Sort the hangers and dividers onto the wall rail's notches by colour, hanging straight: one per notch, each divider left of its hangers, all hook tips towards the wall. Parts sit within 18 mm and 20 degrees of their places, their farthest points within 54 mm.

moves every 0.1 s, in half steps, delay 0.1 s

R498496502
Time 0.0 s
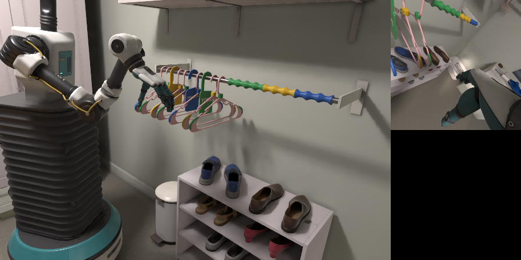C520 R467560476500600500597500478096t515488623i521606624m504606625r487607622l472604602e402573505

hold
Ri501500500r500489501l500498501
Ri502500500m501500500r500458494l502476507
Ri502500500m502500500r502437467l506446496
Rm502500500r503450448l507439468
Rl505462455
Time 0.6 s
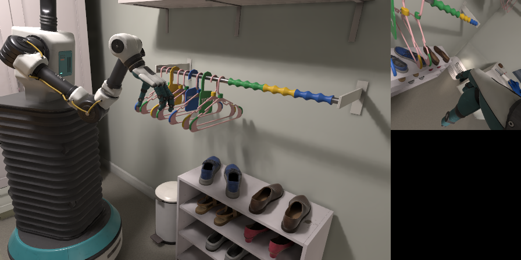C520 R467560475500600500597500477096t515488623i523605624m505606625r488562613l474576609e402573505

Rl501489465
Rl500500486
Rr500501495l501500495
Rl501501497 B500500506
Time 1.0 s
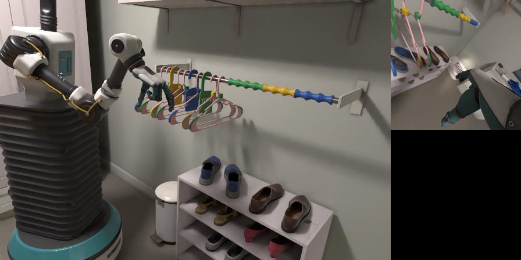C520 R467560475500600500597500477096t515488623i523606624m506606625r490539571l478538564e402573505

Rl500501497 B501501520
Rl500501499 B502503538
B503504554
B504505562
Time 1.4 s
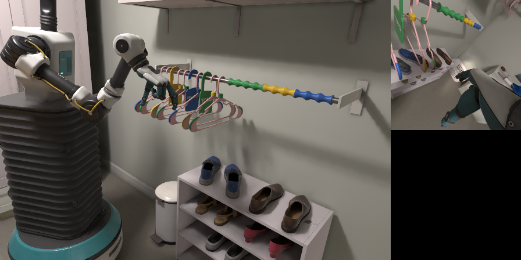C520 R471560482500600500598500483096t515488623i523606624m506606625r490540566l479539560e405573509

B504505563
B504504554
B502503541
B501502521
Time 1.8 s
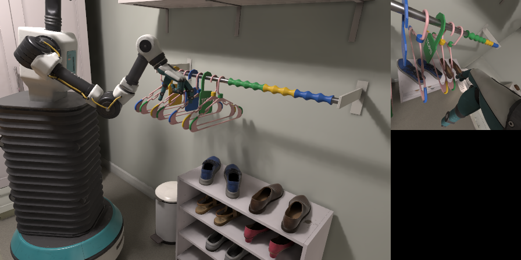C520 R483560509500600500600500500096t515488623i523606624m506606625r490540566l479539560e414573523

hold
hold
hold
hold
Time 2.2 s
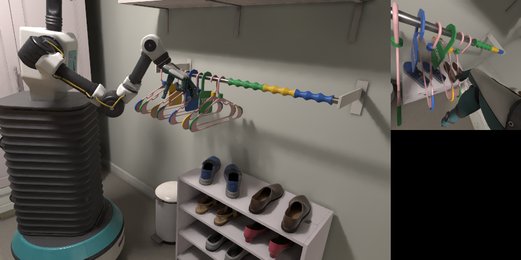C520 R485560515500600500600500504096t515488623i523606624m506606625r490540566l479539560e415573526

hold
hold
hold
R502494498504506497500t500502501i500497501m500498500
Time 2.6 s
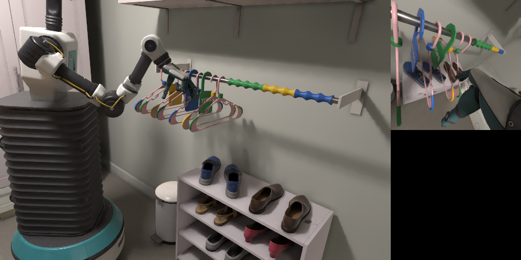C520 R485560515500600500600500503096t515488623i523606624m506606625r490540566l479539560e415573526

R507492493509512494500t500512501i500485501m500488500
R515488483518522490500t500511501
R518484478524528487500t500513501i501489500m500488500
R523478473531534482500t500512500i501490500m500488500
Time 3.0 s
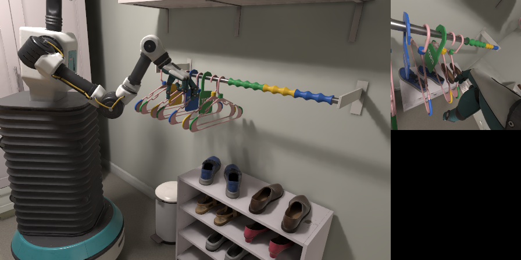C520 R488559512505599509600496492079t515499624i523591626m506595625r490540566l479539560e415573523

R523474471535536481500t500512500i500489500m500488500
R523468471539538480500t500511500i500489500m500488500
R521464471541536480500t500511500i500488500m500488500
R519462472543534479500t500510500i500488500m500488500
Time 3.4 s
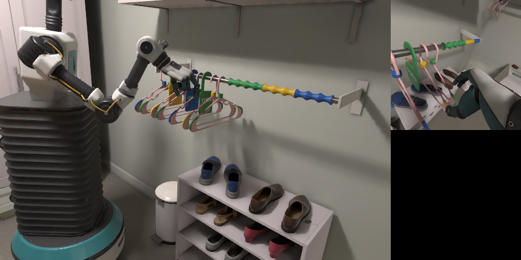C520 R494553507523593530593488465052t515513625i524578626m506580625r490540566l479539560e415576514

R517462472543530481500t500509500i500487500m500488500
R513458473543528481500t500510500i500494500m500489500
R511456473544526483500t500510500i500495500m500495500
R508460478542524484500t500504500m500496500
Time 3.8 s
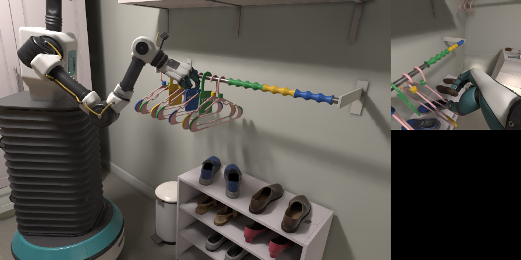C520 R498545502543576549582491443026t515525625i524566626m506566626r490540566l479539560e413577504

R505464483536520487500m500499500
R500472488527512491500t500506498i499496499m500495499r500500499l500500499
R498478492517508495500t500501500i500499500m500499500
R500488498509504496500t500502500r500499500
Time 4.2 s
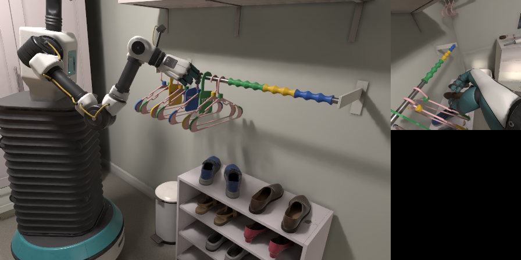C520 R500539499554561558574498433019t515529624i524563626m506563625r490541566l479539560e411578496

hold
R498496502i500501500l500500501
hold
Rr500501500
hold
R496496503
R495494503
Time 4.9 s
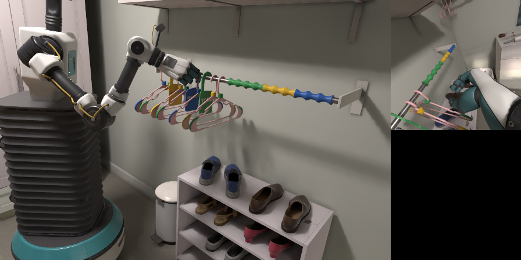C520 R500538498556557560573500432017t515531624i524563626m506563625r490540566l479539560e411578495

hold
hold
hold
R509500516
R522506530
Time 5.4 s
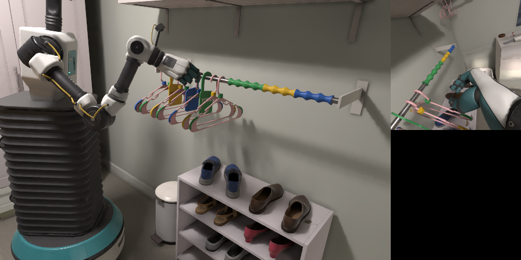C520 R499537498556557560573500432017t515531624i524563626m506563625r490540566l479539560e411578495

R535510544
R542512549
R543514553
R543514553500500500500
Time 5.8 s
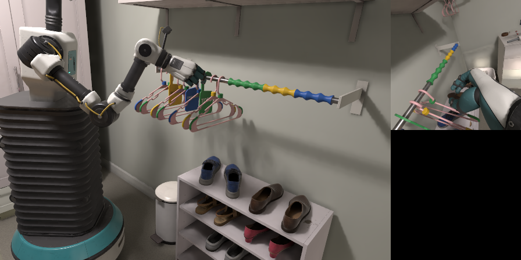C520 R506540505556557560573500432017t515531624i524563626m506563625r490540566l479539560e413577506

R543512551
R542514549
R538516546
R533518542500498500500
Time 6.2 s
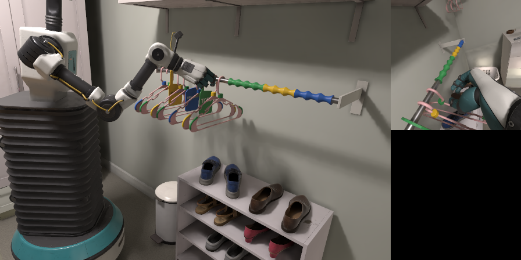C520 R516543515556557560573500432017t515531624i524563626m506563625r490540566l479539560e416574517

R527518535
R524518530
R520518527
R514514522
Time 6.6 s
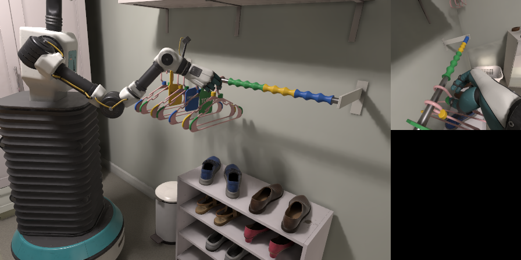C520 R522548523555558561574500433017t515531624i524563626m506563625r490540566l479539560e416572522

R509508515
hold
hold
R496496501
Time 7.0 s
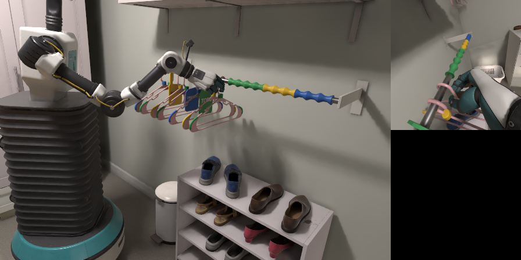C520 R525550526555557561574500433017t515531624i524563626m506563625r490540566l479539560e416572524

Rt500505500i500494500m500495500
hold
Rt500505500i500494500m500494500
Rt500505500i500494500m500494500
Rt500504500i500494500m500494500
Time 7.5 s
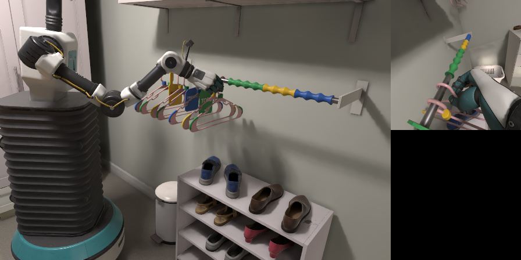C520 R525550526555557561574500433007t515535624i524557626m506558626r490540566l479539560e416572524

Rt500501499i500498499m500499499
Rt500506498i499498499m500498498r500500499l500500499
Rt501511496i499497498m500496497r500500497l501500497
Rt501512496i499496498m500495497
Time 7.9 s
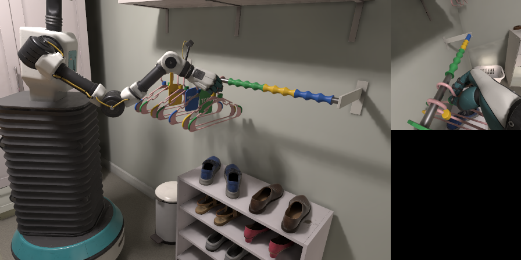C520 R525550525555557561574500433003t515536624i524554626m506556626r490540566l479539560e416572524

Rt501510496m500494497r500500497l501501497
Rt500510496i499495498r500500497l501500497
Rt500510497
Rt500507498i499498499m499495498r500500497l500500498
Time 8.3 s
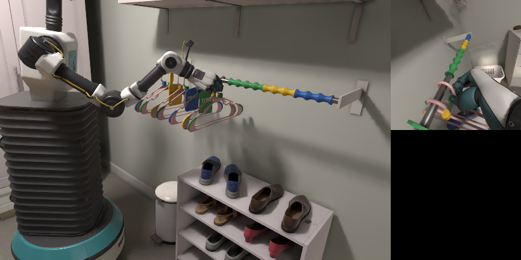C520 R525550525555557561574500433001t516538624i524553625m507555625r490540562l479540556e416572524

R498494500r500500497l500500498
R496484499497500496500l500500498
R493470495495500495500r499501498l500501498
R491462496495500493500
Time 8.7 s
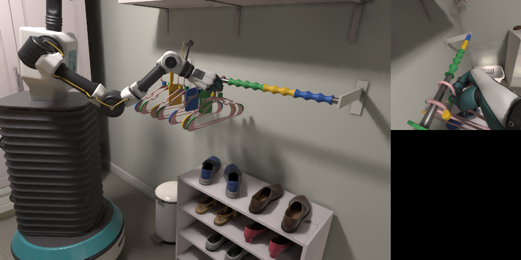C520 R525550525555557560574500433001t516538624i523553625m506555625r491540559l479539553e416572524

R490460492495500493500
R483466485495500495500i500497500r500501499l500501499
R475472476495500497500
R465482468
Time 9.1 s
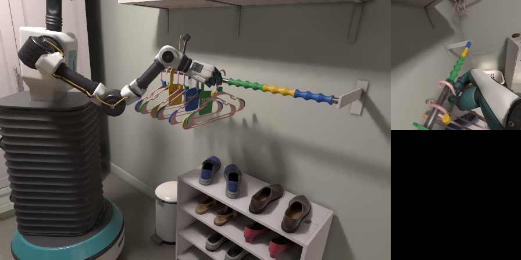C520 R523544523558557558574494433001t516538624i523554625m506555625r490541558l479541552e417571523

R460488463500498498500
R457492459
R460492461500498500500
R465492466
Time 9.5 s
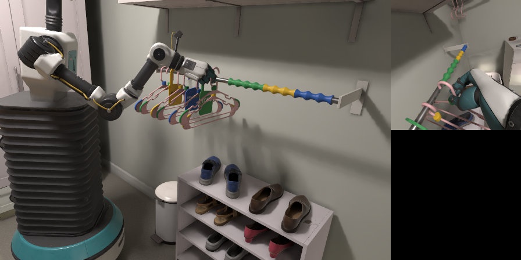C520 R515540515558557558574492433001t516538624i524553626m506555625r490542557l478541551e415574517

R470492473500498500500
R481496485
hold
hold
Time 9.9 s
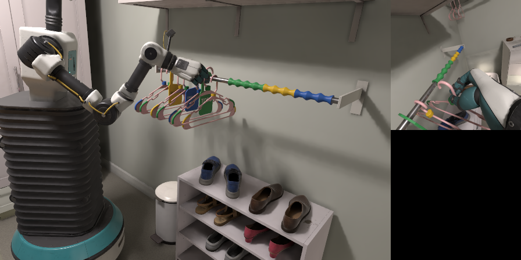C520 R510540509558557558575492434001t516538624i524553626m506555625r490542557l478541551e413577510

hold
hold
B501499500
B506494500
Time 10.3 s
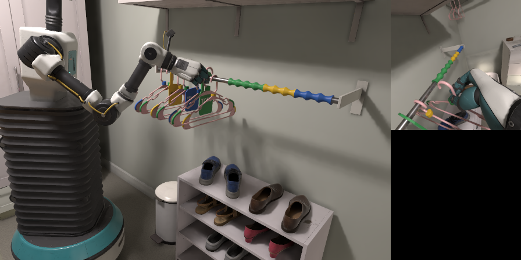C520 R510540509557557559575493434001t516538624i524553626m506555625r490542557l478541551e413577510

B516484501
B527474501
B534468501
B535467501
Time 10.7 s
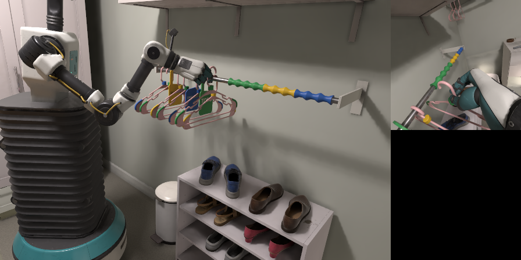C520 R515539505558557558575492434001t516538624i524553626m506555625r490542557l478541551e419577505

B531471501
Rt499507498r500501499 B521481501
hold
hold
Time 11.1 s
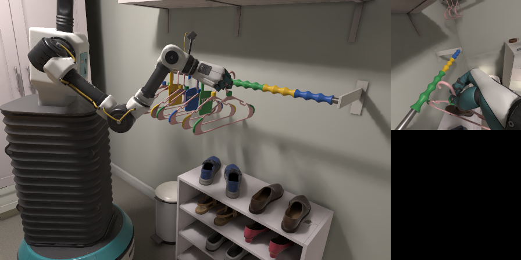C520 R530541492557557559575493434001t516538624i524553626m506555625r490542557l478541551e433577494

hold
hold
hold
hold
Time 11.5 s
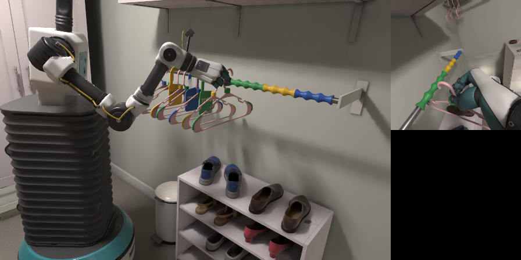C520 R528539495557557559575492434002t515537624i524553626m506555625r490542556l478541551e432577495

hold
hold
R495492505
hold
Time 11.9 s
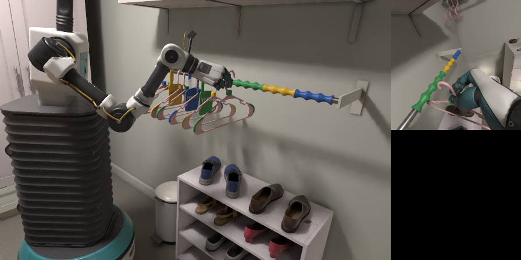C520 R529540493557557559575493434002t515537624i524553626m506555625r490542556l478541551e433577494

hold
R506498509
R516498521500498500500
R527500533
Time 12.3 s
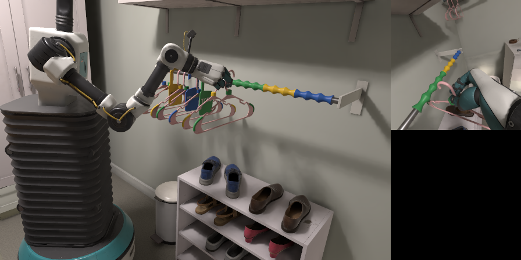C520 R529540493557557559575493434002t515537624i524553626m506555625r490542556l478541551e433577494

R534500538498498498500
R537500542498496498500
R539500543
R534508536500498500500
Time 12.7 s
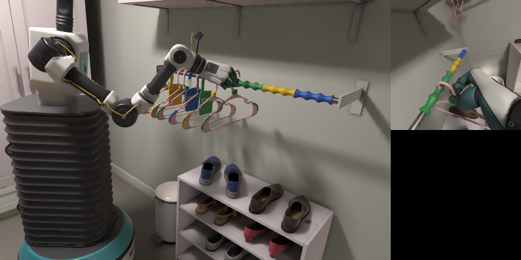C520 R536541501556558560577492436002t515537624i524553626m506555625r490542556l478541551e435573501

R526516529
R516526519
R509530515
R504530511m500496499
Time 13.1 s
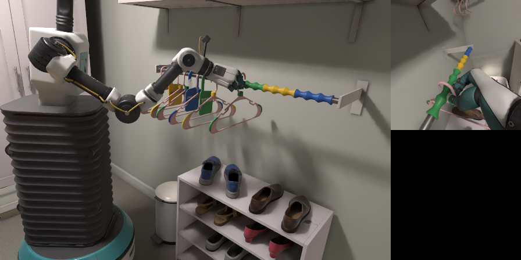C520 R543544507555558560577492437002t515537624i524553626m506555625r490542556l478541551e436571505

R504526509
R504518507
hold
R498500502
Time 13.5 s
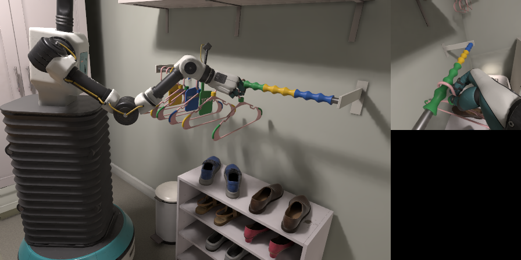C520 R544550508555558560577492437002t515537624i524553626m506555626r490542556l478541551e434574506

hold
Ri500498499
Rt500504499i500499500m500498499
Rt500499500i500501500m500501500
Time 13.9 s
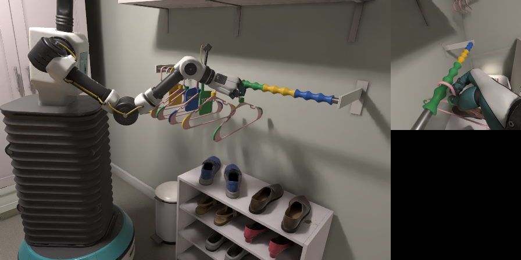C520 R544551508555557560577492437002t515538624i524553626m506555626r490542556l478541551e434574506

Rt500497500i500502500m500502500
Rt500496500i500504500m500504500
Rt500493500i500510500m500508500r500499502l500499502
Rt500496500i500508500m500506500r500499504l501497503
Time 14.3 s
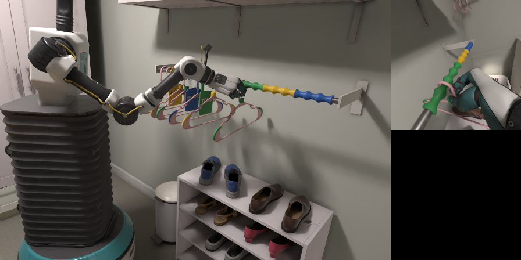C520 R544551508555558560577492437007t515535624i524555626m506558626r490542556l478541551e434574506

Rr500497505l500498505
Rr500499506
Rl501500503
Rr500501503l501500502
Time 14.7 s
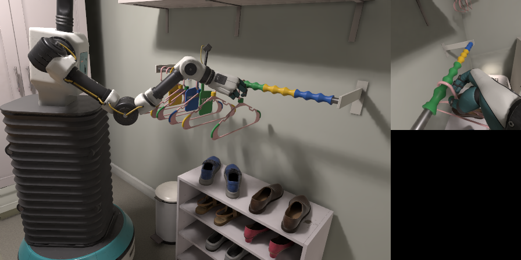C520 R544551508555558560577492437018t515531624i524563626m506563626r490540562l478539556e434574506

R493490497r500500502
R486482489r500500502l500500502
R478476482
R475474478
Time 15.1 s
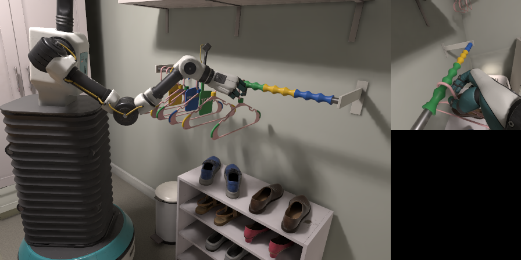C520 R543550507555558560577492437018t515531624i524563626m506563626r490540565l479539558e434574505

R473472475
R470468471
R472464463
R478458451502500502500
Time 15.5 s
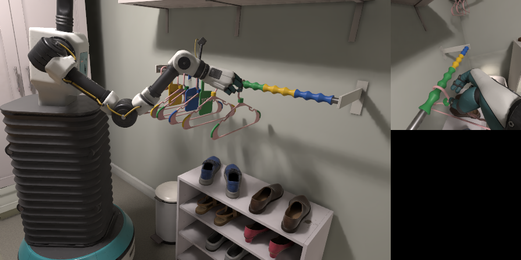C520 R538545502556558560577492437018t515531624i524563626m506563626r490540566l479539559e434575501

R499462441505504505500
R523474438507506507500
R535484448507506507500
R533490461505506507500
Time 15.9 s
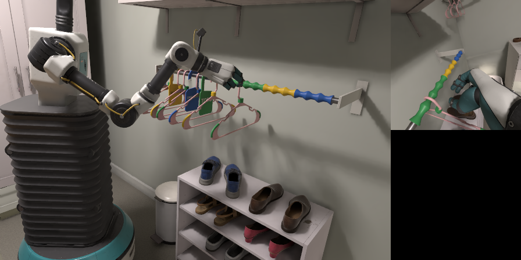C520 R538538490555557561576496435018t515531624i524563626m506563626r490540566l479539559e437571490

R520494480
hold
hold
hold
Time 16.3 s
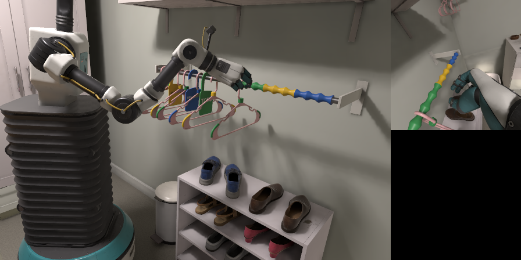C520 R543538484555557561574500433018t515531624i524563626m506563626r490540566l479539559e440566486

R498496502
R498496502 B499501500
B495504500
B488511500
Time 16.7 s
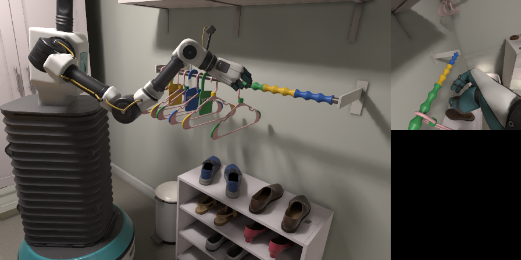C520 R543538484555557561574500433018t515531624i524563626m506563626r490540566l479539559e440566486

B480520500
B472528500
B465534500
B460538500
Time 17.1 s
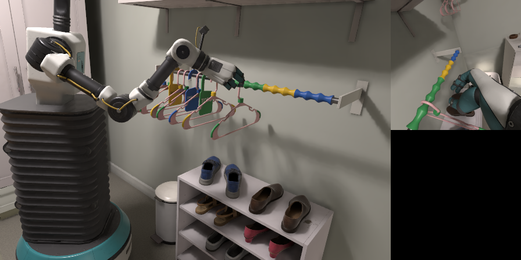C520 R535538491555557561574500433018t515531624i524563626m506563626r490540566l479539559e432566494

B456542499
B454544499
B454545500
B455544500
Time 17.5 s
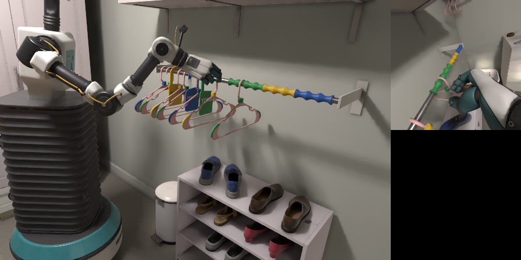C520 R516537507555557561574500433018t515531624i524563626m506563626r490540566l479539559e414566509

B457541500
B461538499
B467532500
B473526500
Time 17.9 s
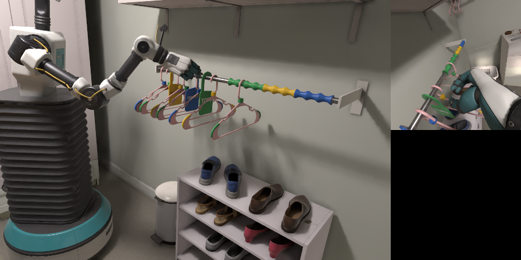C520 R498537524555557561574500433018t515531624i524563626m506563626r490540566l479539559e396566526

B481518500
B490511500
hold
hold
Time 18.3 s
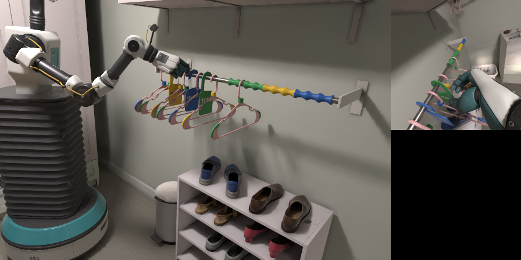C520 R489537532555557560574500433018t515531624i524563626m506563626r490540566l479539559e387566534

hold
hold
hold
hold
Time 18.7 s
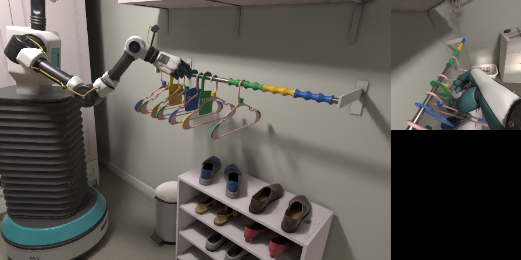C520 R490538532555557561574500433018t515531624i524563626m506563626r490540566l479539559e387566534

hold
hold
hold
hold
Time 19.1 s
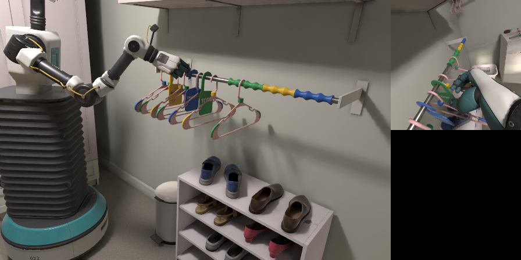C520 R489538532555557561574500433018t515531624i524563626m506563626r490540566l479539559e387566534

R507504513
R517514523
R525524534
R530528537500502500500
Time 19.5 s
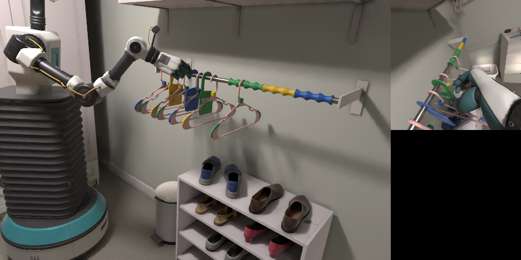C520 R491539534555557561574500433018t515531624i524563626m506563626r490540566l479539559e387566536

R530528537
R527524533
R522520528
R519520525
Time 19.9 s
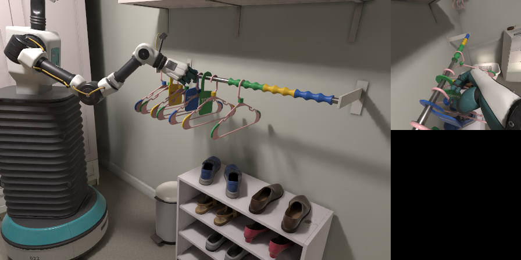C520 R497545540555557560574500432018t515531624i524563626m506563626r490540566l479539559e388565542

R516516521
R514514520
R507506515
hold
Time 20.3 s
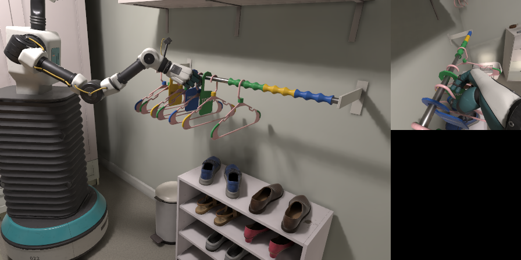C520 R502550545555557560573500432018t515531624i524563626m506563626r490540566l479539559e388564545

hold
hold
hold
hold
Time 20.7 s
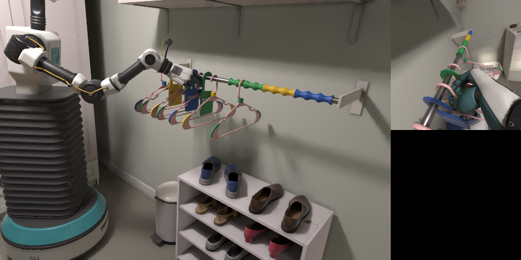C520 R502550546555557560573500432018t515531624i524563626m506563626r490540566l479539559e388564546

Rt500504500i500494499m500494499
Ri500494499
Rt500504500i500495500m500494500
Rt500504500i500496500m500495500
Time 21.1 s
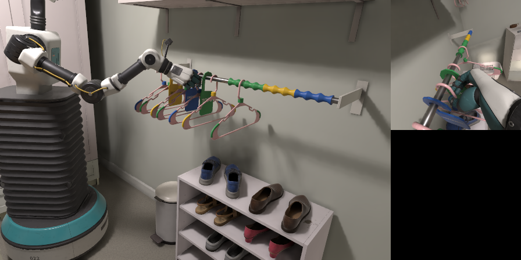C520 R502550546555557560573500432010t515533624i524559625m506559625r490540566l479539559e388564546

Rt500504500i500496500m500495500
Rt500504500i500495500m500494500
Rt500499500m500500499
Rt500504499i499500500m500498499
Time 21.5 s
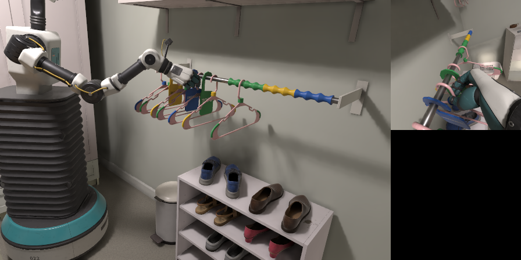C520 R502550546555557560573500432004t515536625i524555625m507555626r490540566l479539559e388564546

Rt500509497i499499499m499497498r500500498l500501499
Rt501513496i498497498m499495498r500500497l501500497
Rt501512496i499495498m499494497l501500497
Ri499494498r500500497l501500497
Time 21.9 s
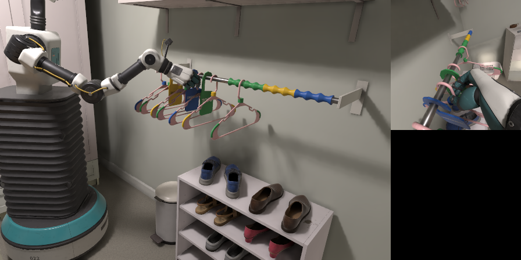C520 R502550546555557560573500432002t515538624i524555625m506554625r490540564l479539557e388564546

Rm500494497r500500497
Rl500500498
Rr500500497l500500498
R496494501
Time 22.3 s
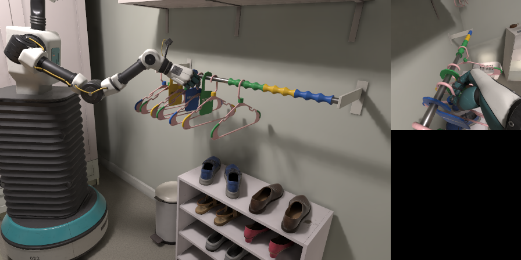C520 R502550546555557560573500432001t515538624i524554625m506554625r491540561l479539555e388564546

R496482499497500496500r500501497l500501498
R495468495495500495500
R493458493495500493500
R490458490495500493500r499501498l500501499
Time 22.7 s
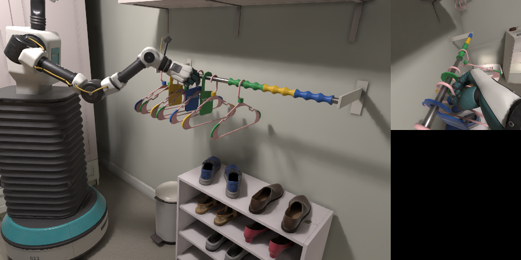C520 R502547545557557559573497432001t515537624i524554625m506554625r491541558l479540552e388564546

R480468482495500495500
R470476471
R457484459498500498500
R451484450r500502499l500501499
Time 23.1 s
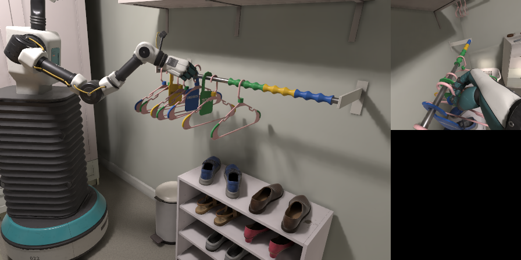C520 R498541540559557557573493432001t515537624i524554625m506554625r490542556l478541551e388564543

R441480440
R433468432
R429464428
R428460426500500500500
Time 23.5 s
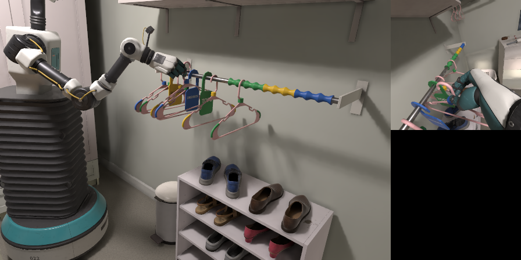C520 R486537527559557557573492432001t515537624i524554625m506554625r490543555l478542551e384569532

R428460426
R428460426
R428460425
R430460426
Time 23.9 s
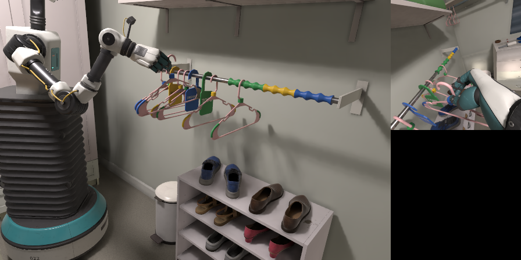C520 R471530511559557557573492432001t515537624i524554625m506554625r490543555l478542550e378570512

R431460430500500500500
R437462437
R450470451
R465478466
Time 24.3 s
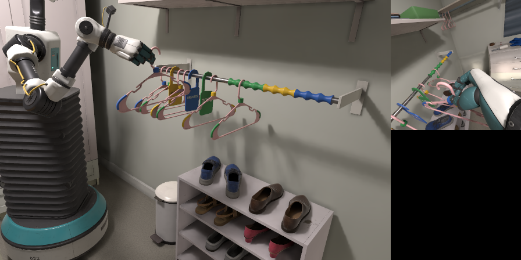C520 R458523497559557557573492432001t515537624i524554625m506554625r490543555l478542550e363563486

R483488485
hold
R500496502
hold
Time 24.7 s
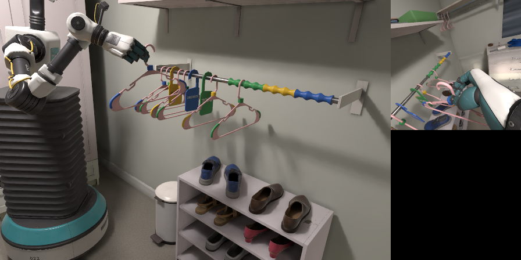C520 R455521494559557557573493432001t515537624i524554625m506554625r490543555l478542550e355558477

hold
B503497500
B508492500
B514486500
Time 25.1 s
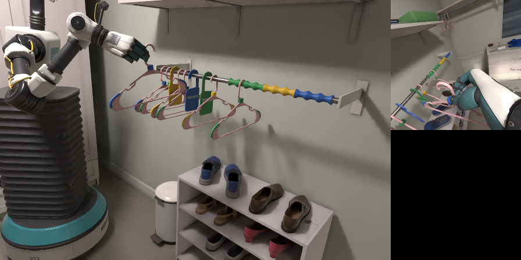C520 R455521493559557557573492432001t515537624i524554625m506554625r490543555l478542550e355558476

B520481500
R502500500 B526475500
Rt500511496m499495498 B531469501
B535465501
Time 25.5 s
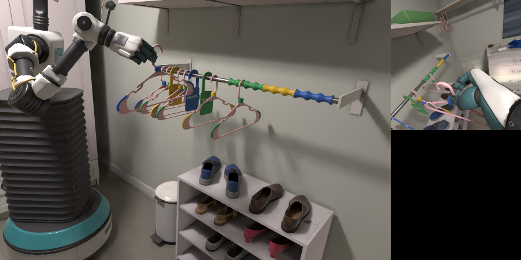C520 R465521485559557557573492432001t515538624i524554625m506554625r490543555l478542550e363558469

B539461500
B543457500
B546454500
B549452501
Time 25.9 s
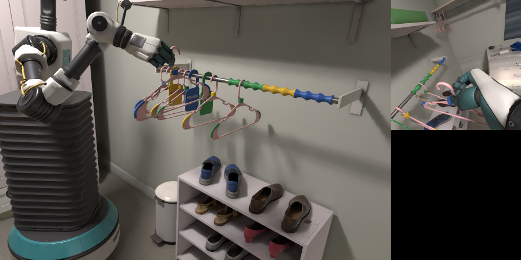C520 R482521469559557557573493432001t515538624i524554625m506554625r490543555l478542550e380558454

B551450501
B553448501
B553448500
B554447500
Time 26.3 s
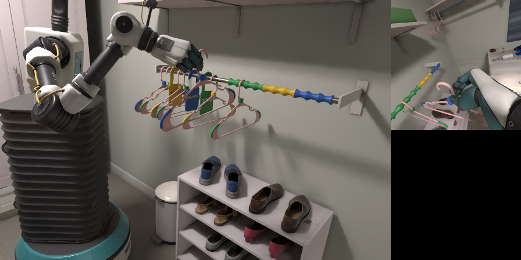C520 R504521449559557557573493432001t515538624i524554625m506554625r490543555l478542550e402558435

B552448500
B551449501
B549451501
Rt501510497i498494497 B546455500
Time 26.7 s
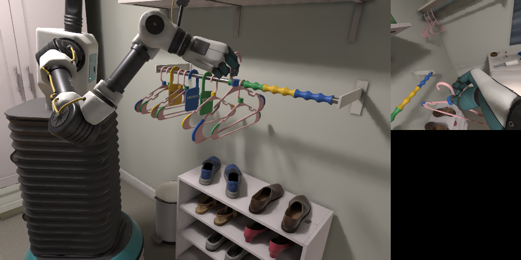C520 R527521428559557557573493432001t515538624i524554625m506554625r490543555l478542550e424558414

B543458500
B540461500
B535465501
B530470500
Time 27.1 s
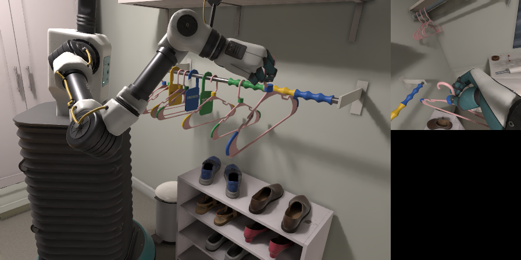C520 R545521412559557557573493432001t515537624i523553624m506554625r490543555l478542550e443558397

B524476500
B520481500
B514487501
B508493500
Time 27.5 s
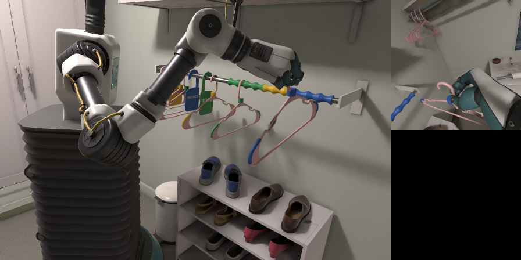C520 R554521404559557557573493432001t515537624i523553624m506554625r490543555l478542550e454557386

hold
hold
hold
hold
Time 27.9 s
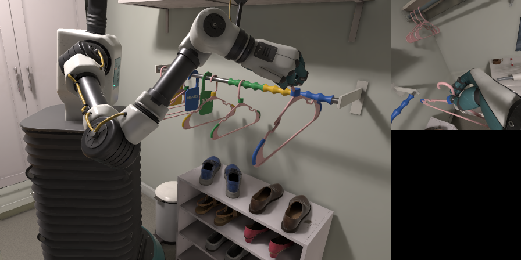C520 R556521403559557557573492432001t515537624i523553624m506554625r490543555l478542550e456557385

hold
hold
hold
hold
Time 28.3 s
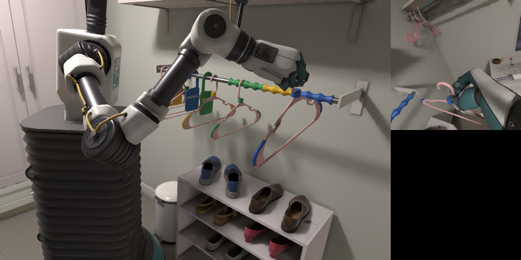C520 R557521402559557557573493432001t515537624i523553624m506554625r490543555l478542550e457558385

R500500520500498500500
R509508537500498502500
R531520555
R552526567
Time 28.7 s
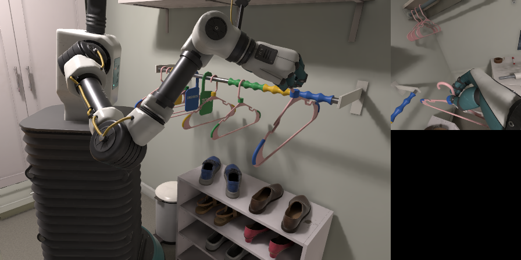C520 R558523406558557558574493433001t515537624i523553624m506554625r490543555l478542550e460560388

R564532577
R567532581500500500500
R567534581
R566534579
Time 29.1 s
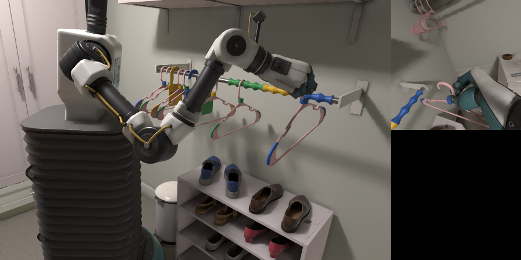C520 R571530422557557558574494433001t515537624i523553624m506554625r490543555l478542550e476569414

R566534579
R566532579
R566530577
R563528573t500511497i499496499m500495498
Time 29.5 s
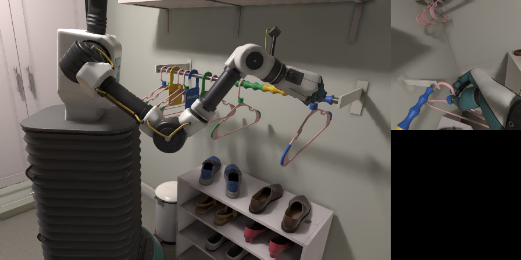C520 R584537436557558558574494433001t515537624i523553624m506554625r490543555l478542550e484571437

R556516566
R548508558
R535506544
R527516535
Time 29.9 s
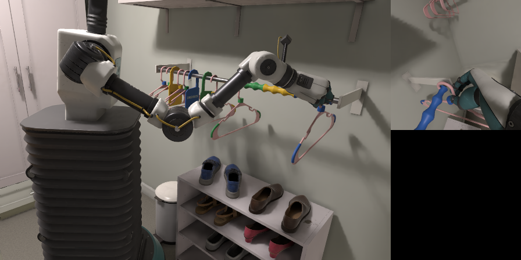C520 R597541449557558558574494433001t515538624i523554625m506554626r490543555l478542550e488566450

R517526523
R511532516
R506532511
R506528511
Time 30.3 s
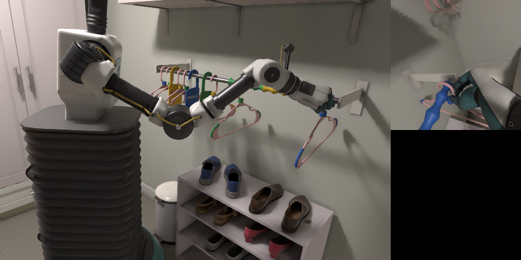C520 R601548454558558558574494433001t515538624i523554625m506554626r490543555l478542550e488566454

R504514507
R499502504
hold
hold
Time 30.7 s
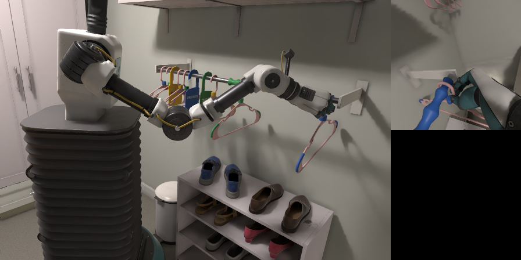C520 R602551455558557558574494433001t515538624i523554625m506554626r490543555l478542550e488567455

Rt500508497m500495498
Rt500503499i500499499m500498499
Rt500499500i500501500m500501500
R498496502t500497500i500504500m500503500
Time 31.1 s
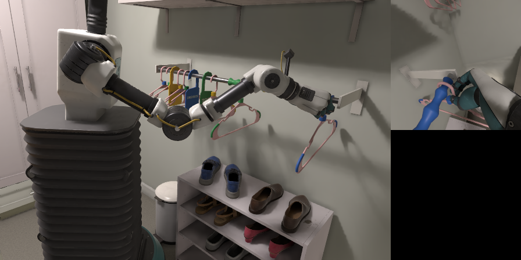C520 R602551455558557558574494433002t515537624i523554625m506555626r490543555l478542550e488567455

Rt500495500i500505500m500505500
Rt500493500i500508500m500509499r500498504l500498504
Rt500496500m500506500l500499503
Rm500503500r500498507l501498505
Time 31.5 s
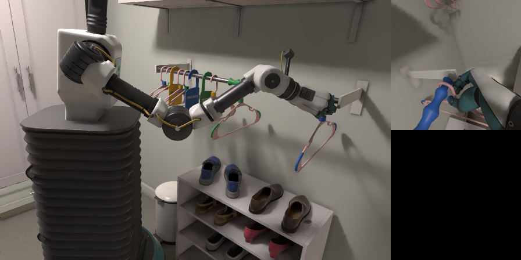C520 R602551455558557558574494433013t514532624i523560625m506560626r490543556l478541551e488567455

Ri500501500r500499504l501499502
Rl500500502
R496494501r500500502l500500502
R488488492r500500502
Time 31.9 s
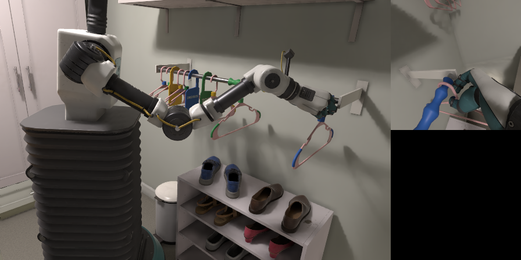C520 R602551455558557558574494433018t515530624i523563625m506563626r490541562l478540556e488567455

R480480483r500500502
R475472476r500500502l500500502
R472468473
R467462466l501500501
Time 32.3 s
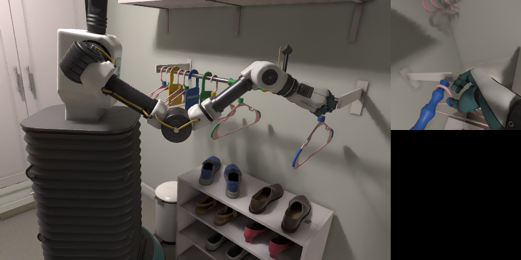C520 R599547451558557558574494433018t515530624i523563625m506563626r490541565l478540558e487568453

R462460463l501500501
R460458461498498498500
R463460467495496493500
R471466479484494479500
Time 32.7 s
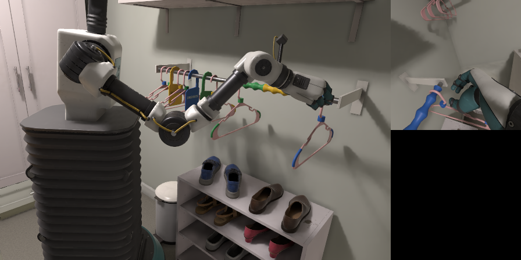C520 R592540444558557558574492433018t515530624i523563625m506563626r490541566l479540559e487569446

R478476490472490463500
R475482499462488452500
R469480498457490447500
R459480500452494444500
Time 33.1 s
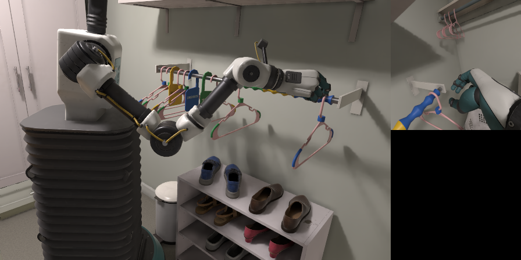C520 R587535441569552551572460443018t515530624i523563625m506563626r490541566l479540560e481576442

R451480499452496442500
R443480501450500443500
R439480500452504444500
R431484499453508446500
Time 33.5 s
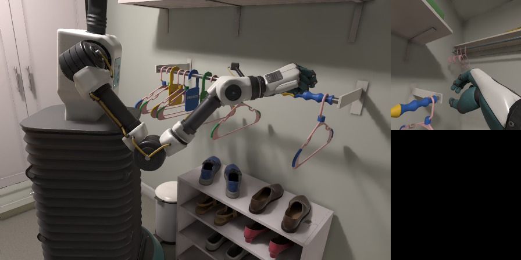C520 R578531440586537536548419466018t515530624i523563625m506563626r490541566l479540560e469587439

R425486501455512446500
R418488500457516445500
R414490499459518447500
R410494497461520449500
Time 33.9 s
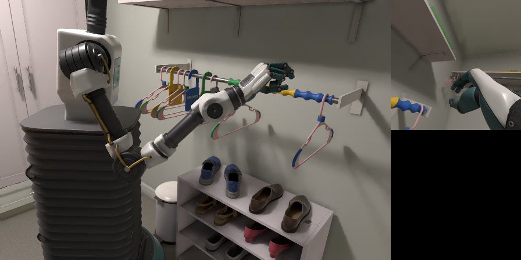C520 R563528438598510519512401493018t515530624i523563625m506563626r490541566l479540560e454596437

R407496496464524450500
R403500493468528449500
R400502491472532451500
R398506488475534454500
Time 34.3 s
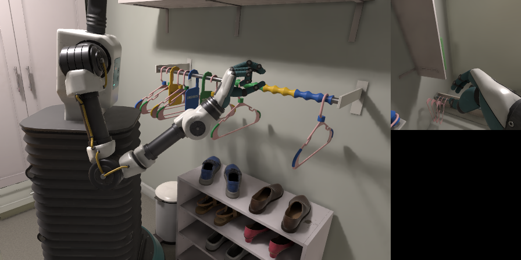C520 R543526436597478502478404519018t515530624i523563625m506563626r490541566l479540560e438602433

R397510486477534456500
R393514482481536457500
R392518481486540458500
R391524477490542459500
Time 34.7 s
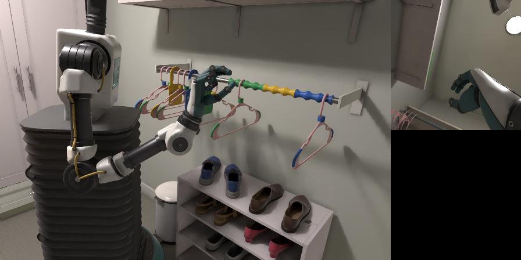C520 R524528433587452487460417538018t515530624i523563625m506563626r490541566l479540560e420604429

R389528475492542461500
R386532471495544464500
R386536468497546466500
R385540464502548467500
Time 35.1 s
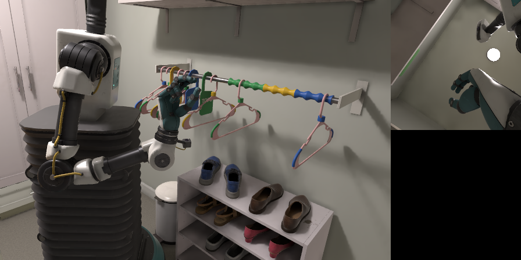C520 R497533425560428465454433558018t515530624i523563625m506563626r490541566l479540560e403602427

R384544462504548469500
R382546462507550472500
R382548462509550476500
R389548465510546480500
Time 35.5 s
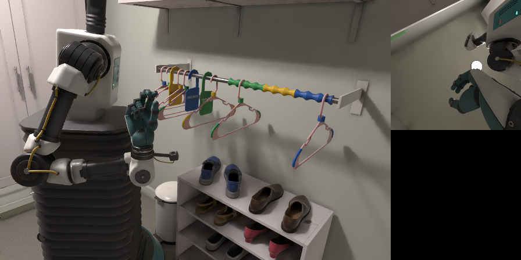C520 R472542417529420447463440571018t514530624i523563625m506563626r490541566l479540560e387596423

R402544468509540484500
R428532477508530488500
R452520485506522491500
R476510492
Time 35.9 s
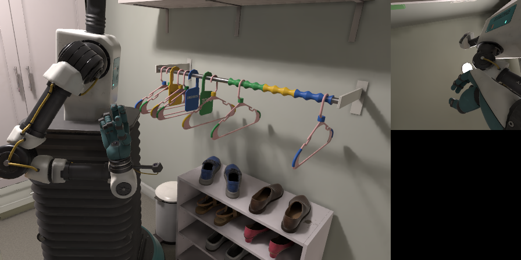C520 R452550410506422438475438575018t514530624i523563625m506563626r490541566l479540560e376589421

hold
hold
hold
hold
R503498504
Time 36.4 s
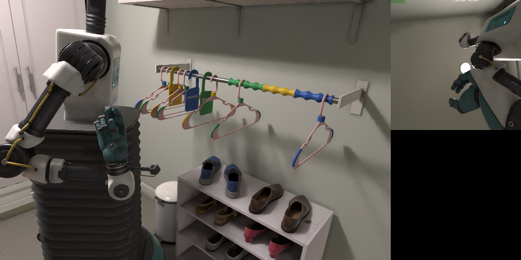C520 R450551409503422437477438575018t514530624i523563625m506563626r490541566l479540560e375588420

R505498503
R505498503
R505498503
hold
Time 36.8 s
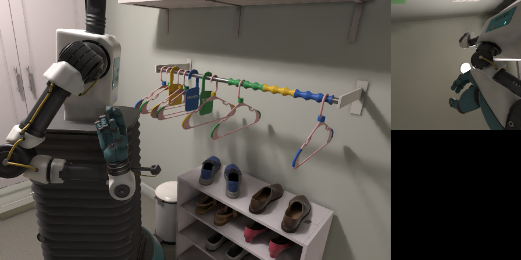C520 R451552409503422437477438575018t514530624i523563625m506563626r490541566l479540560e375588421

hold
R500498502
B499503502
B496507506
B493514512
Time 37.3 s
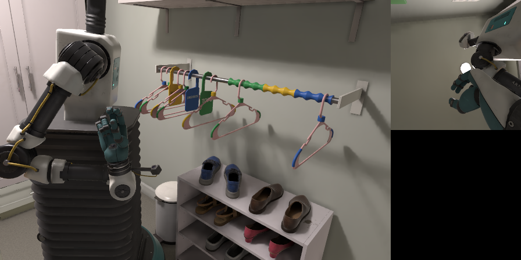C520 R451552410503422437477438575018t514530624i523563625m506563626r490541566l479540560e375589421

B490520517
B487526521
B484530525
B481535530
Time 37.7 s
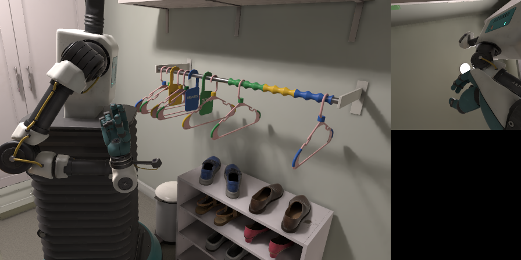C520 R450552419506422437473438574018t514530624i523563625m506563626r490541566l479540560e374589428

B479541535
B477544538
B474548541
B472551543
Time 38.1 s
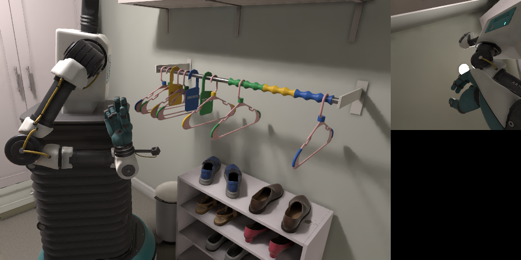C520 R448552443513422438465438571018t514530624i523563625m506563626r490541566l479540560e372589440

B471554545
B470555547
B469557549
B469556549
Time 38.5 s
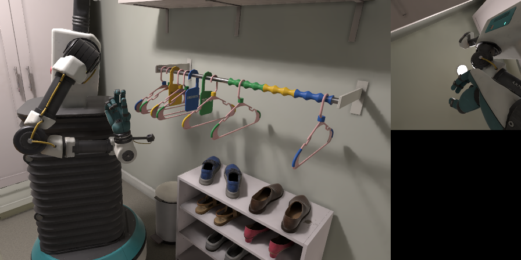C520 R440552470521422441456438565018t514530624i523563625m506563626r490541566l479540560e366589458

B469557548
B469556548
B470556547
B471553546
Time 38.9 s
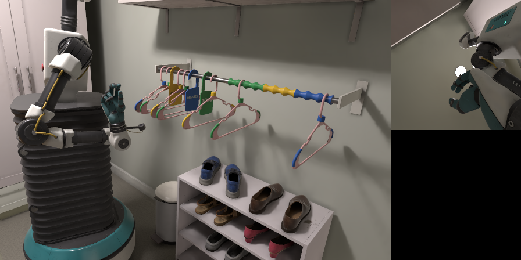C520 R429552498529422444448438559018t515530624i523563625m506563626r490541566l479540560e357589475

B472551544
B474548541
B476545538
B479540534
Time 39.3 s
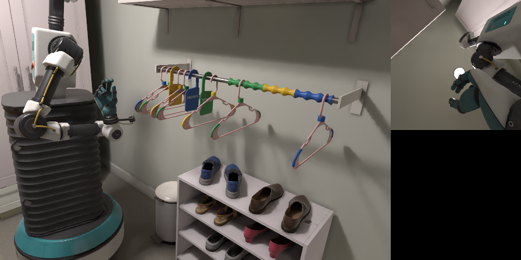C520 R415552521536422448441438552018t514530624i523563625m506563626r490541566l479540560e347589489

B482535530
B484530526
B487525521
B490520516
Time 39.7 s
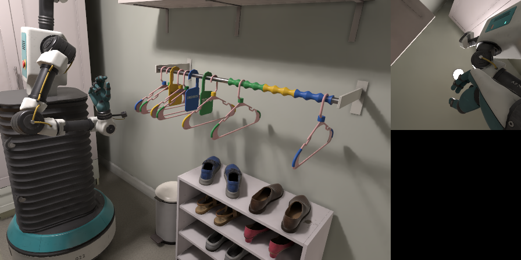C520 R405552535540422451437438547018t515530624i523563625m506563626r490541566l479540560e339589499

B493514511
B496508507
hold
hold
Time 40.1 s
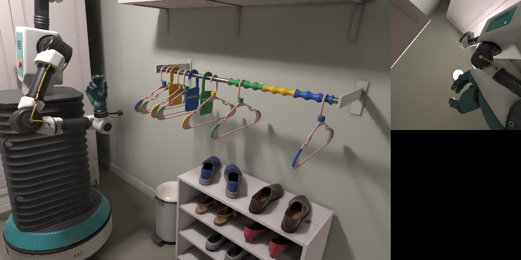C520 R401552540541422452435438545018t514530624i523563625m506563626r490541566l479540560e335589502

hold
hold
hold
R498500502
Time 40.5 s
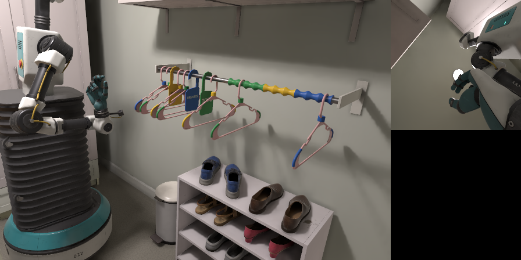C520 R401552540541422452435438545018t514530624i523563625m506563626r490541566l479540560e335589503

R500508502e504508497
R501522504e505518495
R501534504e505530495
R501544504498500500500e505536495
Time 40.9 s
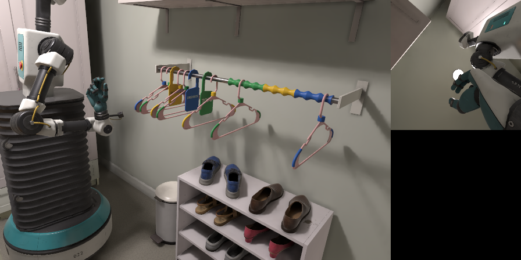C520 R401555540542422453435438545018t514530624i523563625m506563626r490541566l479540560e335590503

R501552504e504538499
R500550502e504538499
R498542502500500500500e505534497
R498538502e507534495
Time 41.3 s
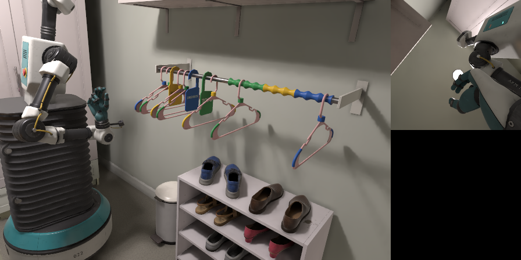C520 R401566541542422453436438545018t514530624i523563625m506563626r490541566l479540560e336598503

R498538502e507534493
R500538502e509534492
R500538502e509532492
R498538502500500500500e509532494
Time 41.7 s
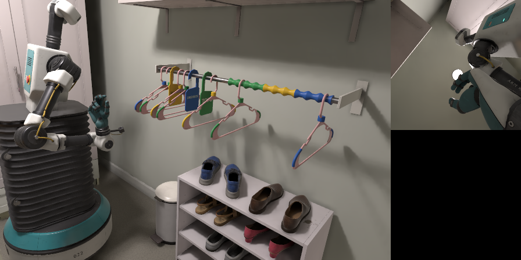C520 R402575541542422453436438545018t514530624i523563625m506563626r490541566l479540560e337605502

R498540500e509534494
R498540500e509532494
R498534502e511530492
R498536502e513532491
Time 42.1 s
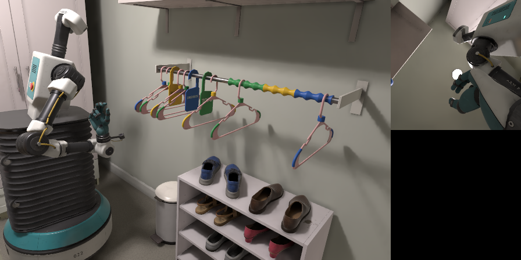C520 R402583541542422453436438545018t514530624i523563625m506563626r490541566l479540560e338612501

R498540500e513532491
R498540500e513530491
R496536501e515528491
R496528501502500498500e522524486
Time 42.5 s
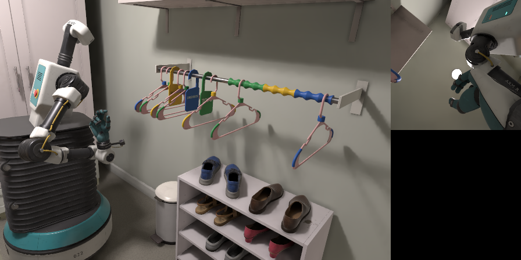C520 R402592541542422453436438545018t514530624i523563625m506563626r490541566l479540560e340619500

R496518499e523516481
Re518506486
hold
hold
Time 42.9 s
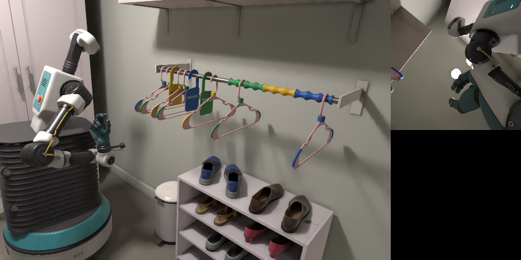C520 R401595541542422453435438545018t514530624i523563625m506563626r490541566l479540560e343622497

hold
hold
R511494516t501495500i500505500m500505500
R527488533
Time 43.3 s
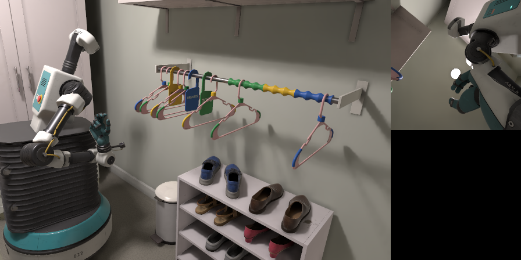C520 R401595541542422453435438545018t515530624i523563625m506563626r490541566l479540560e343622497

R545482554
R557476572t500499500
R565472583500500500500
R570470584
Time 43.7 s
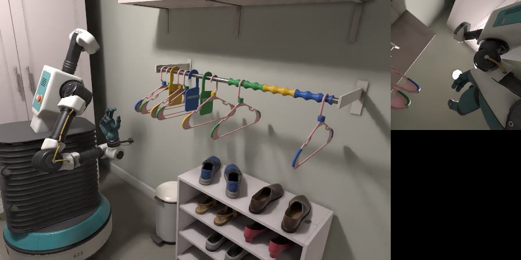C520 R412591553541422452435438545027t515526624i523568625m506568626r490541566l479540560e347634507

R569468580
R568466576
R567464570
R564460565
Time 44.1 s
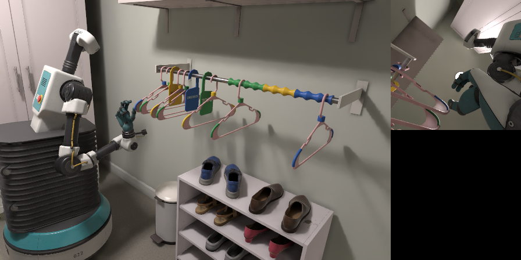C520 R426585569541422452435438545027t515526624i523568625m506568626r490541566l479540560e357650529

R563460559
R562460555500500498500
R560464547501500496500
R557466540505500495500
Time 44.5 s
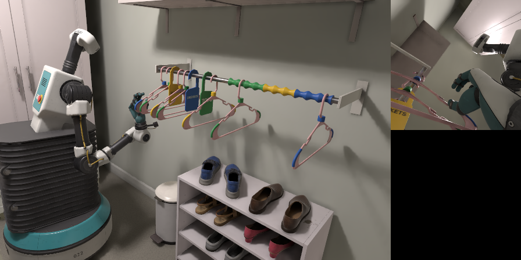C520 R439577580540422452435439545027t515526624i523568625m506568626r490541566l479540560e371655546

R552472528507498495500
R547472523509498492500
R540476517507500493500
R533476512507500495500
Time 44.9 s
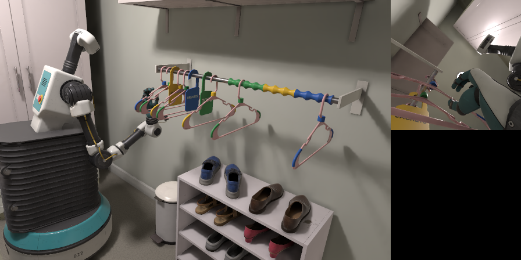C520 R450572586536423448431440541027t515526624i523568625m506568626r490541566l479540560e385654558

R528478507505500497500
R521478504505500497500
R513486502502500498500
R502492502
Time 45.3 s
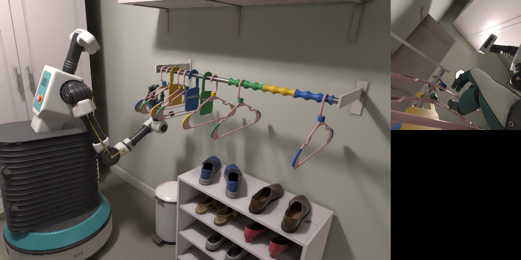C520 R456568587534424444430440539027t515526624i523568625m506568626r490541566l479540560e393652564

hold
hold
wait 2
R496498499
hold
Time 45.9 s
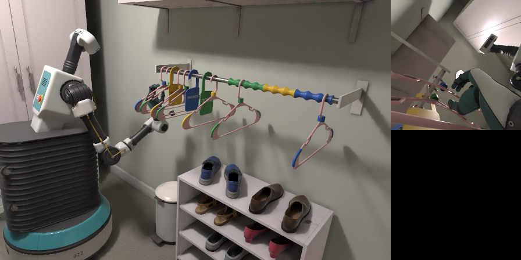C520 R456568587534424445430441539027t515526624i523568625m506568626r490541566l479540560e394651564

hold
hold
R498492500t500506500i500496500m500494500
R500490500
Rt500505500i500496501m500494500
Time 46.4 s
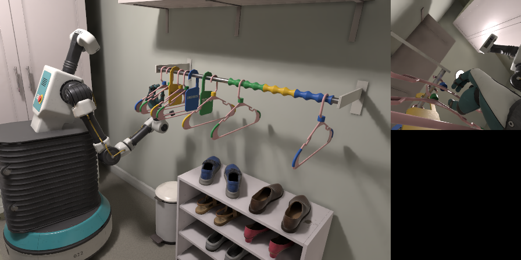C520 R456568587534424445430441539022t515529625i523566625m506565626r490541566l479540560e394651564

Rt500505500i500496501m500494500
Rt500504500i500495500m500494500
Rt500505500i500493500m500494500
Rt500505500i500493500m500494500
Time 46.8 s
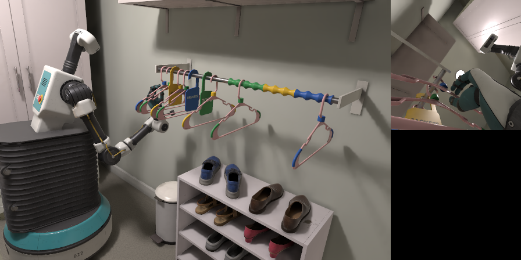C520 R457567587534424445430441539010t515534625i523561626m506558626r490541566l479540560e394651564

Rt500500499i500493499m500499499
Rt500500499i500494499
Rt500506498i500497498m500497498
Rt500512497i499496498m500494498r500500498l500500498
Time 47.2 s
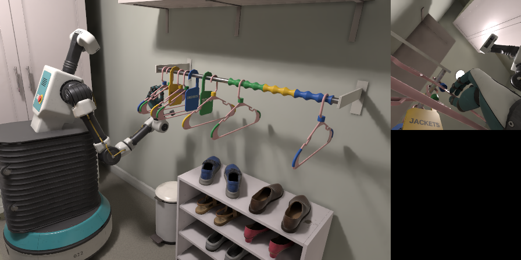C520 R456567587534424445430441539006t516534624i524555626m506556625r490541566l479540560e394651564

Rt501515496i498495498m500493498r500500497
Rl501500497
Rt500511497i499494498m499494497r500500497
R498496500500502498500r500500497l501500498
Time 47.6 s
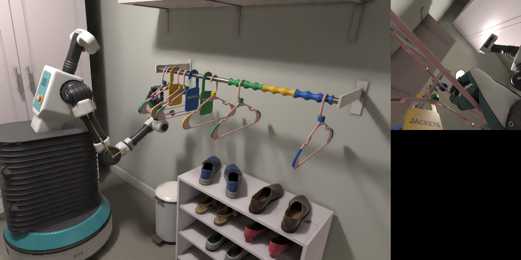C520 R457567587534424445430441539001t516538624i523555626m507553625r490541563l479540557e394651564

R504492497495510493500l500500498
R511490492487520486500t500511496r500500497l500500498
R514488489482526481500
R514486489484526481500i499497499r500501497l500501498
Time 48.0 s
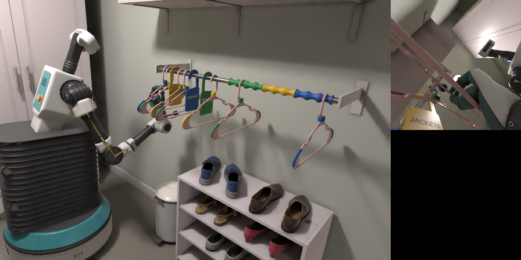C520 R457566587526420446430446546000t516538624i524553625m506553625r490540560l479540555e398649561

R511474492487520484500
R502464491492514489500
R489462484r499501498l500501498
R475470476
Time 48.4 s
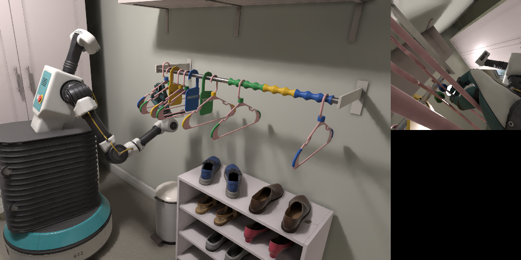C520 R459561584508413452433459562000t516538624i524554625m506553625r490541557l479541553e407644553

R467480466
R462492463
R462508463
R465526466500500500500
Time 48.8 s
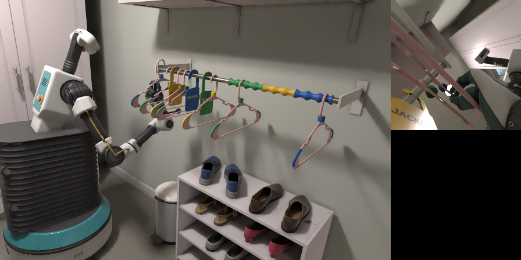C520 R453559578509413452433459562000t516538624i524554625m506553625r490542556l478542551e406642541

R470546471498500502500
R475560476496500503500
R475568476497500505500
R470570473497500505500
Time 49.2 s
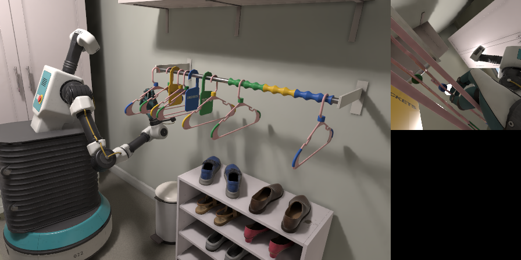C520 R448567572510412453434459562000t516538624i524554625m506553625r490542556l478542551e399641528

R460574465497500507500
R453572460498500509500
R446568454498502511500
R441562450498502511500
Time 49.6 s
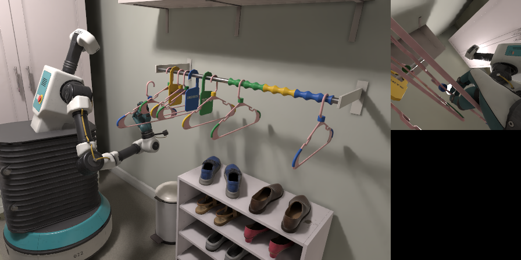C520 R441583566515412456436457563000t516538624i524554625m506553625r490542556l478542551e388640518

R436556445498502513500
R432546442500502512500
R427536439501502514500
R430528443503502514500
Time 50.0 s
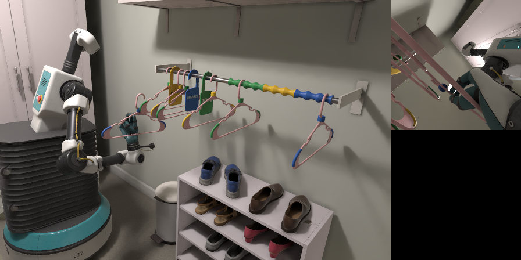C520 R427596553524413457441451565000t516538624i524554625m506553625r490542556l478542551e374633505

R442518452502502510500
R459512467501502506500
R478504484
R491500496
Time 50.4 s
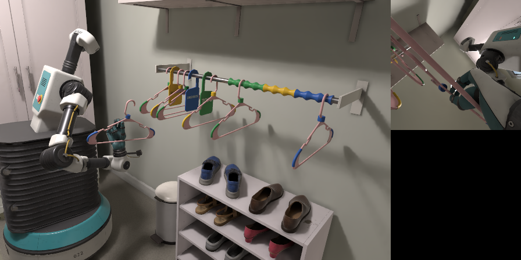C520 R417600544530415456446447565000t516538624i524554625m506553625r490542556l478542551e364624496

hold
hold
hold
B500497500
B501493500
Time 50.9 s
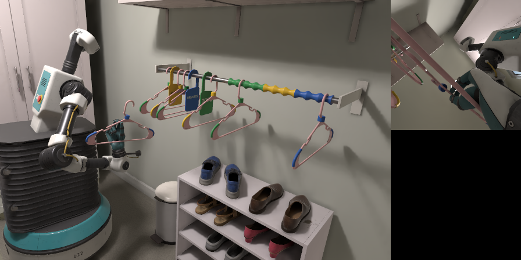C520 R417601544530415456446447565000t516538624i524554625m506553625r490542556l478542551e363624496

R500498498t500511496i499498499m500494497r500501500 B502487500
B502482500
B503476500
B504471500
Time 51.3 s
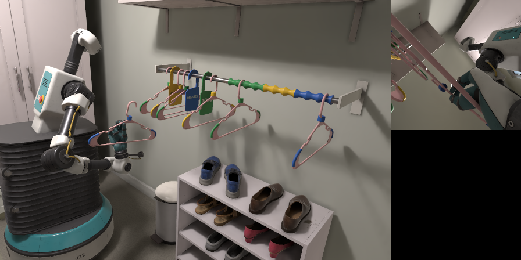C520 R420601541530415456446447565000t515538624i523554625m507552624r490542556l478542551e366624493

B504466500
B504462500
B505457500
B506452500
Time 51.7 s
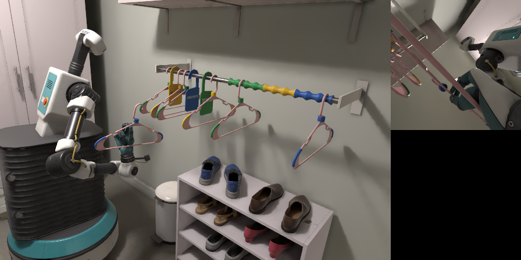C520 R432601530530415456446447565000t515538624i523554625m507552624r490543556l478542551e376624483

B507448501
B507445501
B507442500
B507439500
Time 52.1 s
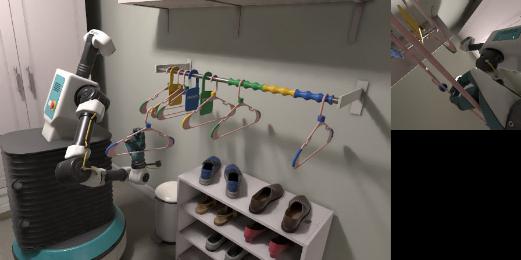C520 R448601516530415456446447565000t516538624i523554625m507552624r490543556l478542551e392624469

B508435500
B508434500
B508432500
Ri500498500m499494497 B509431501
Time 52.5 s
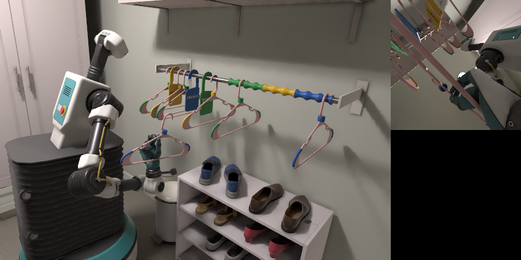C520 R468601498530415456446447565000t515538624i523554625m507552624r490543556l478542551e412624452

B509430501
B509428500
B508428500
B509429500
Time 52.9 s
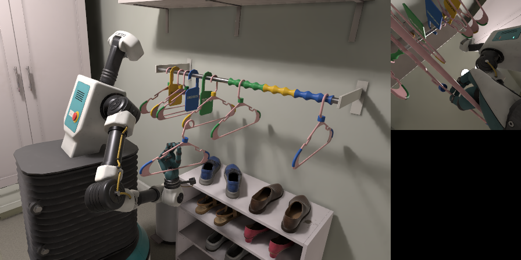C520 R490601478530415456446447565000t515538624i523554625m506552624r490543556l478542551e433624432

B509429500
B509431500
B508432500
B508434500
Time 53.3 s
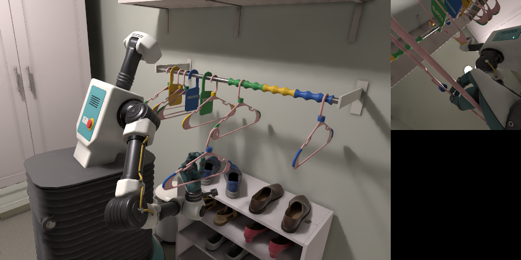C520 R512601458530415456446447565000t515538624i523554625m506552624r490543556l478542551e455624412

R496496501500500500500 B508435501
B508439501
B507443500
B506446500
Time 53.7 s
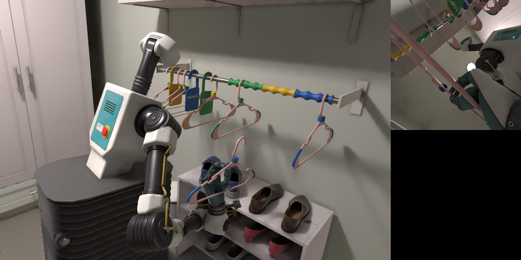C520 R532601441530416456446447565000t515538624i523554625m506552624r490543556l478542551e475624394

B506449500
R498496500 B506453500
B505457500
B505462500
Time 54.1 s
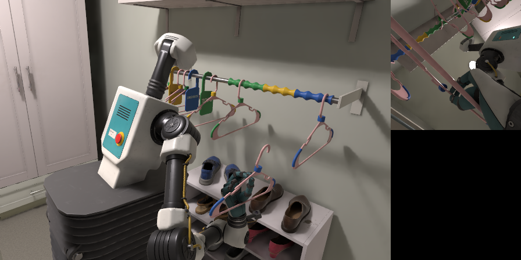C520 R547601427530416456446447565000t515538624i523554625m506552624r490543556l478542551e491624380

B504467500
B504472500
B503477501
B502482500
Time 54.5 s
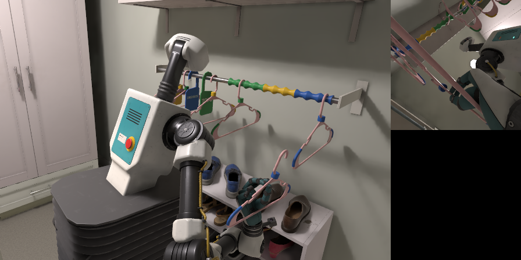C520 R557601418530415456446447565000t515538624i523554625m506552624r490543556l478542551e502624370

Ri500499499m499493496 B501487500
B501493500
hold
hold
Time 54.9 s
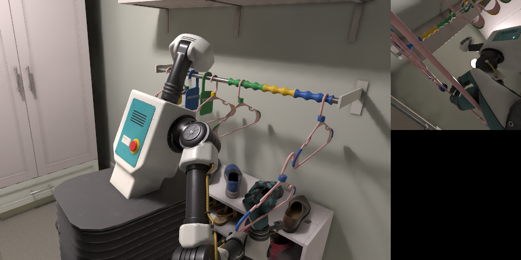C520 R560601415530416456446447565000t515538624i524554625m506552624r490543556l478542551e506624366

hold
hold
hold
hold
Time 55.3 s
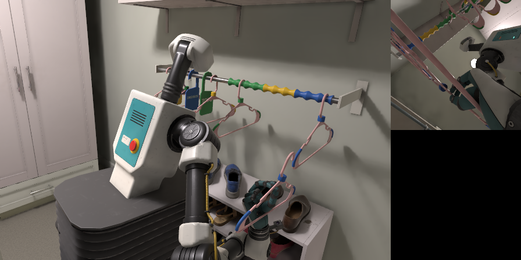C520 R560601415530415456446447565000t515538624i524554625m506552624r490543556l478542551e506624366

hold
R484496513
R471496526
R460496536
R466494543500502498500
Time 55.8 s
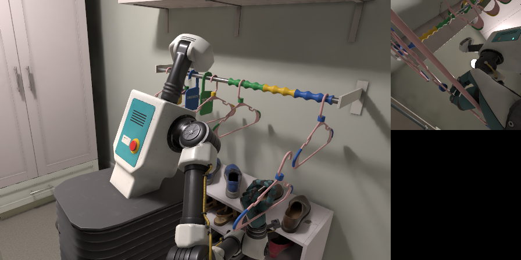C520 R558601418530416456446447565000t515538624i524554625m506552624r490543556l478542551e501627369

R496486552498500492500
R530474561498498488500
R557464564497498484500
R565458563499498484500
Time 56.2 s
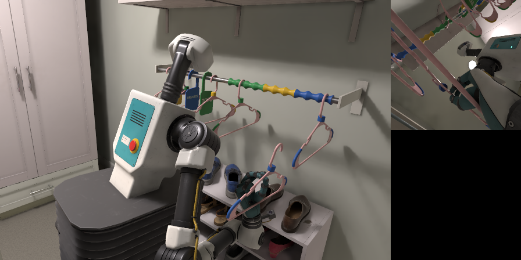C520 R557598428526414456443449565000t515538624i524554625m506552624r490543556l478542551e497638381

R567446560501498484500
R562436557501498485500
R557424552502500487500
R550420547502500489500
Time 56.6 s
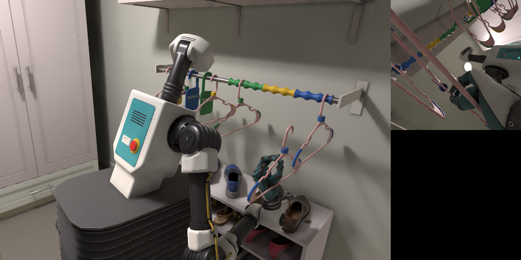C520 R570588440517412455437456564000t515538624i524554625m506552624r490543556l478542551e515647394

R541416541502500489500
R534418536502498491500
R526420528
R519424523502500498500
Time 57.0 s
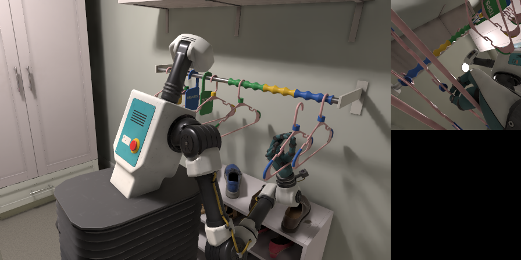C520 R579572449510412454434459563000t515538624i524554625m506552624r490543556l478542551e530649406

R512432518502500498500
R509448513502500498500
R504470507
hold
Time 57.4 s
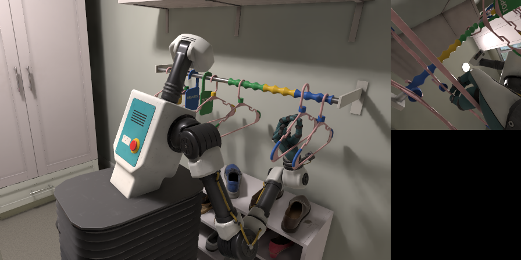C520 R583559453508413452433459562000t515538624i524554625m506552624r490543556l478542551e539648413

R496496501500500500500
hold
R498496500
R508496511
R520496520
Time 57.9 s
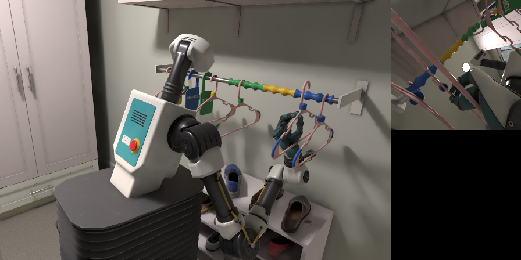C520 R583558453508413452433459562000t515538624i524554625m506552624r490543556l478542551e540648414

R528496529
R531498533
R529502531500502500500
R526510528
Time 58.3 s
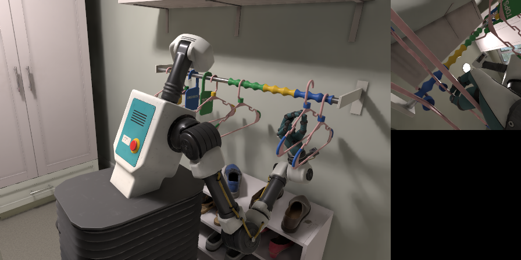C520 R589558458508413452433459562000t515538624i524554625m506552624r490543556l478542551e542648424

R516522517
R506532511
R501532504
R500528502
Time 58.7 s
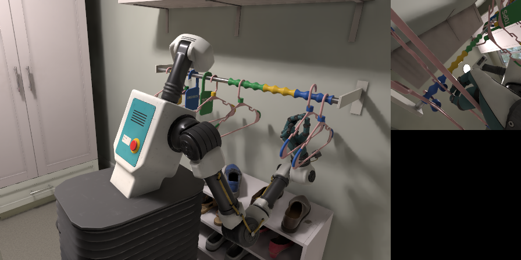C520 R593563463508413452434459563000t515538624i524554625m506552624r490543556l478542551e543649430

R498516500
R498504500
hold
hold
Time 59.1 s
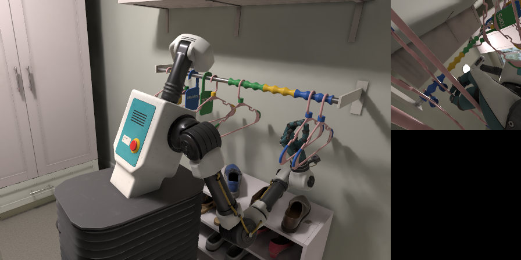C520 R593567463508413452434459563000t515538624i524554625m506552624r490543556l478542551e541649430

hold
hold
hold
R496494501
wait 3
Rt500506498m500497498
Rt501500500i500499500m500499500
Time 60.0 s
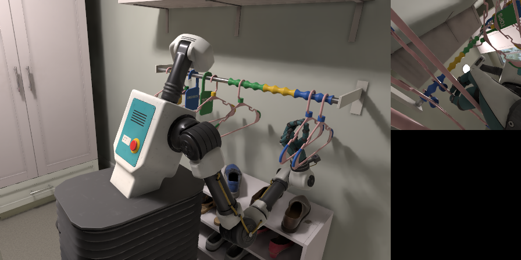C520 R593567463508413452434459563000t515538624i524554625m506552624r490543556l478542551e541649430

Rt500498500i500502500m500502500
Rt500496500i500505500m500505500
Rt499490499i500512500m500513500r500499502l500499501
Rt499489500i500513501m500513501r500497503l501497503
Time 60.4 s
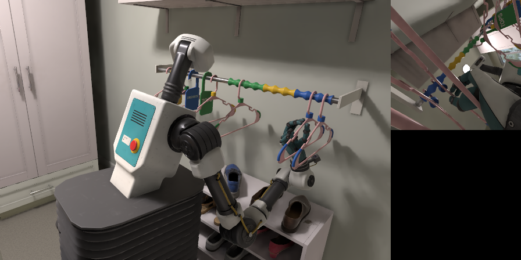C520 R593567463508413452434459563005t516535624i524556625m506554624r490543556l478542551e541649430

Rt500493500i500508500r500498506l501498505
Ri500503500m500504501r500499504
Rl500500502
Rr500500502l500500502
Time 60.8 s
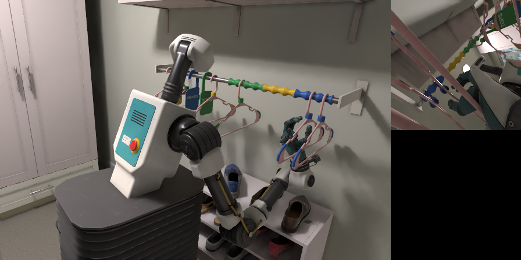C520 R593567463508413452434459563027t515525624i524567625m506567625r490540562l479539556e541649430

Rr500500502
Rr500500502
Rr500500502l501500502
Rr500500502
R491500498r500500502
R481508496498500502500l500500501
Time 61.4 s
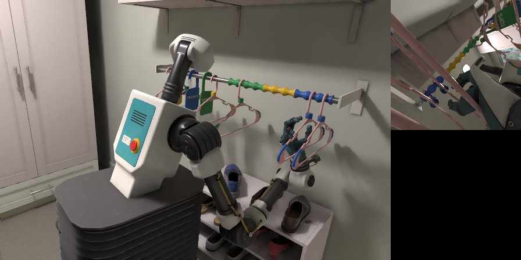C520 R593567463508413452434459563027t515525624i524567625m506567625r490540565l479539559e541649430

R473516495495500503500
R466518492493500505500
R459518488493500505500
R450520483493500507500
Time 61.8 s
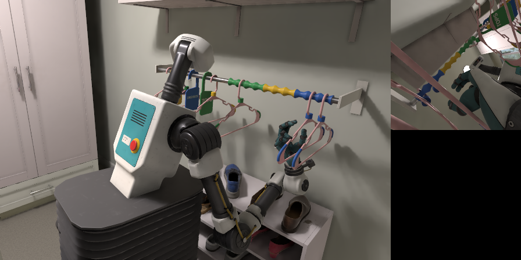C520 R588570462511411455435460564027t515525624i524567625m506567625r490540566l479539560e536651426

R444522476491500508500
R439524469491500506500
R437528461495500503500
R434534454
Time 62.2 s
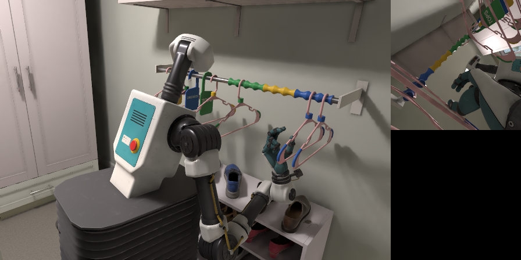C520 R577576457515410460437460567027t515525624i524568625m506567625r490540566l479539560e524653414

R432538446500500500500
R429540441
R428542437
R428546435
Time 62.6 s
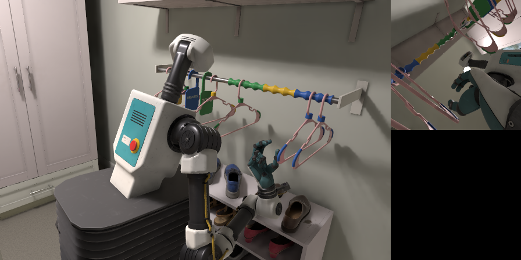C520 R565583447516409461438460567027t515525624i524567625m506567625r490540566l479539560e511649397

R429548430
R429550428
R439550426505494503500
R462542430513486512500
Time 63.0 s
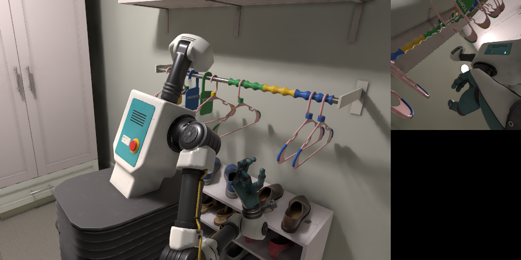C520 R549595431517409461437460567027t515525624i524568625m506567625r490540566l479539560e498638381

R489530443520480518500
R509516462524476520500
R516506477522478518500
R515500485515484513500
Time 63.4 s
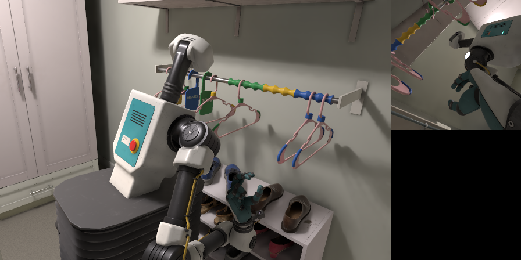C520 R548601420534418454435444551027t515525624i524567625m506567625r490540566l479539560e488635379

R511498492508490509500
R504498497
R500498500502498502500
hold
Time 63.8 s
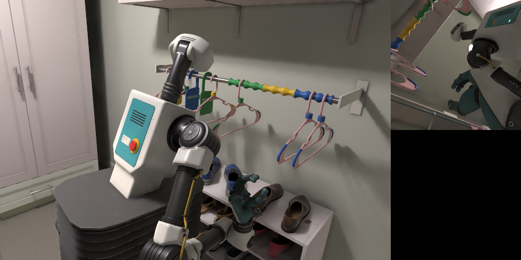C520 R551601419542423452435438544027t515525624i524568625m506567625r490540566l479539560e486635380

hold
B500501500
B499506500
B498512500
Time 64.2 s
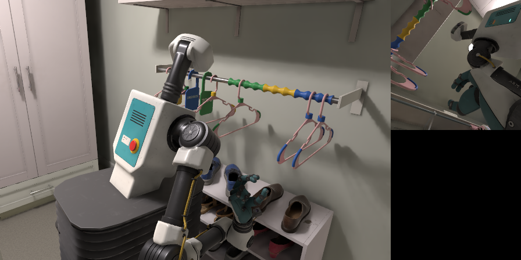C520 R551601419542423451435437543027t515525624i524568625m506567625r490540566l479539560e485636381

B498519500
B497526500
B496532499
R496496501 B495538499
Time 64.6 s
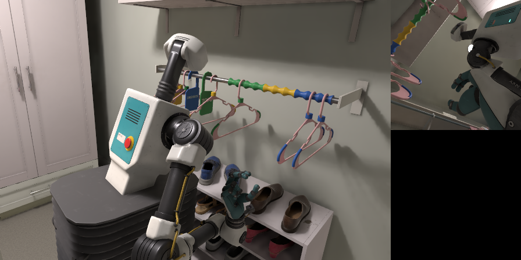C520 R544601425542423452435437543027t515525624i524568625m506567625r490540566l479539560e480636386

B494543499
B494549500
B493554500
B492559499
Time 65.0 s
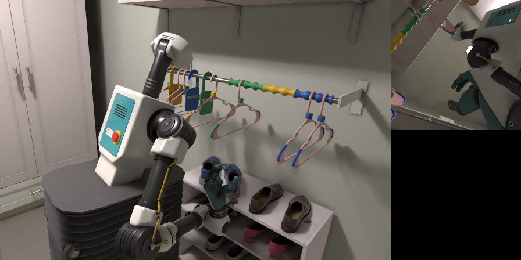C520 R530601437542423451435437543027t515525624i524568625m506567625r490540566l479539560e467636397

B492563499
B492566499
B491569499
B490572499
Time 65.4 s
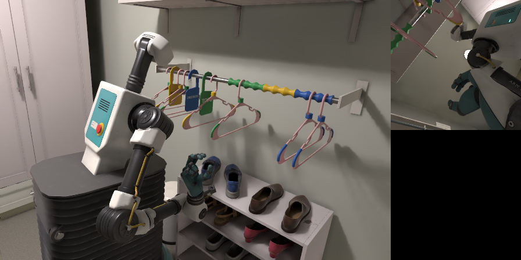C520 R510601454542423451435437544027t515525624i524567625m506567625r490540566l479539560e447636414

B490574499
B490575500
B490577499
B490576499
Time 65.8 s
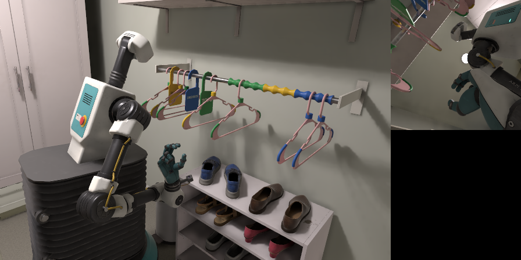C520 R487601475542423451435437544027t515525624i524568625m506567625r490540566l479539560e424636435

B490577499
B490575499
B491574499
B491571499
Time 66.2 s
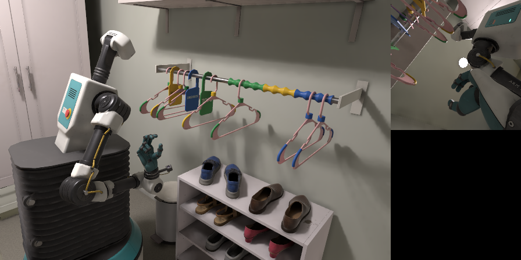C520 R463601496541423451436437544027t515525624i524568625m506567625r490540566l479539560e401636456

B491569499
B491566499
B492563499
B492559500
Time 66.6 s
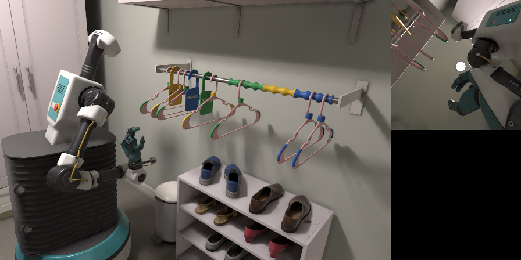C520 R442601514541423451436437544027t515525624i524567625m506567625r490540566l479539560e379636475

B493554500
B494549500
B495543499
B495538499
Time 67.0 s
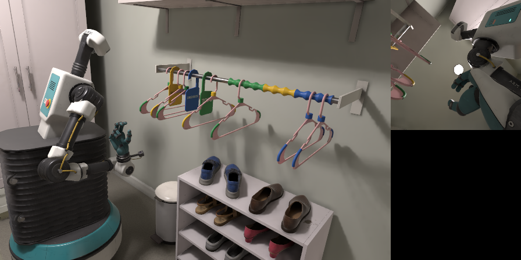C520 R426601529541423451436437544027t515525624i524568625m506567625r490540566l479539560e362636491

B495532499
B496526500
B498519500
B499512500
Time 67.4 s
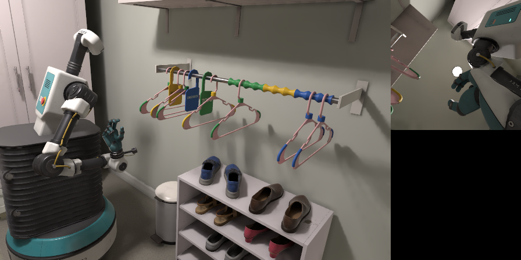C520 R416601538541423451436437544027t515525624i524568625m506567625r490540566l479539560e352635500

B499506500
hold
hold
hold
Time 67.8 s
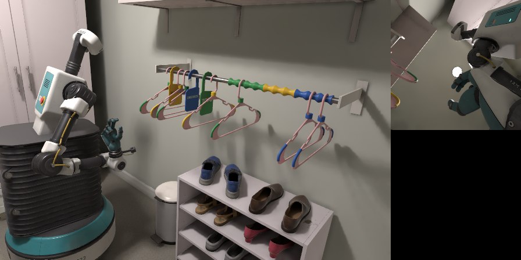C520 R415601539541423451436437544027t515525624i524568625m506567625r490540566l479539560e349636502

hold
R507486515
R520476529
R534464548
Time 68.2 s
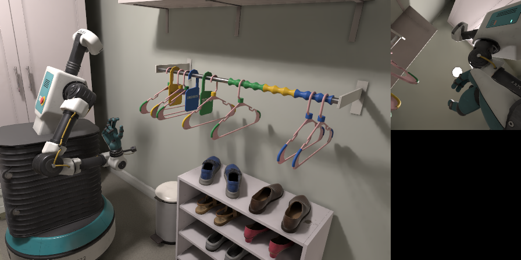C520 R416600541541423451436437544027t515525624i524568625m506567625r490540566l479539560e349636503

R545454562
R553446571
R557444572498498500500
R559448570
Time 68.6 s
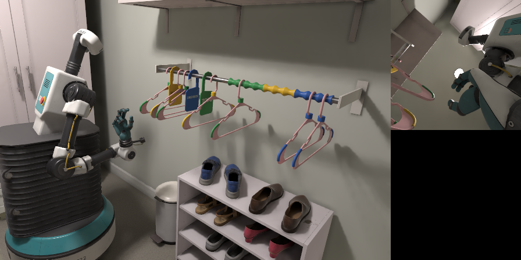C520 R426591554541423450436437544027t515525624i524568625m506567625r490540566l479539560e356646515

R558450566
R559454562
R559454560
R560458555
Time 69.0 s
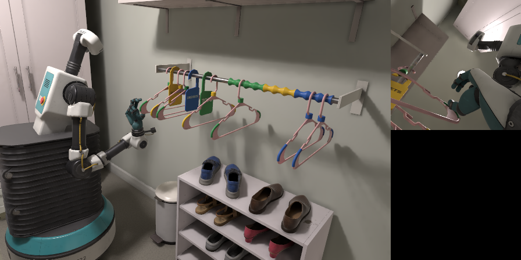C520 R439581567541423451436437544027t515525624i524568625m506567625r490540566l479539560e368654533

R559460550500500500500
R557466540504500497500
R553470532505500495500
R550472527507498493500
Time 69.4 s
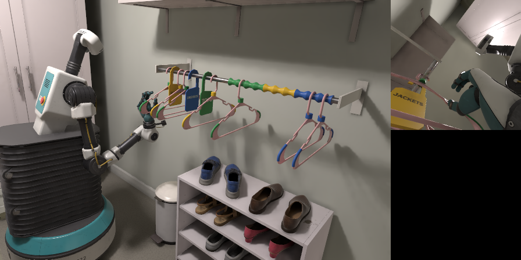C520 R451574576540423449435438543027t515525624i524568625m506567625r490540566l479539560e382656547

R545474522507498493500
R538474515507500493500
R531474510507500495500
R525476505505500495500
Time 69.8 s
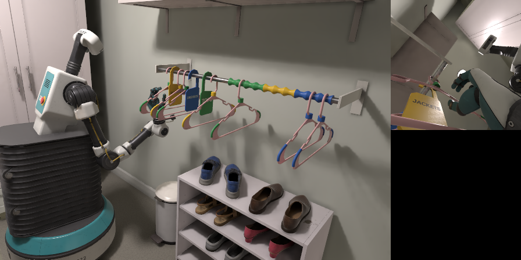C520 R460570580536424446431439540027t515525624i524568625m506567625r490540566l479539560e394654556

R519480504505500497500
R511486502
hold
hold
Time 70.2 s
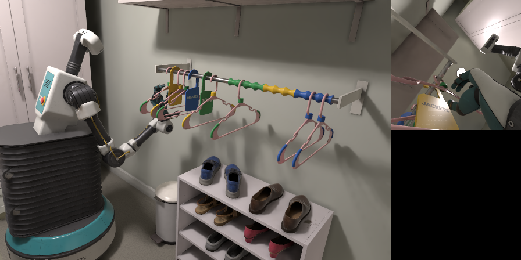C520 R464567581534425443430439538027t515525624i524568625m506567625r490540566l479539560e401651560

hold
Rt500505500i500496500m500495500
hold
Ri500496500m500495500
Rt500504500i500496500m500495500
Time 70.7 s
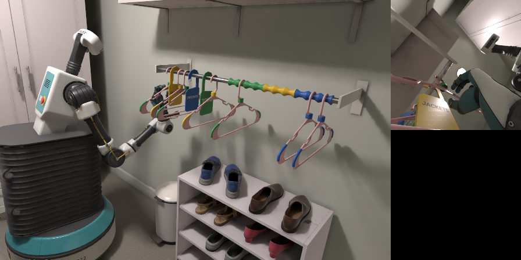C520 R464567581535425443430439538019t515529624i524564625m506563625r490540566l479539560e400651560

Rt500504500i500496500m500495500
Rt500504500i500496500m500495500
Rt500504500i500496500m500495500
Rt499504500i500495500m500495500
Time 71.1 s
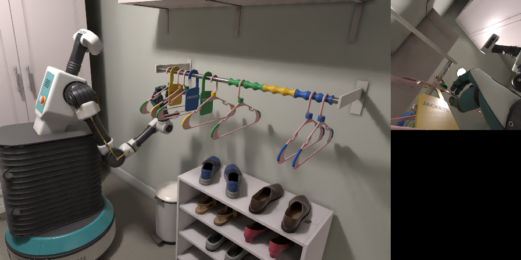C520 R464567581535425444430439538010t516534624i524559625m506557626r490540566l479539560e400651560

Rt499500500i500495500m500499500
Ri500495500
Rt500505499i499499500m500497499
Rt501510497i499498499m500495498r500500498l500501498
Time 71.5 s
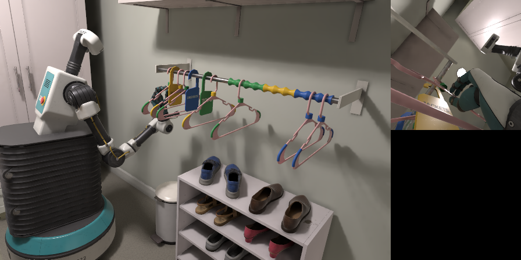C520 R464567581535425444430439538007t515533625i524555626m506555626r490540566l479539560e400651560

Rt502514496i499497498m500494497r500500497l501500497
Rt501512496i499495497r500500497l501501497
Ri499494497m499494497r500500497l501501497
Rt500509497r500500497
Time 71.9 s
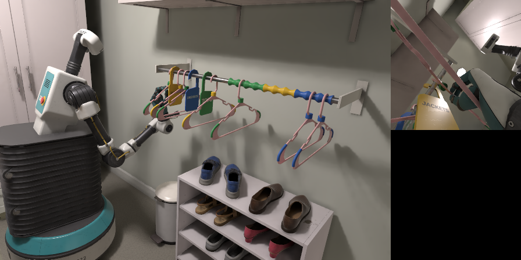C520 R464567581534425444430439538001t516538624i524556625m507553625r490540563l479539557e400651560

Ri499496499r500500497l500500498
Rm500496498r500500497l500500498
hold
R500496500495506497500t500510497r500501497l500501498
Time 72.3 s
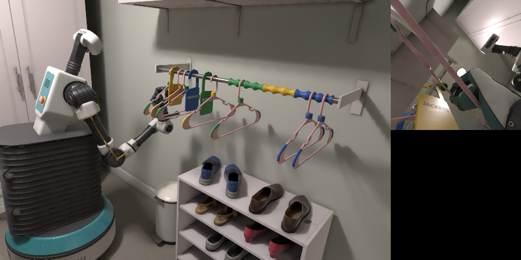C520 R464567581535425444430439538000t516538624i523554625m506552624r490540559l479540554e400651560

R505492497490518492500
R511486494485530487500
R513480493482538483500r500501499l500501499
R509470496483532487500
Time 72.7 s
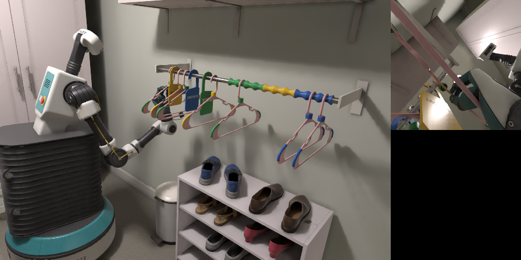C520 R465565580521419445433447553000t516538624i523554624m506552624r490541557l478541552e405649555

R506460501487518496500
R508460511489504506500t499510496r499501499l500500499
R519476525484500513500
R519504525484500513500
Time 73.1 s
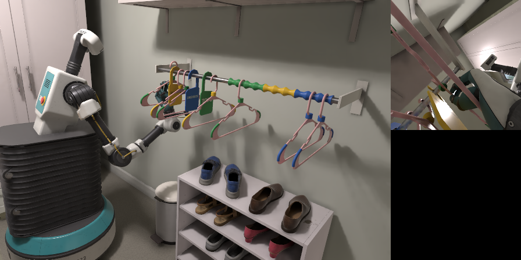C520 R468559581514414452440454565000t515538624i523554624m506552624r490542556l478542551e412646549

R511534516488500511500
R500554502
R493560495496500503500
R483558485500500500500
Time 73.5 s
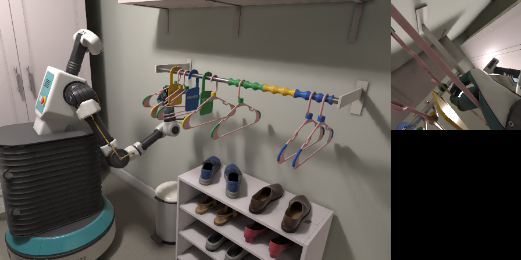C520 R470566584520411458443455568000t515538624i523553624m506552624r490542556l478542551e409647548

R470548471502500498500
R459532457505500495500
R449518447509500492500
R441516440510500490500
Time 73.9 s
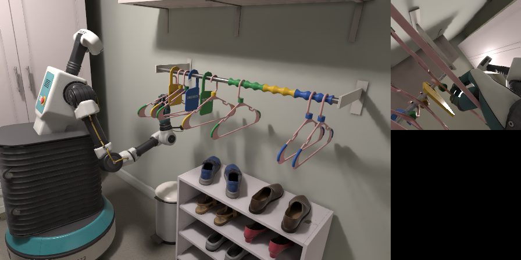C520 R464576577519412457442455568000t515538624i523553624m506552624r490542556l478542551e403649540

R439526437510500490500
R441542438511500492500
R441558440511500492500
R439566439509500494500
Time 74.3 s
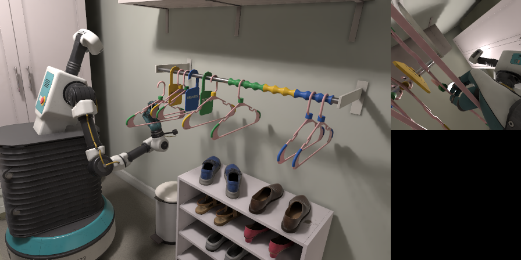C520 R452583564514414451439454564000t515538624i523553624m506552624r490542556l478542551e396648527

R437564437507500496500i500498500m500496499r500501500
R430556434508502500500
R423546432509502502500
R424536434509492504500
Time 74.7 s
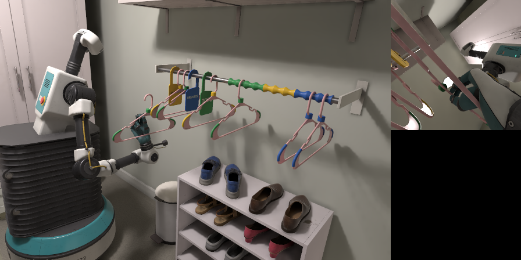C520 R441595553513416447438452562000t515538624i523554625m507552625r490543556l478542551e384646515

R431528438507478505500
R448520453503468504500
R470510473500462502500
R487502488500460502500
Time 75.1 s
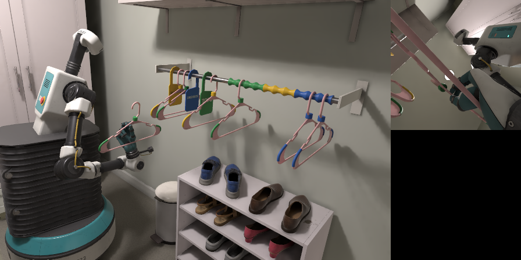C520 R427602540525419447432447550000t515537624i523553625m507552625r490543556l478542551e371640503

R495498495500458502500
R495498495500454502500
R497498495500446502500
R497496495501440504500
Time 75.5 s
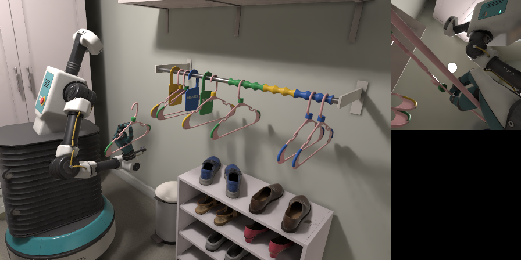C520 R427603539542419458420445526000t515537624i523553625m507552625r490543556l478542551e367638501

R497496496501438504500
R497496496501438506500
R498496498504438507500
R498496500505438507500
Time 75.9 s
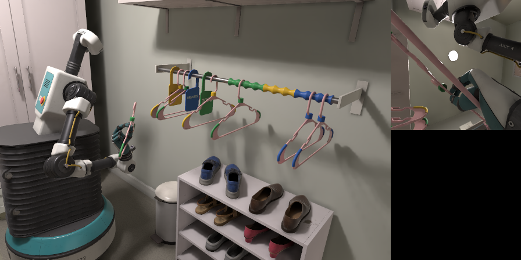C520 R428603539559422480419442490000t515537624i523553625m507552625r490543556l478542551e364635498

R500498502505438507500
R500498502505438507500
R499496504508438509500
R499496506510438508500
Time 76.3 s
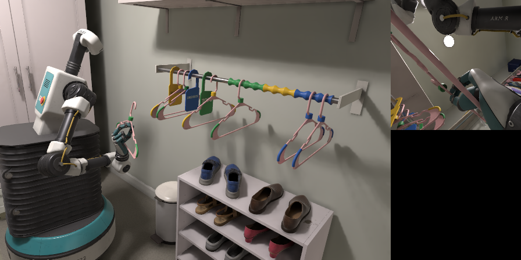C520 R429603540566425501432439459000t515537624i523553625m507552625r490543556l478542551e360632496

R500496508510438508500
R500498508509438506500
R498498511509438506500
R498498513510438508500
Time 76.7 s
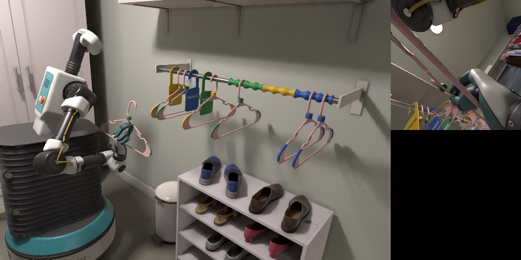C520 R429603542563428529465441428000t515537624i523553625m507552625r490543556l478542551e357629493

R498496513510440508500
R497496515512438508500
R497498515511438506500
R495500515511440506500
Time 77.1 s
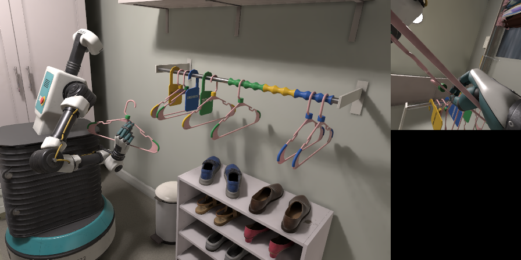C520 R428603546550428548503446416000t515537624i523553625m507552625r490543556l478542551e356625490

R493498516511440506500
R491498518511438506500
R491498518511438506500
R491500518511442504500
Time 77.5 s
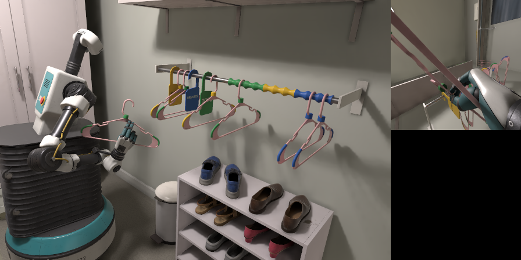C520 R427603550529425560541453422000t515537624i523553625m507552625r490543556l478542551e356623489

R491498516509446504500
R490498512507456503500
R491498508505468503500
R495498505504482501500
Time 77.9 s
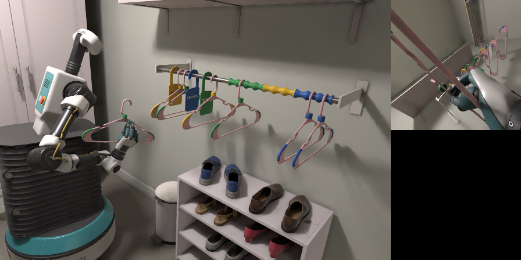C520 R425603553509422562567459438000t515537624i523553625m507552625r490543556l478542551e356622488

hold
hold
hold
B500498500
B501493500
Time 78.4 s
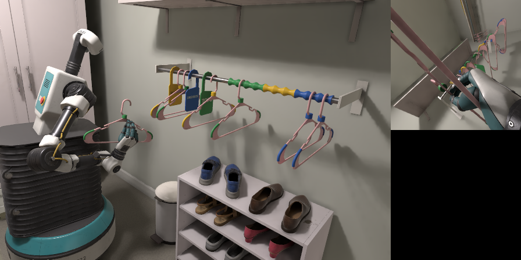C520 R424603553506421561571461441000t515537624i523553625m507552625r490543556l478542551e355623488

B502486500
B503478500
B503471500
B504463500
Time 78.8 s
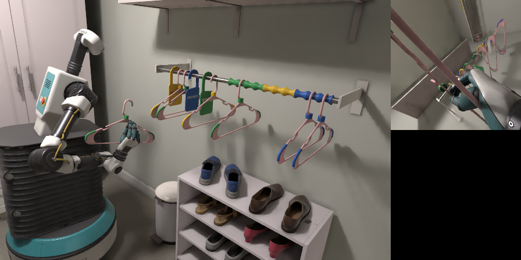C520 R428603550507421561571461441000t515537624i523553625m507552625r490543556l478542551e360622485

B505457501
B507451501
B507446501
B507441500
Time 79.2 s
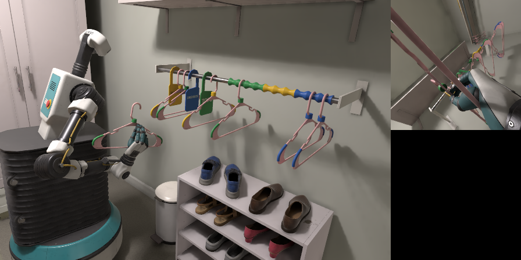C520 R441603538506421561571461441000t515537624i523553625m507552625r490543556l478542551e372622473

B507437500
B508435500
B509433501
B509431501
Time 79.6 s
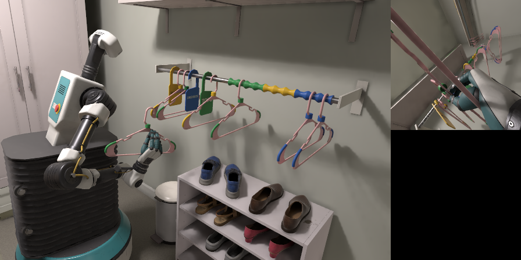C520 R459603521506421561571461441000t515537624i523553625m507552625r490543556l478542551e391622456

B509431501
B508431500
B508433500
B508435501
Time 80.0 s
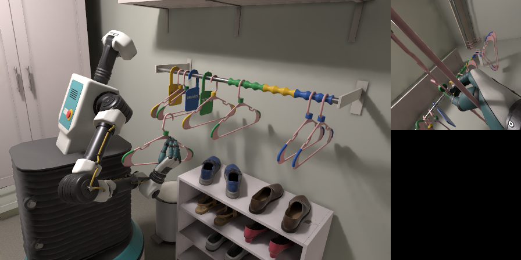C520 R481603502506421561571461442000t515537624i523553625m507552625r490543556l478542551e412622436

B508438501
B507441501
B507446500
B506452500
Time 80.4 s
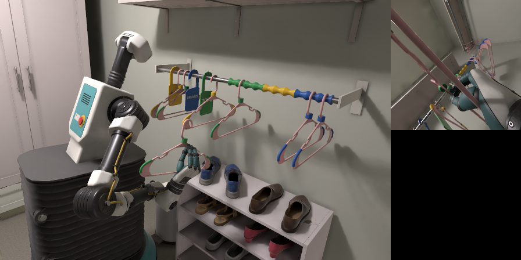C520 R498603486506421561571461442000t515537624i523553625m507552625r490543556l478542551e431623419

B505458500
B504464501
B504472500
B503479500
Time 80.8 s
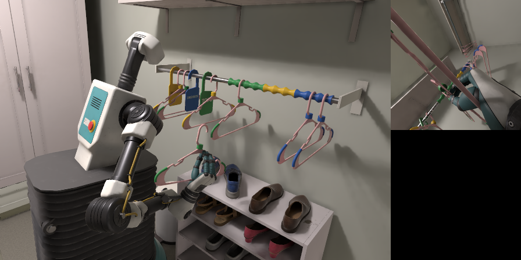C520 R513603472506421561571461442000t515537624i523553625m507552625r490543556l478542551e445623406

B502486500
hold
hold
hold
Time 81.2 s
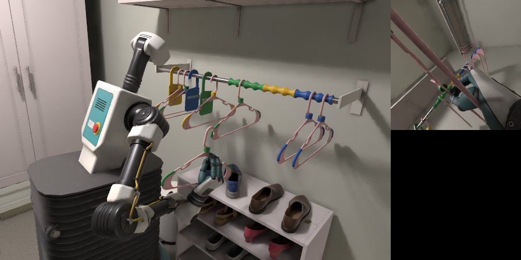C520 R518603467506421561571461442000t515537624i523553625m507552625r490543556l478542551e450623402

hold
Rt500510497i500498499m499495498
hold
hold
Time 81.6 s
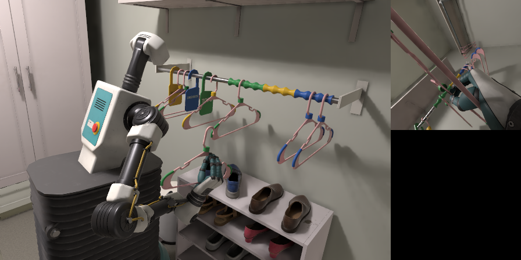C520 R518603468506421561571460442000t515537624i523553625m507552625r490543556l478542551e450623402

hold
R516492499499496494500
R537486503496492491500
R554474528500494490500
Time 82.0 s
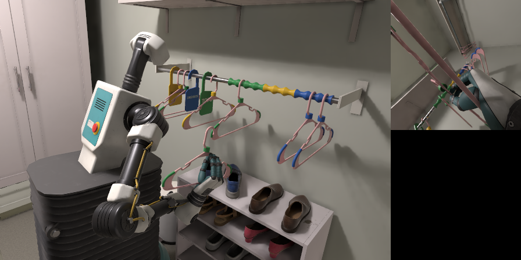C520 R519603467505421561571460442000t515537624i524553625m506552625r490543556l478542551e453622401

R559464553504498491500
R560454568509500492500
R558448568507500495500
R556440564507500495500
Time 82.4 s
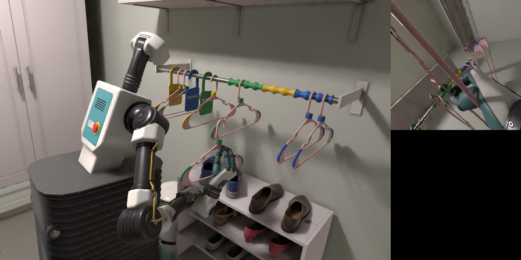C520 R531597476497420560570456444000t515537624i524553625m506552625r490543556l478542551e467629406

R552432559507500495500
R547424554507502495500
R541418551507502495500
R533418542505500495500
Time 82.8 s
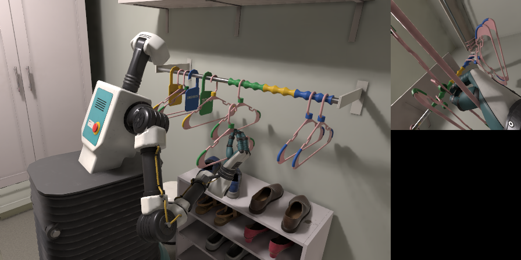C520 R543584488493417555568456441000t515537624i524553625m506552625r490543556l478542551e478641421

R530418537505500495500
R522420528504500497500
R517422523504500497500
R512434518502500498500
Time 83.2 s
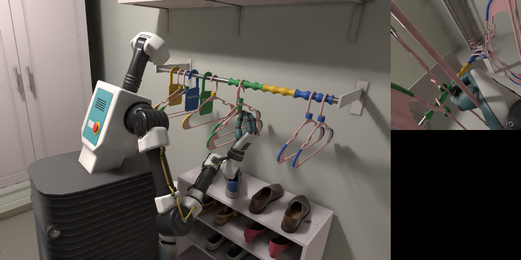C520 R549570495490415552566455439000t515537624i524553625m506552625r490543556l478542551e490643431

R509450513
R504470507
R498486502500500500500
hold
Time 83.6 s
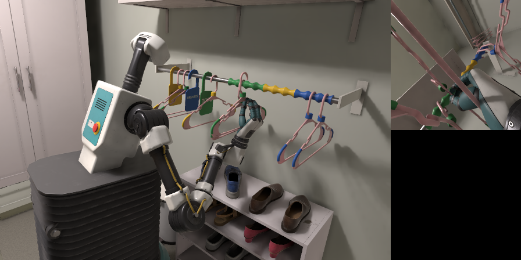C520 R552558498489415551565455439000t515537624i524553625m506552625r490543556l478542551e499640432

hold
R506498511
R519500523
R527500531500502500500
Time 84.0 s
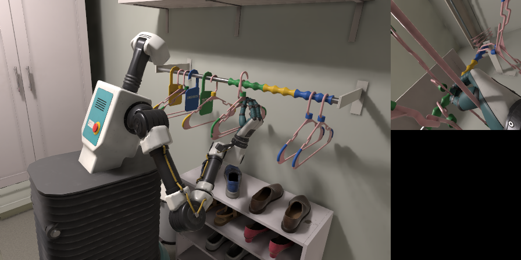C520 R552557499489415551565455439000t515537624i524553625m506552625r490543556l478542551e499641434

R529500535
R527506533500502500500
R524514530
R514524520
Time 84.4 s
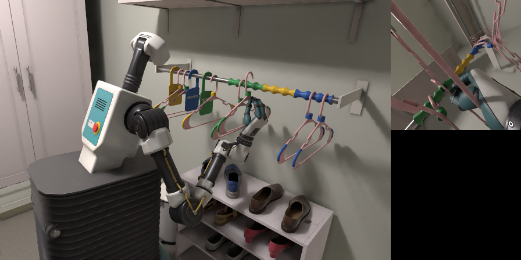C520 R558558505490414551565455438000t515537624i524553625m506552625r490543556l478542551e497648452

R506530511
R501532504
R498528502
R498516500
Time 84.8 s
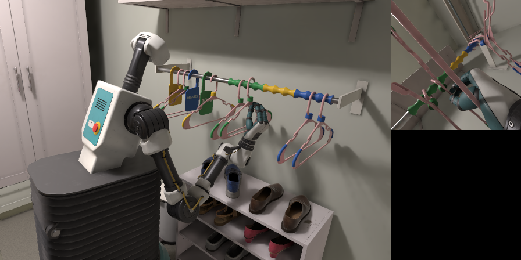C520 R561565508490414551565456438000t515537624i524553625m506552625r490543556l478542551e494651459

R498504500
hold
hold
Rt500505498i500500499m500498499
Rt499500500i500499500m500499500
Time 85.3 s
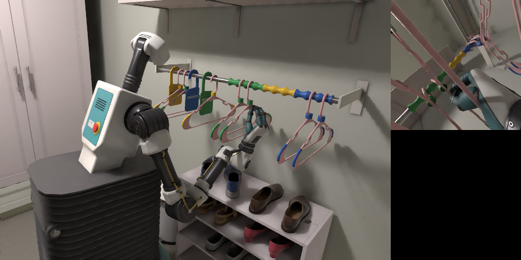C520 R561567508490414551565455438000t515537624i524553625m506552625r490543556l478542551e493652460

Rt500498500i500502500m500502500
Rt500496500i500504500m500505500
Rt500490500i501512500m500515500r500499502l500499501
Rt500489500i500513501m500515500r500500504l501497503
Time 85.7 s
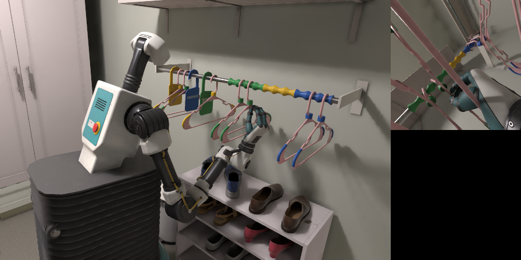C520 R561567508490414551565456438005t515534624i524555624m506554625r490543556l478542551e493652460

Rt500494500m500510500r500499505l500499504
Rr500499503l501499503
Rr500497504l501500506
Rr500498504
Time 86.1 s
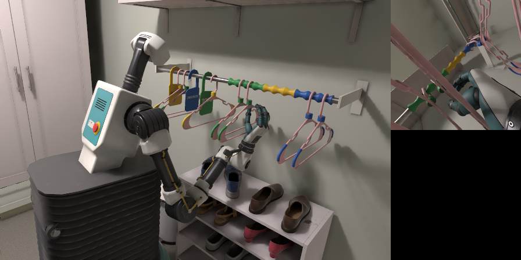C520 R561567508490414551565456438027t515525624i524567625m506568625r490542561l478540554e493652460

hold
Rr500500502l500500501
Rr500500502
hold
R497502496
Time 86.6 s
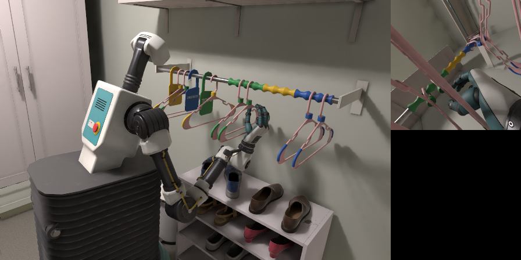C520 R561567508490414551565456438027t515526624i524568625m506568625r490540566l478539559e493652460

R495508487498500502500
R495516476497500505500
R492518471495500505500
R491520465493500505500
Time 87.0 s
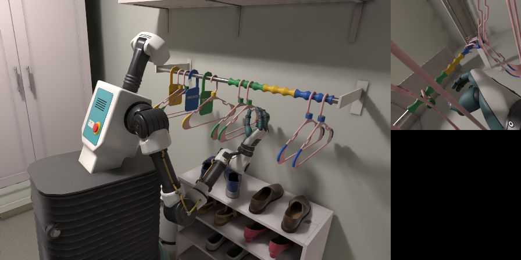C520 R561570505492415552566456439027t515526624i524568625m506568625r490540566l478539559e492651454

R486520458493500505500
R482522451493500507500
R477524445493500507500
R468526443493500505500
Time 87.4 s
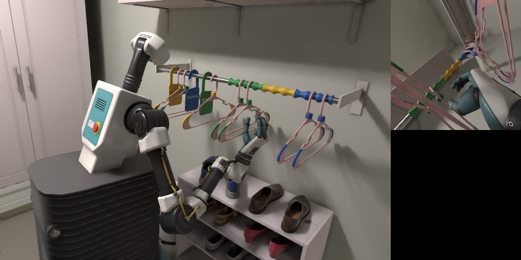C520 R558576496496418556568456441027t515526624i524568625m506568625r490540566l478539559e491644434

R462528440495500503500
R455532436
R448536431
R443538430
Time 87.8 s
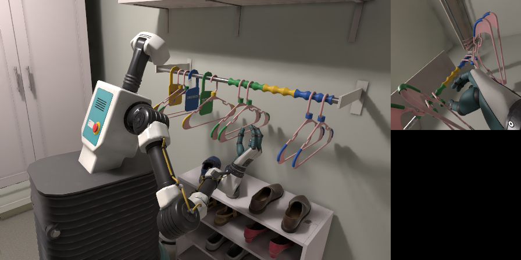C520 R551583484498420560569456442027t515526624i524568625m506568625r490540566l478539559e493624409

R441540428
R437542427
R432544426
R430546424
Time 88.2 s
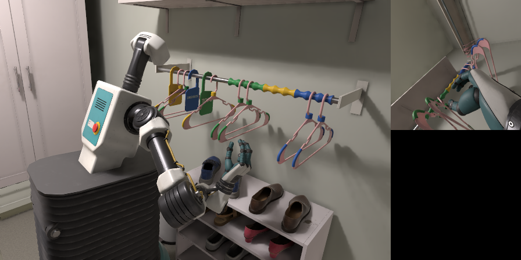C520 R539592469499420560569456442027t515526624i524568625m506568625r490540566l478539559e495604397

R430548424
R433546438495508495500
R442536465480526490500
R449530490468542484500
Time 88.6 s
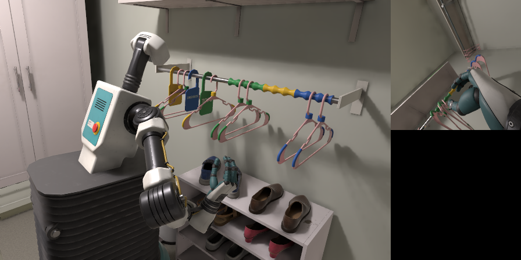C520 R526602456500421562566454441027t515526624i524568625m506568625r490540566l478539559e484601392

R451528501461550479500
R452528503462552475500
R454526505462550473500
R456524507464550472500
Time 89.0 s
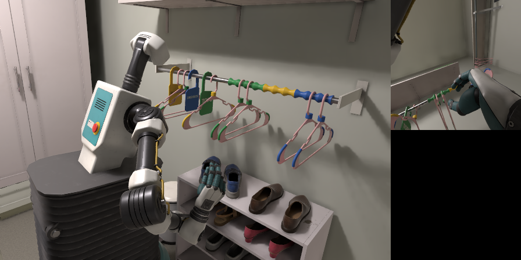C520 R517609456515439578536430438027t515526624i524568625m506568625r490540566l478539559e472602391

R459524508466552470500
R461524510469550467500
R462524512471550465500
R464522513472550463500
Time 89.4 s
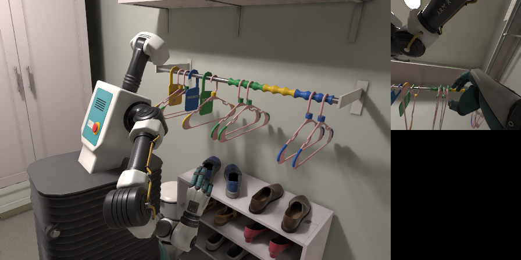C520 R510615458531452582503414449027t515526624i524568625m506568625r490540566l478539559e462604391

R466522515474550460500
R469522516475548458500
R471520520477548458500
R474520523481548455500
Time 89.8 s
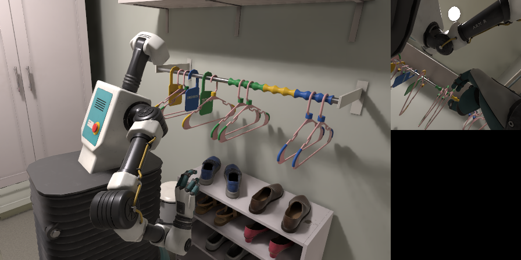C520 R504621461549456575460412475027t515526624i524568625m506568625r490540566l478539559e454607393

R476518525484548452500
R477518529486546452500
R480518531488546451500
R483516536492548449500
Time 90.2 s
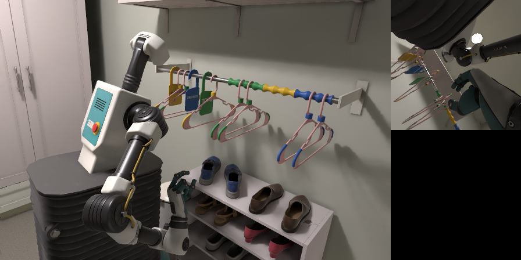C520 R500624465556448564432427499027t515526624i524568625m506568625r490540566l478539559e447613397

R485514538493548446500
R486512544498546447500
R489512545500546447500
R492508551504544446500
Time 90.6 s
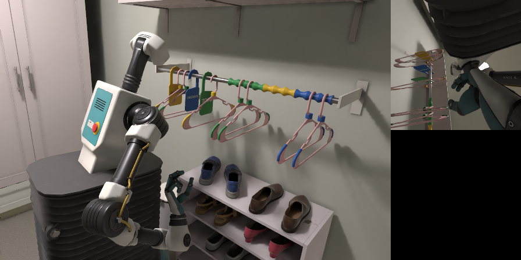C520 R496627473553430547415456529027t515526624i524568625m506568625r490540566l478539559e443623404

R494506552505544444500
R496504554508540447500
R498502549509536453500
R498498541509528464500
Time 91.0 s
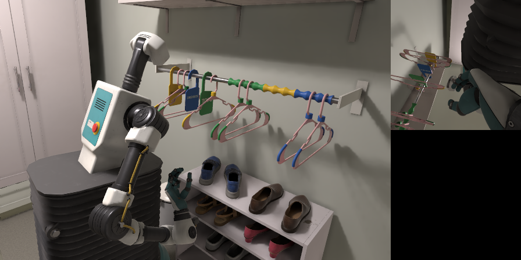C520 R495629484531409528418489557027t515526624i524568625m506568625r490540566l478539559e442634415

R498496531507520474500
R498496519503512485500
R497498507500506492500
R498498500
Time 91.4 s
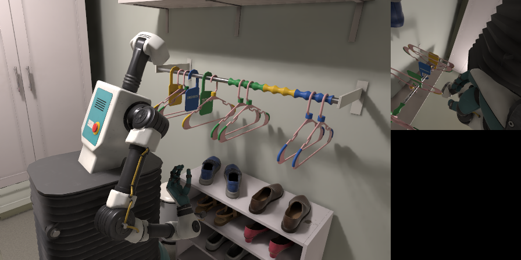C520 R494628489519404520426499567027t515526624i524568625m506568625r490540566l478539559e443640422

hold
hold
R498492500
R498478500e500486500
R498460500e498470502
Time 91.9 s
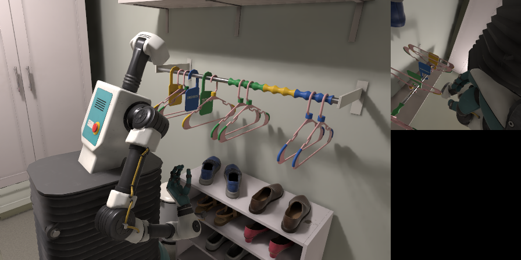C520 R494628489518404521426500567027t515526624i524568625m506568625r490540566l478539559e443640421

R496444499502500498500e498458502
R496444499e498456500
R498448500e498458502
R500452502e499458504
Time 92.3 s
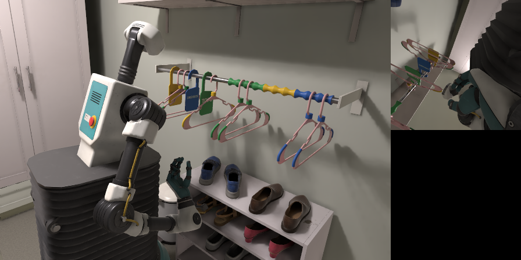C520 R494619489517404520426500567027t515526624i524568625m506568625r490540566l478539559e443632421

R498456500e497460507
R498458500e497460505
R498458500e496460503
R498466500498500502500e497462507
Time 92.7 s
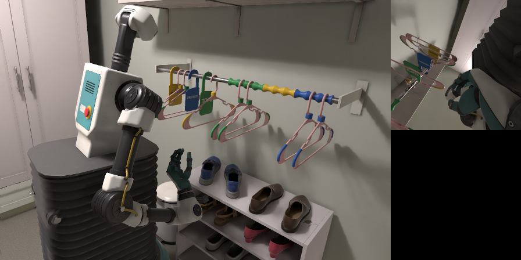C520 R494609489518404520426500567027t515526624i524568625m506568625r490540566l478539559e442624422

R498480500e498470509
hold
hold
hold
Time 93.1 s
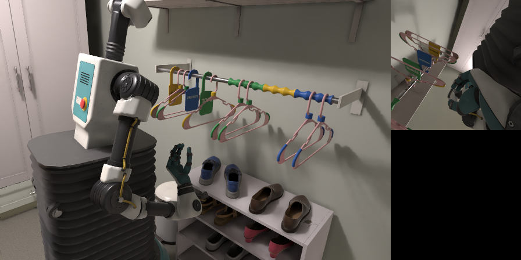C520 R494605489519404521426500567027t515526624i524568625m506568625r490540566l478539559e441618424

hold
hold
B500504500
B498514500
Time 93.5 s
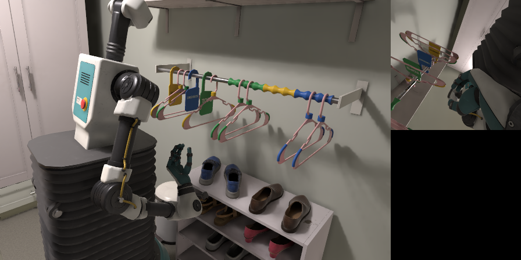C520 R494605489519404521426500567027t515526624i524568625m506568625r490540566l478539559e441618423

B497529499
B495543498
B494554498
B493558499
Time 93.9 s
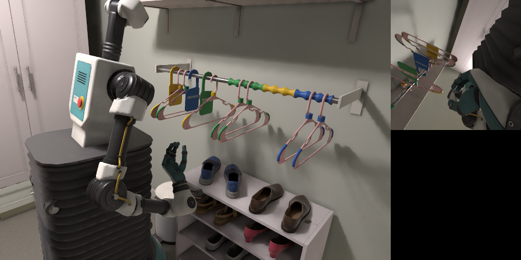C520 R487605495519404520426500567027t515526624i524568625m506568625r490540566l478539559e433618431

B494558499
B494553498
B495544498
B497531499
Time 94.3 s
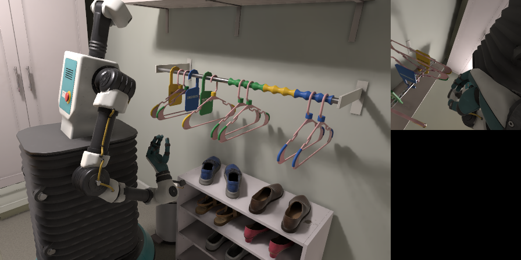C520 R469605512519404521426500568027t515526624i524568625m506568625r490540566l478539559e416618447

B499516500
hold
hold
hold
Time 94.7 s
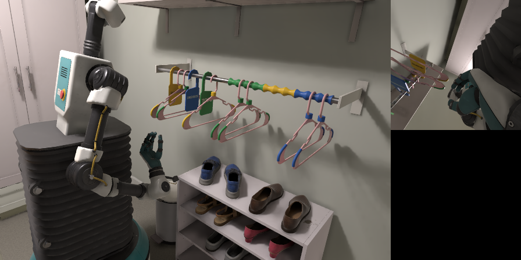C520 R463605518519404520427500568027t515526624i524568625m506568625r490540566l478539559e410618453

hold
hold
R507488513498500502500
R521476524495500505500t500505499i500498499m500498499r500500499
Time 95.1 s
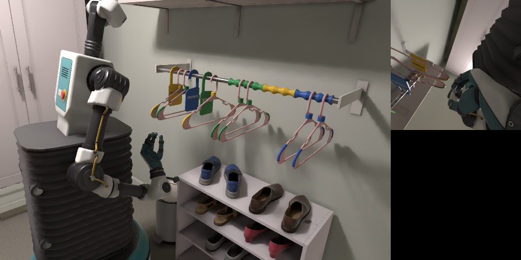C520 R463605517519404520426500568027t515526624i524568625m506568625r490540566l478539559e410618452

R538460539491498508500t500504500i500496500m500496500r500501500
R547450552489498508500t500503500i500499500m500499500
R555442561488498511500t500506499i500497500m500498500r500501498l501500498
R555442563488498513500t500501500i500499500m500500501r500499500l501500500
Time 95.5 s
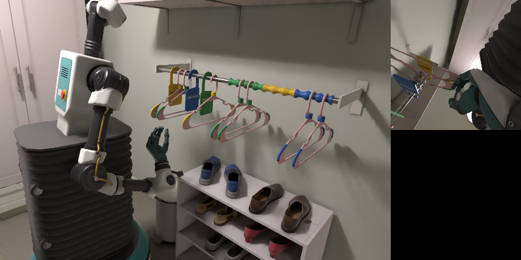C520 R470599525523406525426500567021t515529624i524565625m506565625r490540566l478539559e413619454

R555444563490498510500t500504499i500498499m500498499r500500499l501500500
R553448563t500499500i500501500m499500500r500500501l500500501
R551456561500500500500t500503499i500498500m500498499r500500499l500500499
R548464558505500495500t500499501i500501501m500500501r500500501l500500501
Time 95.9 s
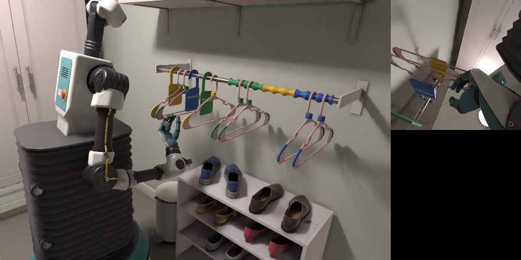C520 R482588538528409531425500566016t515533623i524563625m506564624r490540565l479539559e421623461

R546472556510500490500t500503500i500499500m500498500r500500499l500500499
R541474553514500487500t500496501i500501500m500500501r500500501l500500501
R536480548517500484500
R531482543519500482500
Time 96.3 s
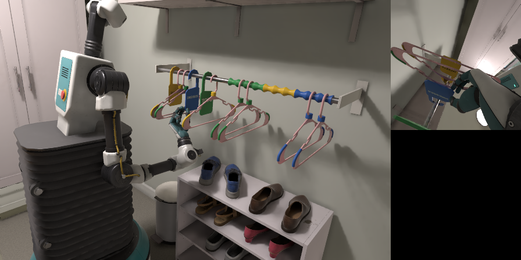C520 R492582549523406525425500566015t515533624i524563625m506563625r490540565l479539559e432627477

R527484535519500482500
R522484528517500484500
R509490516510500490500
R502494508
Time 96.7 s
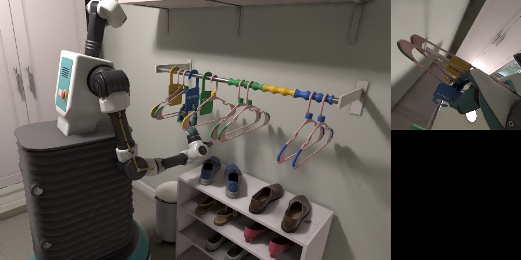C520 R498579556511401512425500566019t515530624i524564625m506564626r490540566l479539559e442627492

hold
hold
hold
hold
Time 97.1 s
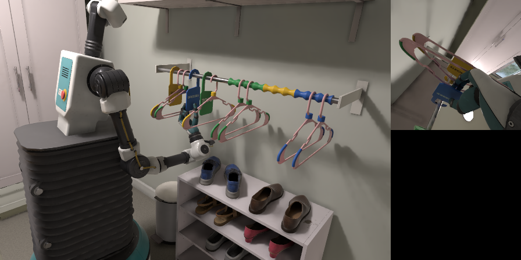C520 R498579557509401511425500566019t515530624i524564625m506564626r490540566l479539559e443627494

hold
R498498498
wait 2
R498496500
hold
R500496500t500505500i500496500m500495500
R500494498
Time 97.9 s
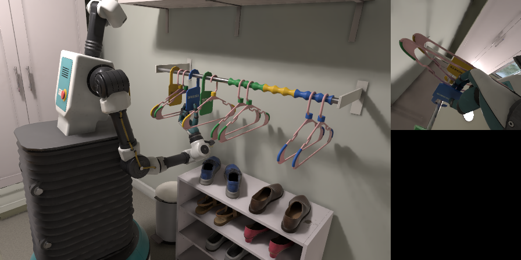C520 R498579557509401511425500566019t515530624i524564625m506564626r490540566l479539559e443627494

R500494498i500496500m500494499
Rt500504500i500496500m500494499
Rt500504500i500496500m500495500
Ri500496500m500496500
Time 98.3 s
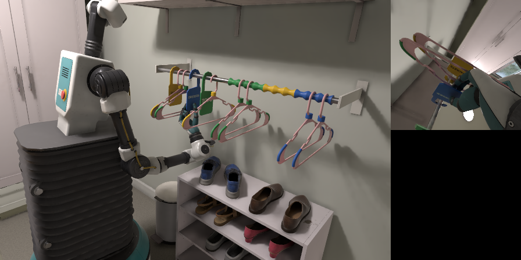C520 R499579557509401511425500566009t515534624i524560625m506558625r490540566l479539559e444627493

Rt500504500i500495500m500495500
Rt500499500i500495500m500501500
Ri500495500m500501500
Rt500505498i499499499m500498499
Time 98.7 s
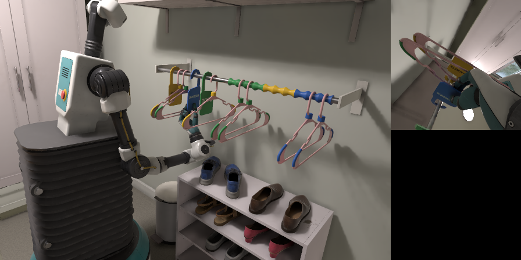C520 R499579557509401511425500566002t515537625i524554626m506553626r490540566l479539559e444627493

Rt500511497i499499499m500495498r500500497l500500498
Rt501515495i499498498m500494497l501500497
Rt501512496i499496498r500500497
Ri499495498r500500497l501501498
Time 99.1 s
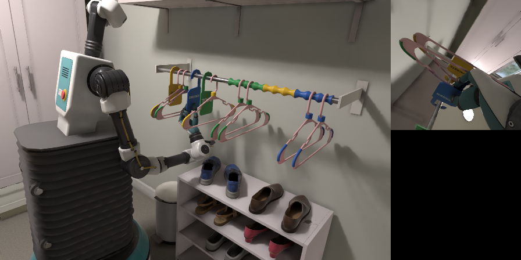C520 R499579557509401511425500566001t515538624i524554625m506554625r490540565l478539558e444627493

Rt501510497m499494498r500500497l501500498
R497488496498500498500r500500497l500500498
R498474490494500499500
R499460484488500500500r500501497l500500498
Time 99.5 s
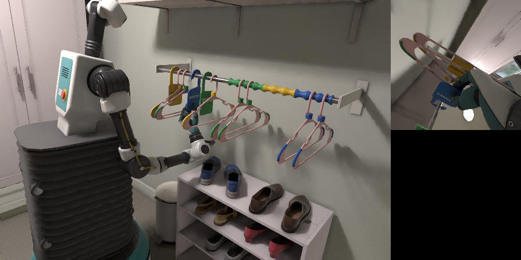C520 R499578556509401511425501566000t516539624i524554625m506553625r490540561l479540555e444627493

R498452482486500501500
R502456491481500508500r500501497l500501498
R510466510477500517500
R509488516472500522500
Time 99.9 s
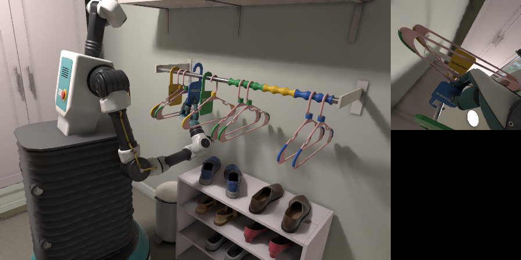C520 R499570554511403521425506566000t516539624i524554625m506553626r490541558l479540553e445626485

R499510506472500524500m499494497r499501499l500501499
R486532491474500523500
R475542476478500521500
R469546469481500518500m500494497r500502499
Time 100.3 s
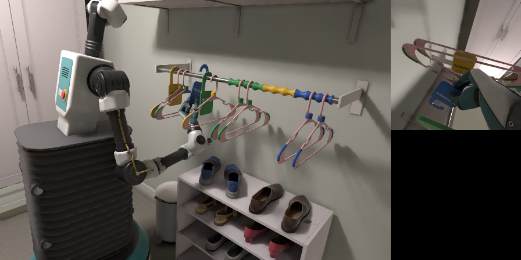C520 R501572556526412539424506565000t516539624i524554625m506553626r490542556l478541551e442626476

R467544466486500513500
R461538459491498508500
R455528450
R450516443
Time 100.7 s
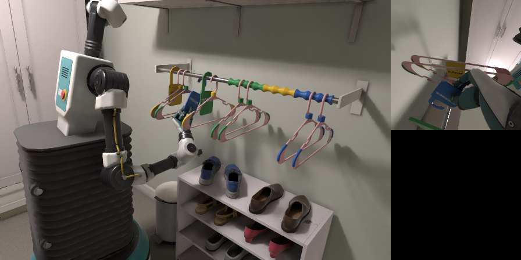C520 R495582549535420548423505564000t516539624i524554625m506553626r490543556l478542551e433623462

R445508437503502495500
R442508434507502493500
R437514431510502490500
R435526429516502487500
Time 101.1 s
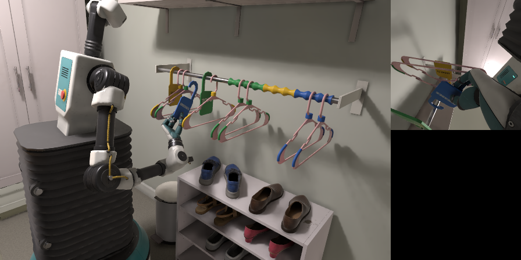C520 R484585536534419547423506564000t516539624i524554625m506553626r490543556l478542551e425616446

R430536426519502482500
R430542426522504479500
R430542426522504477500
R433540428520502480500
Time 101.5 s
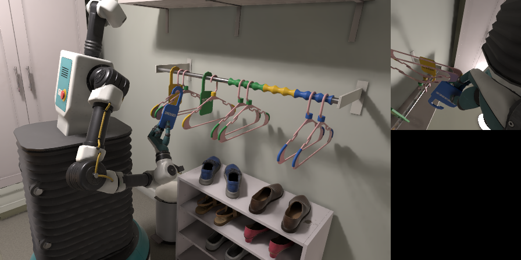C520 R470592521525410537425506566000t516539624i524554625m506553626r490543556l478542551e416610438

R437534427517496482500
R455520436509486494500
R479502455497476507500
R500488469489468518500
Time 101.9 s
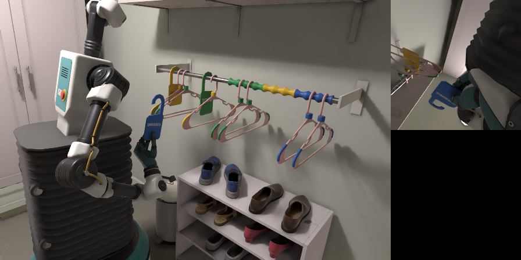C520 R457599505515405527424506565000t516539624i524554625m506553626r490543556l478542551e411605435

R511478471485460527500
R514474469482456534500
R516472466483454538500
R516474468487454539500
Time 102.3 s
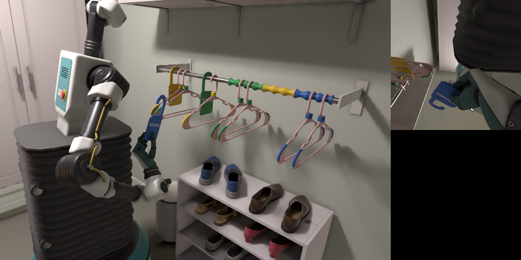C520 R459596499523412541410497543000t516539624i524554625m506553626r490543556l478542551e418596425

R516474468492454542500
R519474470494454544500
R519476470497456545500
R520478469501458545500
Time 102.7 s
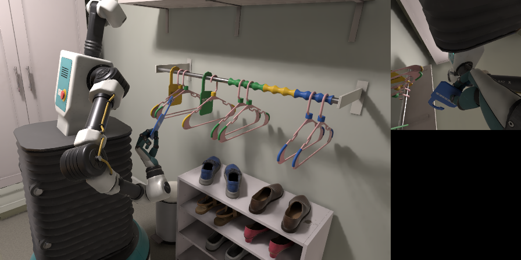C520 R463592493531424557405471512000t516539624i524554625m506553626r490543556l478542551e426587419

R523480471507458546500
R525482471511458547500
R525486473515460546500
R526488475519460543500t500510497m499493496
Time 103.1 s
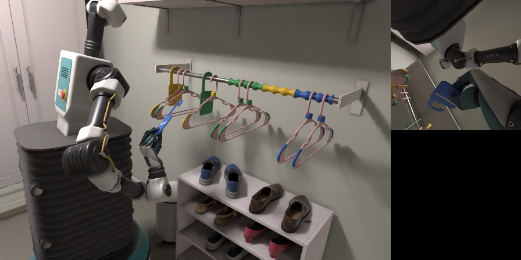C520 R468588487536433565420442484000t516539624i524554625m506553626r490543556l478542551e428585418

R528492476525460542500
R528496478530460539500
R531500480534460536500
R531502482537458533500
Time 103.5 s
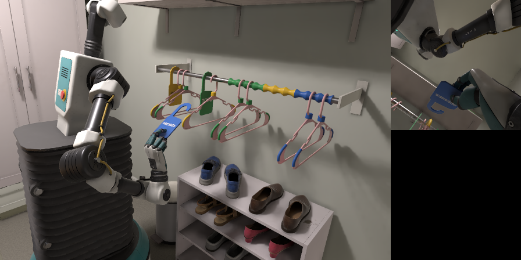C520 R474587481537433565449428454000t515538624i524554625m505553625r490543556l478542551e423591421

R531506484538458529500
R532510486541460522500
R532512488544460518500
R533512489545458513500
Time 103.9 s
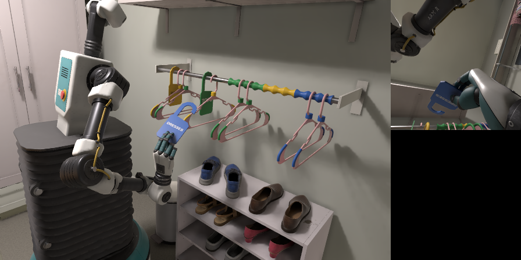C520 R480588478534425557478435428000t515538624i524554625m505553625r490543556l478542551e419602430

R531512492545456510500
R531514494544456506500
R532516496545456501500
R532516498544454497500
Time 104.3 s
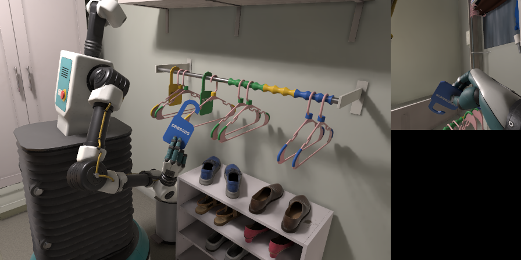C520 R488592474525410537511465407000t515538624i524554625m505553625r490543556l478542551e418611440

R532514498544454493500
R530514498541454490500
R530516498540452488500
R528514499536454485500
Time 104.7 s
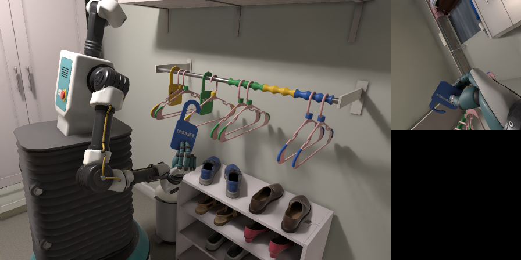C520 R494595473512402514541492409000t515538624i524554625m505553625r490543556l478542551e420617449

R524510497531458484500
R520506498524466485500
R514502499518474488500
R508498500511484494500
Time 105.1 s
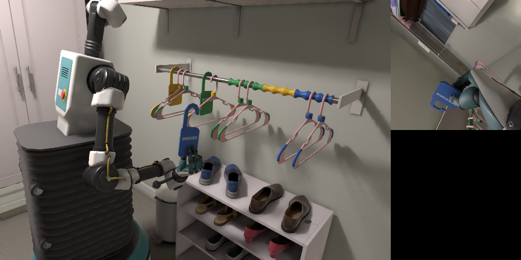C520 R499598471500400493566506425000t515538624i524554625m505553625r490543556l478542551e423620453

hold
hold
hold
B500497500
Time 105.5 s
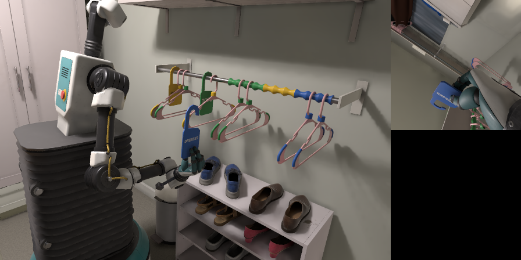C520 R500599471498401488571507430000t515538624i524554625m505552625r490543556l478542551e424620454

B501489500
B503478500
R501500496 B505466499
B506456499
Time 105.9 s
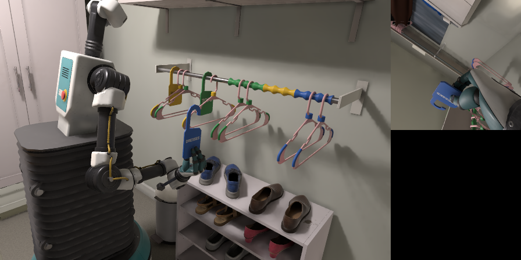C520 R503598469498401488571507430000t515538624i524554625m505552625r490543556l478542551e427620451

B507448499
B507444499
B508441499
B508441499
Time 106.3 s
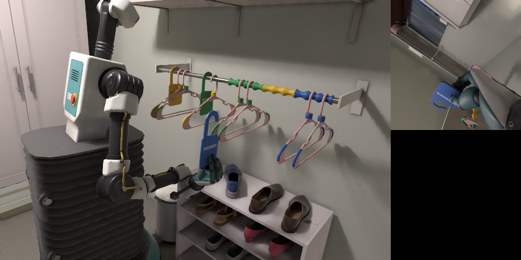C520 R518599454498401488571507430000t515538624i524554625m505552625r490543556l478542551e442620437

B507443499
B506447499
B506455499
B505464499
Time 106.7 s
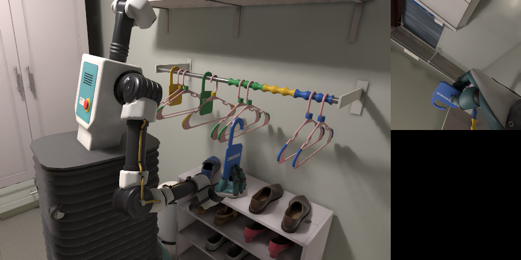C520 R536599437499401488570508429000t515538624i524554625m505552625r490543556l478542551e459620421

B503475499
B502487500
hold
hold
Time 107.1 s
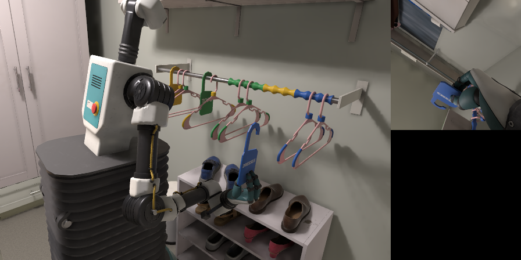C520 R544599429498401488570507429000t515538624i524554625m505552625r490543556l478542551e467620413

hold
hold
hold
hold
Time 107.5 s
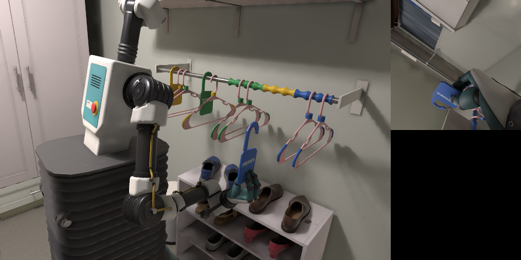C520 R544598430498401488570507429000t515538624i524554625m505552625r490543556l478542551e467620413

hold
hold
R511486514498504498500
R528474527496506499500
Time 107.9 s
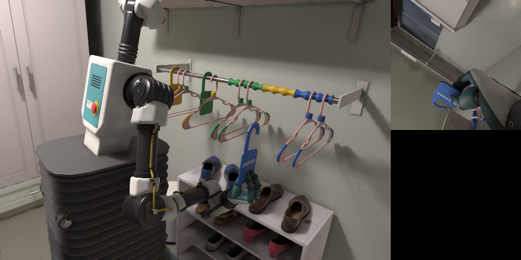C520 R544598430498401488570507429000t515538624i524554625m505552625r490543556l478542551e468620413

R548458546498506498500
R560446557
R568438564
R570434566
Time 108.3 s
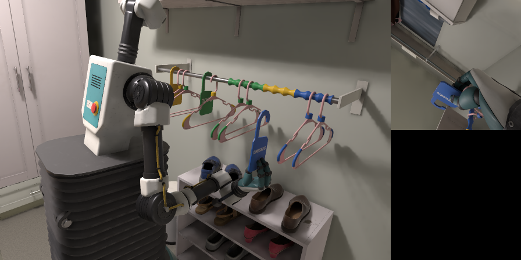C520 R555590439497401490568506427000t515538624i524554625m505552625r490543556l478542551e476623420

R570434566502500502500
R570436566
R570436566
R565438561
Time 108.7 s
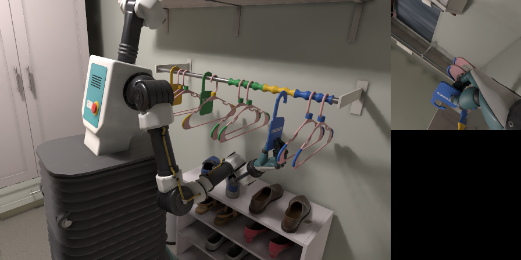C520 R568579451497401488568507427000t515538624i524554625m505552625r490543556l478542551e489625435

R550450547500500502500
R533466534
R516482517
R503490505
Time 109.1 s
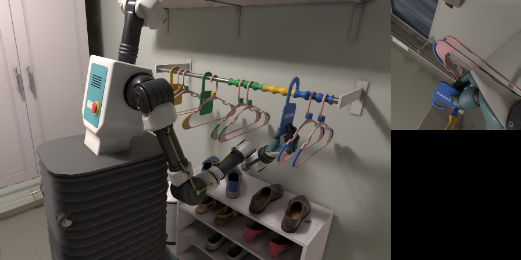C520 R580569462498401488567508426000t515538624i524554625m505552625r490543556l478542551e499623447

hold
Rt500511496i499494498m500495497
hold
hold
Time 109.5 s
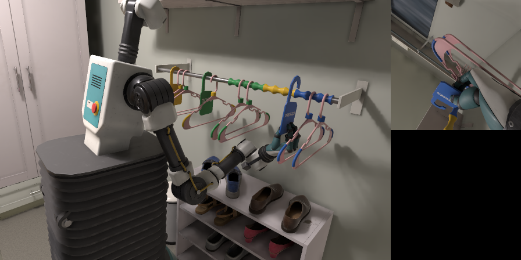C520 R580569462498401488567508427000t515538624i524554625m505553625r490543556l478542551e499623448

hold
R496496501
hold
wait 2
R509496515502498498500
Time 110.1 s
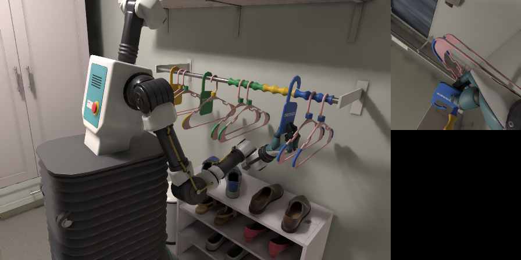C520 R580569462498401488567508427000t515538624i524553625m506553625r490543556l478542551e499623448

R524496528503496495500
R534496538505496495500
R536498540505496495500
R536500538505496495500
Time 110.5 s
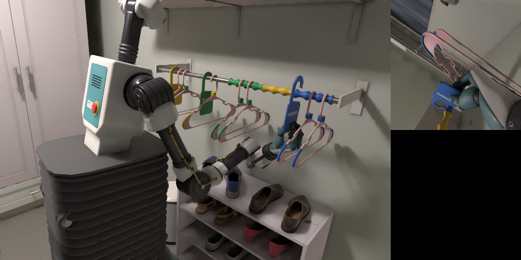C520 R585569468496401485569508428000t515538624i524553625m506553625r490543556l478542551e503622455

R534504536
R523518526502498498500
R511532514
R503538505
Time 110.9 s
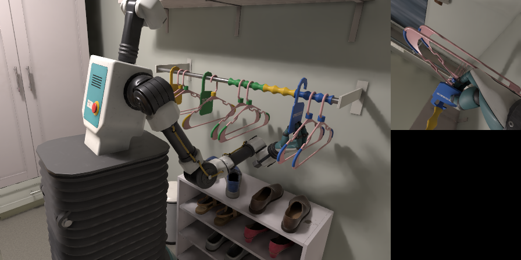C520 R592572474494402483571507430000t515538624i524553625m506553625r490543556l478542551e509617465

R501532504
R498518502
R498504500
hold
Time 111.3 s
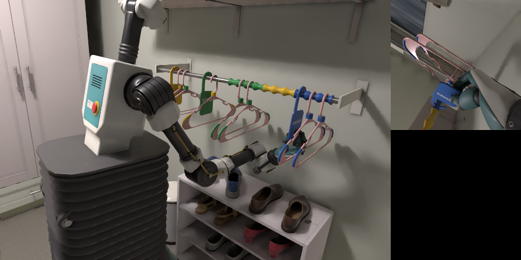C520 R592579475494402483571507430000t515538624i524553625m506553625r490543556l478542551e509617467

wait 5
R498494500
hold
hold
hold
Rt500505499i499497499m500497499
Rt499500500i500499500m500499500
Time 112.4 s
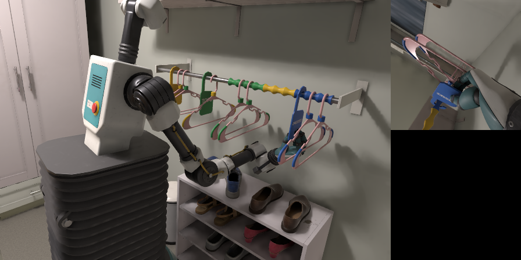C520 R593578474494402483571507430000t515538624i524553625m506553625r490543556l478542551e510616467

Rt500498500i500502500m500502500
Rt500496500i500505500m500504500
Rt500492500i500510500m500510500r500499502l500499501
Rt500493500r500496504l500499504
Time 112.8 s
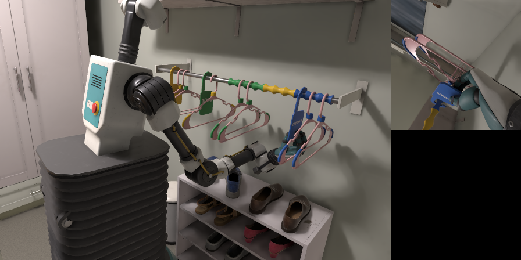C520 R593578474494402483571507430007t515535624i524557625m506556625r490543556l478541551e510616467

Rt500496500r500499505l500499503
Rr500499503l501499505
Rr500501504l501500503
Rr500500504l500500503
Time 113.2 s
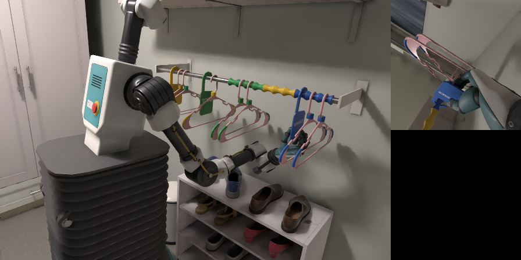C520 R593578474494402483571507430020t515529625i524564625m506564625r490541561l478540556e510616467

Rl500500502
Rm501500500r500500503
Rr500499503
Rl501500501
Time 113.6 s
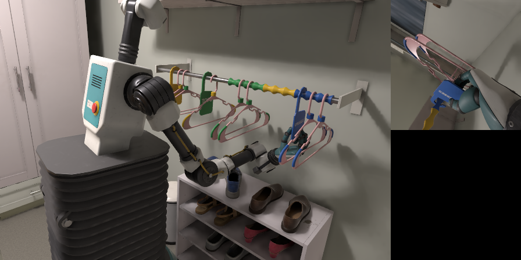C520 R593578474494402483571507430020t515529625i524564625m506564625r490541565l478540558e510616467

R491500494497500505500r500499502
R478504484490500510500l501499501
R468510472483500516500
R460514465479500518500r500500499
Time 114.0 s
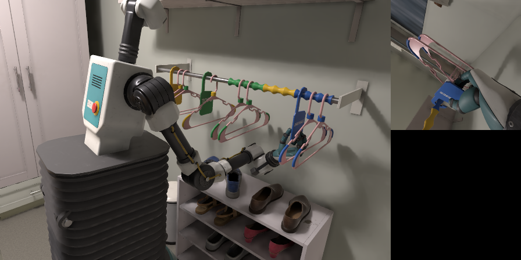C520 R590579473499401488571508430020t515529625i524564625m507564625r490540567l479539560e507619464

R453516460479500518500
R448518455481500516500
R445520450484500513500
R442526444490500510500
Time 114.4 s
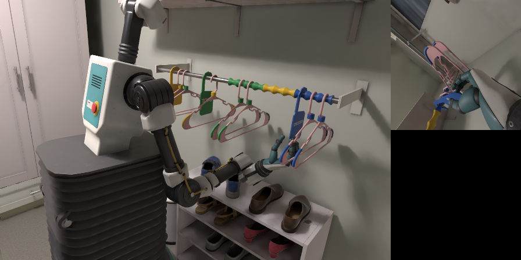C520 R582584464511401502570507429020t515529625i524564625m507564625r490540567l479539560e494625447

R439532441
R437536437502500498500
R432536436504500489500
R428532437501496484500
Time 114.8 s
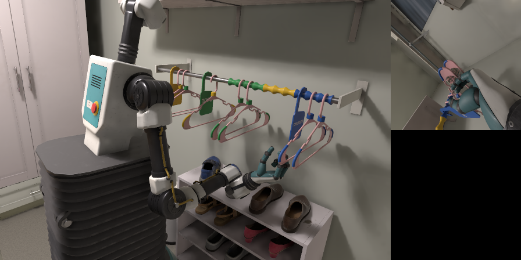C520 R569591452514401504570507429020t515529625i524564625m507564625r490540567l479539560e483625430

R426520447490494482500
R429504461480490480500
R436492474471488479500
R441486479468488482500
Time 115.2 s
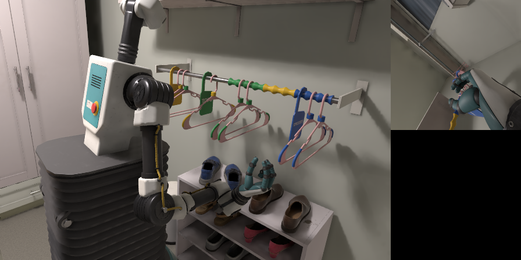C520 R555595443501401514573491433020t515529625i524564625m507564625r490540567l479539560e474622418

R446482486466488482500
R456478496464488485500
R464472505465490487500
R469468508465490487500
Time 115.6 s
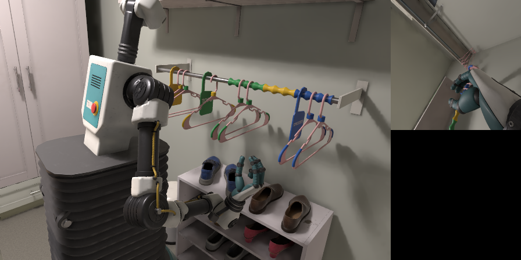C520 R544592441488408537577467445020t515529625i524564625m507564625r490540567l479539560e471615404

R469468510465490489500
R471468510465492489500
R475472509469494490500
R483478507478494492500
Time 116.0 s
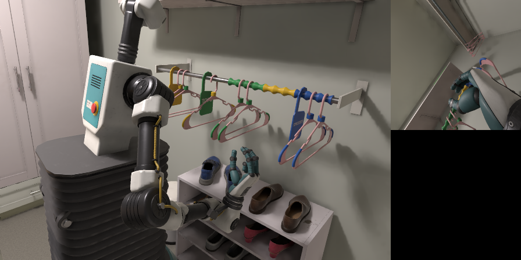C520 R538586444478421557576449460020t515529625i524564625m507564625r490540567l479539560e474604391

R489486504487496496500
hold
hold
hold
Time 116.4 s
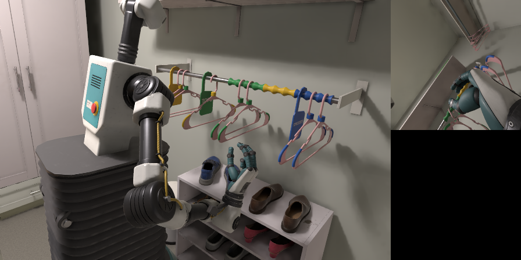C520 R536584445475427563576444466020t515529625i524564625m507564625r490540567l479539560e477596384

hold
hold
R500498502
hold
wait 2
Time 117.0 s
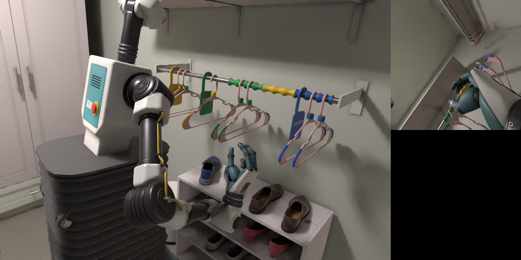C520 R537584445475427563576445466020t515529625i524564625m507564625r490540567l479539560e477596384

R498504500
R498518502e506514499
R498536502498500500500e513524495
R500552502e515534495
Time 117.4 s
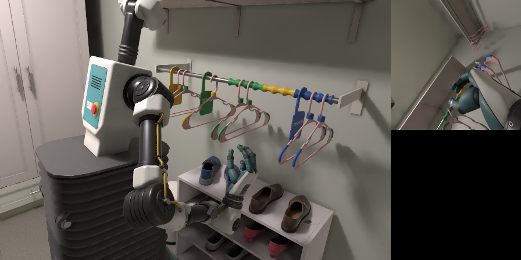C520 R536586445475427563576444466020t515529625i524564625m507564625r490540567l479539560e477598385

R500550502e514536499
R498546500e514536499
R496536501e523522493
R496518499e537500482
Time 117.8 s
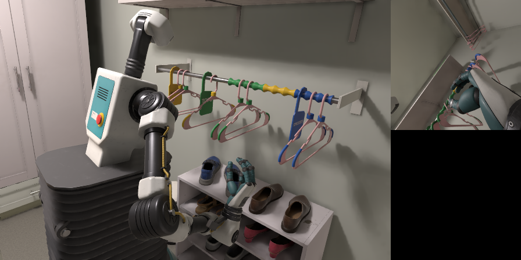C520 R537598445475427564576444466020t515529625i524564625m507564625r490540567l479539560e480605385

R498502500502500498500e530492486
R498492500
hold
hold
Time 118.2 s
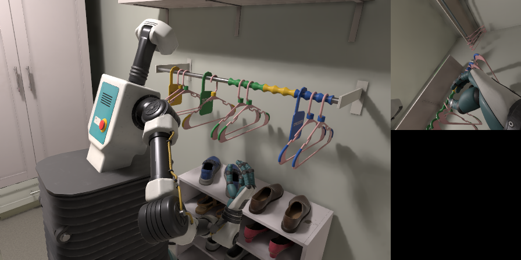C520 R537600445474427563575444466020t515529625i524564625m507564625r490540567l479539560e485605382

hold
B500503500
B499511500
B497524500
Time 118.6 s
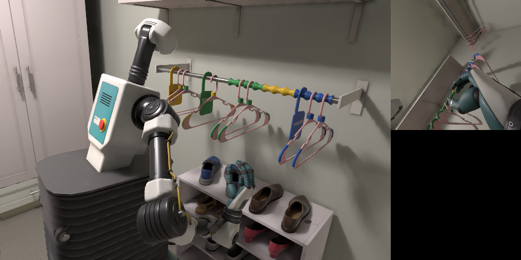C520 R537600445474427563576444466020t515529625i524564625m507564625r490540567l479539560e485605382

B495537501
B493548501
B492557501
B492563501
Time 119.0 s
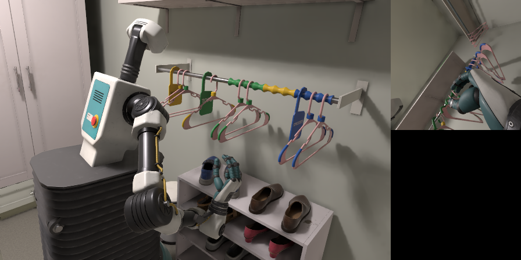C520 R524600457474427563575444466020t515529625i524564625m507564625r490540567l479539560e475605392

B492565501
B492565501
B492561501
R498498498 B493553501
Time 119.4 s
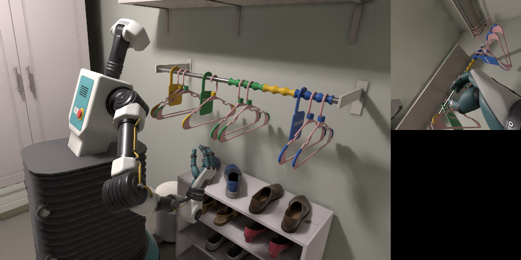C520 R504600476474427563576444466020t515529625i524564625m507564625r490540567l479539560e455605410

B494544501
B496532501
B497519500
hold
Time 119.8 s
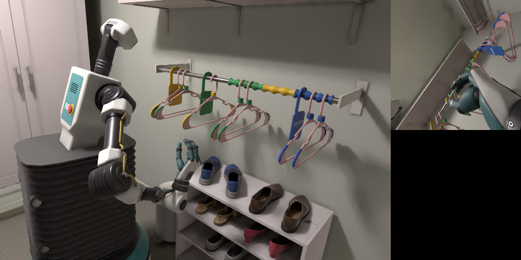C520 R492600487474427563576444466020t515529625i524564625m507564625r490540567l479539560e441605423

hold
hold
hold
hold
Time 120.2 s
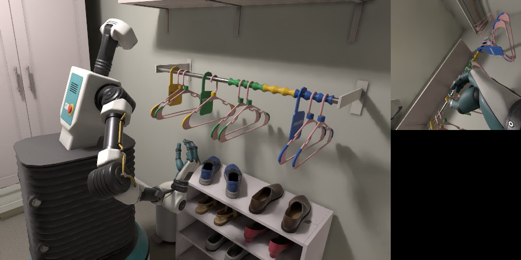C520 R492600487474427563576444466020t515529625i524564625m507564625r490540567l479539560e440605424

hold
hold
hold
R509488513t500497500i500504500m500504500
R522478528
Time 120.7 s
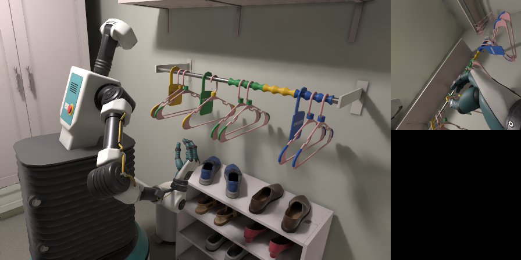C520 R492600487474427563576444466020t515529625i524564625m507564625r490540567l479539560e440605424

R540466549
R553460561
R561456570
R561452572
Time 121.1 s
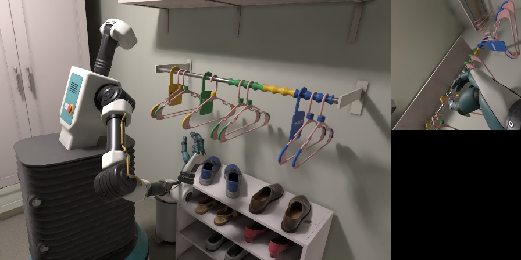C520 R499594496474427563576444466026t515526625i524568625m507568625r490540567l479539560e445609428

R559454572
R555454571
R552456569
R548458568
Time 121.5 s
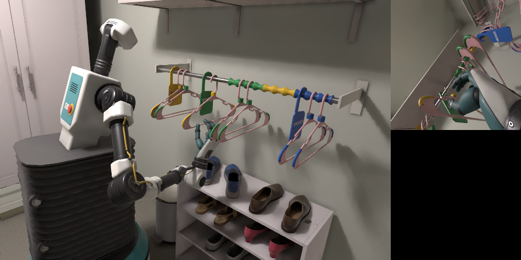C520 R512586511473427563576444466027t515526625i524568625m507568625r490540567l479539560e450621440

R544460567500500500500
R537462564502500498500
R530466561503502495500
R523470557505502495500
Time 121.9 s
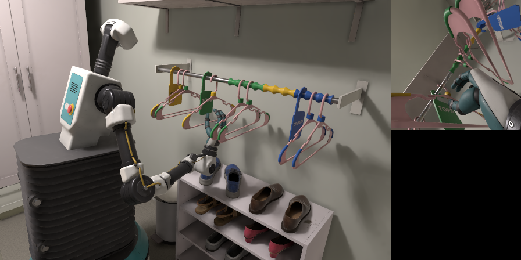C520 R521578524472426562575443466027t515526625i524568625m507568625r490540567l479539560e455633458

R516472552507500495500
R511470547507500493500
R507472537505500493500
R504474530505500495500
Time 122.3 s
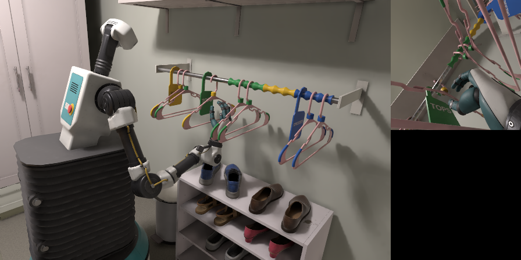C520 R525572535469425558572442463027t515526625i524568625m507568625r490540567l479539560e458640478

R501476526505500495500
R499478525
hold
R497492505
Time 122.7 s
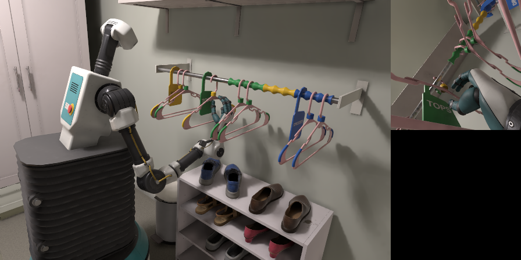C520 R526568540467424556570441461027t515526625i524568625m507568625r490540567l479539560e461641488

R498496500
hold
Rt500507500i500495500m500495500
hold
Ri500495500m500495500
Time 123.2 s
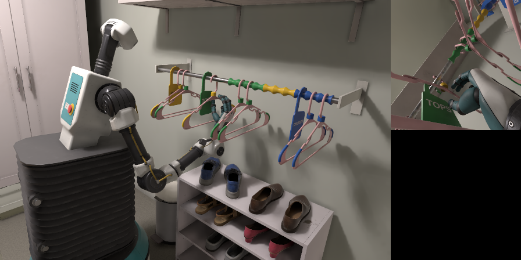C520 R526567541467424556570441461024t515528625i524567625m507567625r490540567l479539560e461641489

Rt500505500i500494500m500494500
Rt500505500i500495500m500494500
Rt500505500i500494500m500494500
Rt500505500i500494500m500494500
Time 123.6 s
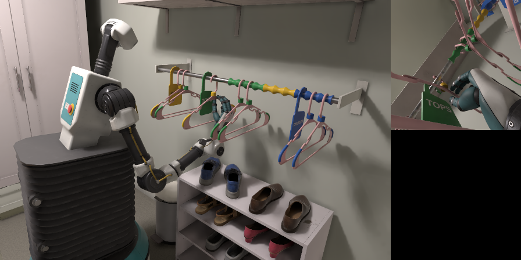C520 R526567541467424556570441461009t515535625i524559626m507559626r490540567l479539560e461641489

Rt500500499m500499500
Rt501506498i499498499m499498498r500500499
Rt501510496i498497498m499496497r500500497l500500498
Rt501514495i498496497m499495497
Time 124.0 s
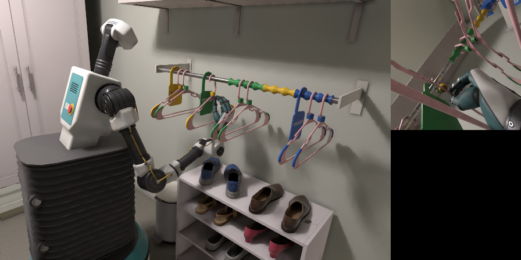C520 R526567541467424556570441461005t515536625i524556626m507556626r490540566l479539560e461641489

Rt501511496i499495498r500500497l501500497
Ri499494498m500495498r500500497
Rt500509497r500500497l501501497
Rr500500497
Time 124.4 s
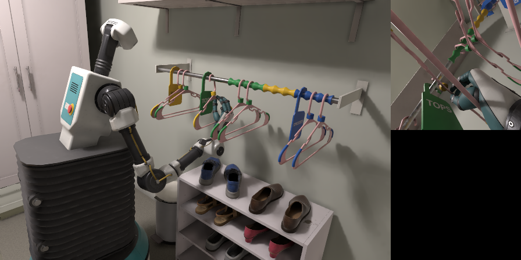C520 R526567541467424556570441461002t516539623i524557625m506555625r490540563l479539557e461641489

R498496500502502500500
R495492503507512505500r500500497l500500498
R491484506510524510500
R487474509511530514500
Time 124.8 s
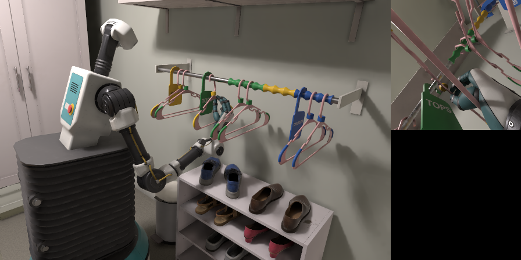C520 R527567541470422555570443458002t515539624i524556625m506555625r490540560l479540554e460641490

R490466510509528515500r500501498l500501498
R498464513502518512500
R507466515492508512500
R516488519486502513500t500509497r499502499l500501499
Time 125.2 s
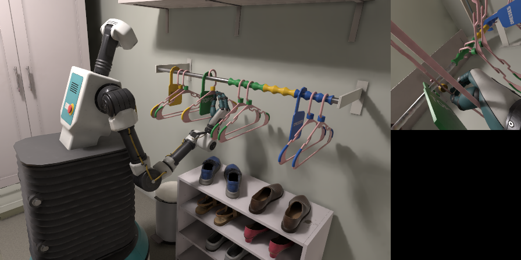C520 R526561543487417555566452442001t515539624i524556625m506555625r491540557l479541552e455643496

R518514521484500513500
R511540514490500510500
R499554504495500505500
R491562494
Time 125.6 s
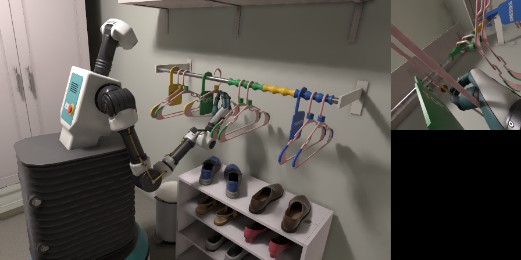C520 R530563547495422562570453446001t515539624i523555625m506555625r490542556l478542551e454643494

R483558485
R469544469502500498500
R457528456505500495500
R446514443509500492500
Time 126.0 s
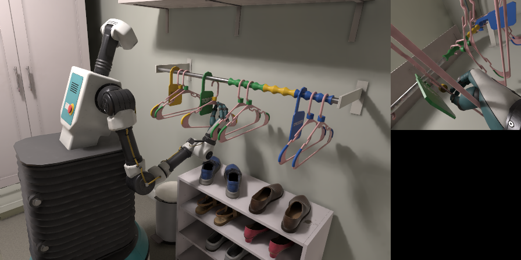C520 R527576544495422562570453446001t515539624i523555625m506555625r490542556l478542551e448645490

R441512440510500490500
R439524439510498490500
R439542437510498490500
R439556437509500492500
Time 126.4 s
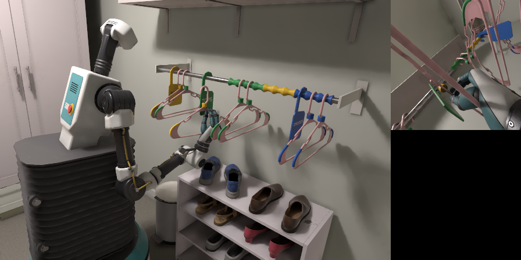C520 R517579533491419558567452443001t515539624i523555625m506555625r490542556l478542551e440645478

R439564437507500493500
R436562433505500495500
R431554430505500495500
R428544426
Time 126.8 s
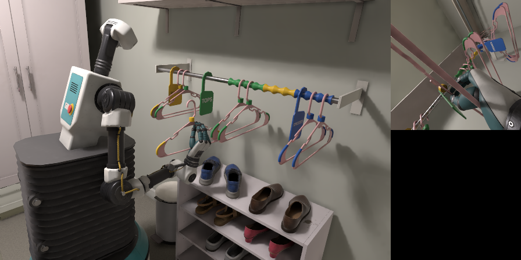C520 R503593518487417554565452441001t515539624i523555625m506555625r490542556l478542551e429642467

R430538426502504498500t499509497r500501500
R447526437502524500500
R468516451502548502500
R486506468502560502500
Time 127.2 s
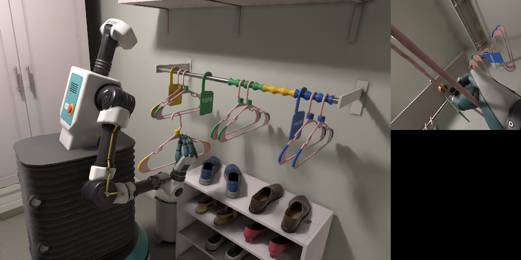C520 R490601504490416553561452436001t514539624i523555625m506555625r490543556l478542551e419635454

R495500476502562502500
R498498482502562502500
R497496482500564502500
R495496483499564504500
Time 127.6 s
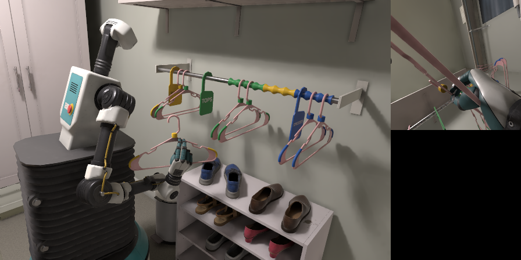C520 R490602498514415551529454416001t514539624i523555625m506555625r490543556l478542551e417634452

R495496483498562502500
R493498483498562502500
R493498483498564502500
R489496484496564503500
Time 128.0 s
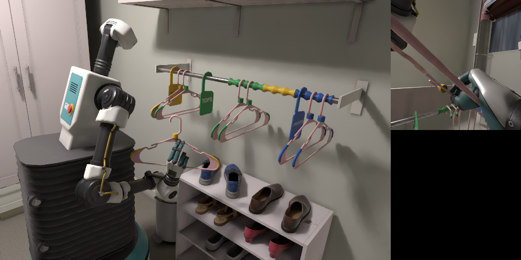C520 R490602494537417540491453412001t514539624i523555625m506555625r490543556l478542551e416634453

R489494486496562503500
R487496488495562503500
R487496488494562501500
R486496491492562502500
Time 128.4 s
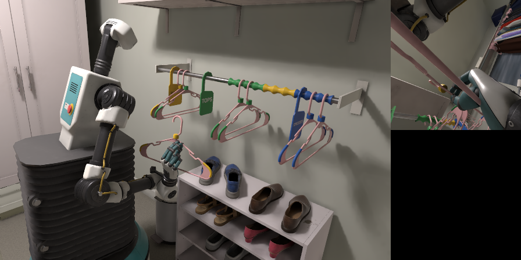C520 R488602490554419522455450426001t514539624i523555625m506555625r490543556l478542551e415634453

R486494491494562501500
R484494493493564504500
R484494493493562504500
R485494495490562502500
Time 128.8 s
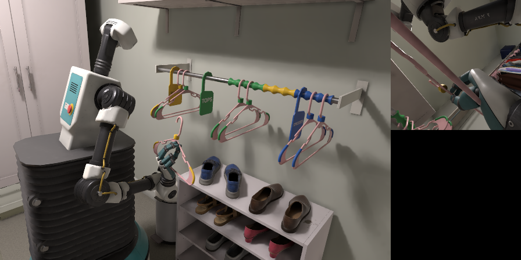C520 R486602487560420500429446455001t514539624i523555625m506555625r490543556l478542551e414633453

R485494497490562502500
R485494497490562502500
R485494499488562502500
R488492500488562502500
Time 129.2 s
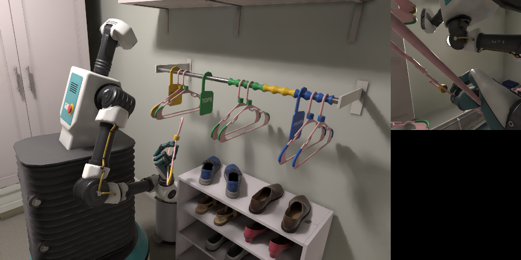C520 R484602485558421482419443488001t514539624i523555625m506555625r490543556l478542551e414633452

R488492502488562502500
R489492504486562503500
R489494504486560503500
R491494504486556503500
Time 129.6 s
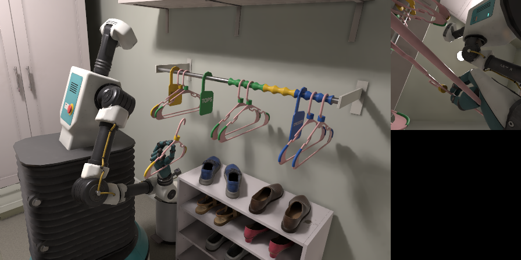C520 R481601485546419463425442533001t514539624i523555625m506555625r490543556l478542551e414631449

R491494504488550502500
R493494504490538502500t501509497
R495496503494526501500
R496496503496512501500
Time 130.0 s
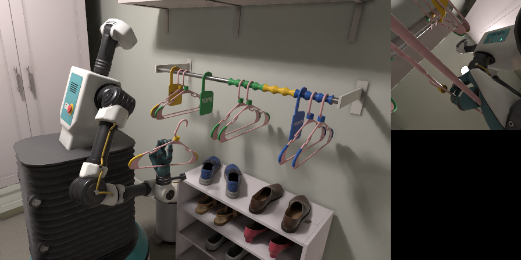C520 R479600485534417456443445561001t514539624i523555625m506555625r490543556l478542551e414629446

hold
hold
hold
B501495500
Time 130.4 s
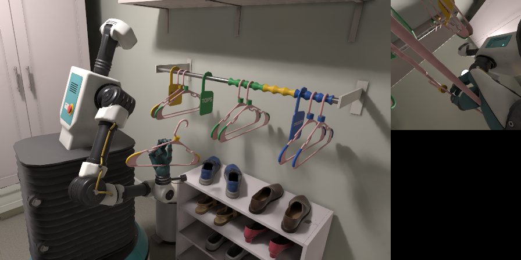C520 R478600486532416456447446565001t514539624i523555625m506555625r490543556l478542551e414629446

B502486500
R502498498 B503475500
B503466500
B504457500
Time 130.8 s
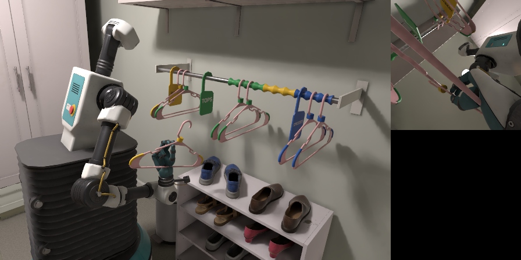C520 R483600481532416456447446565001t514539624i523555625m506555625r490543556l478542551e417629442

B505450500
B507443500
B507440500
B507437500
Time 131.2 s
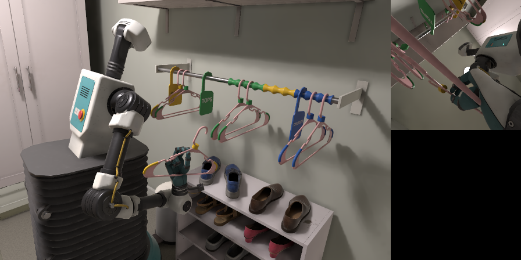C520 R499600466532416455447445565001t514539624i523555625m506555625r490543556l478542551e432629428

B507435499
B507436499
B507439500
B506442500
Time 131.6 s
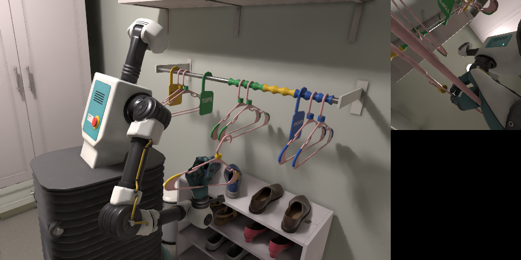C520 R518600447532416455447445565001t514539624i523555625m506555625r490543556l478542551e451629410

B505448500
B505455500
B504463500
B503473500
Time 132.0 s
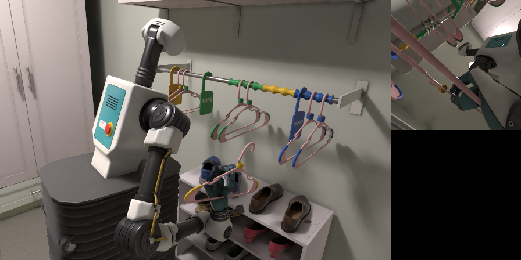C520 R533600433532416455447446565001t514539624i523555625m506555625r490543556l478542551e467629395

B502483500
hold
hold
hold
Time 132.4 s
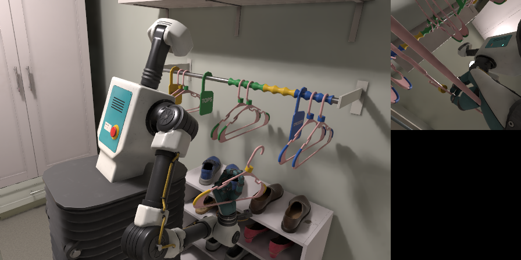C520 R538600429532416456447446565001t514539624i523555625m506555625r490543556l478542551e473629389

hold
hold
hold
hold
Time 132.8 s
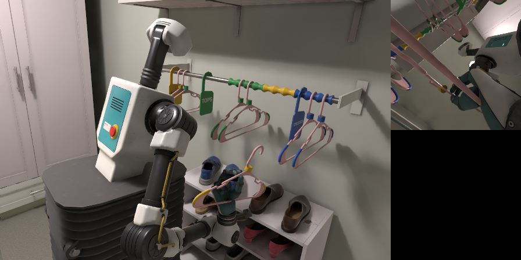C520 R538600429532416455447445565001t514539624i523555625m506555625r490543556l478542551e473629389

Rt502509497
hold
hold
R488494513502494500500
R483490528502488500500
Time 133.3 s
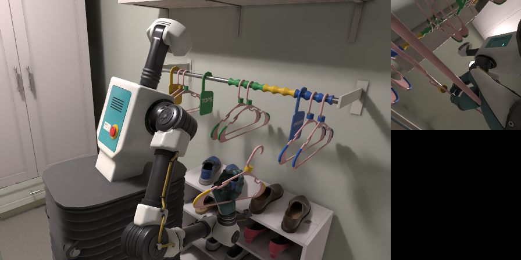C520 R538600429532416456447446565001t514539624i523555625m506555625r490543556l478542551e473629389

R496484544501486496500
R520480551498488488500
R547474554497490482500
R564470555494494481500
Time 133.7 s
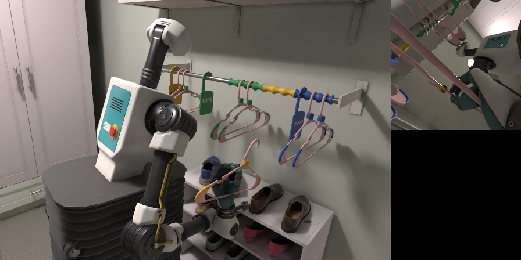C520 R538597437532415458440447560001t514539624i523555625m506555625r490543556l478542551e472634398

R568462556497498482500
R564454555497498484500
R557442552500498488500
R550434549502498489500
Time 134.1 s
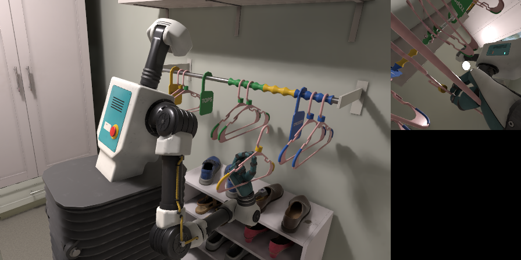C520 R551591448522411460432457559001t514539624i523555625m506555625r490543556l478542551e490641407

R544428546505500493500
R539426543505500495500
R532426537505500495500
R524426530505500495500
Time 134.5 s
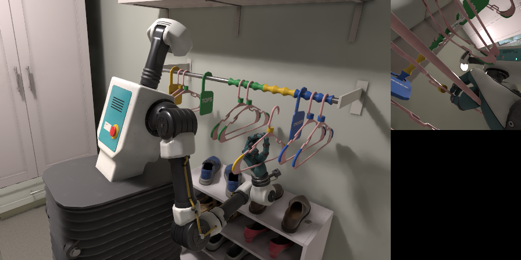C520 R561577458517411458429459558001t514539624i523555625m506555625r490543556l478542551e504643419

R519426525
R514430520504500497500
R509442515
R506454511502500498500
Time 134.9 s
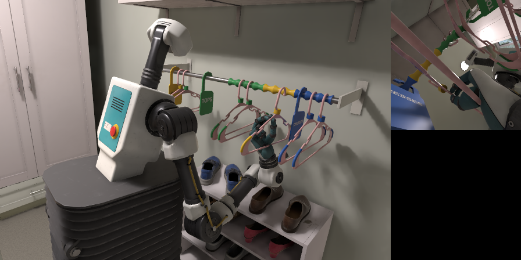C520 R566563463514412455428460556001t514539624i523555625m506555625r490543556l478542551e513643428

R503474505
hold
R498496500
hold
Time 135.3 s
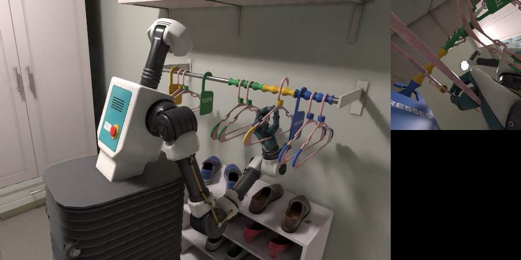C520 R567557464513412454428460556001t514539624i523555625m506555625r490543556l478542551e516642431

R498496502
R506496511
R515498524
R523498532
R527500533
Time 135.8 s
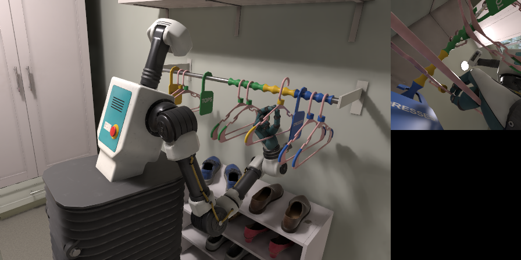C520 R569557466513412454428460556001t514539624i523555625m506555625r490543556l478542551e518642434

R524506530500498500500
R522514526
R512524518500500502500
R506530509
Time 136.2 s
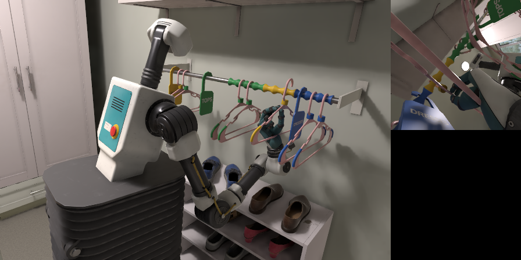C520 R575559473514412454427460556001t514539624i523555625m506555625r490543556l478542551e520641443

R501530504500500500500
R498526502
R498516500
R498504500
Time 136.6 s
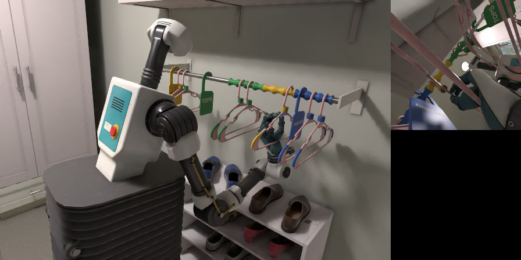C520 R576565474514412454428459556001t514539624i523555625m506555625r490543556l478542551e519641444

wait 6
Rt500504498i500498499m500498499
Rt500501500i500499500m500499500
Rt500498500i500502500m500502500
Rt500496500i500505500m500505500
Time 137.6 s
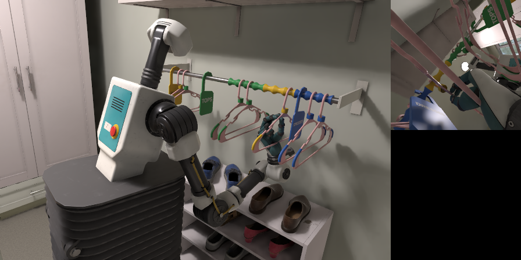C520 R576567474514412454427459556003t514537624i524555625m507555625r490543556l478542551e519641444

R496496501t500490500i501511500m500512500r500499502l500499501
Rt500489500i500511500r500499504l500498505
Rl500499504
Rt501497500r500499506l501498504
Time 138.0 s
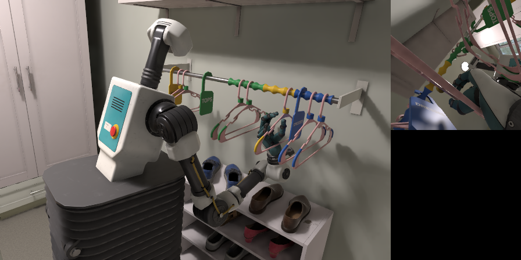C520 R576566474514412454428459556024t514528624i524566625m507566625r490542559l478540554e519641444

Rr500499505l501499504
Rr500499505l501499504
Rr500500502
Rr500500501
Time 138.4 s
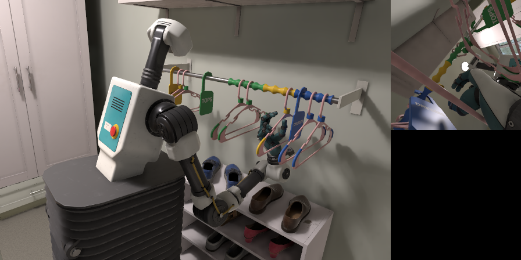C520 R576566474514412454428459556027t515526624i524568625m507567625r490540565l479539559e519641444

Rr500500501
hold
R491500498
R483506497496500503500
R473514495495500505500
R468516494495500505500
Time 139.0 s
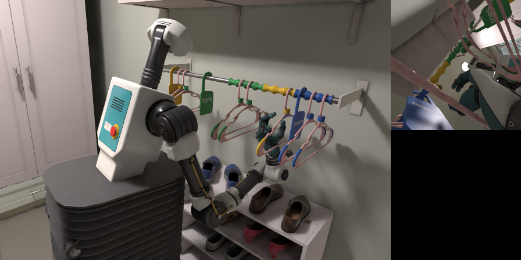C520 R574568474515412455428459556027t515526624i524568625m507567625r490540566l479539559e517642443

R464518491495500505500
R456518486493500505500
R449520479491500506500
R446520474491500506500
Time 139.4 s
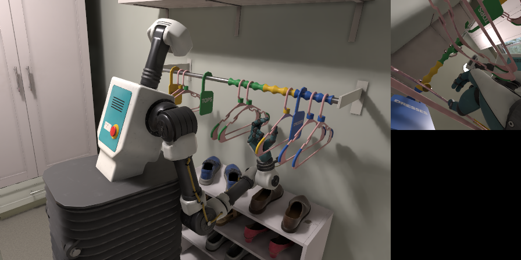C520 R568571472519411458430458558027t515526624i524568625m507567625r490540566l479539559e508645438

R443524468493500505500
R439528461
R438532453498500502500
R437534449
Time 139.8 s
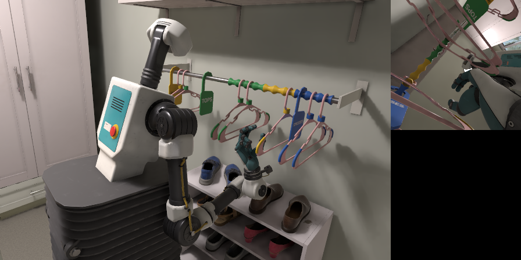C520 R555578465523410463431458560027t515526624i524568625m507567625r490540566l479539559e495646426

R436538445
R436540443
R433542440
R432544436
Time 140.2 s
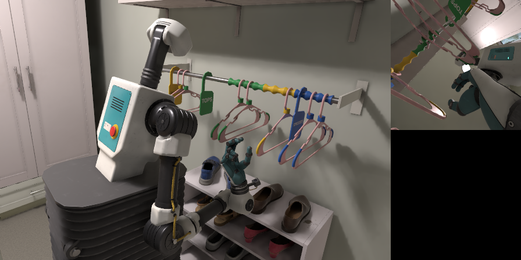C520 R542586453524410464432458560027t515526624i524568625m507567625r490540566l479539559e482642412

R434544436
R439544437
R446540445
R459528459
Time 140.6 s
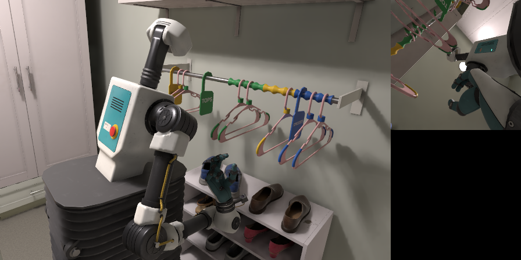C520 R529596440524410464432458560027t515526624i524568625m507567625r490540566l479539559e471635399

R475516474
R488506490
hold
hold
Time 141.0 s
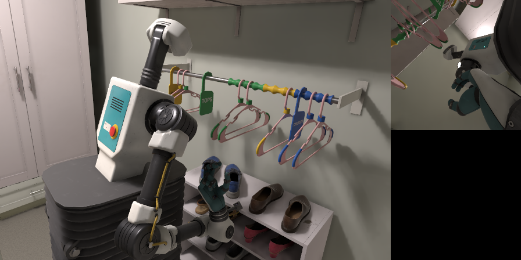C520 R525599436523410463431458560027t515526624i524568625m507567625r490540566l479539559e467631394

hold
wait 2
B499503498
B496509495
B494517491
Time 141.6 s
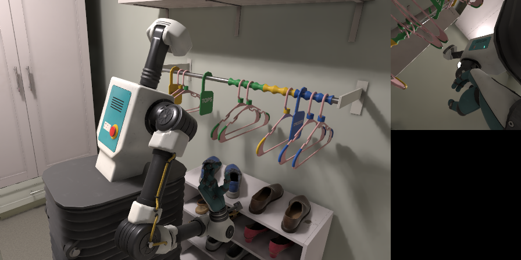C520 R525599436523410463432458560027t515526624i524568625m507567625r490540566l479539559e467631395

B491524488
B489530484
B486536481
B485542477
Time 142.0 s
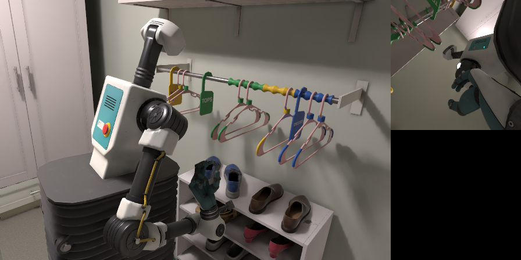C520 R516599438522410462434458562027t515526624i524568625m507567625r490540566l479539559e456631399

B483547475
B481553472
B479557470
B479561467
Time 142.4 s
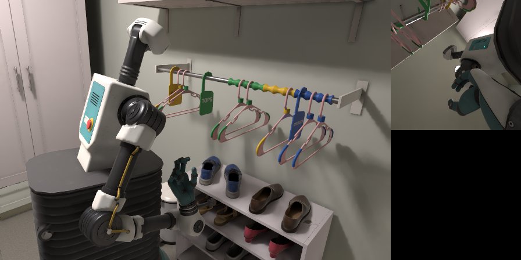C520 R497599443519410461438458566027t515526624i524568625m507567625r490540566l479539559e434631408

B478563466
B477565465
B476566465
B476568464
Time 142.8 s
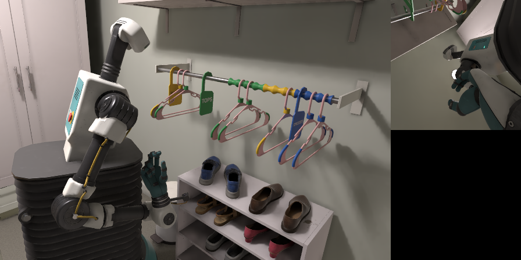C520 R471599452515410459445458572027t515526624i524568625m507567625r490540566l479539559e406631424

B476567464
B477566465
B478564466
B478563466
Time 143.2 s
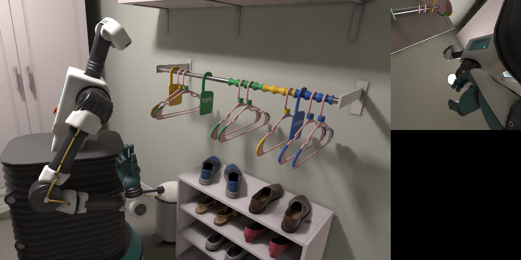C520 R445599464511410458452458577027t515526624i524568625m507568625r490540566l479539559e378631443

R498496502 B479559468
B480555470
B482551473
B483546476
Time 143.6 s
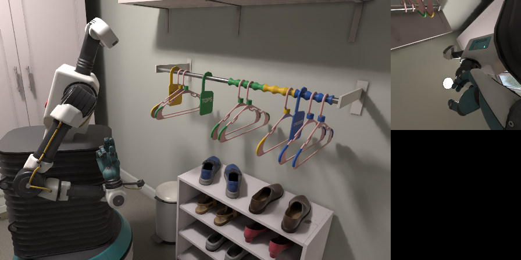C520 R423599477507410457460458582027t515526624i524568625m507568625r490540566l479539559e354631462

B485540479
B487535481
B490528485
B492521488
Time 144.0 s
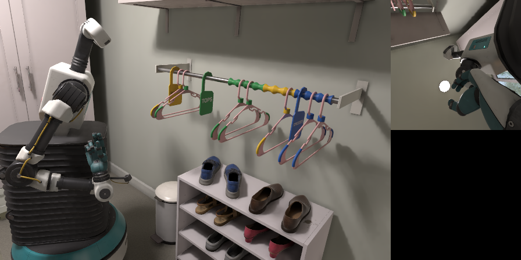C520 R409599488504410457465458584027t515526624i524568625m507568625r490540566l479539559e339631477

B495514492
B497508496
hold
hold
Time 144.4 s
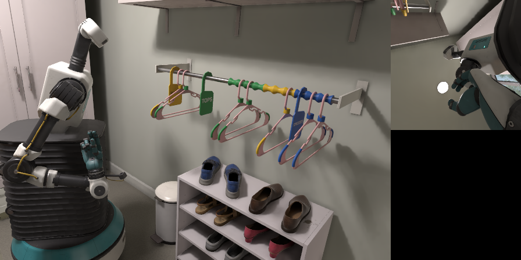C520 R403599492503410457467458585027t515526624i524568625m507568625r490540566l479539559e333631483

hold
R498492502
R496480503e500488500
R496466503500500498500e500474502
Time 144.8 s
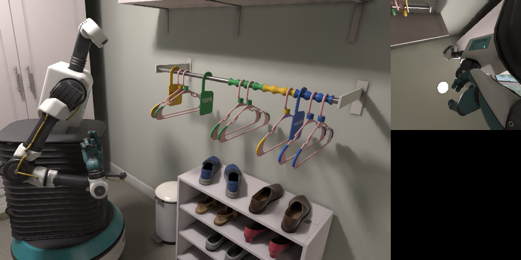C520 R404599492503410457467458585027t515526624i524568625m507568625r490540566l479539559e333631483

R496452501e501462504
R496446501e498458502
R498444500500500500500e498456500
R498450502e499460504
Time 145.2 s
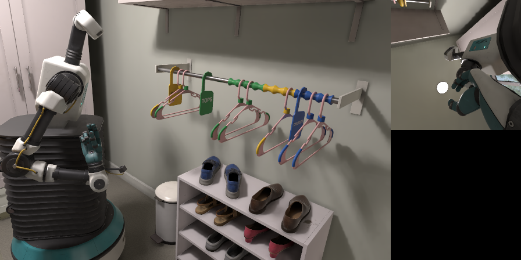C520 R403590492502410457467458585027t515526624i524568625m507567625r490540566l479539559e333624483

R500454502e499460504
R498456502e499460504
R498456500e501460504
R498456502e499460504
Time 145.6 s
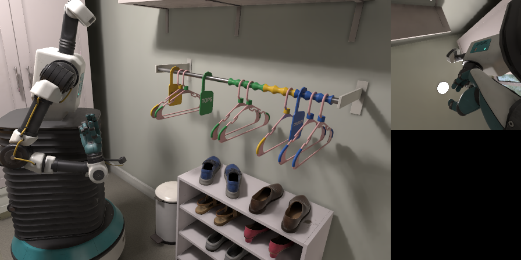C520 R403581492502410457467458585027t515526624i524568625m507567625r490540566l479539559e332616484

R500452502e500460502
R500456502e500460502
R500458500e500460502
R500456502e498458502
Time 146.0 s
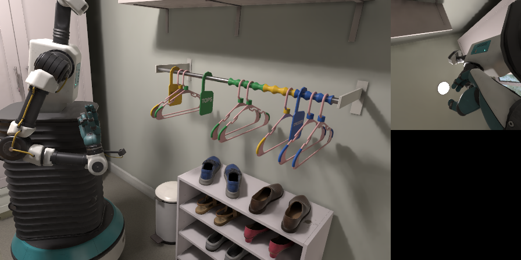C520 R403572492502410457467458585027t515526624i524568625m507567625r490540566l479539559e332608485

R500458502500500502500e499458504
R500464502e499460506
R500476502e501468506
hold
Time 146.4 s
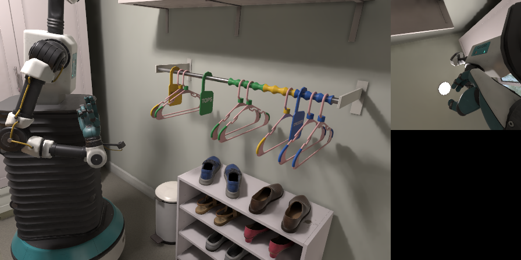C520 R403564492503410456467458585027t515526624i524568625m507567625r490540566l479539559e332599487

hold
hold
hold
hold
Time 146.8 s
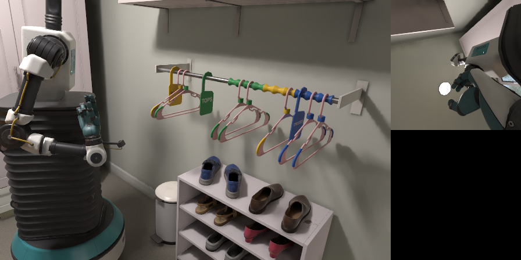C520 R403563492503410456467458585027t515526624i524568625m507567625r490540566l479539559e332597487

R510488508497494507500t500504500i500497500m500496500
R523480516494488513500
R541470522492482520500i500497500
R557464530491474526500t499500500i500501500
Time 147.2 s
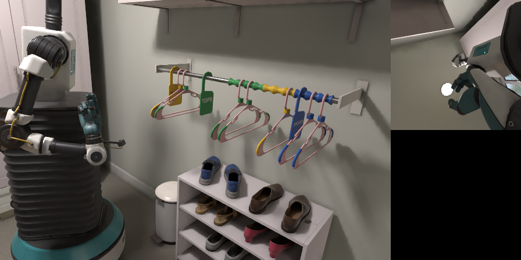C520 R406561493508410458466458584021t515529624i524566625m507565625r490540566l479539559e332597487

R570458535490468534500t500504499i500499500m500498499r500500499l500501499
R577456538492464540500t500501500i500501500m500499500r500499500l500501500
R579458537494462544500t501504499i500498500m500498499r500500499
R579462537497460545500t501507498i500496499m499496499r500500497l500500498
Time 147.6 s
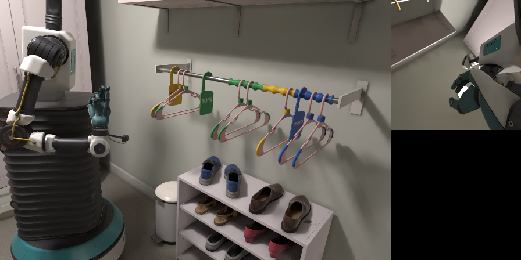C520 R420554500536412468459454579017t515532624i524565625m507563625r490540566l479539559e333598488

R578468535501460547500t500499500i500501500m499500500r500501500l500500501
R576474534503462546500t500501500i499500500m500499500r499500500l501500500
R574478532505464546500t499496502i500502501m500502501r500500502l500500502
R571482531507464547500t500502500i500498500m500499500r500500499l500500499
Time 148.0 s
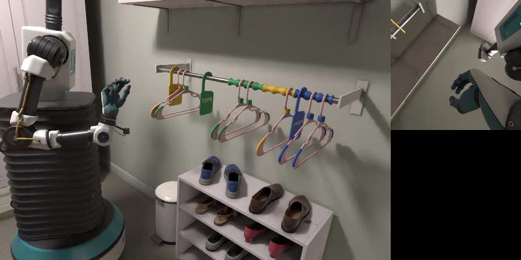C520 R438548507568429482455440567014t516534623i523564625m506561624r490541565l479539559e336599489

R569484529512466549500t500507498i500496499m500497499r500500497l500500497
R567488528516466548500t500498500i500499500m500502500r500500501l500500501
R564490526518468548500m500503501r500500502l500500502
R560492523519470547500l500500502
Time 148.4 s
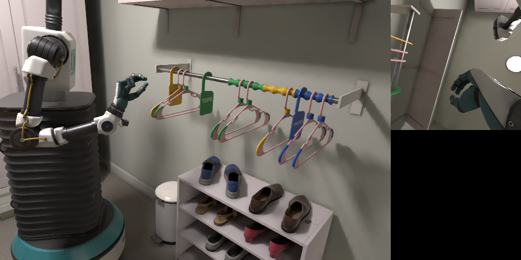C520 R453546513590456497464422551009t516537623i523562624m506560624r490540564l478539557e342601491

R557494521522472549500t500497501
R555496520524474548500l501500500
R553498520526476548500
R549498521528478548500
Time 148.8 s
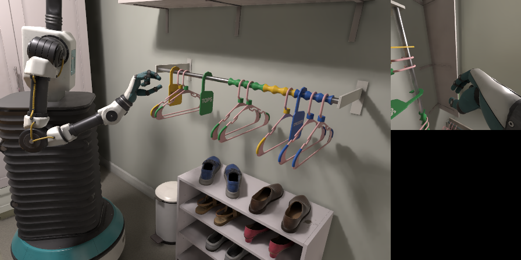C520 R466547518598488512484407532017t515531624i523563625m506563625r490540566l478539560e349603492

R542498518527482544500
R537498511526486538500
R534498508525490536500
R536496509530490539500
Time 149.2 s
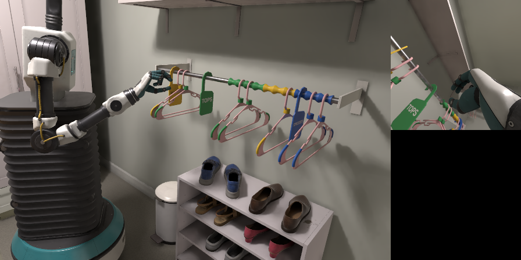C520 R475548521596514526511401513018t515530624i523563625m506563625r490540566l479539560e359604494

R537494511535490544500
R539494511538492546500
R536494507538494546500
R534490506540498545500
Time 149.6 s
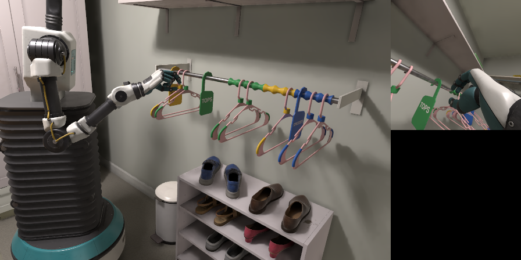C520 R483549523586533538539408492018t515530624i523563625m506563625r490540566l479539560e369604498

R531488502540500545500
R529486502540504545500
R529482500541506545500
R524478499541508543500
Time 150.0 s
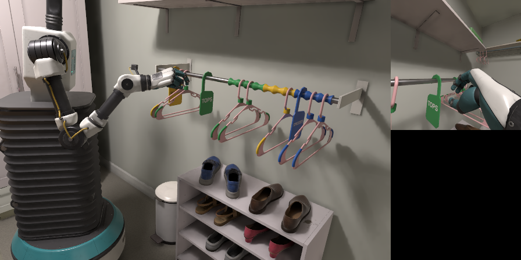C520 R489548524573546550565431469018t515530624i523563625m506563625r490540566l479539560e383601501

R522476498541510543500
R520472496541514543500
R515470495539516541500
R511470496534516536500
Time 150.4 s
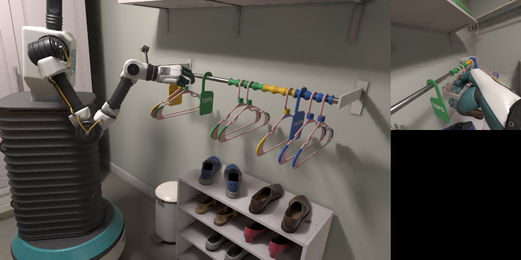C520 R494544523562550560578466448018t515530624i523563625m506563625r490540566l479539560e399595505

R507472495529516531500
R502476498521512522500
R500482498513508516500
hold
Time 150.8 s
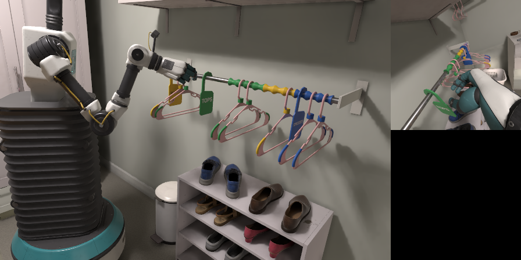C520 R496539522558550565576496436018t515530624i523563625m506563625r490540566l479539560e411588509

hold
R496496503500500500500
hold
hold
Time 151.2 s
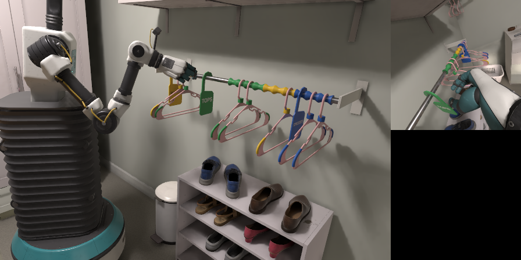C520 R496538522557550565575500434018t515530624i523563625m506563625r490540566l479539560e412586509

hold
R507504513
R517514525
R528522539500502500500
R531524545
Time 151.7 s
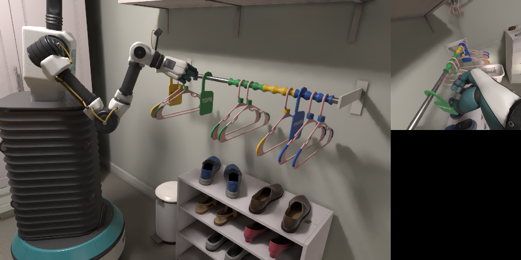C520 R498540524557550566575500434018t515530624i523563625m506563625r490540566l479539560e412587513

R531524543
R528524537
R525520532500502498500
R520518529
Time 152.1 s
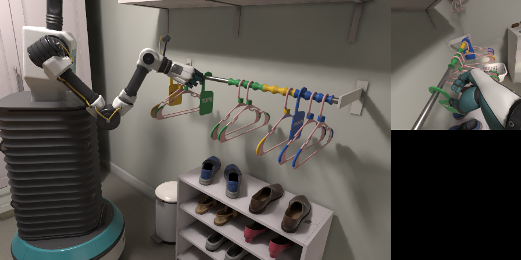C520 R505545532557550565575500434018t515530624i523563625m506563625r490540566l479539560e410586524

R517514525
R514512522
R509506515
hold
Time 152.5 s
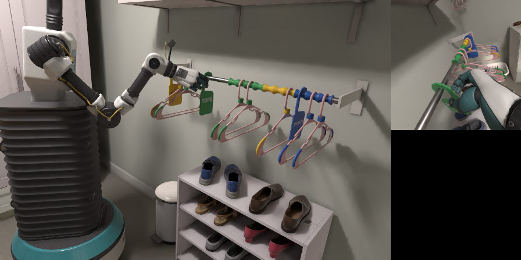C520 R509549537558550565575500433018t515530624i523563625m506563625r490540566l479539560e409586529

hold
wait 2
Rt500505500i500496500m500495500
hold
Rt500505500i500496500m500495500
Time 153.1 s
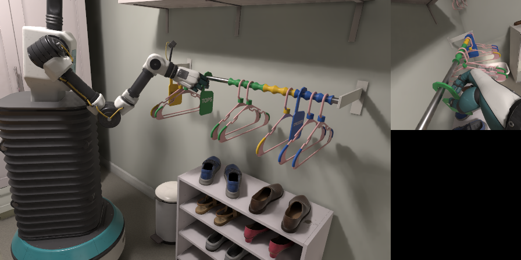C520 R510550538558550565574500433016t515531624i523562625m506562625r490540566l479539560e409586530

Rt500504500i500496500m500495500
Rt500504500i500496500m500495500
Rt500504500i500496500m500495500
Ri500496500m500498500
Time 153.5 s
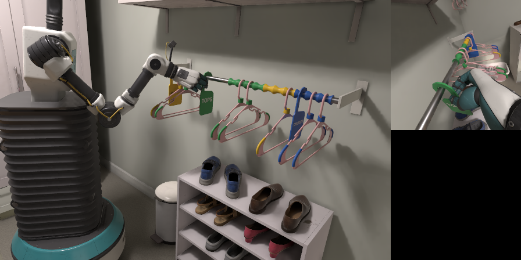C520 R510550538558550565574500433004t515537624i523557625m506555626r490540566l479539560e409586530

Rt500500499i500495500m500500499
Rt500503499i500499500m500498499
Rt500508498i499499499m500496498r500500499l500500499
Rt501513496i499498498m500494498r500500497l500500497
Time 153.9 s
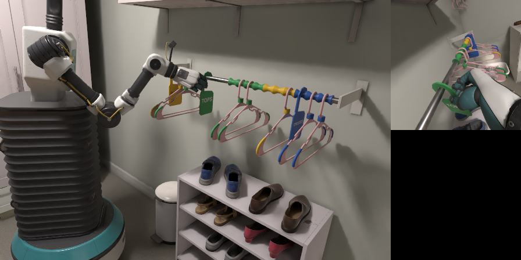C520 R510550538558550565574500433002t515537625i524553626m506554625r490540566l479539560e409586530

Rt501514496i499496498m500493497
Rt501512496i499495498r500500497l501500497
Ri499494498r500500497l501501498
Rl501501498
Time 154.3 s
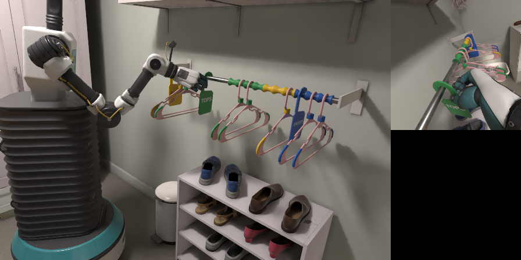C520 R510550538558550565574500433000t516539624i523555625m507554626r490540562l479539556e409586530

Rr500500497l500500498
hold
R498494502i499495498r500501497l500500498
R496482501498500498500
R496470499495500497500
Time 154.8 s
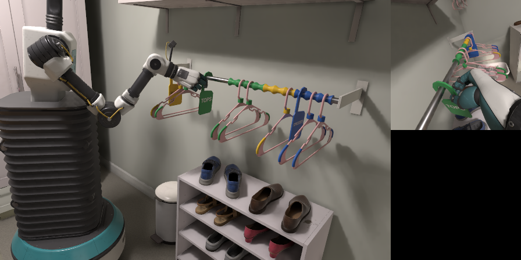C520 R510550538558550565574500433000t516539624i524554625m507553626r490541558l479540553e409586530

R495460497495500495500r500501498l500501498
R493460495495500495500
R485462487
R475470476497500496500r499501499l500501500
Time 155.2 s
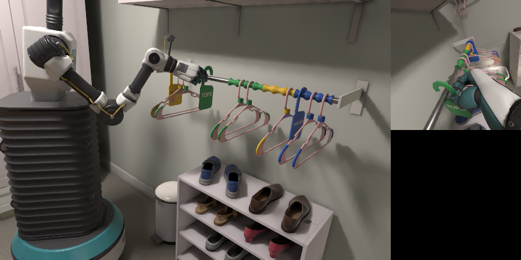C520 R509543537560550563574495433000t516539624i524555625m507553626r490542556l478541551e412584531

R465480466
R459490459
R457492456500502500500
R457492458
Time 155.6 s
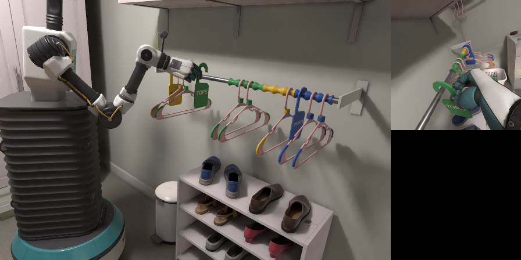C520 R502540529560550562574494433000t516539624i524555625m507553626r490543556l478542551e412585525

R457494459
R459494459
R462494465
R470494471500500500500
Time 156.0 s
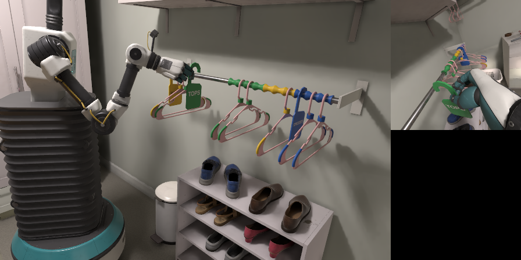C520 R495539521561550562573494432000t516539624i524555625m507553626r490543556l478542551e410588512

R481494485
hold
Rt501511496m499493496r500501500
hold
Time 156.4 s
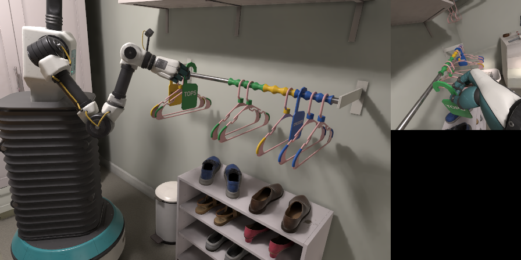C520 R491539517561550562573494432000t516539624i524555625m507553626r490543556l478542551e408589504

hold
B505493500
B514482500
R502500498 B524468501
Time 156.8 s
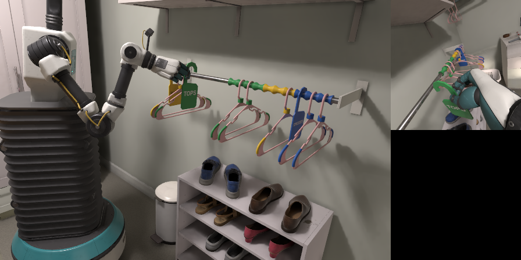C520 R492538517561550561573493432000t516539624i524554625m507553625r490543556l478542551e409589503

B530459501
B534454501
B533456501
B529461501
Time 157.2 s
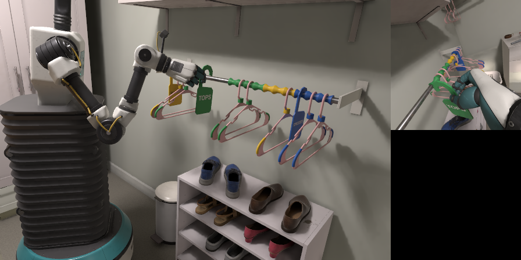C520 R509539502561550562574494433000t516539624i524554625m507553625r490543556l478542551e423589490

B521472501
B511484501
hold
hold
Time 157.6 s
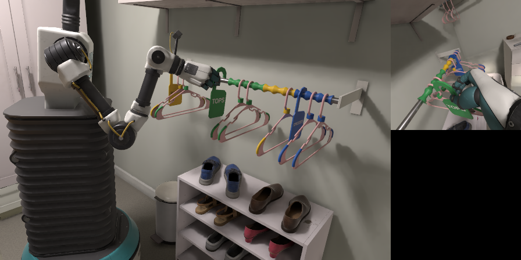C520 R519539494560550562574494433000t516539624i524554625m507553625r490543556l478542551e435589482

hold
hold
hold
hold
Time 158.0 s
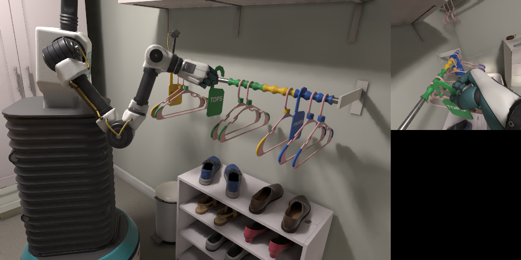C520 R517539495560550562574494433000t516539624i524554625m507553625r490543556l478542551e435589481

hold
hold
hold
hold
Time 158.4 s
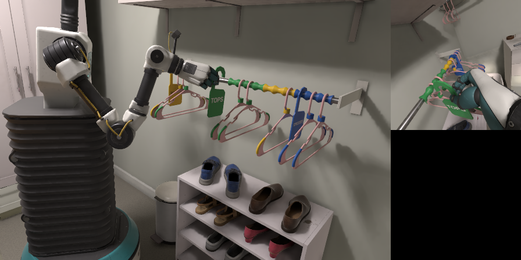C520 R518539495560550562574494433000t516539624i524554625m507553625r490543556l478542551e435589481

R511498516
R525498532
R536500546500498498500
R541500551
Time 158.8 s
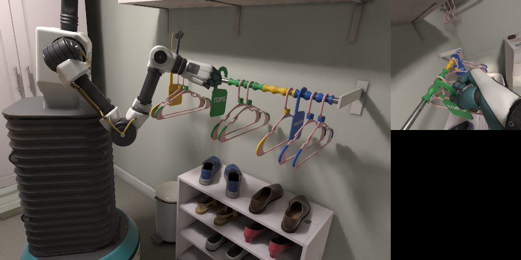C520 R521539498560550562574494433000t516539624i524554625m507553625r490543556l478542551e436589487

R543500551498498498500
R541498551
R538504548
R535512542499500496500
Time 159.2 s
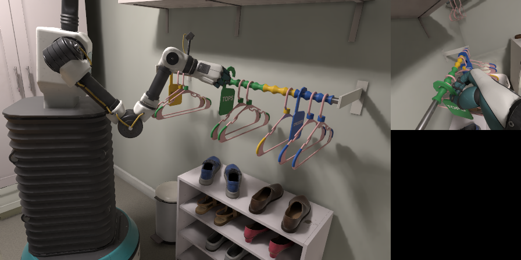C520 R530540509560551562575493434000t516539624i524554625m507553625r490543556l478542551e438585501

R522524528
R509532515
R502536508
R501532504
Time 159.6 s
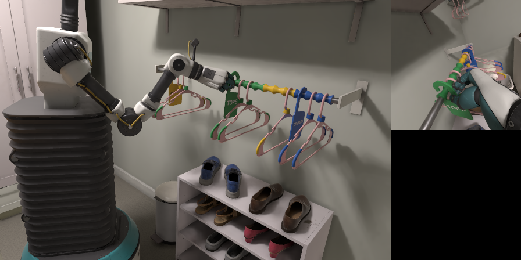C520 R535546514561550562575491434000t516539624i524554625m507553625r490543556l478542551e436586507

R499520504
R498504502
hold
hold
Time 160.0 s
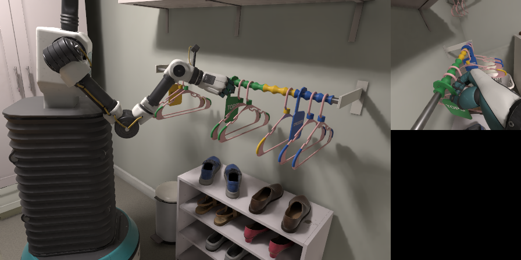C520 R535550514561550562575491434000t516539624i524554625m507553625r490543556l478542551e433588507

hold
Rt501509497i499496499m499495498
Rt500503499i500499499m500498499
Rt500499500i500501500m500501500
Rt500497500i500503500m500503500
Rt500495500i500505500m500505500
Rt500492500i500508500m500509500r500498503l501498503
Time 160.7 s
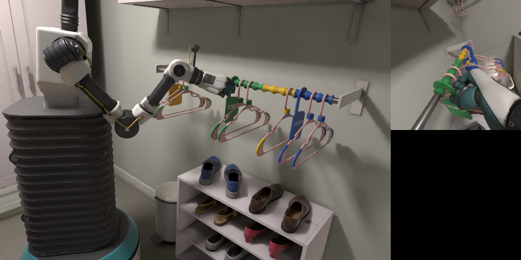C520 R535550514561550562575491434004t516537625i524556625m507554625r490543556l478542551e433588507

Rt499495500i500505500r500499503l500499503
Rr500498507l501498505
Rr500500504l500499503
Rr500500504
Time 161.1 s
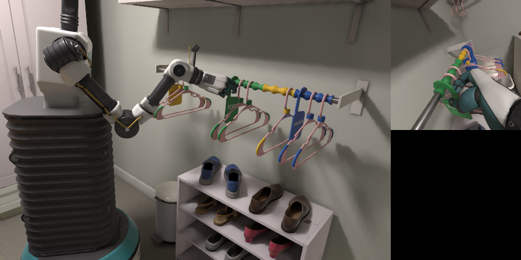C520 R535550514561550562575491434017t515531625i524563625m507563625r490541560l478540555e433588507

R496496501r500500502l500500502
R491490494r500500502
R483484485m499500500r500500502
R475478478l501500502
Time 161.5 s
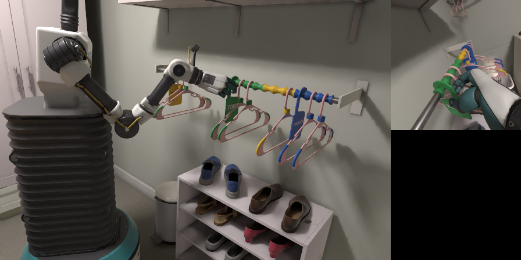C520 R535549513561550562575491434018t515530625i524563625m507563625r490541564l478539558e433588506

R473476477r500499501
R470474473
R469472469
R466466464498498502500
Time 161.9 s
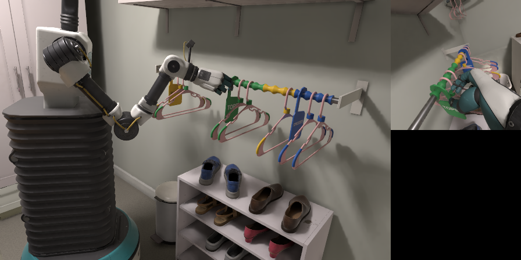C520 R531546509561550562575491434018t515530625i524563625m506563625r490541566l479539559e434589501

R470462461499494504500
R493464465498486511500
R519470472497480517500
R529478482497480517500
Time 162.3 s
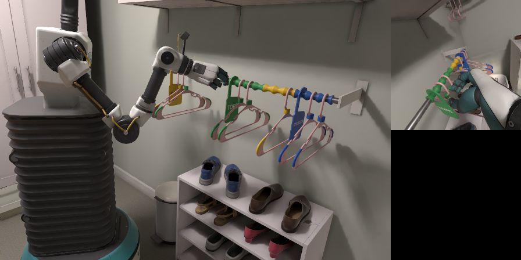C520 R525539501556552564578493438018t515530625i524563625m506563625r490540566l479539560e439586487

R523486491498486513500
R510492498499492506500
hold
hold
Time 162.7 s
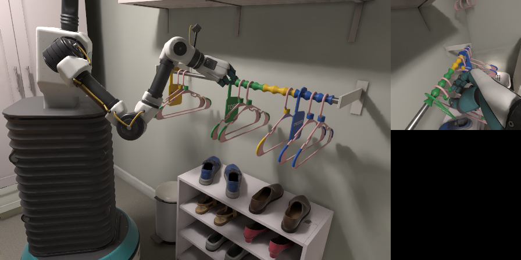C520 R530537498544558569584500446018t515530625i524563625m506563625r490540566l479539560e446579476

hold
hold
B497503499
B492509496
B486517493
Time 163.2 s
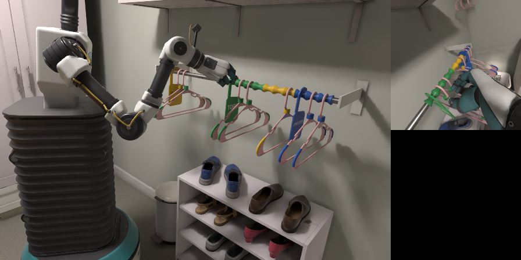C520 R530537498544558569584501446018t515530625i524563625m506563625r490540566l479539560e446579476

B481523490
B475529488
B471535485
B466540483
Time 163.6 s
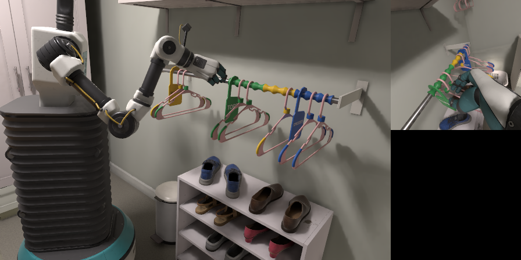C520 R520537501545558568583500444018t515530625i524563625m506563625r490540566l479539560e435579481

B463544481
B460547480
B459550479
B458552479
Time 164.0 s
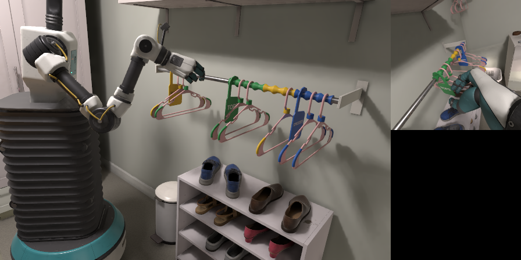C520 R500537507549558565580500440018t515530625i524563625m506563625r490540566l479539560e415579492

B458552478
B458551478
B459550479
B461547480
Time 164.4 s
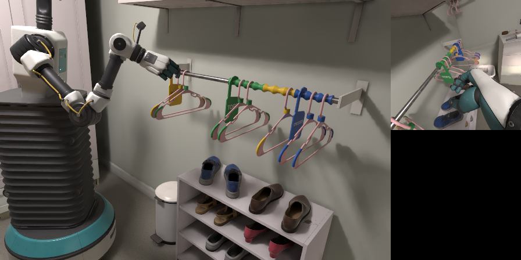C520 R477537516553558562576500435018t515530625i524563625m506563625r490540566l479539560e391579506

B463544481
B467539483
B471534486
B476529488
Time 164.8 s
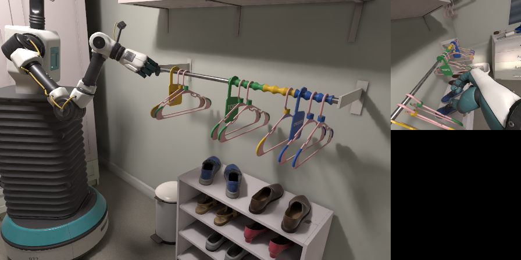C520 R457537525556558559572500431018t515530625i524563625m506563625r490540566l479539560e371579519

B481522491
B487516493
B493509496
hold
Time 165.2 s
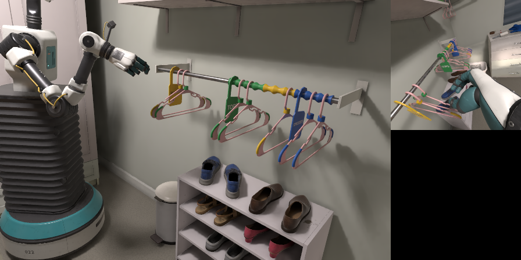C520 R447537530558558558570500429018t515530625i524563625m506563625r490540566l479539560e360579527

hold
hold
hold
hold
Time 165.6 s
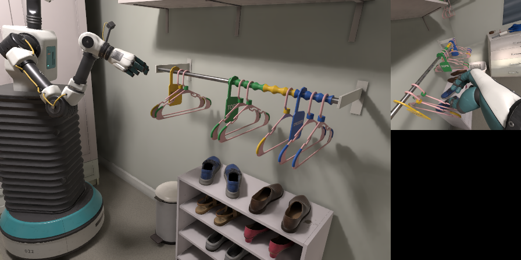C520 R447537530558558558570501429018t515530625i524563625m506563625r490540566l479539560e359579528

hold
hold
hold
R513496512
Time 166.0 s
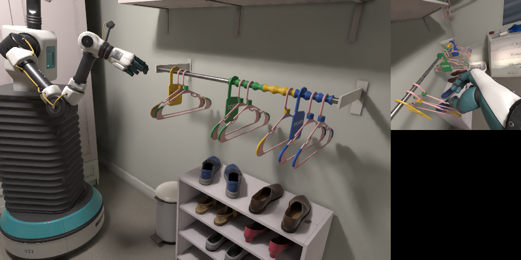C520 R446537531558558557570500429018t515530625i524563625m506563625r490540566l479539560e360579528

R529496523
R552496539
R566498546
R576498552
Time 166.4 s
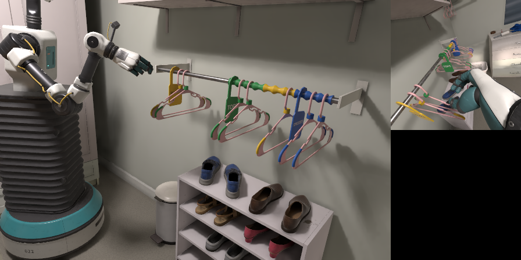C520 R452537534558558558570501429018t515530625i524563625m506563625r490540566l479539560e364577536

R576498552
R574502553
R567508550
R559520550
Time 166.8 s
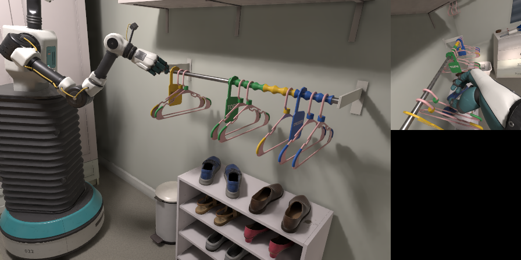C520 R468537544558558558570501429018t515530625i524563625m506563625r490540566l479539560e371570550

R548528546
R536532540
R529528535
R526524529
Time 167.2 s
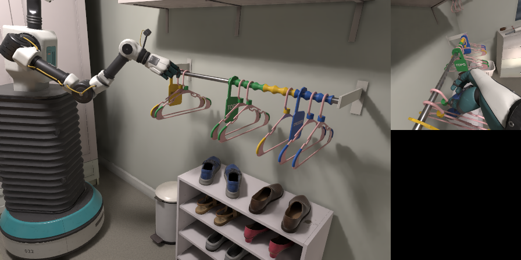C520 R479543554558558558570501429018t515530625i524563625m506563625r490540566l479539560e373567558

R524520528
R521518524
R516516521
R509508513
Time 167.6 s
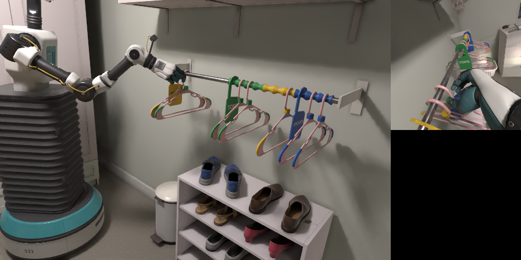C520 R485548559558558558570500429018t515530625i524563625m506563625r490540566l479539560e373566562

hold
hold
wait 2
Rt500506500i500496500m500495500
hold
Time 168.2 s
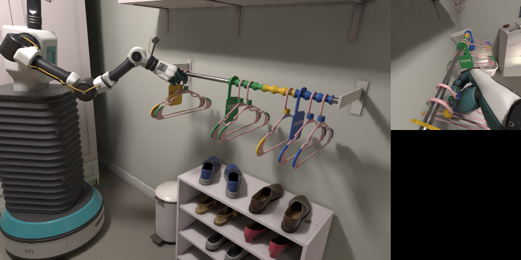C520 R486550560558558558570500429017t515531625i524562625m506563625r490540566l479539560e373566563

Rt500506500i500495500m500495500
Rt500505500i500495500m500495500
Rt500505500i500495500m500495500
Ri500495500m500495500
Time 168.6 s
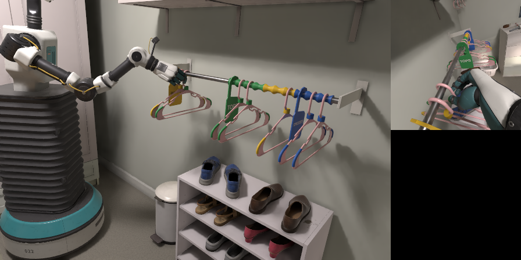C520 R486550560558558558570500429004t515537625i524557626m506557626r490540566l479539560e373566563

Rt500503499i499499499m500499499
Rt501508497i499497498m500498498r500500499l500500499
Rt501512496i499496498m500497498r500500497l500500497
Rt501513495i499494498m500495498
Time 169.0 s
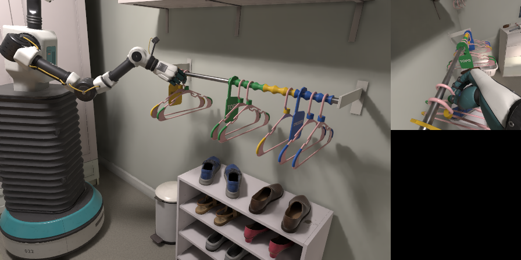C520 R486550560558558558570500429002t515538625i524556625m506555625r490540565l479539559e373566563

Rt501512496r500500497l501500497
Ri498493498r500500497l501501498
Rl501501498
Rr500500497l500500498
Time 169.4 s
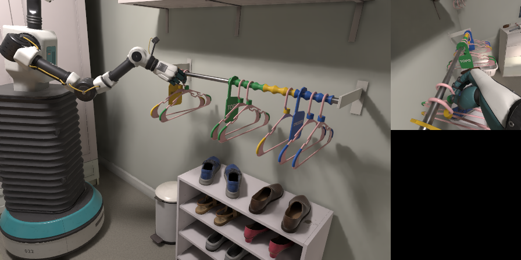C520 R486550560558558557570500429001t515540624i524556626m506555625r490540561l479540555e373566563

hold
R496488501t502511496r500501497l500500498
R493474497
R491460494
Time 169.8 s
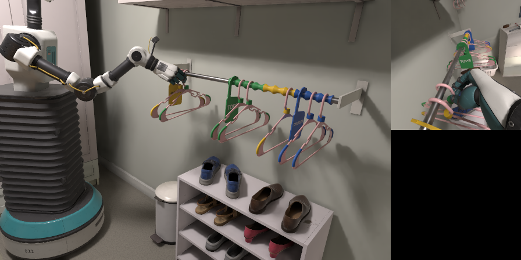C520 R486549560558558558570500429001t515539624i524556626m506555625r490541558l479540553e374566563

R488456492502500500500r500501498l500501498
R481460485
R470474471
R456482454r499502499l500501500
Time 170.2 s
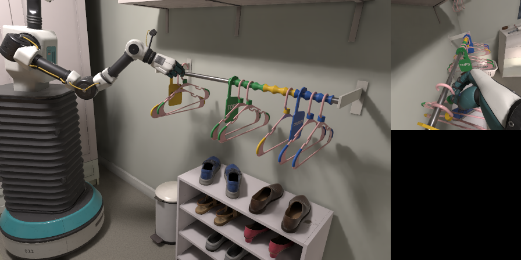C520 R483541557558557558570501429001t515539624i524556626m506555625r490542556l478541551e375564561

R446484441
R438474433
R430466426
R425456421500502500500
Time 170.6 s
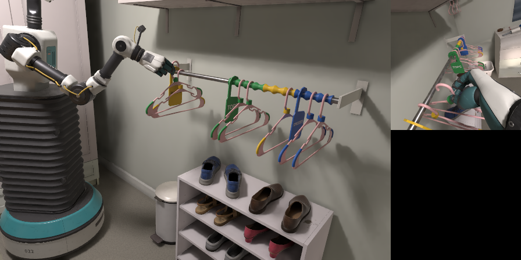C520 R474539546558557558570501429001t515539624i524556626m506555625r490543556l478542551e373569552

R425456421
R425452419
R425454419
R427456421500502500500
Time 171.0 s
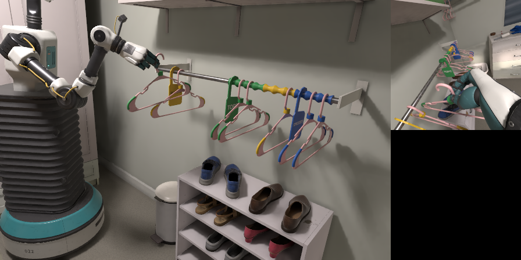C520 R459530530559557557569501428001t515539624i524556626m506555625r490543556l478542551e369570533

R428458425
R439462437
R454470454
R473480475
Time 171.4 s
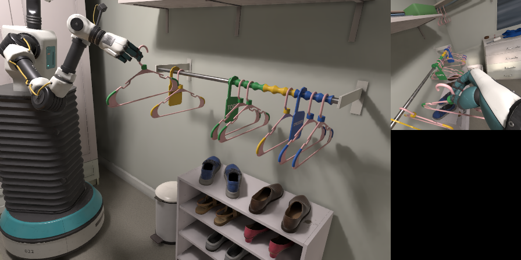C520 R444522512560557556568501427001t515539624i524556626m506555625r490543556l478542551e358566507

R488490490
R496494501
hold
hold
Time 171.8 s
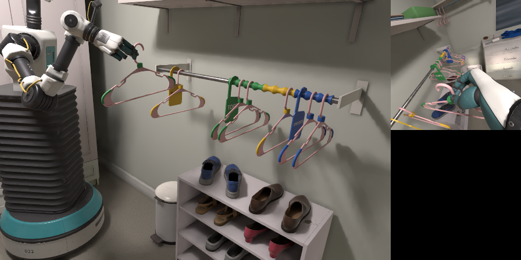C520 R441521510559557557568501427001t515539624i524556626m506555625r490543556l478542551e354563500

B502499500
B506494500
B513488500
B520481500
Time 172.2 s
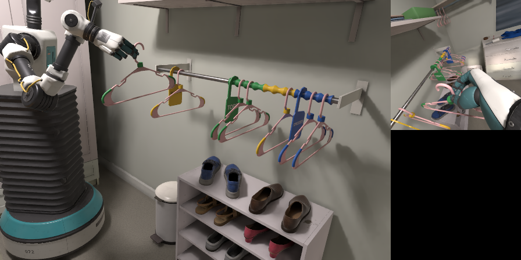C520 R442520509560557557568501427001t515539624i524556626m506555625r490543556l478542551e354563499

B527475499
B533469499
B539464499
B544460500
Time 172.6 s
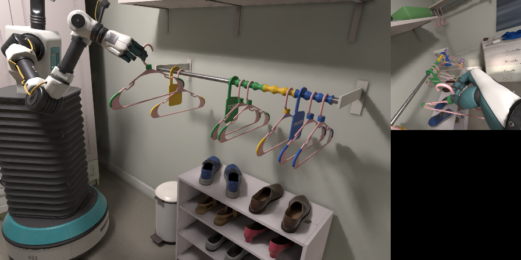C520 R452521499560557557568501427001t515539624i524556626m506555625r490543556l478542551e364563489

B547457500
B548456499
B550454499
R496494503 B550454499
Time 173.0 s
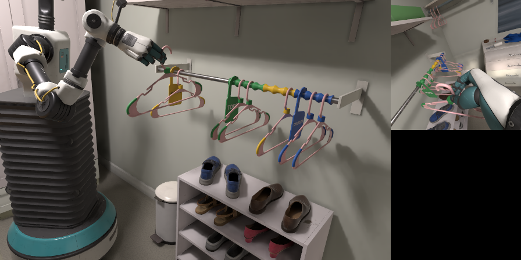C520 R471521481560557557568501427001t515539624i524556626m506555625r490543556l478542551e383563471

B550454499
B548456499
B545459499
B541462500
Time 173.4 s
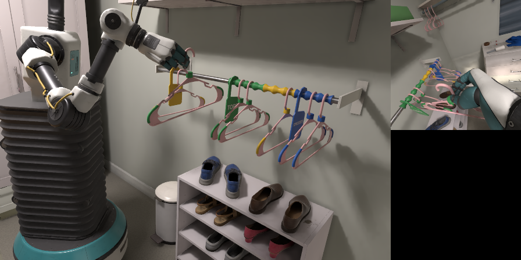C520 R493521459560557556568501427001t515539624i524556626m506555625r490543556l478542551e403563452

B537466500
B531472500
B525477499
B518483499
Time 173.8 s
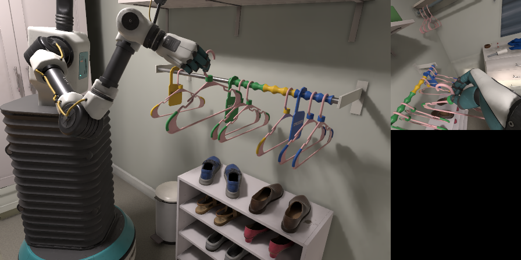C520 R508521445560557556568501427001t515539624i524556626m506555625r490543556l478542551e418563437

B511489500
hold
hold
hold
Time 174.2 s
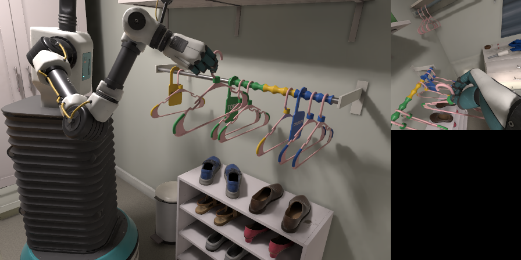C520 R511521441560557556568501427001t515539624i524556626m506555625r490543556l478542551e423563432

hold
hold
hold
Rt502510497i499492497
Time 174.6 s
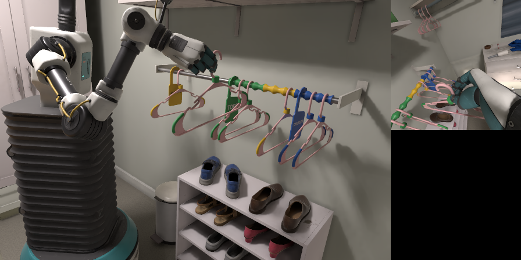C520 R511521442560557556568501427001t515539624i524556626m506555625r490543556l478542551e423563432

hold
hold
hold
R499496504
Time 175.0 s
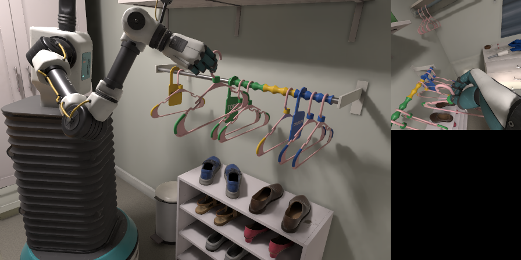C520 R511521442560557556568501427001t515539625i524555625m506555625r490543556l478542551e423563432

R504502520500502502500
R514508538503502504500
R534518559503502504500
R552526567
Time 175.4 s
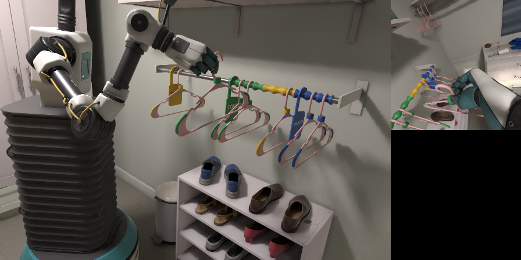C520 R512522445560557556567502426001t515539625i524555625m506555625r490543556l478542551e427565438

R564530577
R566532579
R568534578
R568534576t503511497i498494498
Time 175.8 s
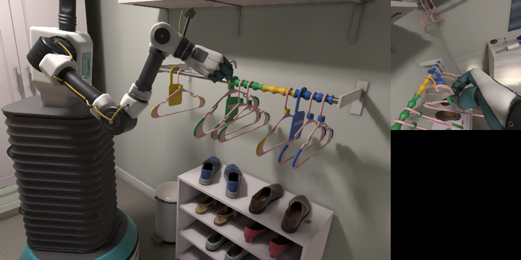C520 R527529461559557557567504426001t515539625i524555625m506555625r490543556l478542551e439569463

R568534578
R566532579
R566532579
R564528575
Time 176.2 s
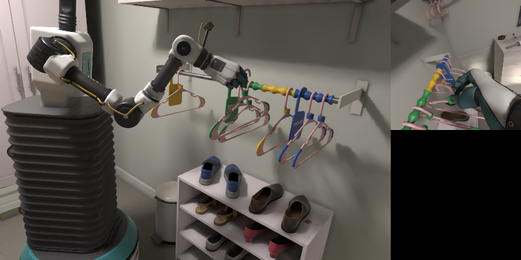C520 R541537477559558556567504426001t515539625i524556626m506555625r490543556l478542551e443568482

R556516566
R548506556
R538506546
R530514537
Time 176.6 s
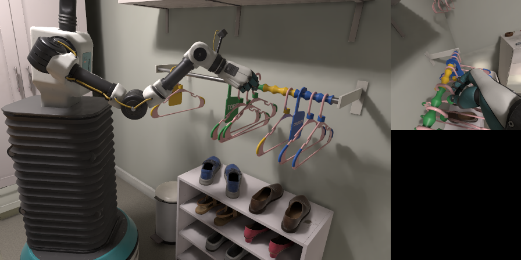C520 R553541490559558556567504426001t515539625i524556626m506555625r490543556l478542551e445564494

R519524525
R509530516
R504534511
R504530509
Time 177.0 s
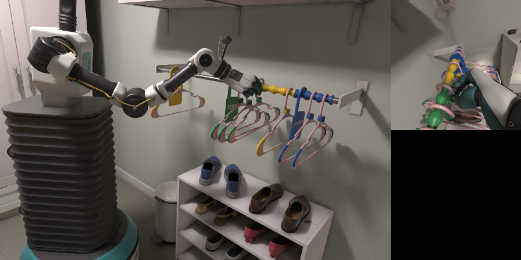C520 R557547494559557556567503426001t515539625i524556626m506555625r490543556l478542551e445563497

R501516506
hold
R498496502
hold
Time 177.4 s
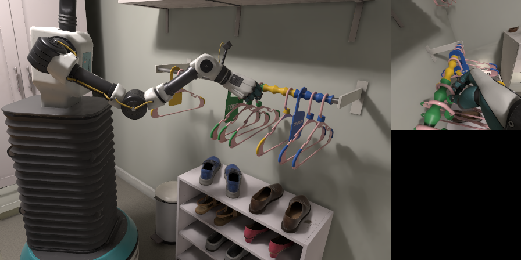C520 R558550495560557556567503426001t515539625i524556626m506555625r490543556l478542551e444565498

Rt501508497i499495498m500497499
Rt500503499i500498499m500499499
Rt500499500i500501500m500501500
Rt500497500i500503500m500503500
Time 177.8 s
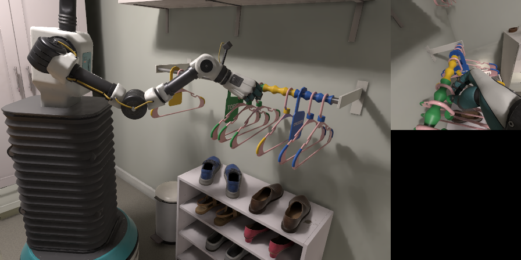C520 R558550495560557556567503426002t515538625i524556626m506555625r490543556l478542551e444565498

Rt500495500i500505500m500505500
Rt500491500i499508500m500509500r500498504l501498503
Rt500494500i500505500m500506500r500499503l500499503
Rm500503500r500498507l500499504
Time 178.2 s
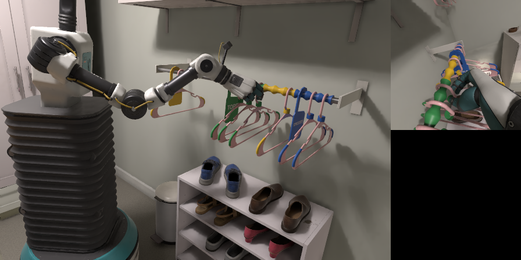C520 R558550495560557556567503426013t515533625i524561626m506560625r490543556l478542552e444565498

Rr500499504
Ri500499500l501498504
R496494501r500500502
R488488492t500501500l501499503
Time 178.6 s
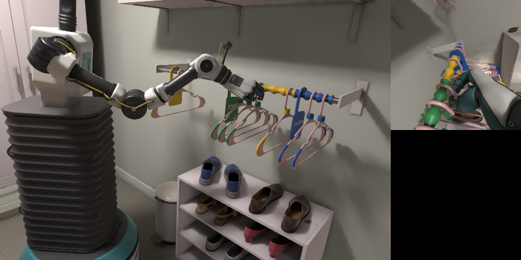C520 R558550495560557556567503426018t515530625i524563626m506564625r490541563l478539557e444565498

R480480483r500500502
R475472476r500500502
R472468473
R467464468
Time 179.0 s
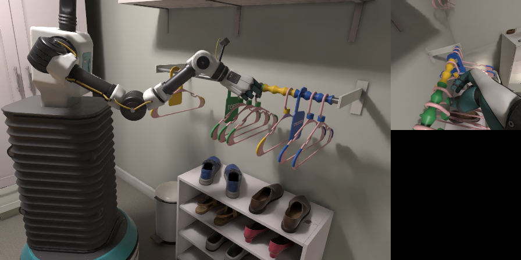C520 R554546491560557556567503426017t515531625i524563626m506564625r490541565l479539559e444565496

R460460465
R449458469498496498500
R442462475498492498500
R444474493498488498500
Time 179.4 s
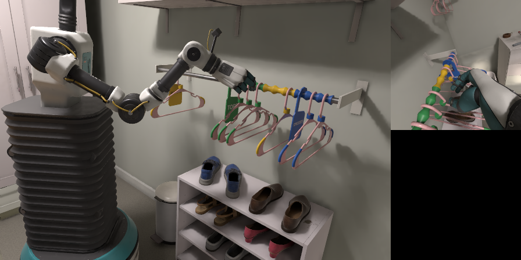C520 R546539484559557557568502427017t515531625i524563626m506564625r490541566l479539559e444567491

R453484507495488497500
R472494514498490498500
R489496508
hold
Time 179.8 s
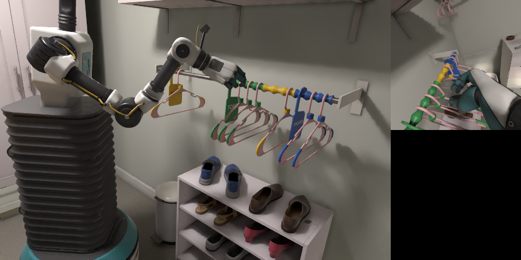C520 R538537485556557560573500432017t515531625i524563626m506564625r490541566l479539559e441570489

hold
hold
R496496503
B498501500
B494505500
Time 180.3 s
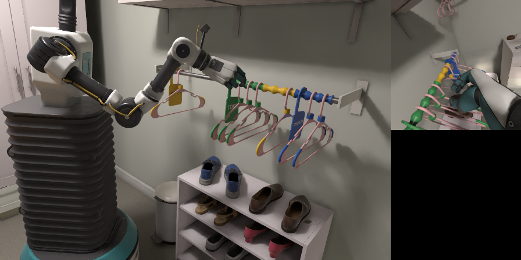C520 R538537484556557560573501432017t515531625i524563626m506564625r490541566l479539559e442570488

B487512500
R495494507498500498500 B480519501
R494492509 B473524501
B467529501
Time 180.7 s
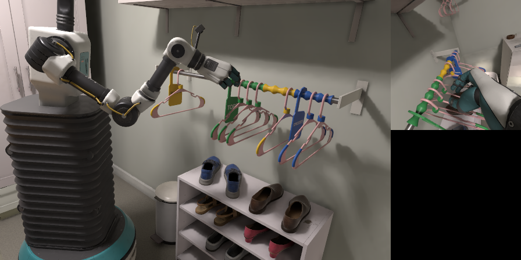C520 R532537490556558560573500432017t515531625i524563626m506564625r490541566l479539559e437570493

B462534501
B458538501
B454541501
B452543501
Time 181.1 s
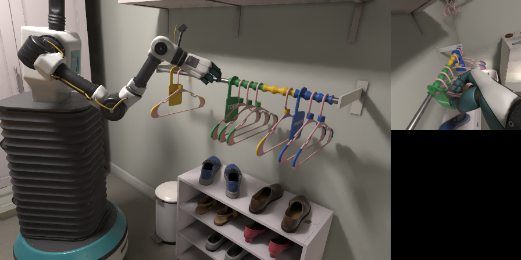C520 R516537505556558560573500432017t515531625i524563626m506564625r490541566l479539559e422570507

B450545501
B450545501
B450544501
B452543501
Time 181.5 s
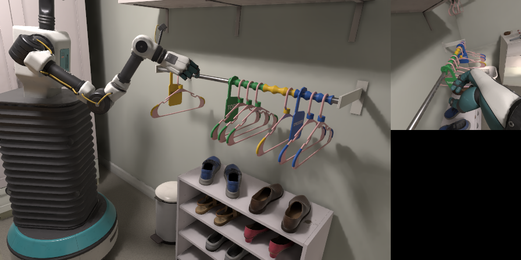C520 R499537522555558560574500432017t515531625i524563626m506564625r490541566l479539559e402570526

B455540501
B459537501
B464533501
B469528501
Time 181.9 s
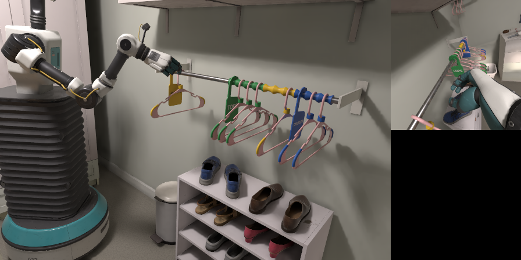C520 R478537542555558560574500433017t515531625i524563626m506564625r490541566l479539559e384570543

B474523501
B481517501
B488511500
hold
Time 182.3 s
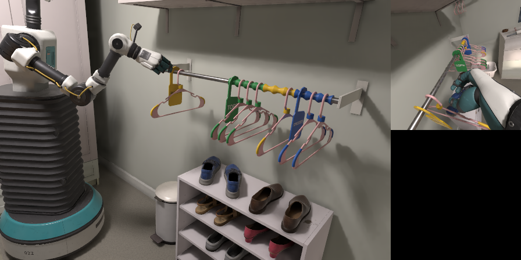C520 R469537551555558560574500433017t515531625i524563626m506564625r490541566l479539559e373570553

hold
hold
R506506511 B500500500
R509512527
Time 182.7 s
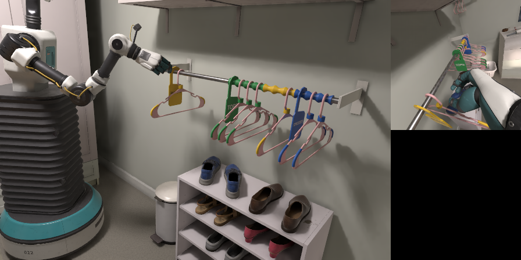C520 R469538551555558560574500433017t515531625i524563626m506564625r490541566l479539559e372570554

R518522539
R527528542500502500500
R528532537
R525528534
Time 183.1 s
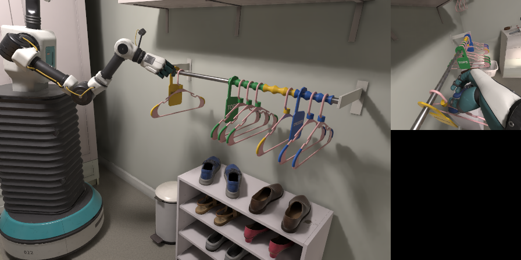C520 R473543558555558560574500432017t515531625i524563626m506564625r490541566l479539559e371571560

R522522528
R520518527
R517516523
R514514522
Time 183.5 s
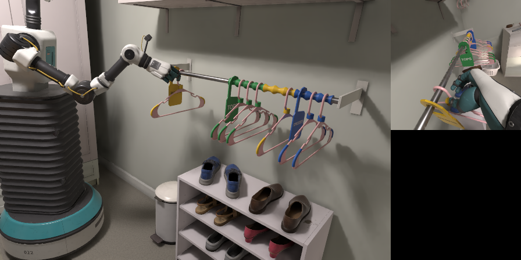C520 R478548564555558560574500432017t515531625i524563626m506564625r490541566l479539559e370570564

R509506513
R501500506
hold
hold
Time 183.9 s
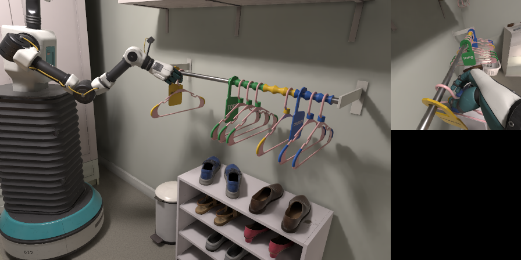C520 R480550566555558560573500432017t515531625i524563626m506564625r490541566l479539559e370570566

hold
R495496505t500506500i500494500m500495500
R493494507
Rt500506500i500494500m500495500
Rt500506500i500494500m500495500
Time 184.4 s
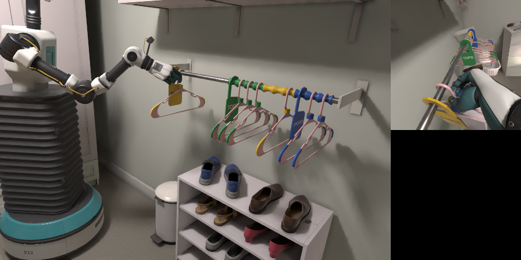C520 R479550566555558560573500432009t515535625i524559626m506560625r490541566l479539559e370570566

Rt500505500i500494500m500495500
Rt500501499i499498499m500495500
Rt500506498i499496498m500499499
Rt501512496i498495498m499498498r500500499l500500499
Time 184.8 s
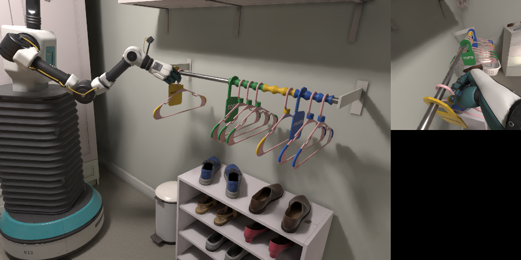C520 R479550566555558560573500432003t515537626i525555626m507555626r490541566l479539559e370570567

Rt502516495i498493498m499497498r500500497l501500497
Rm499495497
Ri498492497r500500497l501501497
Rr500500497l501501497
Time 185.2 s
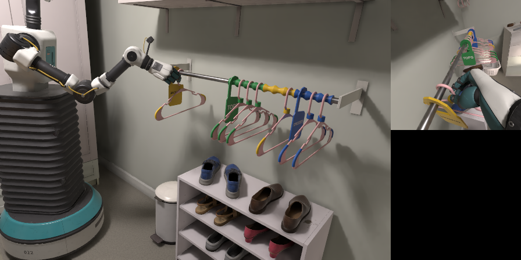C520 R479550566555558560573500432001t515540625i524555626m506556625r490541563l479539557e370570567

R496494503502500500500m500495498
R496482499502500502500r500501497l500500498
R493470495503500504500
R491460494503500504500r500501497l500500498
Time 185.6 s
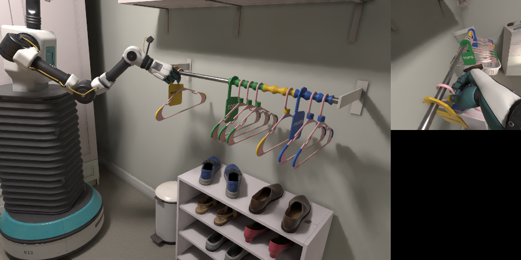C520 R479549566555557561573501432001t514539625i524554626m506555625r490541560l479540554e370570566

R488460492505500503500
R480464483
R472474473502500502500r500501498l500501499
R462482461
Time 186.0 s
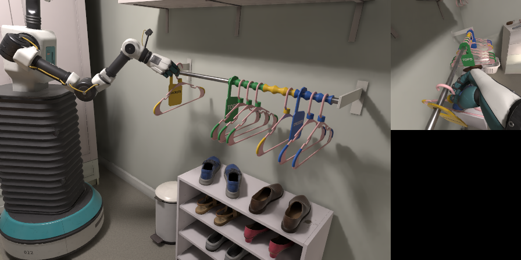C520 R478542564554557562573504432001t514539625i524554626m506555625r490542557l479540552e373567564

R453486450
R445480439
R438470433500500502500
R435462427500502500500
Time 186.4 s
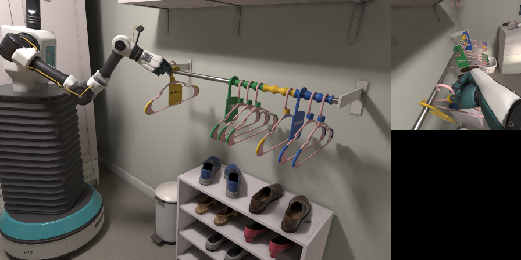C520 R468539554554557562573505432001t514539625i524554626m506555625r490543556l478541551e371570556

R432462426
R432460426500502500500
R432458426
R432458426500502502500
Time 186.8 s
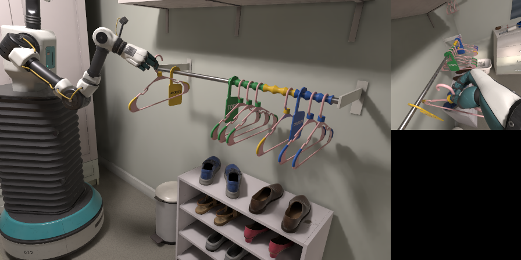C520 R455532538555557561572505431001t514539625i524554626m506555625r490543556l478541551e369572539

R432460426498502500500
R435460429498502500500
R441464436500502500500
R452470452
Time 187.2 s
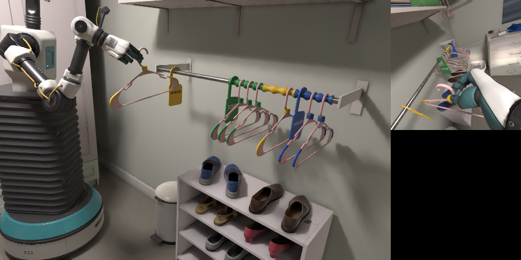C520 R442524523556557560571505429001t514539625i524554626m506555625r490543556l478541551e362569513

R465478468
R483486485500500500500
hold
hold
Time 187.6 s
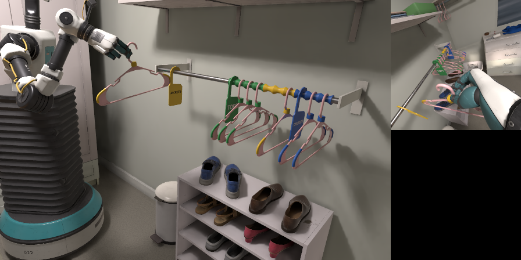C520 R434520514556557560570505429001t514539625i524554626m506555625r490543556l478541551e351563495

hold
hold
B501499500
B505496500
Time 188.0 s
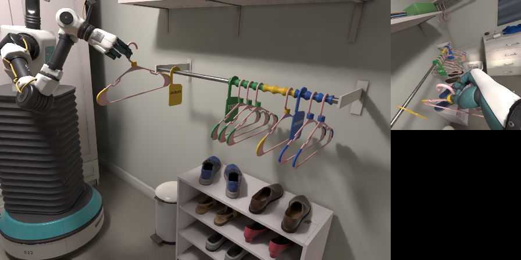C520 R435520515556557560570506429001t514539625i524554626m506555625r490543556l478541551e351563495

B511491500
B517485500
B523479500
B528475500
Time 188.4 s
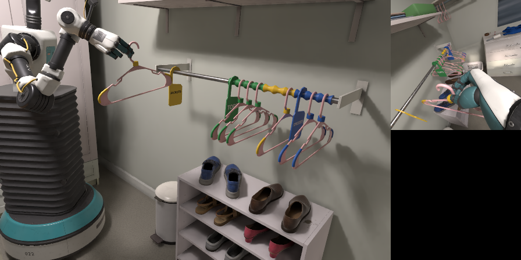C520 R438520512556557560570505429001t514539625i524554626m506555625r490543556l478541551e355563492

B534470499
B538467499
B542463500
B545460500
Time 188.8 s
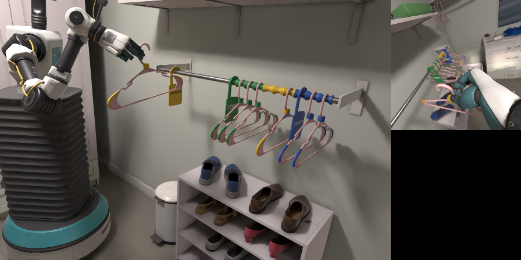C520 R451520499556557560570505429001t514539625i524554626m506555625r490543556l478541551e368563480

B548458500
B551456499
Rt501513495m500496498l500501500 B552455499
B553454499
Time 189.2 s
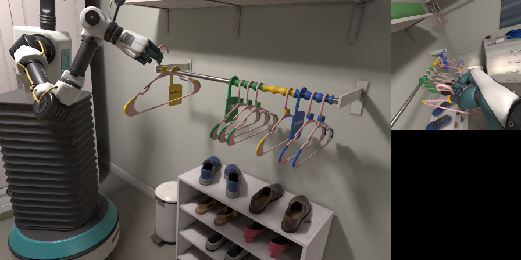C520 R471520482556557560570506429001t514539625i524554626m506555625r490543556l478541551e387563463

B553453500
R496496503 B552454500
B550455500
B548458499
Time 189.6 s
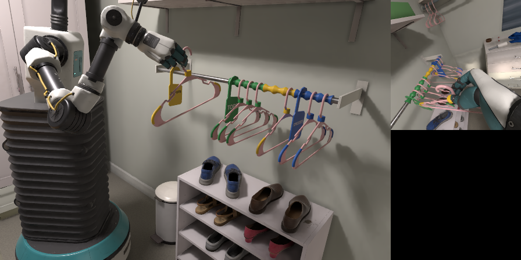C520 R492520462556557560570506429000t514540624i524554626m506556625r490543556l478542551e409563443

B545460499
B543463500
B539466500
Rt503512496m500494498 B534471500
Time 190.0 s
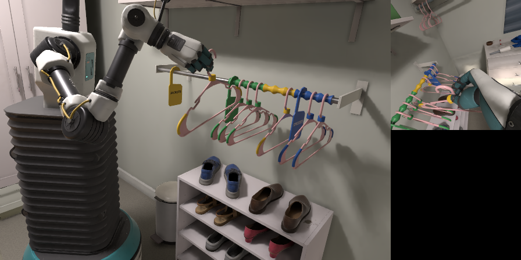C520 R511520445557557560570505429000t513540624i524554626m506556625r490543556l478542551e427563426

B529475500
B523479500
B517484499
B512489500
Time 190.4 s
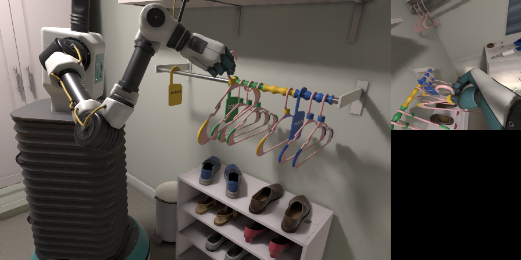C520 R523520434556557560570506429000t514540624i524554626m506556625r490543556l478542551e440563415

B506495500
hold
hold
hold
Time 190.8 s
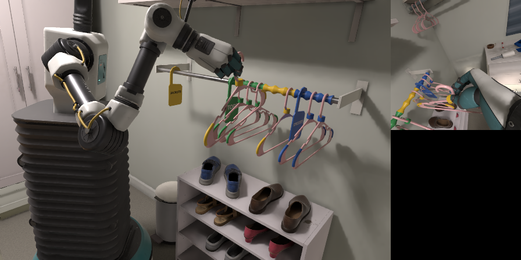C520 R526520431556557560570506429000t514540624i524554626m506556625r490543556l478542551e443563412

hold
hold
hold
hold
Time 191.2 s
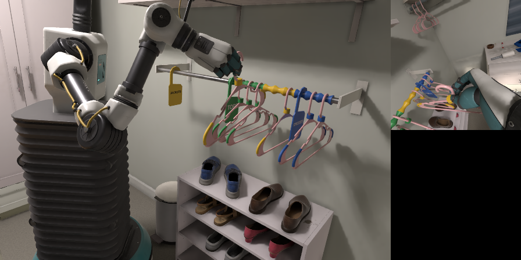C520 R526520431557557560570506428000t514539624i524554626m506556625r490543556l478542551e442563412

hold
R502500512500510502500
R511506524503520504500
R532518549503518504500
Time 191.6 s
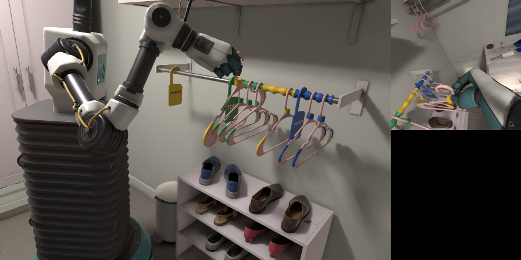C520 R526521431558557558568506427000t514540624i524554626m506556625r490543556l478542551e444564414

R550526568
R563534579500502502500
R567534581
R568536578
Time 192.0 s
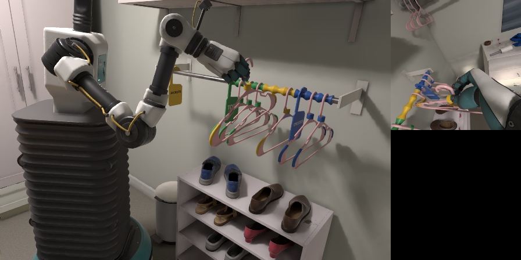C520 R536526442561557555562508422000t514540624i524554626m506556625r490543556l478542551e459571444

R568534578t504512496m499494497
R569534580
R567534581
R566532579500502500500
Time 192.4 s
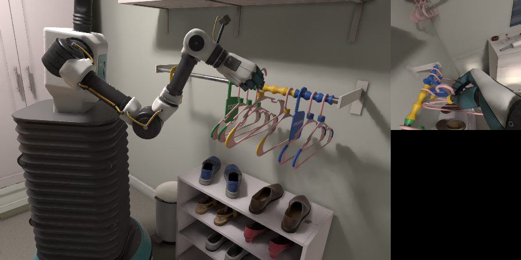C520 R550534458561558555562509422000t515539624i524554626m506555625r490543556l478542551e463571467

R564528575
R556518568
R548510558
R538510546
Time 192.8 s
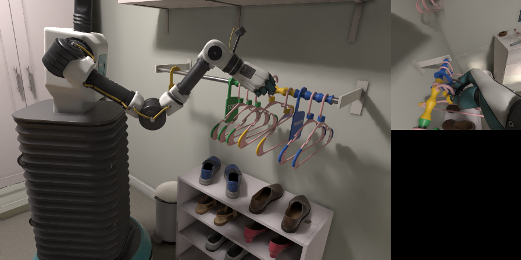C520 R564540473561558554562509422000t515539624i524554626m506555625r490543556l478542551e464568481

R529516535
R519524525
R511530516
R507532513
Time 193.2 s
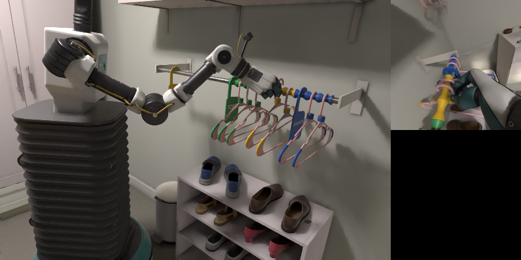C520 R571543480561558554562509422000t515539624i524554626m506555625r490543556l478542551e464565486

R506528511
R504514507
R499504504
hold
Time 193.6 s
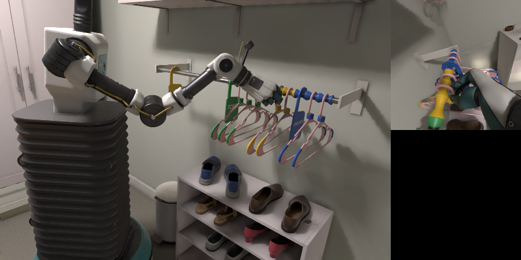C520 R573550482561558554561509422000t515539624i524554626m506555625r490543556l478542551e463567487

hold
Rt501509497i499494498m500496498
Rt500503499i500498499m500499499
Rt500499500i500501500m500501500
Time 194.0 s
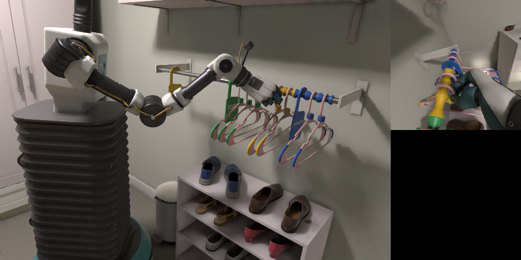C520 R573550482561558554561509422001t514539624i524554626m506555625r490543556l478542551e463568487

Rt500497500i500503500m500503500
Rt501495500i500505500m500505500
Rt501492499i500509499m500509500r500500503l501498502
Rt501494500i499507500m500505501r500499504l501497503
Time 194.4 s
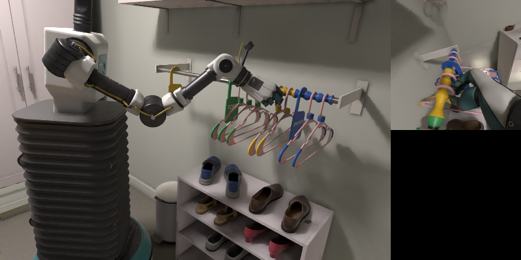C520 R573550482561558554561509422007t514536625i524557626m506558625r490543556l478542551e463568487

Rt500497500i500503500r500498507l500499504
Rr500499504l500499503
Ri500499500r500500504
R496496501r500500502l500500502
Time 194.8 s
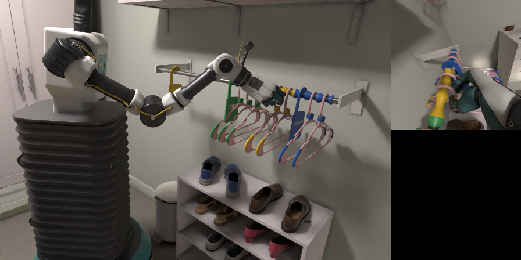C520 R573550482561558554561509422018t515530624i524563626m506563626r490541562l478539555e463568487

R491488494r500500502l501500502
R483480485r500500502
R475472478l500500502
R473472475r500499501l500500502
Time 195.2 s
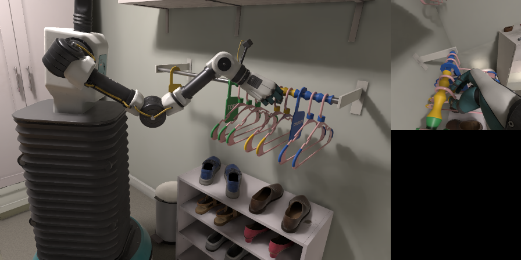C520 R571548480561558554561509422017t515531624i524563626m506563626r490541565l479539558e463568486

R469466469
R464462464
R455460460
R444464454500500498500
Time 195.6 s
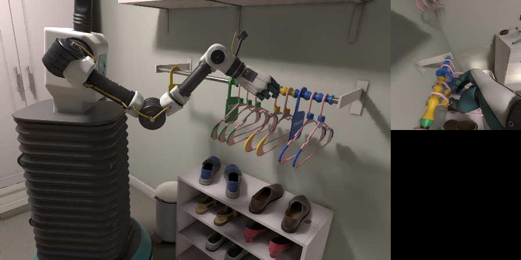C520 R564542473561558554561509421017t515531624i524563626m506563626r490540566l479539559e463569482

R433474450499502494500
R427486449498504492500
R423496450498506492500
R423500452498506490500
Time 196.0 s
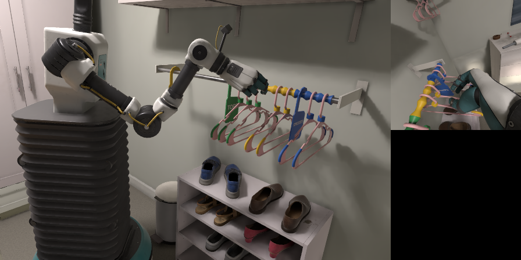C520 R551538462565555553560506420017t515531624i524563626m506563626r490540566l479539559e461574476

R423500452498506490500
R426502454498506492500
R438500463499504494500
R454500474499502494500
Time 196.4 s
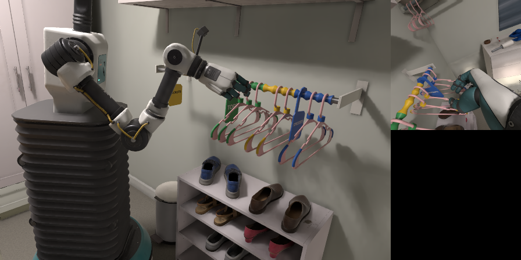C520 R536538452570551549556501417017t515531624i524563626m506563626r490540566l479539559e452583466

R475498489
R491496498
hold
hold
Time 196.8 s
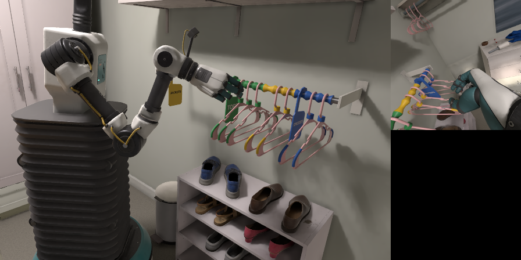C520 R532539449572550548556500417017t515531624i524563626m506563626r490540566l479539559e448587460

hold
B497503501
B493508503
B487514506
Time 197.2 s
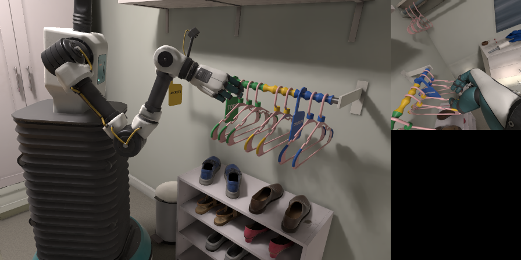C520 R532539450571550549556500417017t515531624i524563626m506563626r490540566l479539559e448586460

B481520508
B475526510
B471530512
B466535515
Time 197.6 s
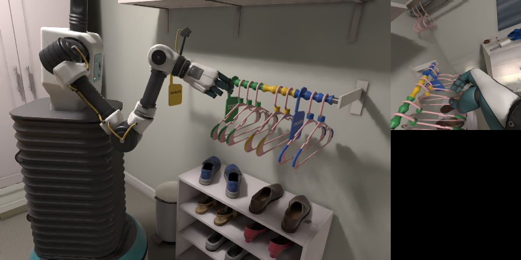C520 R524538463570550550558500419017t515531624i524563626m506563626r490540566l479539559e442586470

B463538516
B459542518
B458544518
B455547519
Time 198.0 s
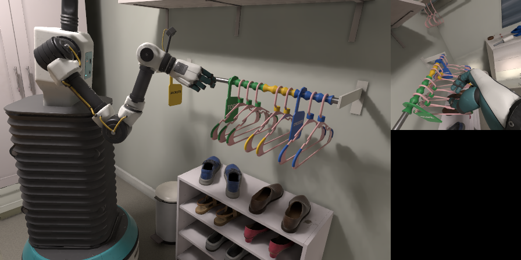C520 R511538486568550554562500422017t515531624i524563626m506563626r490540566l479539559e429586488

B453548520
B453548521
B454548520
B454548519
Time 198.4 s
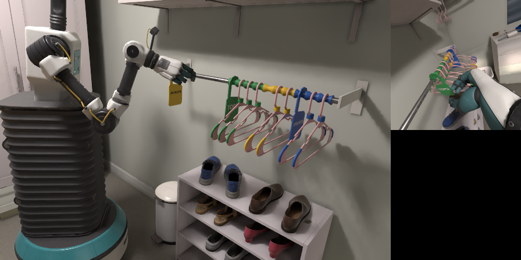C520 R493538513565550557566500425017t515531624i524563626m506563626r490540566l479539559e412586510

B455546519
B457543518
B461540517
B465536515
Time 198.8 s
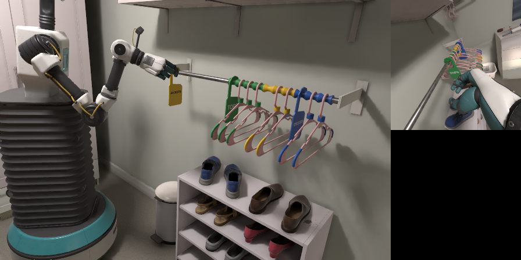C520 R475538538562550561570500429017t515531624i524563626m506563626r490540566l479539559e393586530

B469533514
B473528512
B479523509
B484517507
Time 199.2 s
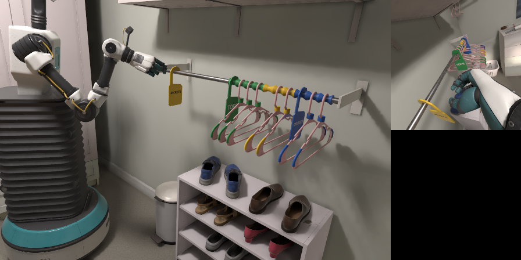C520 R462538554559550563573500432017t515531624i524563626m506563626r490540566l479539559e379586544

B490511504
B495505502
hold
hold
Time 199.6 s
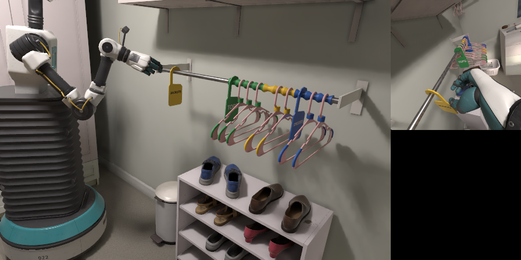C520 R457538559559550564574500432017t515531624i524563626m506563626r490540566l479539559e374586549

hold
hold
hold
hold
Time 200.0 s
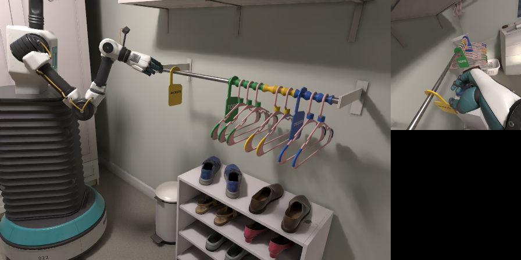C520 R458539559559550564574500432017t515531624i524563626m506563626r490540566l479539559e374586549

hold
hold
R508504511
R519512523
R529522533
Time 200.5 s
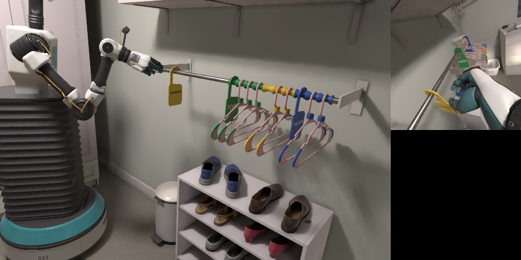C520 R458539559559550564574500432017t515531624i524563626m506563626r490540566l479539559e374586550

R532524539
R532526537
R529522533
R524520530
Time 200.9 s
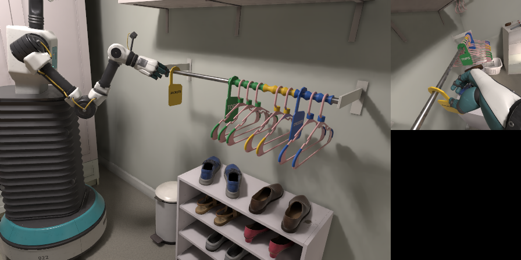C520 R465544566558550564574500432017t515531624i524563626m506563626r490540566l479539559e372586559

R522516526
R517514525
R514510522
R509506515
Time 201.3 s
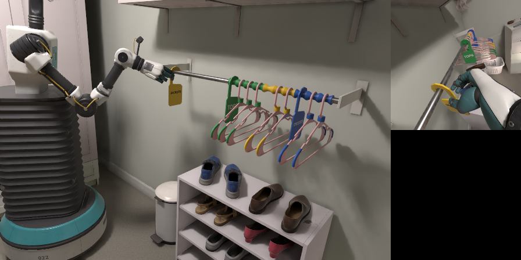C520 R470549571558550564574500432017t515531624i524563626m506563626r490540566l479539559e371586564

hold
hold
hold
R496496501
Rt500505500i500494500m501494500
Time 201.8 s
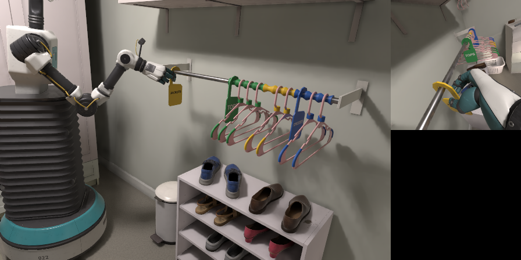C520 R472550573559550564574500432017t515531624i524563626m506563626r490540566l479539559e371586565

hold
Rt500505500i500494499m500494499
Rt500505500i500493499m500494499
Rt500504500m500494500
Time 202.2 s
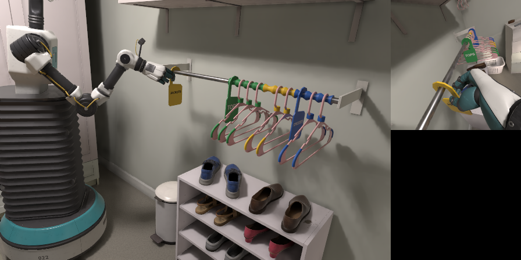C520 R472550573559550564574500432006t515536624i524556625m506557625r490540566l479539559e371586565

Rt500504500i500496500m500495500
Rt500503499i499500500m500500499
Rt501508497i499498499m499499498r500500498l500500499
Rt501512495i499496498m499496497r500500497l501500497
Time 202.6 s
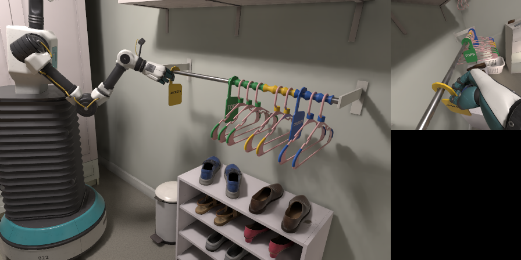C520 R472550573559550564574500432002t515537625i524554626m507554626r490540566l479539559e371586565

Ri499495498
Ri499494498m500494498r500500497l501501497
Rt501510497m500494497r500500497
Rr500500497l500500498
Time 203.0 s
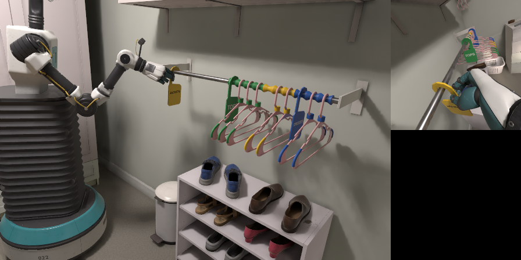C520 R472550573559550564574500432000t515539624i524553625m506554625r490540562l479540556e371586565

Rr500500497l500500498
hold
R498494500r500501497l500501498
R496480499
R496466499
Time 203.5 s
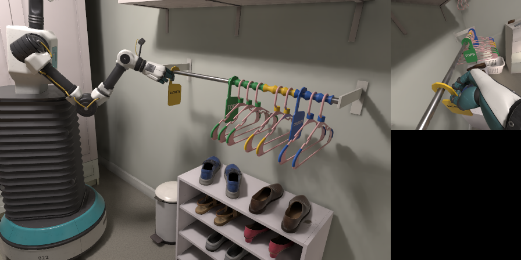C520 R472550573559550564574500432000t515538624i524553625m506553625r491540558l479540553e371586565

R493456497500500498500m499496498r499501499l500501499
R491456494
R480466480
R469474465m500495498r500502499l500501499
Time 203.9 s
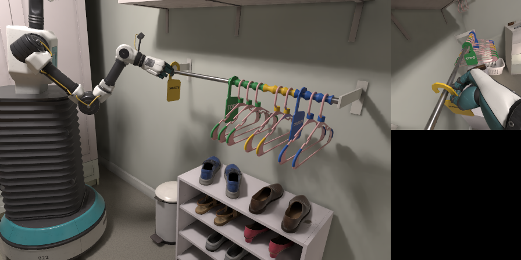C520 R471543572559550564574499432000t515538624i524553625m506554625r490541557l478541552e374583565

R459482455
R451480448
R446462443500504500500
R442440442500506500500
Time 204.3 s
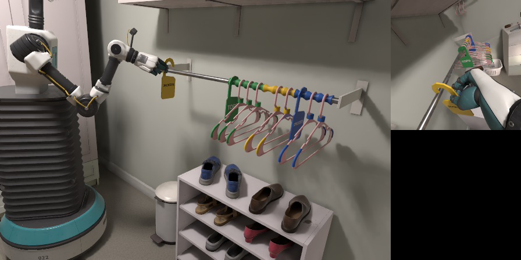C520 R465539564559550563574499432000t515538624i524553625m506554625r490543556l478542551e375585556

R442424444500506498500
R445426448500504500500
R457440459500504500500
R470456471
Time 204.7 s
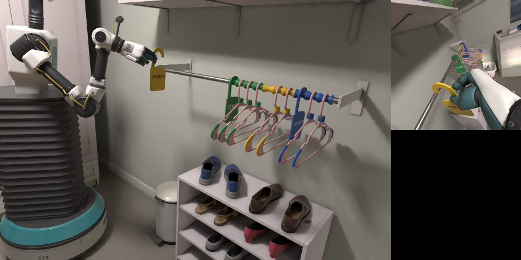C520 R452526551562549561571499429000t515538624i524553625m506554625r490543556l478542551e381580541

R483478487
R491490498
hold
hold
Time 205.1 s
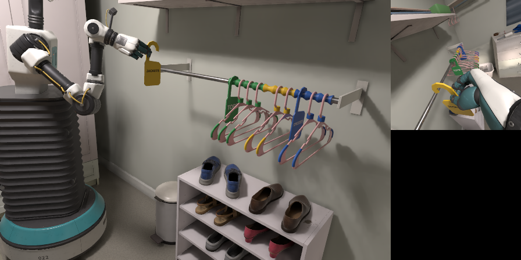C520 R449521547562550560570499428000t515538624i524553625m506554625r490543556l478542551e384577534

hold
hold
B501498500
B504494500
B510487500
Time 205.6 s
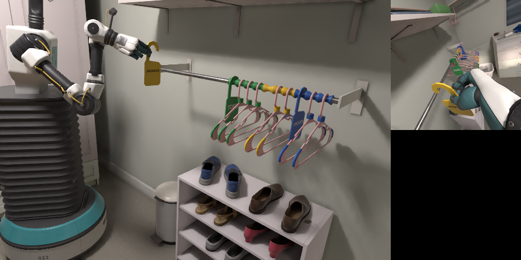C520 R449521547562549560570499429000t515538624i524553625m506554625r490543556l478542551e384577534

B515479500
B520472500
B525466500
B529460500
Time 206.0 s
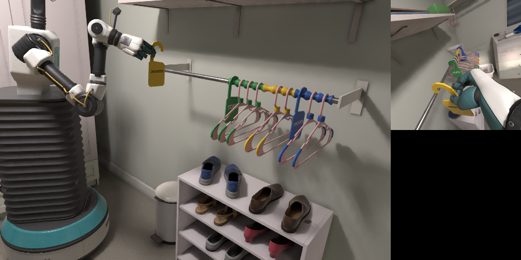C520 R455521541563550560570499429000t515538624i524553625m506554625r490543556l478542551e390577527

B532455500
B535450499
B539446499
B541443500
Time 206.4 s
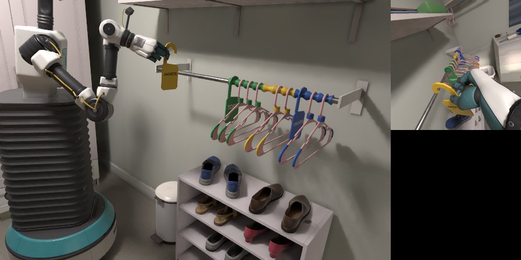C520 R472521526563550560570499428000t515538624i524553625m506554625r490543556l478542551e407577512

B543441500
B543440500
B543440499
B542441499
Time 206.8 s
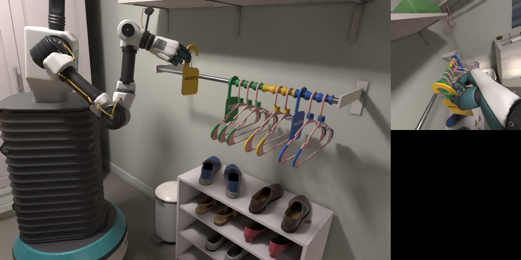C520 R495521505562550560570499428000t515538624i524553625m506554625r490543556l478542551e429577492

Ri498494498 B542442499
B541444500
B538447500
B535451500
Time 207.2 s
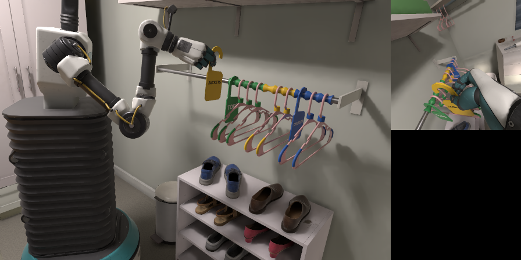C520 R517521485563549560570499428000t515538624i524553625m506553625r490543556l478542551e451577473

R493492505 B532455500
B528462500
B523467500
B518474500
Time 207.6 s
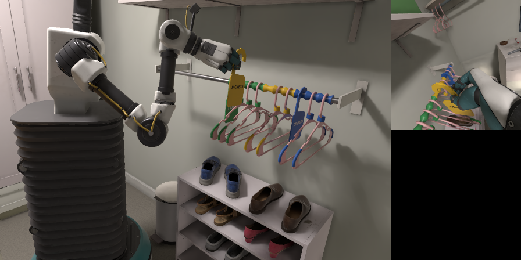C520 R534521469563549560570499428000t515538624i523553625m506553625r490543556l478542551e469576458

B514480500
B509488500
B504495500
hold
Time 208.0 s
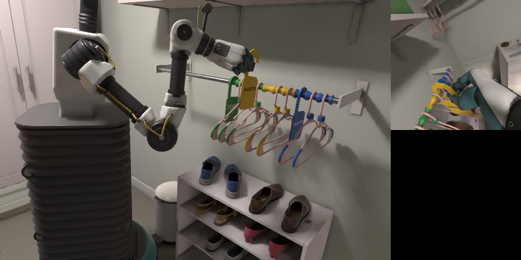C520 R542521462563549560570499428000t515538624i523553625m506553625r490543556l478542551e477576451

hold
hold
hold
hold
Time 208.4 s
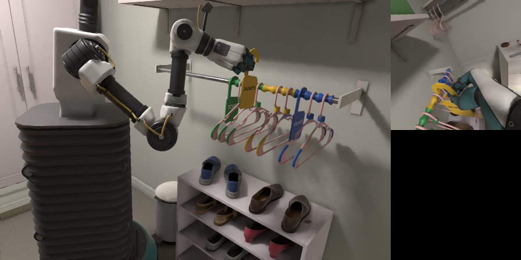C520 R541521463563549560570499428000t515538624i523553625m506553625r490543556l478542551e477576450

hold
hold
hold
R507510513
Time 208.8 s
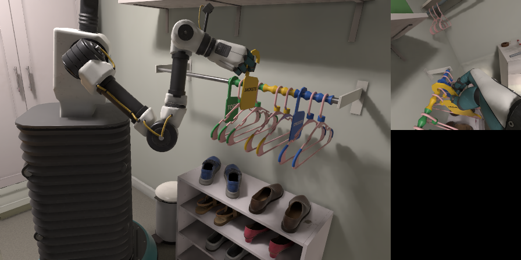C520 R542521462563550560570499428000t515538624i523553625m506553625r490543556l478542551e477576450

R519526525
R532548540
R541560553
R548568560498502500500
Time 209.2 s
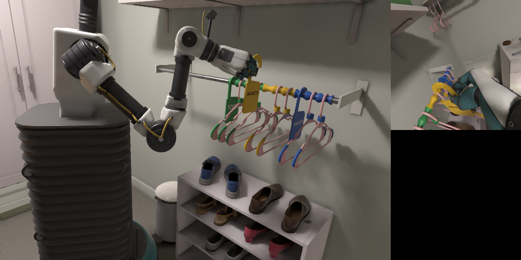C520 R546526466563549560570499428000t515538624i523553625m506553625r490543556l478542551e474580458

R551562561
R548538558
R543518553500500498500
R538508548
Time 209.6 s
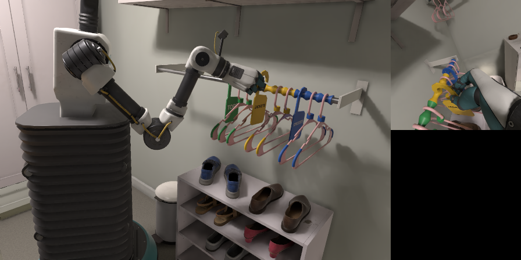C520 R556539478563550559569499428000t515538624i523553625m506553625r490543556l478542551e468585476

R532512540
R520522527
R509530513
R501534506
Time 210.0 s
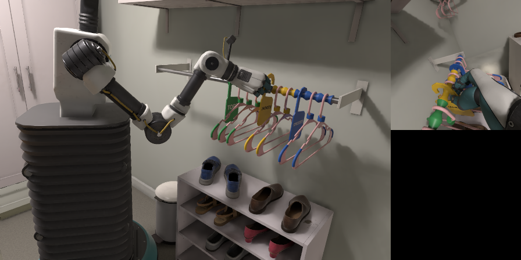C520 R564543486563550560570498428000t515538624i523553625m506553625r490543556l478542551e467583484

R501532504
R499518504
hold
hold
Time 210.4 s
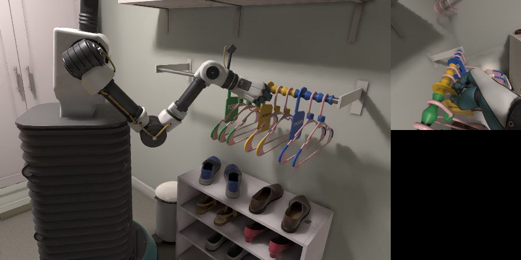C520 R564549487563550560569498428000t515538624i523553625m506553625r490543556l478542551e463586483

R498496500
Rt501508498i499495498m500497499
Rt500503499i500498499m500499499
Rt500499500i500501500m500501500
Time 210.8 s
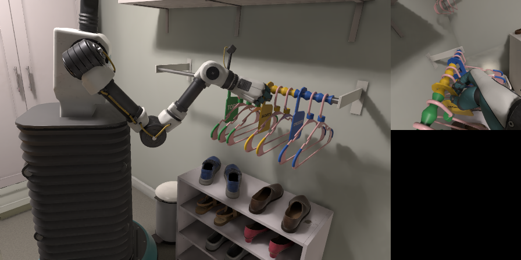C520 R564550487563550560569498428000t515538624i523553625m506554625r490543556l478542551e463586483

Rt500497500i500504500m500503500
Rt500495500i500505500m500505500
Rt500492500i500509500m500508500r500498504l500498503
Rt500496500i500507500l501497505
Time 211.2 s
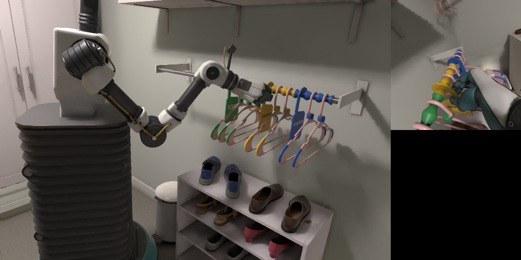C520 R564549487563550560569498428009t515534624i524557625m506558625r490543556l478542551e463586483

Rr500498507l500499503
Ri500501500r500500504l501499505
Rr500500504
R496496501l501499504
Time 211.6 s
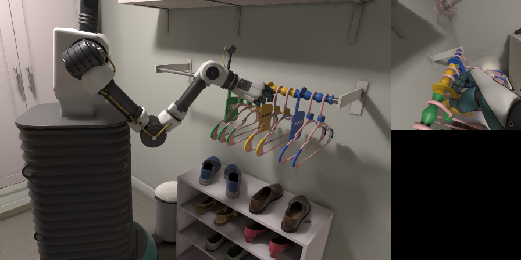C520 R564549487563550560569498428017t515531624i524563625m506563625r490541563l479539557e463586483

R489490494r500500502l500500502
R480482483
R475476476r500499501
R470474473
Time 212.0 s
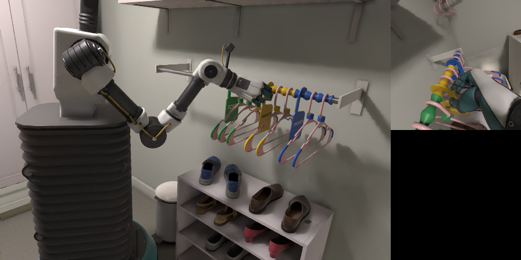C520 R562548485563550560569498428017t515531624i524563625m506563625r490541565l479539559e463586482

R465468466
R459464459
R451458450
R447456447
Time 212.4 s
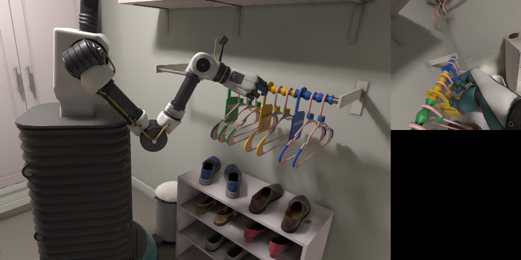C520 R555542477563550559569498428017t515531624i524563625m506563625r490540566l479539560e465587475

R444456444
R444458442
R444460442
R446462445
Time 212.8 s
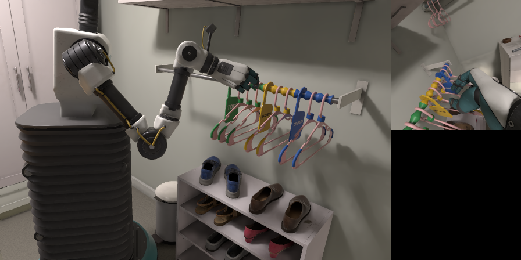C520 R544534465563550559569498428017t515531624i524563625m506563625r490540566l479539560e467586457

R455468458
R466476470
R481486487
hold
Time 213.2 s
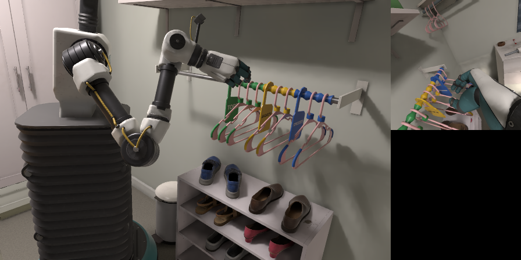C520 R536529456563550559569498428017t515531624i524563625m506563625r490540566l479539560e464580427

hold
hold
hold
hold
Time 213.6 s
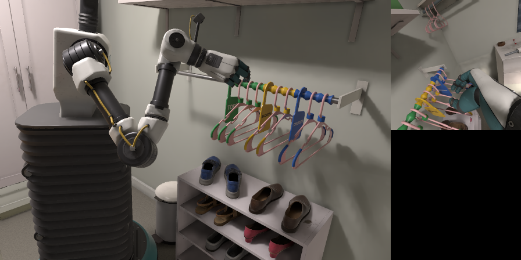C520 R536528456563550560569498428017t515531624i524563625m506563625r490540566l479539560e463579423

hold
hold
hold
hold
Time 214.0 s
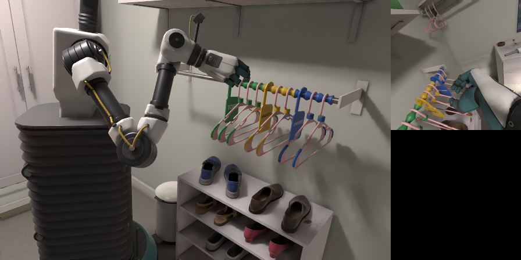C520 R536528456563550560569498428017t515531624i524563625m506563625r490540566l479539560e462579423

hold
hold
hold
hold
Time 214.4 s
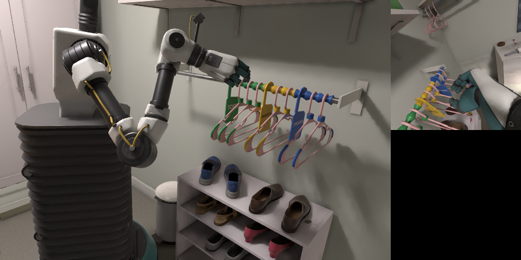C520 R536528456563550560569498428017t515531624i524563625m506563625r490540566l479539560e462579423

done
